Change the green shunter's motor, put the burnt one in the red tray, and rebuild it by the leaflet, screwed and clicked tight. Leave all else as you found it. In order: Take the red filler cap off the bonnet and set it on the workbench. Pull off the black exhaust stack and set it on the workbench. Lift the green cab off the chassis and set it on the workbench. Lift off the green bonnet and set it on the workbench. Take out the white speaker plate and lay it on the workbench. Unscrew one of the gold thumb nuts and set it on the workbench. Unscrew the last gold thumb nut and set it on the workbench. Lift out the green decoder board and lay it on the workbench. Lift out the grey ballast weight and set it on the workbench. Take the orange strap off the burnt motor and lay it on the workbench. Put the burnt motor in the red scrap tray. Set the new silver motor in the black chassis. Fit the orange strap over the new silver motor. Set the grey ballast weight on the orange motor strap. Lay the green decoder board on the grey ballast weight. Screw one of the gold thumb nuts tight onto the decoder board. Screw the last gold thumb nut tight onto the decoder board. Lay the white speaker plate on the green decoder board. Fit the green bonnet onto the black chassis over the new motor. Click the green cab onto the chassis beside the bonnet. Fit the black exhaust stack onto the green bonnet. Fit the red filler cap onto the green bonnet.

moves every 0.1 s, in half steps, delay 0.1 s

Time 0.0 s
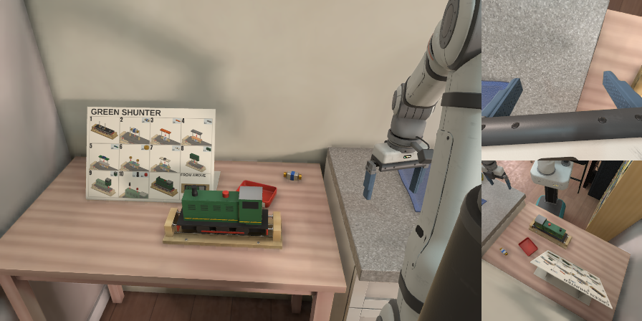C531 R587625422500600500402500481110e565514348

hold
B502500494
B506500481
B511500460
R502502500 B515499439
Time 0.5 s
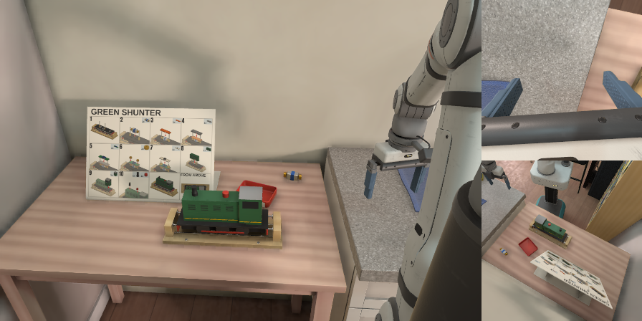C531 R588625423500600500401500483110e565514349

R504500501 B518499423
B519498416
R502500500 B518497419
B514497431
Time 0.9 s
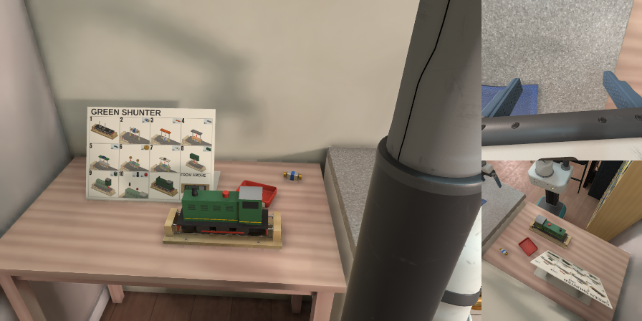C531 R605625424500600499400500498110e570514354

B508496453
R498500500
hold
R496500501
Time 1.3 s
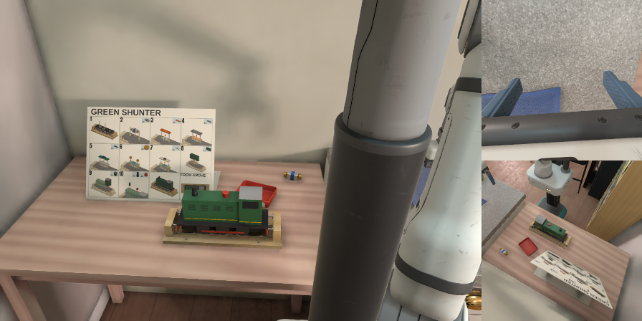C531 R615625422500600499400500507110e574514356

hold
hold
hold
hold
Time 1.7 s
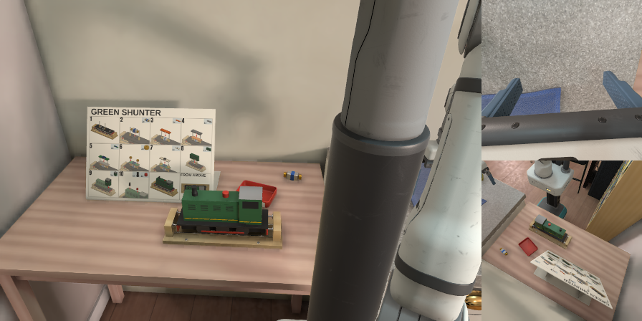C531 R614625422500600499400500508110e574514356

R475502503500492500460 B500500500
R448502508500482500460
R416504513500470500460
R399504515500464500460
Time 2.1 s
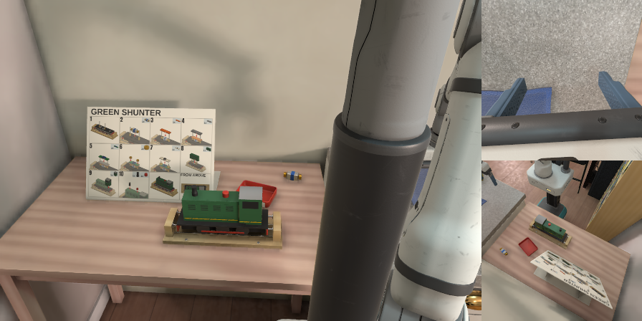C531 R608626423500600499400500500093e572514356

R389506518500460500460
R384506519500460502460
R386506519500460502461
R387506517500460502500
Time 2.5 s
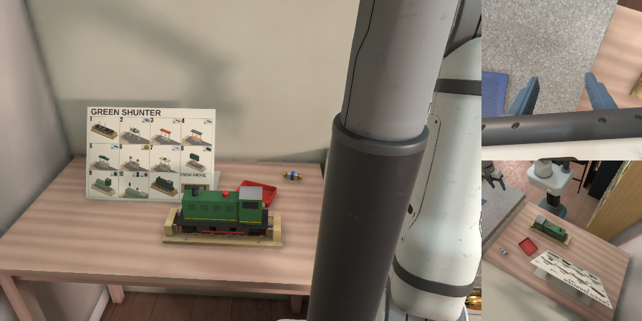C531 R586627427500600499404500472057e566513355

R387506517502460502500
R384506519502460502500
R386506519500460502500
R386506521500460500500
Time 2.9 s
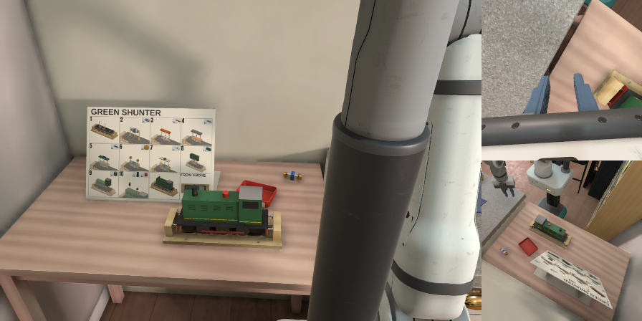C531 R563628431500600499415500447032e559513356

R386506521500460500500
R384506519500458502500
R386506519500460502500
R386506519500460502500
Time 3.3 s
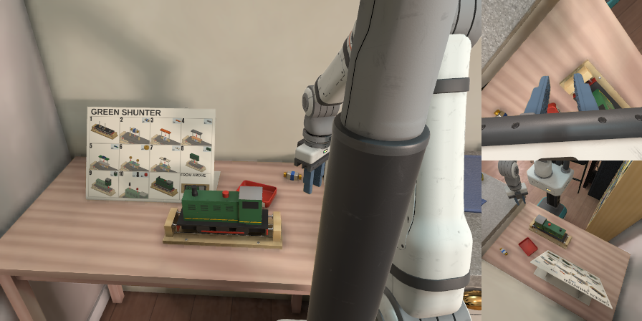C531 R540630435501600499434500425032e553514361

R386506521502460502500
R386506519502460502500
R386506519500460502500
R386506519500460502500
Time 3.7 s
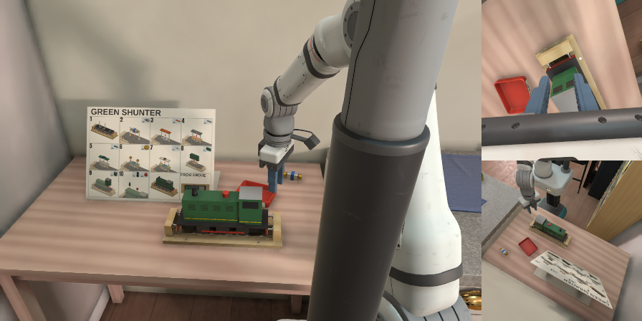C531 R517631439501600500457500410032e544518367

R386506519500460502500
R389506518500460502500
R405504517500466500500
R428504513500476500500
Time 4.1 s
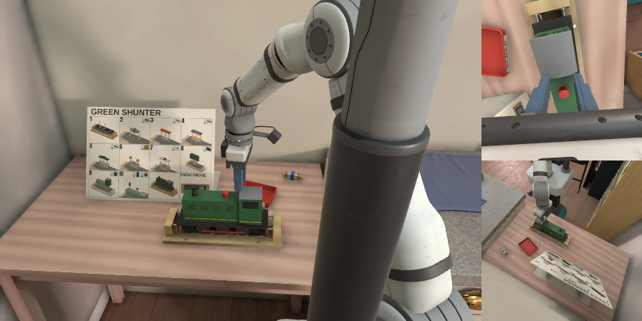C531 R495632443500600499483499401032e533523373

R462502507502486502500
hold
hold
hold
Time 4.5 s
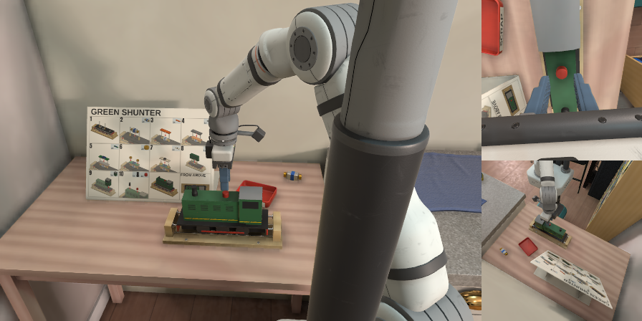C531 R488633444500600499492499400032e528526376

R500500500
R500506500
R498520500500500498500
R496532501
R496536501
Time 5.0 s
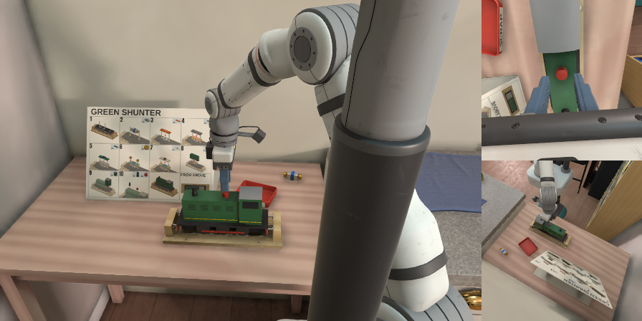C531 R488634444500600500492500400032e528526376

R500530500
R500522498
R500512500
R500506500
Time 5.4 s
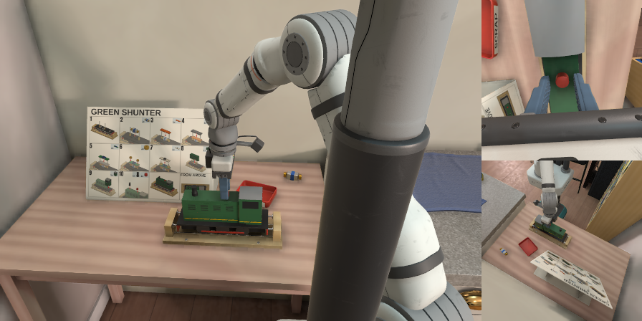C531 R487640445501600500492500400032e526528379

hold
hold
R500500500500500500468
hold
hold
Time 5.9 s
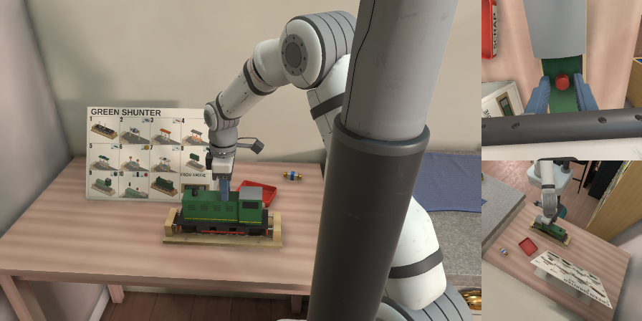C531 R487641445501600500492500400032e526529379

hold
hold
hold
hold
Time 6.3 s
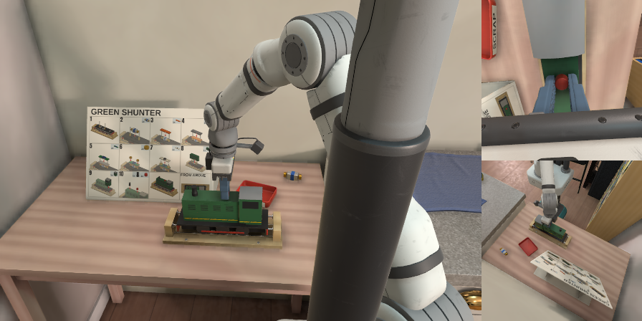C531 R487641444501600499492499400017e526529379

hold
R500492500
R500484500
R500476500
R502468500
R504466501
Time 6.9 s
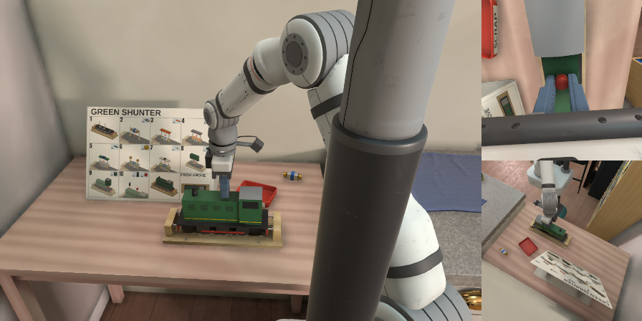C531 R487639444501600500492500400017e527528378

R510460500
R542458496
R579466493
R607482492
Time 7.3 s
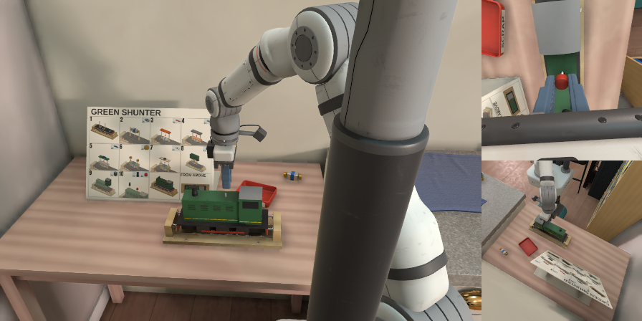C531 R490632444501600500492500400017e530525375

R618498490
R618518490
R614534489
R605552492
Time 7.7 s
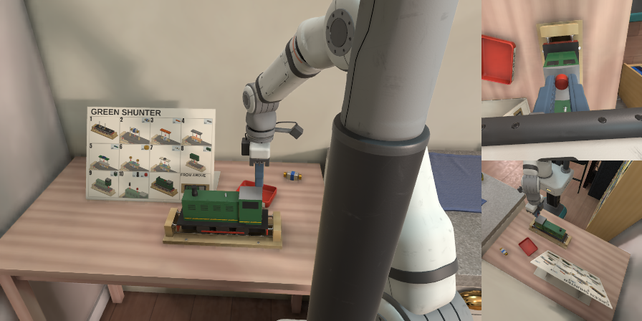C531 R513631442500600500492500400017e541520370

R593570491
R571590493
R547606497
R525616499
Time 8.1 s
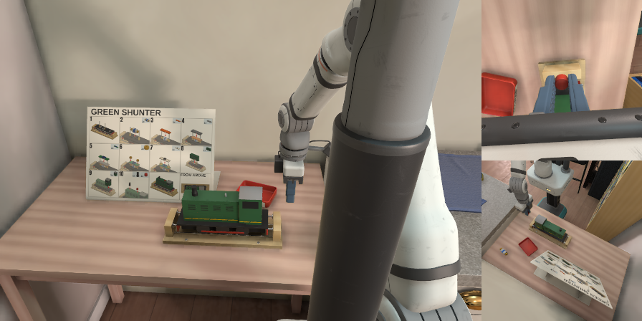C531 R532644440500600499492499400017e546521375

R508616500
R500600500
R498578500
R500548500
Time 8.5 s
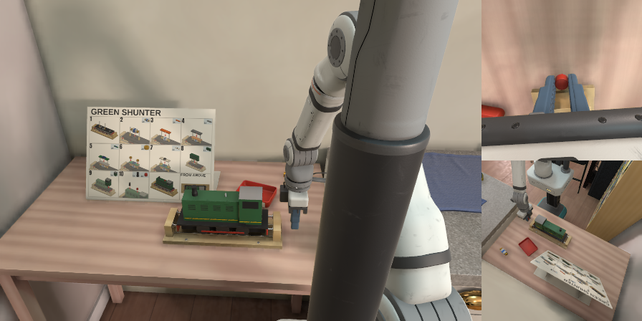C531 R535667440501600499492499400017e544530389

R500528498
R500514500
R500508500
R500504500
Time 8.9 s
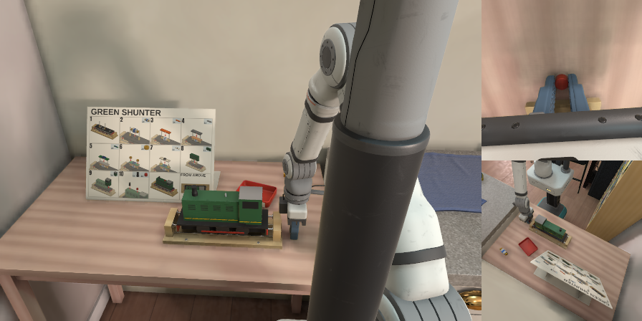C531 R535674440500600499492499400017e543535394

hold
hold
R500502500500500500515
hold
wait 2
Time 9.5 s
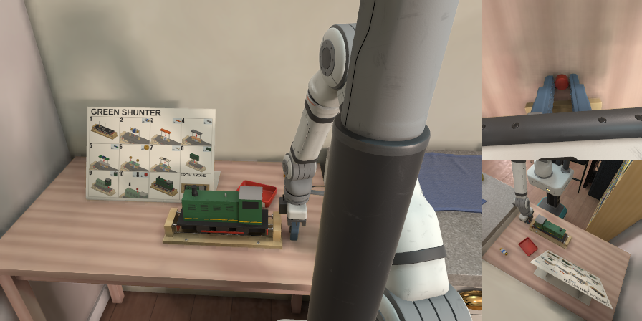C531 R535675440500600499492499400025e543535394

hold
hold
R500488500
R500464498
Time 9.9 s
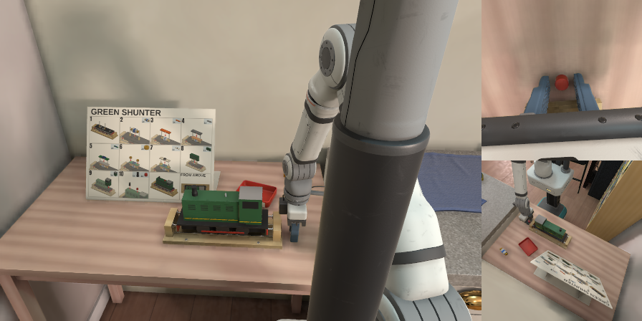C531 R535675440500600499492499400032e543535394

R500434498
R500408500
R496394501
R490390500
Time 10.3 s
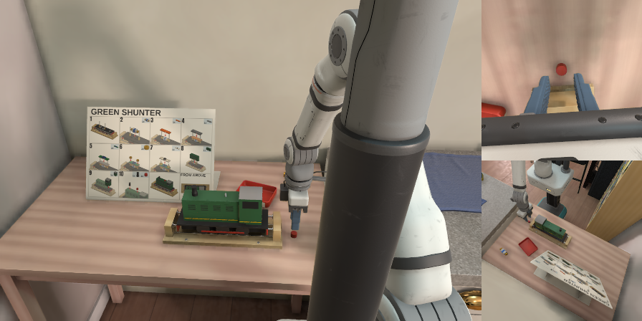C531 R535660440500600500492500400032e545529387

R473396501
R452404505
R431418507
R417430507
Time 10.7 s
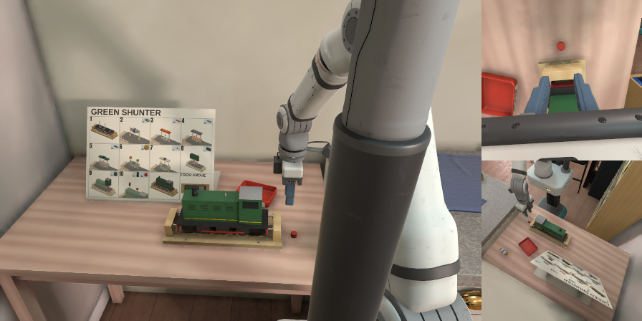C531 R528640441501600500492500400032e546520373

R407444507
R401454508
R395466508
R392472510
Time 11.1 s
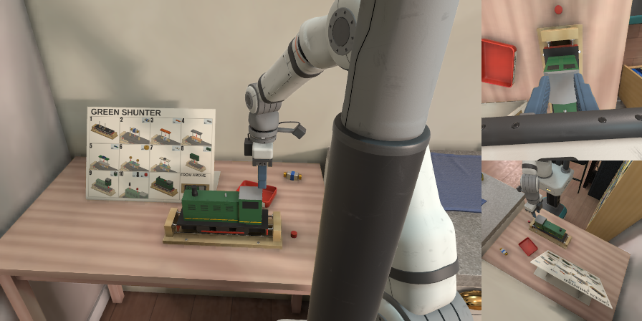C531 R509629442501600500492500400032e540520370

R390480510
R390488510
R391498508
R391506508
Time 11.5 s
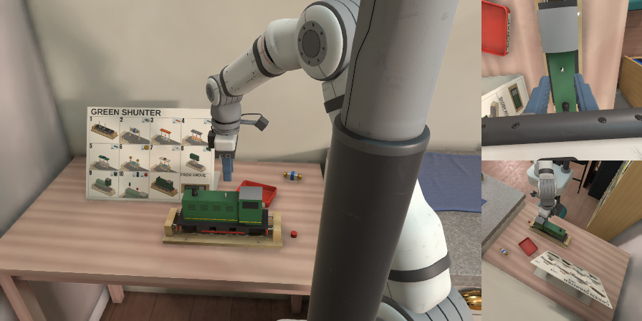C531 R487625445501600500492500400032e531523373

R399522507
R417540507
R444554506
R475558503
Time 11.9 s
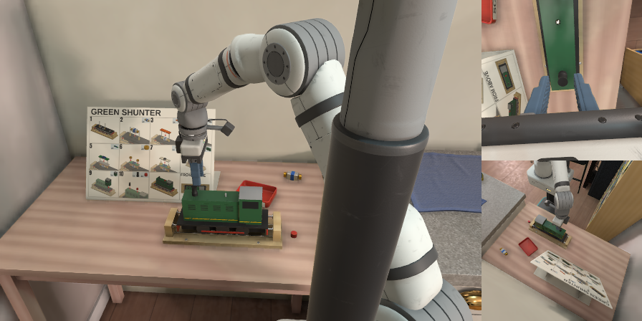C531 R468631446501600500492500400032e519531378

R494548499
R502532500
R500516500
R500506500
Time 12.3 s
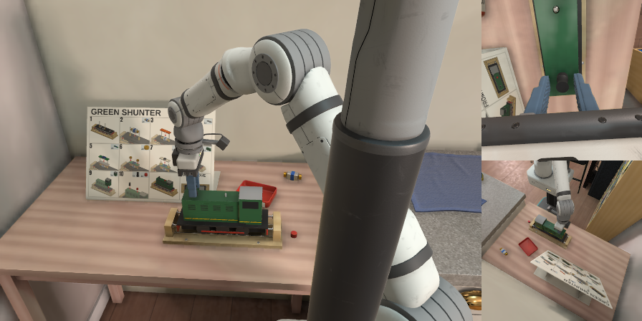C531 R467640446501600500492500400032e515535381

hold
R502498500500502500468
hold
R500500500500500500500
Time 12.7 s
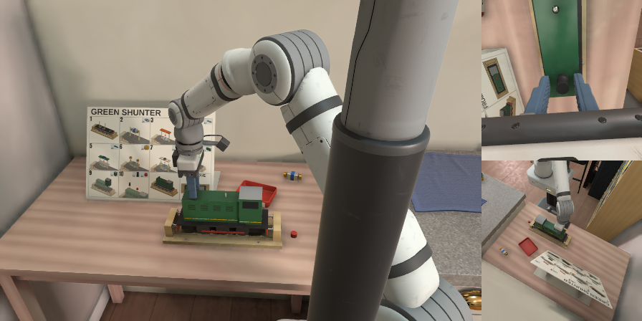C531 R467640447501600500491500400030e515535382

hold
hold
hold
hold
hold
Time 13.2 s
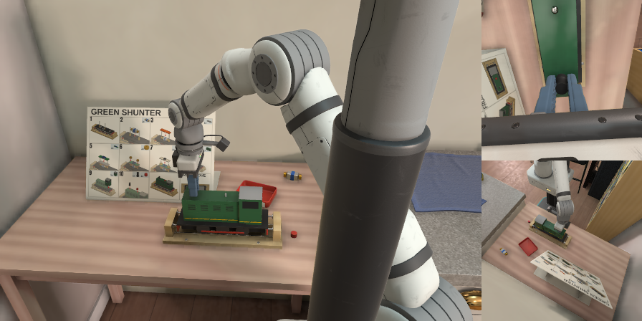C531 R467640446501600499492499400015e515535382

R500492502
R500486502
R500478502
R500468502
R500460500
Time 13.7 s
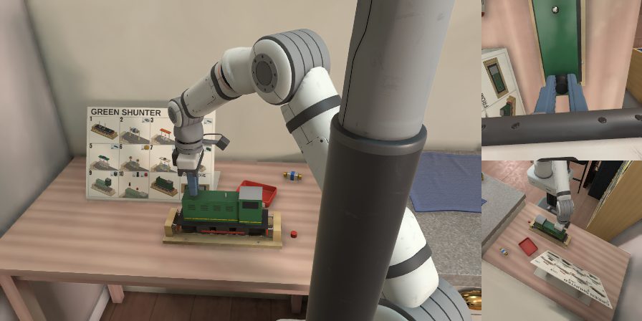C531 R467638446501600499492499400015e516535381

R498464498
R490472480
R479490459
R466522441
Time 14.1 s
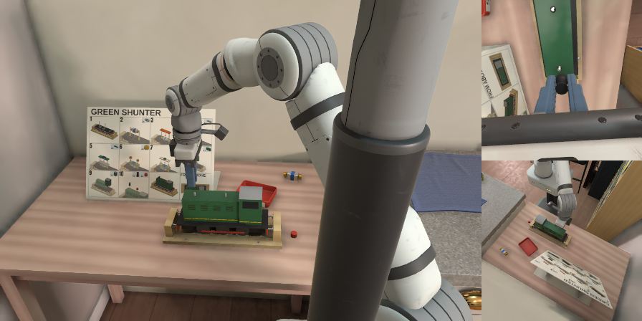C531 R465631444501600500491500400015e517532379

R460546433
R460566431
R465576436
R471584448
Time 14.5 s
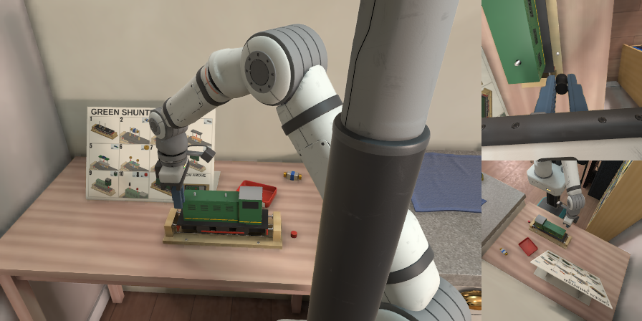C531 R458641431501600500492500400015e513532374

R476590457
R480596468
R486598475
R492582486
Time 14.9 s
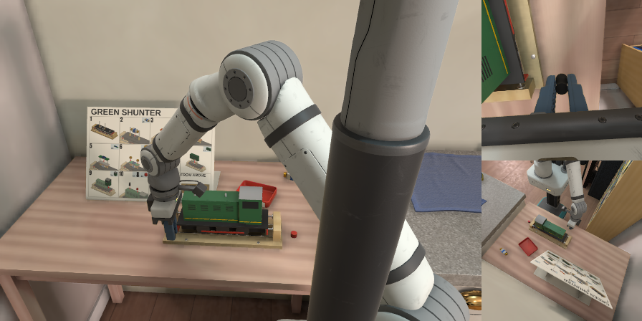C531 R453660423501600500492500400015e505538375

R497562493
R500540498
R500526498
R500514500
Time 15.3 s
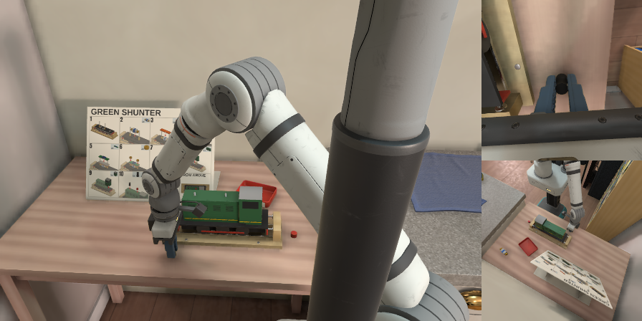C531 R452672422501600500492500400015e499545379

R500508500
hold
hold
R502502500500500500515
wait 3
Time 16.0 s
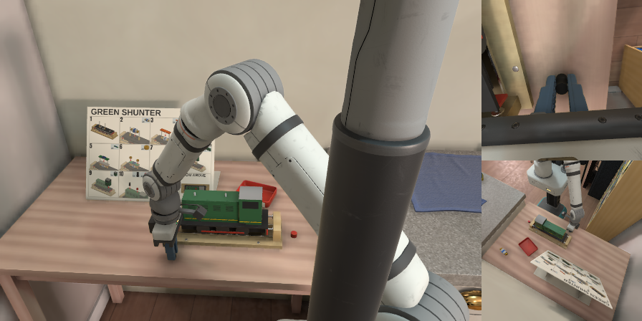C531 R452673422501600500492500400015e499546379

hold
hold
hold
hold
R500486500
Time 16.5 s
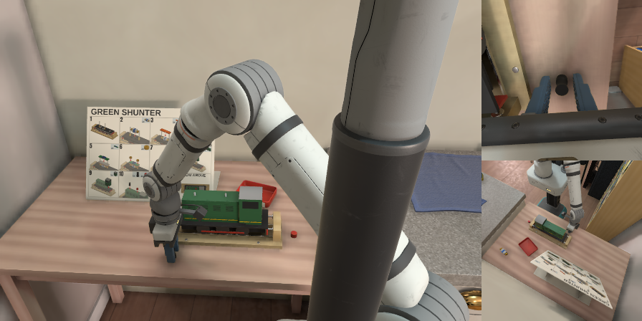C531 R452673422501600500492500400030e499546379

R500464500
R500432500
R500406500
R506392503
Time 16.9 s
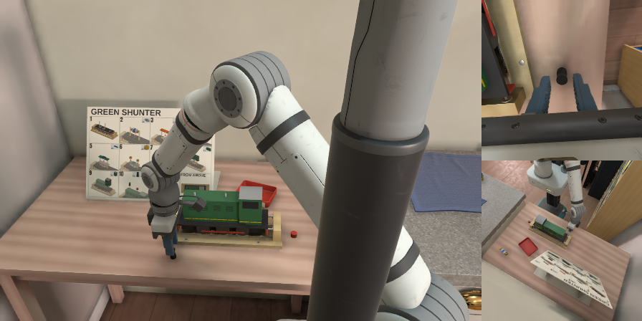C531 R452664422501600500492500400030e501542377

R517390507
R536398515500500500540
R555408523500500500540
R570420530500500498540
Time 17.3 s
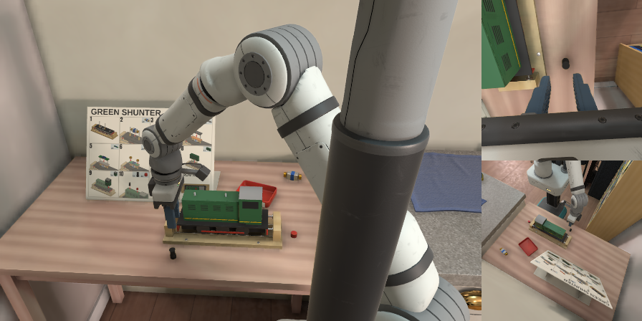C531 R457643424500600500492500400033e510532371

R581430534500500498538
R587442537
R593450538
R596460541
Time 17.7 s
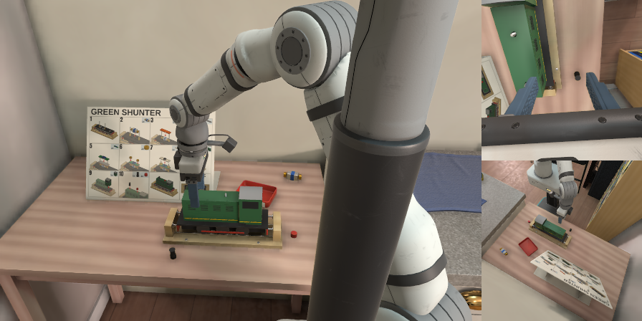C531 R473630430501600500492500400069e522524368

R600472543
R602492544
R598512541
R583544534
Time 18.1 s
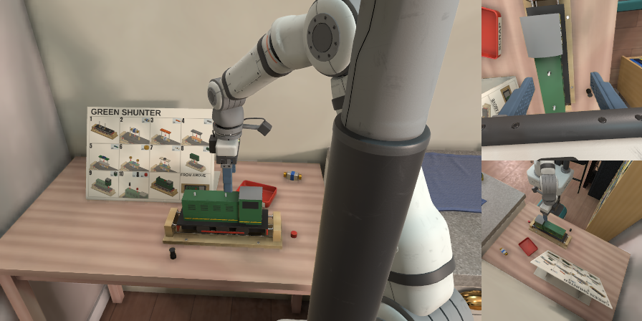C531 R494625439501600500492500400076e533520368

R558574525
R532588514
R513580507
R504556501500500500500
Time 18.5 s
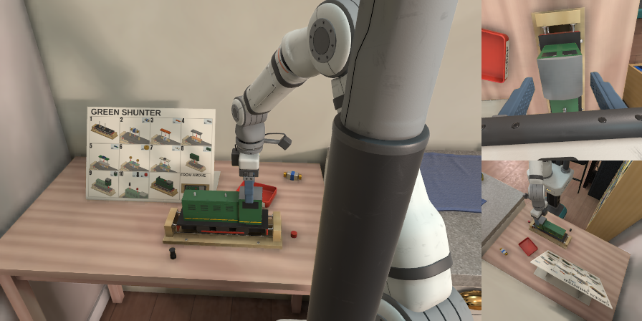C531 R504640443501600500492500400076e535523375

R500532498
R500516500
hold
R500500500
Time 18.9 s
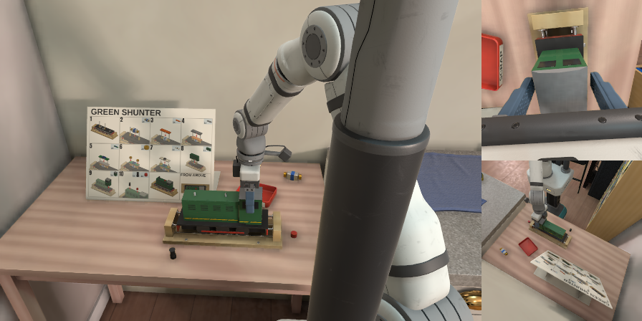C531 R504646443501600499492500400076e533526379

hold
R500498498500500500460
R500500500500500500460
R500500500500500500460
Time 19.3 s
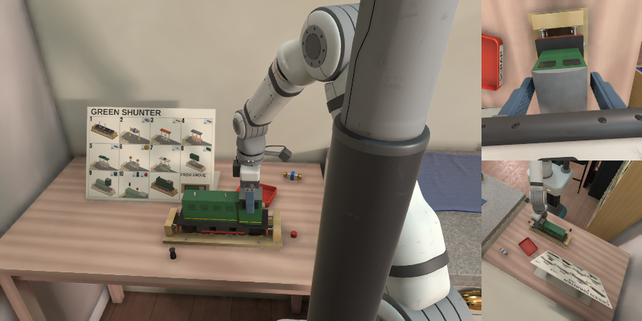C531 R504646443501600500492500400076e533526379

hold
R500498500500500500460
R500500500500500500460
R500500500500500500490
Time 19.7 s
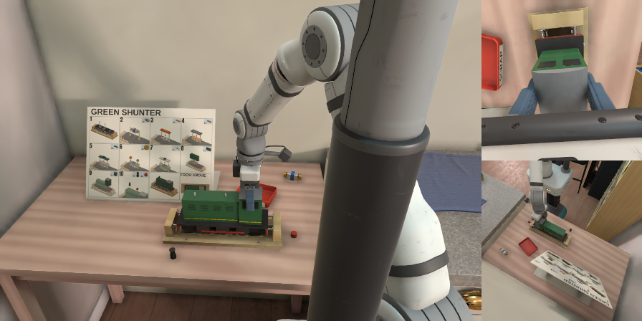C531 R504646443501600500492500400057e533526379

R500500500500500500490
R500500500500500500490
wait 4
R500492500
R500484500
R500478500
R500476500
R500472500
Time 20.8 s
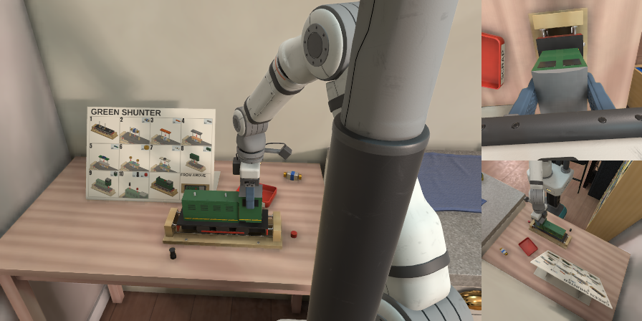C531 R504644443501600500492500400057e534525378

R505462497
R523460484
R549470469
R569486456
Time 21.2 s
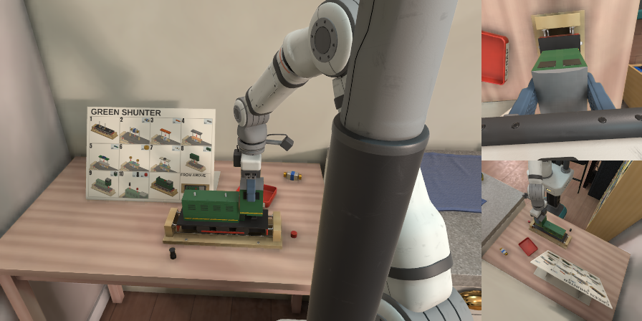C531 R506637442501600500492500400057e536522374

R581500448
R586514445
R586524445
R583538447
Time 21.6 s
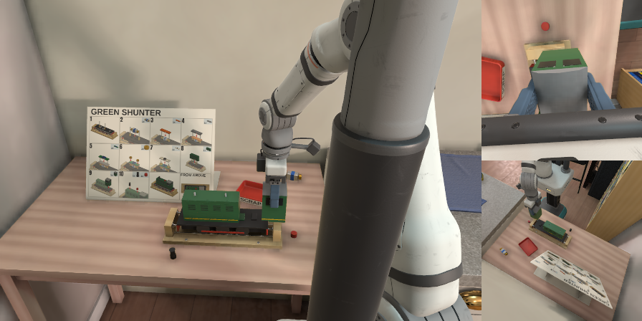C531 R521637432500600500492500400057e544517365

R576550451
R560568461
R544578472
R525574484
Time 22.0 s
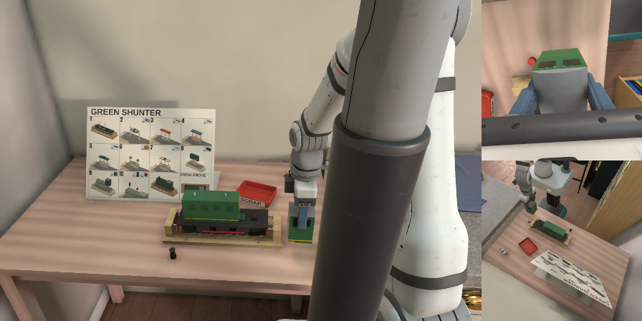C531 R536646422500600500492500400057e549516364

R511560494
R500540498
R498526500
R500514500
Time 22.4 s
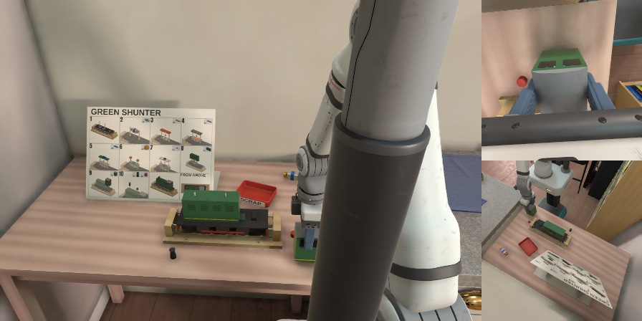C531 R539659420501600499492499400057e548520373

R500508500
R500502500
hold
hold
R500502500500500500519
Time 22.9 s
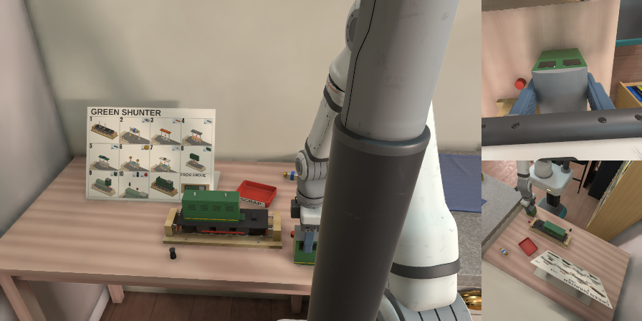C531 R539661420501600499492499400057e548521375

hold
hold
hold
hold
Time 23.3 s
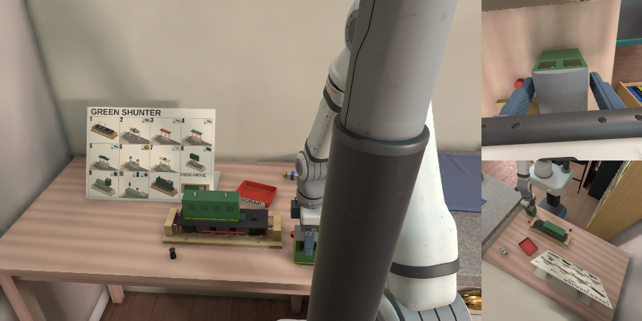C531 R539661420501600499492499400076e548521375

hold
R500484500
R500460500
R493430503
R482408507
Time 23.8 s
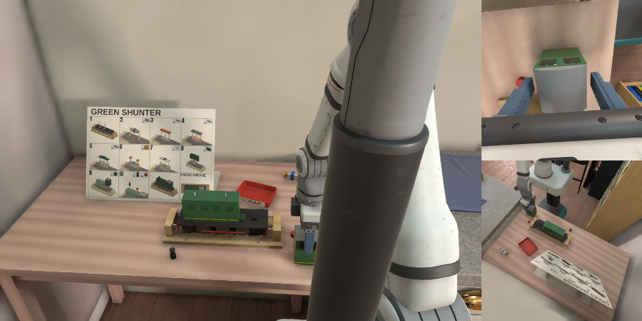C531 R539658420501600499492499400076e548520372

R461402515500500500495
R434414524
R412434534
R400450542500500500495
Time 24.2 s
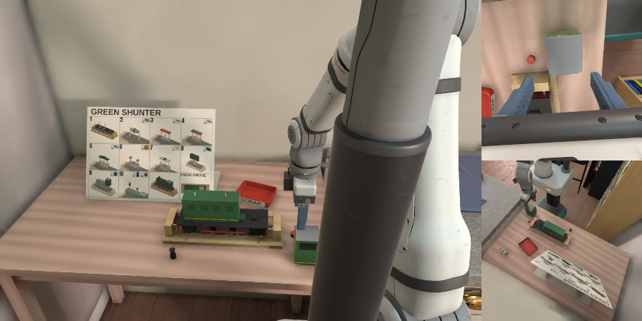C531 R532640423501600500492500400073e548514360

R394462543
R392472543500500502496
R390482542
R390490544
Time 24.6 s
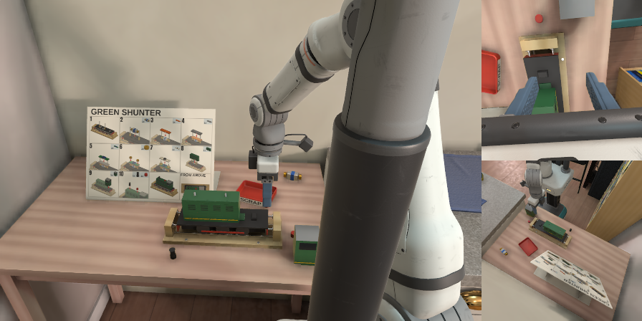C531 R511631432501600500492500400064e541517363

R388500544500500500500
R388512542
R399532538
R419554531
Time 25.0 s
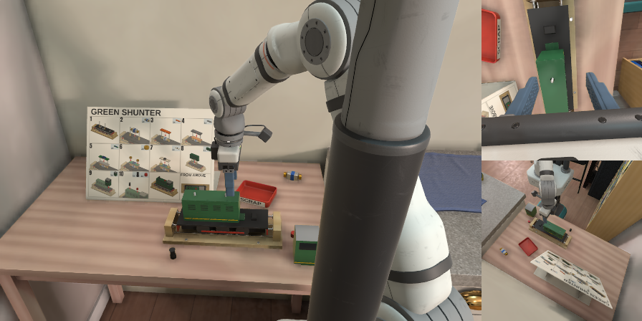C531 R489631441502600499492499400064e530524373

R447570522
R473574511
R493558503
R502536498
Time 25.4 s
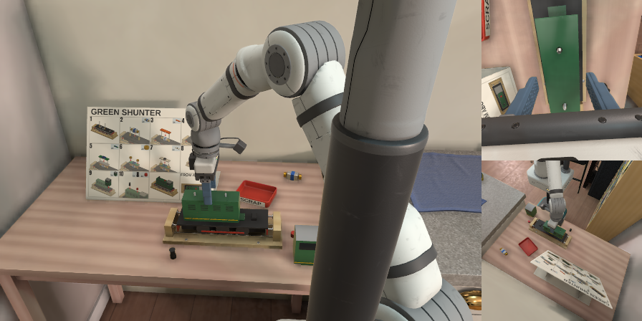C531 R477644446502600499492499400064e520533381

R502516498
hold
hold
hold
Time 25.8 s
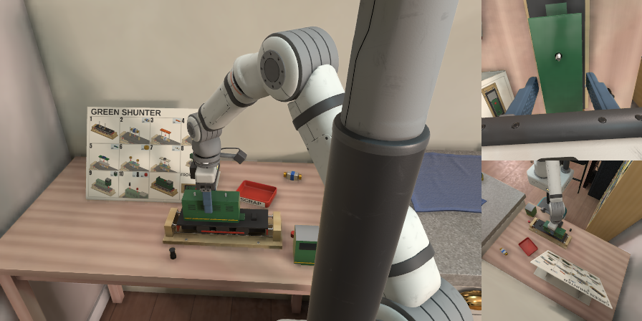C531 R477649445501600500492500400064e519535383

R500500500500500500495
hold
R500500500500500500495
hold
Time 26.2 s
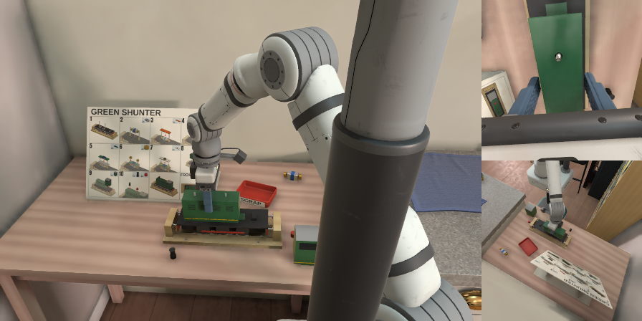C531 R477649445501600500492500400056e519535383

R500498500500500500495
hold
R500500500500500500495
hold
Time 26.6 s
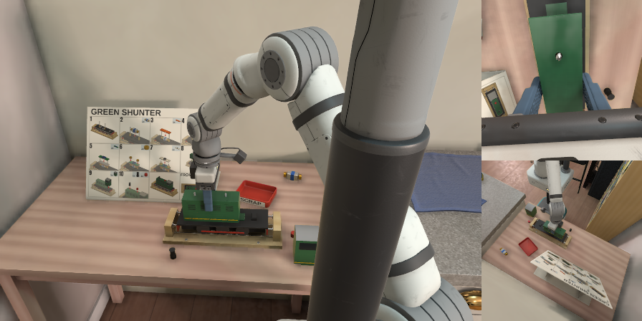C531 R477649445501600500492500400047e519535383

R500500500500500500495
hold
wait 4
R500476500
R500450500
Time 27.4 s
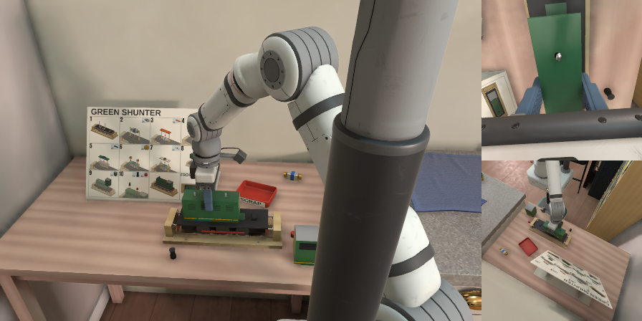C531 R477648445501600500492500400047e519535383

R500416502
R500400500
R500392500
R494400497
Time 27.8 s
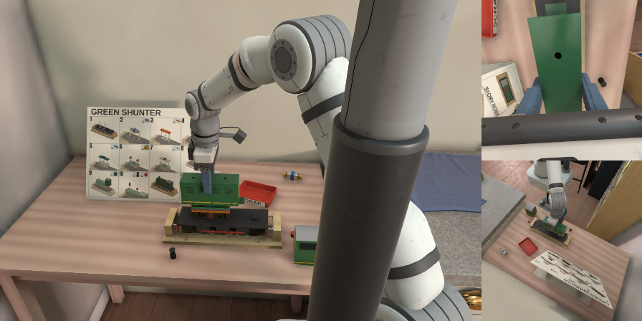C531 R477632446501600500492500400047e522530378

R472426489
R443460481
R418496472
R406520470
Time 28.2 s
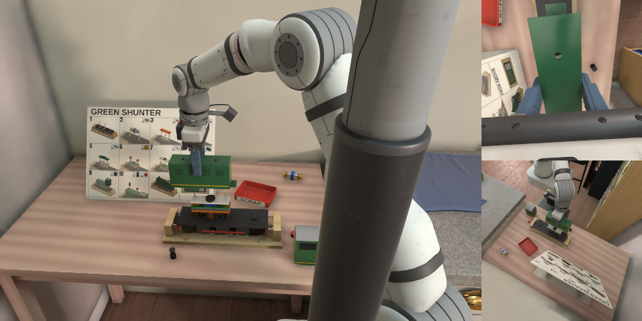C531 R470619443501600500492500400047e523527374

R402538467
R404546468
R408554468
R410556469
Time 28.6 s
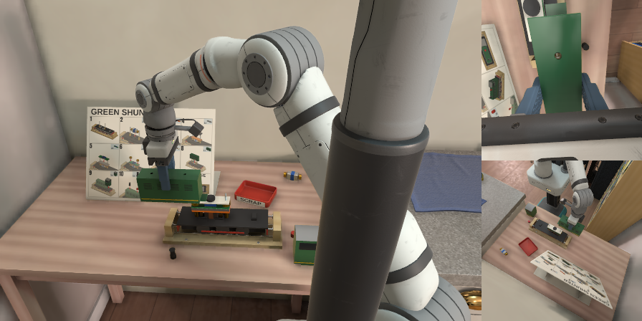C531 R450627437502600500492500400047e512533375

R412560469
R414564471
R418568472
R422572473
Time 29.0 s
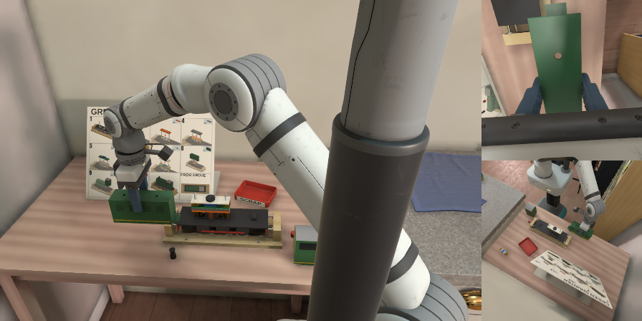C531 R433639431502600500492500400047e499543376

R426576474
R433580477
R452574483
R473560491
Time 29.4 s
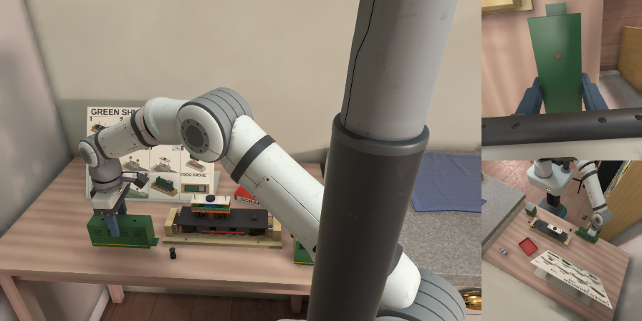C531 R418655426502600500492500400047e488556377

R491538496
R498524500
R502514500
R502508500
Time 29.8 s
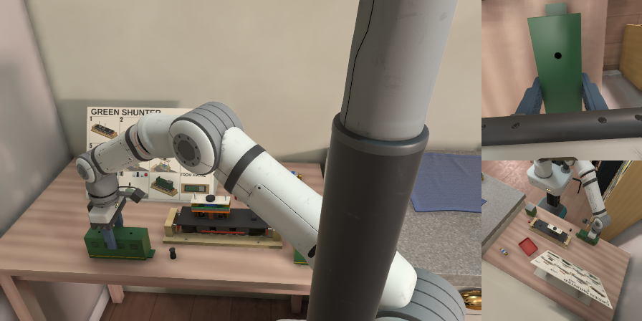C531 R416663426501600500492500400047e484562378

hold
hold
R500502500500500500517
hold
hold
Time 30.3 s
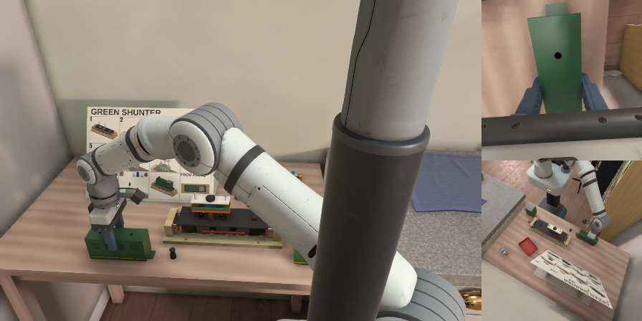C531 R416664426501600500492500400047e484563378

hold
hold
hold
R500486500
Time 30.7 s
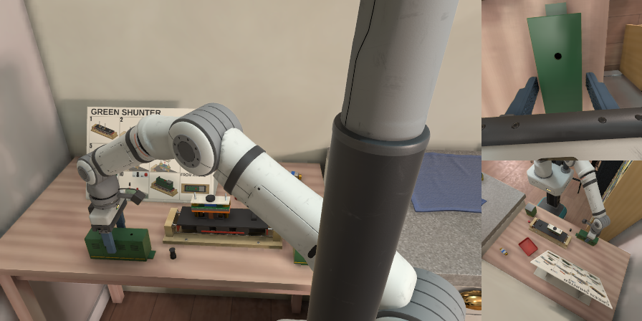C531 R416664426501600500492500400064e483563378

R500464500
R507438503
R523420506
R544414514500500500482
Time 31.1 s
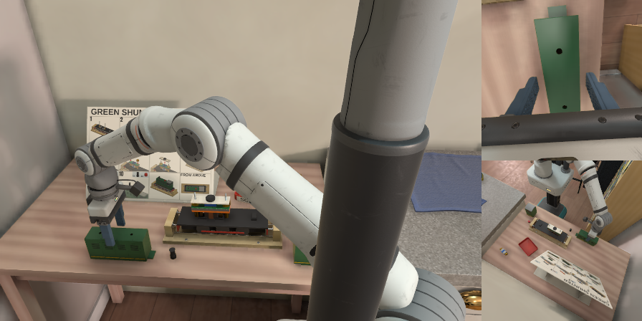C531 R417656426501600500492500400064e485560377

R567422521
R582438528
R592450532
R596460532
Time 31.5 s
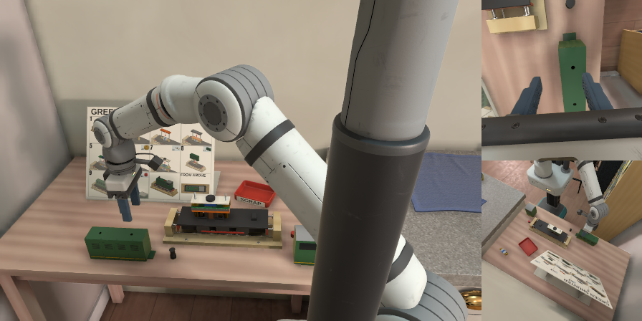C531 R431641431501600500492500400050e495547376

R600468533
R602474534
R602480534
R603488534
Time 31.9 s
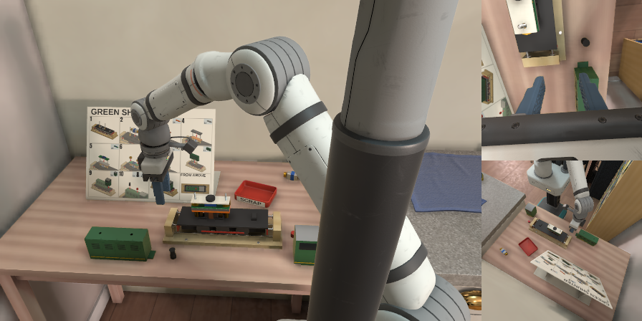C531 R451635437501600500492500400046e507537376

R603498534
R598512533
R586528529
R561542522
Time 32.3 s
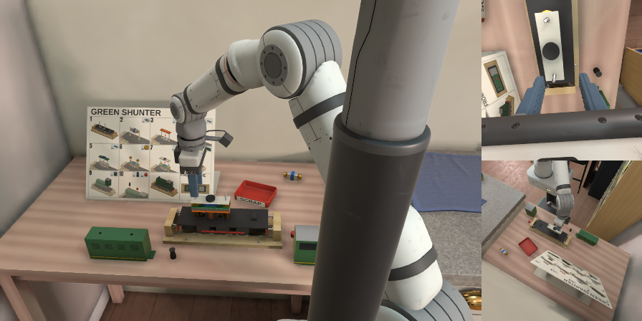C531 R471636443501600500492500400046e518531378

R533550510
R510544502
R500530500
R500516500
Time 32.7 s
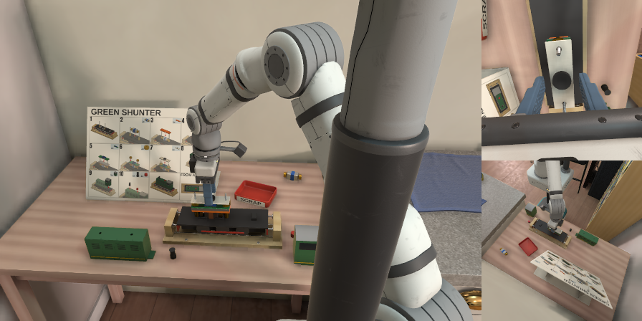C531 R477645445501600500492500400046e520533381

R500506500
hold
R498498500500500500460
R500498500500500500460
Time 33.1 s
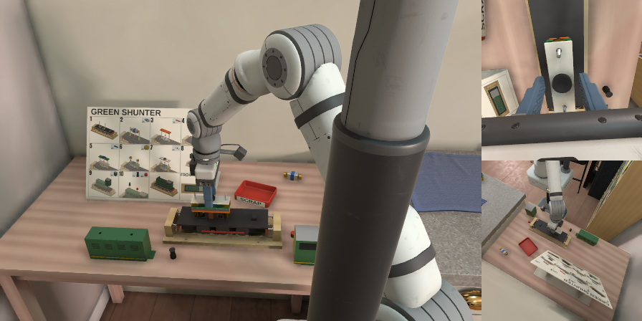C531 R477646445501600500492500400046e519534382

R500500500500500500460
R500500500500500500461
hold
hold
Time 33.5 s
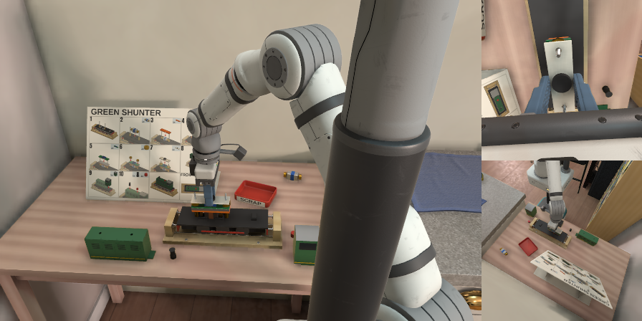C531 R477646445501600500492500400031e519534382

R500500500
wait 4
R500472500
R500444498
R501424494
R499432484
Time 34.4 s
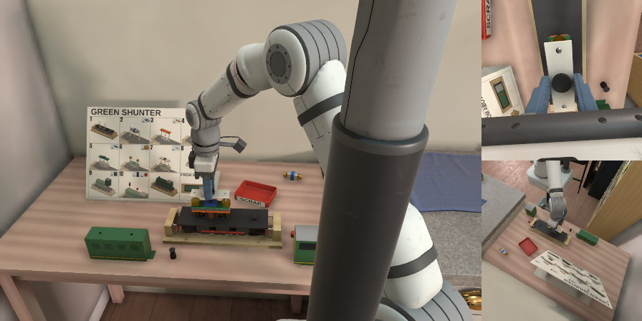C531 R477639445501600500492500400031e521532380

R497474463
R495520440
R494562426
R492582423
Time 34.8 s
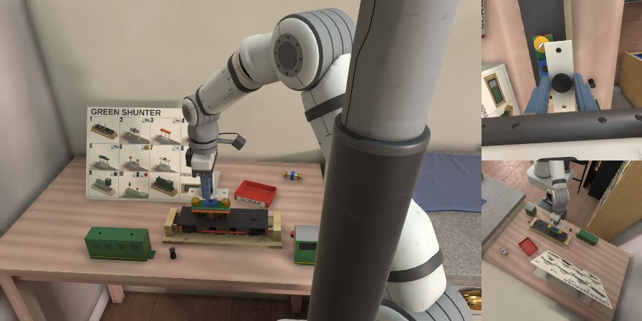C531 R476636437501600500492500400031e523527374

R494596424
R495598430
R495600438
R495598450
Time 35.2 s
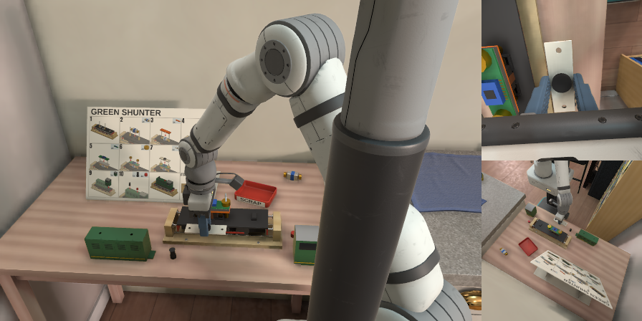C531 R475655422501600500492500400031e518529373

R498588469
R500572488
R500548498
R500528500
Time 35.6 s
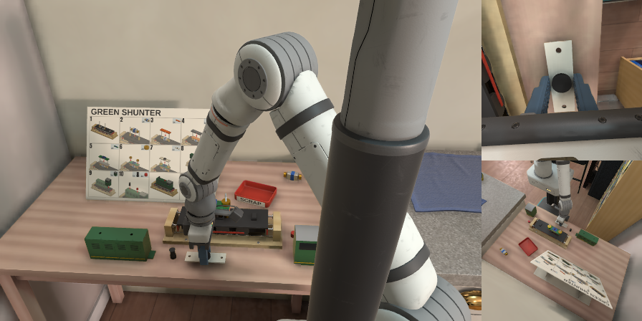C531 R474672416501600499492500400031e510535377

R500512500
R502508500
hold
hold
R500502500500500500515
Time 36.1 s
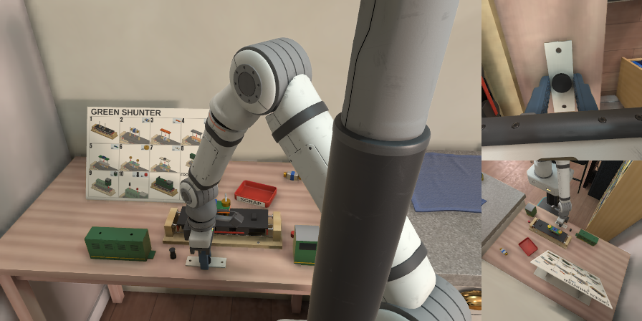C531 R474675417501600500492500400031e509538379

hold
hold
R500502502
hold
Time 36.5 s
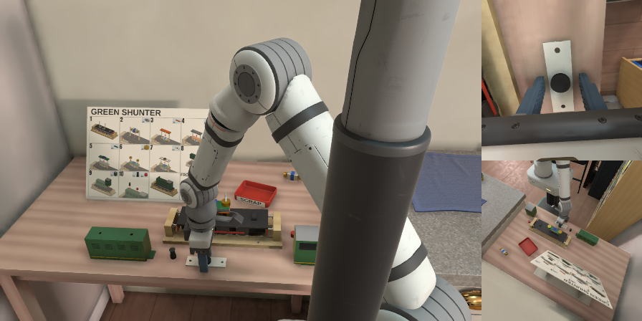C531 R474675416501600500492500400045e508538379

hold
R501488504
R501462504500502500500
R502434509500512500500
R508414514500524500500
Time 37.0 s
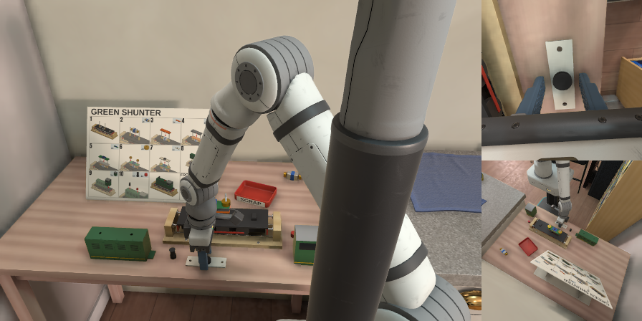C531 R474672417501600500492500400046e510536378

R512414523500534500486
R513424527500540500500
R513438527500540500500
R511446529500540500500
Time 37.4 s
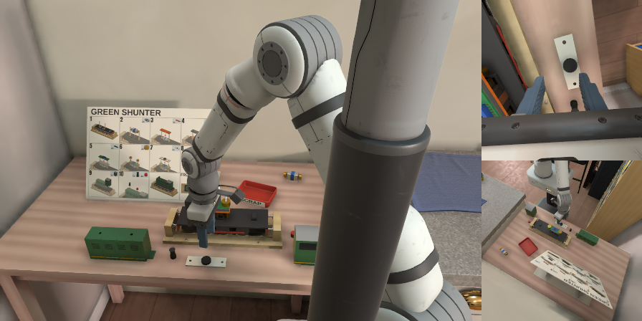C531 R476655421501600500471500404043e518528373

R511450529500540500500
R513454527500542500500
R513458527500542500500
R513462527500540500500
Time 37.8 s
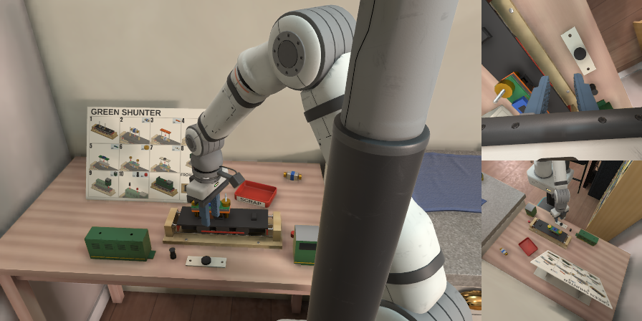C531 R479645426501600500445500416032e522525371

R511466529500540498500
R513468529500540498500
R513470527500540500500
R513474527500540500500
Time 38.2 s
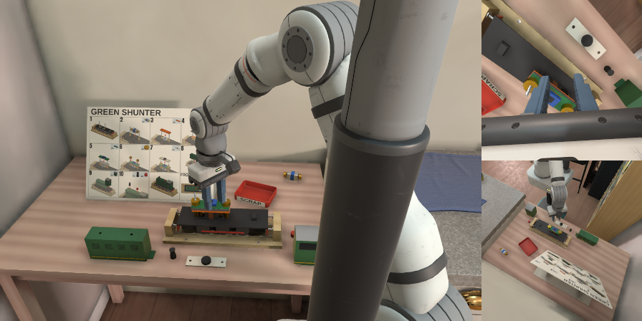C531 R481638432501600500424501435032e525524371

R513480527500542500500
R511486527500542500500
R513492527500540500500
R513498529500540500500
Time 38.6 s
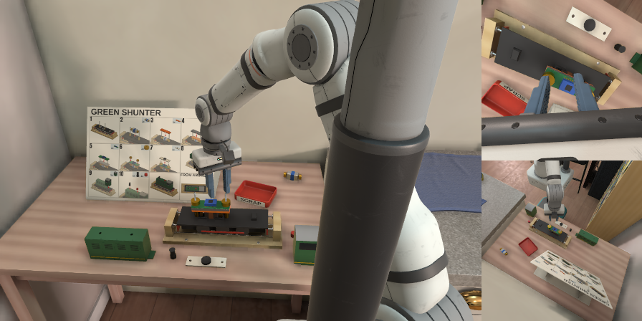C531 R484634437501600499408500460032e527524372

R513514527500540500500
R511532527500538500500
R508550520500530500500
R506560511500518500500
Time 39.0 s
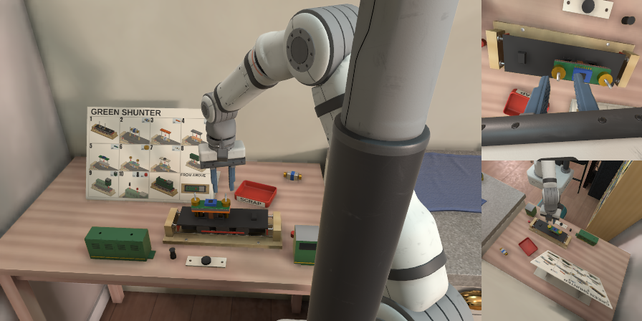C531 R487636443501600499401501487032e527527376

R501556504
R502536500502502500500
R500516500
hold
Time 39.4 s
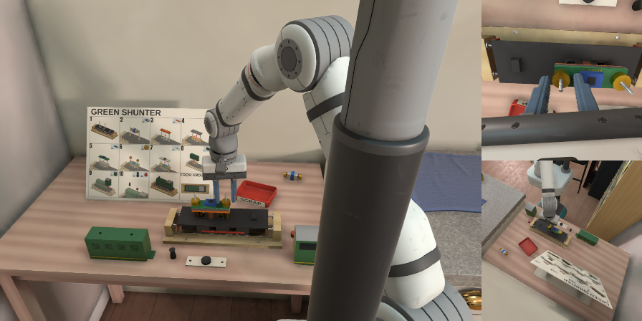C531 R487647445501600499400501495032e525531381

hold
R500502498498500498468
hold
hold
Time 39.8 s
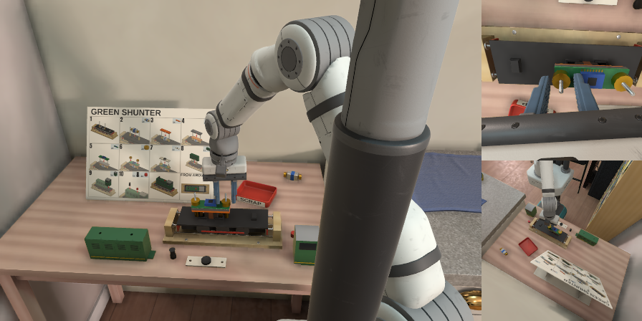C531 R487647445500600500400500495030e525531381

R498502500
hold
hold
R500502500500484500500
R500502500500464500500
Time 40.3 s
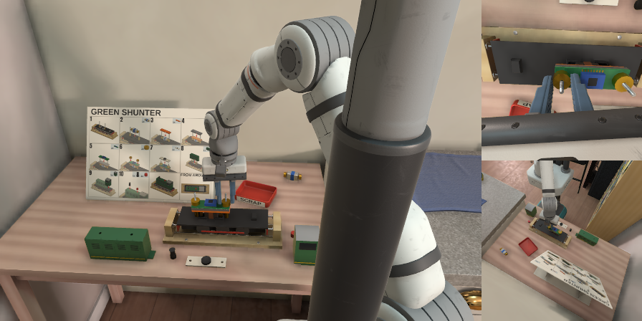C531 R488647444501600499400501495023e525531381

R500502500500432500500
R500502500500406500500
R500502500500390500500
R500502500500386500500
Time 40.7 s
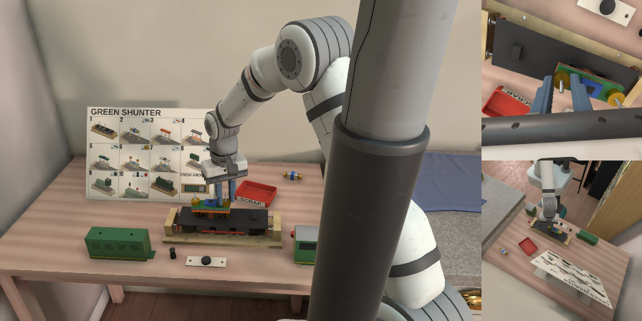C531 R488647445501600500410501456022e525531381

R500502500498386500500
R502502500498386500500
R502502500500386500500
R502502500500386500500
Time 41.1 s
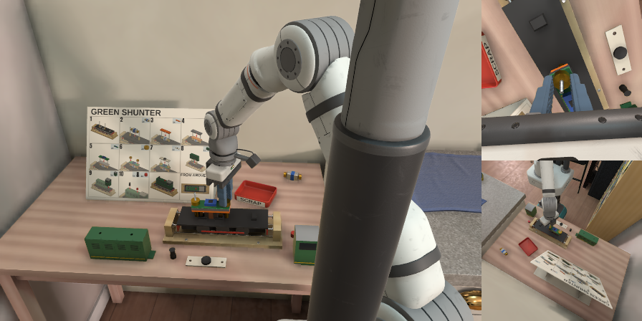C531 R487647444501600499467500406022e525531381

R502502500500386500500
R502502500500386500500
R502502500500386500500
R502502502498386500500
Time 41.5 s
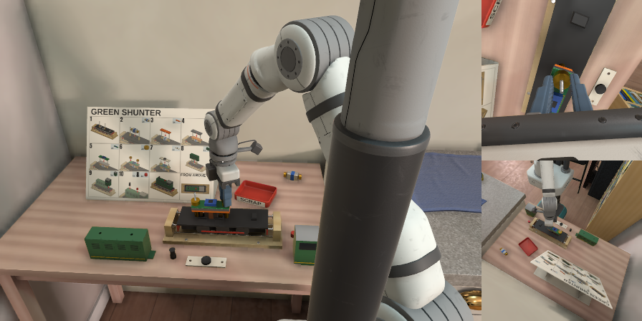C531 R487647444501600500542500409022e525531381

R502502502498386500500
R502502502500386500500
R502502502500386500500
R500502502500394500500
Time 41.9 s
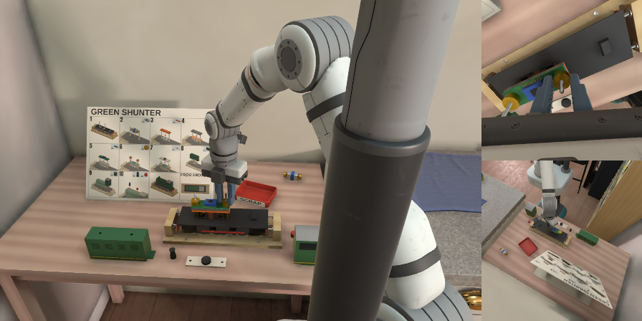C531 R488647444501600499594499465022e525531381

R500502502500430500500
R500502502500470500500
hold
hold
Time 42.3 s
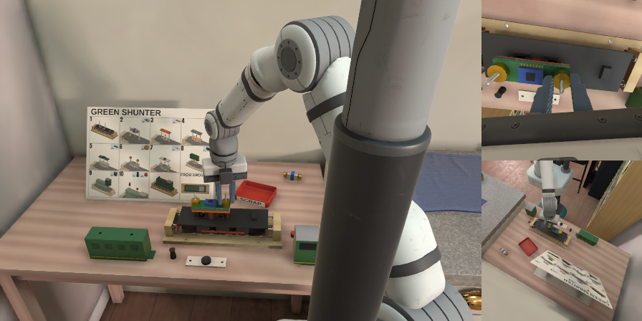C531 R488647444501600499599499514022e525531381

R500502502500500500510
R500502502500500500507
hold
hold
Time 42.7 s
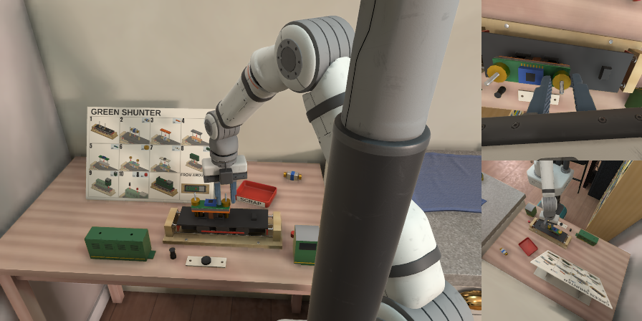C531 R488647444501600499599499515029e525531381

R500500500500502500500
R500496500500516500500
R500492500500536500500
R500492500502568500500
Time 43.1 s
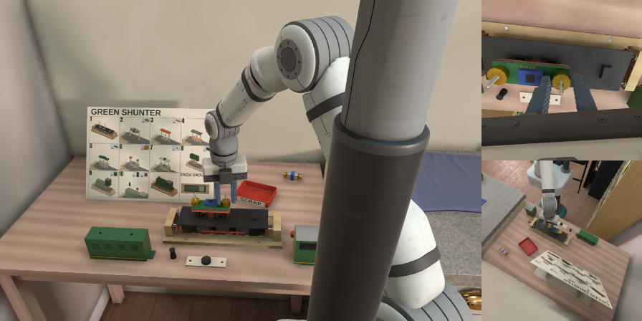C531 R488647444501600499600499508029e525531381

R500496500502596500500
R500500500500610500500
R500500500500614500500
R500500500500616500500
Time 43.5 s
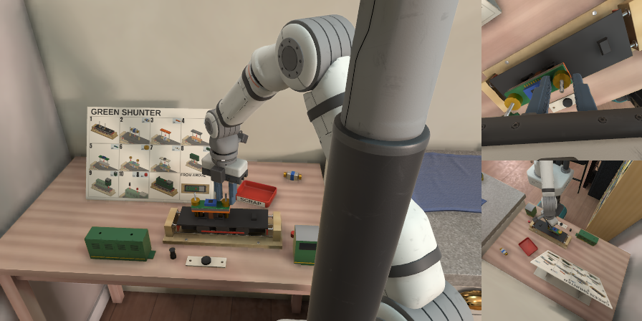C531 R488646444500600499584499446029e525530381

R500500500500616500500
R500500500500616500500
R500500500500616498500
R500498500500616498500
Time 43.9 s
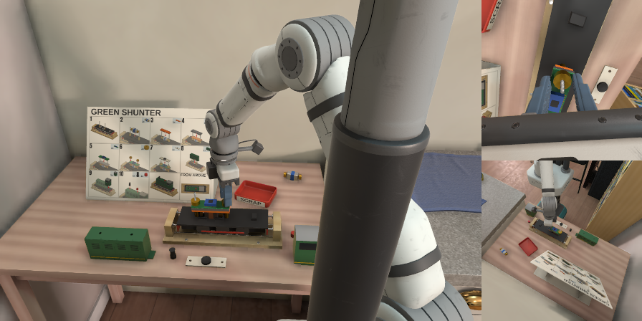C531 R488646445500600500519500402029e525530381

R500500500500616500500
R500500500500614500500
R500500500500614500500
R498500500500616500500
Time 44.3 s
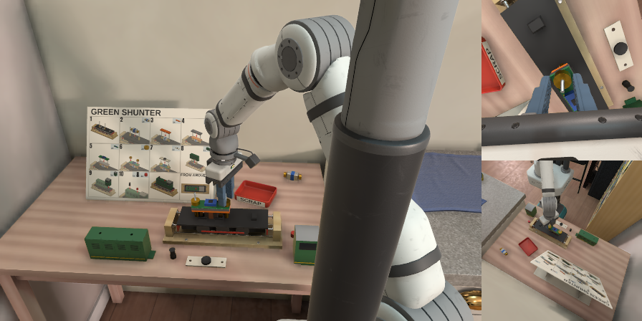C531 R488646445501600499443500418029e525530381

R500500500500616500500
R500500500500616500500
R500498500500616500500
R500500498502616500500
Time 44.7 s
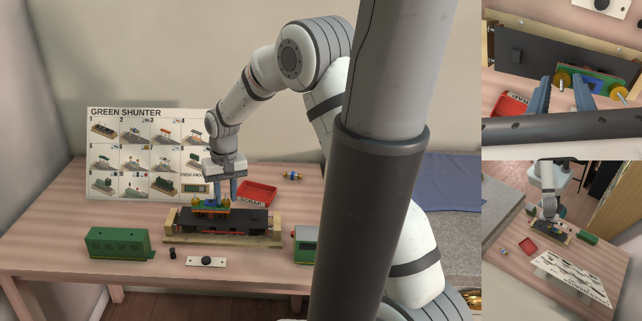C531 R488646445501600499401501484029e525530381

R500500500502614500500
R500500500500614500500
R500498500500616500500
R500500498500616500500
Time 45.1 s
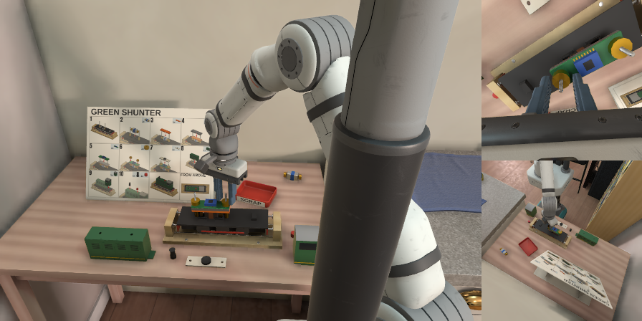C531 R488646445501600499420501560029e525530381

R500500498500616500500
R500500500500616500500
R500500502500616500500
R500498500500614500500
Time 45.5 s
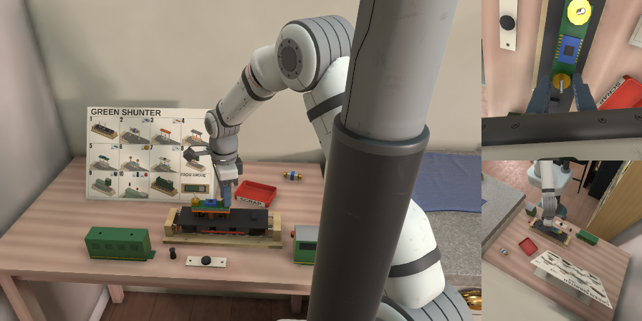C531 R488646445501600499487501599029e525530381

R500500500500610500500
R500504500500588498500
R500508500500560498500
R500506498500530500500
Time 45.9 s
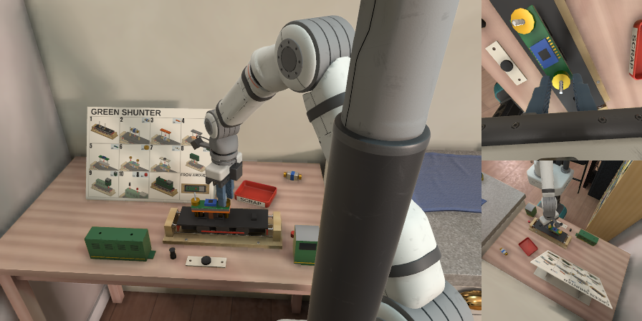C531 R488647445501600499553500585029e525531381

hold
hold
hold
R500500500500498500471
hold
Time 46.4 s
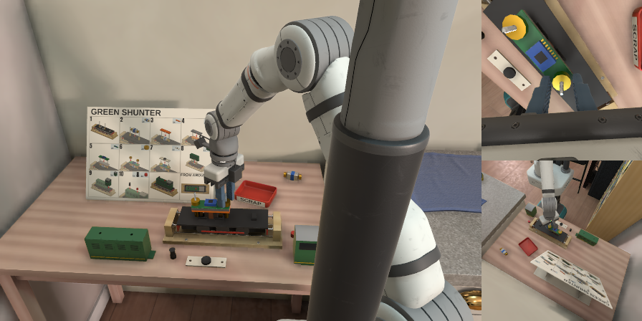C531 R488647444501600499560500580029e525531381

R500500500500500500500
hold
R500500500500476500500
R500500500500434500500
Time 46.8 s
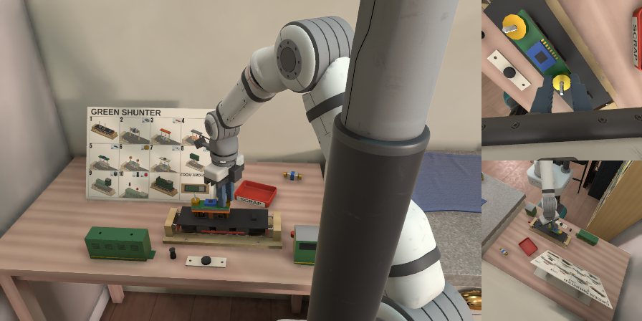C531 R488647444501600499559500581022e525531381

R500500500500402500500
R500500500500390500500
R500500500500388500500
R500500500500386500500
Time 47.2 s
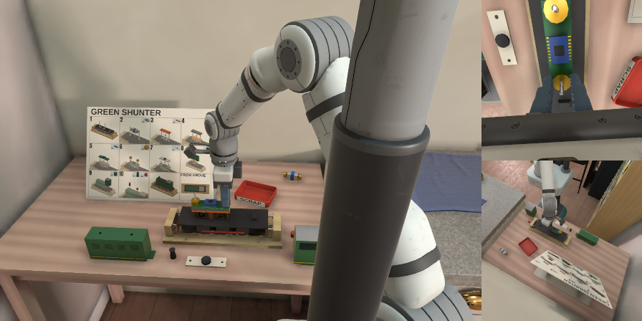C531 R488647444501600499497501600022e525531381

R500500500500386500500
R500500500500386500500
R500500500500386500500
R500500500498386500500
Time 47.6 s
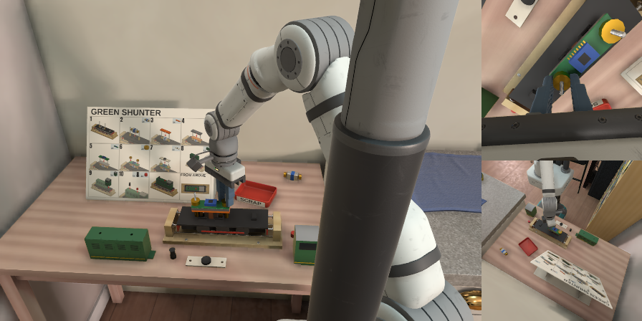C531 R488647444501600500427501568022e525531381

R500500500498388500500
R500500500498388500500
R500500500500386500500
R500500500500386500500
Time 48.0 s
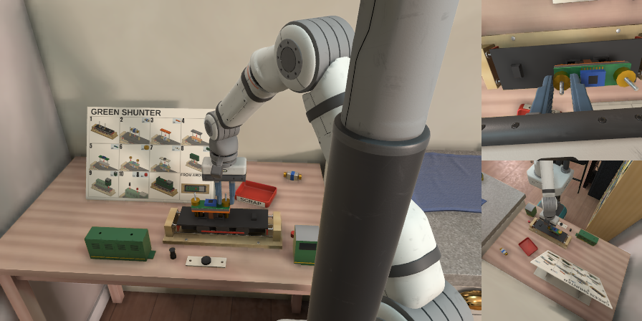C531 R488647444501600500400501497022e525531381

R500500500498386500500
R500500500498388500500
R500500500500388500500
R500500500500386500500
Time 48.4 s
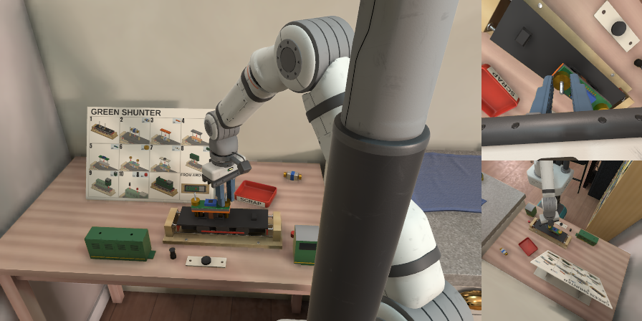C531 R488647444501600499432500427022e525531381

R500500500500386500500
R500500500500386500500
R500500500498386500500
R500500500498386500500
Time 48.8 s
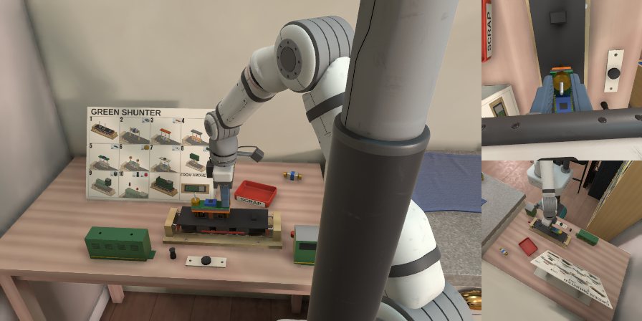C531 R488647444501600500504500400022e525531381

R500500500498388500500
R500500500498388502500
R500500500498386502500
R500500500500386500500
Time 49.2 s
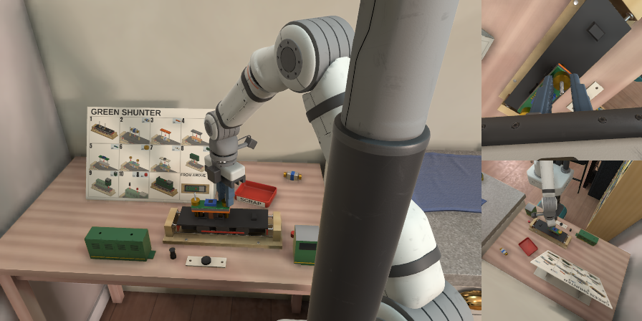C531 R488647444501600499573499432022e525531381

R500500500500386500500
R500500500500388500500
R500500500500410500500
R500500500500452500500
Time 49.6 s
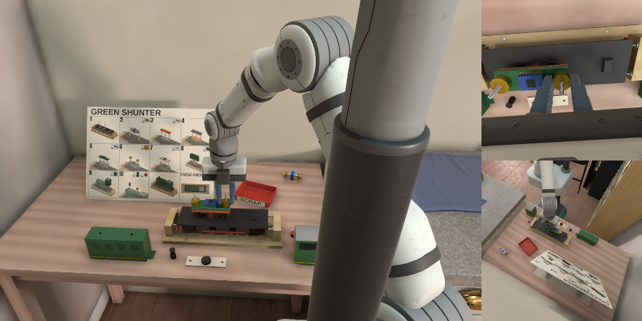C531 R488647444501600500600499503022e525531381

hold
hold
R500500500500500500510
R500500500500500500507
hold
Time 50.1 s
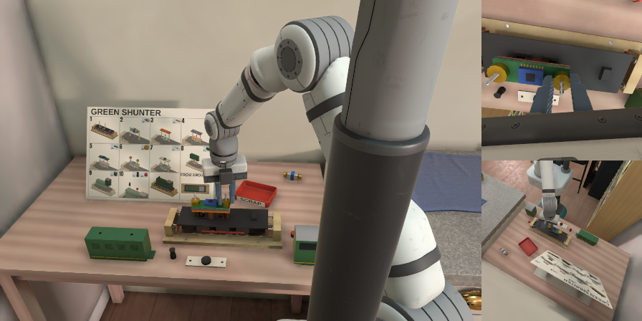C531 R488647444501600500599499515022e525531381

hold
R500500500500502500500
R500496500500516500500
R500492500500536500500
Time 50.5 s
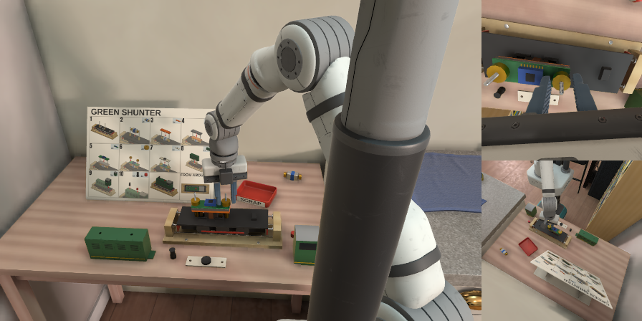C531 R488647444501600500599499515029e525531381

R500494500500570500500
R500496500500596500500
R500500500500612500500
R500500500500614500500
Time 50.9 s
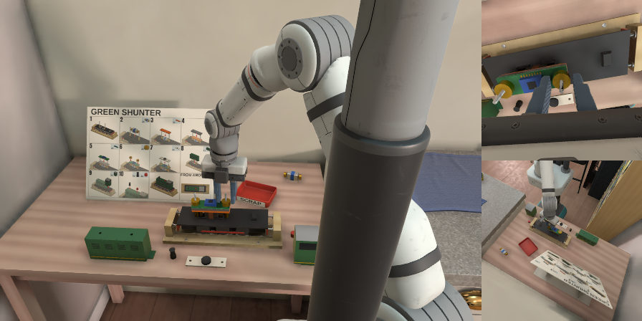C531 R488646444501600499596499472029e525530381

R500500500500616500500
R500498500500616500500
R500498500500616498500
R500500500500616498500
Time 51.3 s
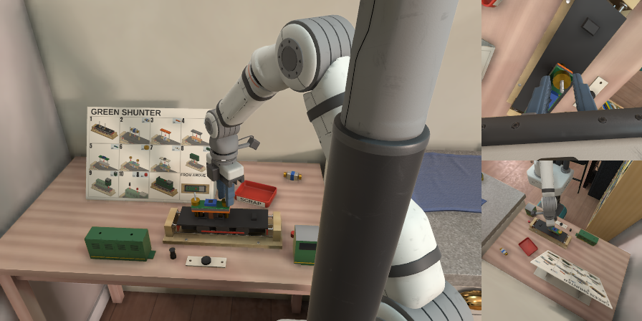C531 R488646444500600499547499412029e525530381

R498500500500616500500
R500500500500616500500
R500500500500614500500
R500500500500614500500
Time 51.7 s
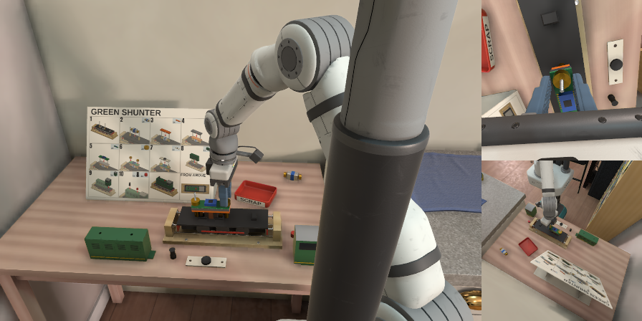C531 R488646444501600499469499405029e525530381

R500500500500616500500
R500498500500616498500
R500500500500616498500
R500500500500616500500
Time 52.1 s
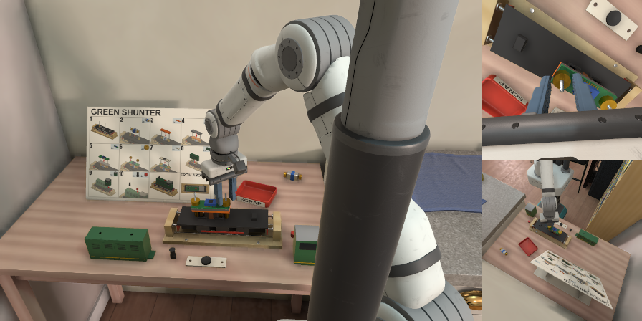C531 R488646444501600499410500456029e525530381

R500500500502616500500
R500498500502614500500
R500500498500614500500
R500500498500616500500
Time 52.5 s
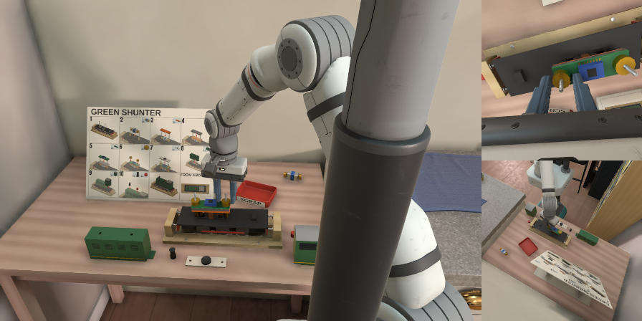C531 R488646445501600500406501533029e525530381

R500500500500616500500
R500498500500616500500
R500500500500616500500
R500500500500616500500
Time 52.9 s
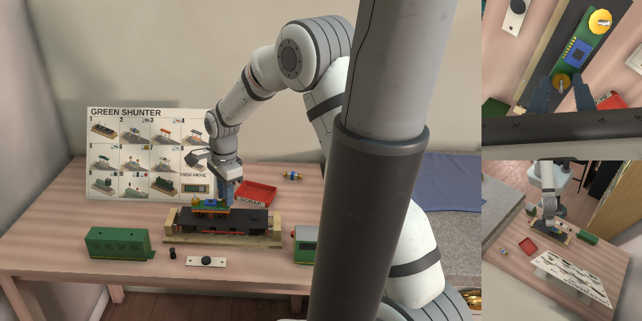C531 R488646444501600499459501591029e525530381

R500500500500614500500
R500500500500610500500
R500504500500588498500
R500508500500558498500
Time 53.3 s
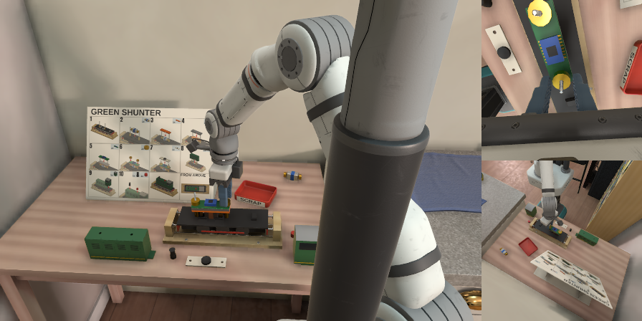C531 R488646444500600499535501594029e525530381

R500506500500528500500
hold
R500500498500502500500
hold
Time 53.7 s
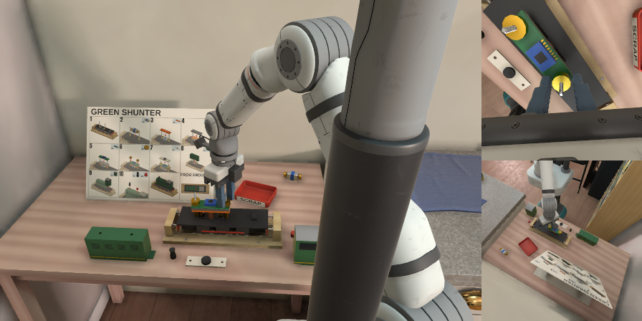C531 R488647445501600499559500581029e525531382

R500500500500500500471
hold
hold
hold
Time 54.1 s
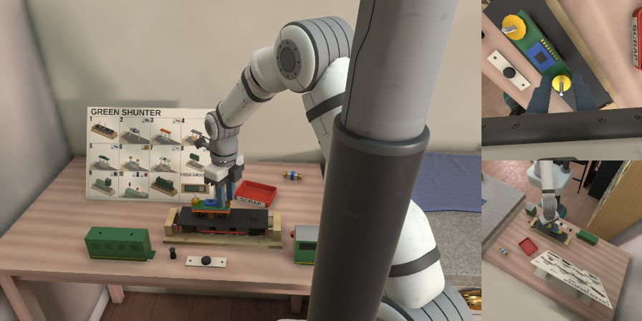C531 R488647444501600499559500580028e525531382

hold
hold
R500498500500476500500
R500498500500434500500
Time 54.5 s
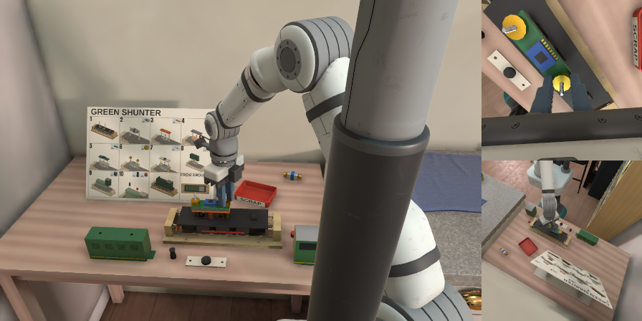C531 R488647444501600499559500580022e525531382

R500498500500402500500
R500498500500390500500
R500498500500388500500
R500500500500386500500
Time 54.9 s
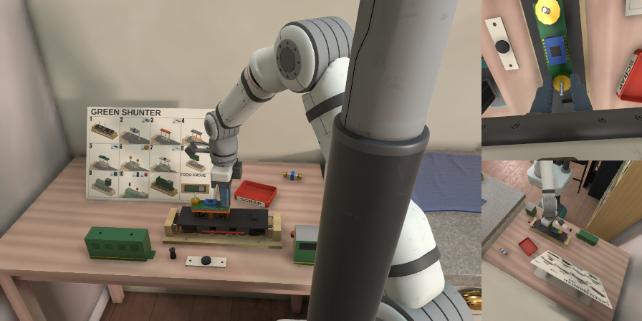C531 R488647444501600499507501600022e525531381

R500500500500386502500
R500500500500386502500
R500500500500386500500
R500500500500386500500
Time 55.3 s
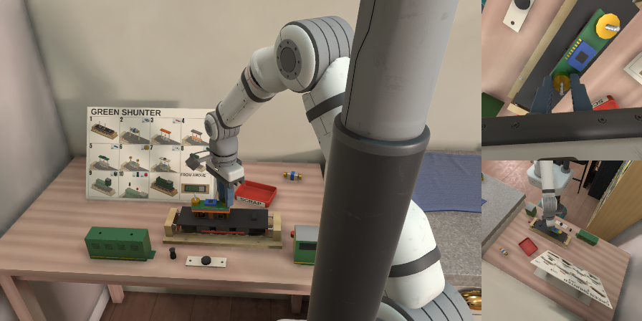C531 R488647444501600500434501575022e525531381

R500500500500388500500
R500500500500388500500
R500500500500386500500
R500500502498386500500
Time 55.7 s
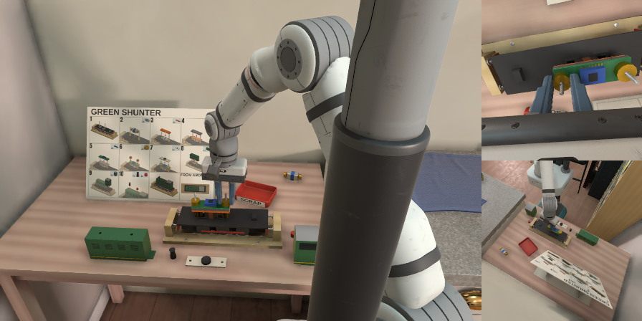C531 R488647444501600500400501507022e525531381

R500500502498386500500
R500500502500388500500
R500500502500386500500
R500500500500386502500
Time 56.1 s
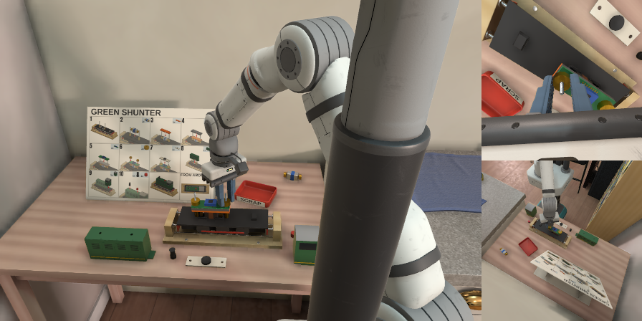C531 R488647444501600499425500434022e525531381

R500500500500386502500
R500500500500388502500
R500500500500388500500
R500500500500386500500
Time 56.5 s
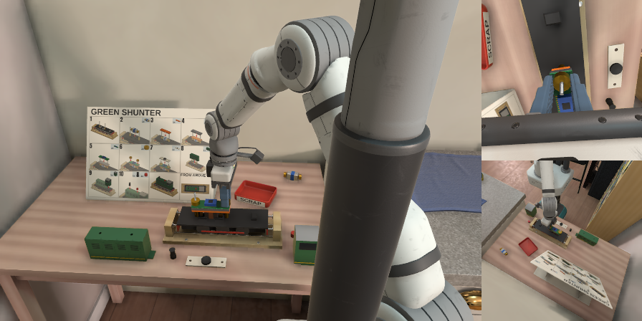C531 R488647444501600500494500400022e525531381

R500500500500386500500
R500500500498386500500
R500500500498388500500
R500500500500388500500
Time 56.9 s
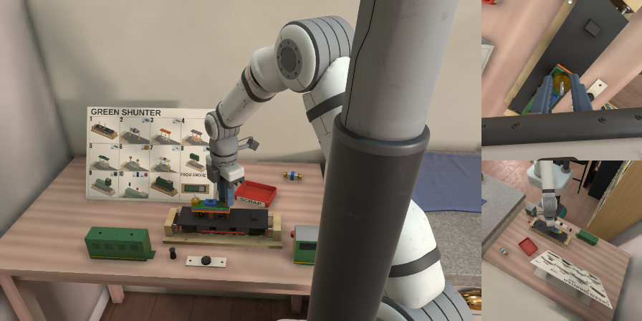C531 R488647444501600500566499425022e525531381

R500500500500386500500
R500500500500386500500
R500500500500410500500
R500500500500452500500
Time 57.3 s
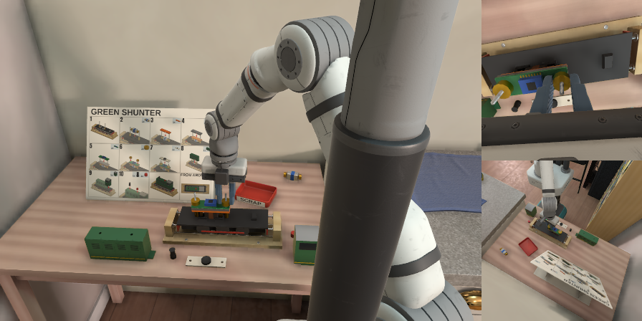C531 R488647444501600500600499494022e525531381

hold
hold
hold
R500500500498500500510
R500500500498500500507
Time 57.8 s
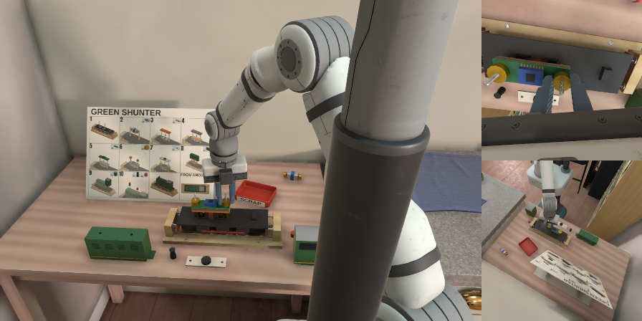C531 R488647444501600500599499515022e525531381

R500500500500500500500
hold
R500498500500508500500
R498494500500524500500
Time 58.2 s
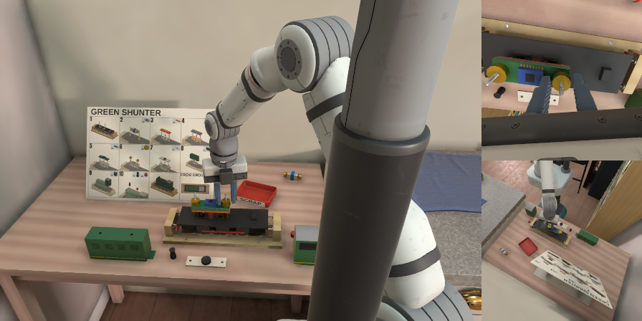C531 R488647444501600500599499515029e525531381

R500492500500552500500
R500494500500584500500
R500498500500606500500
R500500500500614500500
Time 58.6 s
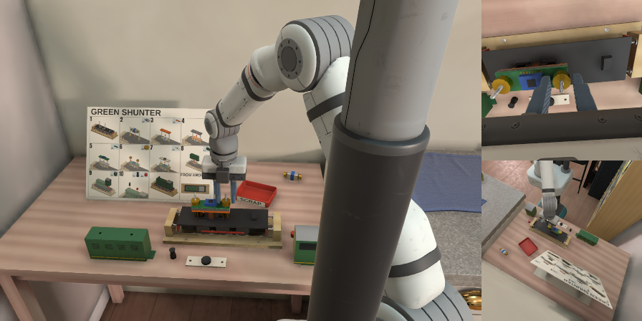C531 R488646444501600499598499482029e525530381

R500500500500616500500
R500498500500616500500
R500498500500616498500
R500500500500616498500
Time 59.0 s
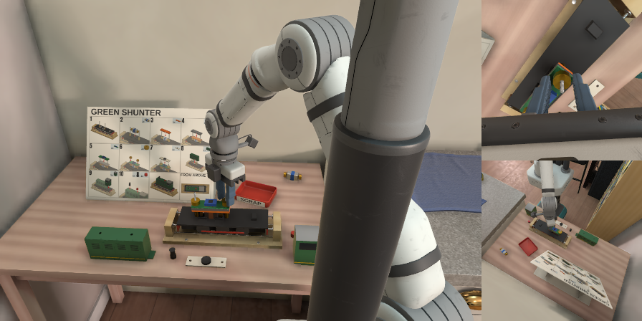C531 R488646444500600499556499417029e525530381

R500500500500616500500
R500500500500616500500
R500498500500614500500
R500500500500614498500
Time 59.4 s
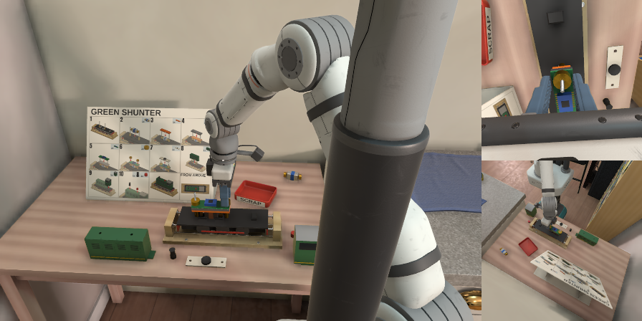C531 R488646445500600499479499402029e525530381

R500500500500616500500
R500500498500616500500
R500500498500616500500
R500500500500616498500
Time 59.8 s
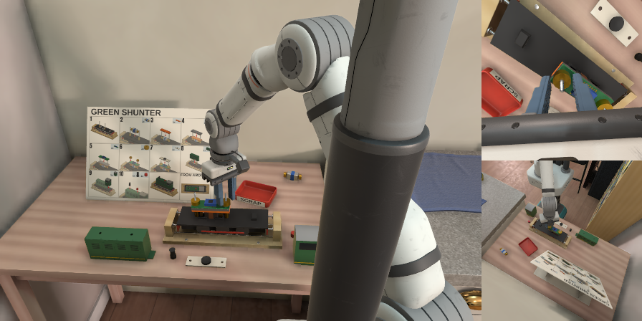C531 R488646444500600499415500447029e525530381

R500500500500616500500
R500498500500614500500
R500498500500614500500
R500500500500616500500
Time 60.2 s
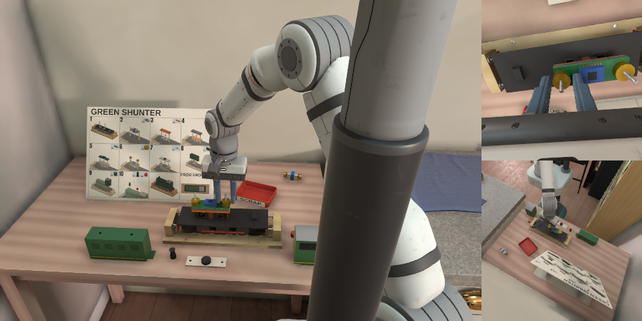C531 R488646444501600499403501524029e525530381

R500500500500616500500
R500500500500616498500
R500498500500616498500
R500500500500616500500
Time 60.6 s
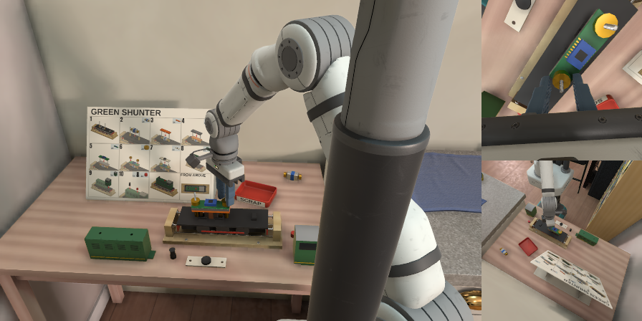C531 R488646444501600499450501586029e525530381

R500500500502614500500
R500500500502614500500
R498502500500600500500
R500506498500574500500
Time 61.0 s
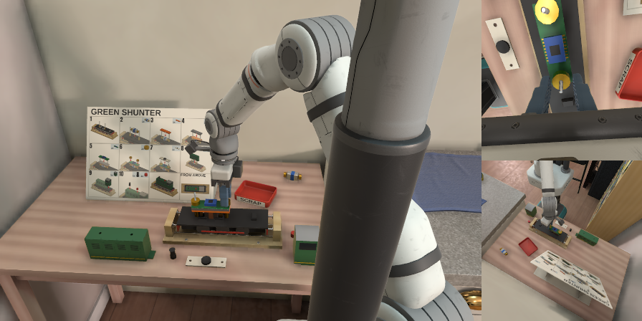C531 R488646445501600500527500596029e525530381

R502508498500544500500
hold
R500500500
hold
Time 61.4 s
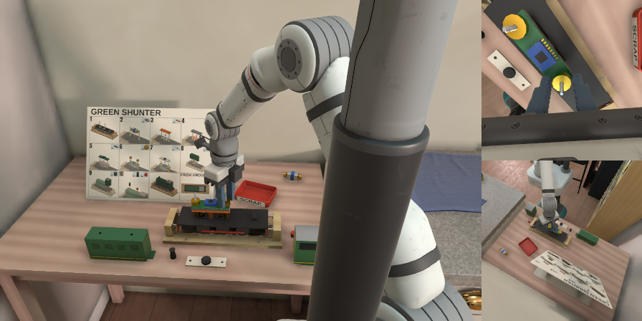C531 R488647444500600500559500580029e525531381

R500500500500500500471
hold
hold
hold
hold
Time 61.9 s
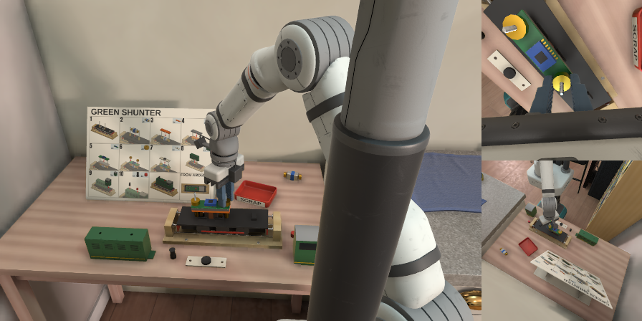C531 R488647444500600500559500580022e525531381

hold
R500500500500474500500
R500500500500430500500
R500500500500396500500
R500500500500384500500
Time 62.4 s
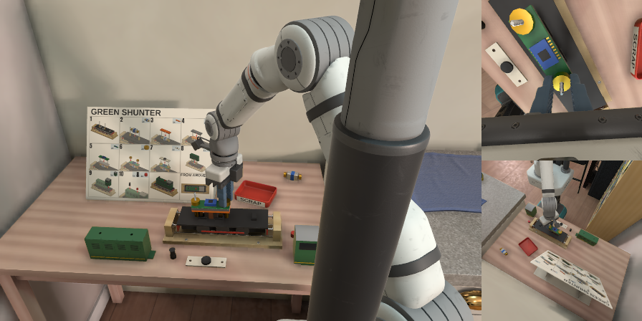C531 R488647444500600500542500591022e525531381

R500500500500380500500
R500500500500380500500
R500500500500380500500
R500500500500380500500
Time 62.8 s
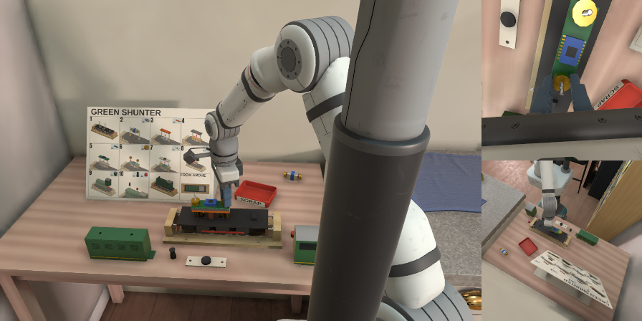C531 R488647444501600500462501593022e525531381

R500500500500380500500
R500500500500380500500
R500500500500380500500
R500500500500380500500
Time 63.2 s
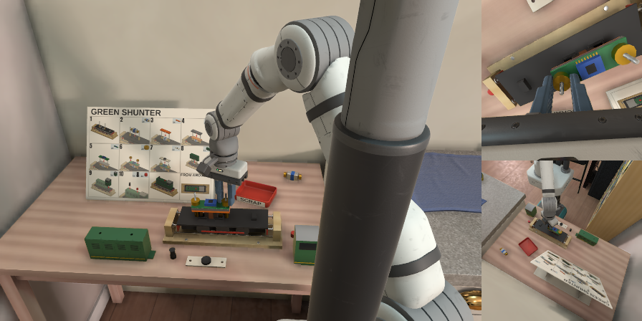C531 R488647444501600500406501535022e525531381

R500500500500380500500
R500500500498380500500
R500500500498380500500
R500500500500380500500
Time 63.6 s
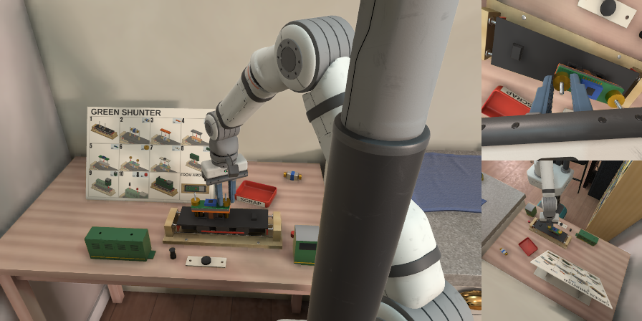C531 R488647444501600500411501454022e525531381

R500500500500378500500
R500500500500380500500
R500500500500380502500
R500500500500380502500
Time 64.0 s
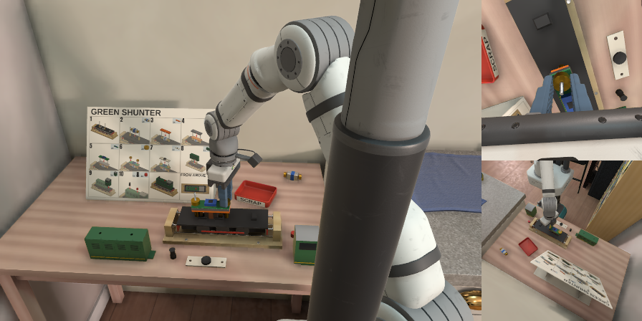C531 R488647444501600500474500403022e525531381

R500500500498380500500
R500500500500380500500
R500500500500380500500
R500500500500380500500
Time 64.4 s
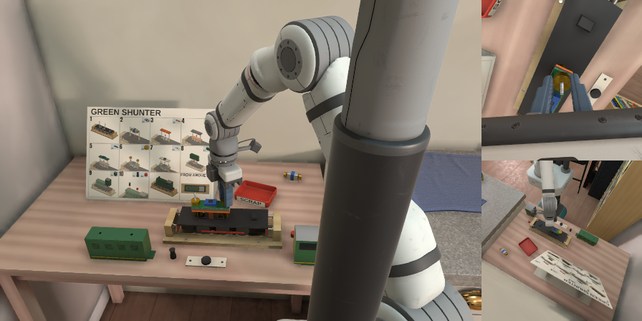C531 R488647444501600500554499416022e525531381

R500498500500396500500
R500496500498426500500
R500496500498458500500
R500496500500482500500
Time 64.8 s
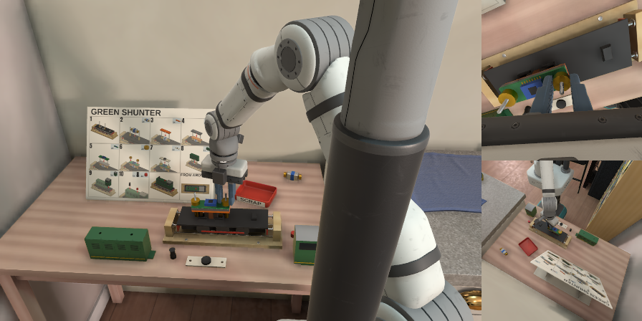C531 R488647444501600500596499471022e525531381

hold
hold
hold
R500476500
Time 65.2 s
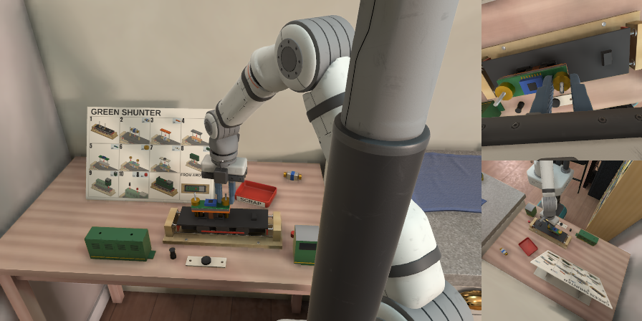C531 R488646444501600500598499479022e525530381

R500448500
R500422502500502500500
R499416504500508500500
R498438512500520500500
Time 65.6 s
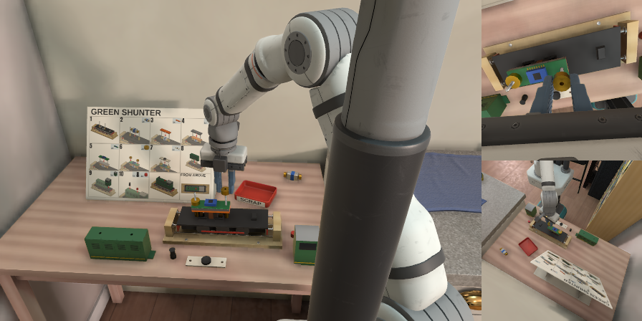C531 R488636445501600500597499478022e527528378

R499468518500530500500
R497498524500536500500
R497510524500538500500
R497518524500540500500
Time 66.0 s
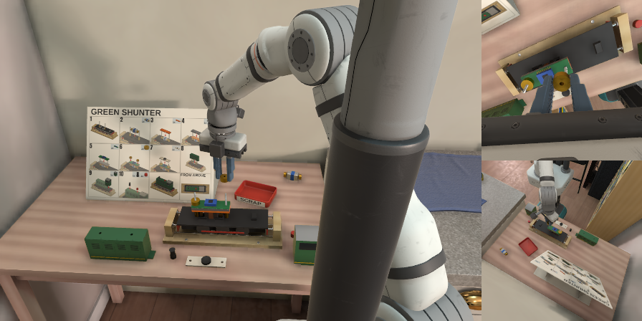C531 R487630448501600500591499458022e528527377

R497524524500540500500
R497528524500538500500
R497530524500538500500
R498532522502538500500
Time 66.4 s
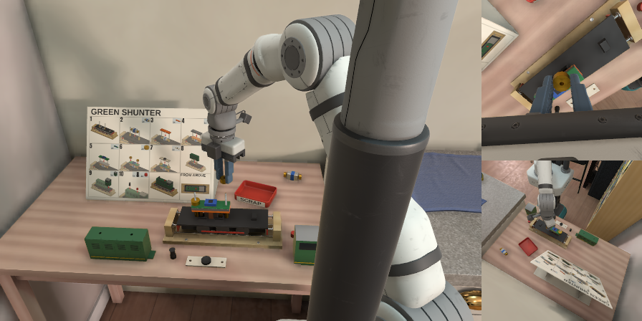C531 R487635453501600499576499435022e526530382

R496534524502540500500
R496536524500538500500
R497538524500538500500
R499540524500538500500
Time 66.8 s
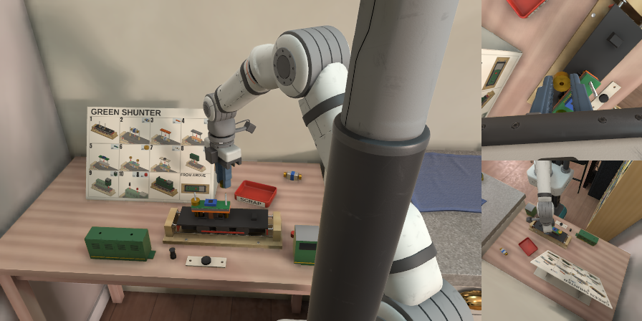C531 R486642458501600499556499417022e524535387

R498542522502540500500
R497544524500540500500
R497546524500538500500
R497548524500538500500
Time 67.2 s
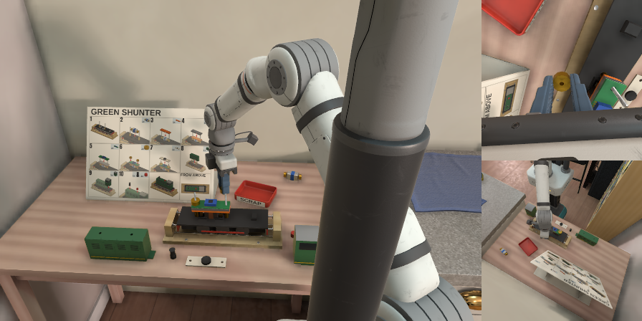C531 R486651463501600499531499405022e522541393

R496552524502538500500
R496558524502538500500
R498562522500536500500
R499560518500530500500
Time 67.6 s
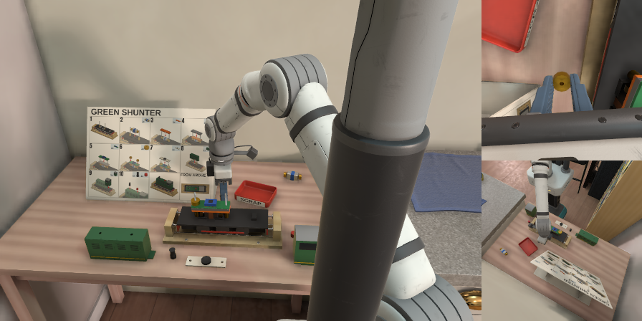C531 R485662468501600500504500400022e520549399

R498556512500520500500
R499540506500510500500
R500526502500504500500
R500512500
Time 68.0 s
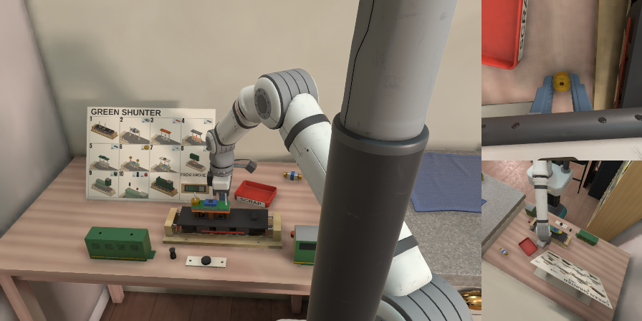C531 R485672470501600499492499400022e518556404

R500510498
hold
hold
R502502500500500500516
hold
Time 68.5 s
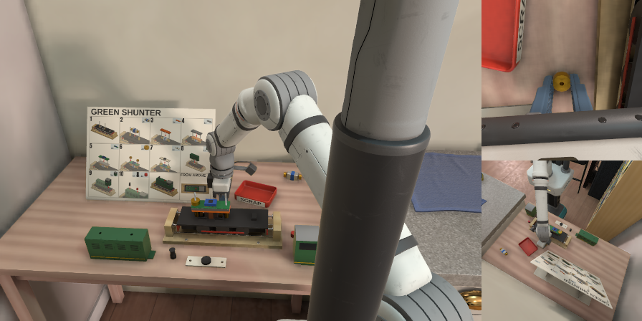C531 R485674470501600499491500400022e517558404

hold
hold
hold
hold
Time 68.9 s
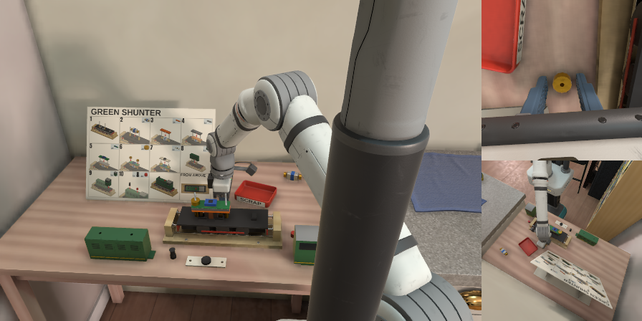C531 R485674470501600499491500400038e517558404

R498494500
R498472498500502500500
R497446495500506500500
R494422489500518500500
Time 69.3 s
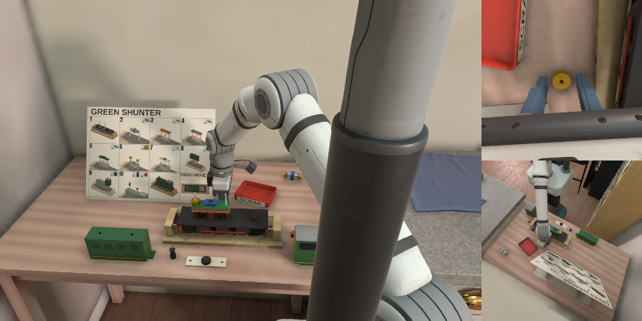C531 R485671470501600499490500400038e518557404

R487414483500530500494
R484418479500536500500
R482430476500538500500
R482442476500540500500
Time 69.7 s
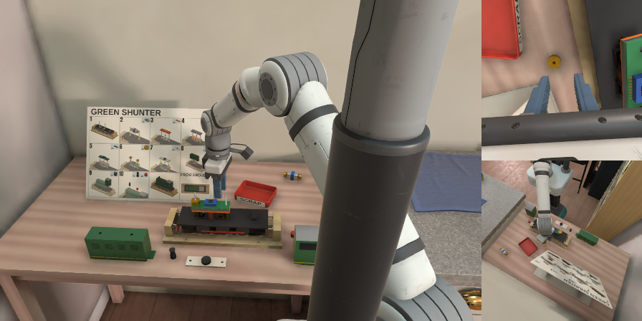C531 R482655466501600500471500404032e519547397

R482450476500542500500
R482454476500542500500
R482458476500540500500
R482462476498540500500
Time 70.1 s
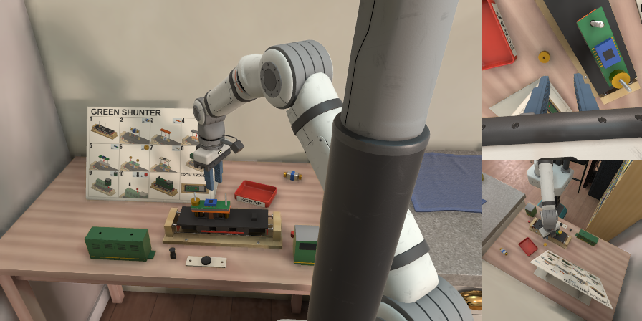C531 R479644462501600500444501417032e519541391

R482464476498540500500
R482468476500540500500
R482470476500540500500
R484474477500540500500
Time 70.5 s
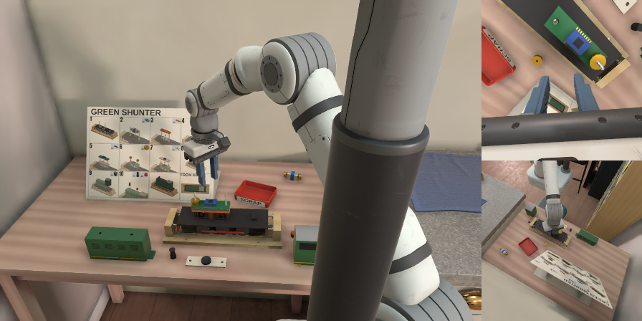C531 R475638457501600500424501436032e519538387

R482478476500542500500
R482484476500542500500
R482488476500540500500
R482496476500540500500
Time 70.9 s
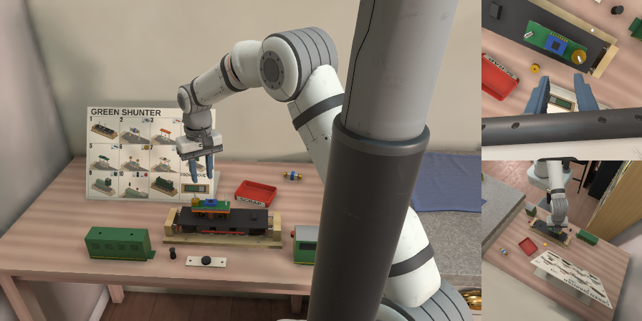C531 R471633452501600500408501460032e519535383

R482506476500540500500
R484524477500540500500
R486542479500536500500
R488556486500524500500
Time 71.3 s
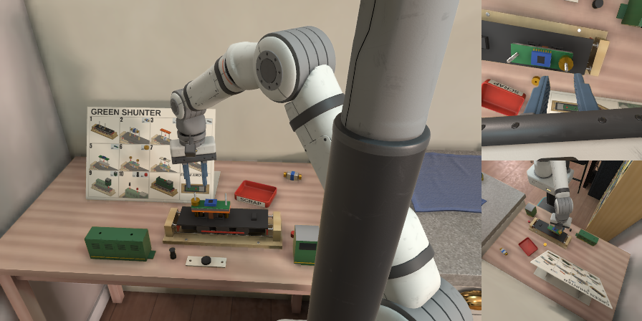C531 R468636448501600500401501487032e517534381

R493560493500512500500
R498546498
R500528500
hold
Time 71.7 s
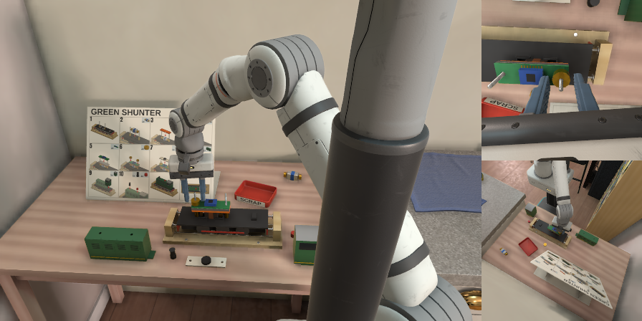C531 R467646446501600500400501495032e514538383

hold
hold
R502502500500500502468
hold
hold
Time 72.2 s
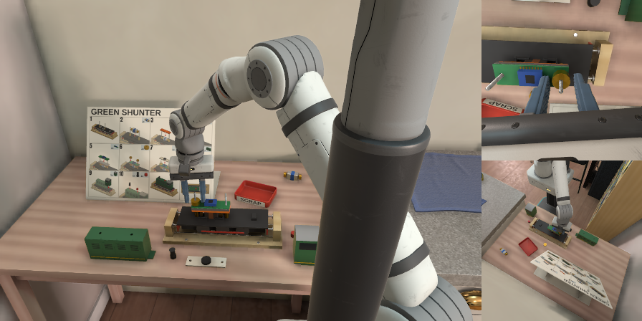C531 R467647446501600500400501495032e514538384

hold
hold
hold
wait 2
R500502500500484500500
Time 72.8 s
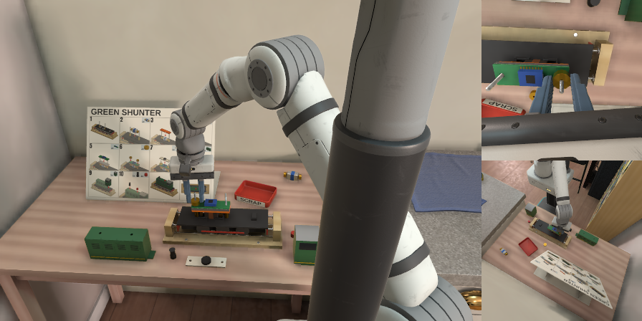C531 R467647446500600500400500495023e514538384

R500502500500464500500
R500502500500430500500
R500502500500402500500
R500502500500386500500
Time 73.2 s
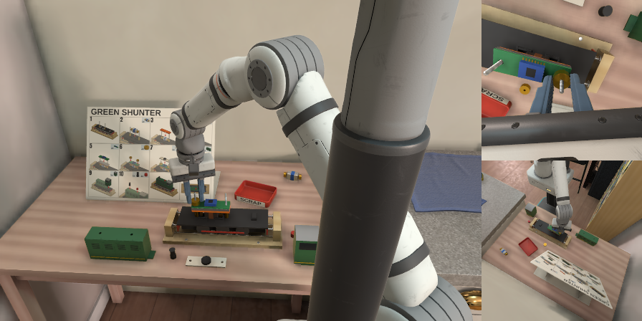C531 R467647446500600500407500464022e514538384

R500502500500382500500
R502502500500382500500
R502502500500382500500
R502502500500382500500
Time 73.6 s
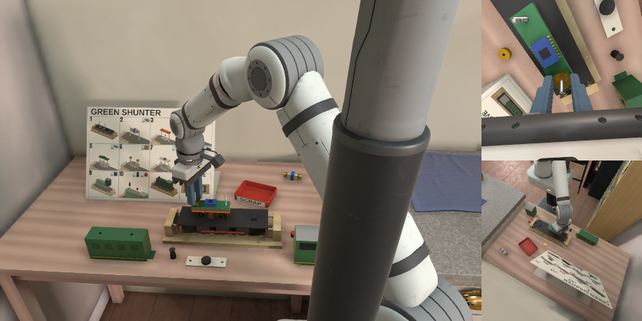C531 R466647446500600500461500408022e514538384

R502502500500382500500
R502502500500382500500
R502502502500382500500
R502502502500382500500
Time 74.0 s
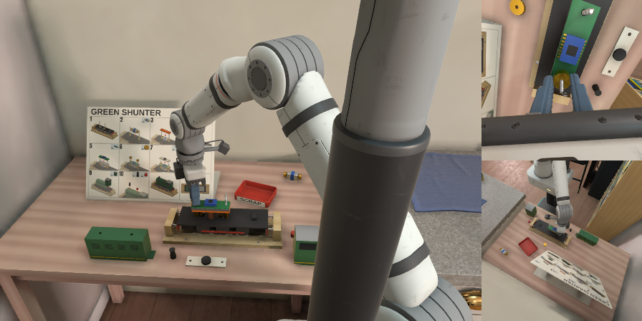C531 R466647446500600500539500408022e514538384

R502502502500382500500
R502502502500382500500
R501502504500382500500
R501502504500382500500
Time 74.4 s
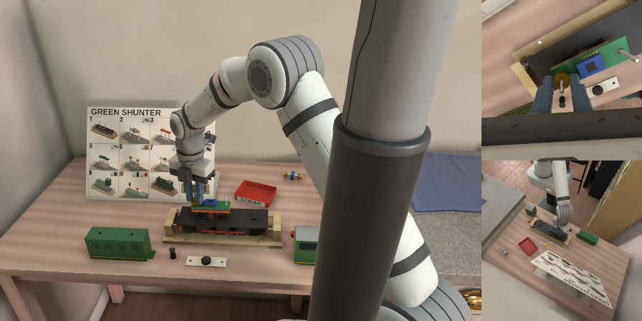C531 R467647446500600499594499465022e514538384

R499502504500390500500
R499502504500428500500
R499502504502468500500
hold
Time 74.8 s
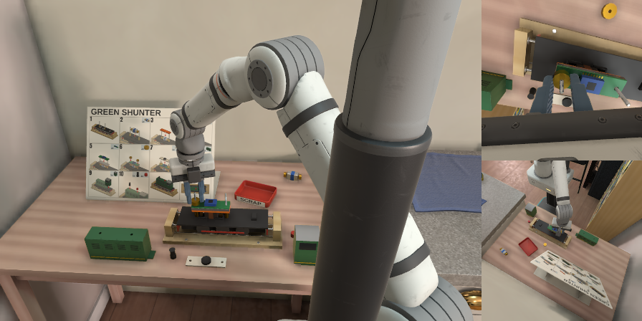C531 R467647446501600499597499525022e514538384

hold
R499502504500500500510
R499502504500500500507
hold
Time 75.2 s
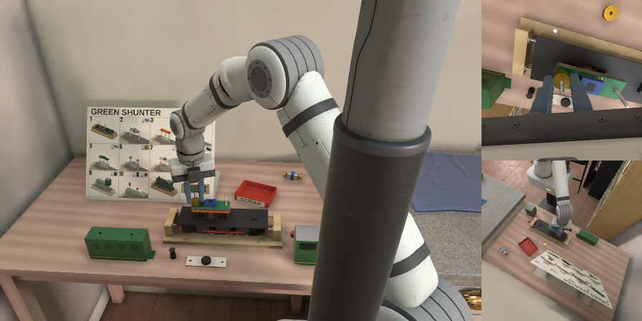C531 R467647446501600499597499526023e514538384

hold
R500498500502502500500
R500496500500516500500
R500492500500536500500
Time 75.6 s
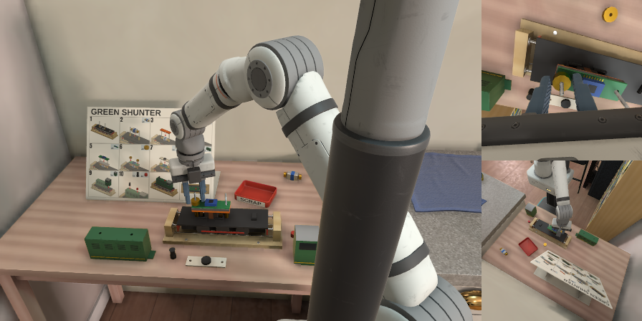C531 R467647446501600500597499525029e514538384

R500492500500568500500
R500496500500596500500
R500500500500612500500
R500502500500616500500
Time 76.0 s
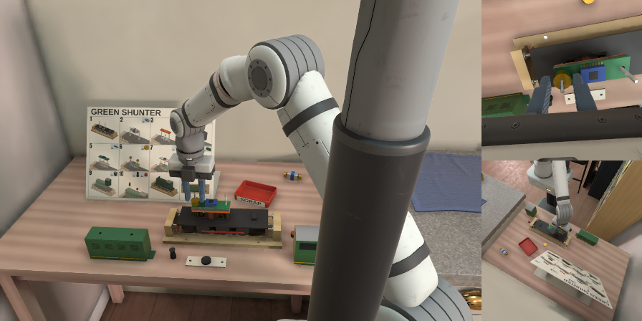C531 R467646446501600499597499474029e514538384

R500500498500616498500
R500500498500614498500
R500500500500614500500
R500500500500616500500
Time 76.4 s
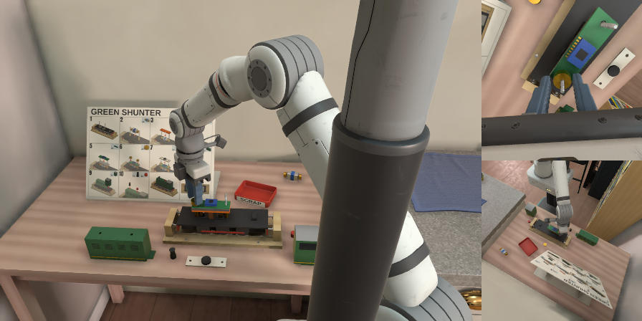C531 R467646446501600500549499413029e514538383

R500498500500616500500
R500500500500616500500
R500500500500616500500
R502500500500616500500
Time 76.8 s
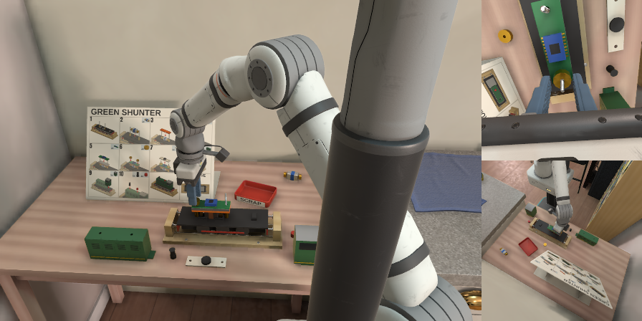C531 R467646446500600500471500404029e514538383

R500498500500614498500
R500498500500614498500
R500500500500616500500
R500500500500616500500
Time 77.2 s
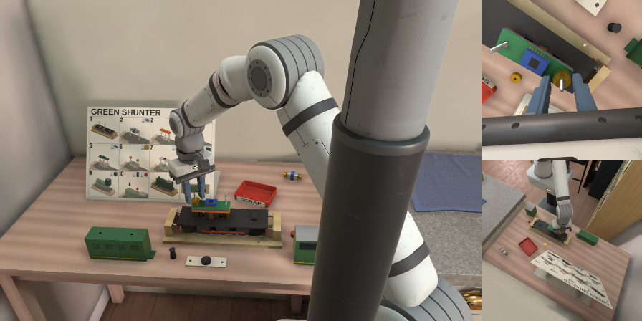C531 R467646446501600500411501454029e514538383

R500500500500616500500
R500500500500616500500
R500500498500616500500
R500500498500616500500
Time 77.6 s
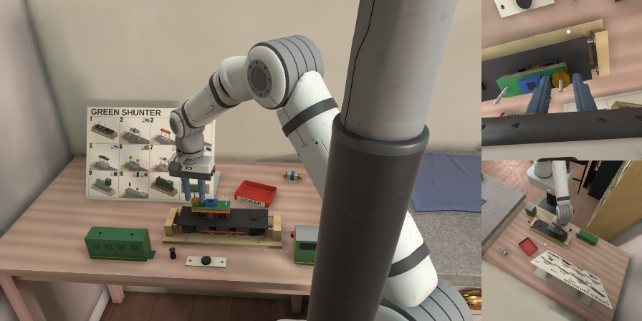C531 R467646446501600499405501532029e514538384

R500498500500614500500
R500500500500614500500
R500500500500616500500
R500500500500616498500
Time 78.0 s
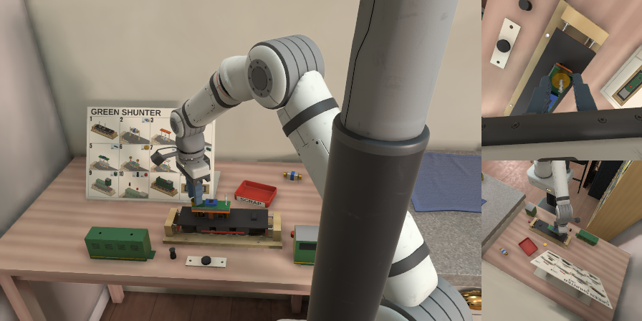C531 R467646446500600499457501590029e514538384

R500498500500616498500
R500500500500610500500
R500504500502588500500
R500508500502558500500
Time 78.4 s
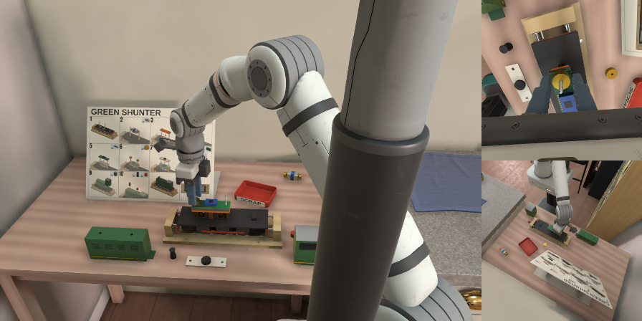C531 R467646446500600499532501595029e514538384

R500506498500530500500
hold
hold
hold
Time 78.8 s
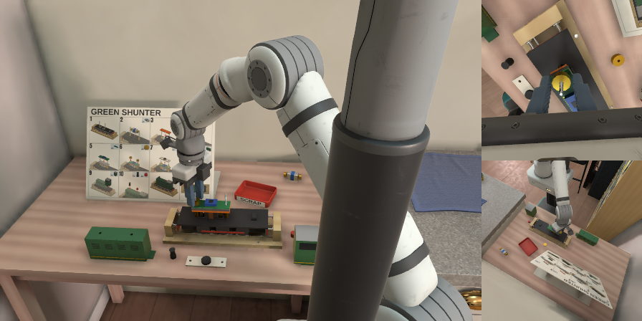C531 R467647446500600499550500587029e514538384

R500500500500498500471
hold
hold
hold
hold
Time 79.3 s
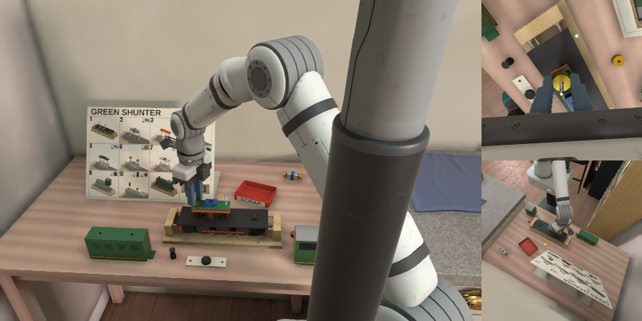C531 R467647446500600499549500587022e514538384

hold
R500500502500478500500
R500500502500436500500
R500500502500402500500
R500500502500388500500
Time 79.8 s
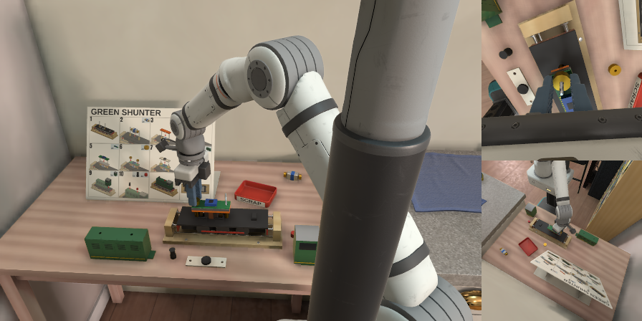C531 R467647446500600499524501597022e514538384

R500500502500386500500
R500500502500384500500
R500500502500384500500
R500500502500386500500
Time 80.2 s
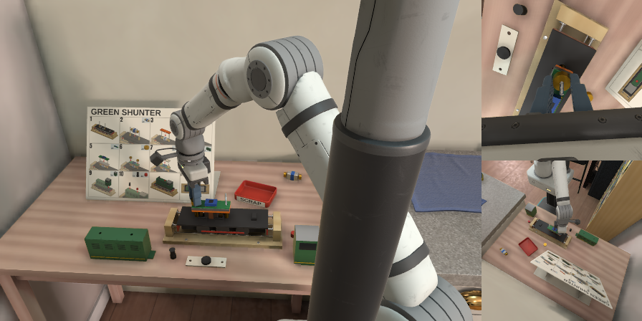C531 R467647446501600499448501586022e514538384

R500500502500386502500
R500500502500386502500
R500500502500386500500
R500500502500386500500
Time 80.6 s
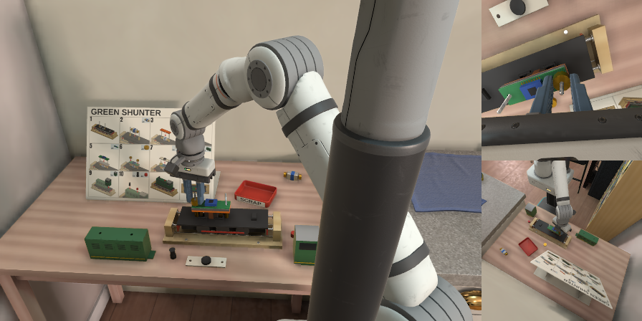C531 R467647446501600499403501525022e514538384

R500500502500386500500
R500500502500386500500
R500500502500384502500
R500500502500384502500
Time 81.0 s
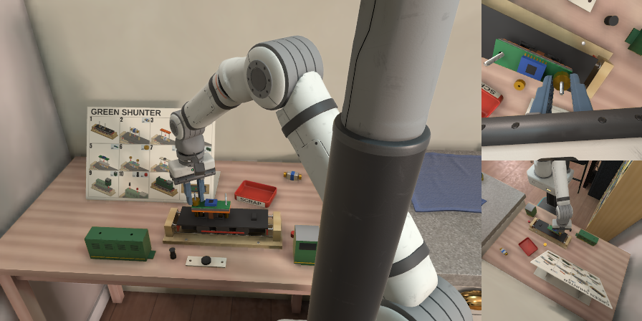C531 R467647446501600499414501449022e514538384

R500500502500386502500
R500500502500386500500
R500500502500386502500
R500500502500386502500
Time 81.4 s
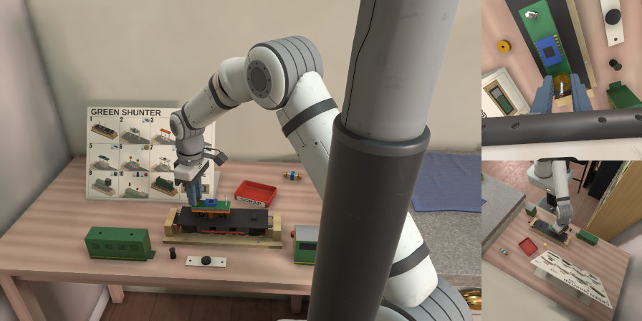C531 R467647446501600499476500403022e514538384

R500500502500386500500
R500500502500384500500
R500500502500384500500
R500500502500386500500
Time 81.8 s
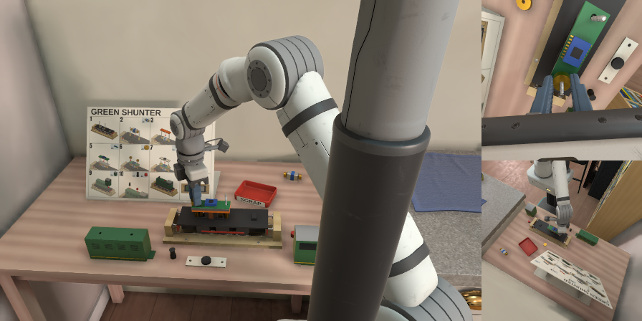C531 R467647446501600500552499414022e514538384

R500500502500386500500
R500500502500386500500
R500500502500386500500
R500500502500386500500
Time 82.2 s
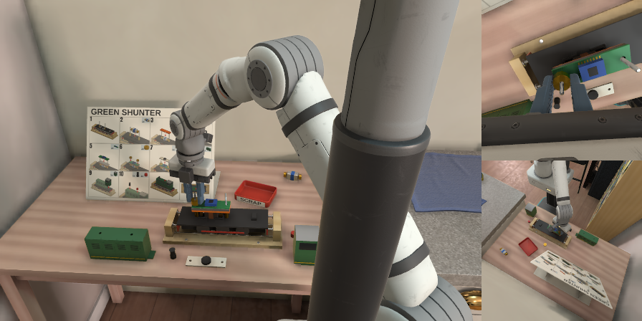C531 R467647446501600500597499475022e514538384

R500500502498408500500
R500500502498450500500
hold
hold
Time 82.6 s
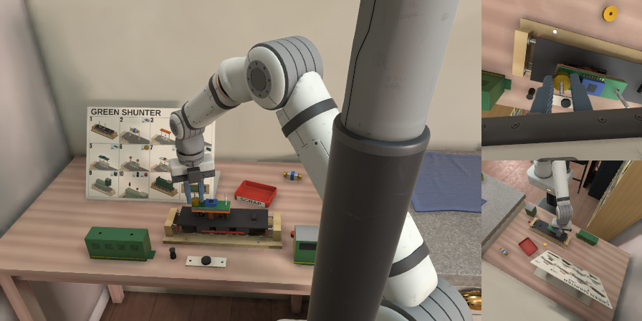C531 R467647446501600499597499526022e514538384

hold
R500500502500500500510
R500500502500500500507
hold
hold
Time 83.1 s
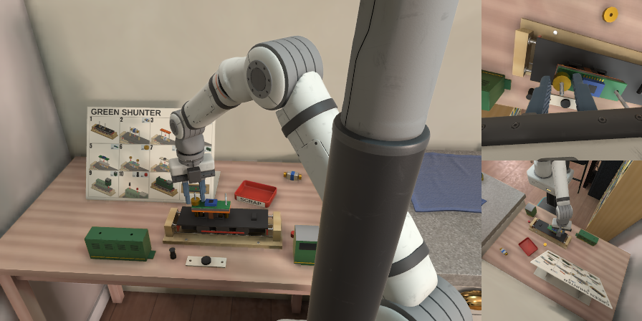C531 R467647446501600499597499526029e514538384

R500498498500508500500
R500494498502524500500
R500492500502552500500
R500494500500584500500
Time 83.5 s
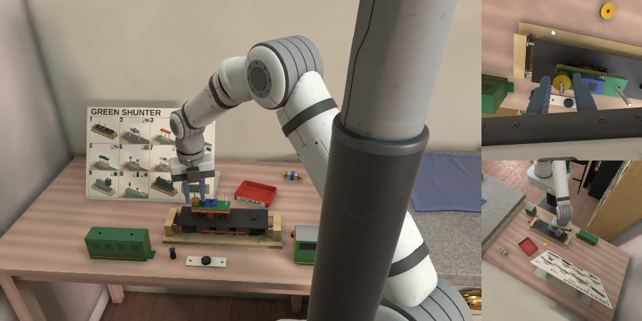C531 R467647446501600500599499516029e514538384

R500498500500606500500
R500500500500614500500
R500500498500616500500
R500500500500616500500
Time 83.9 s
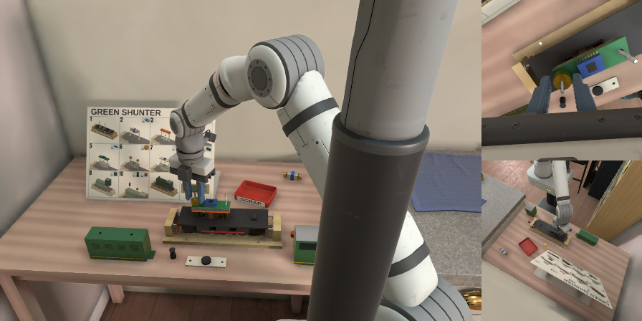C531 R467646446501600500584499447029e514538383

R500500500500616500500
R500500500500614500500
R500500498500614500500
R500500500500616500500
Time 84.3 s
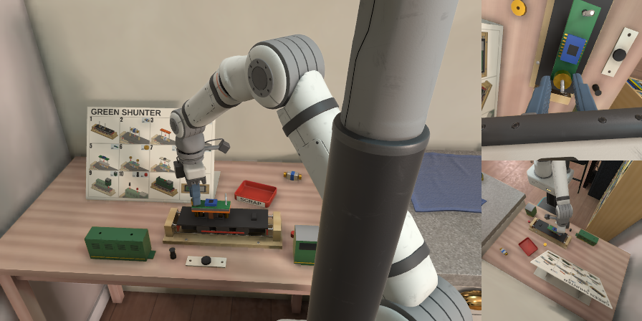C531 R467646446500600500521500402029e514538383

R500498500500616500500
R500498500500616500500
R500500500500616500500
R500500500500616500500
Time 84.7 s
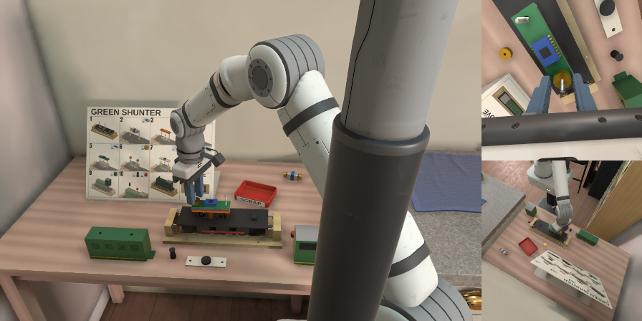C531 R467646446500600500444500417029e514537383

R500500500500616500500
R500500500500614500500
R500500500498614500500
R500500500498616500500
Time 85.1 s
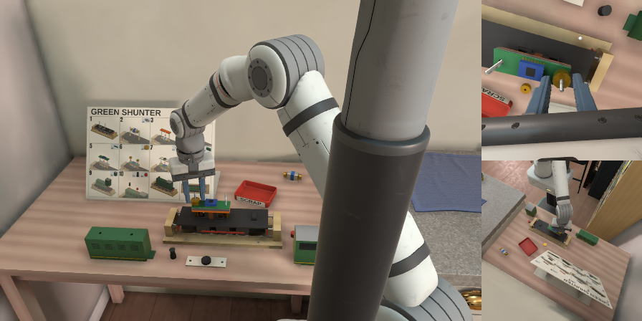C531 R467646446501600500402501482029e514538383

R500498500500616500500
R500498498502616500500
R500500498500616500500
R500500500500616500500
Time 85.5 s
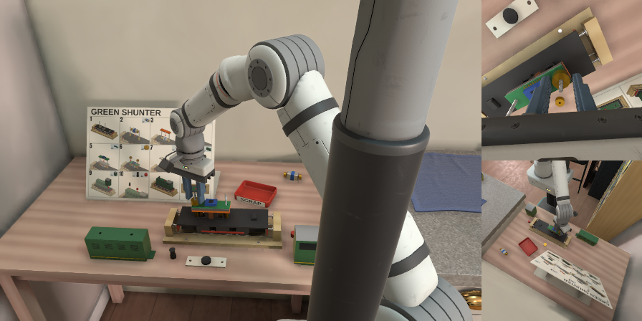C531 R467646446500600500419500559029e514538383

R500500502500614500500
R500498500500614500500
R500500498500616500500
R500500500500616500500
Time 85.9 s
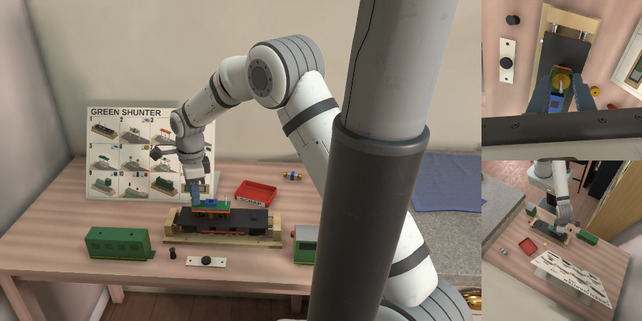C531 R467646446500600499485501599029e514538383

R500502500500600498500
R500506500500574500500
R500508500500544500500
hold
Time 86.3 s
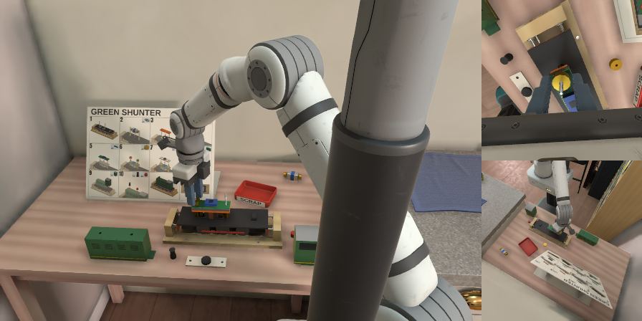C531 R467647446500600500546500589029e514538384

hold
hold
R500500498500500500471
hold
hold
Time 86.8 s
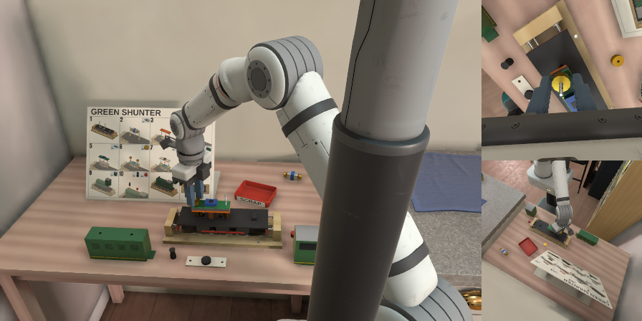C531 R467647446501600499550500587028e514538384

hold
R500498500500476500500
R500498500500434500500
R500498500500402500500
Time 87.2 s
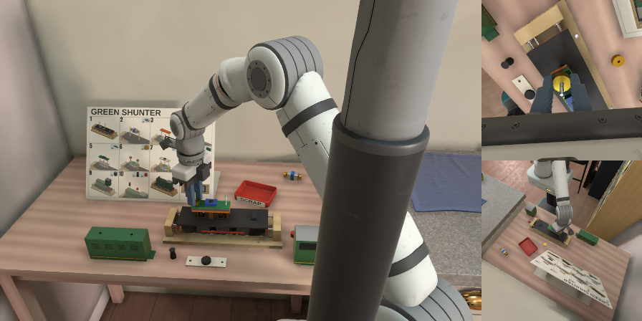C531 R467648446501600499546500589022e514538384

R500498500500388500500
R500498502500386500500
R500498502500386500500
R500498502500388500500
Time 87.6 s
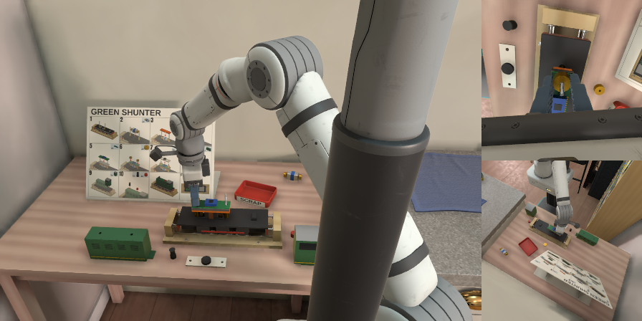C531 R467647446501600500475501597022e514538384

R500498502500388500500
R500498502500386500500
R500498502500386502500
R500498502500386502500
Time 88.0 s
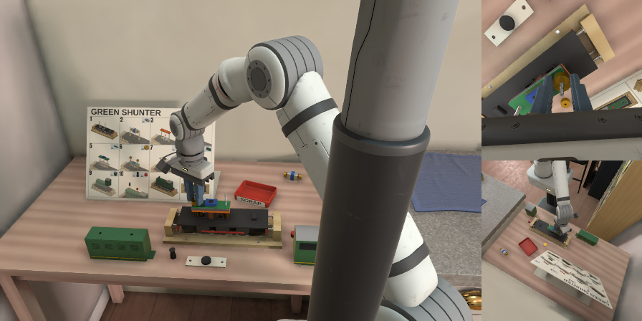C531 R467647446501600500414501551022e514538384

R500498502500388500500
R500498502500388500500
R500498502500386500500
R500500502500386500500
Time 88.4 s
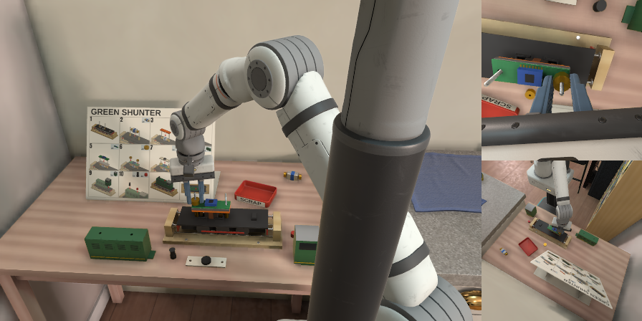C531 R467647446501600500403501476022e514538384

R500500502500386500500
R500500502500388500500
R498500502500388500500
R498500502500386500500
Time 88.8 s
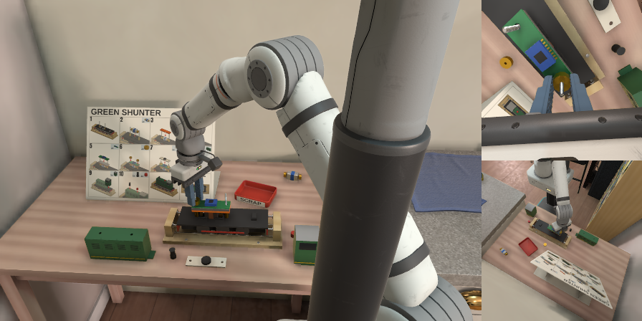C531 R467647446501600500449500414022e514538384

R498500502500386500500
R498500502500386500500
R498500502500386500500
R498500502500386500500
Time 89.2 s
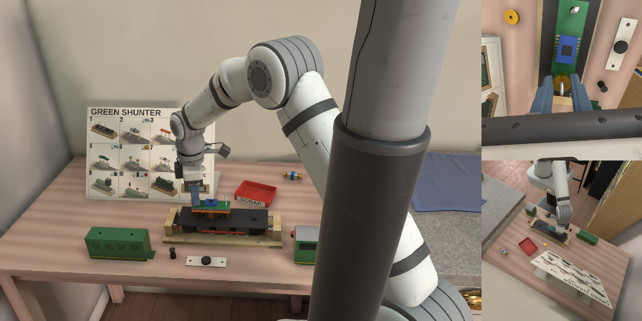C531 R467647446501600500525500403022e514538384

R498500502500388500500
R498500500498388500500
R498500500498386500500
R498500500498386500500
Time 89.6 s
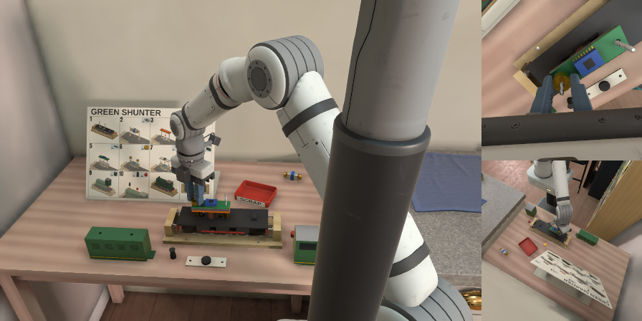C531 R467647446501600500586499449022e514538384

R500500500500386500500
R500500500500410500500
R500500500500452500500
hold
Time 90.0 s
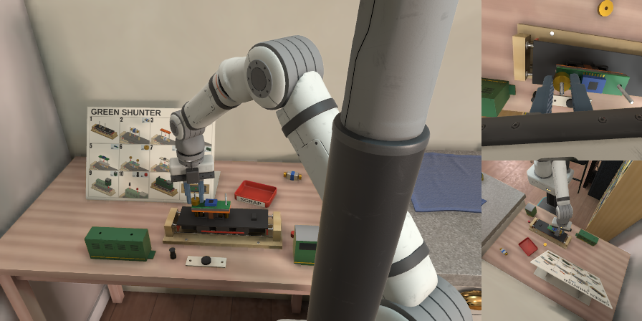C531 R467647446501600500598499520022e514538384

hold
hold
R500500500500500500510
R500500500500500500507
hold
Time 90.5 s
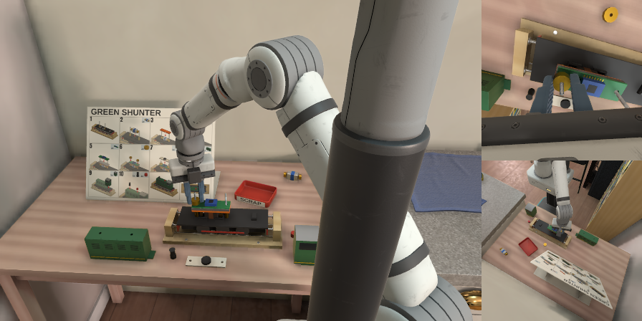C531 R467647446501600500596499526022e514538384

hold
hold
hold
R500496500500510500500
R500492500500524500500
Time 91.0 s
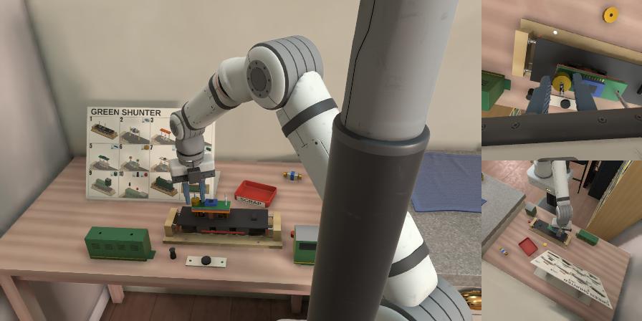C531 R467647446501600500596499526029e514538384

R500492500500552500500
R500496500500584500500
R500498500500606500500
R500500500500614500500
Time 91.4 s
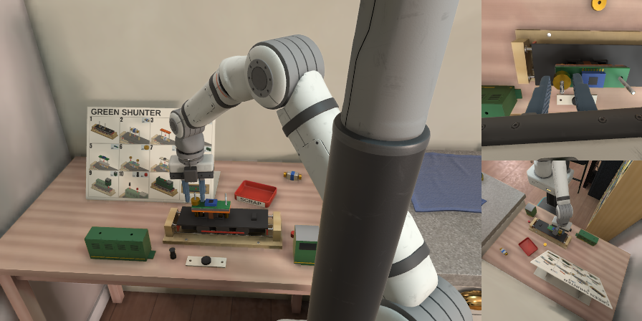C531 R467646446501600500600499493029e514538383

R500500500500616500500
R500500500500616500500
R500500500500616500500
R500500498500614500500
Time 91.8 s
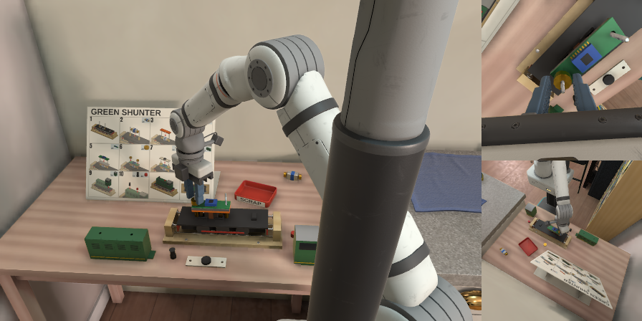C531 R467646446501600500565499424029e514538384

R500500498500614500500
R500498500500616500500
R500498500500616500500
R500500500500616500500
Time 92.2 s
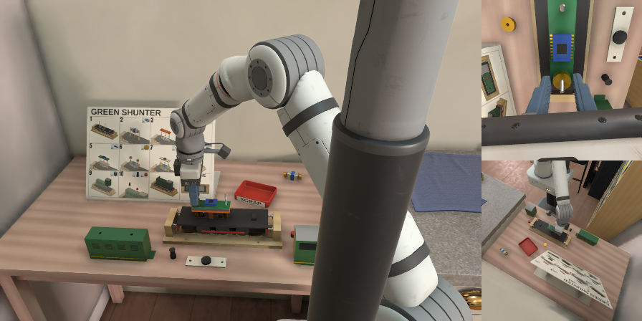C531 R467646446500600500490500400029e514538383

R500500500500616500500
R500500500500616500500
R500500500500614500500
R500500500500614500500
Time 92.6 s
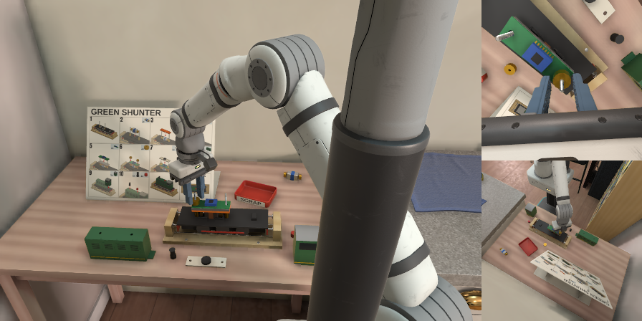C531 R467646446500600500422500438029e514538383

R500500500498616500500
R500500500498616500500
R500500500500616500500
R500498500500616500500
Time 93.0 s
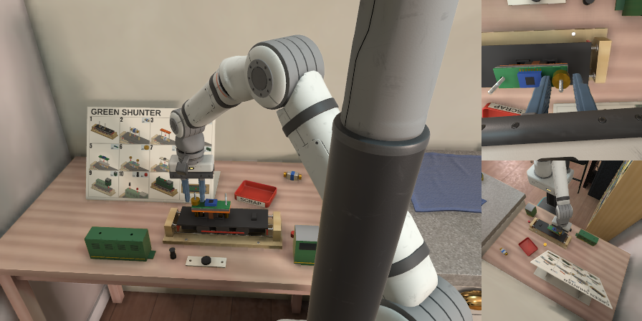C531 R467646446501600499401501513029e514538384

R500498498500616500500
R500500500500614500500
R500500500500614498500
R500500500500616498500
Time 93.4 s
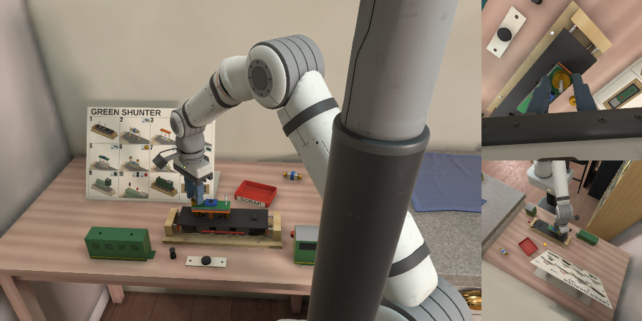C531 R467646446500600499440501580029e514538384

R500500500500616500500
R500500500502616500500
R500500500500600500500
R500504498500574500500
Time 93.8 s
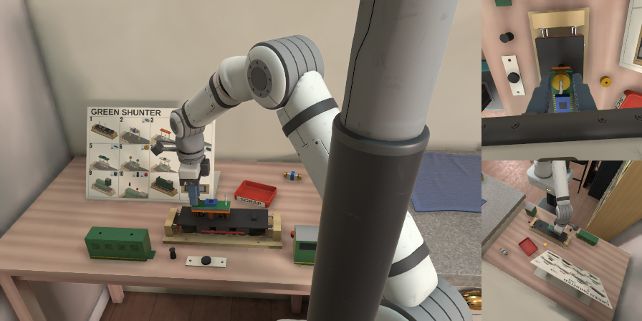C531 R467646446501600499516500599029e514538384

R500508500500542500500
R500506500500518500500
hold
hold
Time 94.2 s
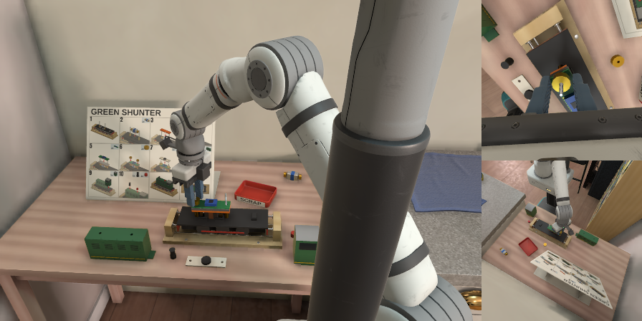C531 R467648446500600499550500587029e514538384

R502498498500500500471
hold
hold
hold
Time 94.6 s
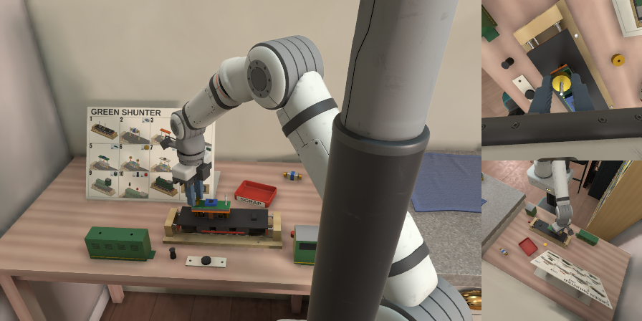C531 R467647446500600499550500587023e514538384

hold
hold
R500500502500492500500
R500500502500454500500
R500500502500412500500
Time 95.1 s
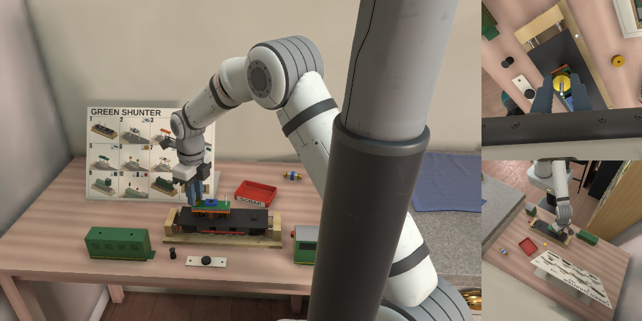C531 R467647446500600499546501589022e514538384

R500500502502388500500
R500500502502382500500
R500500502500382500500
R500500502500382500500
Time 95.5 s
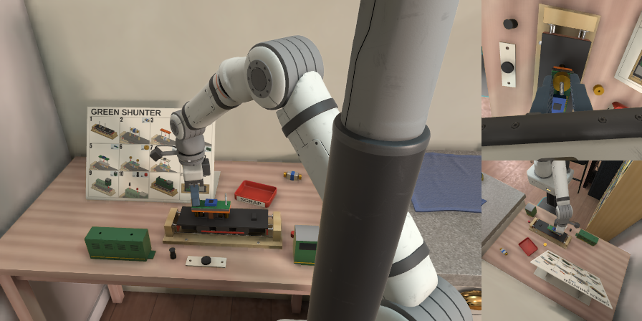C531 R467647446501600499473501596022e514538384

R500500502500382500500
R500500502500382500500
R500500502500382502500
R500500502500382502500
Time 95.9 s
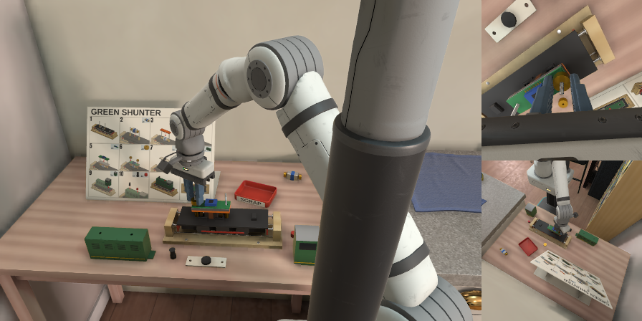C531 R467647446501600500411501546022e514538384

R500500502500382500500
R500500502500382500500
R500500502500382500500
R500500502500382500500
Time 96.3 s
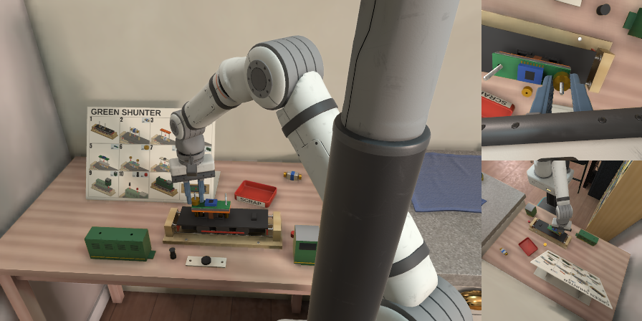C531 R467647446501600499405501467022e514538384

R500500502500382502500
R500500502500382502500
R500500502500382502500
R500500502500382500500
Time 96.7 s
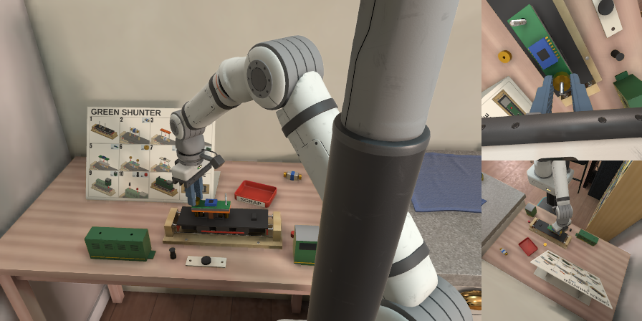C531 R467647446501600499459500409022e514538384

R500500502500382502500
R500500502500382502500
R500500502500384500500
R500500502500382500500
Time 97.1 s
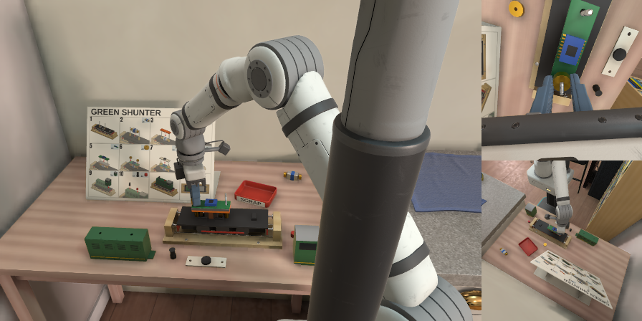C531 R467647446501600499538499407022e514538384

R500500502500382500500
R500500502500386500500
R500498502500412500500
R500496502500442502500
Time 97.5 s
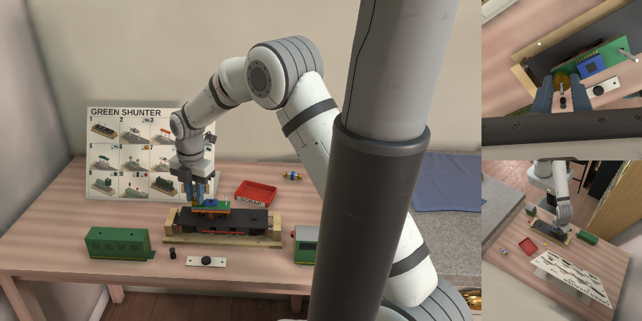C531 R467647446501600500592499461022e514538384

R500496500500472502500
hold
hold
hold
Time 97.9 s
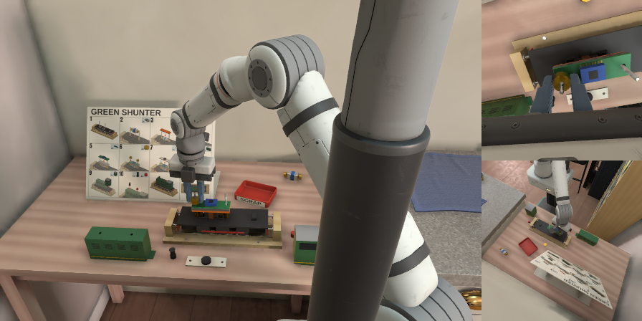C531 R467647446500600499598500479022e514538384

R500472500
R500444500
R498418502
R493418503500504500500
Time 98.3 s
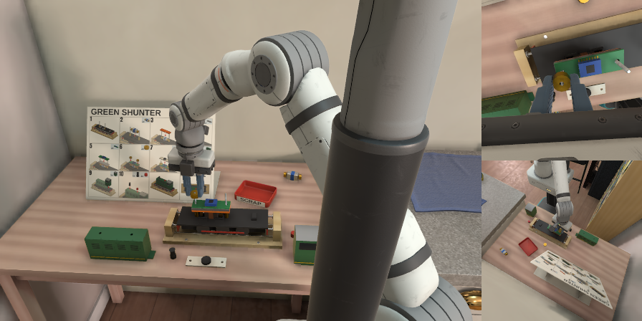C531 R467640446500600499598500478022e515536382

R480446510500516498500
R464486520500530498500
R452520528500538500500
R448536529500540500500
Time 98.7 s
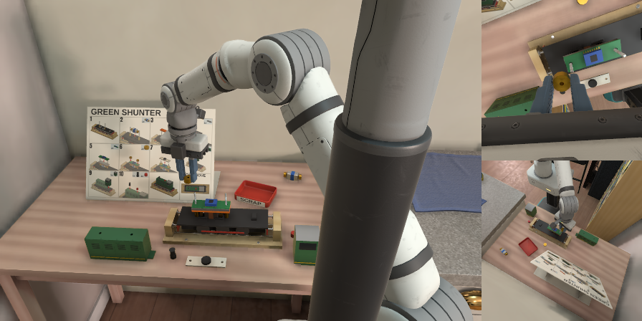C531 R462631449501600500594499465022e515535381

R448544527500542500500
R446552526500542500500
R448558529500542500500
R448560529502540500500
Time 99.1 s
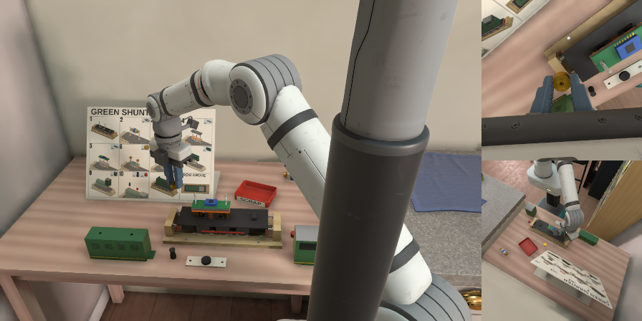C531 R451641455501600499580499440022e507546387

R448564529502540500500
R448572527502540500500
R452584528500540500500
R457592524500536502500
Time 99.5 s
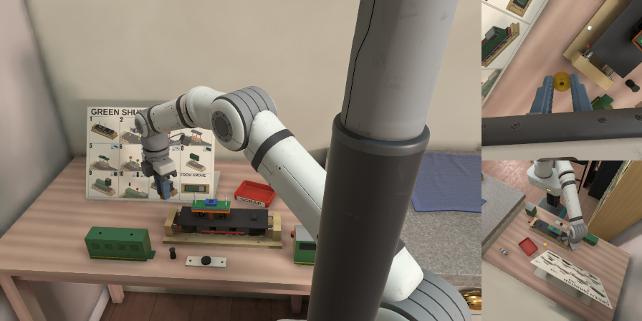C531 R441655461502600500560499420022e498561394

R473588515502522502500
R489572506
R500546500
R500528498500500500500
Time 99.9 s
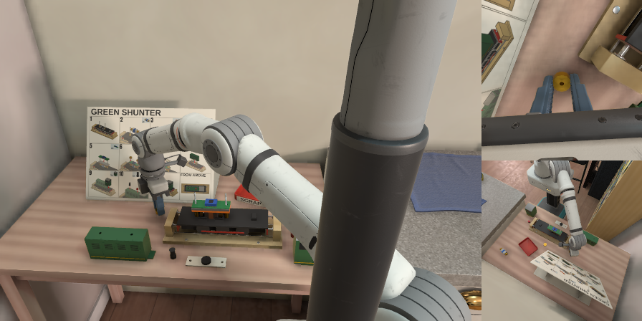C531 R436671463501600500548500413022e493577398

R500514500
R500508500
hold
hold
R502502498500500500516
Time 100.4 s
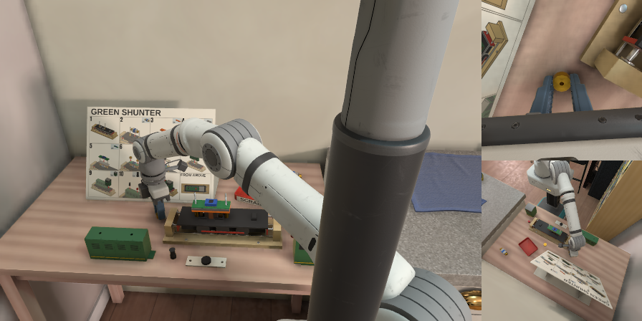C531 R436674463501600500548500412022e493579399

hold
hold
hold
hold
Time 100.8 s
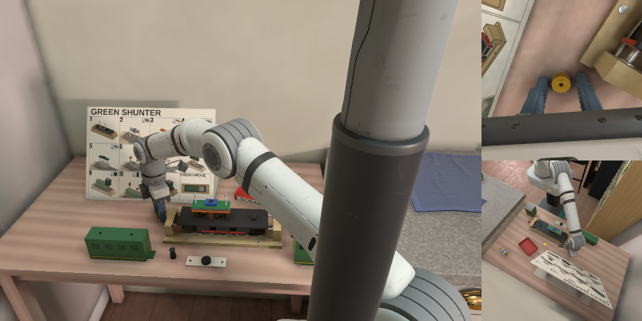C531 R436674463501600500548500412038e493579399

hold
R498486500
R498460500
R504430499500502500500
R515404495500506500500
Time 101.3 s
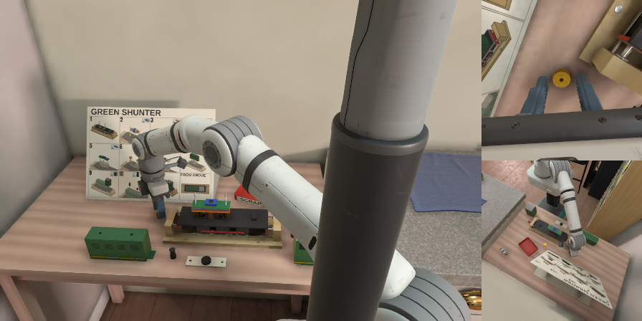C531 R436669463501600500548500412038e493578398

R533394488500512500500
R549396479500520500500
R564406472500526500500
R573414469498530500500
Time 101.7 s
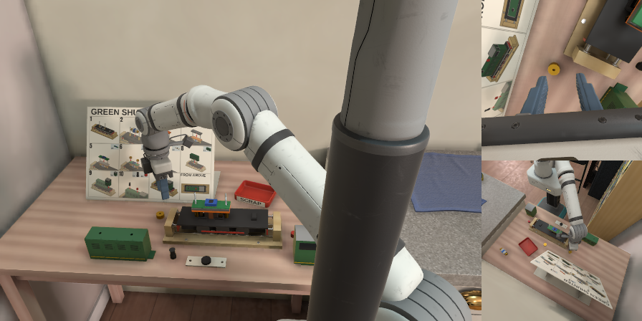C531 R443649460500600500539500408038e499561394

R582422465498532498500
R587432462498536498500
R593450459500538498500
R595470459500540500500
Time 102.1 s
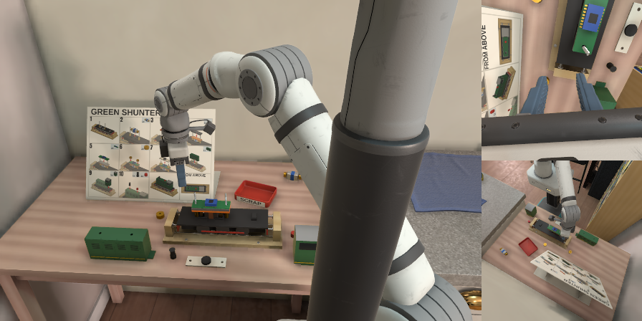C531 R460634453501600500517500401038e510542386

R586506463500536500500
R569546470498528500500
R544574482498518498500
R520576492
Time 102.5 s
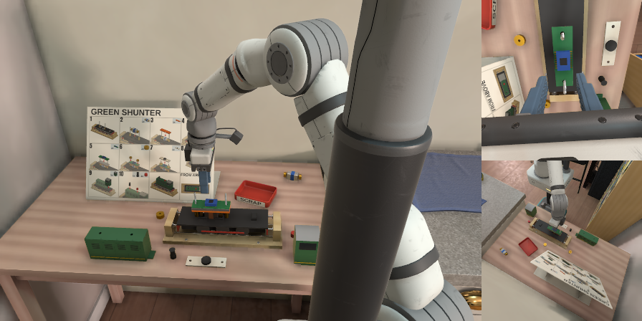C531 R476638446501600500494500400038e521531380

R505558497
R500536498
R500516500
hold
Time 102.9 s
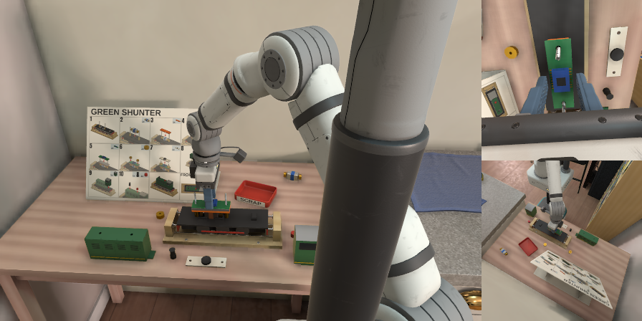C531 R477648445501600500492500400038e519534383

hold
R500500500500500500462
hold
hold
hold
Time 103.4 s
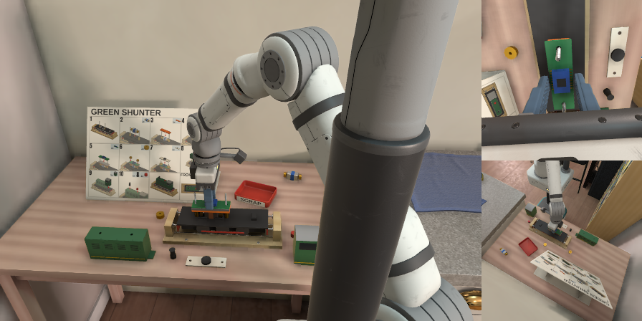C531 R477649445501600500492500400029e519535383

hold
hold
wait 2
R500472500
R500444500
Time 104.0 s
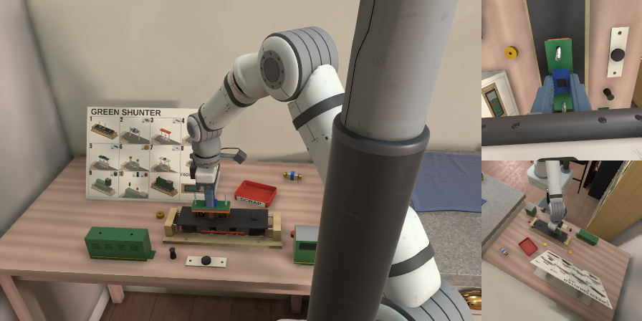C531 R477649445501600500492500400021e519535383

R502414500
R505410497
R520436481
R538476462
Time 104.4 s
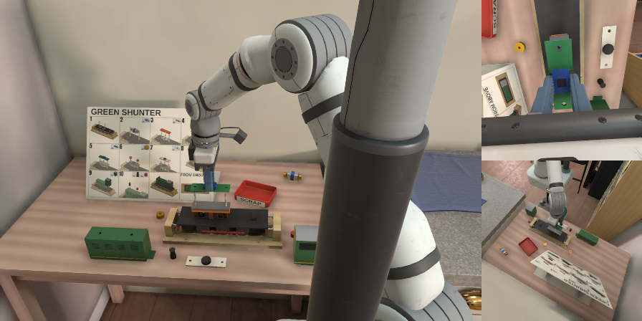C531 R478632445501600500492500400021e522530378

R555522445
R565552437
R567572435
R565578437
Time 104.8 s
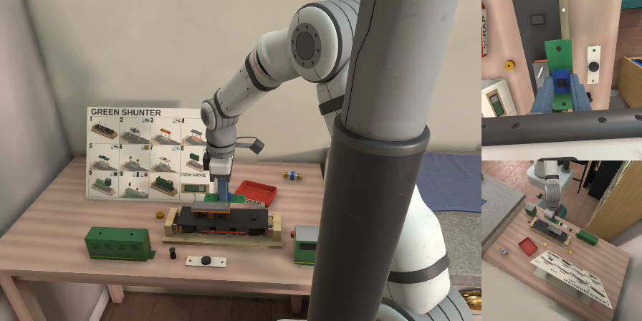C531 R489638434501600500492500400021e528524372

R560584440
R558586444
R555590447
R550592452
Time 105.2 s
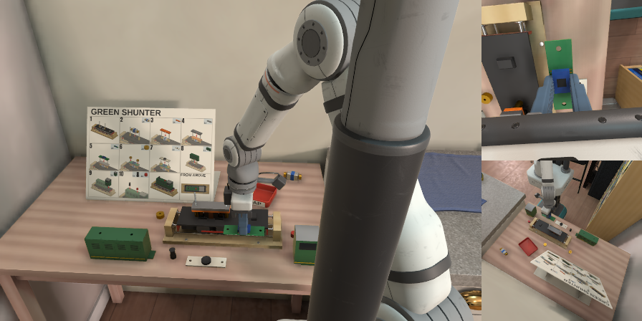C531 R501655422501600500492500400021e530523371

R535584464
R523568478
R510546490
R505528497
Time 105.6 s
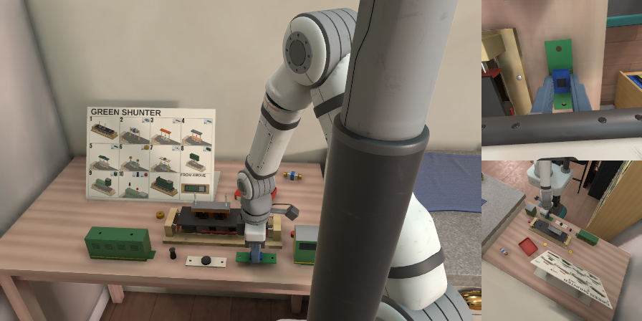C531 R507671415501600499492500400021e527528378

R500514500
R500508500
hold
R500502500
hold
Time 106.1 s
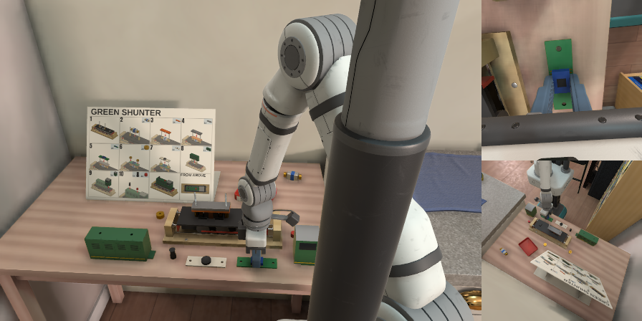C531 R507673415501600500492500400021e526530381

hold
R500502500500500502515
hold
hold
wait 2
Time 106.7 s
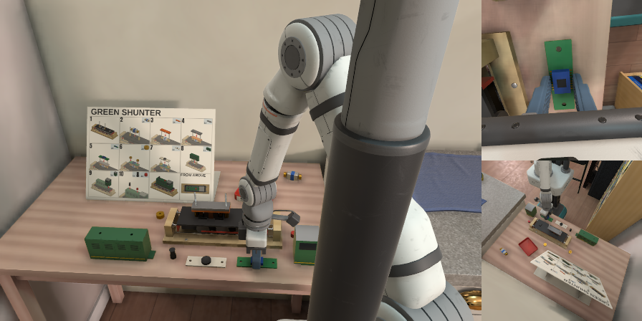C531 R507674415500600499492499400033e526530381

hold
R498488500
R498464500
R495434505
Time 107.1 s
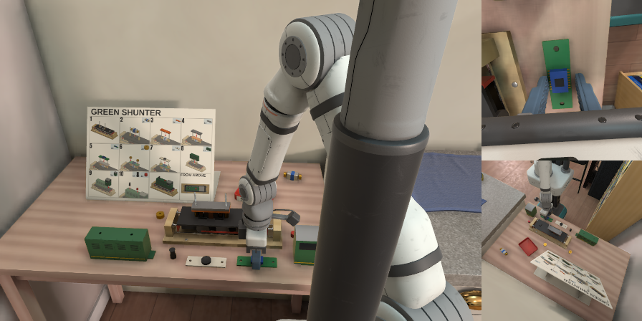C531 R507672415500600499492499400036e526530381

R488408512
R477398524500500498510
R467398532
R457406543
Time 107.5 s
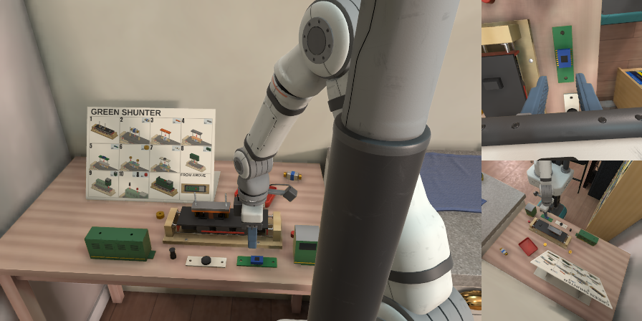C531 R504654418501600500492500400042e532522371

R448412551
R440424558
R433436565
R428458570
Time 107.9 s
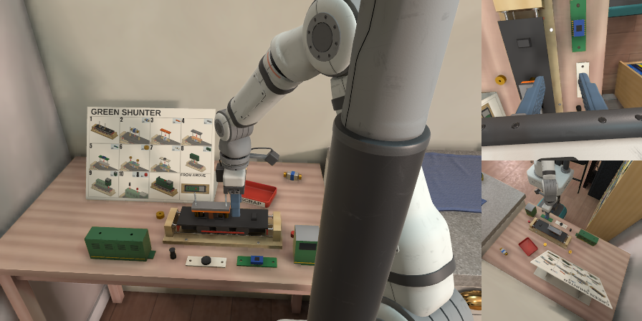C531 R493637429501600500492500400046e532520367

R425484573
R433522565
R450562548
R470582529
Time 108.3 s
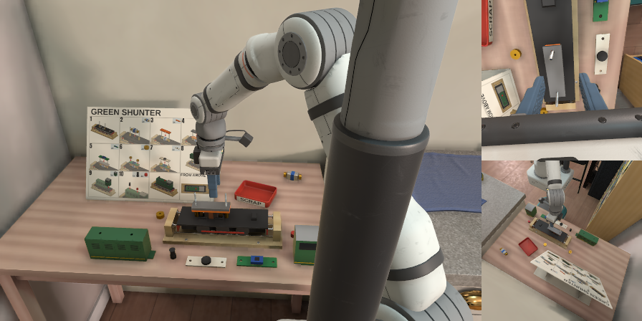C531 R480636443502600499492499400046e524527376

R488578512
R497556504
R502534498
R502516498
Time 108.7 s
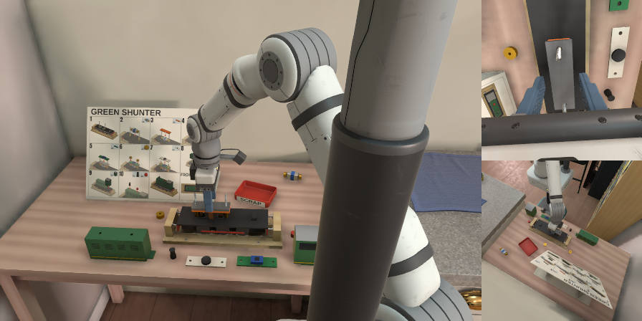C531 R477650445501600499492500400046e518535383

R500506498
hold
R500500500
R500500500500500502460
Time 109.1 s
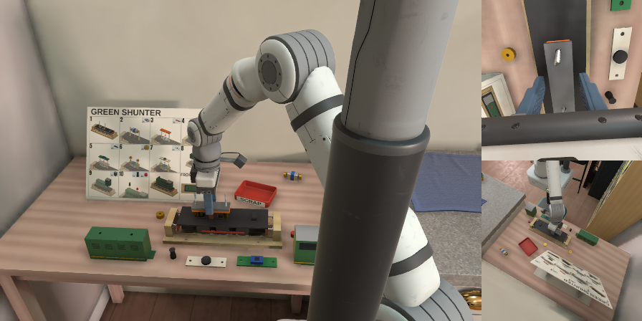C531 R477652445501600500492500400046e518536384

R500500500500500502460
R500498500500500500460
R500498500500500500460
hold
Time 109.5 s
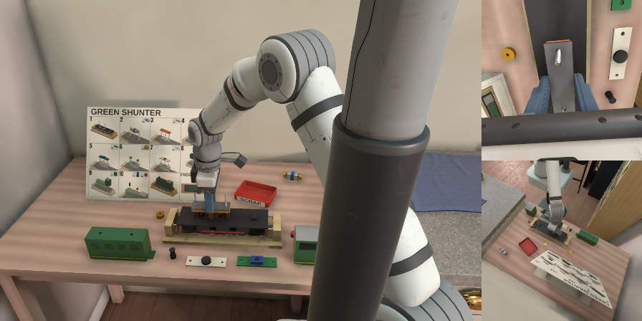C531 R477652445501600500492500400032e518536384

hold
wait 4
R500472500
R500442500
R500412500
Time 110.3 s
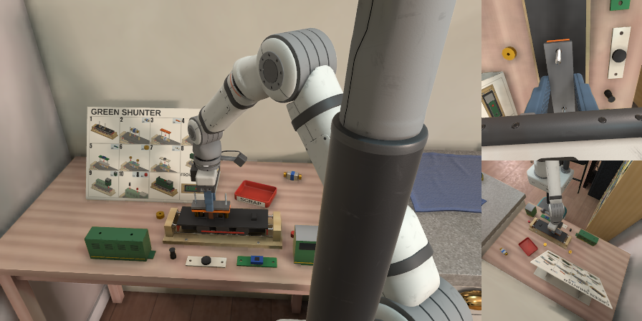C531 R477649445500600499492499400031e518535384

R496404499
R469422504
R436452506
R405488508
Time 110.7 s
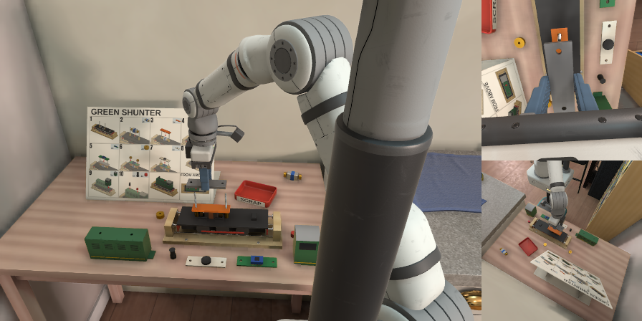C531 R474632446500600500492500400031e522530378

R390510510
R386528511500500500500
R386542511
R390554510
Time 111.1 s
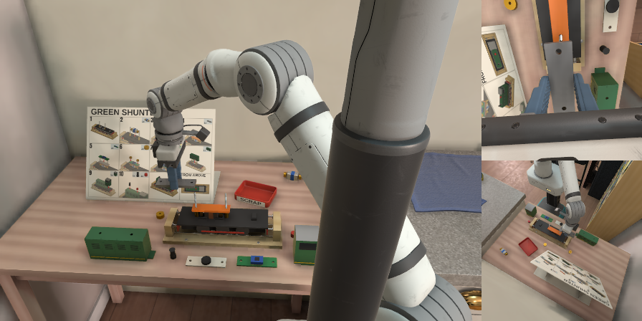C531 R452635448501600499492499400031e510539382

R398564509
R409576507
R421588507
R440600507
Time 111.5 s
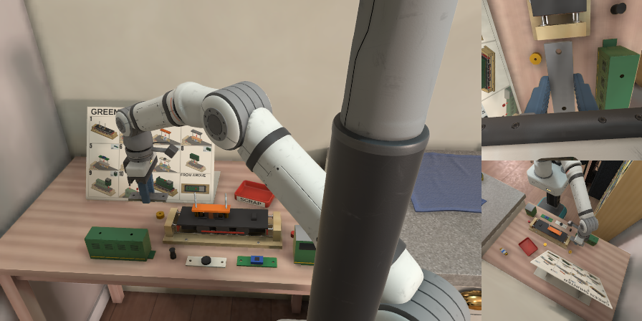C531 R432649450501600499492499400031e496557388

R458606504
R479598502
R494578501
R500548500
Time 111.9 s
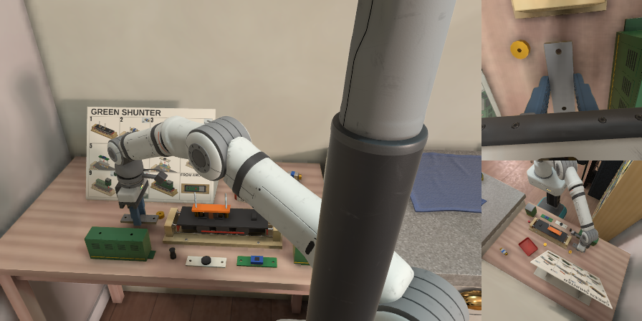C531 R425669451501600499492499400031e488575391

R502526500
R500512500
R502508500
hold
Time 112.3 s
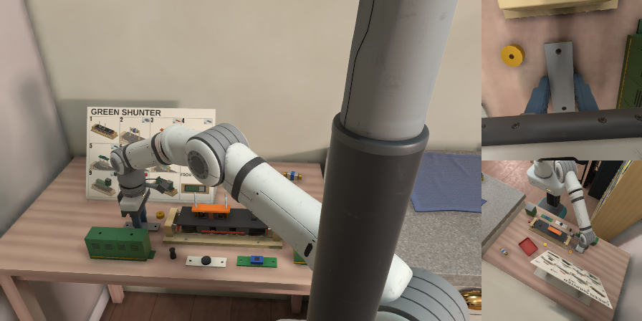C531 R425675451501600500492500400031e487579392

hold
R500502500500500500515
hold
hold
hold
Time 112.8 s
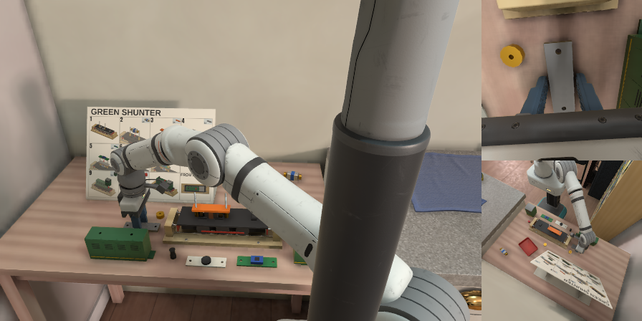C531 R425675451501600500492500400043e486579392

hold
hold
R504490501
R506468499
R525442499
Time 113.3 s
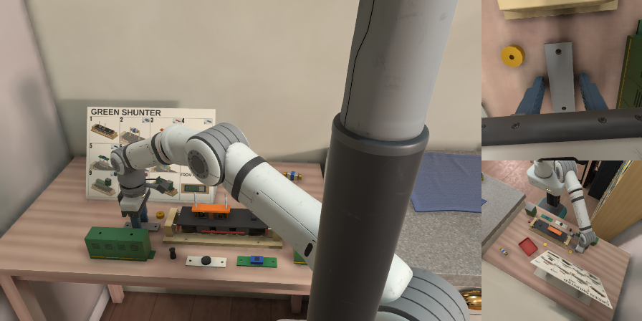C531 R425674451501600500492500400046e487578392

R552426496
R579424493500500500496
R591430491
R598438490
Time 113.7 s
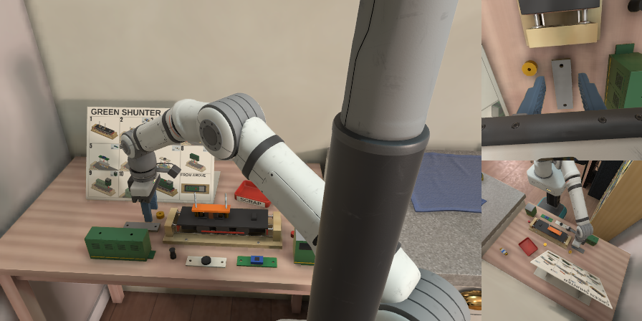C531 R436660450500600500492500400042e493563390

R602446491
R606452490
R608458488
R608470490
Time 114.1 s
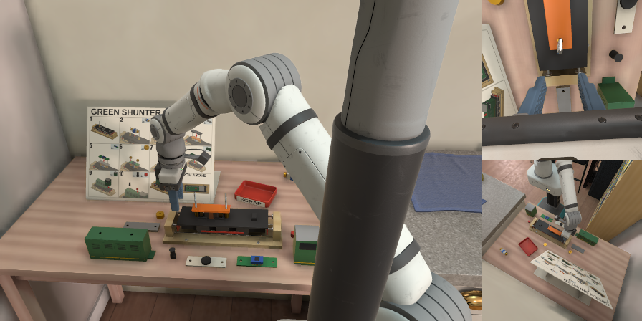C531 R457649448500600500492500400042e506545386

R606488490
R585510492
R552530494
R521536498
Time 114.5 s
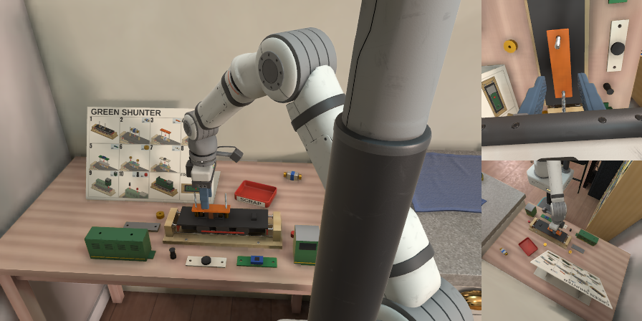C531 R476648445500600500492500400042e518535383

R504530499
R502516500
R500506500
hold
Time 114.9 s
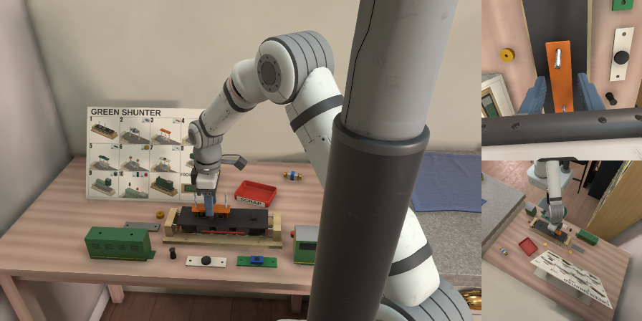C531 R477653445501600500492500400042e518536385

R500500500500500500460
R500500500500500500460
R500498500500500500460
R500500500500500500466
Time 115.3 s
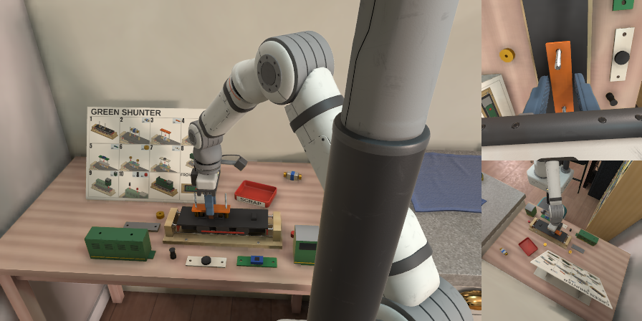C531 R477654445501600500492500400029e518537385

hold
hold
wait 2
R500474500
R500444500
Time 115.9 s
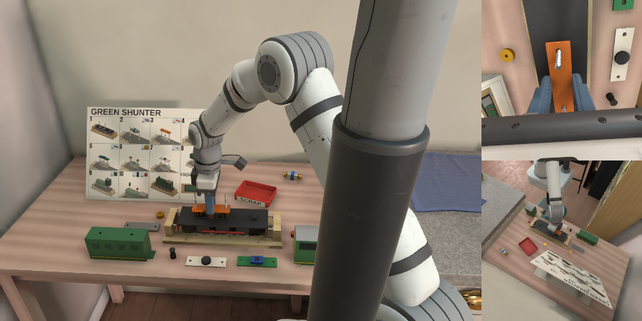C531 R477653445501600499492500400027e518537385

R500412500
R502402500
R507416503
R523444506
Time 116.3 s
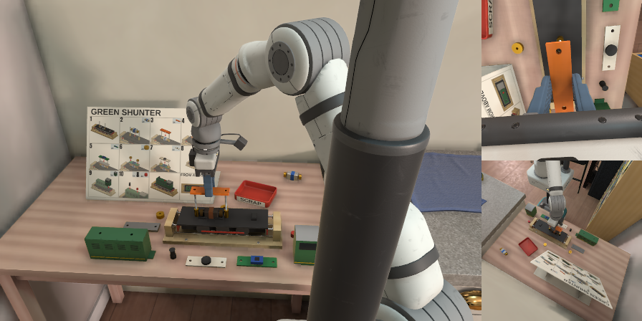C531 R477636446501600500492500400027e521531380

R554484516
R582510528
R600532533
R603540534
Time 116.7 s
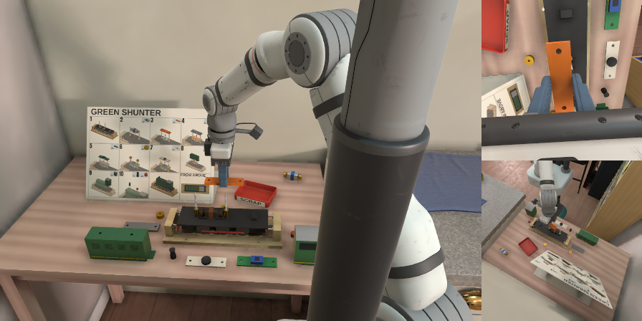C531 R489634449500600499492499400027e527528379

R602548532
R600550531
R598554531
R596558530
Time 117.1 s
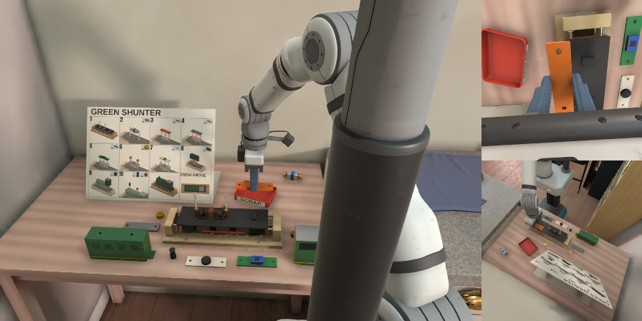C531 R510644455500600499492499400027e535529384

R592564530
R589570527
R583578526
R571582522
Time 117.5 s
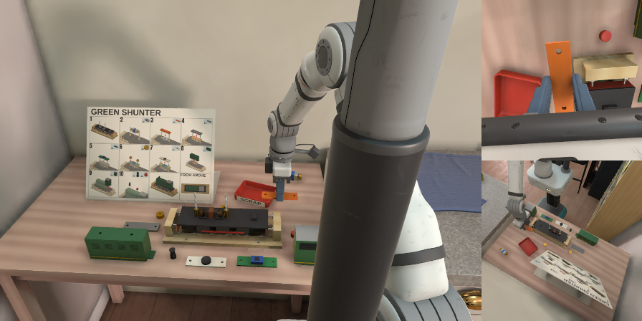C531 R528657461500600499492499400027e542534393

R548578515
R527566509
R509546504
R504528501
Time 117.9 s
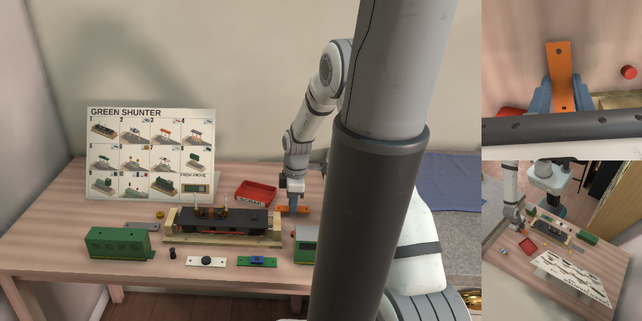C531 R537672464500600499492499400027e545542402

R500512500
R500508498
hold
hold
R500502500500500500515
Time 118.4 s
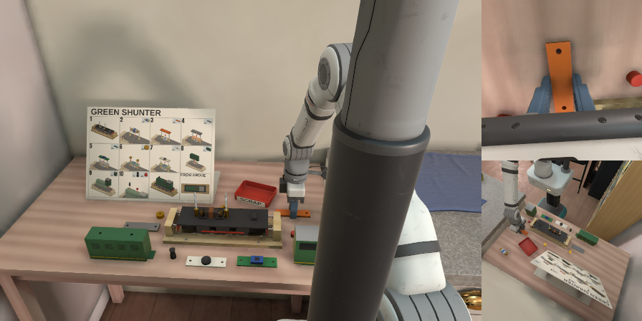C531 R537675464500600499492499400027e545545404

hold
hold
hold
hold
hold
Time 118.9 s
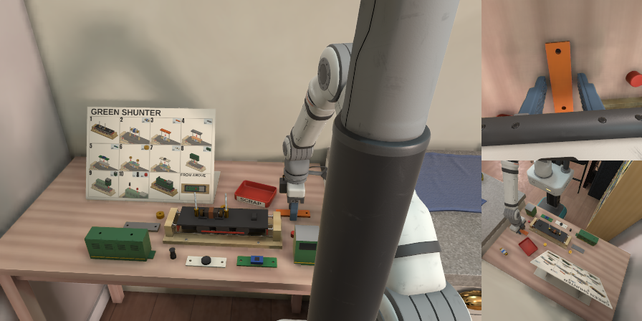C531 R537675464500600499492499400041e545545404

R500498500
R498476500
R492448499
R473420491
R454408485500500500495
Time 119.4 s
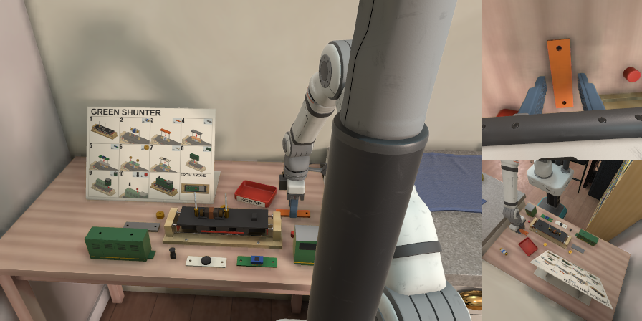C531 R537670464500600499492499400042e545542402

R437408480
R427412476
R420420473
R416426472
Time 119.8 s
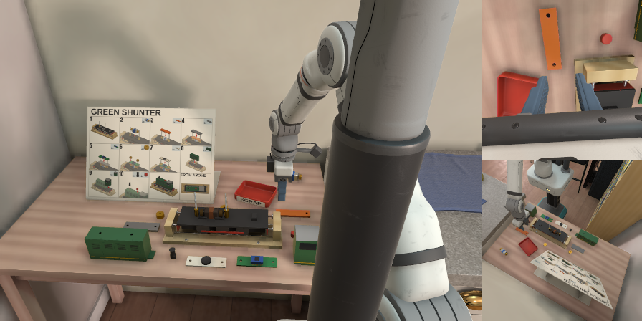C531 R526652460501600500492500400037e541533391

R410432471
R406438472
R402446469
R400454467
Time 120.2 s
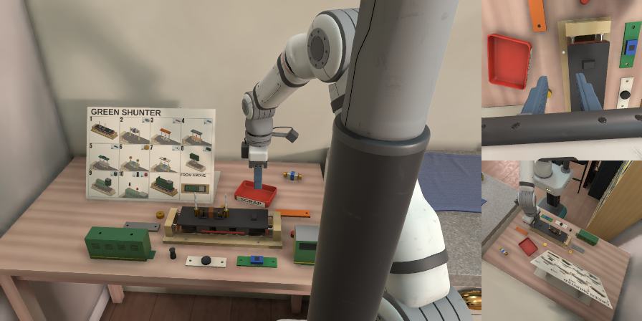C531 R508638455501600500492500400037e535528382

R397466466
R397484466
R408520470
R429556476
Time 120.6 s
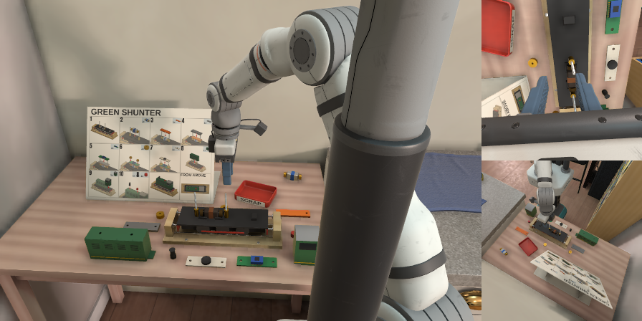C531 R487631448501600500492500400037e528527378

R460588486
R483602495
R498594500
R500574500
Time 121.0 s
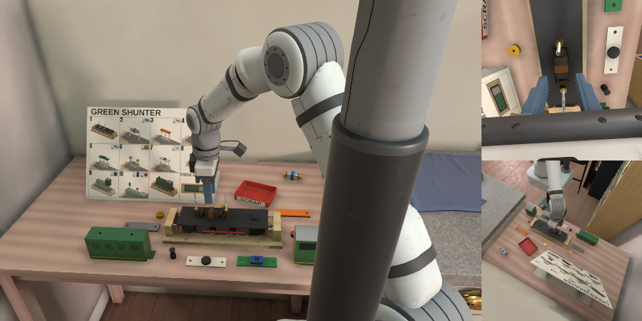C531 R477646445501600499492500400037e519534382

R502546500
R502526498
hold
R500502500
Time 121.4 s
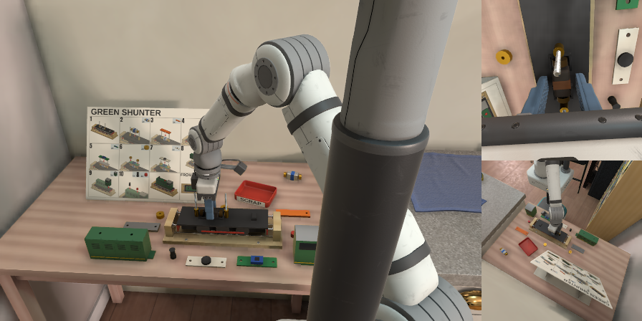C531 R477657445501600499492500400037e517538386

hold
R500500500500500500463
hold
R500498500
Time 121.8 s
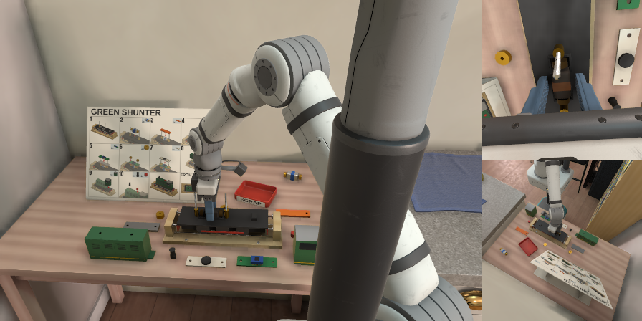C531 R477658445501600499492500400032e517538386

hold
hold
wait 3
R500476500
R500448500
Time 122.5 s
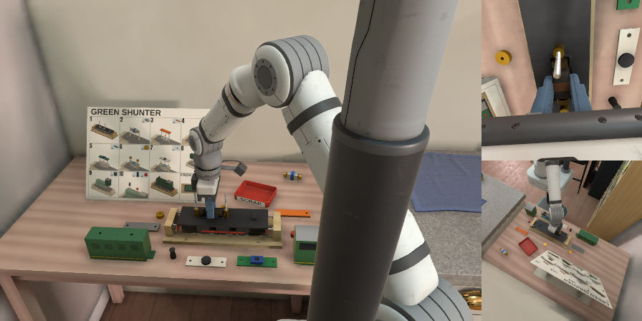C531 R477658445501600500492500400021e517538386

R500414500
R500400500
R505400505500502500500
R513416515
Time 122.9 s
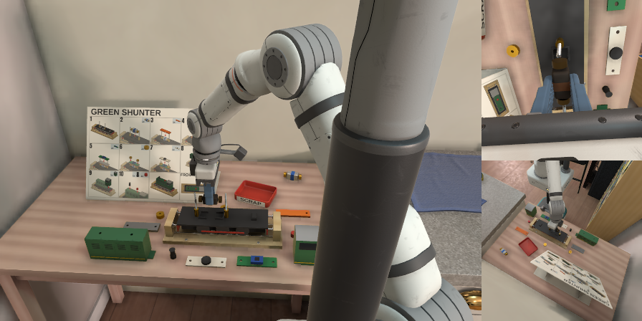C531 R477643445501600500492500400021e520533381

R529454538500506500500
R545490562500508500500
R557526576498510500500
R560544579500510498500
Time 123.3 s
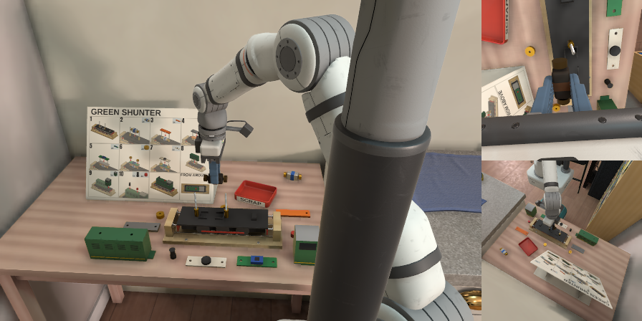C531 R482633452500600500489500401021e525531381

R561558577500512498500
R559562574502510500500
R558566572502510500500
R556568570502510500500
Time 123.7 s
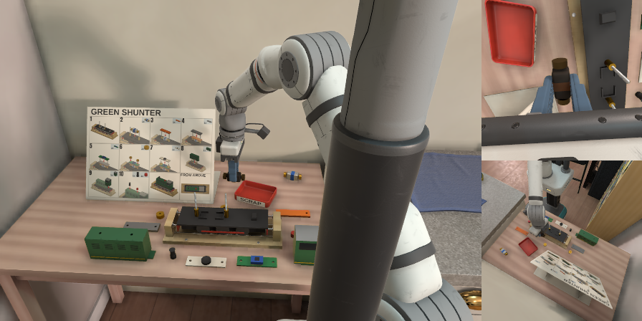C531 R495643467501600499481499402021e527539393

R552570567500510500500
R550570567500510500500
R541564553
R530550536502504500500
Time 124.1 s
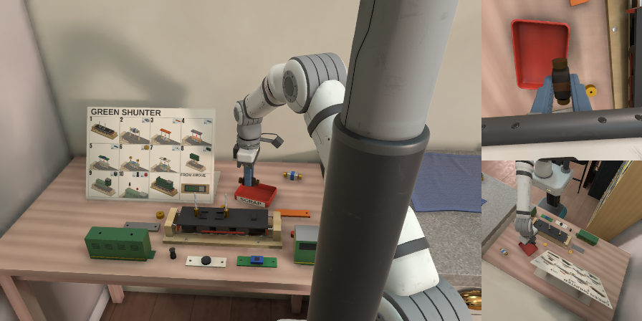C531 R506657481501600499474499403021e530551405

R515528517
hold
R498500500500502498500
hold
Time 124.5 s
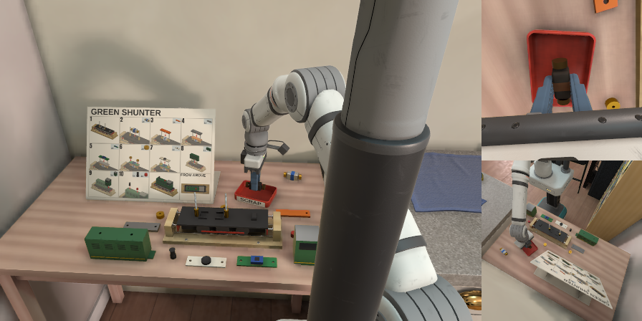C531 R510665486500600499473499404021e532557410

R500498500500500500500
R500510500
R500532502
R497546504
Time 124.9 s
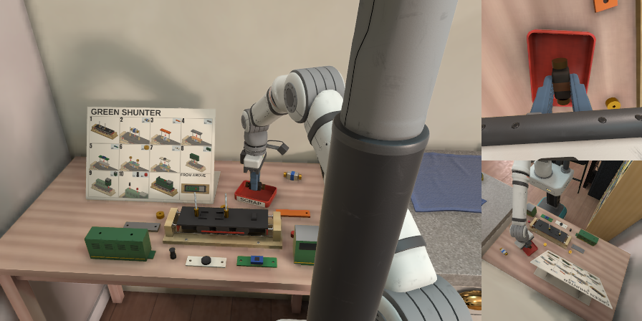C531 R510665486501600500472500404021e532557410

R497536504
R498520500
R500508500
R500508500
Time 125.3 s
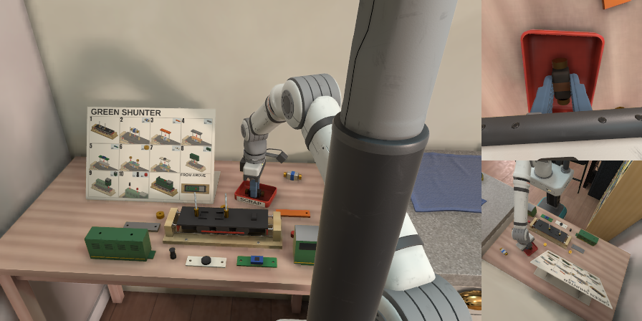C531 R509672487501600500472500404021e531561412

hold
hold
R500508498500500500516
hold
R500506500
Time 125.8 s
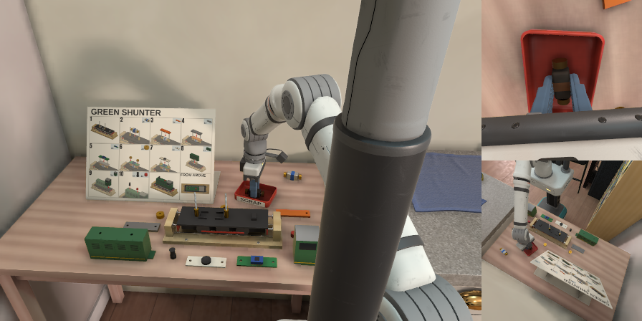C531 R509672487501600499472500404024e531562412

hold
R500486500
R500466500
R507448505
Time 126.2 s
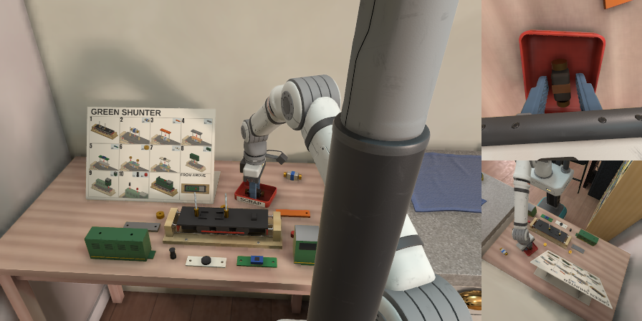C531 R509673487501600499472500404037e531562412

R520442514
R541454530500502500503
R564470547
R582488560
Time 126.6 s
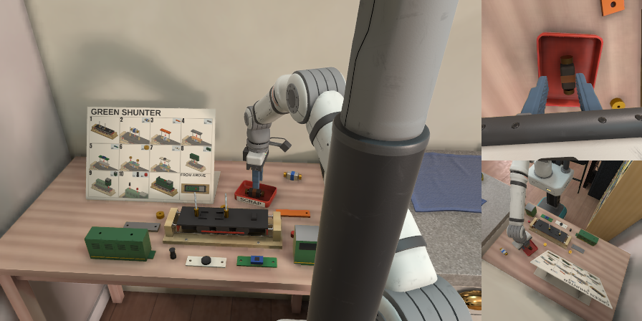C531 R513662489501600500472500404038e534558411

R587500565
R587508565500502500500
R585512565
R576514559
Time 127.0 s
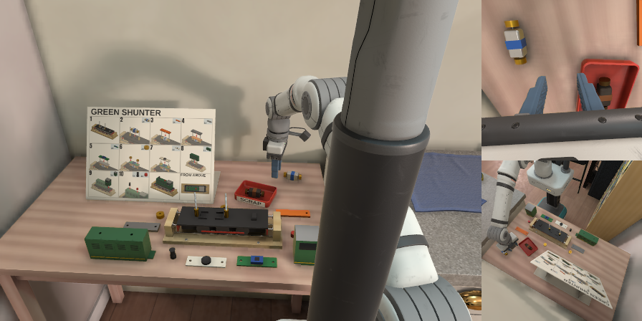C531 R530661502500600499471499404040e542566417

R562514546500502498500
R541510530
hold
hold
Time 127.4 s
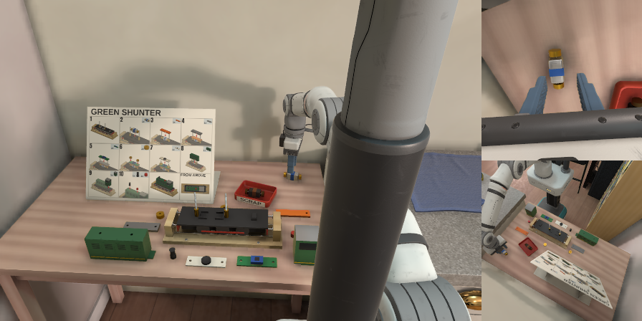C531 R543664511501600499470499405040e549578423

R498498500
hold
R500502500
R500514500
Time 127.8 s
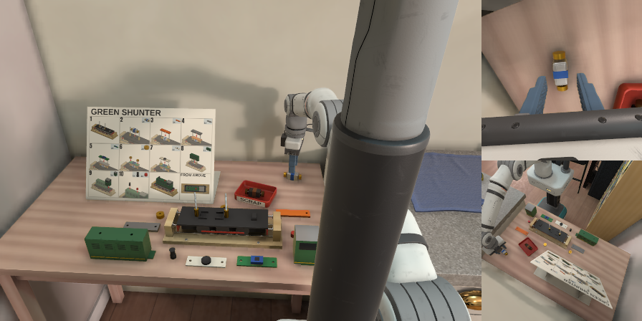C531 R544664512501600499470500405040e549578423

R500526502
R502536502
R500536502
R500528500
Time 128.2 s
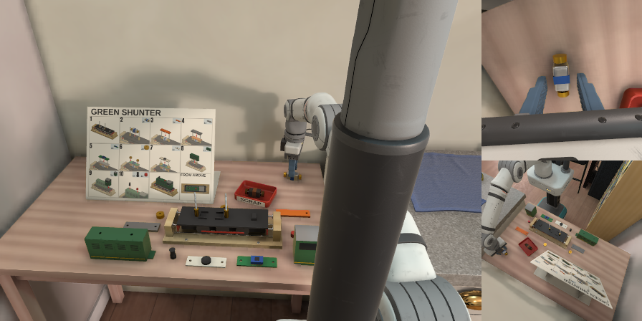C531 R544670512501600499470500405040e549581424

R500518500
hold
hold
R500500500
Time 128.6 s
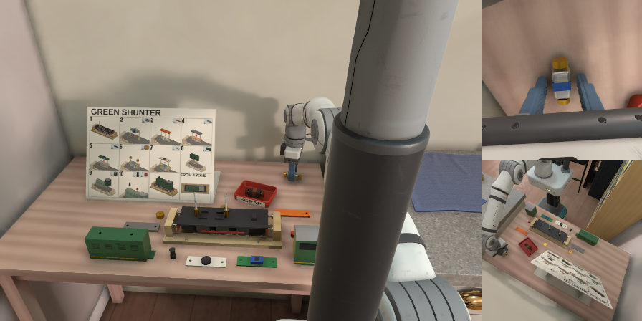C531 R544673512501600499470500405040e549584425

R500500500500500500460
hold
hold
hold
hold
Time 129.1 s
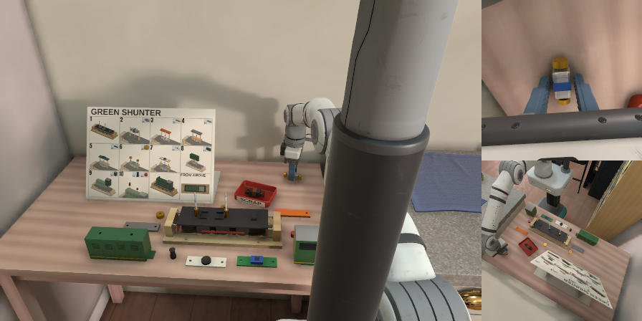C531 R544673512501600499470500405028e549584425

hold
hold
hold
R498488498
R495466493
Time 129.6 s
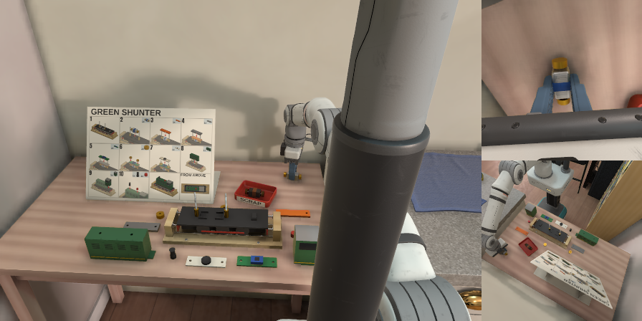C531 R544673512501600499470500405021e549584425

R480444478500498500500
R458432455500496500500
R439430437500494500500
R429432425500492500500
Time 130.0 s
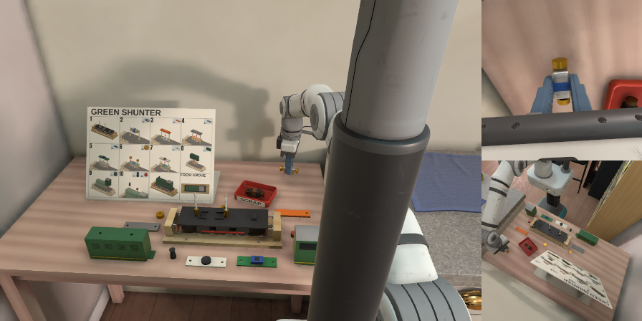C531 R538662507501600500471500404021e547573421

R426440421500492502500
R424444420498492502500
R424446420498494500500
R424448420498492500500
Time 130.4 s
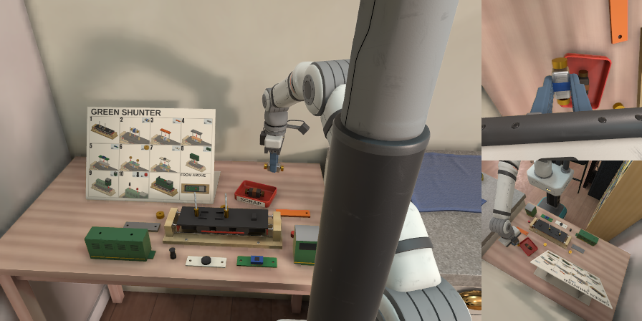C531 R523650491501600500477500403021e540554410

R422452418500492500500
R422454418500492500500
R422454420500492500500
R422456418498492500500
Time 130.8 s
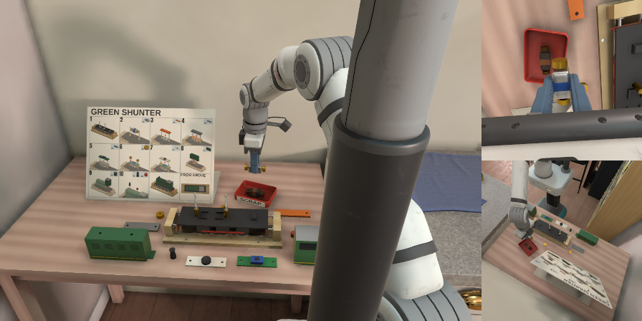C531 R507641475501600500482500402021e534541398

R420460418498492502500
R420464416498492502500
R418468415500492500500
R418472415500492500500
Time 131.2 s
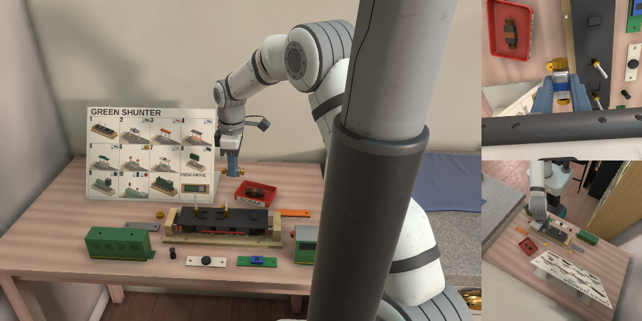C531 R491633459501600500488500401021e528533386

R428490427500494500500
R451516448498496502500
R473550472
R490586490500498500500
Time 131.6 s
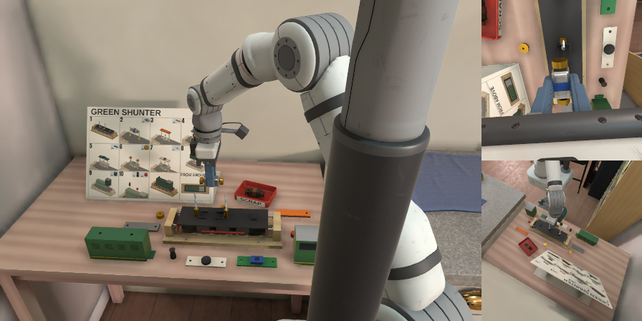C531 R478633446501600500492500400021e523529378

R496598497
R500590500500500500500
R500562500
R502536500
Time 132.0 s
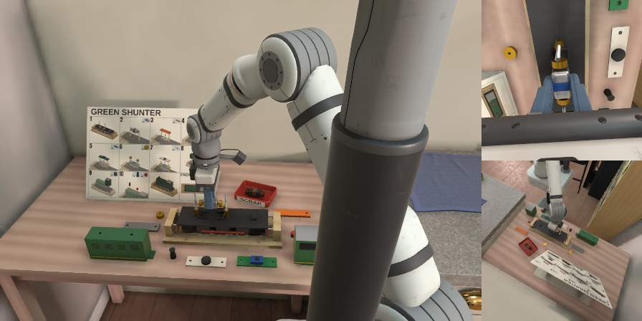C531 R477651445501600499492499400021e518535383

R500514500
hold
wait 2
R502500498
hold
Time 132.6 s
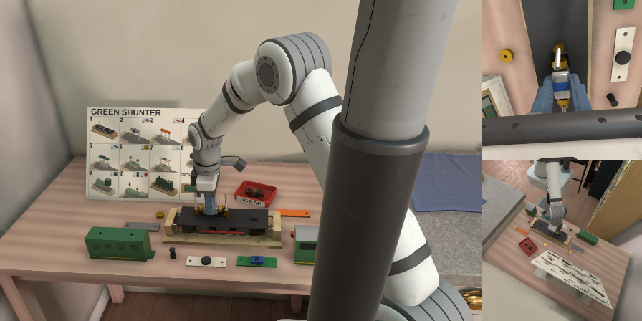C531 R477654445501600499492500400021e517537385

R502506498
R500510500
R500512500
R500512500
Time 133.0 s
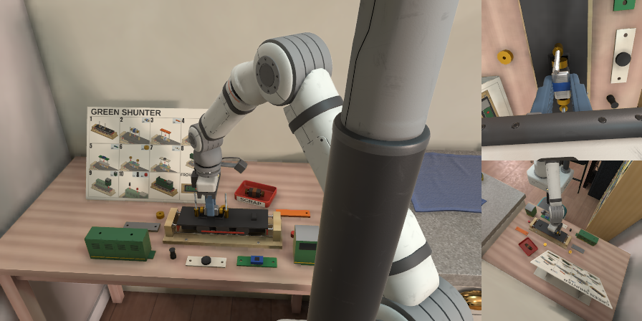C531 R477656445501600499492500400021e517537386

R500510500
R500508500
hold
hold
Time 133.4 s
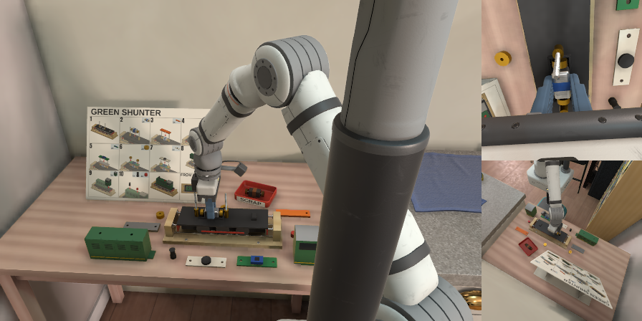C531 R477658445501600499492499400021e516539386

R500500500500500500519
hold
hold
hold
hold
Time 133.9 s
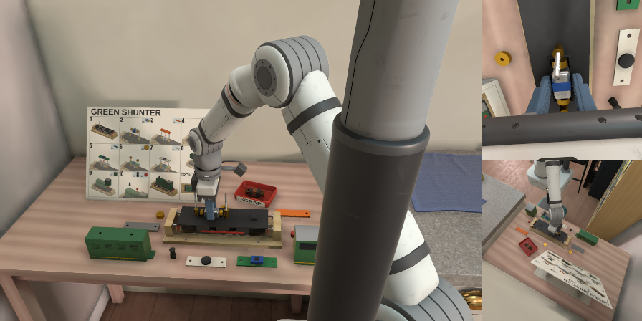C531 R477658445501600499492500400033e516539386

hold
R500486498
R500460498
R500428500
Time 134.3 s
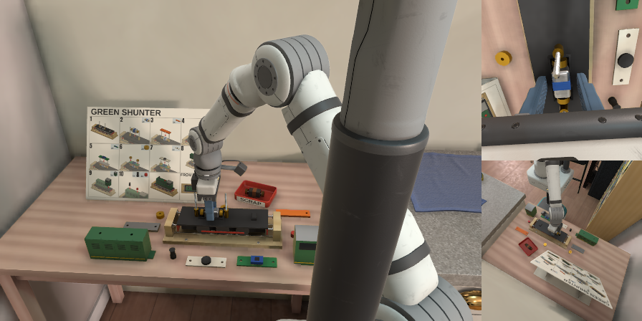C531 R477656445501600499492500400040e517538386

R500400500
R513396505
R535410511
R561446520
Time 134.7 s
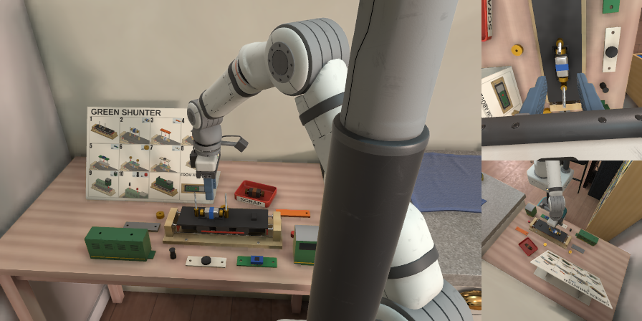C531 R479638445501600500492500400040e521531380

R586484529
R602520534
R605540534
R602554532
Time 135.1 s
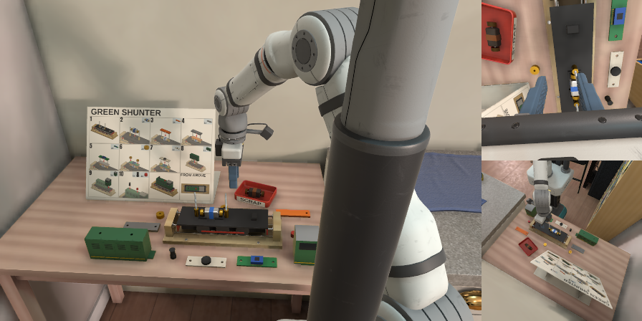C531 R496636451501600499492499400040e530528379

R598560531
R596564532
R594566530
R592568530
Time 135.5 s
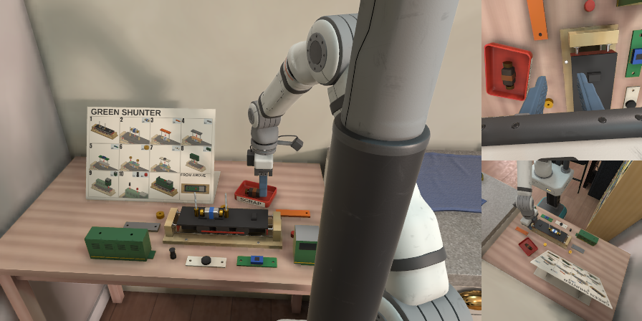C531 R516648457501600499492499400040e537530387

R590570529
R583566526
R567554521
R544536513
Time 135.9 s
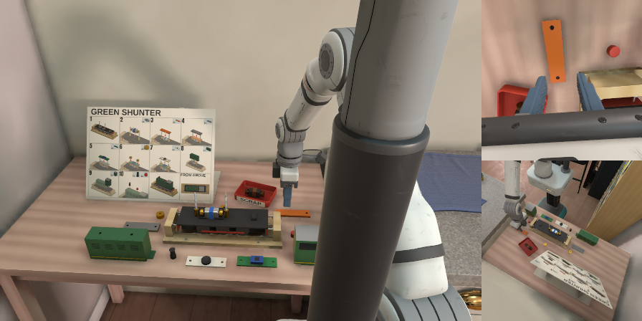C531 R533662462501600499492499400040e544537396

hold
hold
R498498500
hold
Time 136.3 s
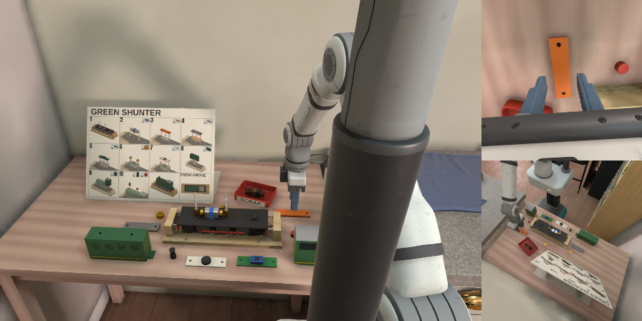C531 R537665464501600499492499400040e546539399

R500502500
R500516500
R500530500
R500540500
R500538500
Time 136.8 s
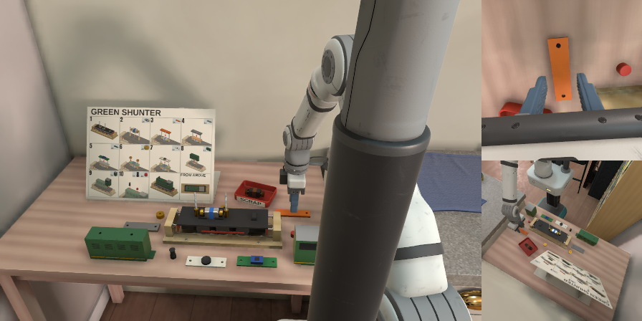C531 R537668464501600499492499400040e546541401

R500530498
R500520500
hold
hold
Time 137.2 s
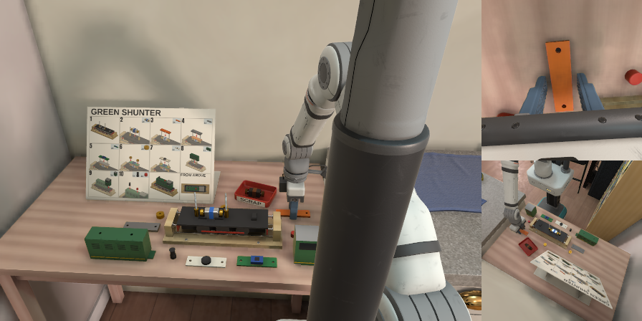C531 R537674464501600499492499400040e545544404

hold
R500500500500498500460
hold
hold
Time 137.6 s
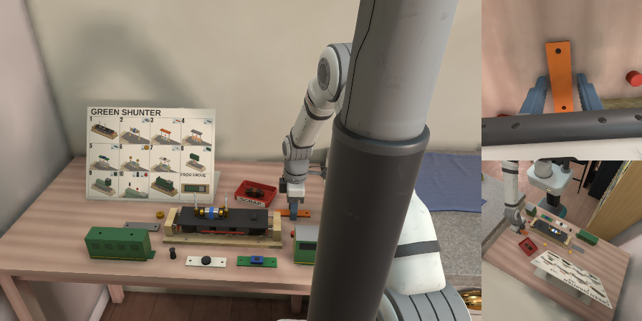C531 R537675464501600499493499400040e545545404

hold
hold
hold
R500484500
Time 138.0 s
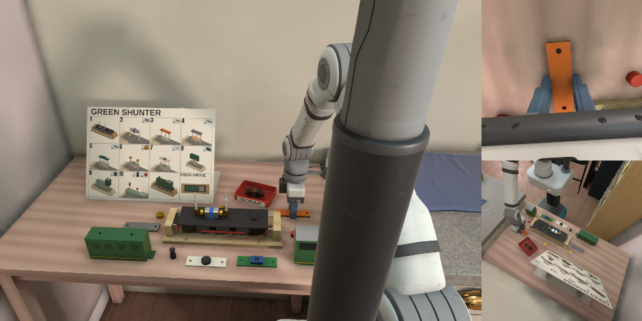C531 R537675464501600499493499400027e545545404

R498460500
R489430496
R471410490
R450402482
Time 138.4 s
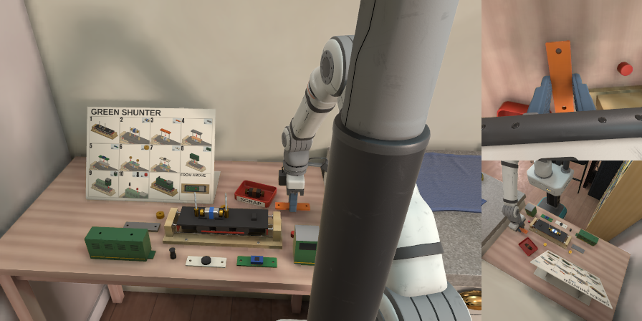C531 R536665463501600499493500400027e545541400

R433406477
R420418473
R412428471
R404440470
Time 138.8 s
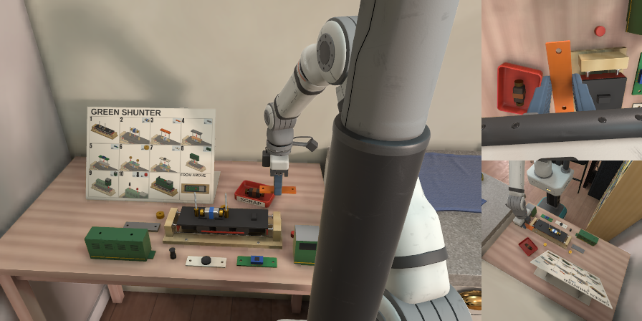C531 R522647459501600500493500400027e541531389

R400448469
R394456468
R393462465
R391472465
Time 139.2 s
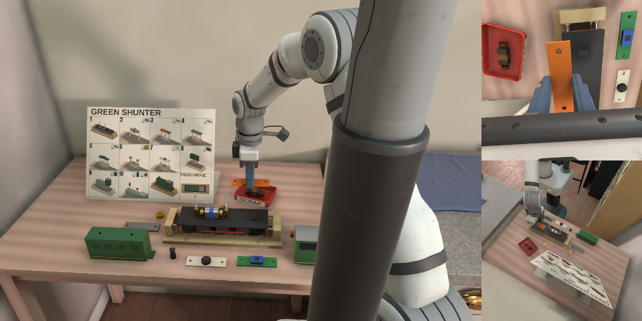C531 R502637453501600499493500400027e534528382

R391482463500502502500
R402500467
R427518476
R458524488
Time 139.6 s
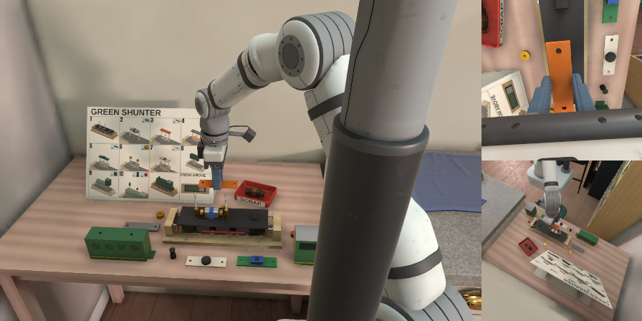C531 R481635446501600500492500400027e525529378

R483514495
R496502497
hold
hold
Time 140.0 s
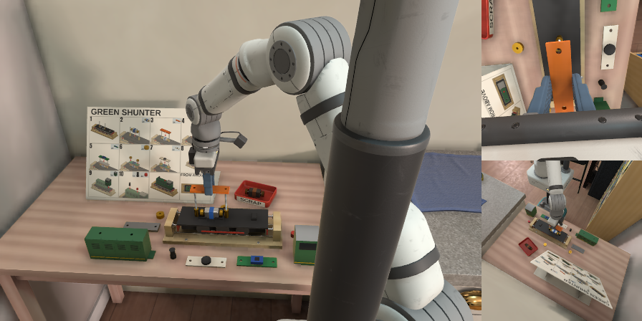C531 R477637445501600500492500400027e522530379

R500502500
R500502500
R500508500
R500516500
R500534500
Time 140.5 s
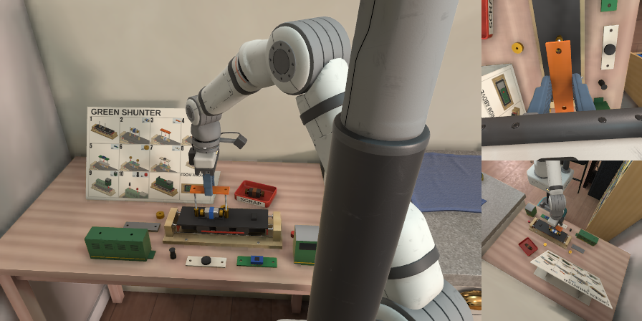C531 R477638445501600499492500400027e521531379

R500548500
R500556500
R500554500
R500542500
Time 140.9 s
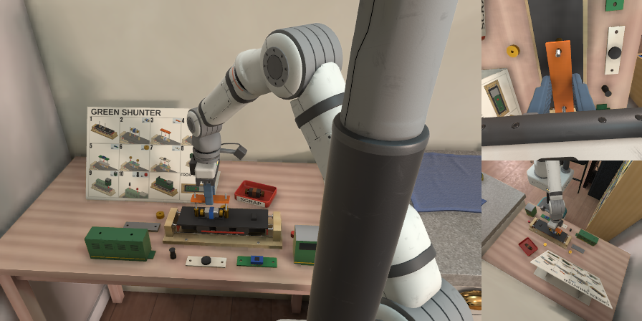C531 R477647445501600499492499400027e519534382

R500528500
R500514500
R500508498
hold
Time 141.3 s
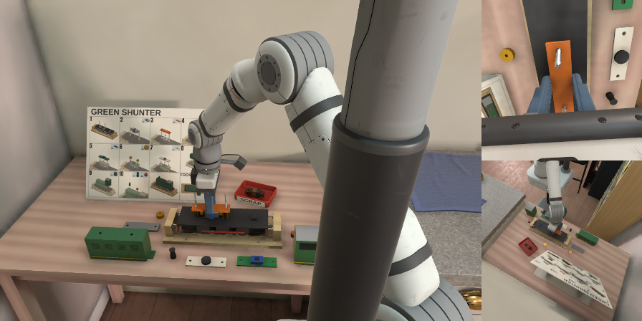C531 R477653445501600499492499400027e518537385

R500502500
hold
hold
R500502500500498500515
hold
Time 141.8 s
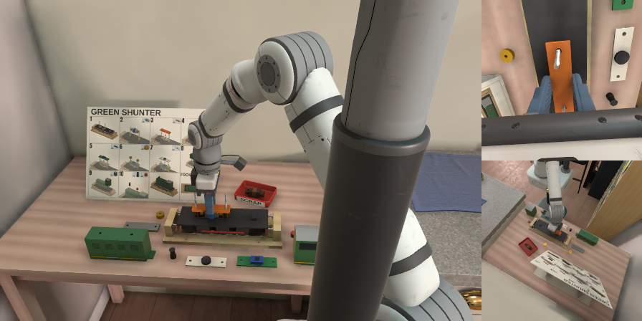C531 R477654445501600499492499400027e518537385

hold
hold
R500488500
R498470500
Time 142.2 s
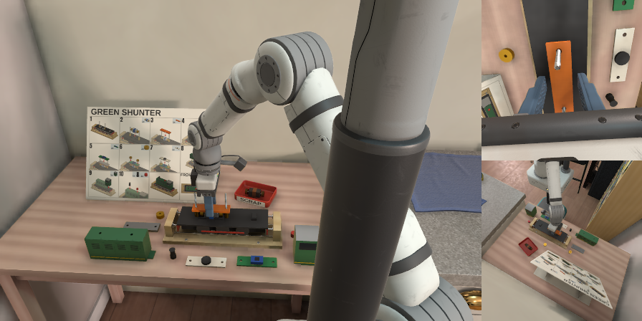C531 R477654445501600499493499400042e517537385

R482458501
R453462503
R423482508500500500504
R406504511
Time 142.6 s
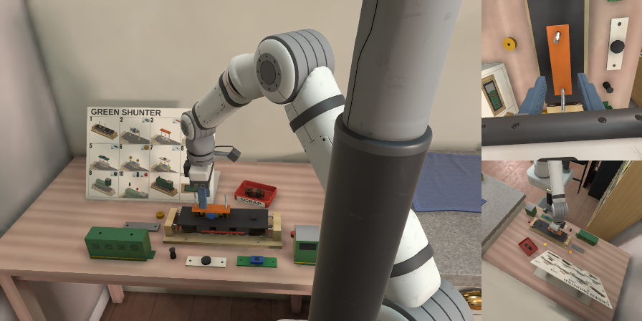C531 R471647446501600500493500400042e517536383

R398520509
R397528509
R398536509
R400540510
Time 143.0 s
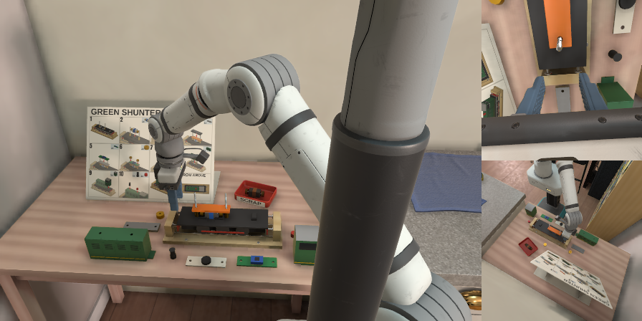C531 R451651448501600499493499400046e506546386

R402544510
R402548510
R415548508
R436542506
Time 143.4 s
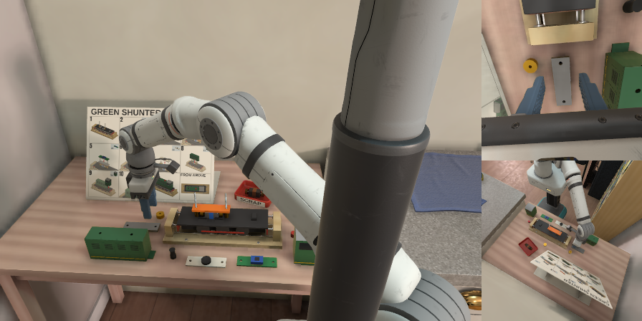C531 R431660450502600499493499400046e493563390

R463528503
R484514501502502502500
hold
hold
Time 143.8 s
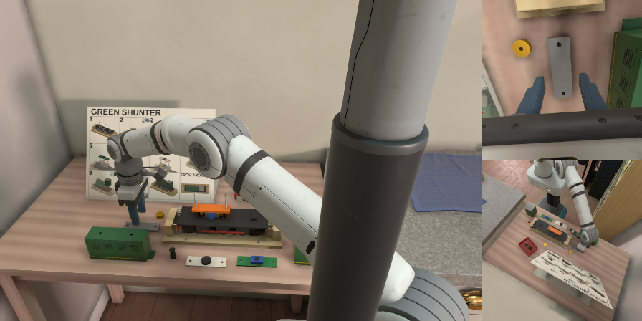C531 R425665451501600500492500400046e488574391

hold
R500514500
R502530500
R502542500
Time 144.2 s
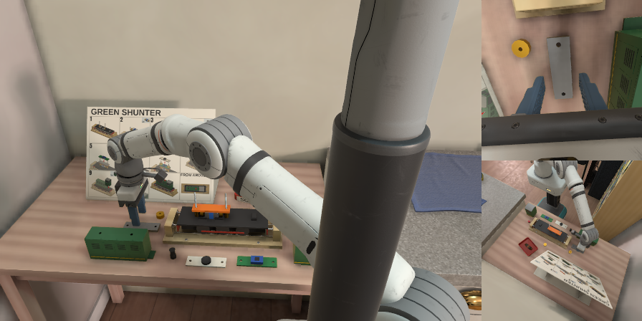C531 R425667451501600500492500400046e488574391

R500540500
R500530500
R500520500
hold
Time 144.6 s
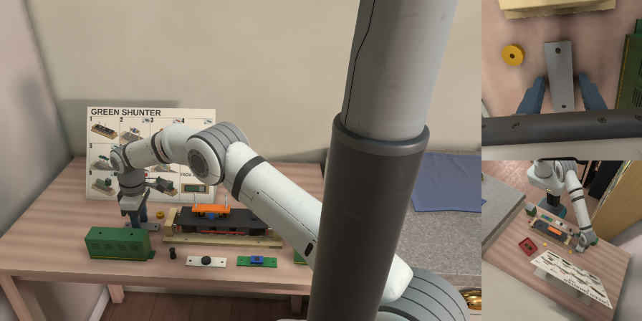C531 R425674451501600500492500400046e487578392

R500502500
R500500500500500500460
R500500500500500500460
R500498500500500500460
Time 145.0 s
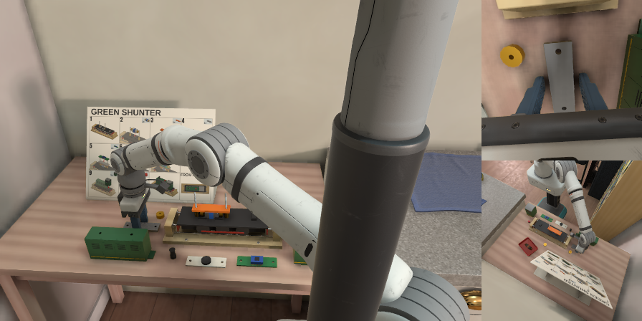C531 R425675451501600500492500400044e487579392

R500498500500500500460
hold
hold
R500496500
R500474500
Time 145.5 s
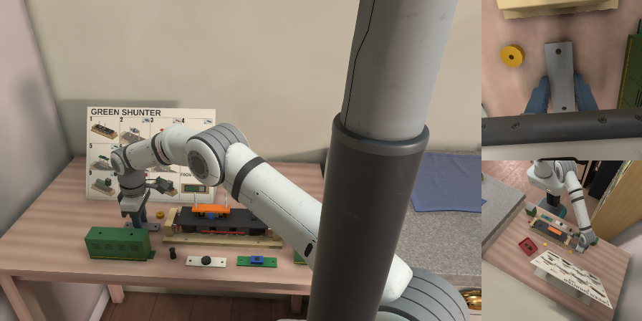C531 R425675451501600500492500400031e487579392

R500446500
R502414498
R507396497
R521388498
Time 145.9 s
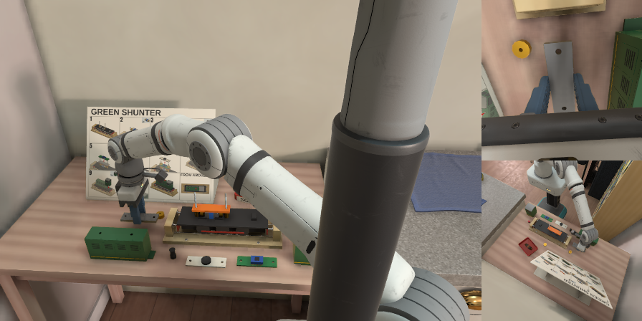C531 R425663451500600500492500400031e488574391

R541394498
R564408494
R581422491
R596438490
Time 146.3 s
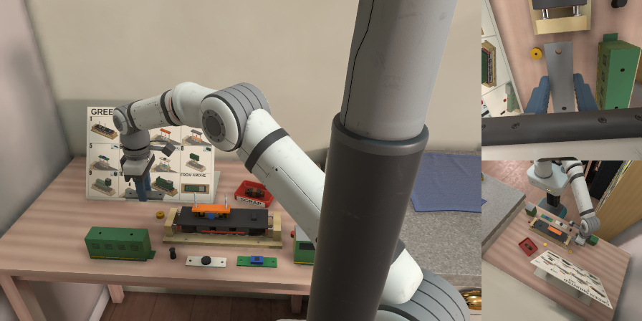C531 R434643450500600500492500400031e495558388

R603452491
R610468490
R612478489
R612490489
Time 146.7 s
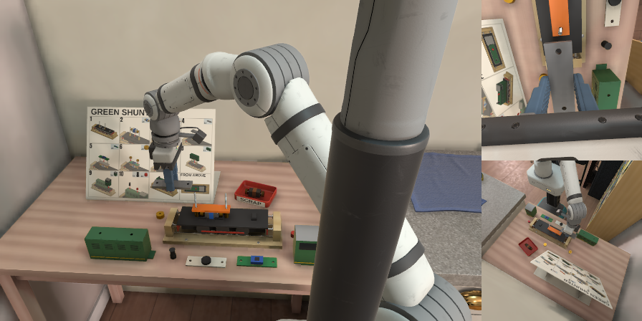C531 R455635448500600500492500400031e508541383

R608500490
R587514492
R562522494
R531516496
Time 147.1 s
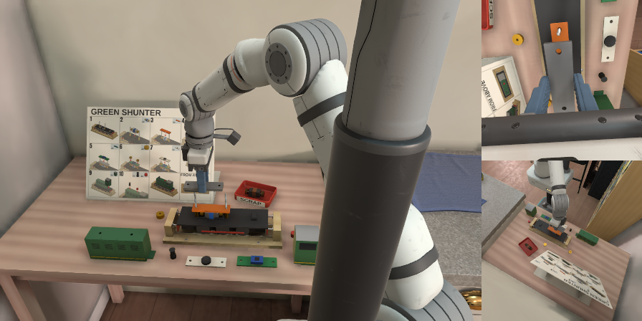C531 R475636446500600500492500400031e520531379

R511506498
hold
hold
R500500500
R500502500
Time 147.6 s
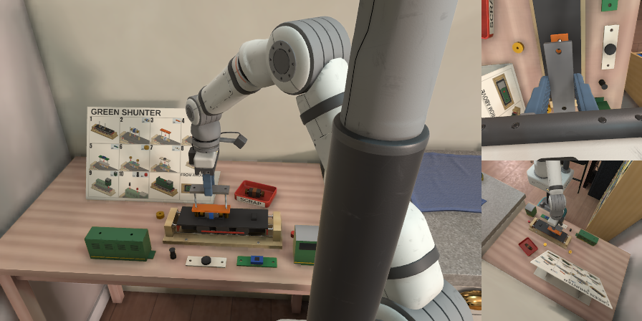C531 R477638445501600500492500400031e522531379

R500508500
R500514500
R500528498
R500540498
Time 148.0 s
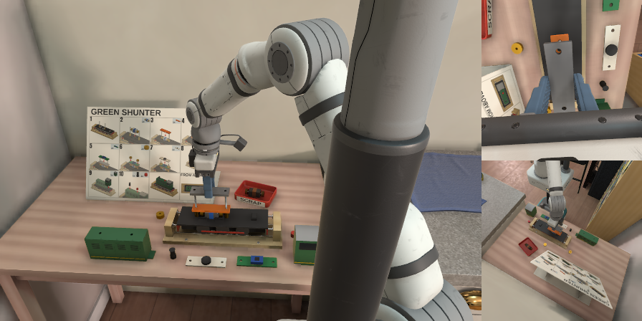C531 R477640445501600500492500400031e521531380

R500546500
R500544502
R500536500
R500524498
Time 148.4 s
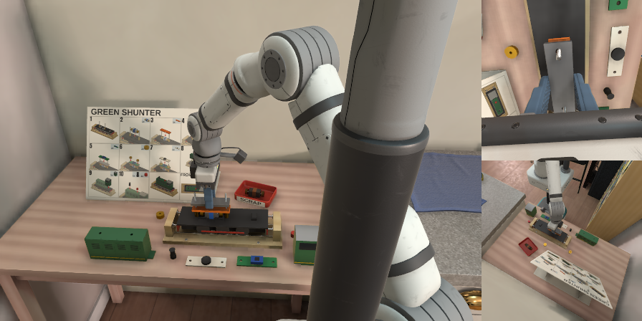C531 R477649445501600500492500400031e519534383

R500512498
R500506500
R500502500
hold
hold
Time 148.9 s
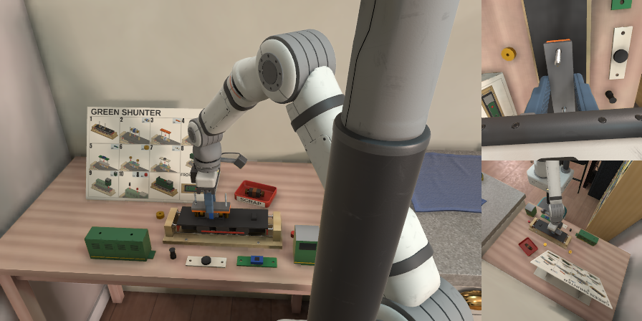C531 R477652445500600500492500400031e518536384

R500502500500500500515
hold
hold
hold
hold
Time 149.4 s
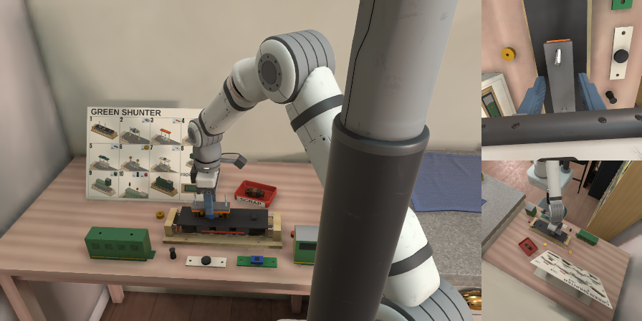C531 R477652445501600500492500400046e518536384

hold
R500488500
R500466500
R502440498
R505422495
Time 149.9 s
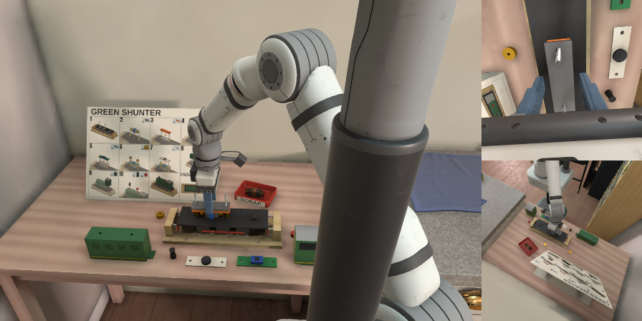C531 R477650445501600500492500400046e519535383

R520422481500500500490
R542440461
R562470441
R572498430
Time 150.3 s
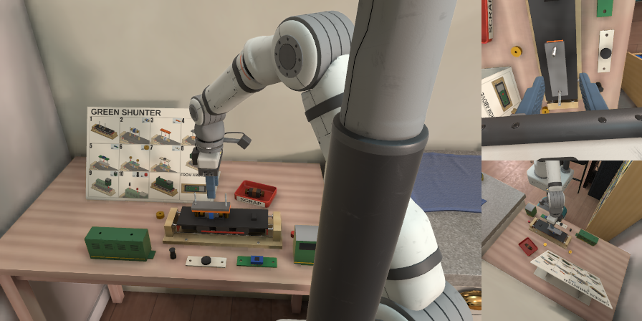C531 R481635442500600500492500400045e525527376

R575522429
R572540430
R567554435
R560568442
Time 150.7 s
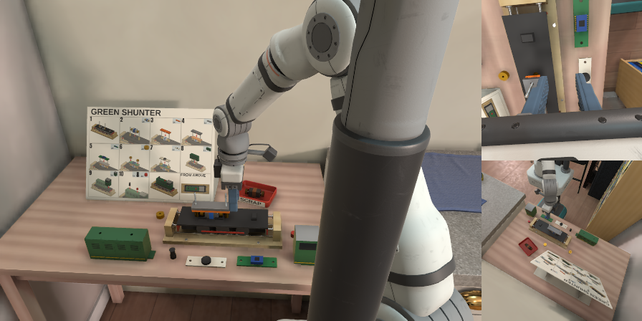C531 R495638428500600500492500400036e533520366

R550580452
R540590463
R527588475
R515574487
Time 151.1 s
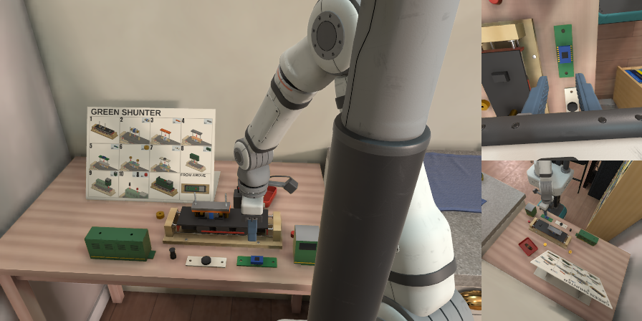C531 R506654417500600500492500400036e533520368

R505550495
hold
R500504498
hold
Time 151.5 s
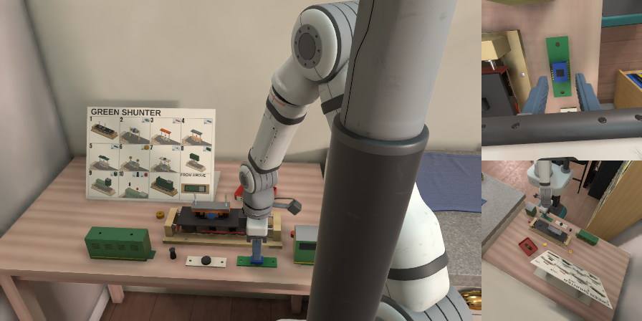C531 R508665415500600500492500400036e530525375

hold
hold
hold
R499514504
R501528506
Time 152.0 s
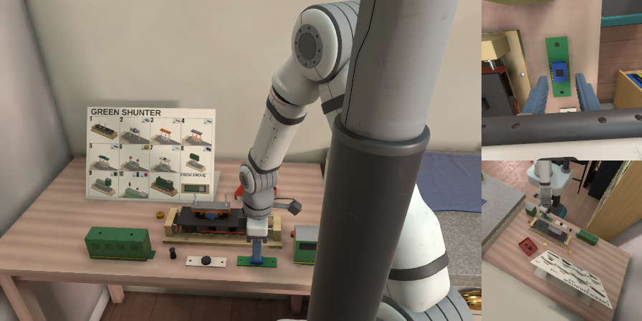C531 R508665415500600500492500400036e530525375

R501536504
R500532502
R500526500
R500518500
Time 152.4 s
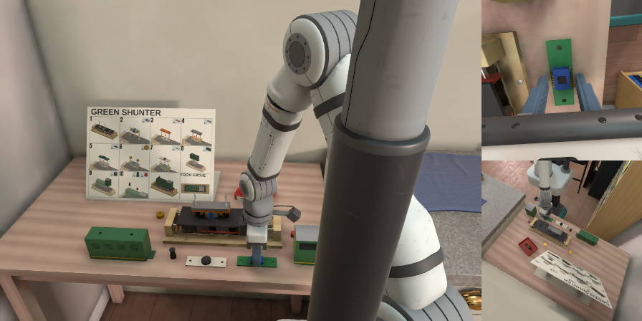C531 R508671416500600500492500400036e528528380

R500510500
hold
hold
R500500500500498500464
hold
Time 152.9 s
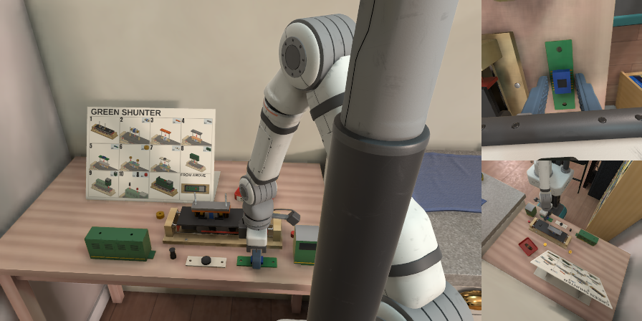C531 R507673416500600500492500400036e526530381

hold
hold
hold
hold
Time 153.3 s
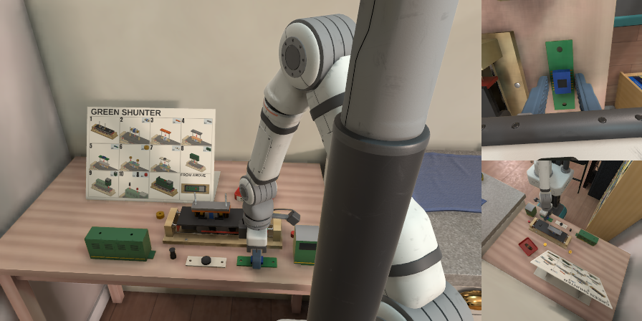C531 R508673416500600500493500400031e526530382

hold
hold
R500494500
R500474500
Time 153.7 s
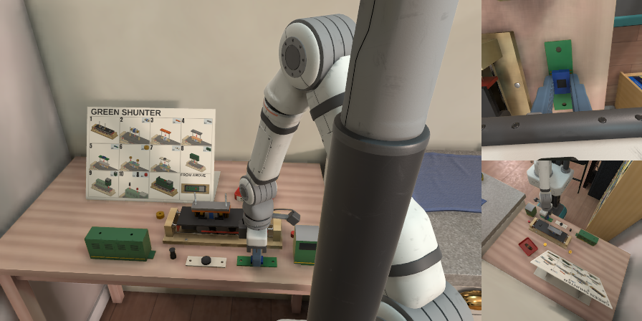C531 R508673416500600500493500400021e526530382

R498450502
R492422509
R483404517
R468400529
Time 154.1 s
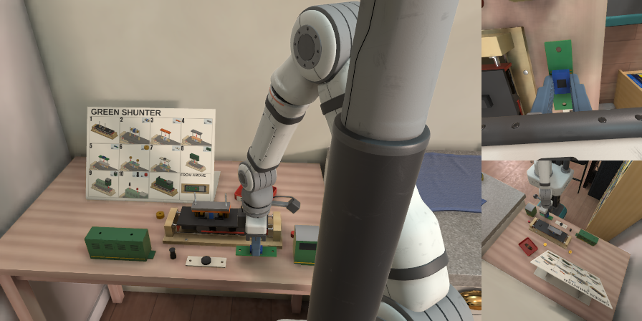C531 R507662417500600500493500400021e530525376

R458406539
R448416549
R441424556
R434436561
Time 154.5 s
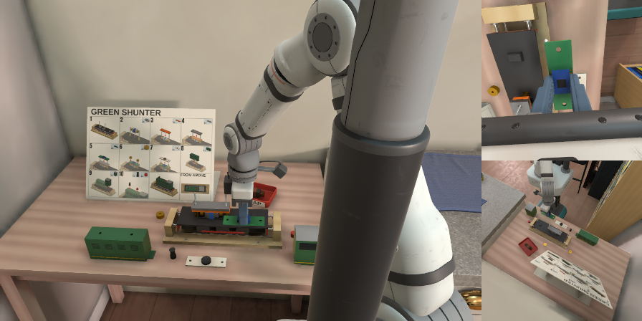C531 R498643426501600500493500400021e533520368

R428446566
R425462571500502500500
R426478569
R441504552500500500500
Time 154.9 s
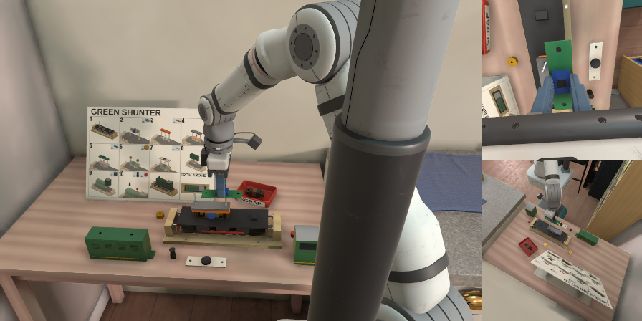C531 R484634439501600499492499400021e528524372

R463522532
R485520513
R495508505
hold
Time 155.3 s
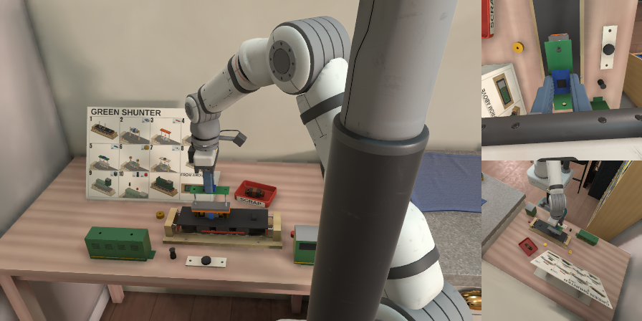C531 R477636445501600499492499400021e522530379

hold
R502500500
R502502500
R502508498
R500516498
R500526500
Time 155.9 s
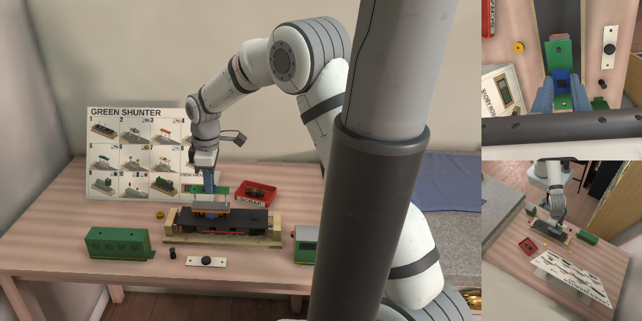C531 R477637445501600500492500400021e522531379

R500534500
R500540500
R500538498
R500530500
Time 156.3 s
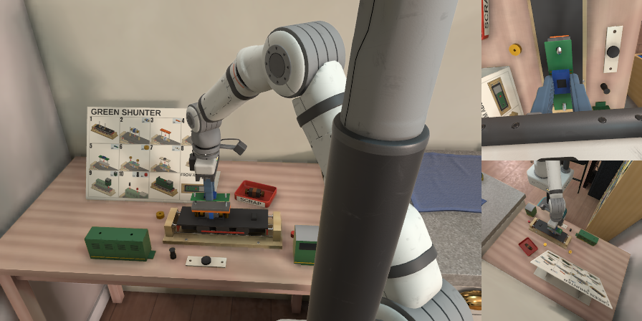C531 R477643445501600499492499400021e520533381

R500520500
R500512500
R500508500
R500506500
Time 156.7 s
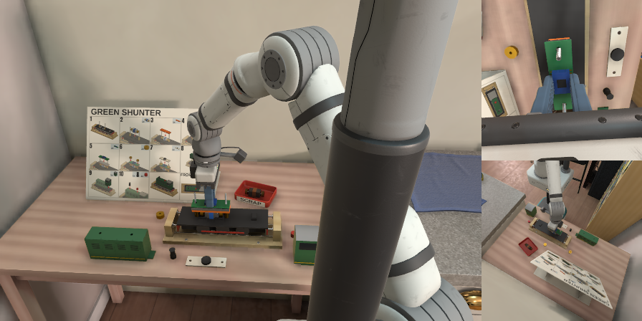C531 R477648445501600499492500400021e519535383

hold
hold
R500502498500502500515
hold
hold
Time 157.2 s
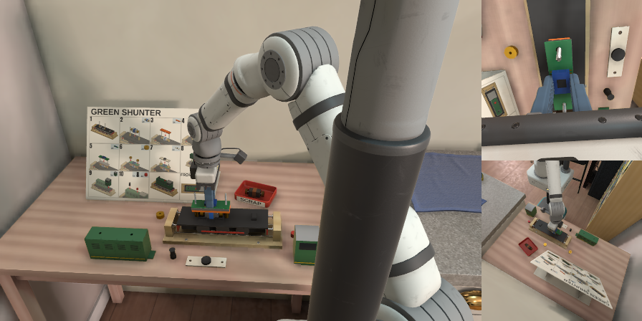C531 R477649445501600500492500400023e519535383

hold
R500488502
R500464502
R489438504500494500500
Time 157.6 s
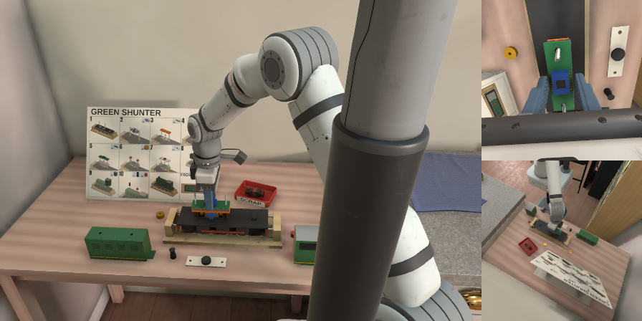C531 R477649445501600500491500400036e519534383

R473422511500484500500
R452432519500476500500
R436460528500468500500
R427492531500464500500
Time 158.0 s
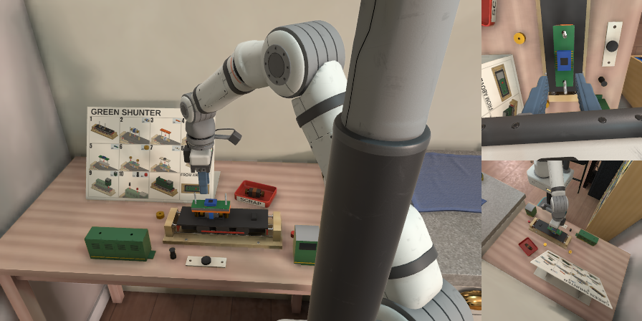C531 R472635448501600500501500400036e519532380

R425516532500462500500
R423532532500462500500
R425544532500460500500
R425556532500462500500
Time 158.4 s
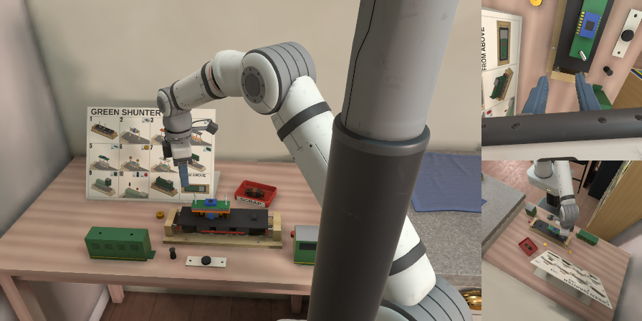C531 R457636454501600500526499403036e510542386

R427566531502462500500
R431578530502466500500
R438588525500468502500
R454586520500476502500
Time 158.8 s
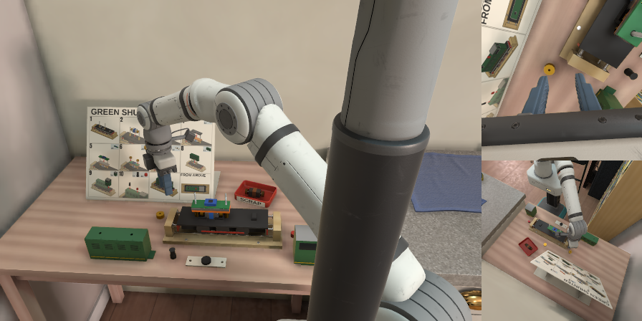C531 R443649461502600500550499414036e499560394

R473574513500486500500
R487548506502494500500
R496524501
hold
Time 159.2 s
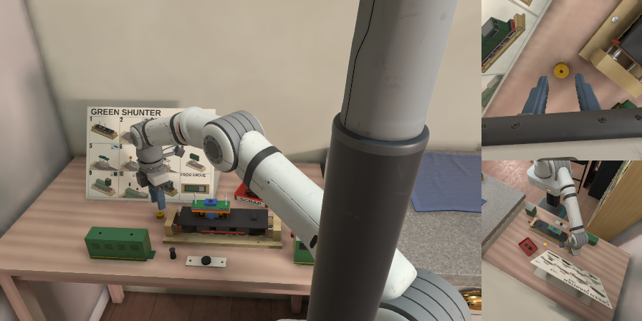C531 R436664463502600499560498420036e494575398

hold
hold
R500512500
R500526498
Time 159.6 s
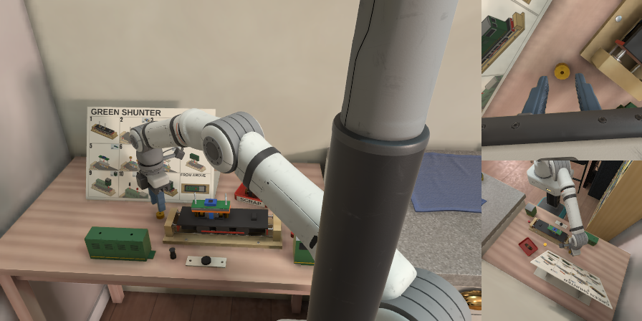C531 R436665464501600500561499420036e494575398

R502536498
R502534498
R502526500
R500518500
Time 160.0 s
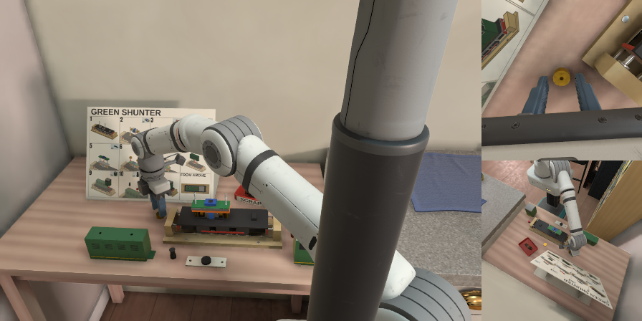C531 R436671463501600500560499420036e493578398

R500508500
hold
hold
R500500500500500500464
hold
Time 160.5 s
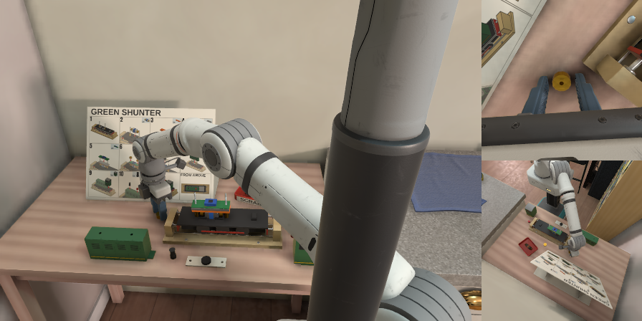C531 R436674463501600500560499420036e493579399

hold
hold
hold
hold
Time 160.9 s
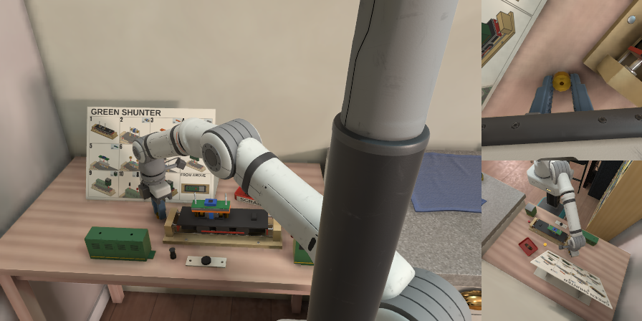C531 R436674463501600500560499420023e493579399

R500484500
R500458500
R507428495500494500500
R521406488500486500500
R539398479500474500500
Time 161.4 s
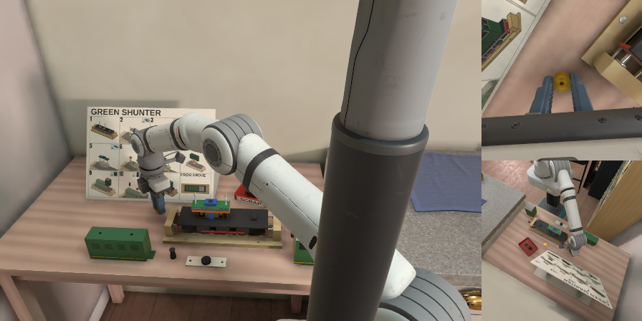C531 R437667463501600500561499421023e494575398

R552402471500466500500
R561414467498460500500
R564424465498458500500
R564434465500458500500
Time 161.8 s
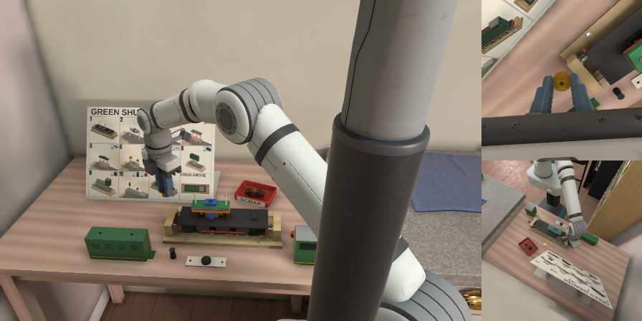C531 R446647458501600500577500436023e502555391

R562442465500458500500
R562452465500458500500
R561464467498460498500
R554484472498464498500
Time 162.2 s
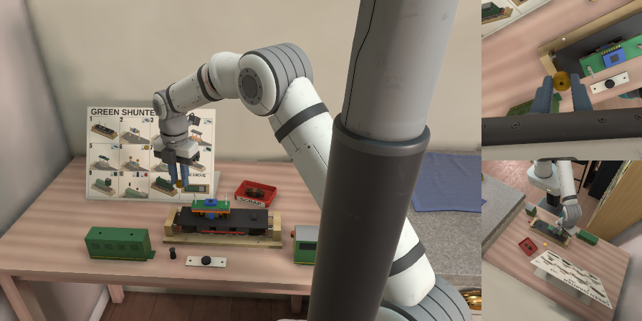C531 R458636451500600500592500462023e512539384

R539512479500474500500
R521524488500486500500
R509516496500494500500
hold
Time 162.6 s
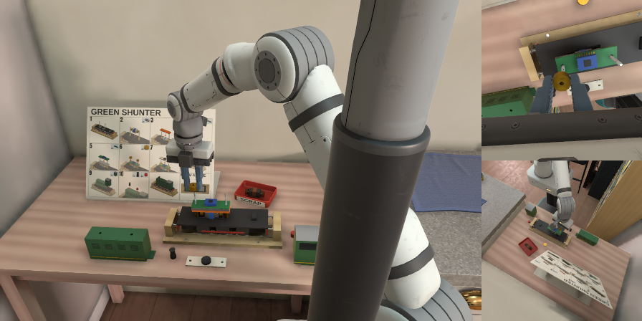C531 R467636446501600500598500480023e516534380

hold
hold
R500500500
R500502500
R500508500
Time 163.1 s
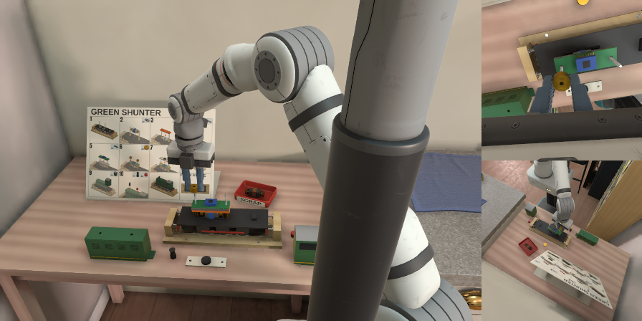C531 R467636446501600500598499481023e516534380

R500518500
R500536500
R500550500
R500546500
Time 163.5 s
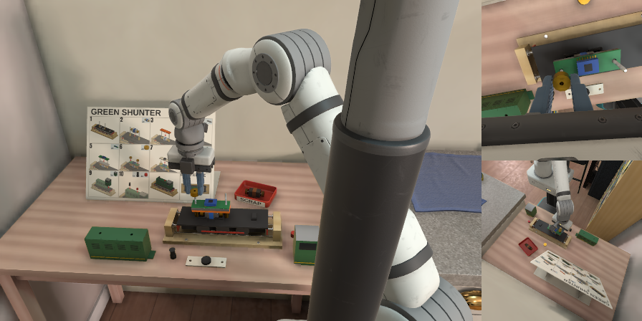C531 R467641446501600500598499481023e516535381

R500528498
R500514498
R500508500
R500504500
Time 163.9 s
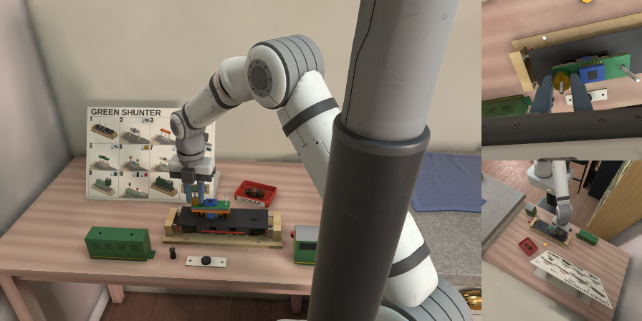C531 R467647446501600500598500481023e514538383

hold
hold
R500504500500546500500
R500504500500590500500
R500504500500616500500
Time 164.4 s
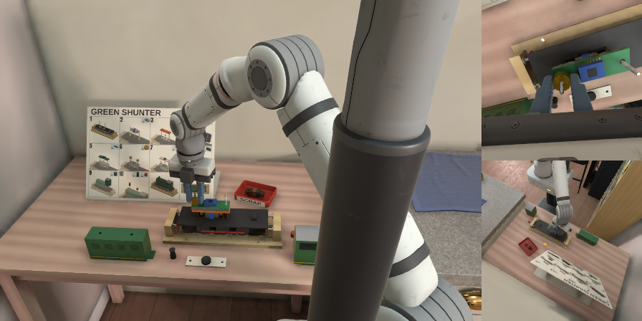C531 R467647446501600500593500462023e514538383

R500504500500618500500
R500504500500620500500
R500504500500620500500
R500504500500620500500
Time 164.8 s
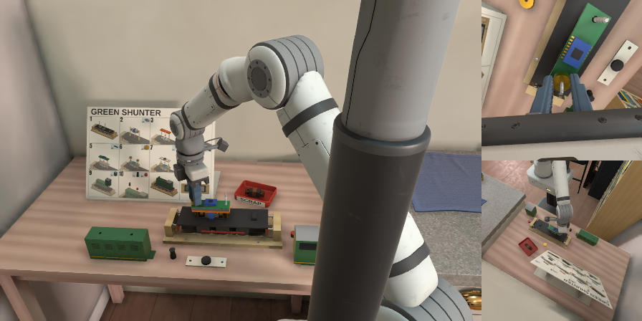C531 R467647446501600500537500407022e514538383

R500504500500618500500
R500504500500618500500
R500504500500620500500
R500504500500620500500
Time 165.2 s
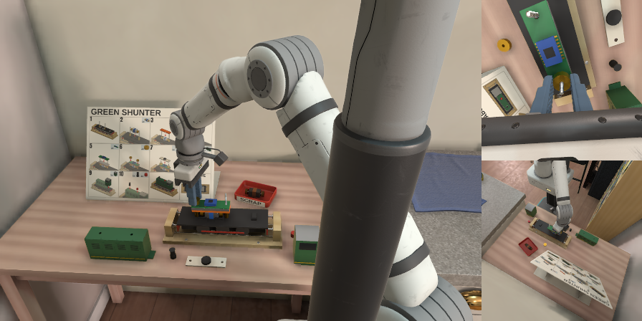C531 R467647446501600500458500409022e514538384

R500504500502620500500
R500504500502620500500
R500504500500620500500
R500502500500618500500
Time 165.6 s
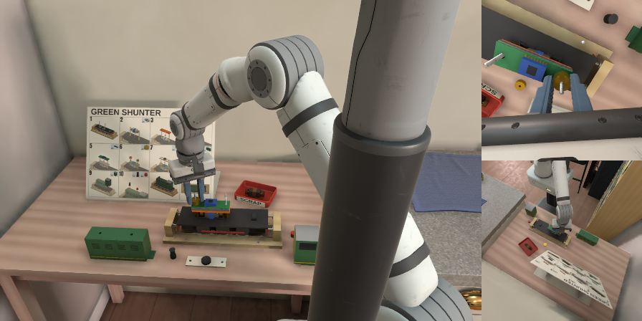C531 R467647446501600500405501469022e514538384

R500502500500618500500
R500502500500620500500
R500502500500620500500
R500502500500620500500
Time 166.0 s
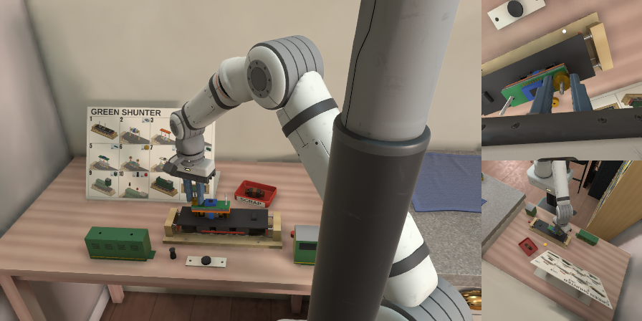C531 R467647446501600500412501548022e514538384

R500502500502620500500
R500502500502620500500
R500502500500618500500
R500502500500618500500
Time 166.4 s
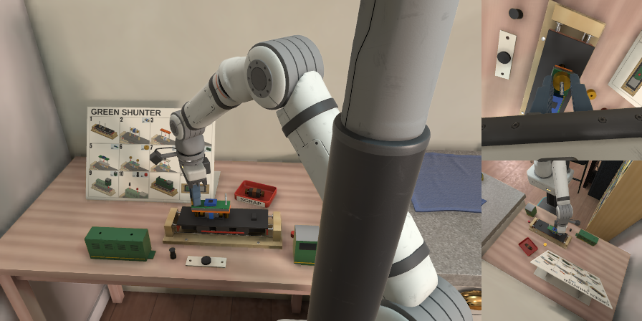C531 R467647446501600500475500597022e514538384

R500502500500614500500
R500500500500590500500
R500496500500560500500
R500496500500530500500
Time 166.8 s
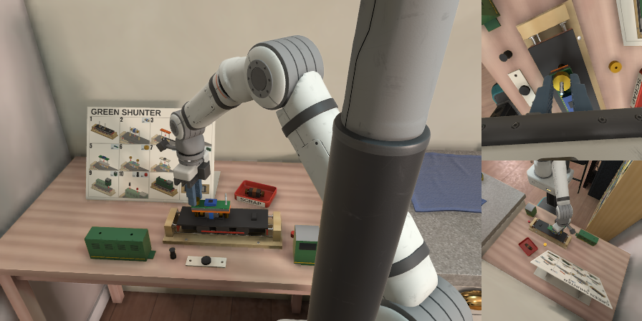C531 R467647446501600500542500591022e514538384

hold
hold
R500496500500500500510
R500496500500500500507
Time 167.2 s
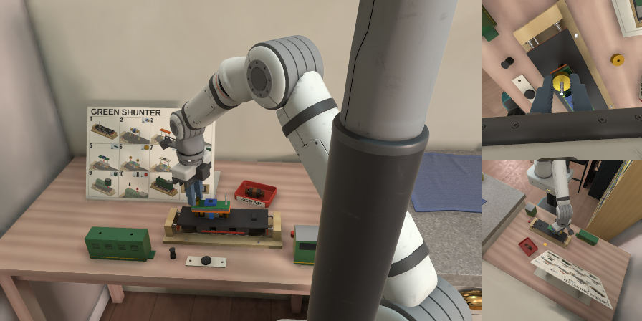C531 R467647446501600500550500587022e514538384

hold
hold
R500500500500498500500
R502498500500484500500
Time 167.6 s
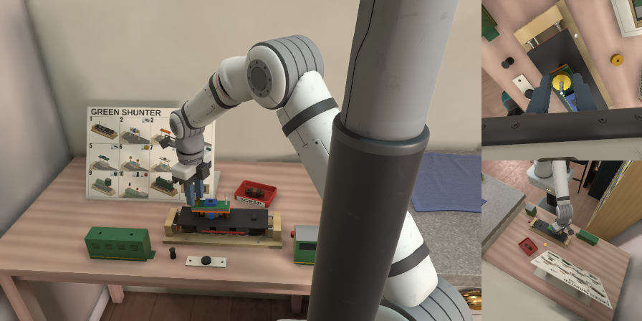C531 R467647446501600500550500587029e514538383

R500494500500464500500
R500494498500432500500
R500498498500404500500
R500500500500388500500
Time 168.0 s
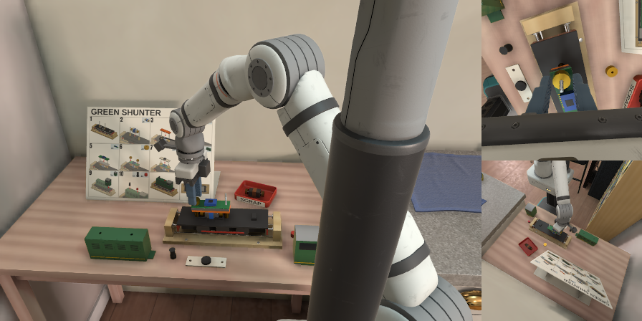C531 R467646446501600500519500598029e514537383

R500500500500384500500
R500500500500384500500
R500500500500384500500
R500500500500386500500
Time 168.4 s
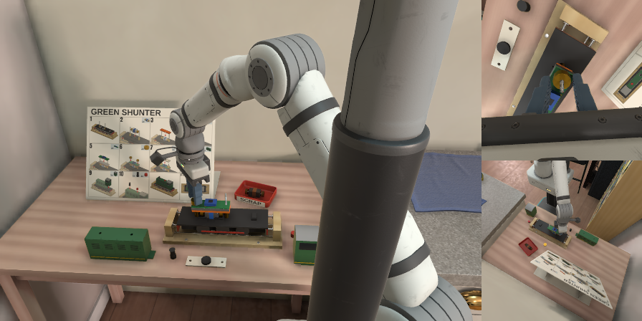C531 R467646446501600500443500582029e514537383

R500500500498386500500
R500500500498384500500
R500500500500384500500
R500500500500384500500
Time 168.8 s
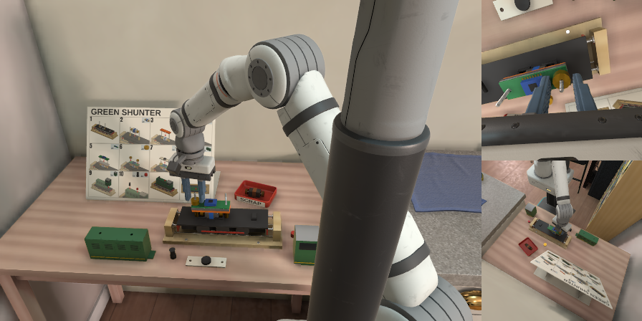C531 R467646446501600500401501516029e514537383

R500498498500384500500
R500500500500384500500
R502500500500386500500
R502500500500386500500
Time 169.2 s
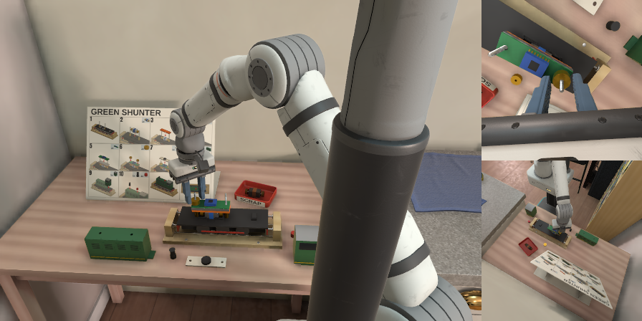C531 R467646446500600500420500440029e514537383

R500498500500384500500
R500500500500384500500
R500500500500384500500
R500500500500384500500
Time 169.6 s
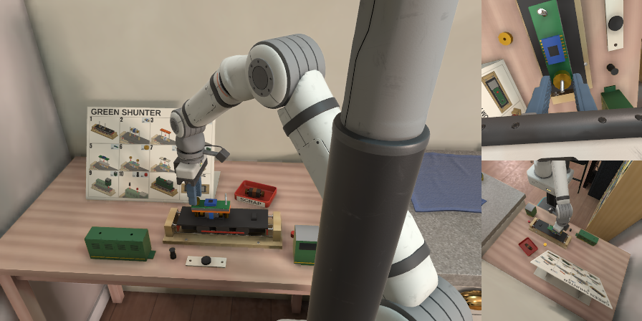C531 R467646446500600500487500401029e514537383

R500498500500384500500
R500498498500386500500
R500500498500386500500
R500500500500384500500
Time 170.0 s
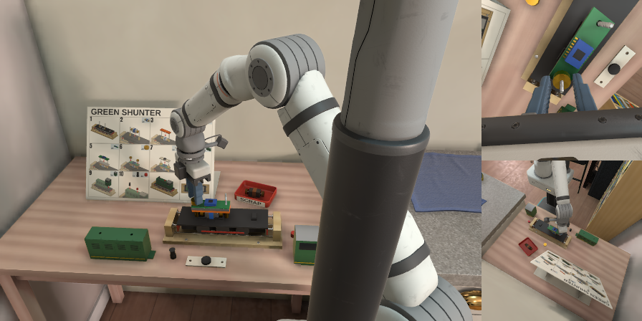C531 R467646446501600499562499421029e514537383

R500500500500384500500
R500500500500384500500
R500500500500390500500
R500504500500412500500
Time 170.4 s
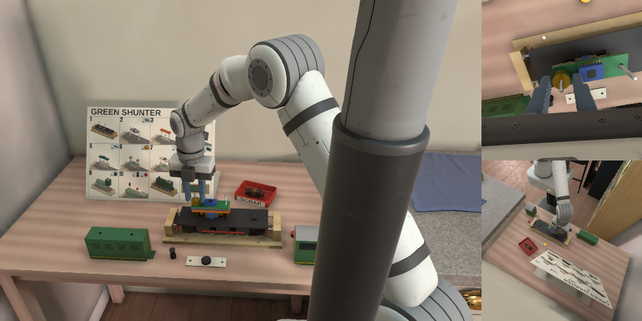C531 R467646446501600500599499490029e514537383

R500508500500442500500
R500506500500470500500
R500502500
R500502500500498500471
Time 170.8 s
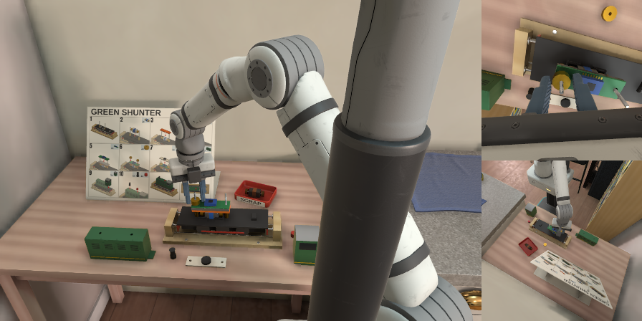C531 R467647446501600500596499526029e514538384

hold
hold
hold
hold
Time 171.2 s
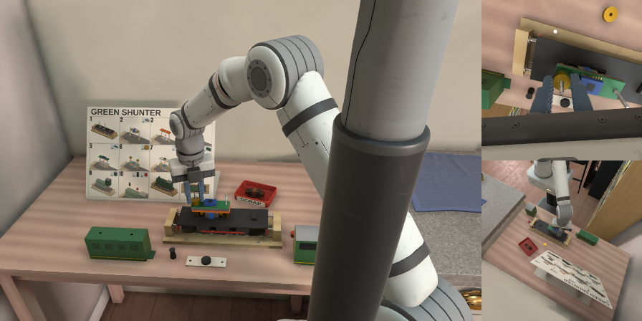C531 R467647446501600500596499527022e514538384

hold
R500502500500526500500
R500502500502566500500
R500502500502600500500
R502502500500614500500
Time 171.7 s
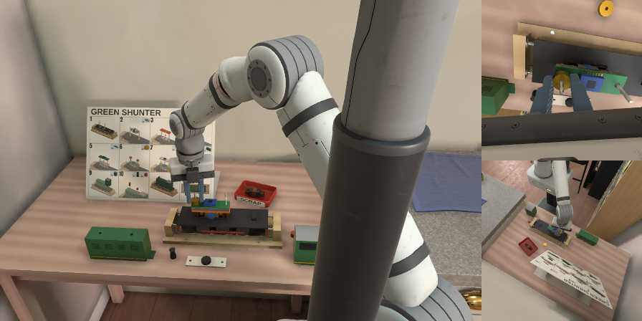C531 R467647446501600500600499508022e514538383

R502502500500616500500
R502502500500616500500
R502502500500616500500
R502502500500616500500
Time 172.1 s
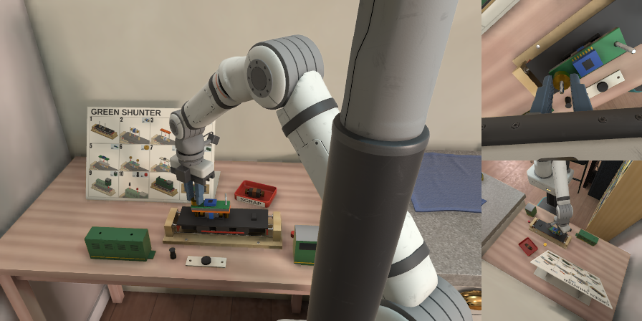C531 R467647446501600500577499436022e514538383

R502502500500616500500
R502502500502616500500
R502502500502616500500
R502502500500616500500
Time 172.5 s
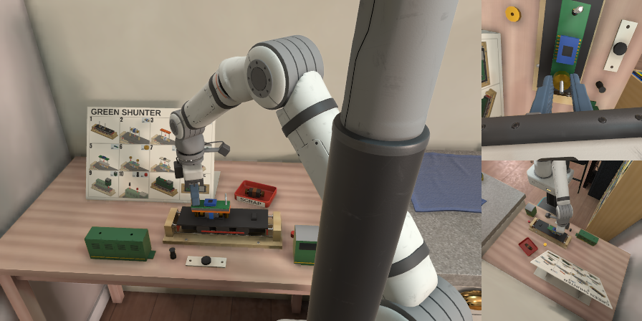C531 R467647446501600500509500400022e514538384

R502502500500616500500
R502502500500616500500
R502502500500616500500
R502502500500616500500
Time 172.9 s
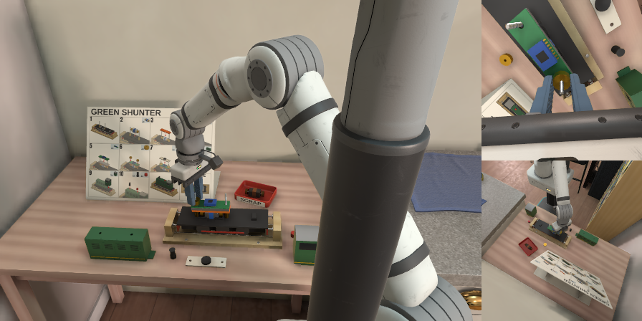C531 R467647446501600500436500423022e514538384

R502500500500614500500
R502500500500614500500
R502500500500616500500
R500500500500616500500
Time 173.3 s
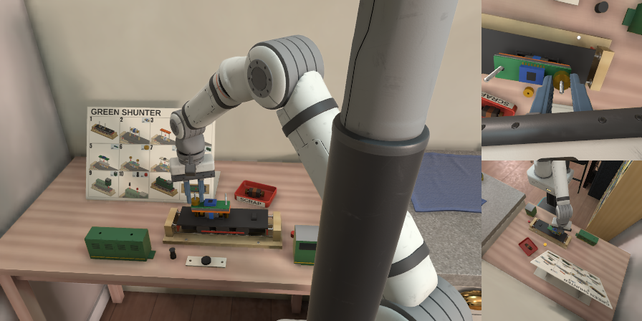C531 R467647446501600500400500491022e514538384

R500500500500614500500
R500500500500612500500
R500500500500612500500
R500500500500614500500
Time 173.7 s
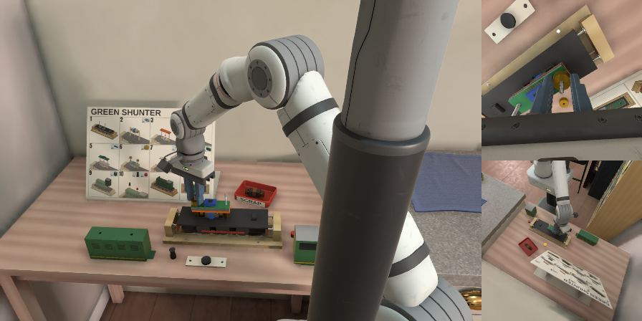C531 R467647446500600500424501565022e514538384

R500500500500614500500
R500500500500614500500
R500500500500614500500
R500500500500614500500
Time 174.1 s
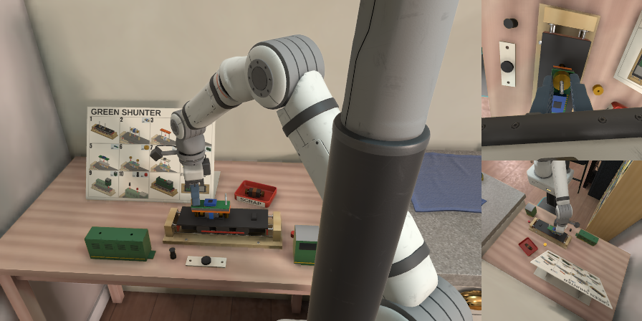C531 R467647446500600500492500600022e514538384

R500500500500590498500
R500500500500548498500
hold
hold
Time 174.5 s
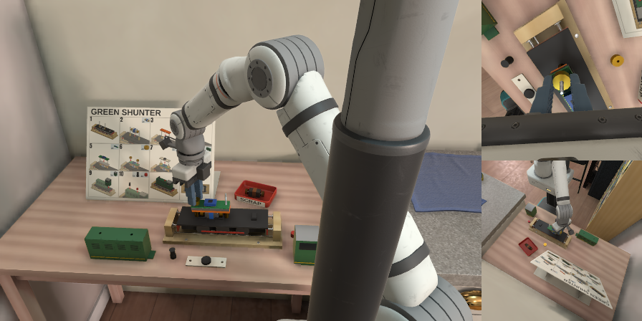C531 R467647446501600500550500587022e514538384

hold
R500500500500500500510
R500500500500500500507
hold
hold
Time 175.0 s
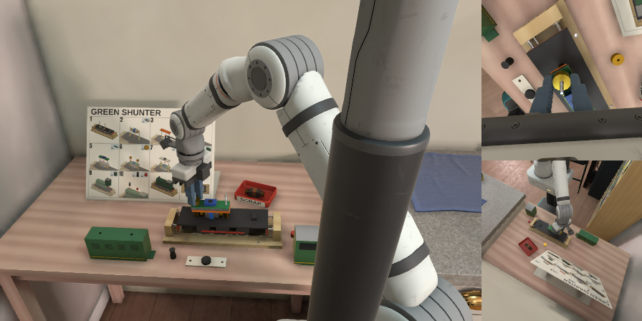C531 R467647446501600500550500586027e514538384

hold
hold
R500498500500490500500
R500494500500474500500
R500492500500448500500
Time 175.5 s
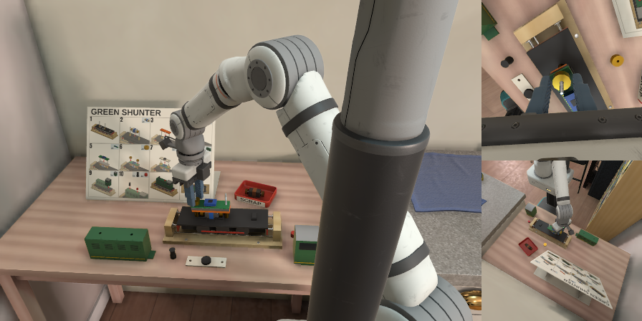C531 R467647446501600500546500589029e514538384

R500494500500418500500
R500498500500394500500
R500500500500386500500
R500500500500384500500
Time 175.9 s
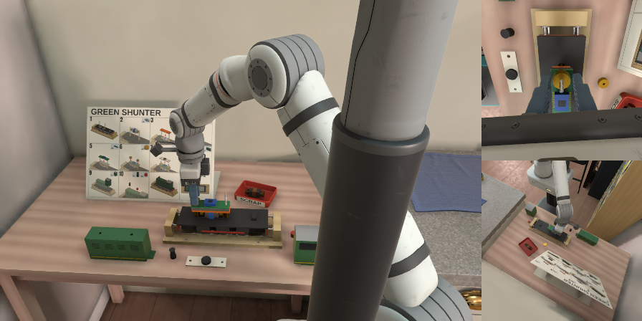C531 R467646446501600500489500599029e514537383

R500500500500384500500
R500500500498384500500
R502500500498384500500
R502500500500386500500
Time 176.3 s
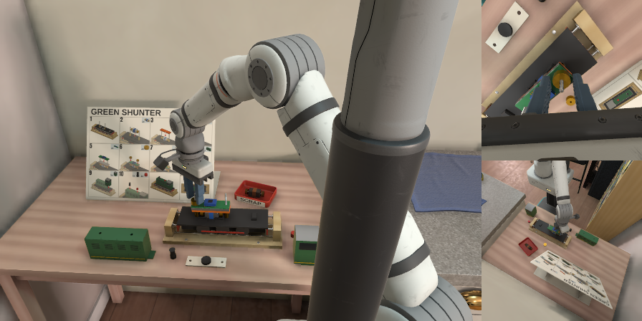C531 R467646446501600500421501561029e514537383

R500500498500386500500
R500498498500384500500
R500498500500384500500
R500500500500384500500
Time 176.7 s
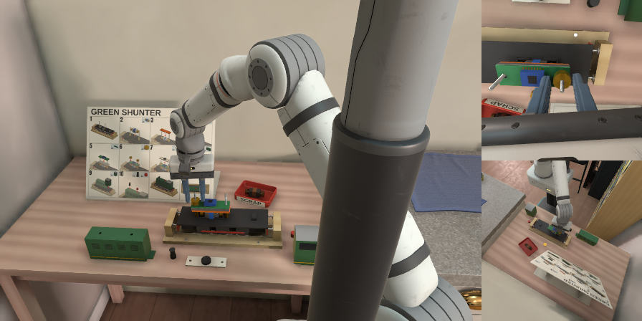C531 R467646446501600500401501486029e514537383

R500500500500384500500
R500500500500384500500
R500500500500386500500
R500500500500386498500
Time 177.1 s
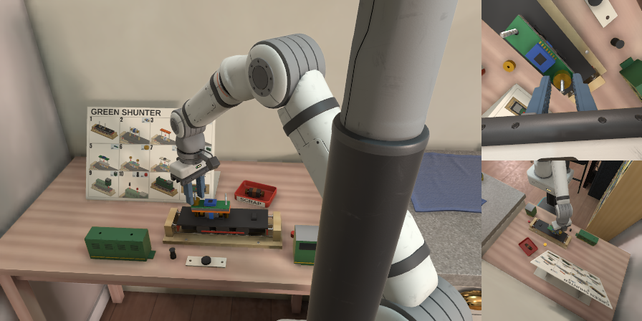C531 R467646446500600500441500419029e514537383

R500500500500384498500
R500498500500384500500
R500498500500384500500
R500500500500384500500
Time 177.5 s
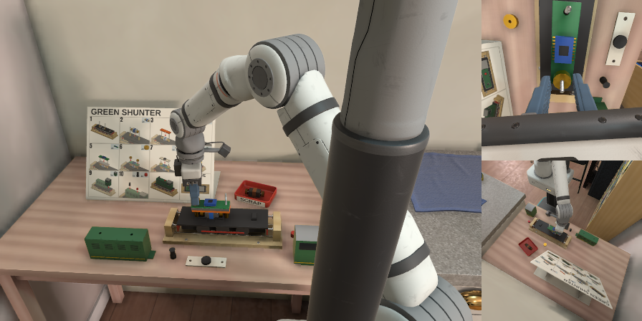C531 R467646446501600500517500401029e514537383

R500500500500384500500
R500500500500386500500
R500498500500386500500
R500500498500384500500
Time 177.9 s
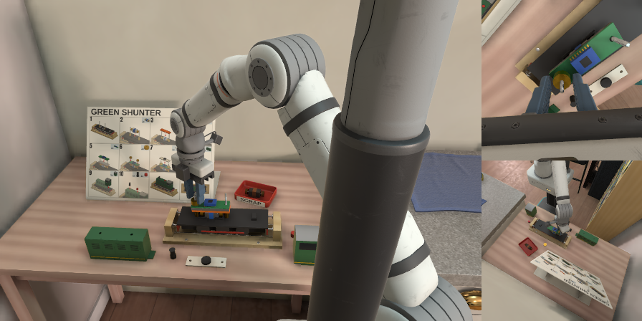C531 R467646446501600500582500443029e514537383

R500500498500384500500
R500502500500400500500
R500506500500426500500
R500508500500456500500
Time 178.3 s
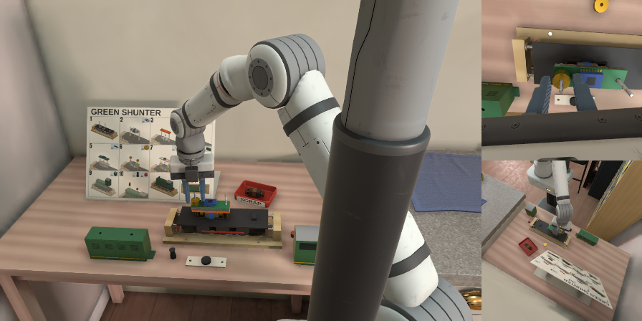C531 R467646446501600500599499513029e514537383

hold
R500502500500496500500
hold
R500502500500500500471
hold
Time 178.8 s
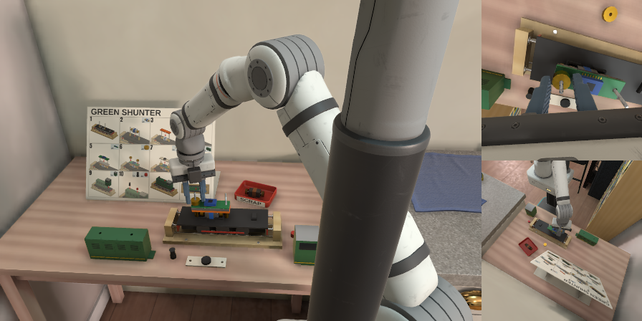C531 R467647446501600500596499526029e514538383

hold
hold
hold
hold
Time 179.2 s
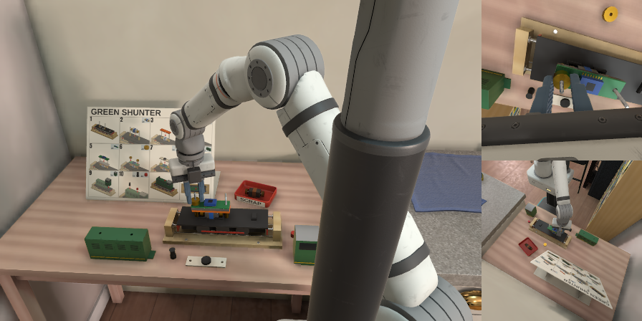C531 R467647446501600500596499527022e514538383

R502502502500526500500
R502502502500566500500
R502502502500600500500
R502502502500614500500
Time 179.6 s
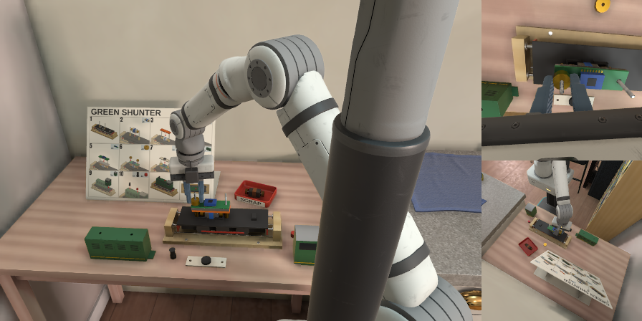C531 R467647446501600500600499500022e514538383

R502502502500616500500
R502502502500616500500
R502502502502616500500
R502502502502616500500
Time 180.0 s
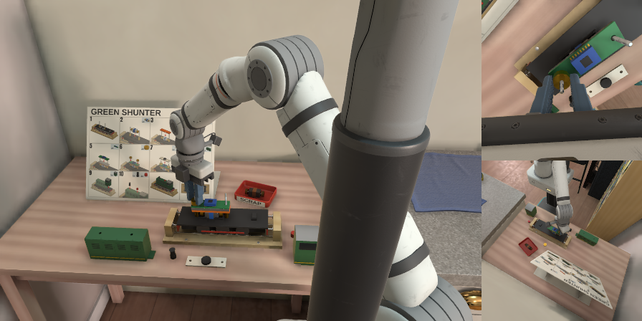C531 R467647446501600500570499429022e514538384

R502502500500616500500
R502502500500616500500
R502502500500616500500
R502502500500616500500
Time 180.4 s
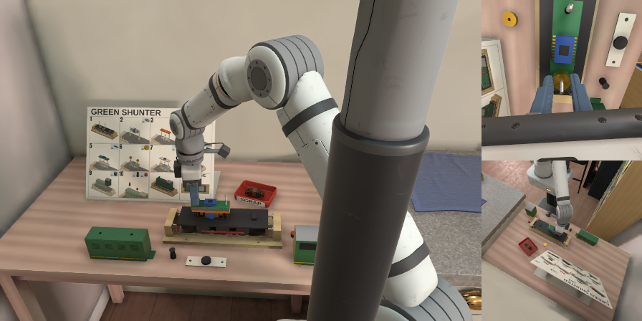C531 R467647446501600500500500400022e514538384

R502502500500616500500
R502502500500616500500
R502502500500616500500
R502502498500616500500
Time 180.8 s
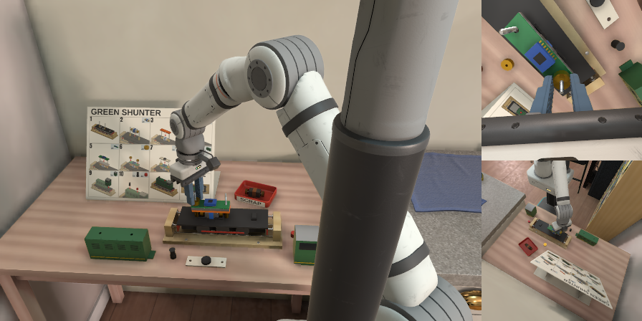C531 R467647446500600500429500430022e514538384

R502502498500616500500
R502502498500616500500
R502502498500616500500
R502502498500614500500
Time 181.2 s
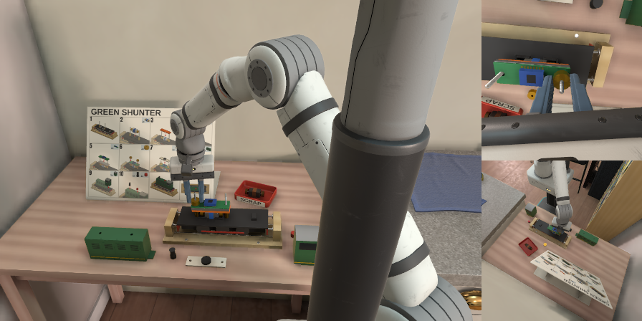C531 R467647446500600500400500501022e514538384

R500502498500614500500
R500502498500616500500
R500502498500616500500
R500502500500616500500
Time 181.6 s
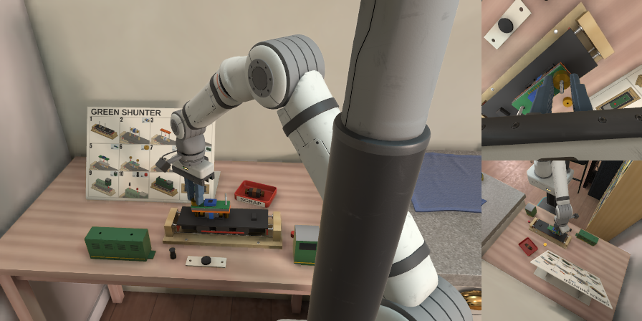C531 R467647446500600500430500571022e514538384

R500500500500616500500
R500500500500616500500
R500500500500614500500
R500500500500614500500
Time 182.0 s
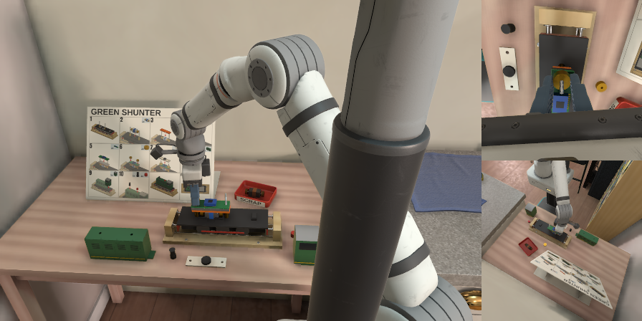C531 R467647446500600500501500600022e514538383

R500500500500590500500
R500500500500548500500
hold
R500500502500502500500
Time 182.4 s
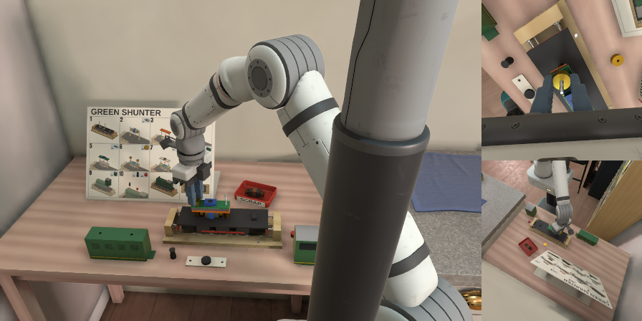C531 R467647446501600500550500587022e514538383

hold
hold
R500500502500500500510
R500500502500500500507
hold
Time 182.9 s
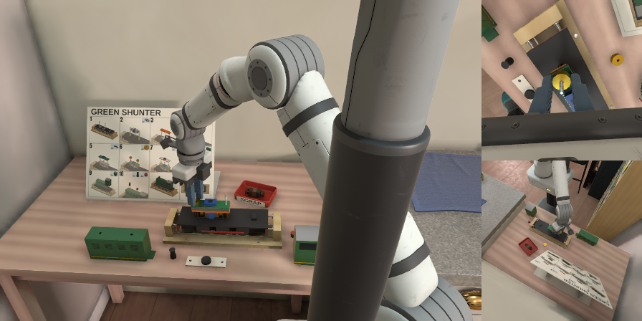C531 R467647446501600500550500587029e514538383

hold
R500500498500496500500
R500496498500484500500
R500492500500464500500
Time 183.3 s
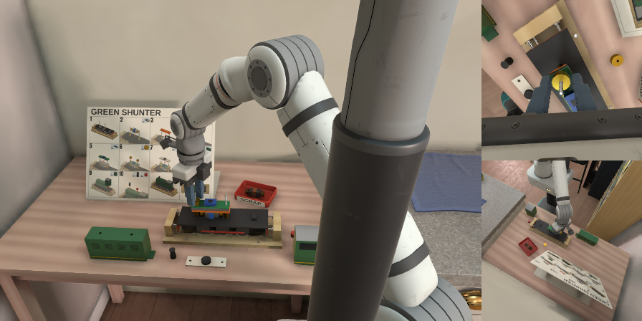C531 R467647446501600500548500587029e514538384

R500492500500432500500
R500496500500404500500
R500500500500388500500
R500500500500384500500
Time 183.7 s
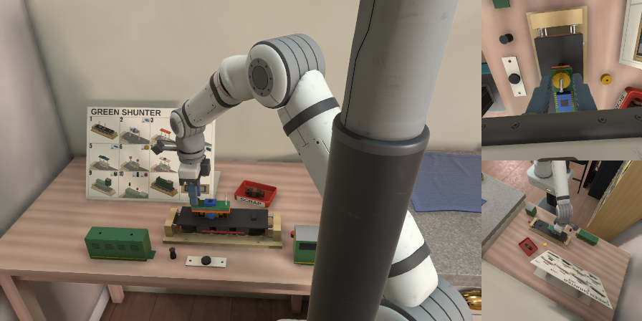C531 R467646446500600500499500600029e514537383

R500500500500384500500
R500500500500384500500
R500500498500384500500
R500500498500384498500
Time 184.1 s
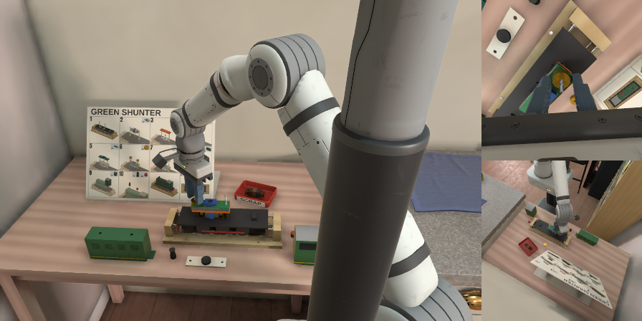C531 R467646446500600500427500569029e514537383

R500500500500386498500
R500500500500386500500
R502500500498384500500
R502498500500384500500
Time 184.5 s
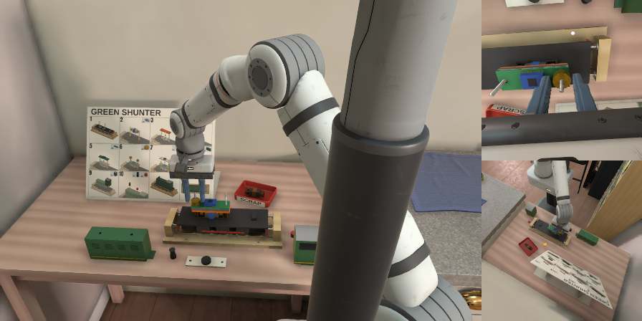C531 R467646446500600500400500496029e514537383

R500498500500384500500
R500500500500384500500
R500500500500384500500
R500500500500386500500
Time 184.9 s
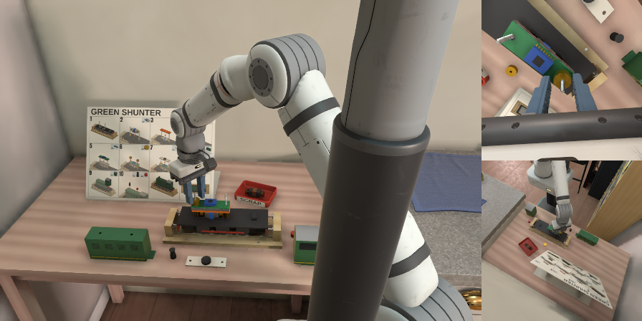C531 R467646446500600500434500425029e514537383

R500498500500386500500
R500500500500384498500
R500500500500384498500
R500500498500384500500
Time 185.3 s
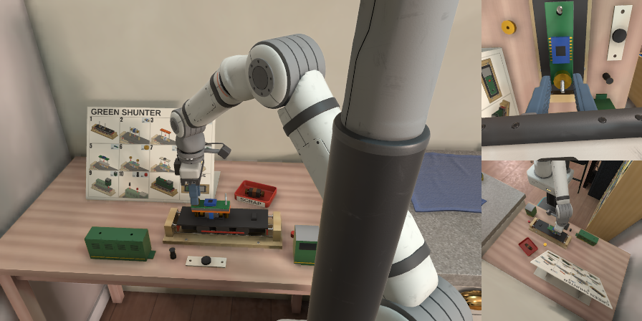C531 R467646446501600500507500400029e514537383

R500498500500384500500
R500500500500384500500
R498500500500386500500
R500500498500386500500
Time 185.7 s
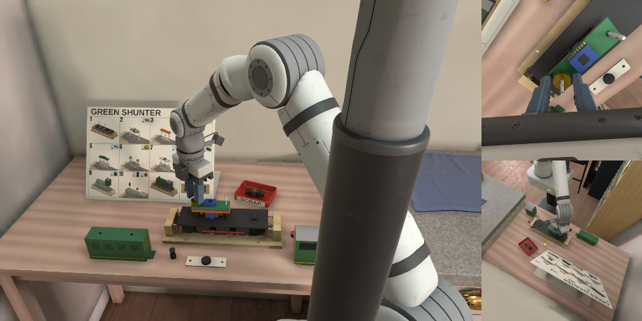C531 R467646446501600500577499436029e514537383

R500498500500384500500
R500500500500388500500
R500504500500412500500
R502508500500442500500
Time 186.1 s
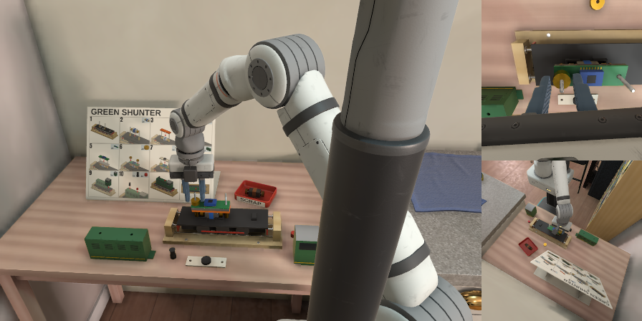C531 R467646446501600500600499508029e514537383

R500506500500472500500
R500504500500490500500
R500502500
hold
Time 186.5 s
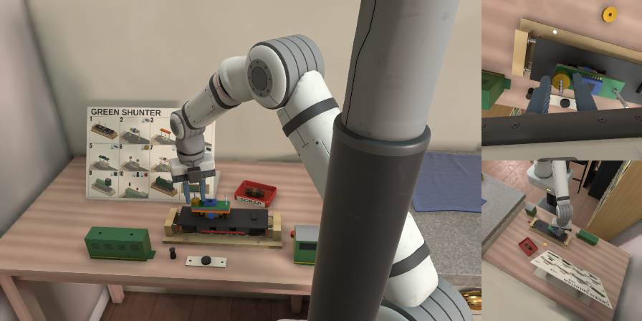C531 R467647446501600500596499526029e514538383

R500502500500500500471
hold
hold
hold
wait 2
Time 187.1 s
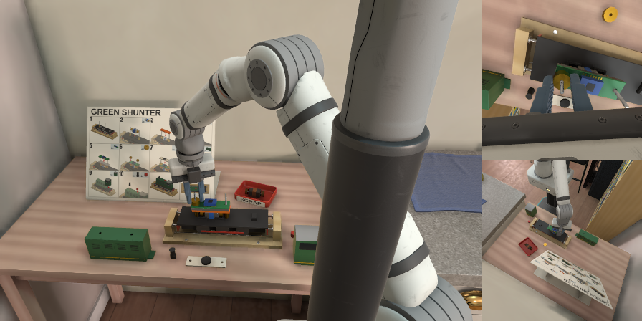C531 R467647446501600500596499527022e514538383

R502502500500510502500
R502502500500546502500
R502502502500588500500
R502502502500612500500
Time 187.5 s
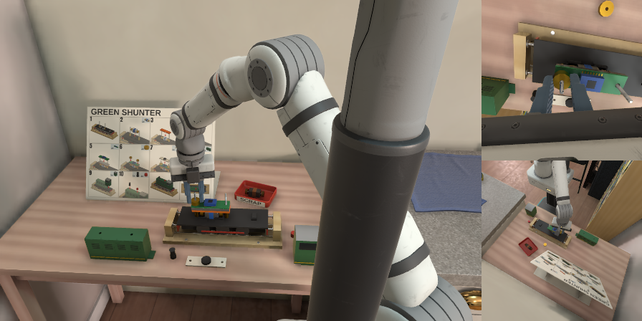C531 R467647446500600500600500508022e514538383

R502502502500618500500
R502502500500620500500
R502502500500620500500
R502502500500620500500
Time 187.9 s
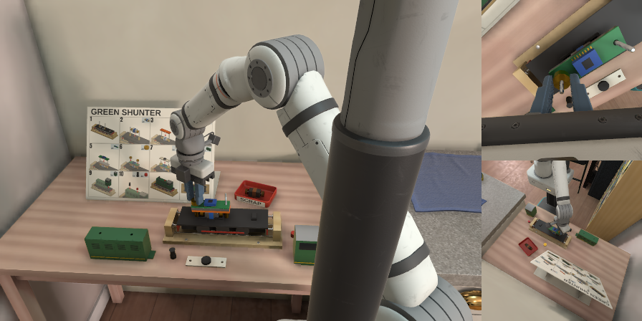C531 R467647446501600500575499434022e514538383

R502502500500620500500
R502502500500620500500
R502502500500618500500
R502502500500618500500
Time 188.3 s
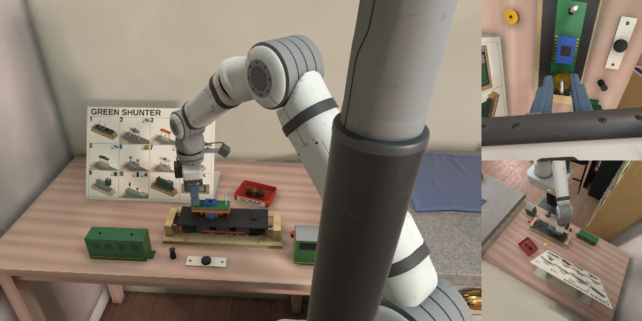C531 R467647446501600500504500400022e514538383

R502502500500620500500
R502502500500620500500
R502502500500620500500
R502502500500620500500
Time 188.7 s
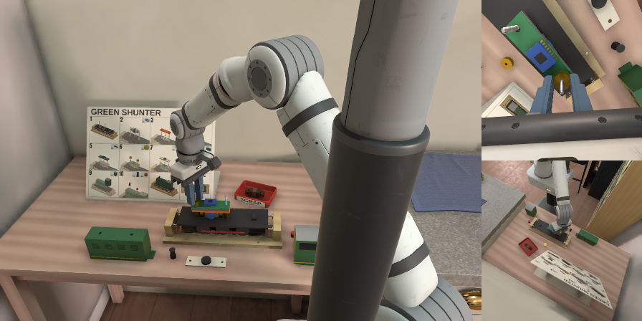C531 R467647446500600500431500427022e514538384

R502502500500616500500
R502502500500592500500
R502500500500564500500
R502500500500534500500
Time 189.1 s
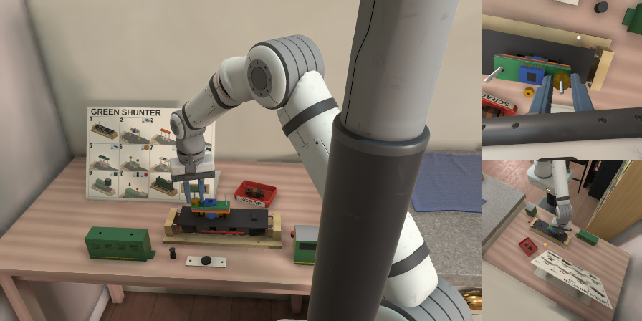C531 R467647446500600500401500486024e514538384

R502500500500516500500
hold
hold
R502500500500502498510
R502500500500502498505
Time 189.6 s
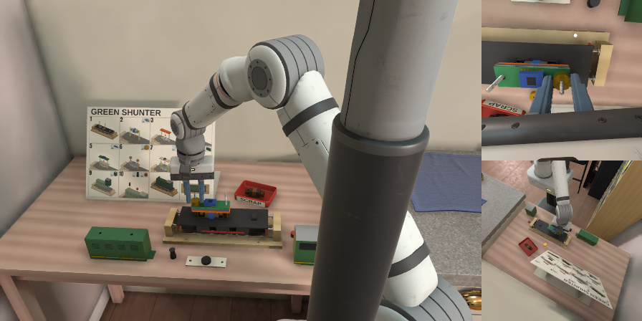C531 R467647446500600500400500496024e514538383

hold
R502500500500502500500
R504496501
R502474502
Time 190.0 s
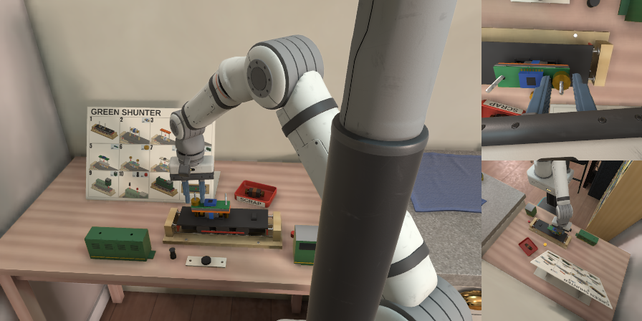C531 R467647446500600500400500496028e514538383

R504448503500496498500
R509430508500486500500
R512438514500474500509
R514458521500466500500
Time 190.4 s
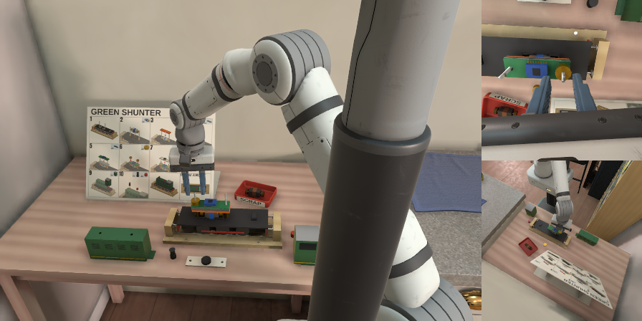C531 R468639447501600500400500493029e516535381

R514478521500462500500
R516496521500460500500
R516506523500460500500
R518512524500460498500
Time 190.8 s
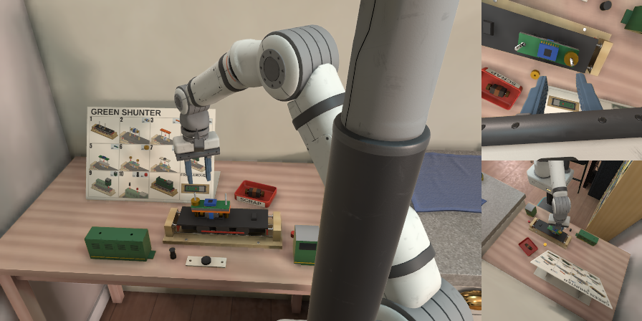C531 R470633451500600500405500468038e519534382

R516516523500460500500
R516520523500460500500
R516524523500460500500
R516526521500460500500
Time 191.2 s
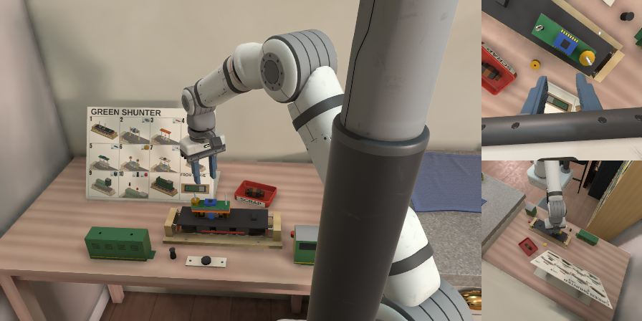C531 R474636456500600499418500443038e519536386

R516528521500460500500
R518530524500460500500
R518534524500460500500
R516538521500460500500
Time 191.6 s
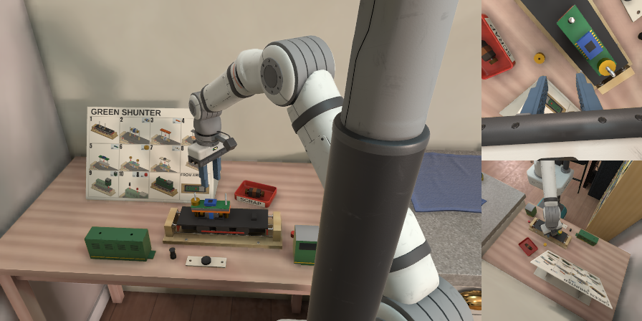C531 R477642460501600499437500422038e519540390

R516538523502460500500
R516540523500460500500
R516544521500460500500
R516550521500460500500
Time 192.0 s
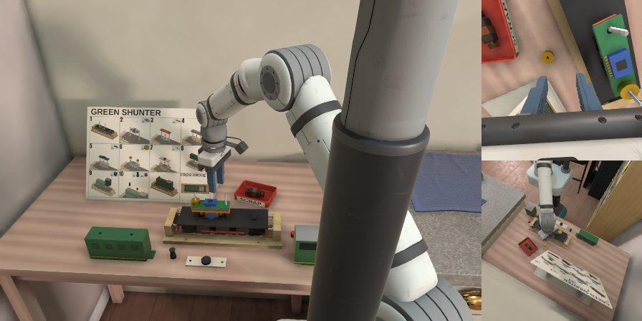C531 R481650465501600499461500408038e519544394

R516554521502462500500
R515556519500468500500
R510554514500476500500
R505534507
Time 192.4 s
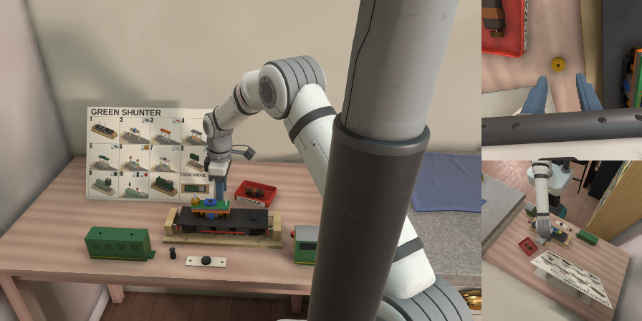C531 R484661469501600499487499401038e519550400

R502514500502496500500
hold
hold
hold
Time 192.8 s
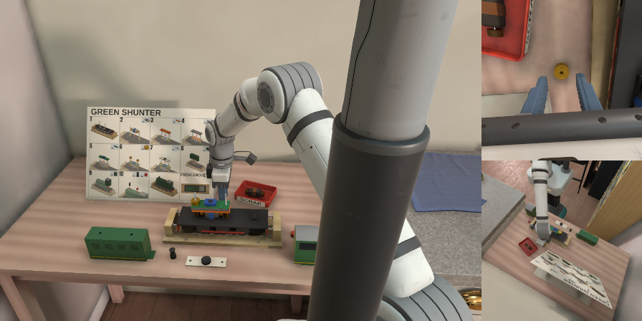C531 R485665470501600500492500400038e519553402

R500498500
hold
R500496500
hold
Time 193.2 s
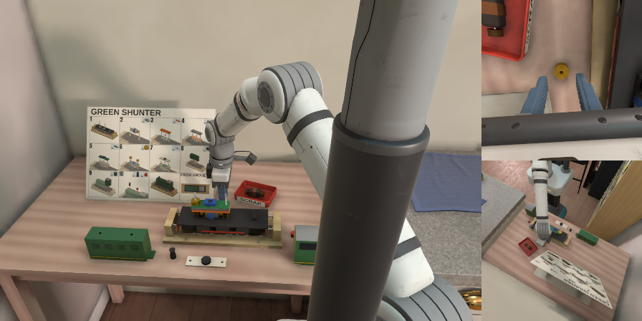C531 R485665470501600500492500400038e519553401

hold
hold
R500514500
R500528500
R502536500
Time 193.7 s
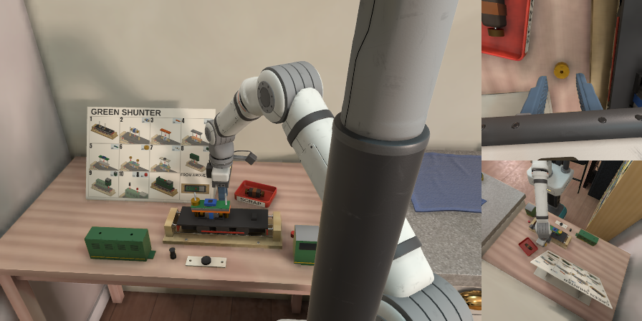C531 R485665470500600500492500400038e519553402

R502534500
R500528498
R500518500
R500510500
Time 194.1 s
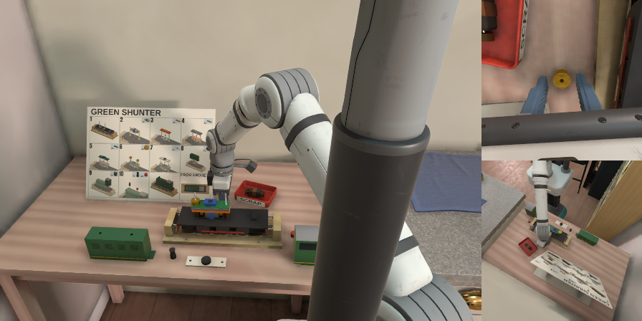C531 R485672470501600500492500400038e518556404

hold
hold
R500498500500500500462
hold
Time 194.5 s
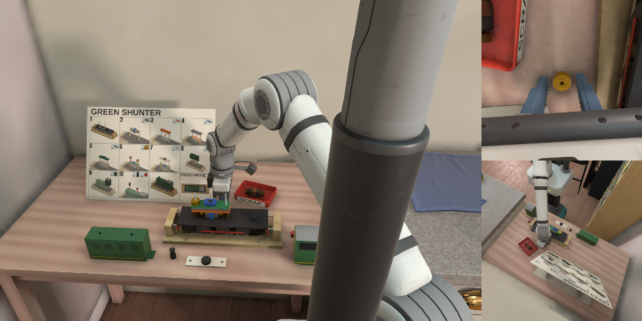C531 R485674470501600500492500400038e517557404

hold
hold
hold
hold
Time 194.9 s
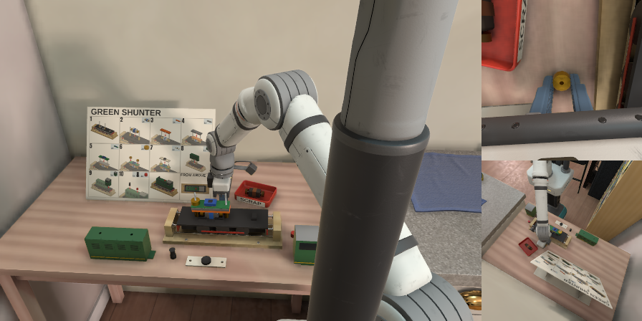C531 R485673470501600500492500400022e518557404

R500496498
R500474498500498500500
R501448496500494500500
R500426490500484500500
R501420482500472500500
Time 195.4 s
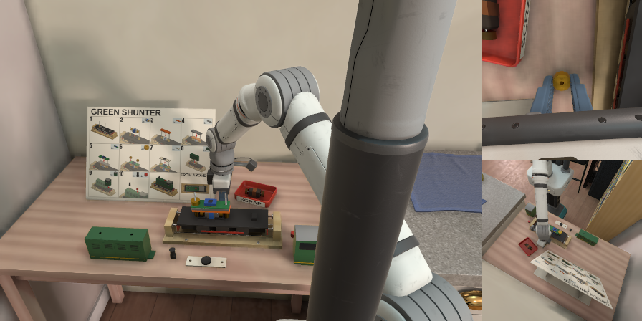C531 R485669470501600500494500400022e518554402

R502426478498464500500
R503436476498462500500
R503448476500462500500
R503454474500460500500
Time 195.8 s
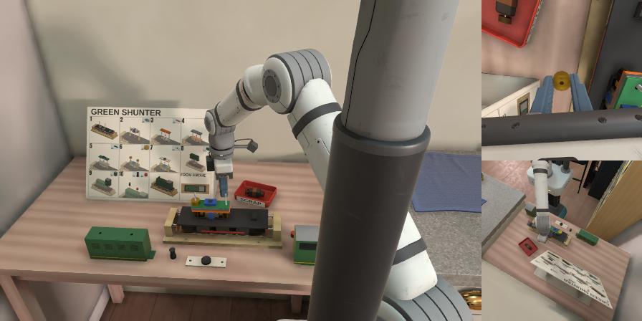C531 R485654466500600499516499401022e521545396

R503456474500460500500
R503460476500460500500
R503462476500462500500
R505466474500462498500
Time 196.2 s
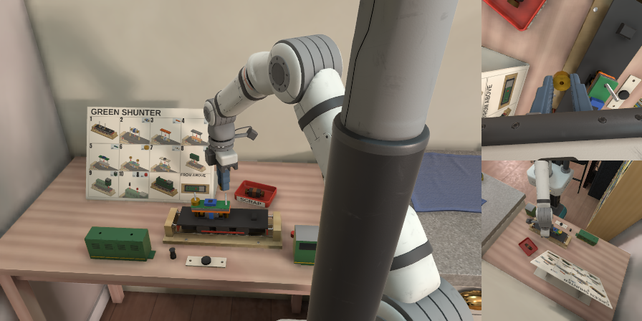C531 R486645461500600500542500409022e523538390

R504468476500460500500
R504470476498460500500
R503472476498460500500
R503474476500462500500
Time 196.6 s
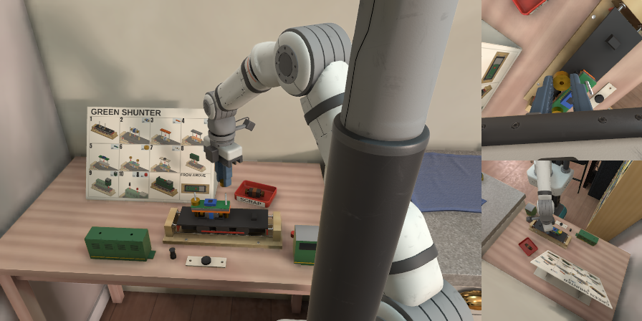C531 R486639456501600500566499425022e525533385

R503478474500462500500
R503478476500462500500
R503482476500460500500
R503486476500460500500
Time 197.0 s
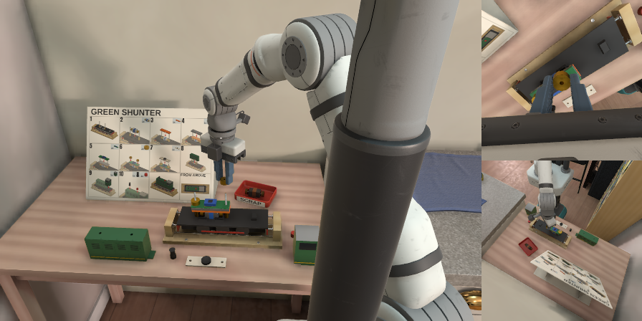C531 R487634451501600500583499445022e527529381

R505492474500460500500
R504500476500462500500
R504514480500468500500
R503526486500476500500
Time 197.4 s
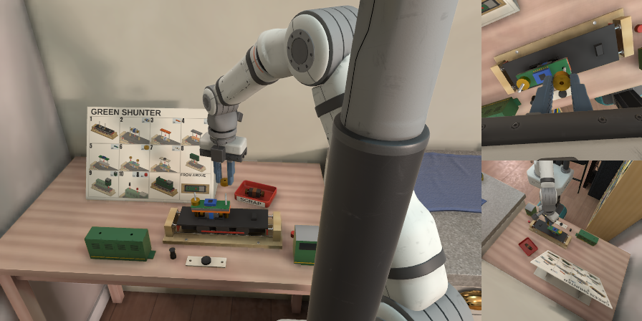C531 R487632446501600500595499470022e528526377

R501522492
R499508496500496500500
R500500498
hold
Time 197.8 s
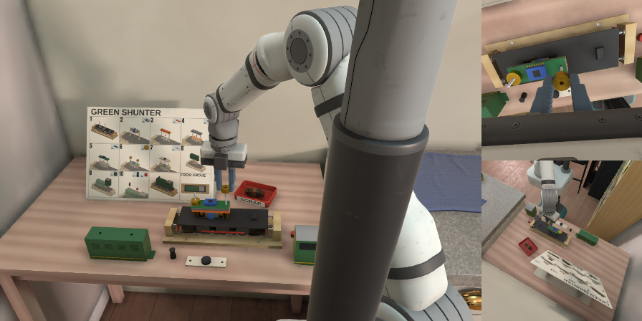C531 R488636444501600500598499481022e527527377

hold
hold
hold
R500500500
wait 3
R500500500
R498504500
R498510500
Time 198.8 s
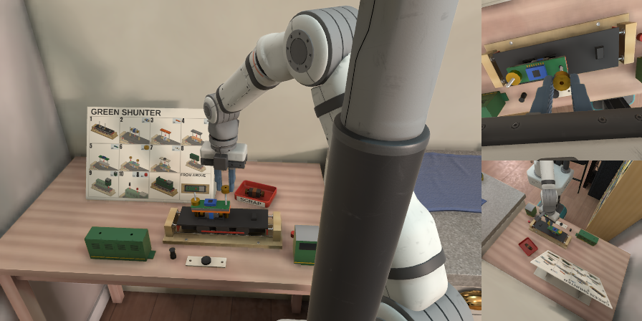C531 R488636444501600500598499481022e527527377

R500518500
R500534500
R500548498
R500544498
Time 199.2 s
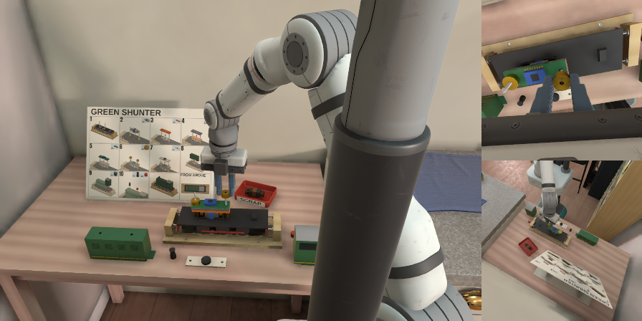C531 R488642444501600500598499481022e526528378

R500530500
R500514500
R500508500
hold
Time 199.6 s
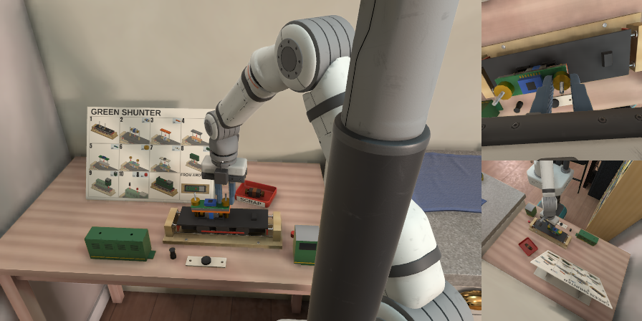C531 R488647444501600500598499481022e525530381

hold
R500506500500542500500
R500506500500586500500
R500506500500610500500
R500506500500612500500
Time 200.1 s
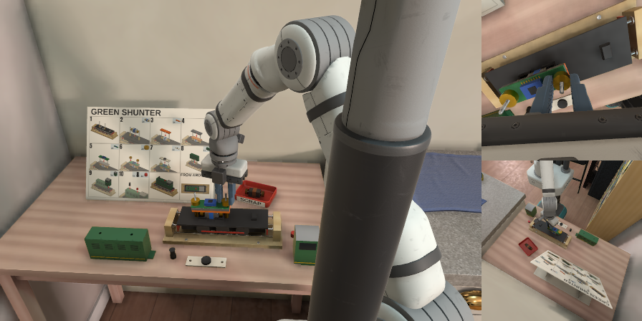C531 R488647444501600500589499455022e525531381

R500506500500612500500
R500506500500612500500
R500506498500612500500
R500506498500612500500
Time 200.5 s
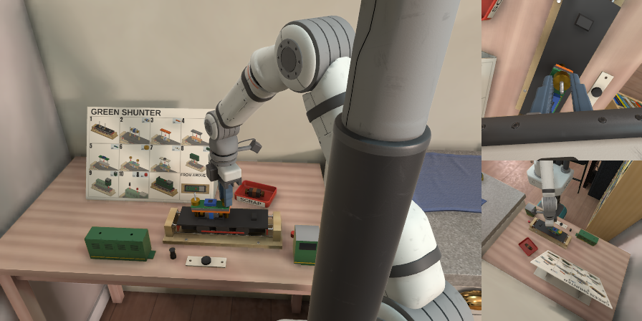C531 R488647444501600500533499406022e525531381

R500506498500614500500
R500506498500614500500
R500506498500612500500
R500504498500612500500
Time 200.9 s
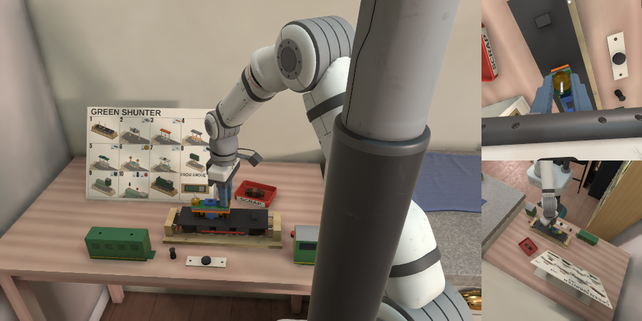C531 R488647444501600500458500409022e525531381

R500504498500612500500
R500504498500612500500
R500504498500612500500
R500504498500614500500
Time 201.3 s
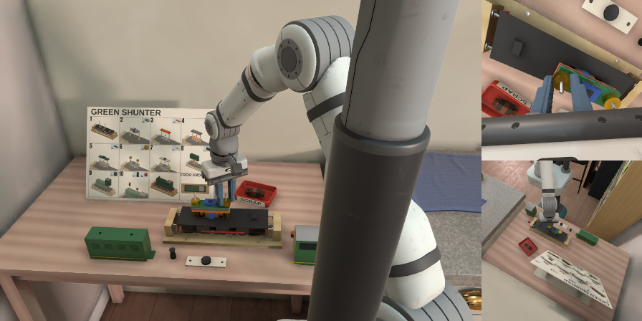C531 R488647444500600500407500464022e525531381

R500504498500614500500
R500504498500612500500
R500504498500612500500
R500504498500612500500
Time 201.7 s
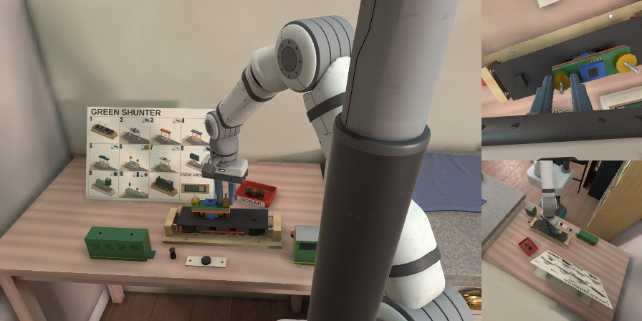C531 R488647444500600500408500539022e525531381

R500504498500612500500
R500504498500612500500
R500504498500614500500
R500504498500614500500
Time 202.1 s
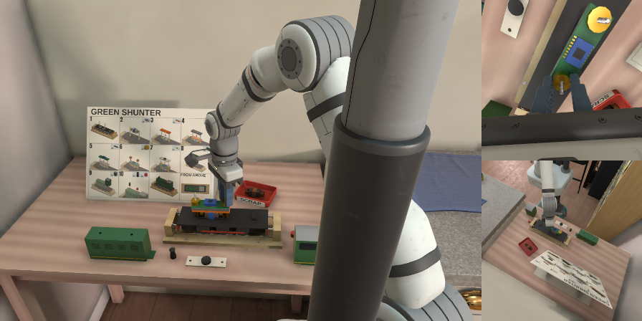C531 R488647444500600500461500592022e525530381

R500504498500612500500
R500504498500608500500
R500500498500586500500
R500498498500558500500
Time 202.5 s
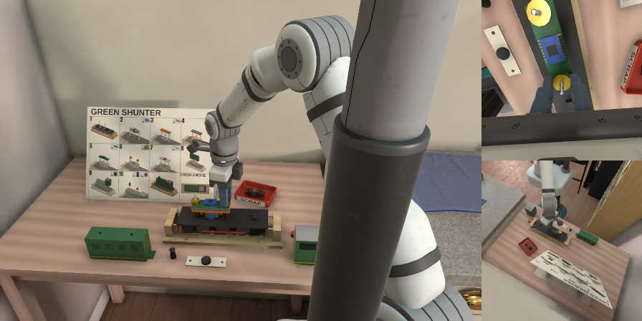C531 R488647444500600500536500593022e525530381

R500496500500528500500
hold
R500496500500502500500
hold
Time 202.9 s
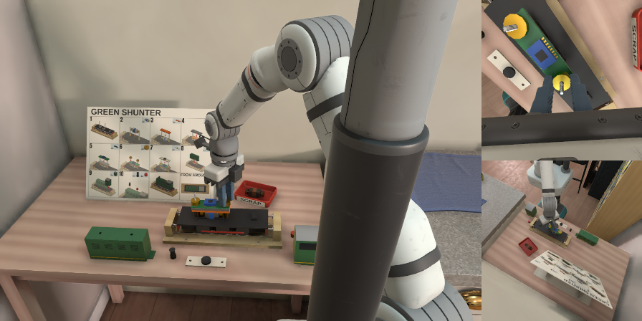C531 R488647444500600500559500581022e525530381

hold
R500496500500500500510
R500496500500500500507
hold
R500498498
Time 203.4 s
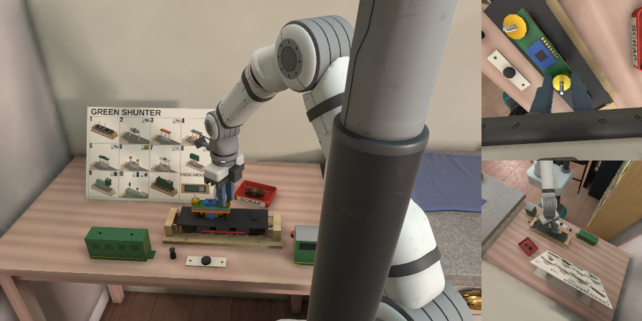C531 R488647444500600500559500581027e525530381

R500500498500498500500
R500498498500484500500
R500496500500464500500
R500496500498432500500
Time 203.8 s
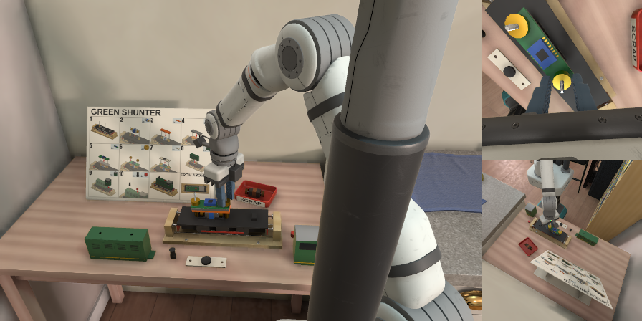C531 R488646444500600500556500583029e525530381

R500498500498404500500
R500500500500388500500
R500500500500384500500
R500500500500384500500
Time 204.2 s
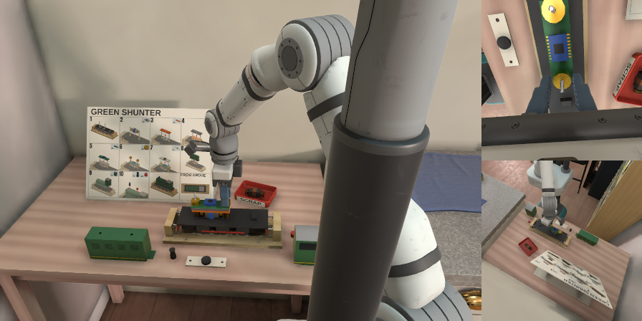C531 R488646444501600499501501600029e525530381

R500500500500384500500
R500500500500384500500
R500500500500384500500
R500500500500386500500
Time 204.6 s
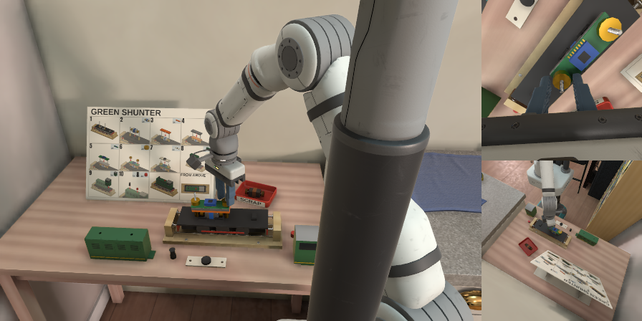C531 R488646444501600500428501570029e525530381

R500500500500386500500
R500498498500384500500
R500498498500384500500
R500500500500384500500
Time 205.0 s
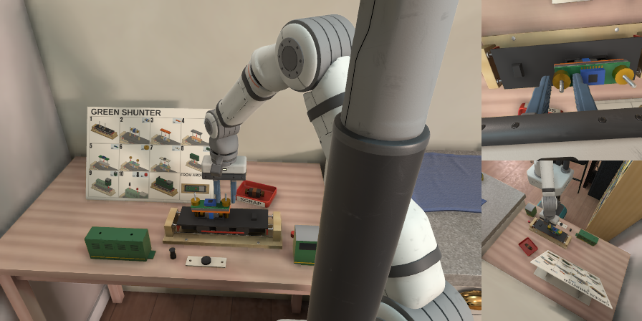C531 R488646444501600500400501497029e525530381

R500500500500384500500
R500500500500384500500
R500500500500386498500
R500500500500386498500
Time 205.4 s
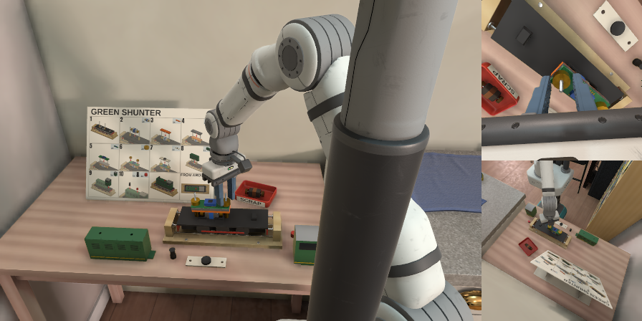C531 R488646444500600500433500426029e525530381

R500500500498384500500
R500498500498384500500
R502500500500384500500
R500500500500384500500
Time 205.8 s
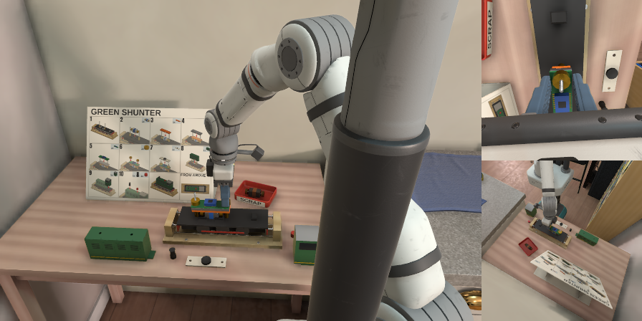C531 R488646444501600499506499400029e525530381

R500500500500384500500
R500498500500386500500
R500500500500386500500
R500500498500384500500
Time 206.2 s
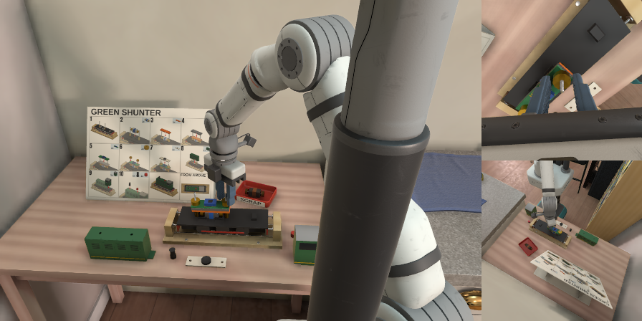C531 R488646444501600500576499435029e525530381

R500500500500388500500
R500504500500412500500
R500506500500442500500
R500506500500472500500
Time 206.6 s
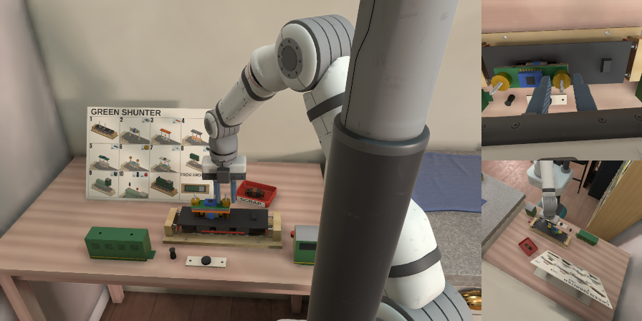C531 R488646444501600500600499502029e525530381

R500502500500490500500
hold
hold
R500500498500500500471
hold
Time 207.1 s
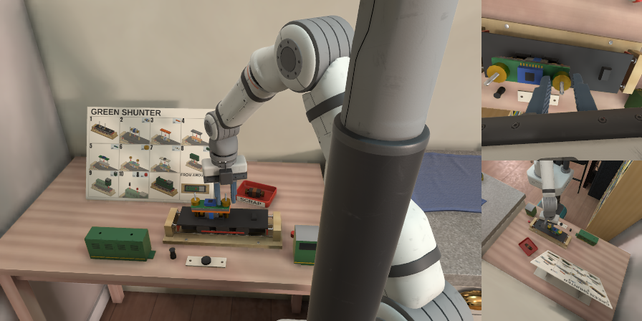C531 R488647444501600500599499515029e525531381

hold
hold
hold
hold
R500500500500508500500
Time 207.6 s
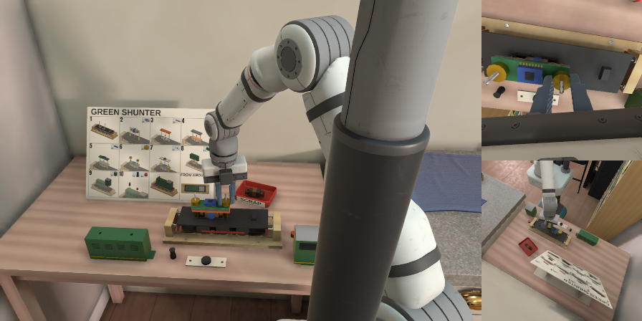C531 R488647444501600500599499515022e525530381

R500500500500544500500
R500500500500584500500
R500500500500608500500
R500500500500612500500
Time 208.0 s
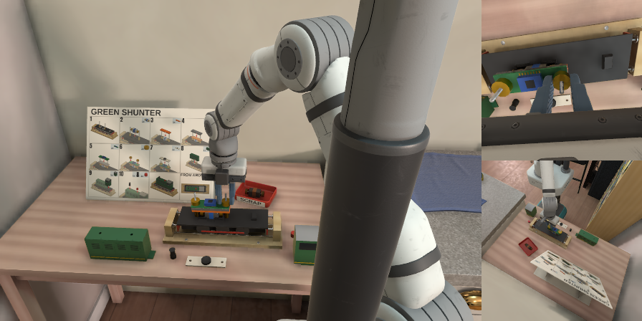C531 R488647444501600500597499478022e525531381

R502500500500612500500
R502500500500614500500
R502500500502614500500
R502500500502614500500
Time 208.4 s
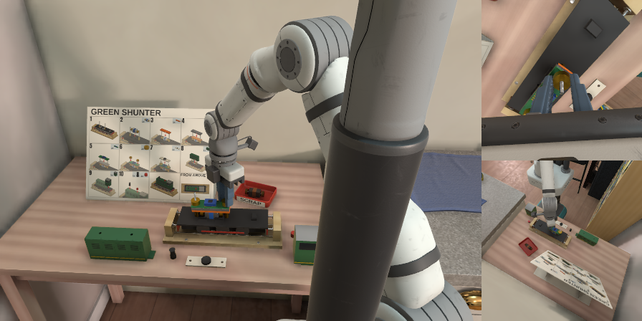C531 R487647444501600499553499415022e525531381

R502500500502614500500
R502500500500614500500
R502500498500612500500
R502500498500612500500
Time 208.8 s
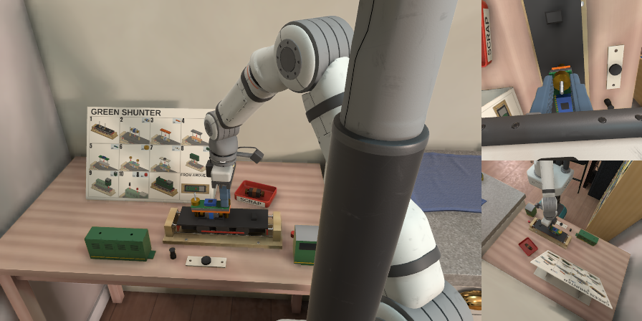C531 R487647444501600500478500403022e525531381

R502500498500614500500
R502500498500614500500
R502500498500614500500
R502498498500614500500
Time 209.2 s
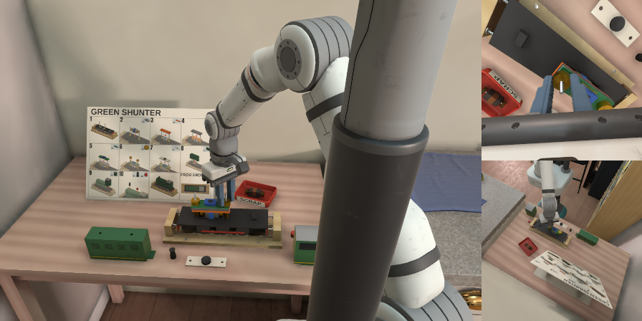C531 R488647445500600499415500447022e525531381

R500498498500614500500
R500498498500612500500
R500498498500612500500
R500498498500614498500
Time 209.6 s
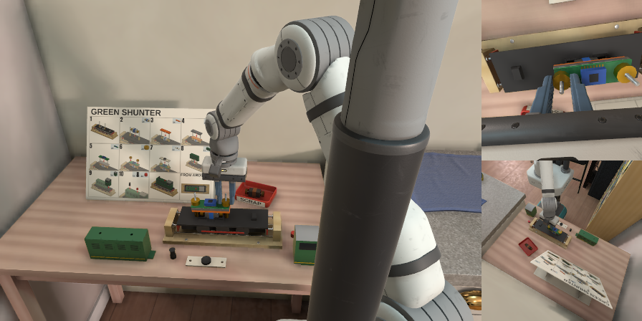C531 R488647445500600500402500522022e525531381

R500498498500614498500
R500498498500614500500
R498498498500614500500
R498498498500614500500
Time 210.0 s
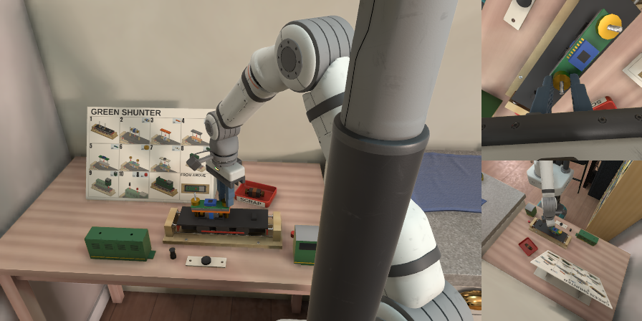C531 R488647444501600500447501585022e525531381

R498498498500612500500
R498498498500612500500
R498498500500614500500
R498498500500606500500
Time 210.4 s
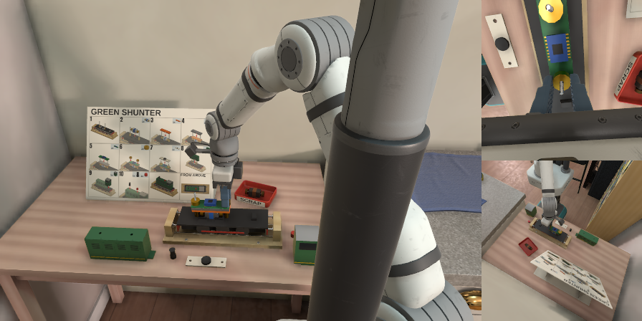C531 R488647444501600500522500598022e525531381

R498498500500570500500
R498498500500530500500
hold
hold
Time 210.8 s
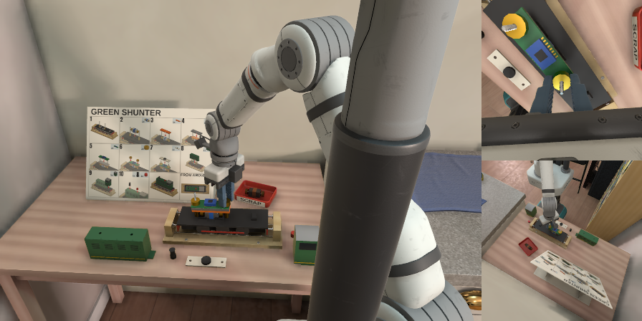C531 R488647444501600499560500580022e525531381

R500498500500498500510
R500498500500498500507
hold
hold
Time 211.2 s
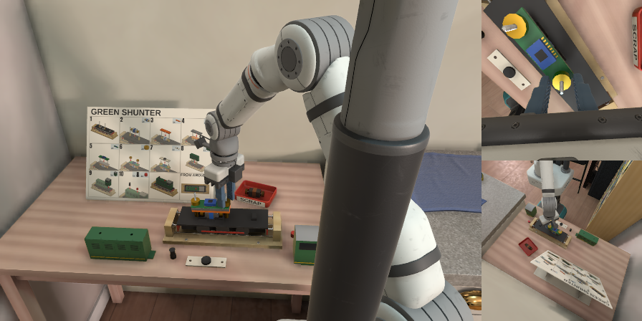C531 R488647444501600500559500581032e525531381

R500500500500498500500
R500496500500484500500
R500492500500464500500
R500492500500432500500
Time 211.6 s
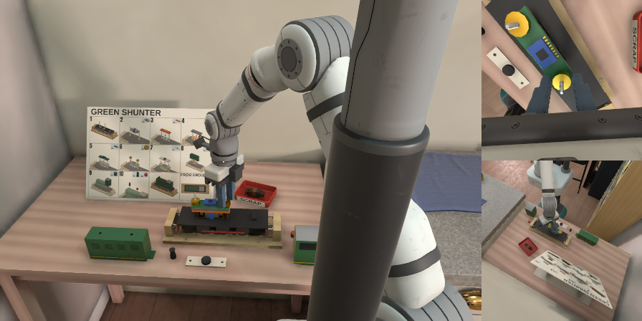C531 R488647444501600500553500585029e525530381

R500496500500404500500
R500500500500388500500
R500500500500384500500
R500500500500384500500
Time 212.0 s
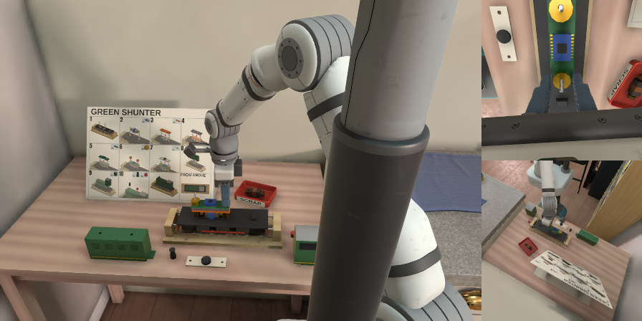C531 R488646444501600500490500600029e525530381

R500498500500384500500
R500498500500384500500
R500500498500386500500
R500500498500386500500
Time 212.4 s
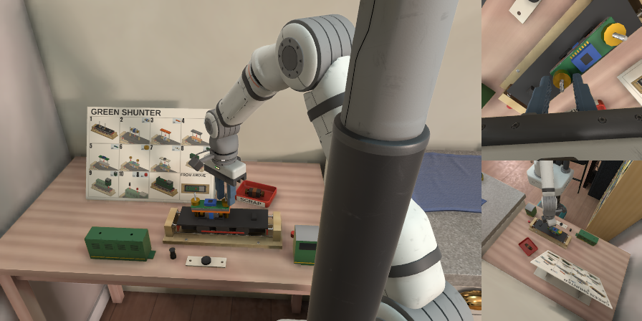C531 R488646444501600500422500562029e525530381

R500500500500384500500
R500498500500384500500
R500500500498384500500
R500500500498384500500
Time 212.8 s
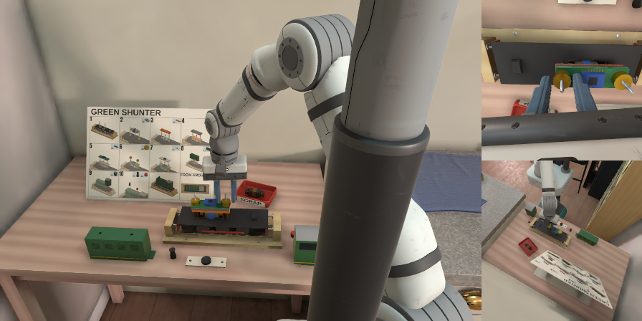C531 R488646444500600500401500487029e525530381

R500500500500384500500
R500500500500386500500
R500498500500386500500
R500500500500384500500
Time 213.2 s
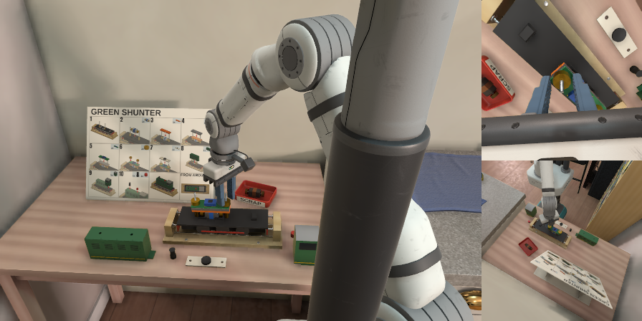C531 R488646444501600499440500420029e525530381

R500500500500384500500
R500500500500384500500
R500500500500384500500
R500500500500384500500
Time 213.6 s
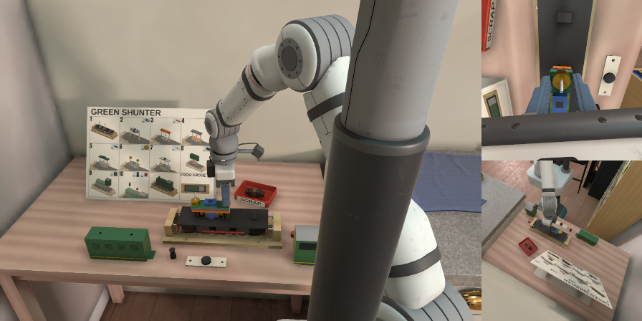C531 R488646444501600499516499401029e525530381

R500498500500386500500
R500498500500386500500
R500500500500384500500
R500500500500384500500
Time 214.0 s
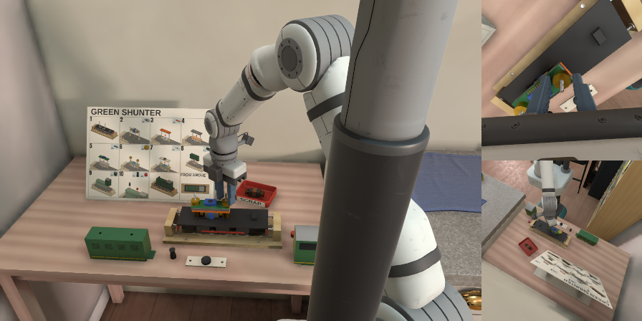C531 R488646444501600500582499442029e525530381

R500500498500388500500
R500504500500412500500
R500508500500442500500
R500506500500472500500
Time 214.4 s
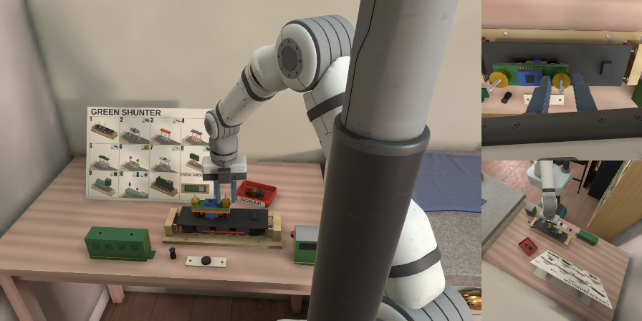C531 R488646444501600500600499507029e525530381

hold
hold
hold
R500500500500500500471
hold
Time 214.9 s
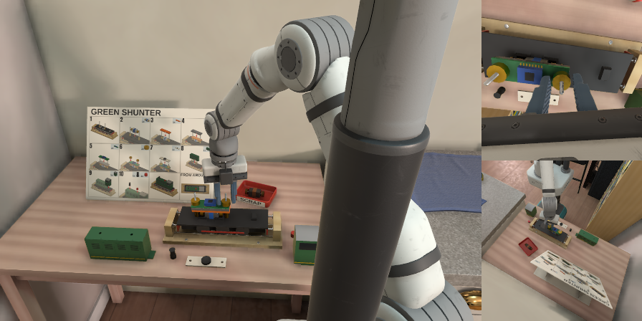C531 R488647444501600500599499515029e525530381

hold
hold
hold
hold
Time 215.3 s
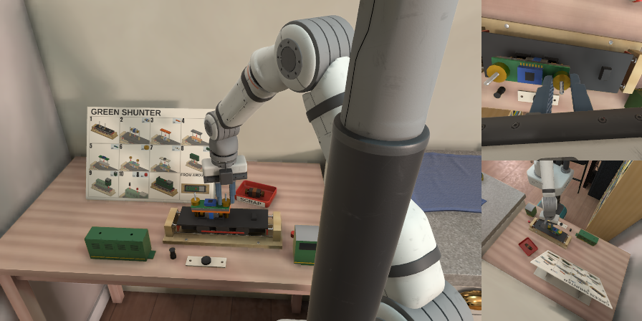C531 R488647444501600500599499515022e525530381

R500500500500524500500
R500500500500564500500
R500500500500598500500
R500500500500612500500
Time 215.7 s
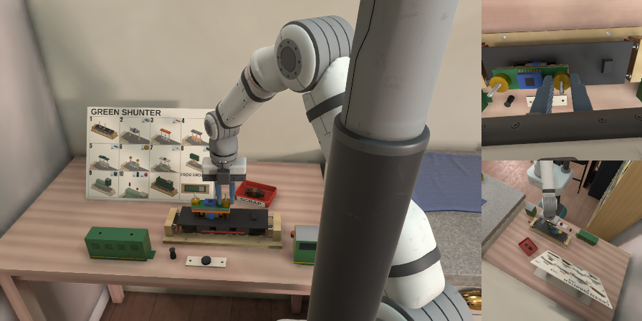C531 R488647444501600500599499487022e525531381

R500500500500614500500
R502500500500614500500
R502500500500612500500
R502500500502612500500
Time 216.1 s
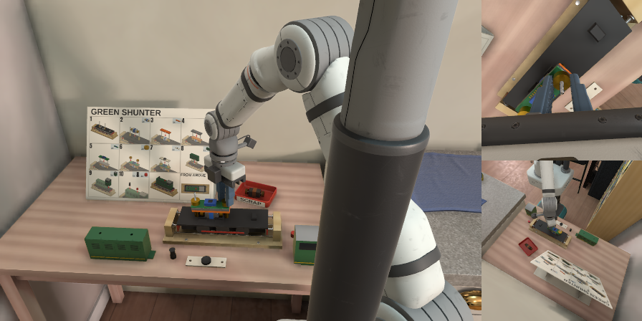C531 R488647444501600499561499421022e525531381

R502500500502614500500
R502500500500614500500
R502500500500614500500
R502500498500614500500
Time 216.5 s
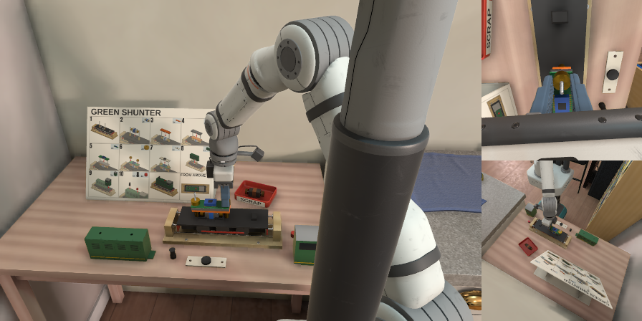C531 R488647444501600499487500401022e525531381

R502500498500614500500
R502500498500612500500
R502500498500612500500
R502500498500614500500
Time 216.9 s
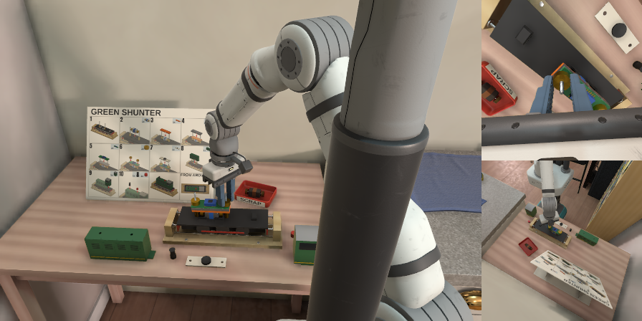C531 R488647444500600499421500438022e525531381

R500500498500614500500
R500500498500614500500
R500500498500612498500
R500500498500614498500
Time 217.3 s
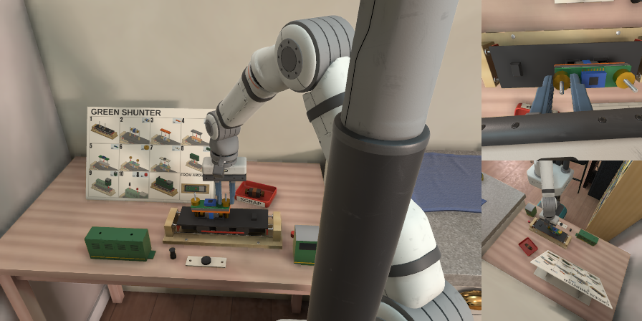C531 R488647444500600500401500513022e525531381

R500500498500614500500
R500500498500614500500
R500500498500612500500
R500500498500612500500
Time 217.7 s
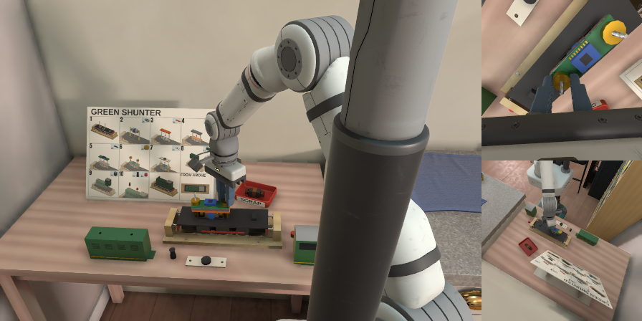C531 R488647444501600500439500579022e525531381

R500500498500614500500
R500500498500614500500
R500498500500614500500
R500498500500612500500
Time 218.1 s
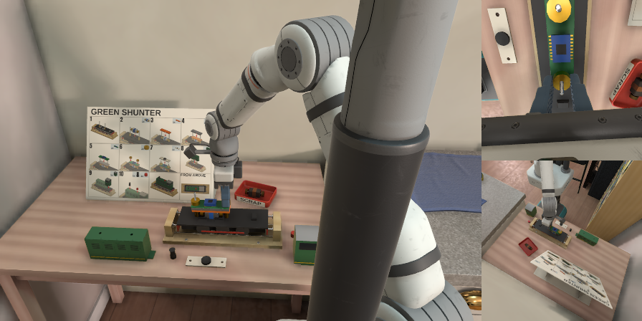C531 R488647444501600500513500599022e525531381

R500498500500590500500
R500498500500548500500
hold
hold
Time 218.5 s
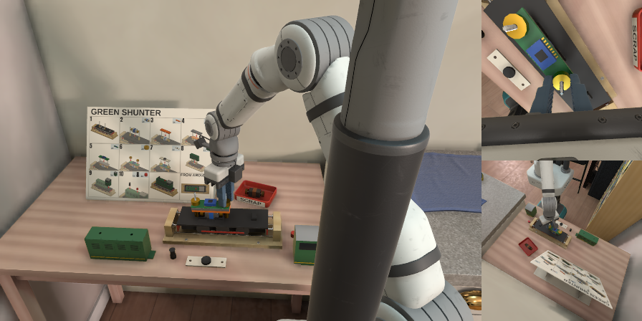C531 R488647444501600500559500581022e525531381

R500498500500500500510
R500498500500500500507
hold
hold
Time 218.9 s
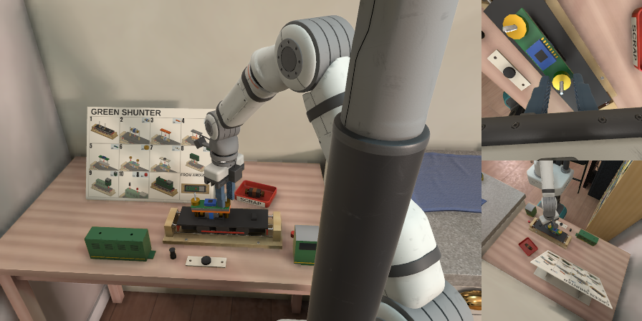C531 R488647444501600500559500581032e525531381

R500500500500498500500
R500496498500484500500
R500492498500464500500
R500492500500432500500
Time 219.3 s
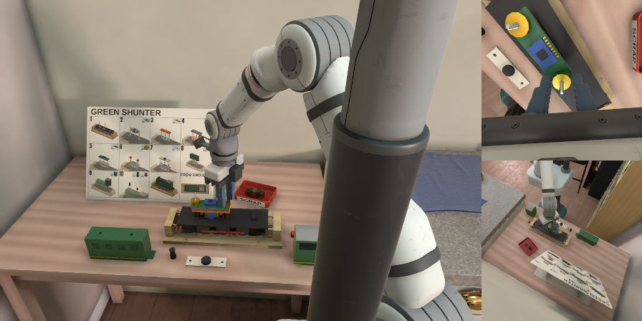C531 R488647444501600500553500585029e525530381

R500496500500404500500
R500500500500388500500
R500500500500384500500
R500500500500384500500
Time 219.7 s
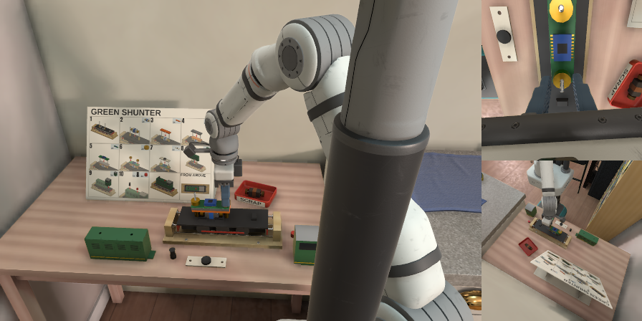C531 R488646444501600500490500600029e525530381

R500500500500384500500
R500500500500384500500
R500500500500384500500
R500500500500386500500
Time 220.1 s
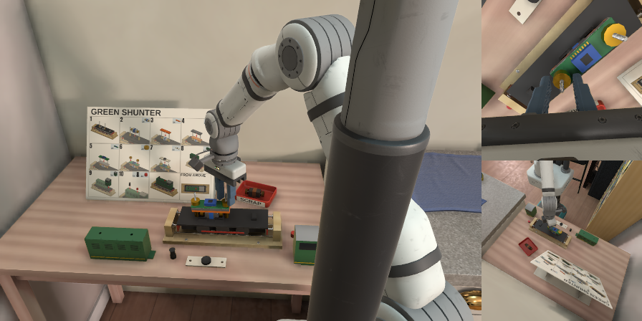C531 R488646444500600500422500562029e525530381

R500500500500386500500
R500498500500384500500
R500498500500384500500
R500500500500384498500
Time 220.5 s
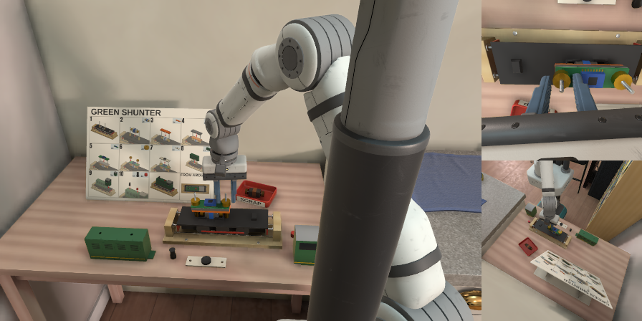C531 R488646444500600500401500487029e525530381

R502500498500384498500
R500500498500384500500
R500498500500386500500
R500500500500386500500
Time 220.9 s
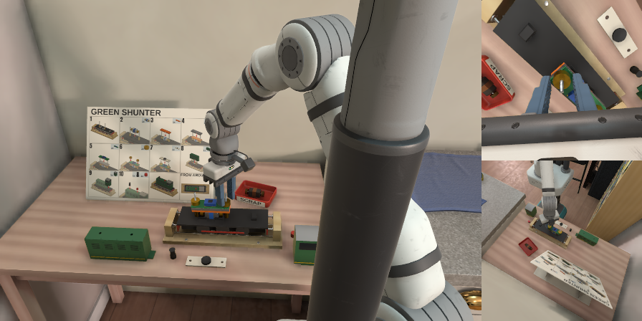C531 R488646444500600500440500420029e525530381

R500500500500384500500
R500500500500384500500
R500498500500384500500
R500500500500384500500
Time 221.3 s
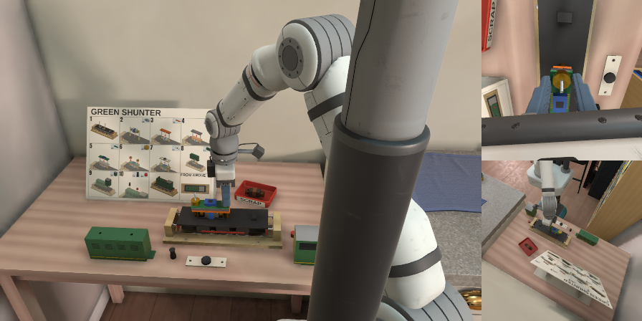C531 R488646444500600500516500401029e525530381

R500500500500384500500
R500500500500386500500
R500500500500386500500
R500500500500384500500
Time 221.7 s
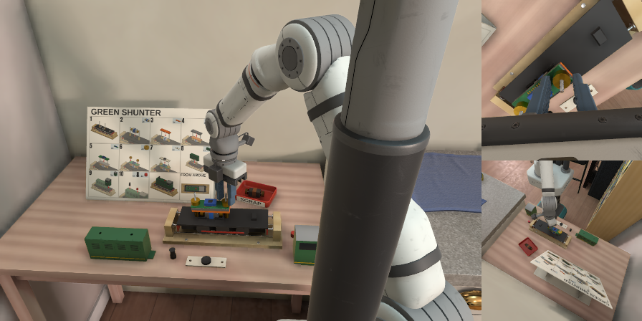C531 R488646444500600500582499442029e525530381

R500500500500388500500
R500502500500412500500
R500506498500442500500
R500506500500472500500
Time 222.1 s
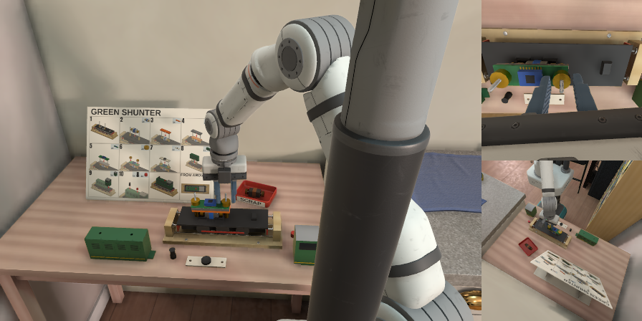C531 R488646444501600499600499507029e525530381

R500504500500490500500
hold
hold
R500500498500500500471
hold
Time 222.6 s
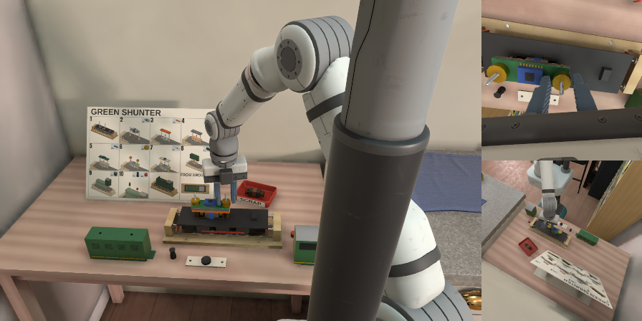C531 R488647444501600499599499515029e525531381

hold
hold
R502498500500508500500
R502498500500544500500
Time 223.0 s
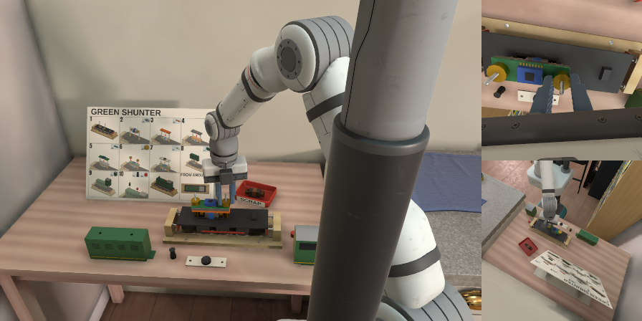C531 R488647444501600499599499515022e525531381

R502498500500584500500
R502498500500606500500
R502498500500612500500
R502498500500614500500
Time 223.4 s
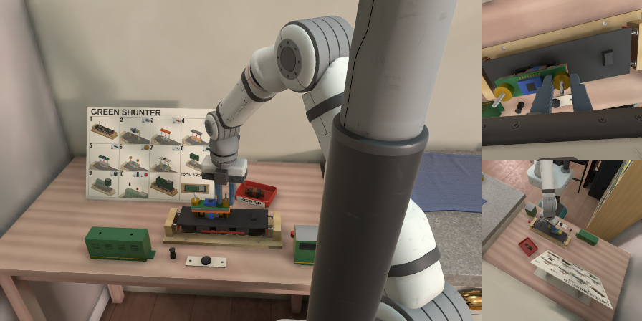C531 R488647444500600499595499469022e525531381

R502498500500614500500
R502498500500614500500
R502498500500614500500
R502498500500614498500
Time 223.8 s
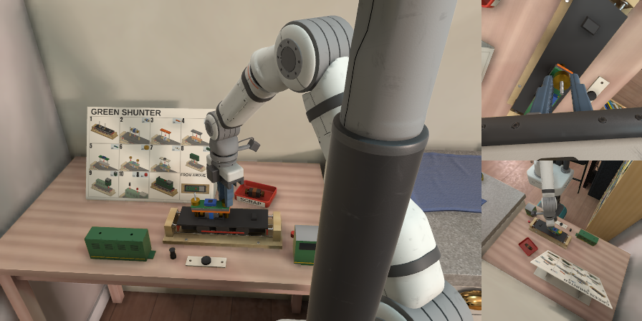C531 R488647444500600500546499411022e525531381

R502498500500614498500
R502498500500612500500
R502498498500612500500
R502498498500612500500
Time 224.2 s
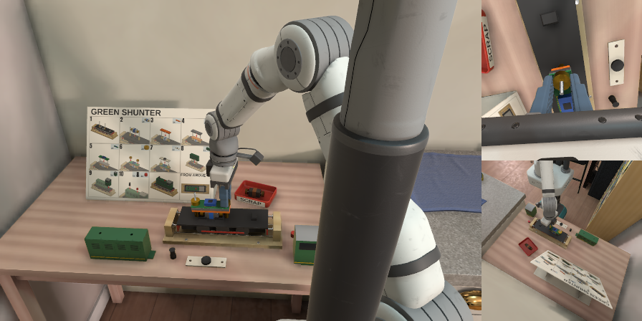C531 R488647444500600500470500405022e525531381

R502498498500614500500
R502498498500614500500
R502498498500610500500
R500498500500588500500
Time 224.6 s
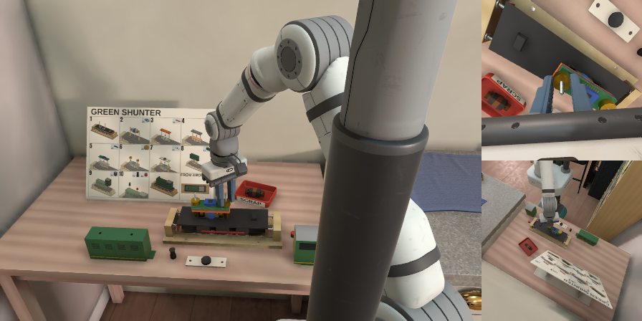C531 R488647444500600500412500452023e525530381

R500498502500560500500
R502498502500532500500
hold
hold
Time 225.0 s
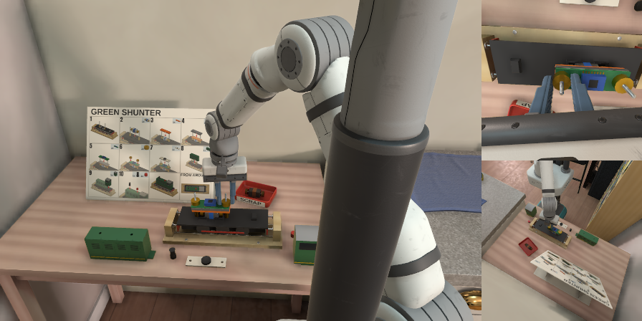C531 R488647444500600500400500495024e525531381

hold
R502498498500500500510
R502498498500500500506
hold
hold
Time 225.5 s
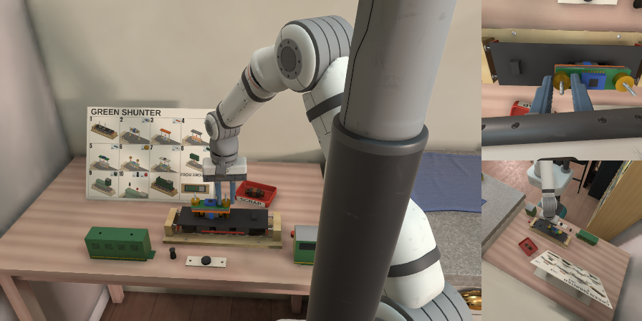C531 R488647444500600500400500497024e525530381

R500500500
hold
R498486500
R498462500500498500500
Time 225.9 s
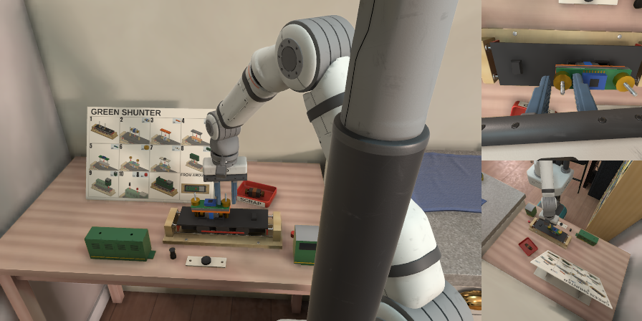C531 R488647444500600500400500497029e525530381

R497442493500492500500
R494436487500480500500
R490448480500470500516
R488470475500464500500
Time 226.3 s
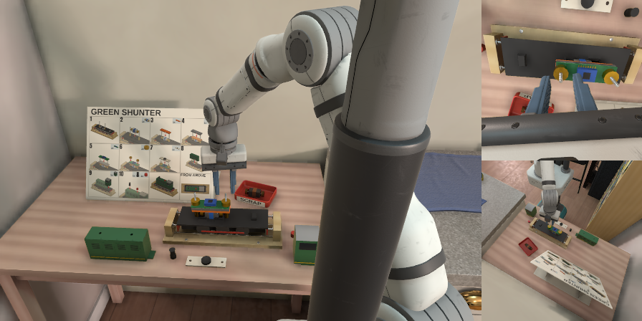C531 R487636443500600500401500488029e527527377

R489490473500460500500
R489504473500460500500
R487510473500460500500
R487516473500460500500
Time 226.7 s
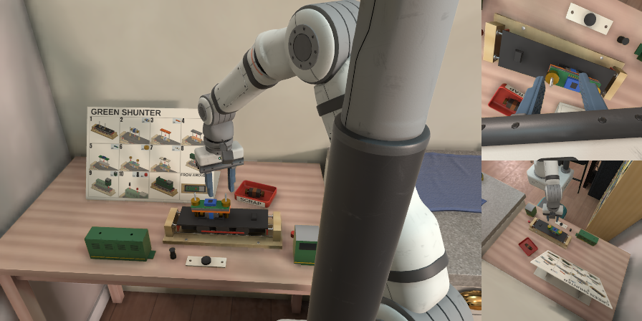C531 R485634437500600500408500462045e527524373

R489520473500460500500
R489524473498460500500
R487526473500462500500
R487528473500462500500
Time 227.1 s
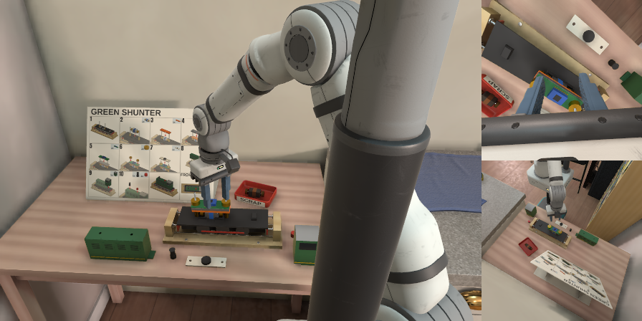C531 R482639432500600499422500437045e526524371

R489530473500460500500
R489532473500460500500
R487536473500460500500
R487538473500460500500
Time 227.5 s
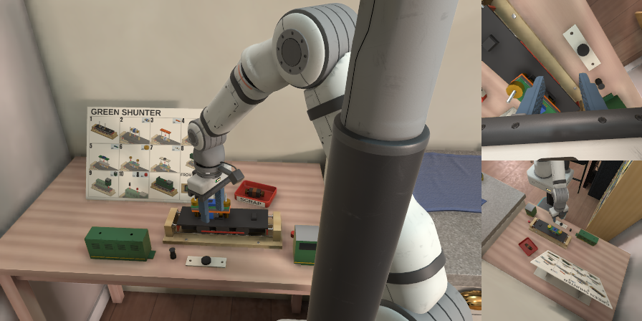C531 R479645427500600500442500419045e523525371

R487540473500460500500
R489540473500462500500
R489544471500462500500
R489548473500460500500
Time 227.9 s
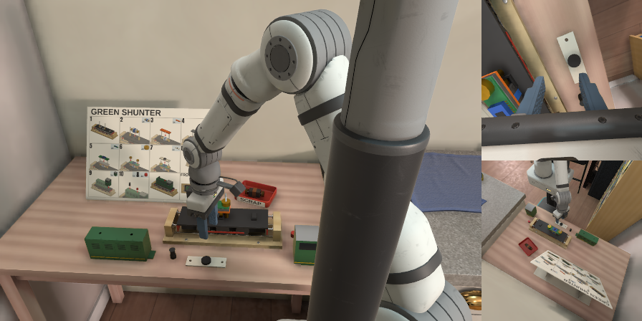C531 R477653421501600500466500406045e519527372

R488550477500464500500
R492552480500470500500
R493540484500480500500
R497520493
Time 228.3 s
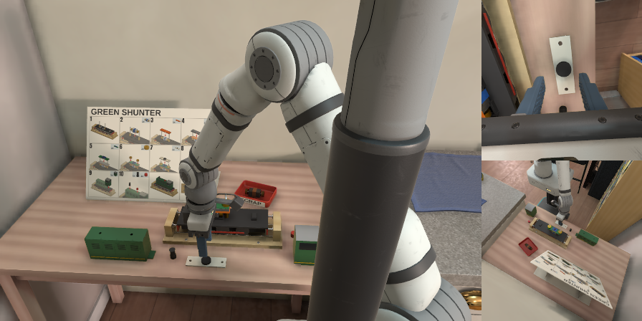C531 R475663417501600500490500401045e514531374

hold
R502498500500500500500
hold
R500502500
R500516500
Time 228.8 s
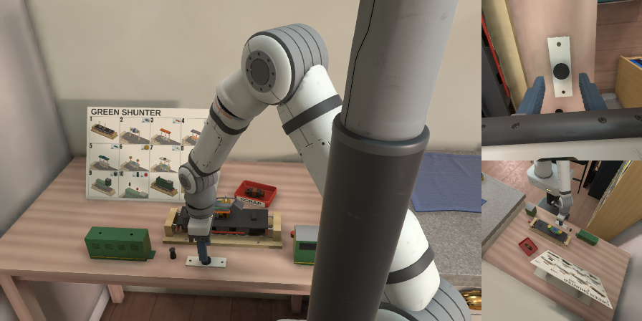C531 R474665416501600500492500400045e513532374

R500532500
R500542500
R500540500
R500530500
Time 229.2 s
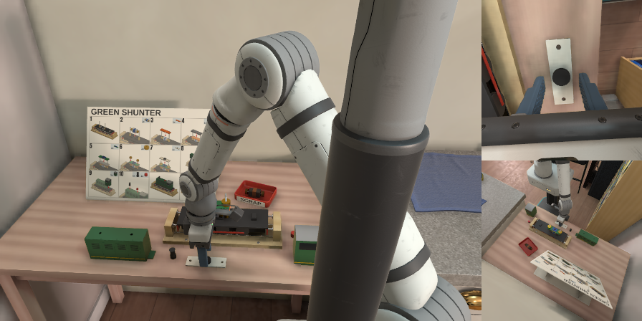C531 R474671416501600500492500400045e511535377

R500520500
hold
hold
hold
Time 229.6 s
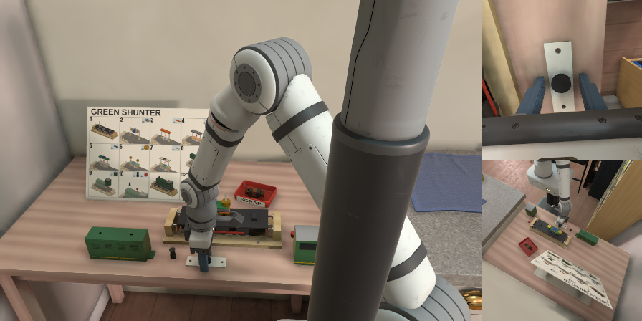C531 R474675416501600500492500400045e509538379

R500500500500500500460
R500500500500500500460
R500500500500500500460
R500500502500500500462
hold
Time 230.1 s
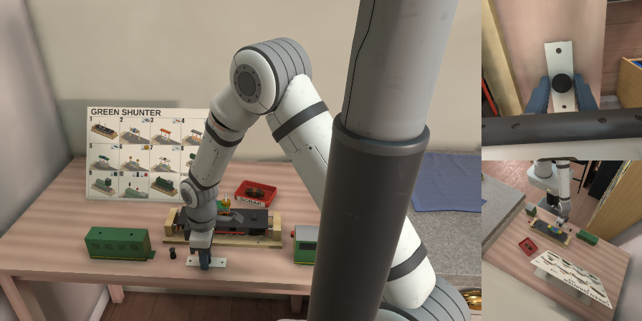C531 R474675416501600500492500400031e509538379

R500500500
R500486500
R500460500
R500426500
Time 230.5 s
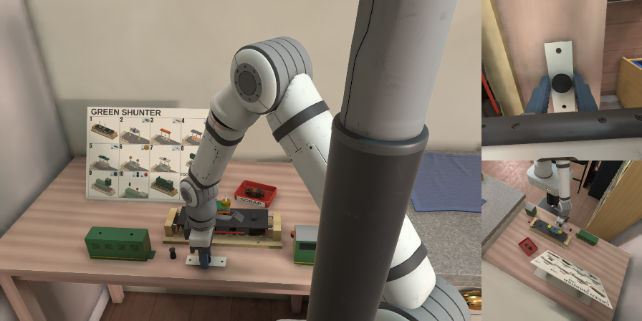C531 R474673417501600500492500400031e509537379

R502400502
R501388515
R503390535
R505398558
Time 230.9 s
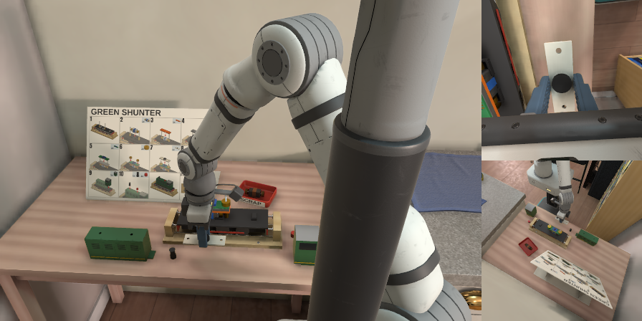C531 R475653419501600500492500400031e517528371

R506410574
R506428589
R508450597
R508478589
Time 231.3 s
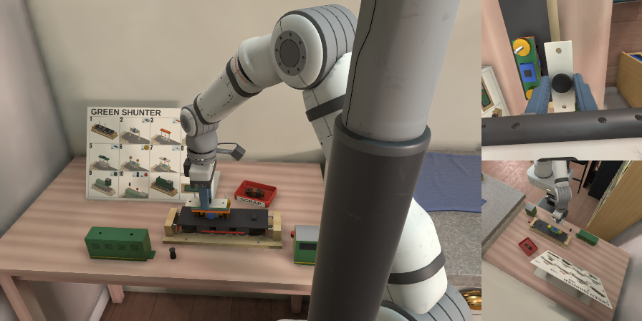C531 R476636434501600499492500400031e523526371

R505508562
R502522531
R500516512
hold
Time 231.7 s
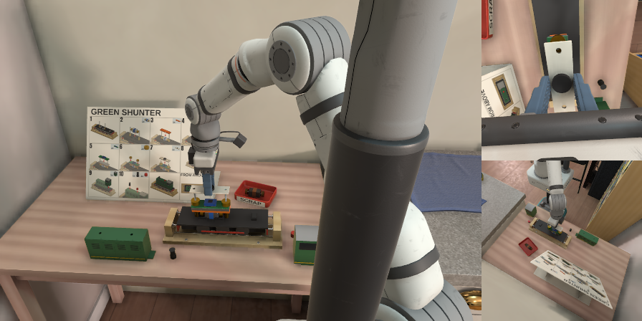C531 R477637445501600499492500400031e522530379

hold
hold
R500502498
R500504498
R500508498
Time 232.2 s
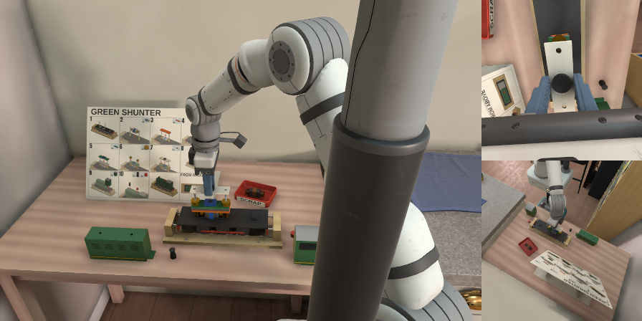C531 R477638445501600500492500400031e521531379

R500516500
R500526500
R500534500
R500530500
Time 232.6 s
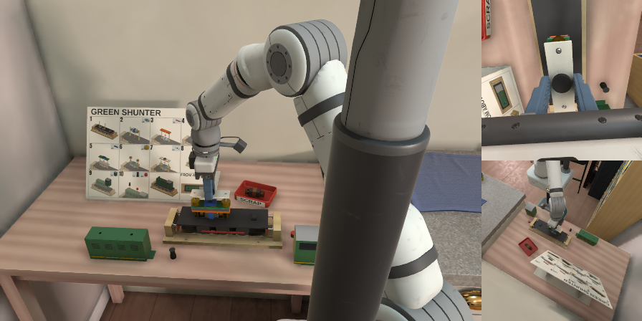C531 R477642445501600500492500400031e521532380

R500522500
R500512500
R500508500
hold
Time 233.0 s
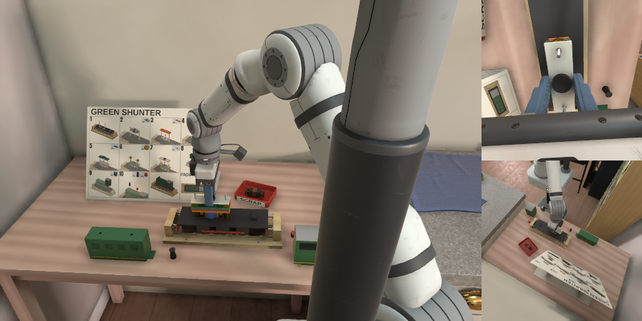C531 R477646445501600500492500400031e519533382

hold
R500504500500500500515
hold
hold
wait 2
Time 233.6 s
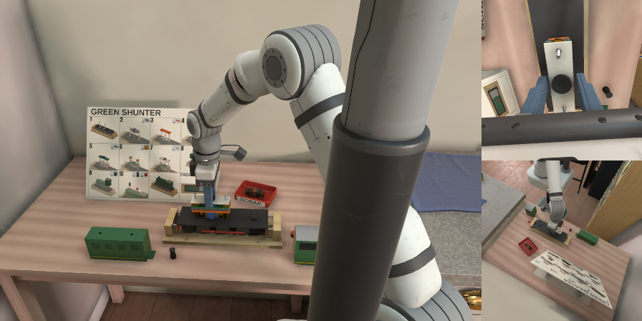C531 R477647445501600500492500400043e519534382

hold
R500486500
R500464500
R489446496
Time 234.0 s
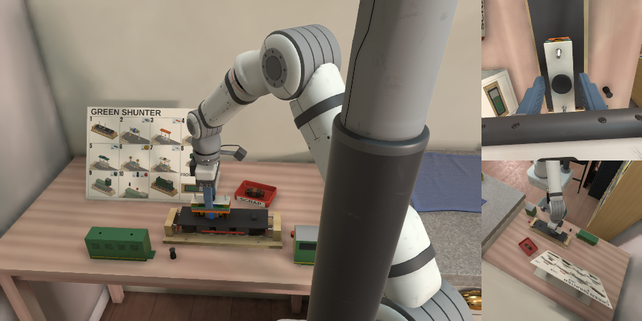C531 R477646445501600500492500400046e520533382

R468442488
R441456479498500500518
R416478472
R402504467
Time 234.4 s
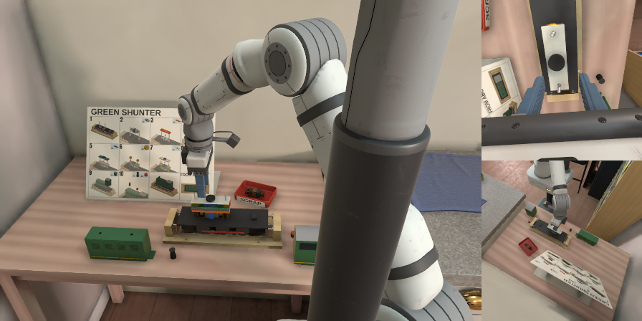C531 R471635443501600500492500400046e519531378

R397518466
R399526464
R399530464
R399534464
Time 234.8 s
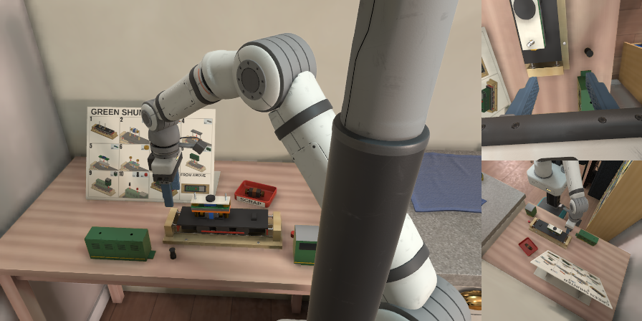C531 R451638437502600499492499400064e508537377

R400536467
R402540467
R404542468
R414538469
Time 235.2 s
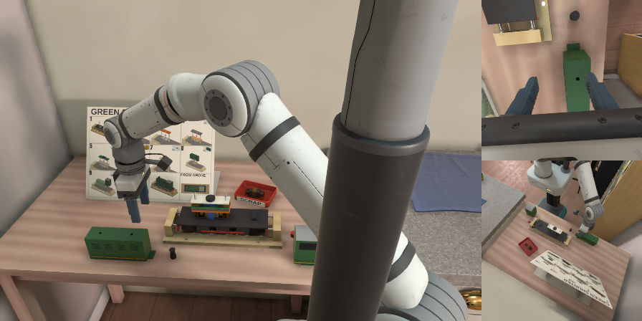C531 R431645430502600499492499400064e496547377

R431532477
R456520486502500502500
R479510494
hold
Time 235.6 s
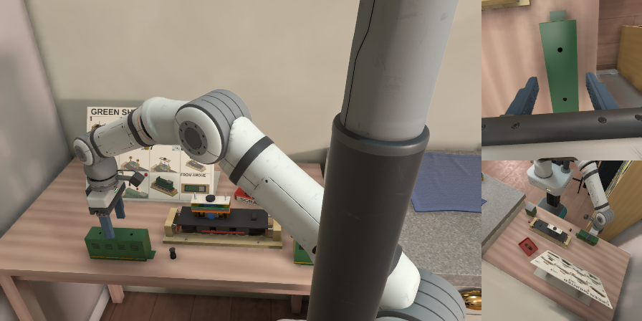C531 R417652426501600500492500400064e486557376

hold
hold
hold
R502518500
R500538500
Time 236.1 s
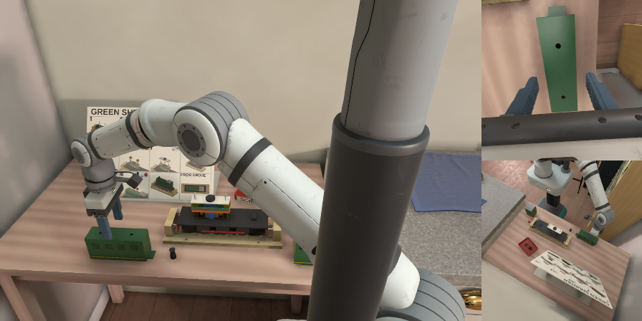C531 R416652425501600500492500400064e486557376

R500552500
R500548500
R502538500
R502522500
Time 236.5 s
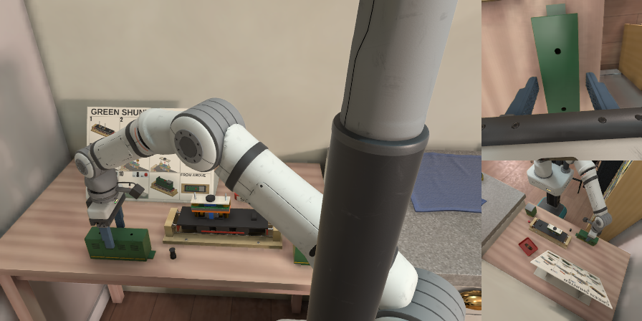C531 R416661426501600500492500400064e484561377

R500510500
hold
hold
R500498500500500500495
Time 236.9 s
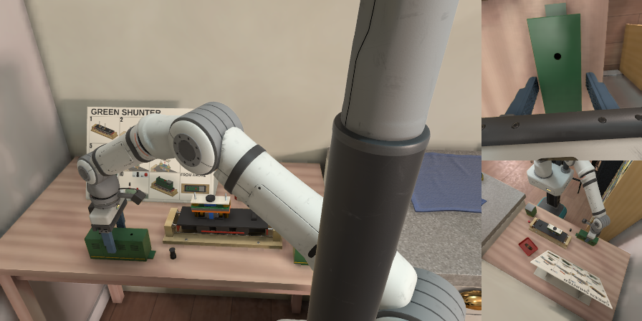C531 R416664426501600500492500400064e484563378

hold
hold
R500500500500500500495
hold
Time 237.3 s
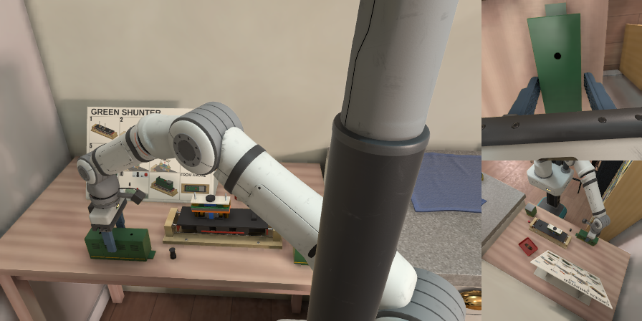C531 R416664426501600500492500400055e484563378

R500500500500500500495
hold
R500500500500500500495
hold
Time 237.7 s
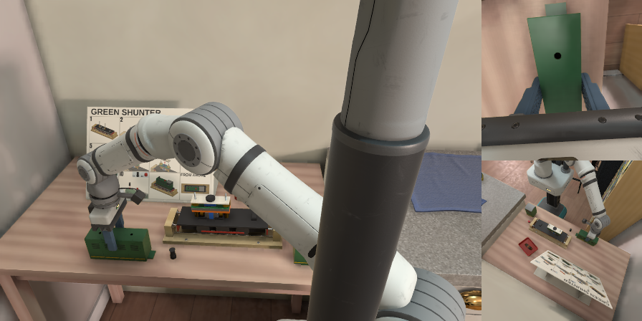C531 R416664426501600500492500400047e484563378

R500500500500500500495
R500496500
R502478500
R506452501
R523426508
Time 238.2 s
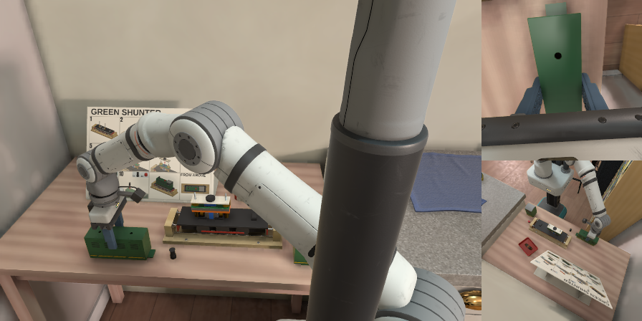C531 R416661426501600500492500400047e484562378

R542412514
R559412521
R569418523
R579428525
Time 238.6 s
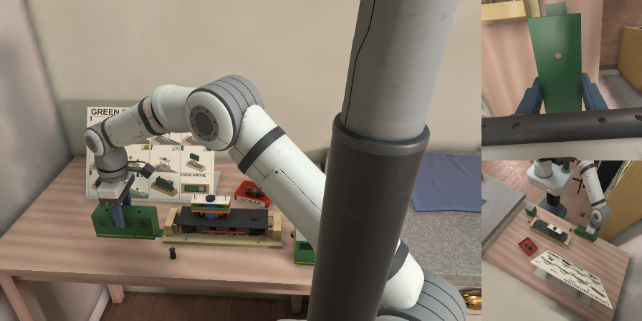C531 R425645429500600500492500400047e491551376

R583432526
R586438529
R586442531
R590448531
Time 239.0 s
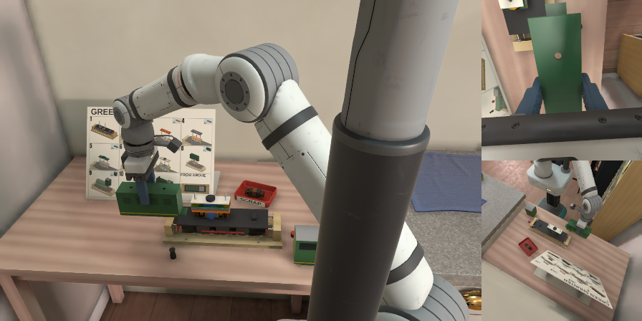C531 R442632434500600500492500400047e503539375

R592452530
R596458530
R598466533
R596484532
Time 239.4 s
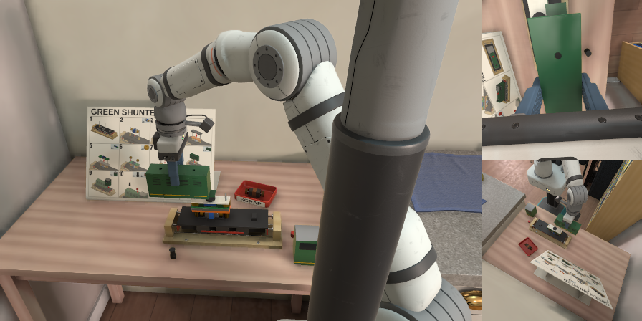C531 R461622440500600500492500400047e515531374

R590502529
R563522520
R537532511
R511528504
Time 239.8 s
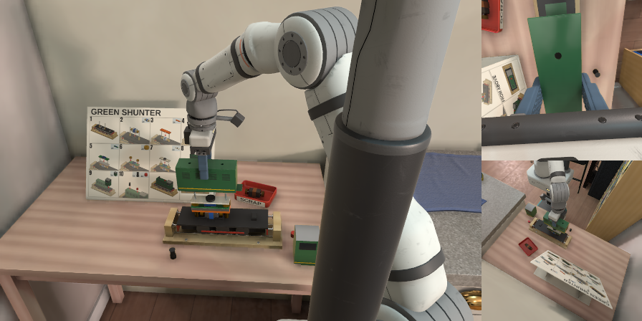C531 R476624445500600500492500400047e524527375

R504512501
hold
hold
hold
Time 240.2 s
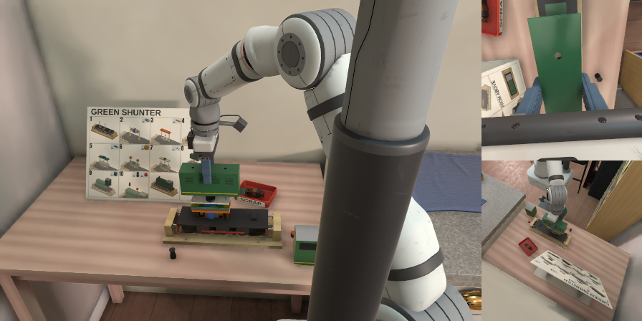C531 R477626445501600500492500400047e524527376

R498500500
R498502500
R500508500
R500516500
R500528500
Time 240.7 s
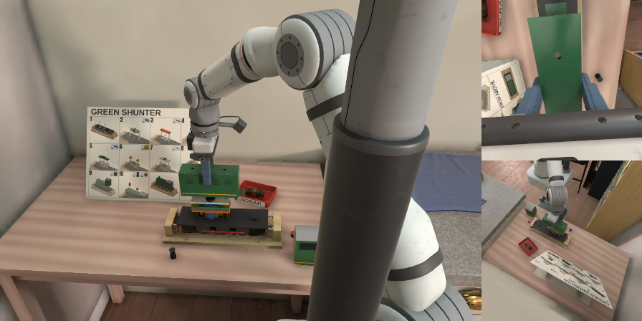C531 R477628445501600500492500400047e524528376

R500540500
R500552498
R500560498
R500558500
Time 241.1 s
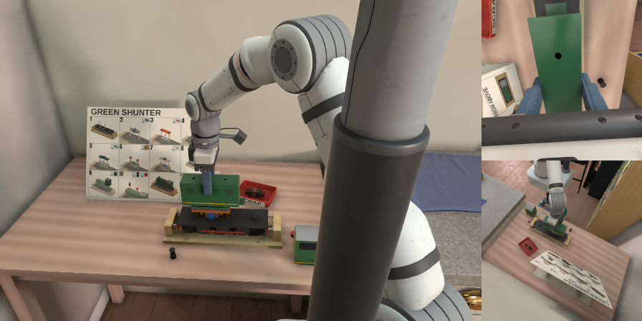C531 R477637445501600500492500400047e522530378

R500550500
R500534500
R500520498
R500514498
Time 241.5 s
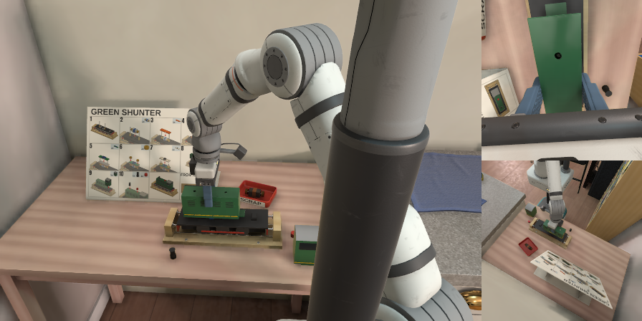C531 R477646445501600500492500400047e520533382

R500514500
R500512500
R500508500
hold
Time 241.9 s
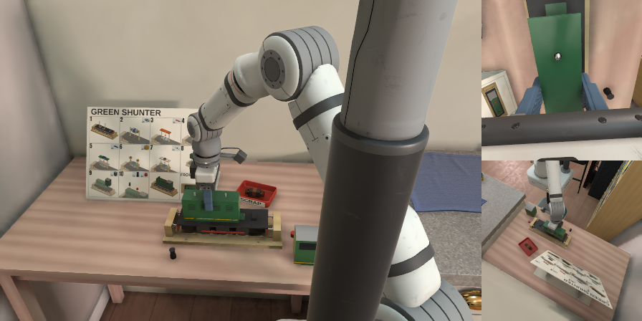C531 R477649445501600500492500400047e519534383

hold
R500502500500500500517
hold
hold
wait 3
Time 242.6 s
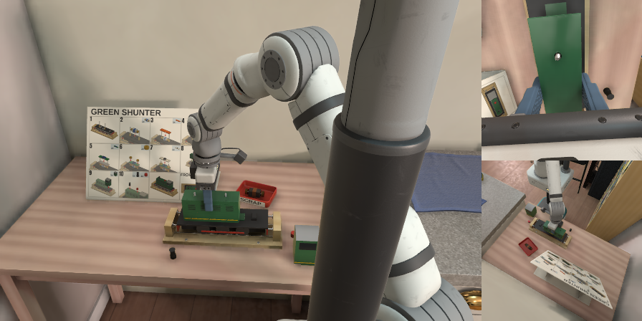C531 R477649445501600500492500400051e519535383

hold
hold
R500486500
R500462500
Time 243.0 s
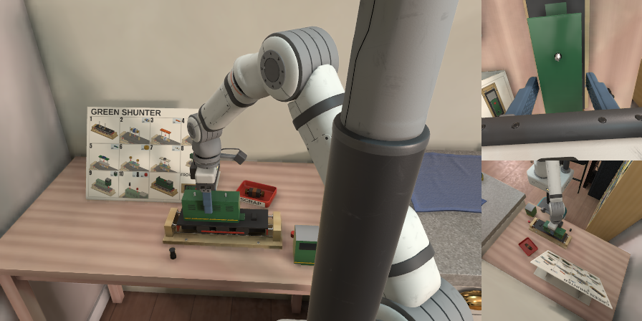C531 R477649445501600500492500400064e519535383

R509444496
R524436490
R550450481500500500512
R579468470
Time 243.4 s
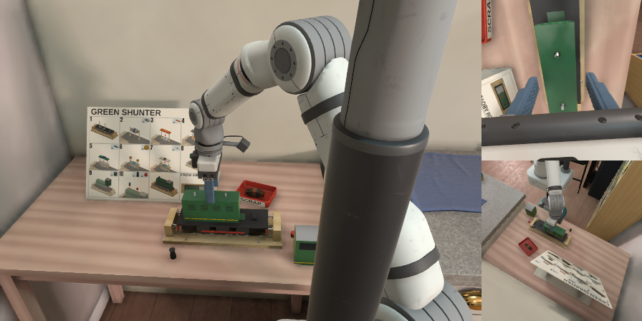C531 R480638444501600500492500400064e522530379

R599490462
R607504459
R607512459
R606516459
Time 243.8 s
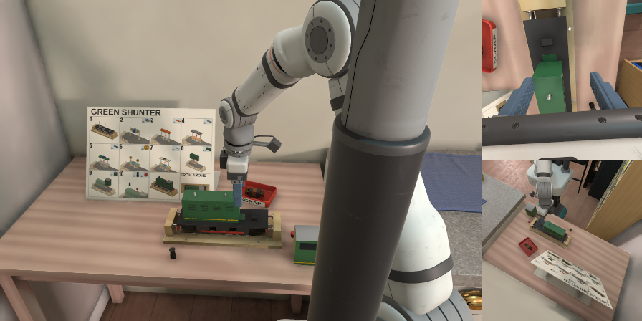C531 R499636436500600500492500400076e533522371

R606520459
R604524459
R604526459
R604526459
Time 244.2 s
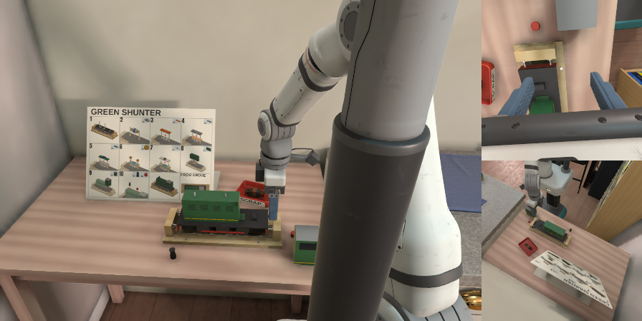C531 R520641428500600500492500400076e542517366

R595524463
R577522470
R550514481
hold
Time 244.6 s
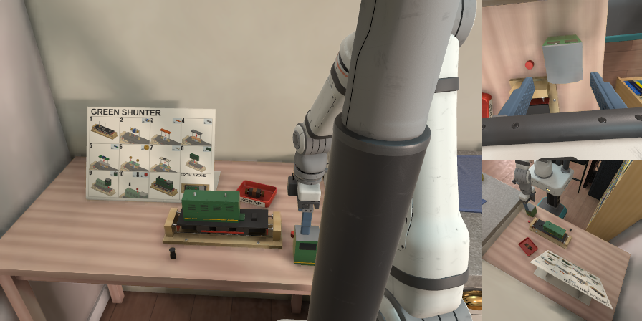C531 R538646421500600500492500400076e549515362

R504500499
hold
hold
R500526500
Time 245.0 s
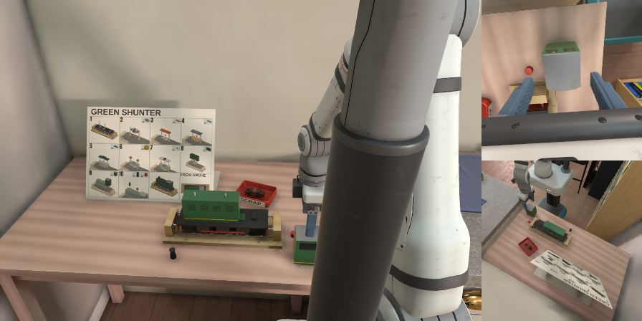C531 R539646420500600500492500400076e550515362

R500554498
R500570498498500500500
R500564500
R500546500
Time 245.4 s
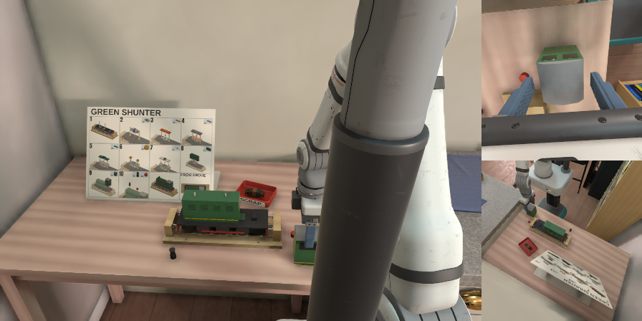C531 R539656420501600499492499400076e549518369

R500526500
R500510500
hold
hold
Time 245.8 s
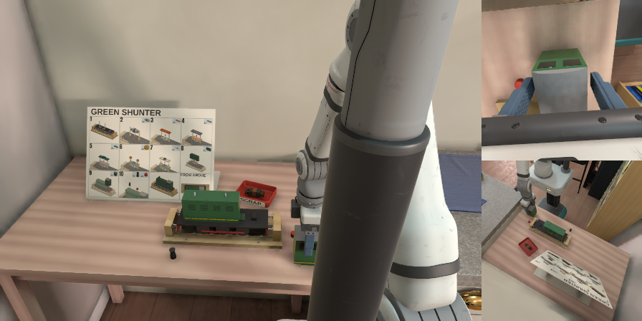C531 R539661420501600499492499400076e548521375

R500498500500500500460
R500498500500500500460
R500498500500500500460
R500500500500500500460
R500500500500500500460
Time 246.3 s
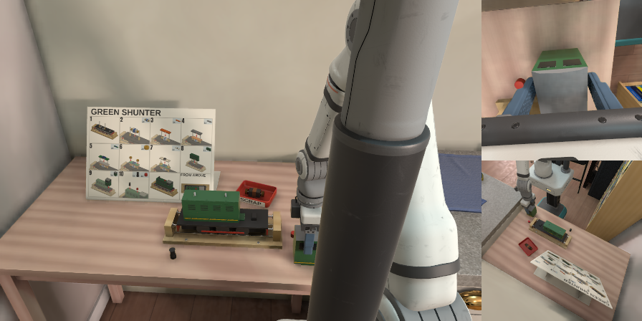C531 R539661420501600499492499400064e548521375

R500500500500500500490
R500496500500500500490
R498478500500500500490
R496452501
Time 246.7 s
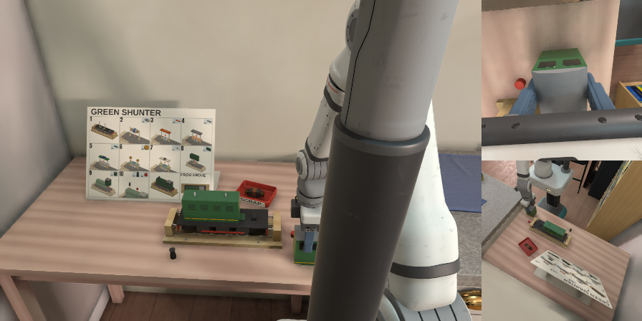C531 R539661420501600499492499400057e548521375

R486424508
R474410518
R451416531
R435434545
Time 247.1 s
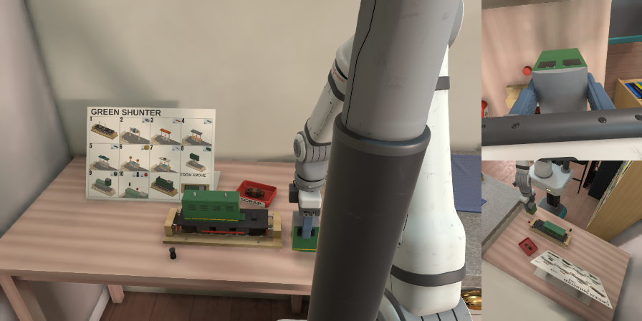C531 R537648422501600499492499400057e549516365

R419458554
R412478559
R409496560
R412506559
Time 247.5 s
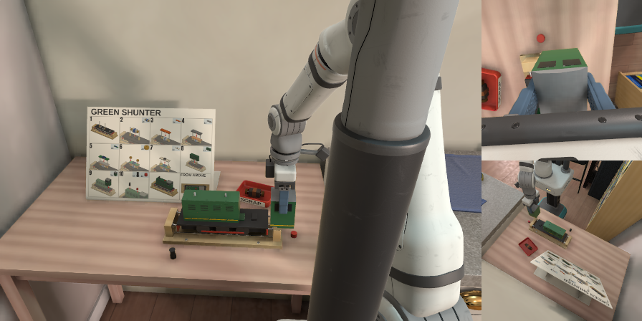C531 R522638432501600499492499400057e544517366

R426512547
R444512536
R470508519
hold
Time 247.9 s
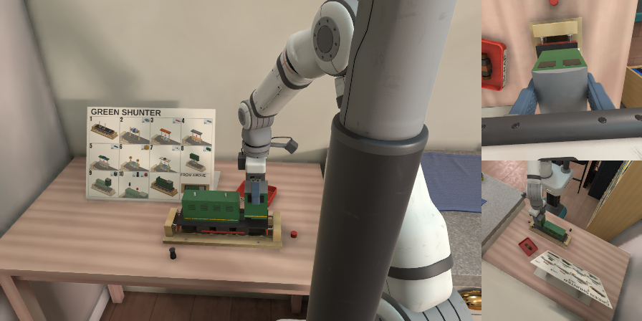C531 R507640442501600499492499400057e536523375

hold
hold
hold
R498500500
R494500499
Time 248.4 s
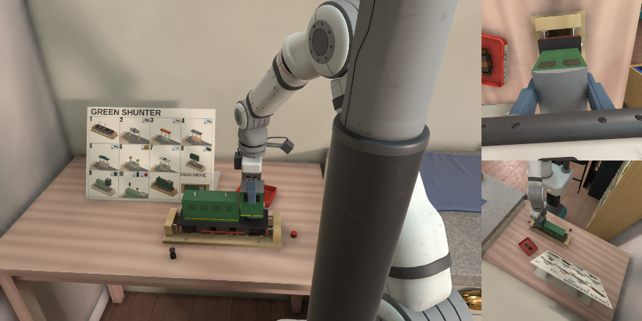C531 R505640443501600499492499400057e535524376

hold
hold
R500506500
R500512500
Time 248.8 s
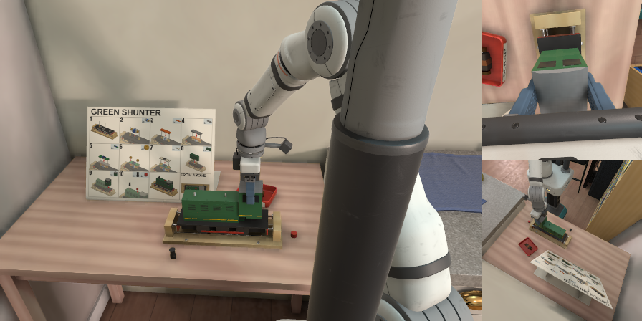C531 R505640443501600499492499400057e535524376

R500516500
R500516500
R500516500502500500500
R500516500
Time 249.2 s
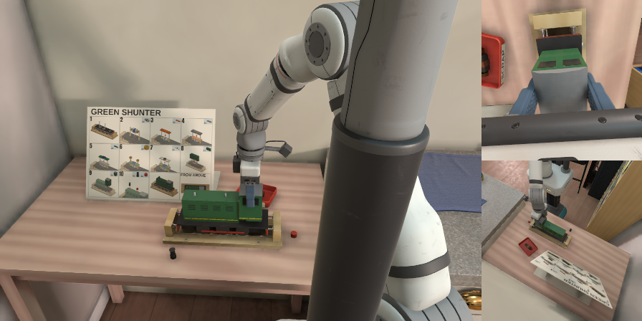C531 R505643443501600499492499400057e534525378

R500512500
R500508500
hold
hold
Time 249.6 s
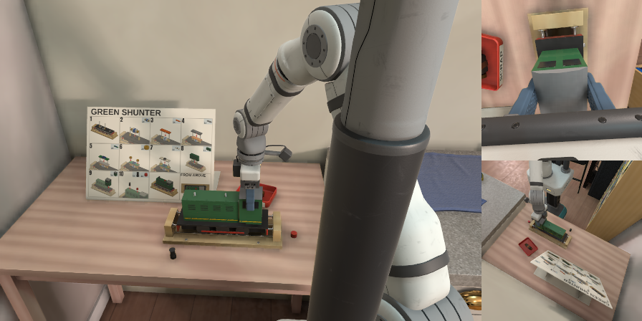C531 R505646443501600499492500400057e533526379

R500510500
R500516500
R500524500
R500530500
R500530500
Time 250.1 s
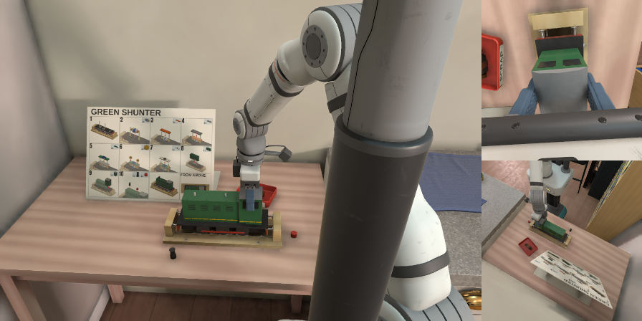C531 R505646443501600500492500400057e533526379

R500528500
R500516500
R500504500
R500498500
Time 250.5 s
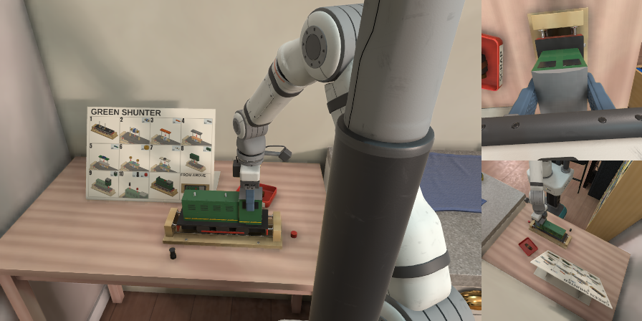C531 R504646443501600500492500400057e533526379

R500496500
hold
hold
hold
R500496500500500500519
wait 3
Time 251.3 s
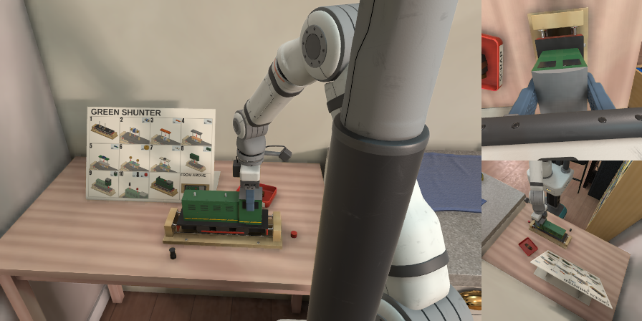C531 R504646443501600500492500400057e533526379

hold
hold
hold
hold
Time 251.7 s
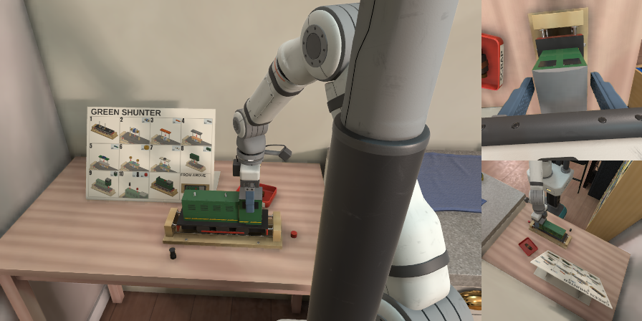C531 R504646443501600500492500400076e533526379

R500486498
R500462498
R496436497
R489418494
R466422485500500500460
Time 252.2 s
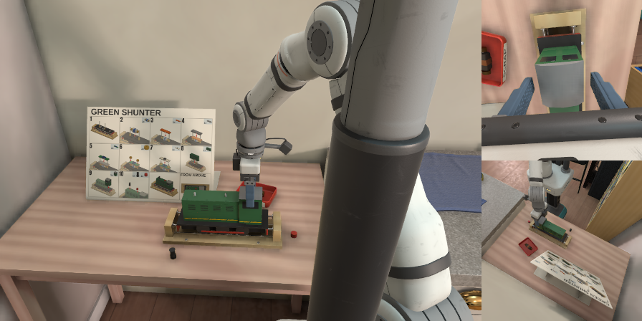C531 R504639443501600500492500400076e535524375

R434442473500500500460
R407474462500500500460
R396498458
R396518456498500500463
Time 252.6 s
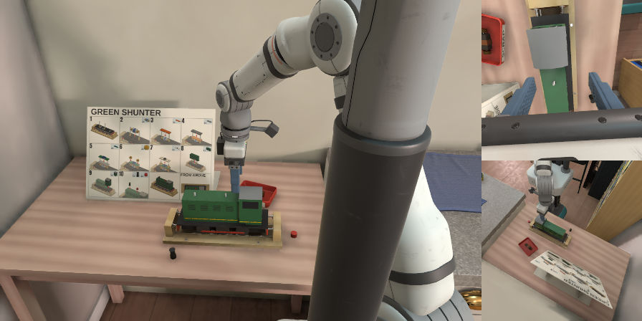C531 R493627438501600500492500400067e533521369

R398528456
R400540459
R404548459
R411558463
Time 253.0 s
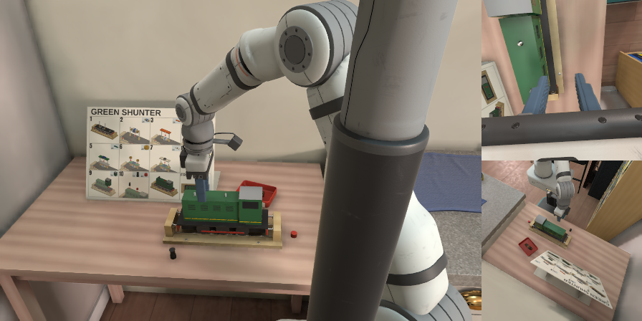C531 R472632430502600499492500400031e522525369

R417570464
R432582471
R453596479
R476596489
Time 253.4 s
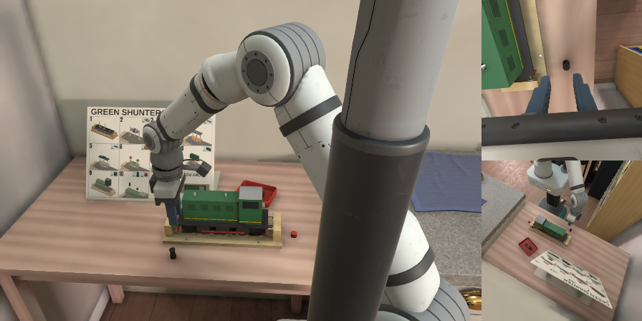C531 R455646423502600499492500400030e510532371

R491582496
R498554500
R500524500
hold
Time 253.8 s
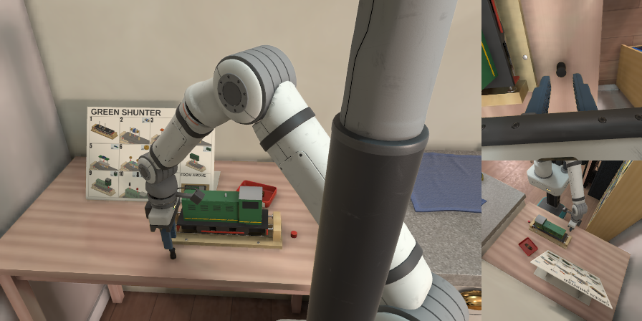C531 R452662421501600499492499400030e502540376

hold
hold
hold
R502516500
R502534500
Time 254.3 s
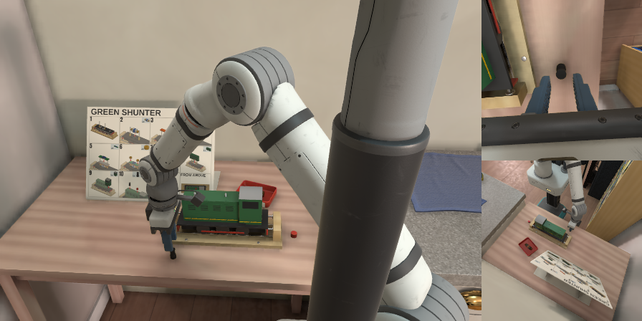C531 R452663421501600499492499400030e502540376

R500546500
R500542500
R500530500
R500520500
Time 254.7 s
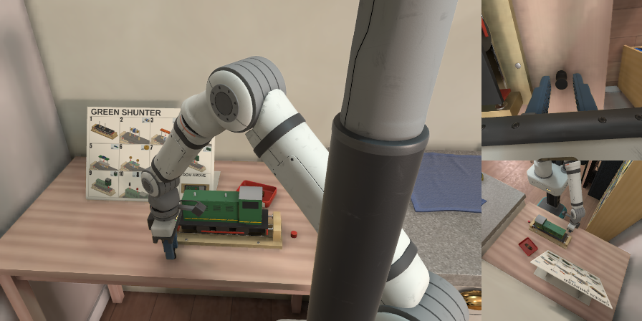C531 R452671421501600499492499400030e500544378

hold
R500502500
hold
R502500500502500500470
hold
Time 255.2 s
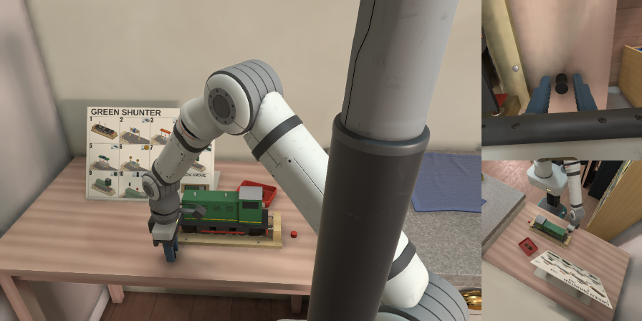C531 R452673422501600499492499400030e499546379

hold
hold
hold
hold
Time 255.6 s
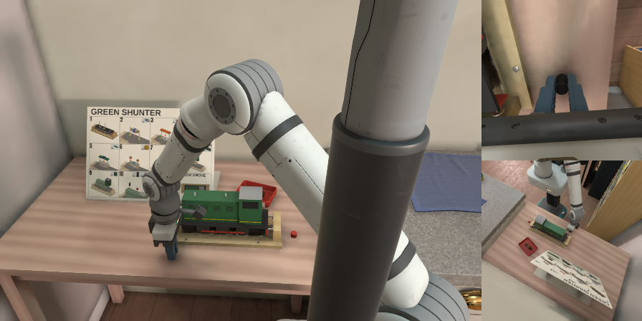C531 R452673422501600500492500400015e499546379

R500486500
R500460500
R500428500
R502402502
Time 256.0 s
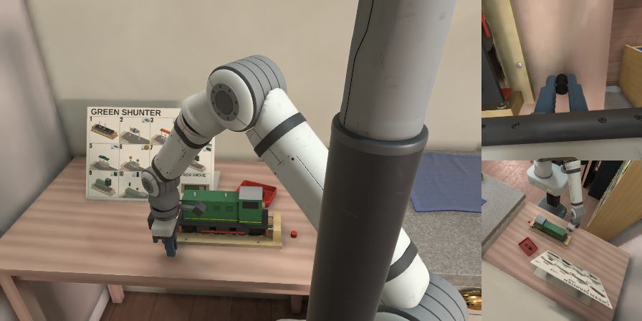C531 R452668422501600500492500400015e500544378

R508388514
R517388530
R528398548498500500500
R537410564
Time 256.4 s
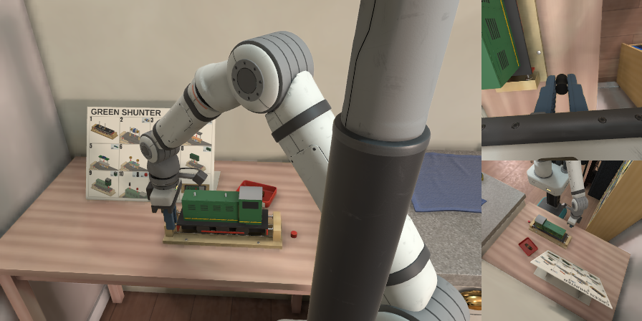C531 R454647426501600500492500400015e508534373

R544428578
R549448585
R543476575
R530508555
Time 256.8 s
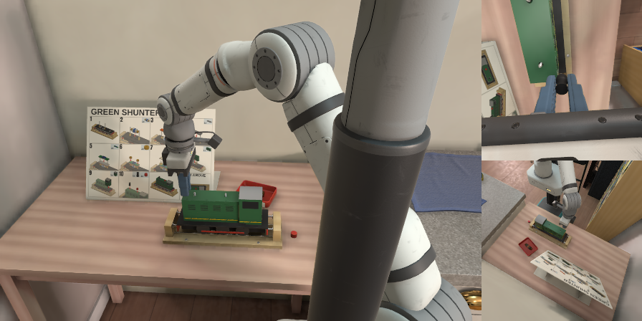C531 R464633441501600499492499400015e515532376

R517524530
hold
hold
hold
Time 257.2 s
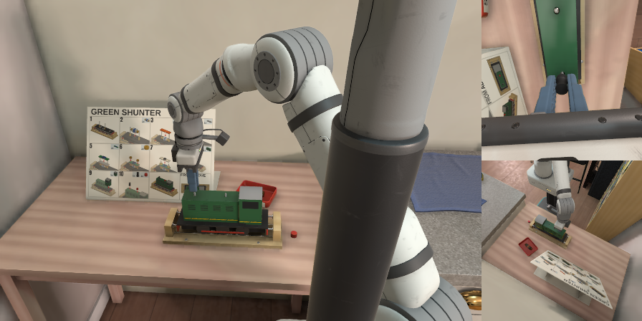C531 R467636446501600499492500400015e516534381

hold
R500502500
R500502498
R500508498
R500512500
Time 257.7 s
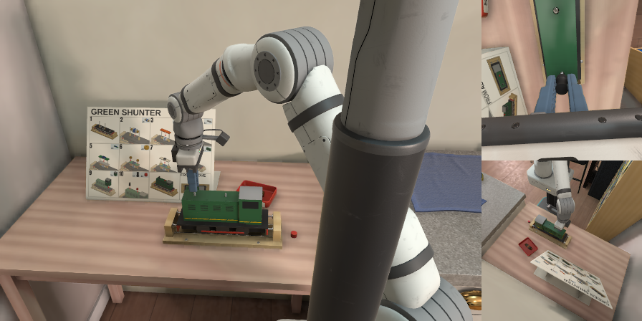C531 R467636446501600500492500400015e516534381

R500514500
R500514500
R500512500
R500508500
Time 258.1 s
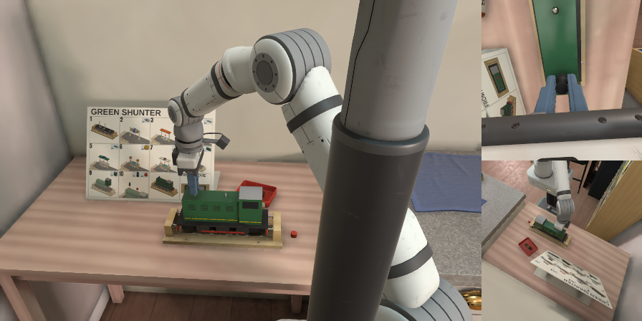C531 R467639446501600500492500400015e516535381

R500504500
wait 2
R500510500
R500516500
R500524500
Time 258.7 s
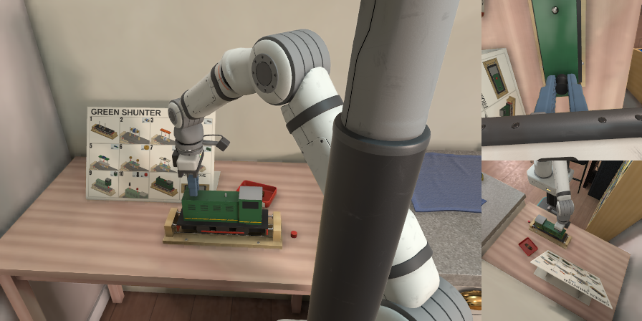C531 R467640446501600500492500400015e515535382

R500530500
R500532500
R500528500
R500516500
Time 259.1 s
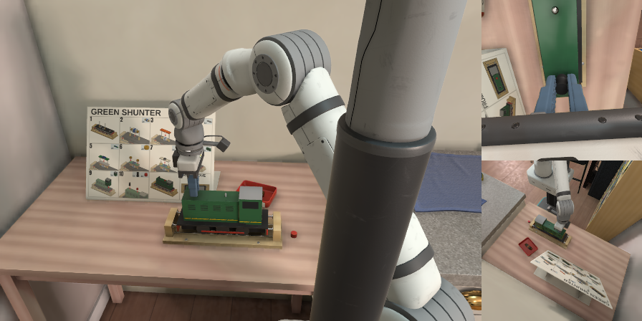C531 R467640446501600500492500400015e515536382

R500504500
R500500500
R500498500
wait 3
R500498500500500500515
hold
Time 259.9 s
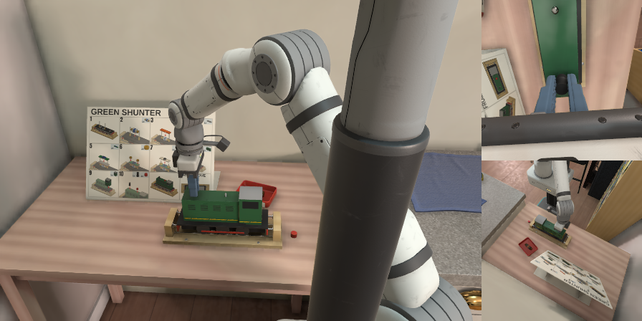C531 R467640446501600500492500400015e515535381

hold
hold
hold
hold
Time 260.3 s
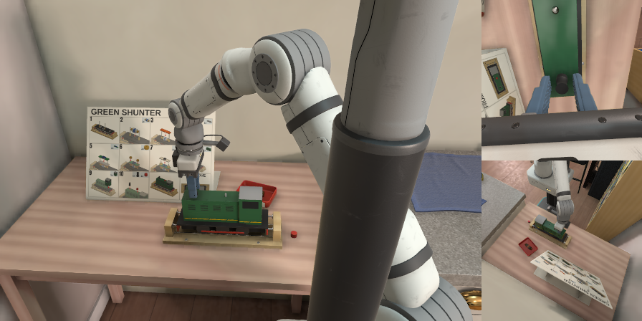C531 R467640446501600500492500400030e515535381

R500486498
R502464498
R515442499
R539432497
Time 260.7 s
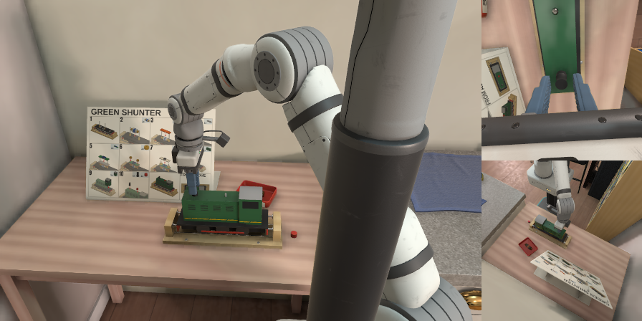C531 R467635446501600500492500400030e516534380

R570440495
R593458493
R607480492
R611496493
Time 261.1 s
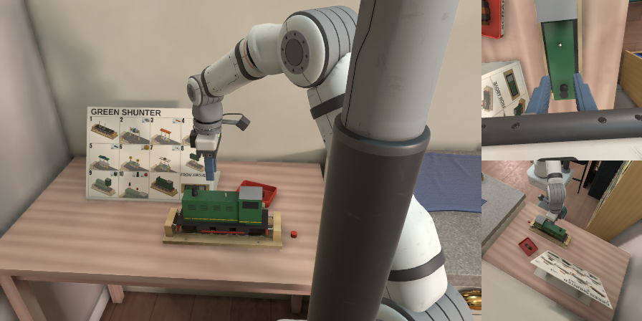C531 R482625445501600500492500400030e525526375

R612508491
R612518491
R609526492
R607534494
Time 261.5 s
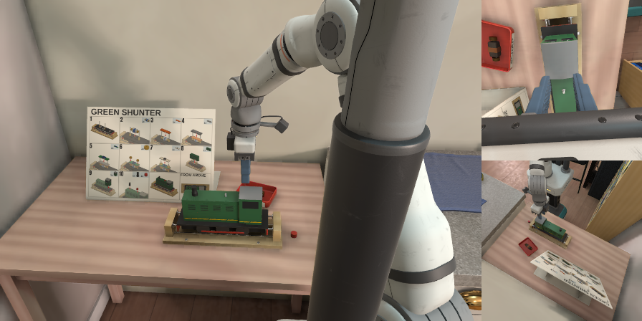C531 R504627443500600500492500400030e536521370

R603544493
R597554492
R589566492
R576580494
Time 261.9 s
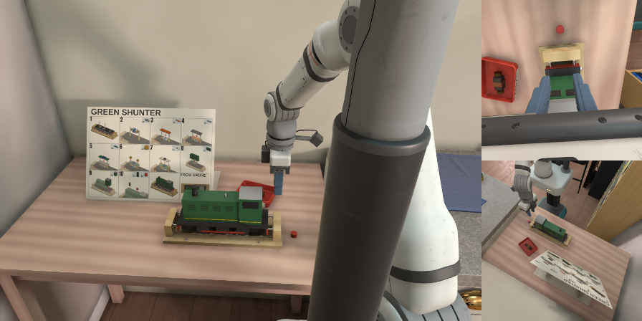C531 R524636441500600500492500400030e544519371

R558592497
R535602498
R516598499
R506582499
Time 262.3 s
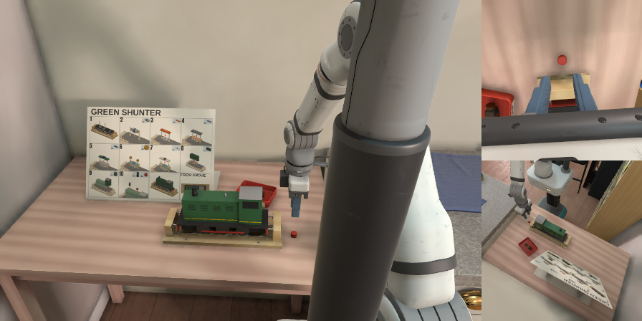C531 R535655440500600499492499400030e546524380

R500552498
R500524500
hold
hold
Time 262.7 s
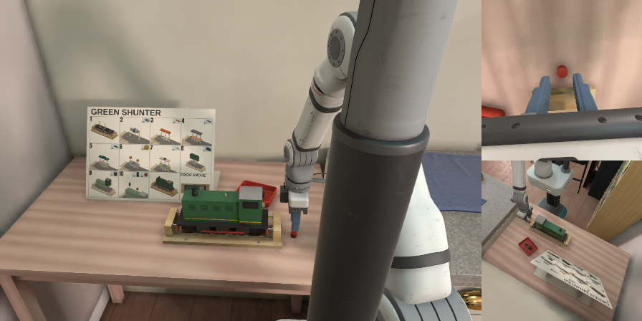C531 R535665440501600499492499400030e545530388

hold
R498514498
R498530498
R498540498
R500538500
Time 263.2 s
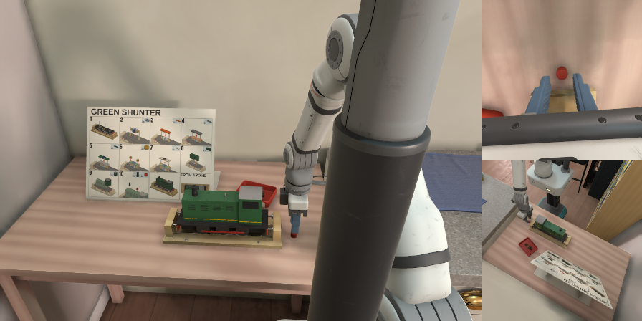C531 R535668440501600500492500400030e544531390

R500530500
R500520500
R500508500
hold
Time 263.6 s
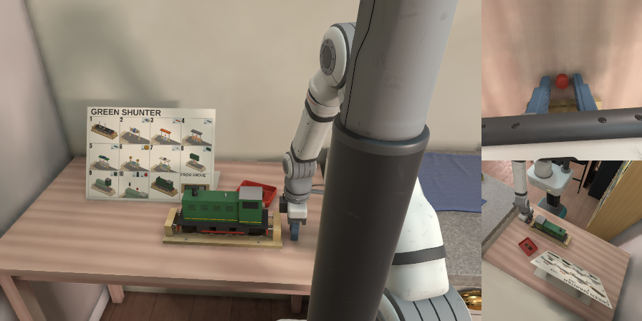C531 R535674440501600499492499400030e543535394

hold
R500500500500500500470
hold
hold
hold
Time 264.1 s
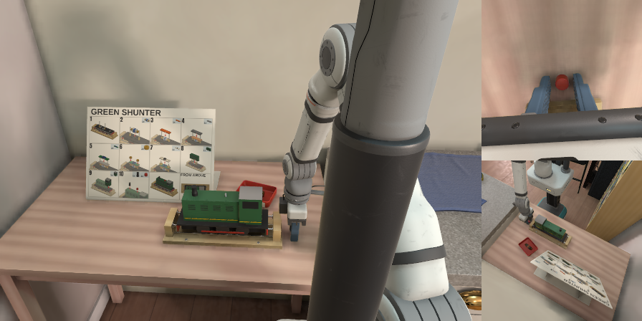C531 R535674440501600500492500400025e543535394

hold
hold
R500486500
R500458500
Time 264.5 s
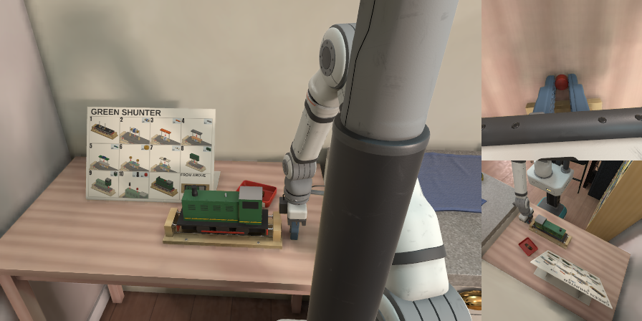C531 R535674440501600499492500400017e543535394

R500426500
R500398498
R494384499
R485380501
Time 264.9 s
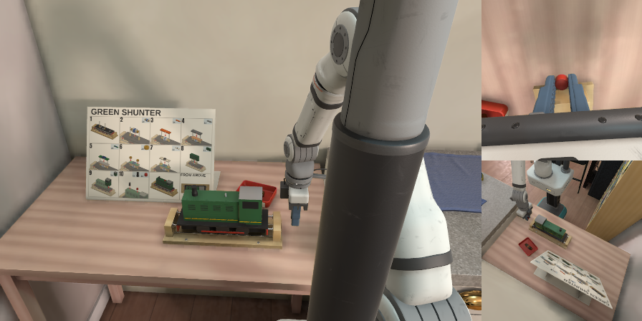C531 R535658440501600500492500400017e545528385

R465388503
R442400505
R417418507
R401438508
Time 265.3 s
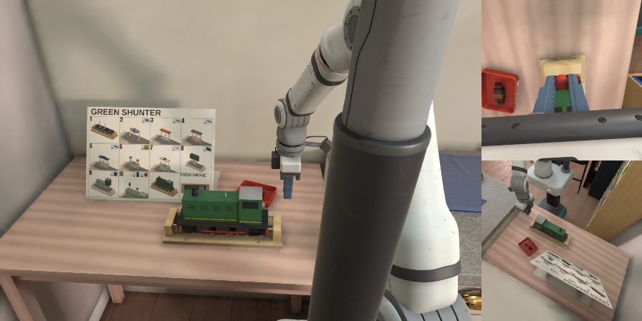C531 R526637441501600500492500400017e546520372

R388458509
R382476510
R382496510
R384516509
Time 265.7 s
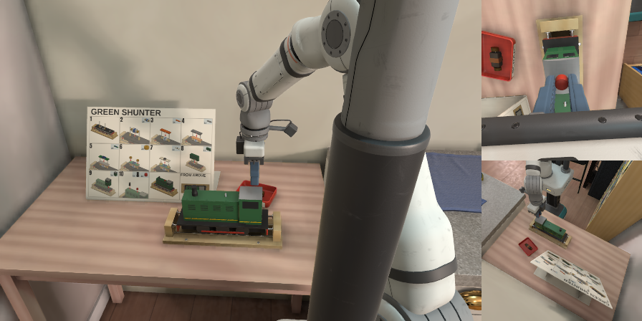C531 R504629443501600500492500400017e538520371

R407532507
R442546503
R475540501
R494522501
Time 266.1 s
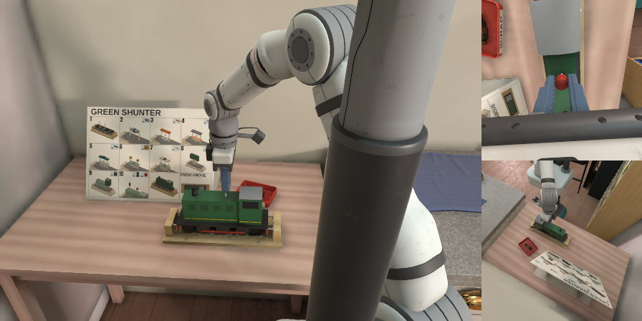C531 R488636444501600499492500400017e528526376

hold
hold
R500500500
hold
hold
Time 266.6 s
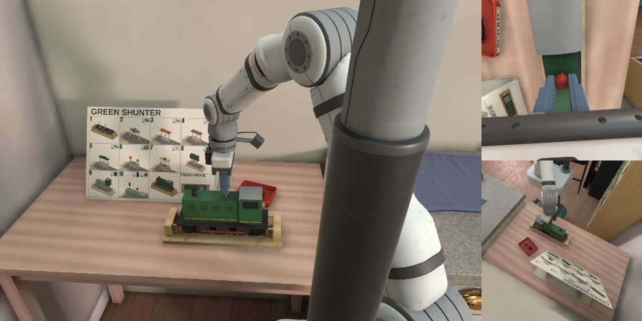C531 R487637444501600500492500400017e527527377

R500502500
R500508500
R500512500
R500514500
R500514500
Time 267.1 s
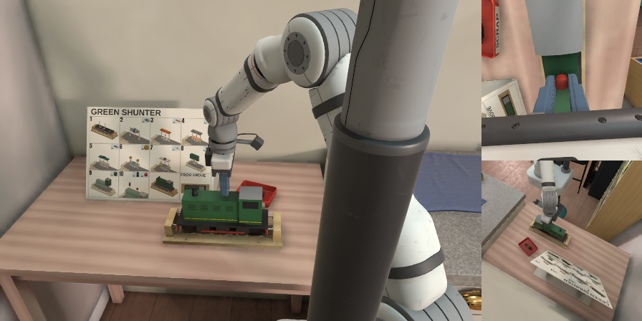C531 R487639445501600500492500400017e527528378

R500514498
R500512500
R500504500
hold
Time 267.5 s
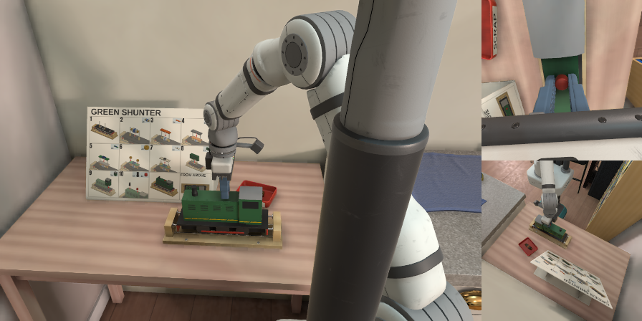C531 R487641444501600500492500400017e526528379

hold
R500510500
R500516500
R500524500
R500530500
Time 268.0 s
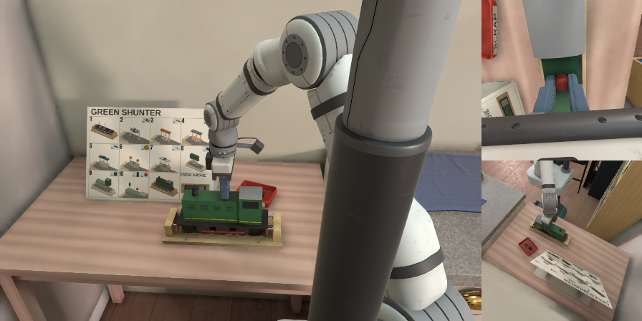C531 R487641444501600500492500400017e526529379

R500530500
R500528500
R500516500
R500504500
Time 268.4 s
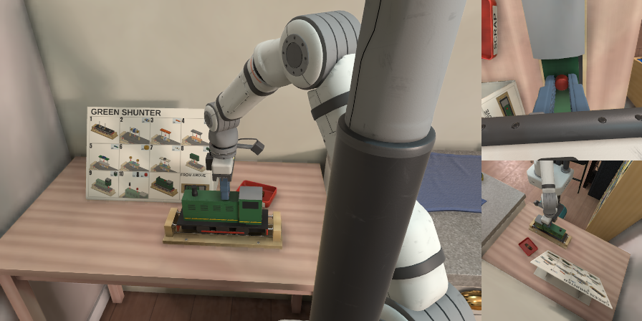C531 R488641444500600500492500400017e526529379

R500500500
R500498500
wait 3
R500498500500500500515
hold
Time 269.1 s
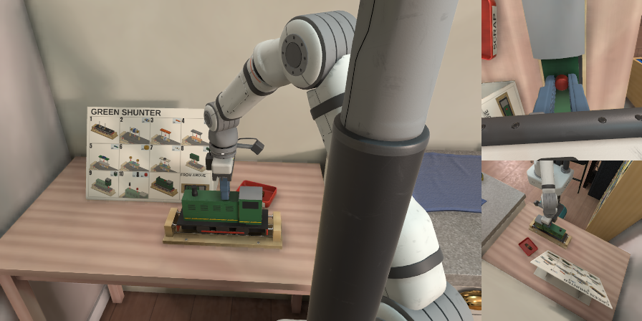C531 R488641444501600500492500400017e526529379

hold
hold
hold
hold
R500488500
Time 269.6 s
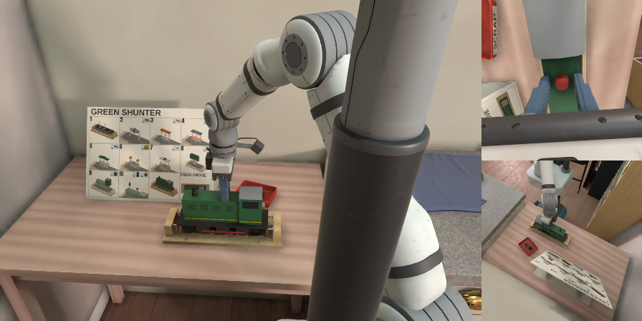C531 R488641444501600500492500400032e526528379

R500466500
R503442494
R507426485
R513422474500500500528
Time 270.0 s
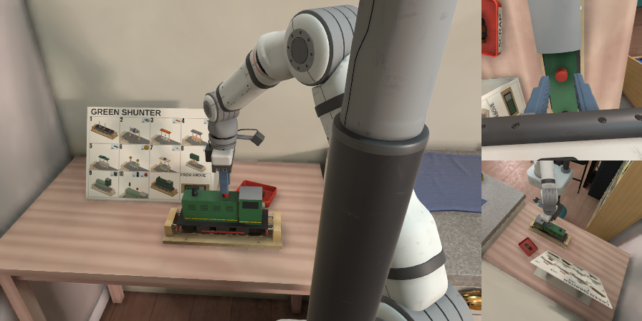C531 R488633444501600500492500400032e528526376

R517428463
R520440457
R521446455
R520454459
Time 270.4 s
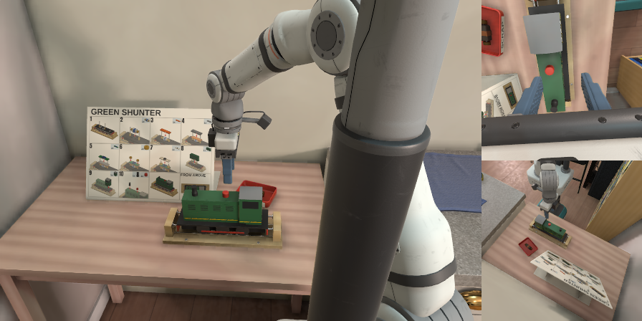C531 R491620437501600500492500400056e533520366

R519460463
R515472472
hold
hold
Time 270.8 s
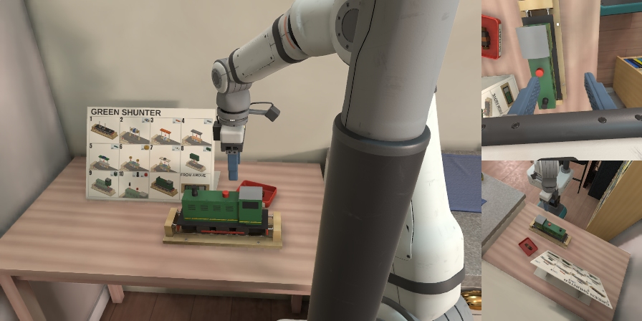C531 R495612430501600500492500400060e539515358

hold
hold
hold
hold
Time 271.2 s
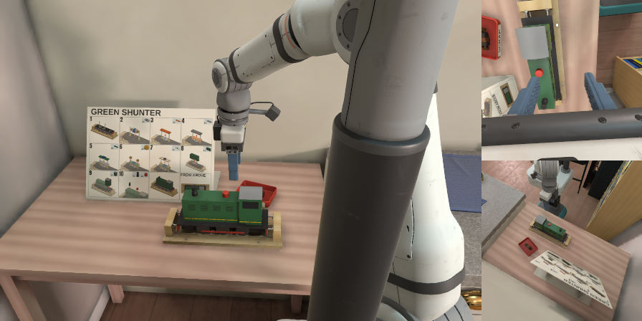C531 R495612430501600500492500400060e539515357

hold
hold
hold
hold
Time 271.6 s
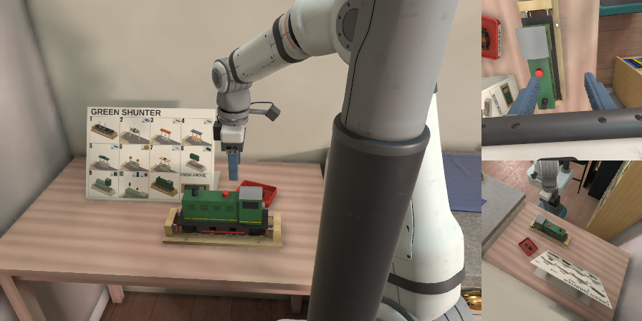C531 R495612430501600500492500400060e539515357

hold
hold
hold
hold
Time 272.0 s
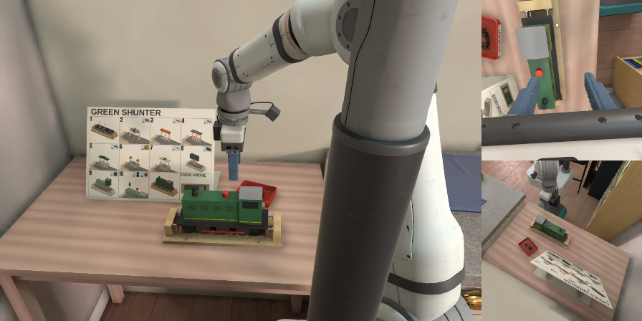C531 R495612430501600500492500400060e539515357

done
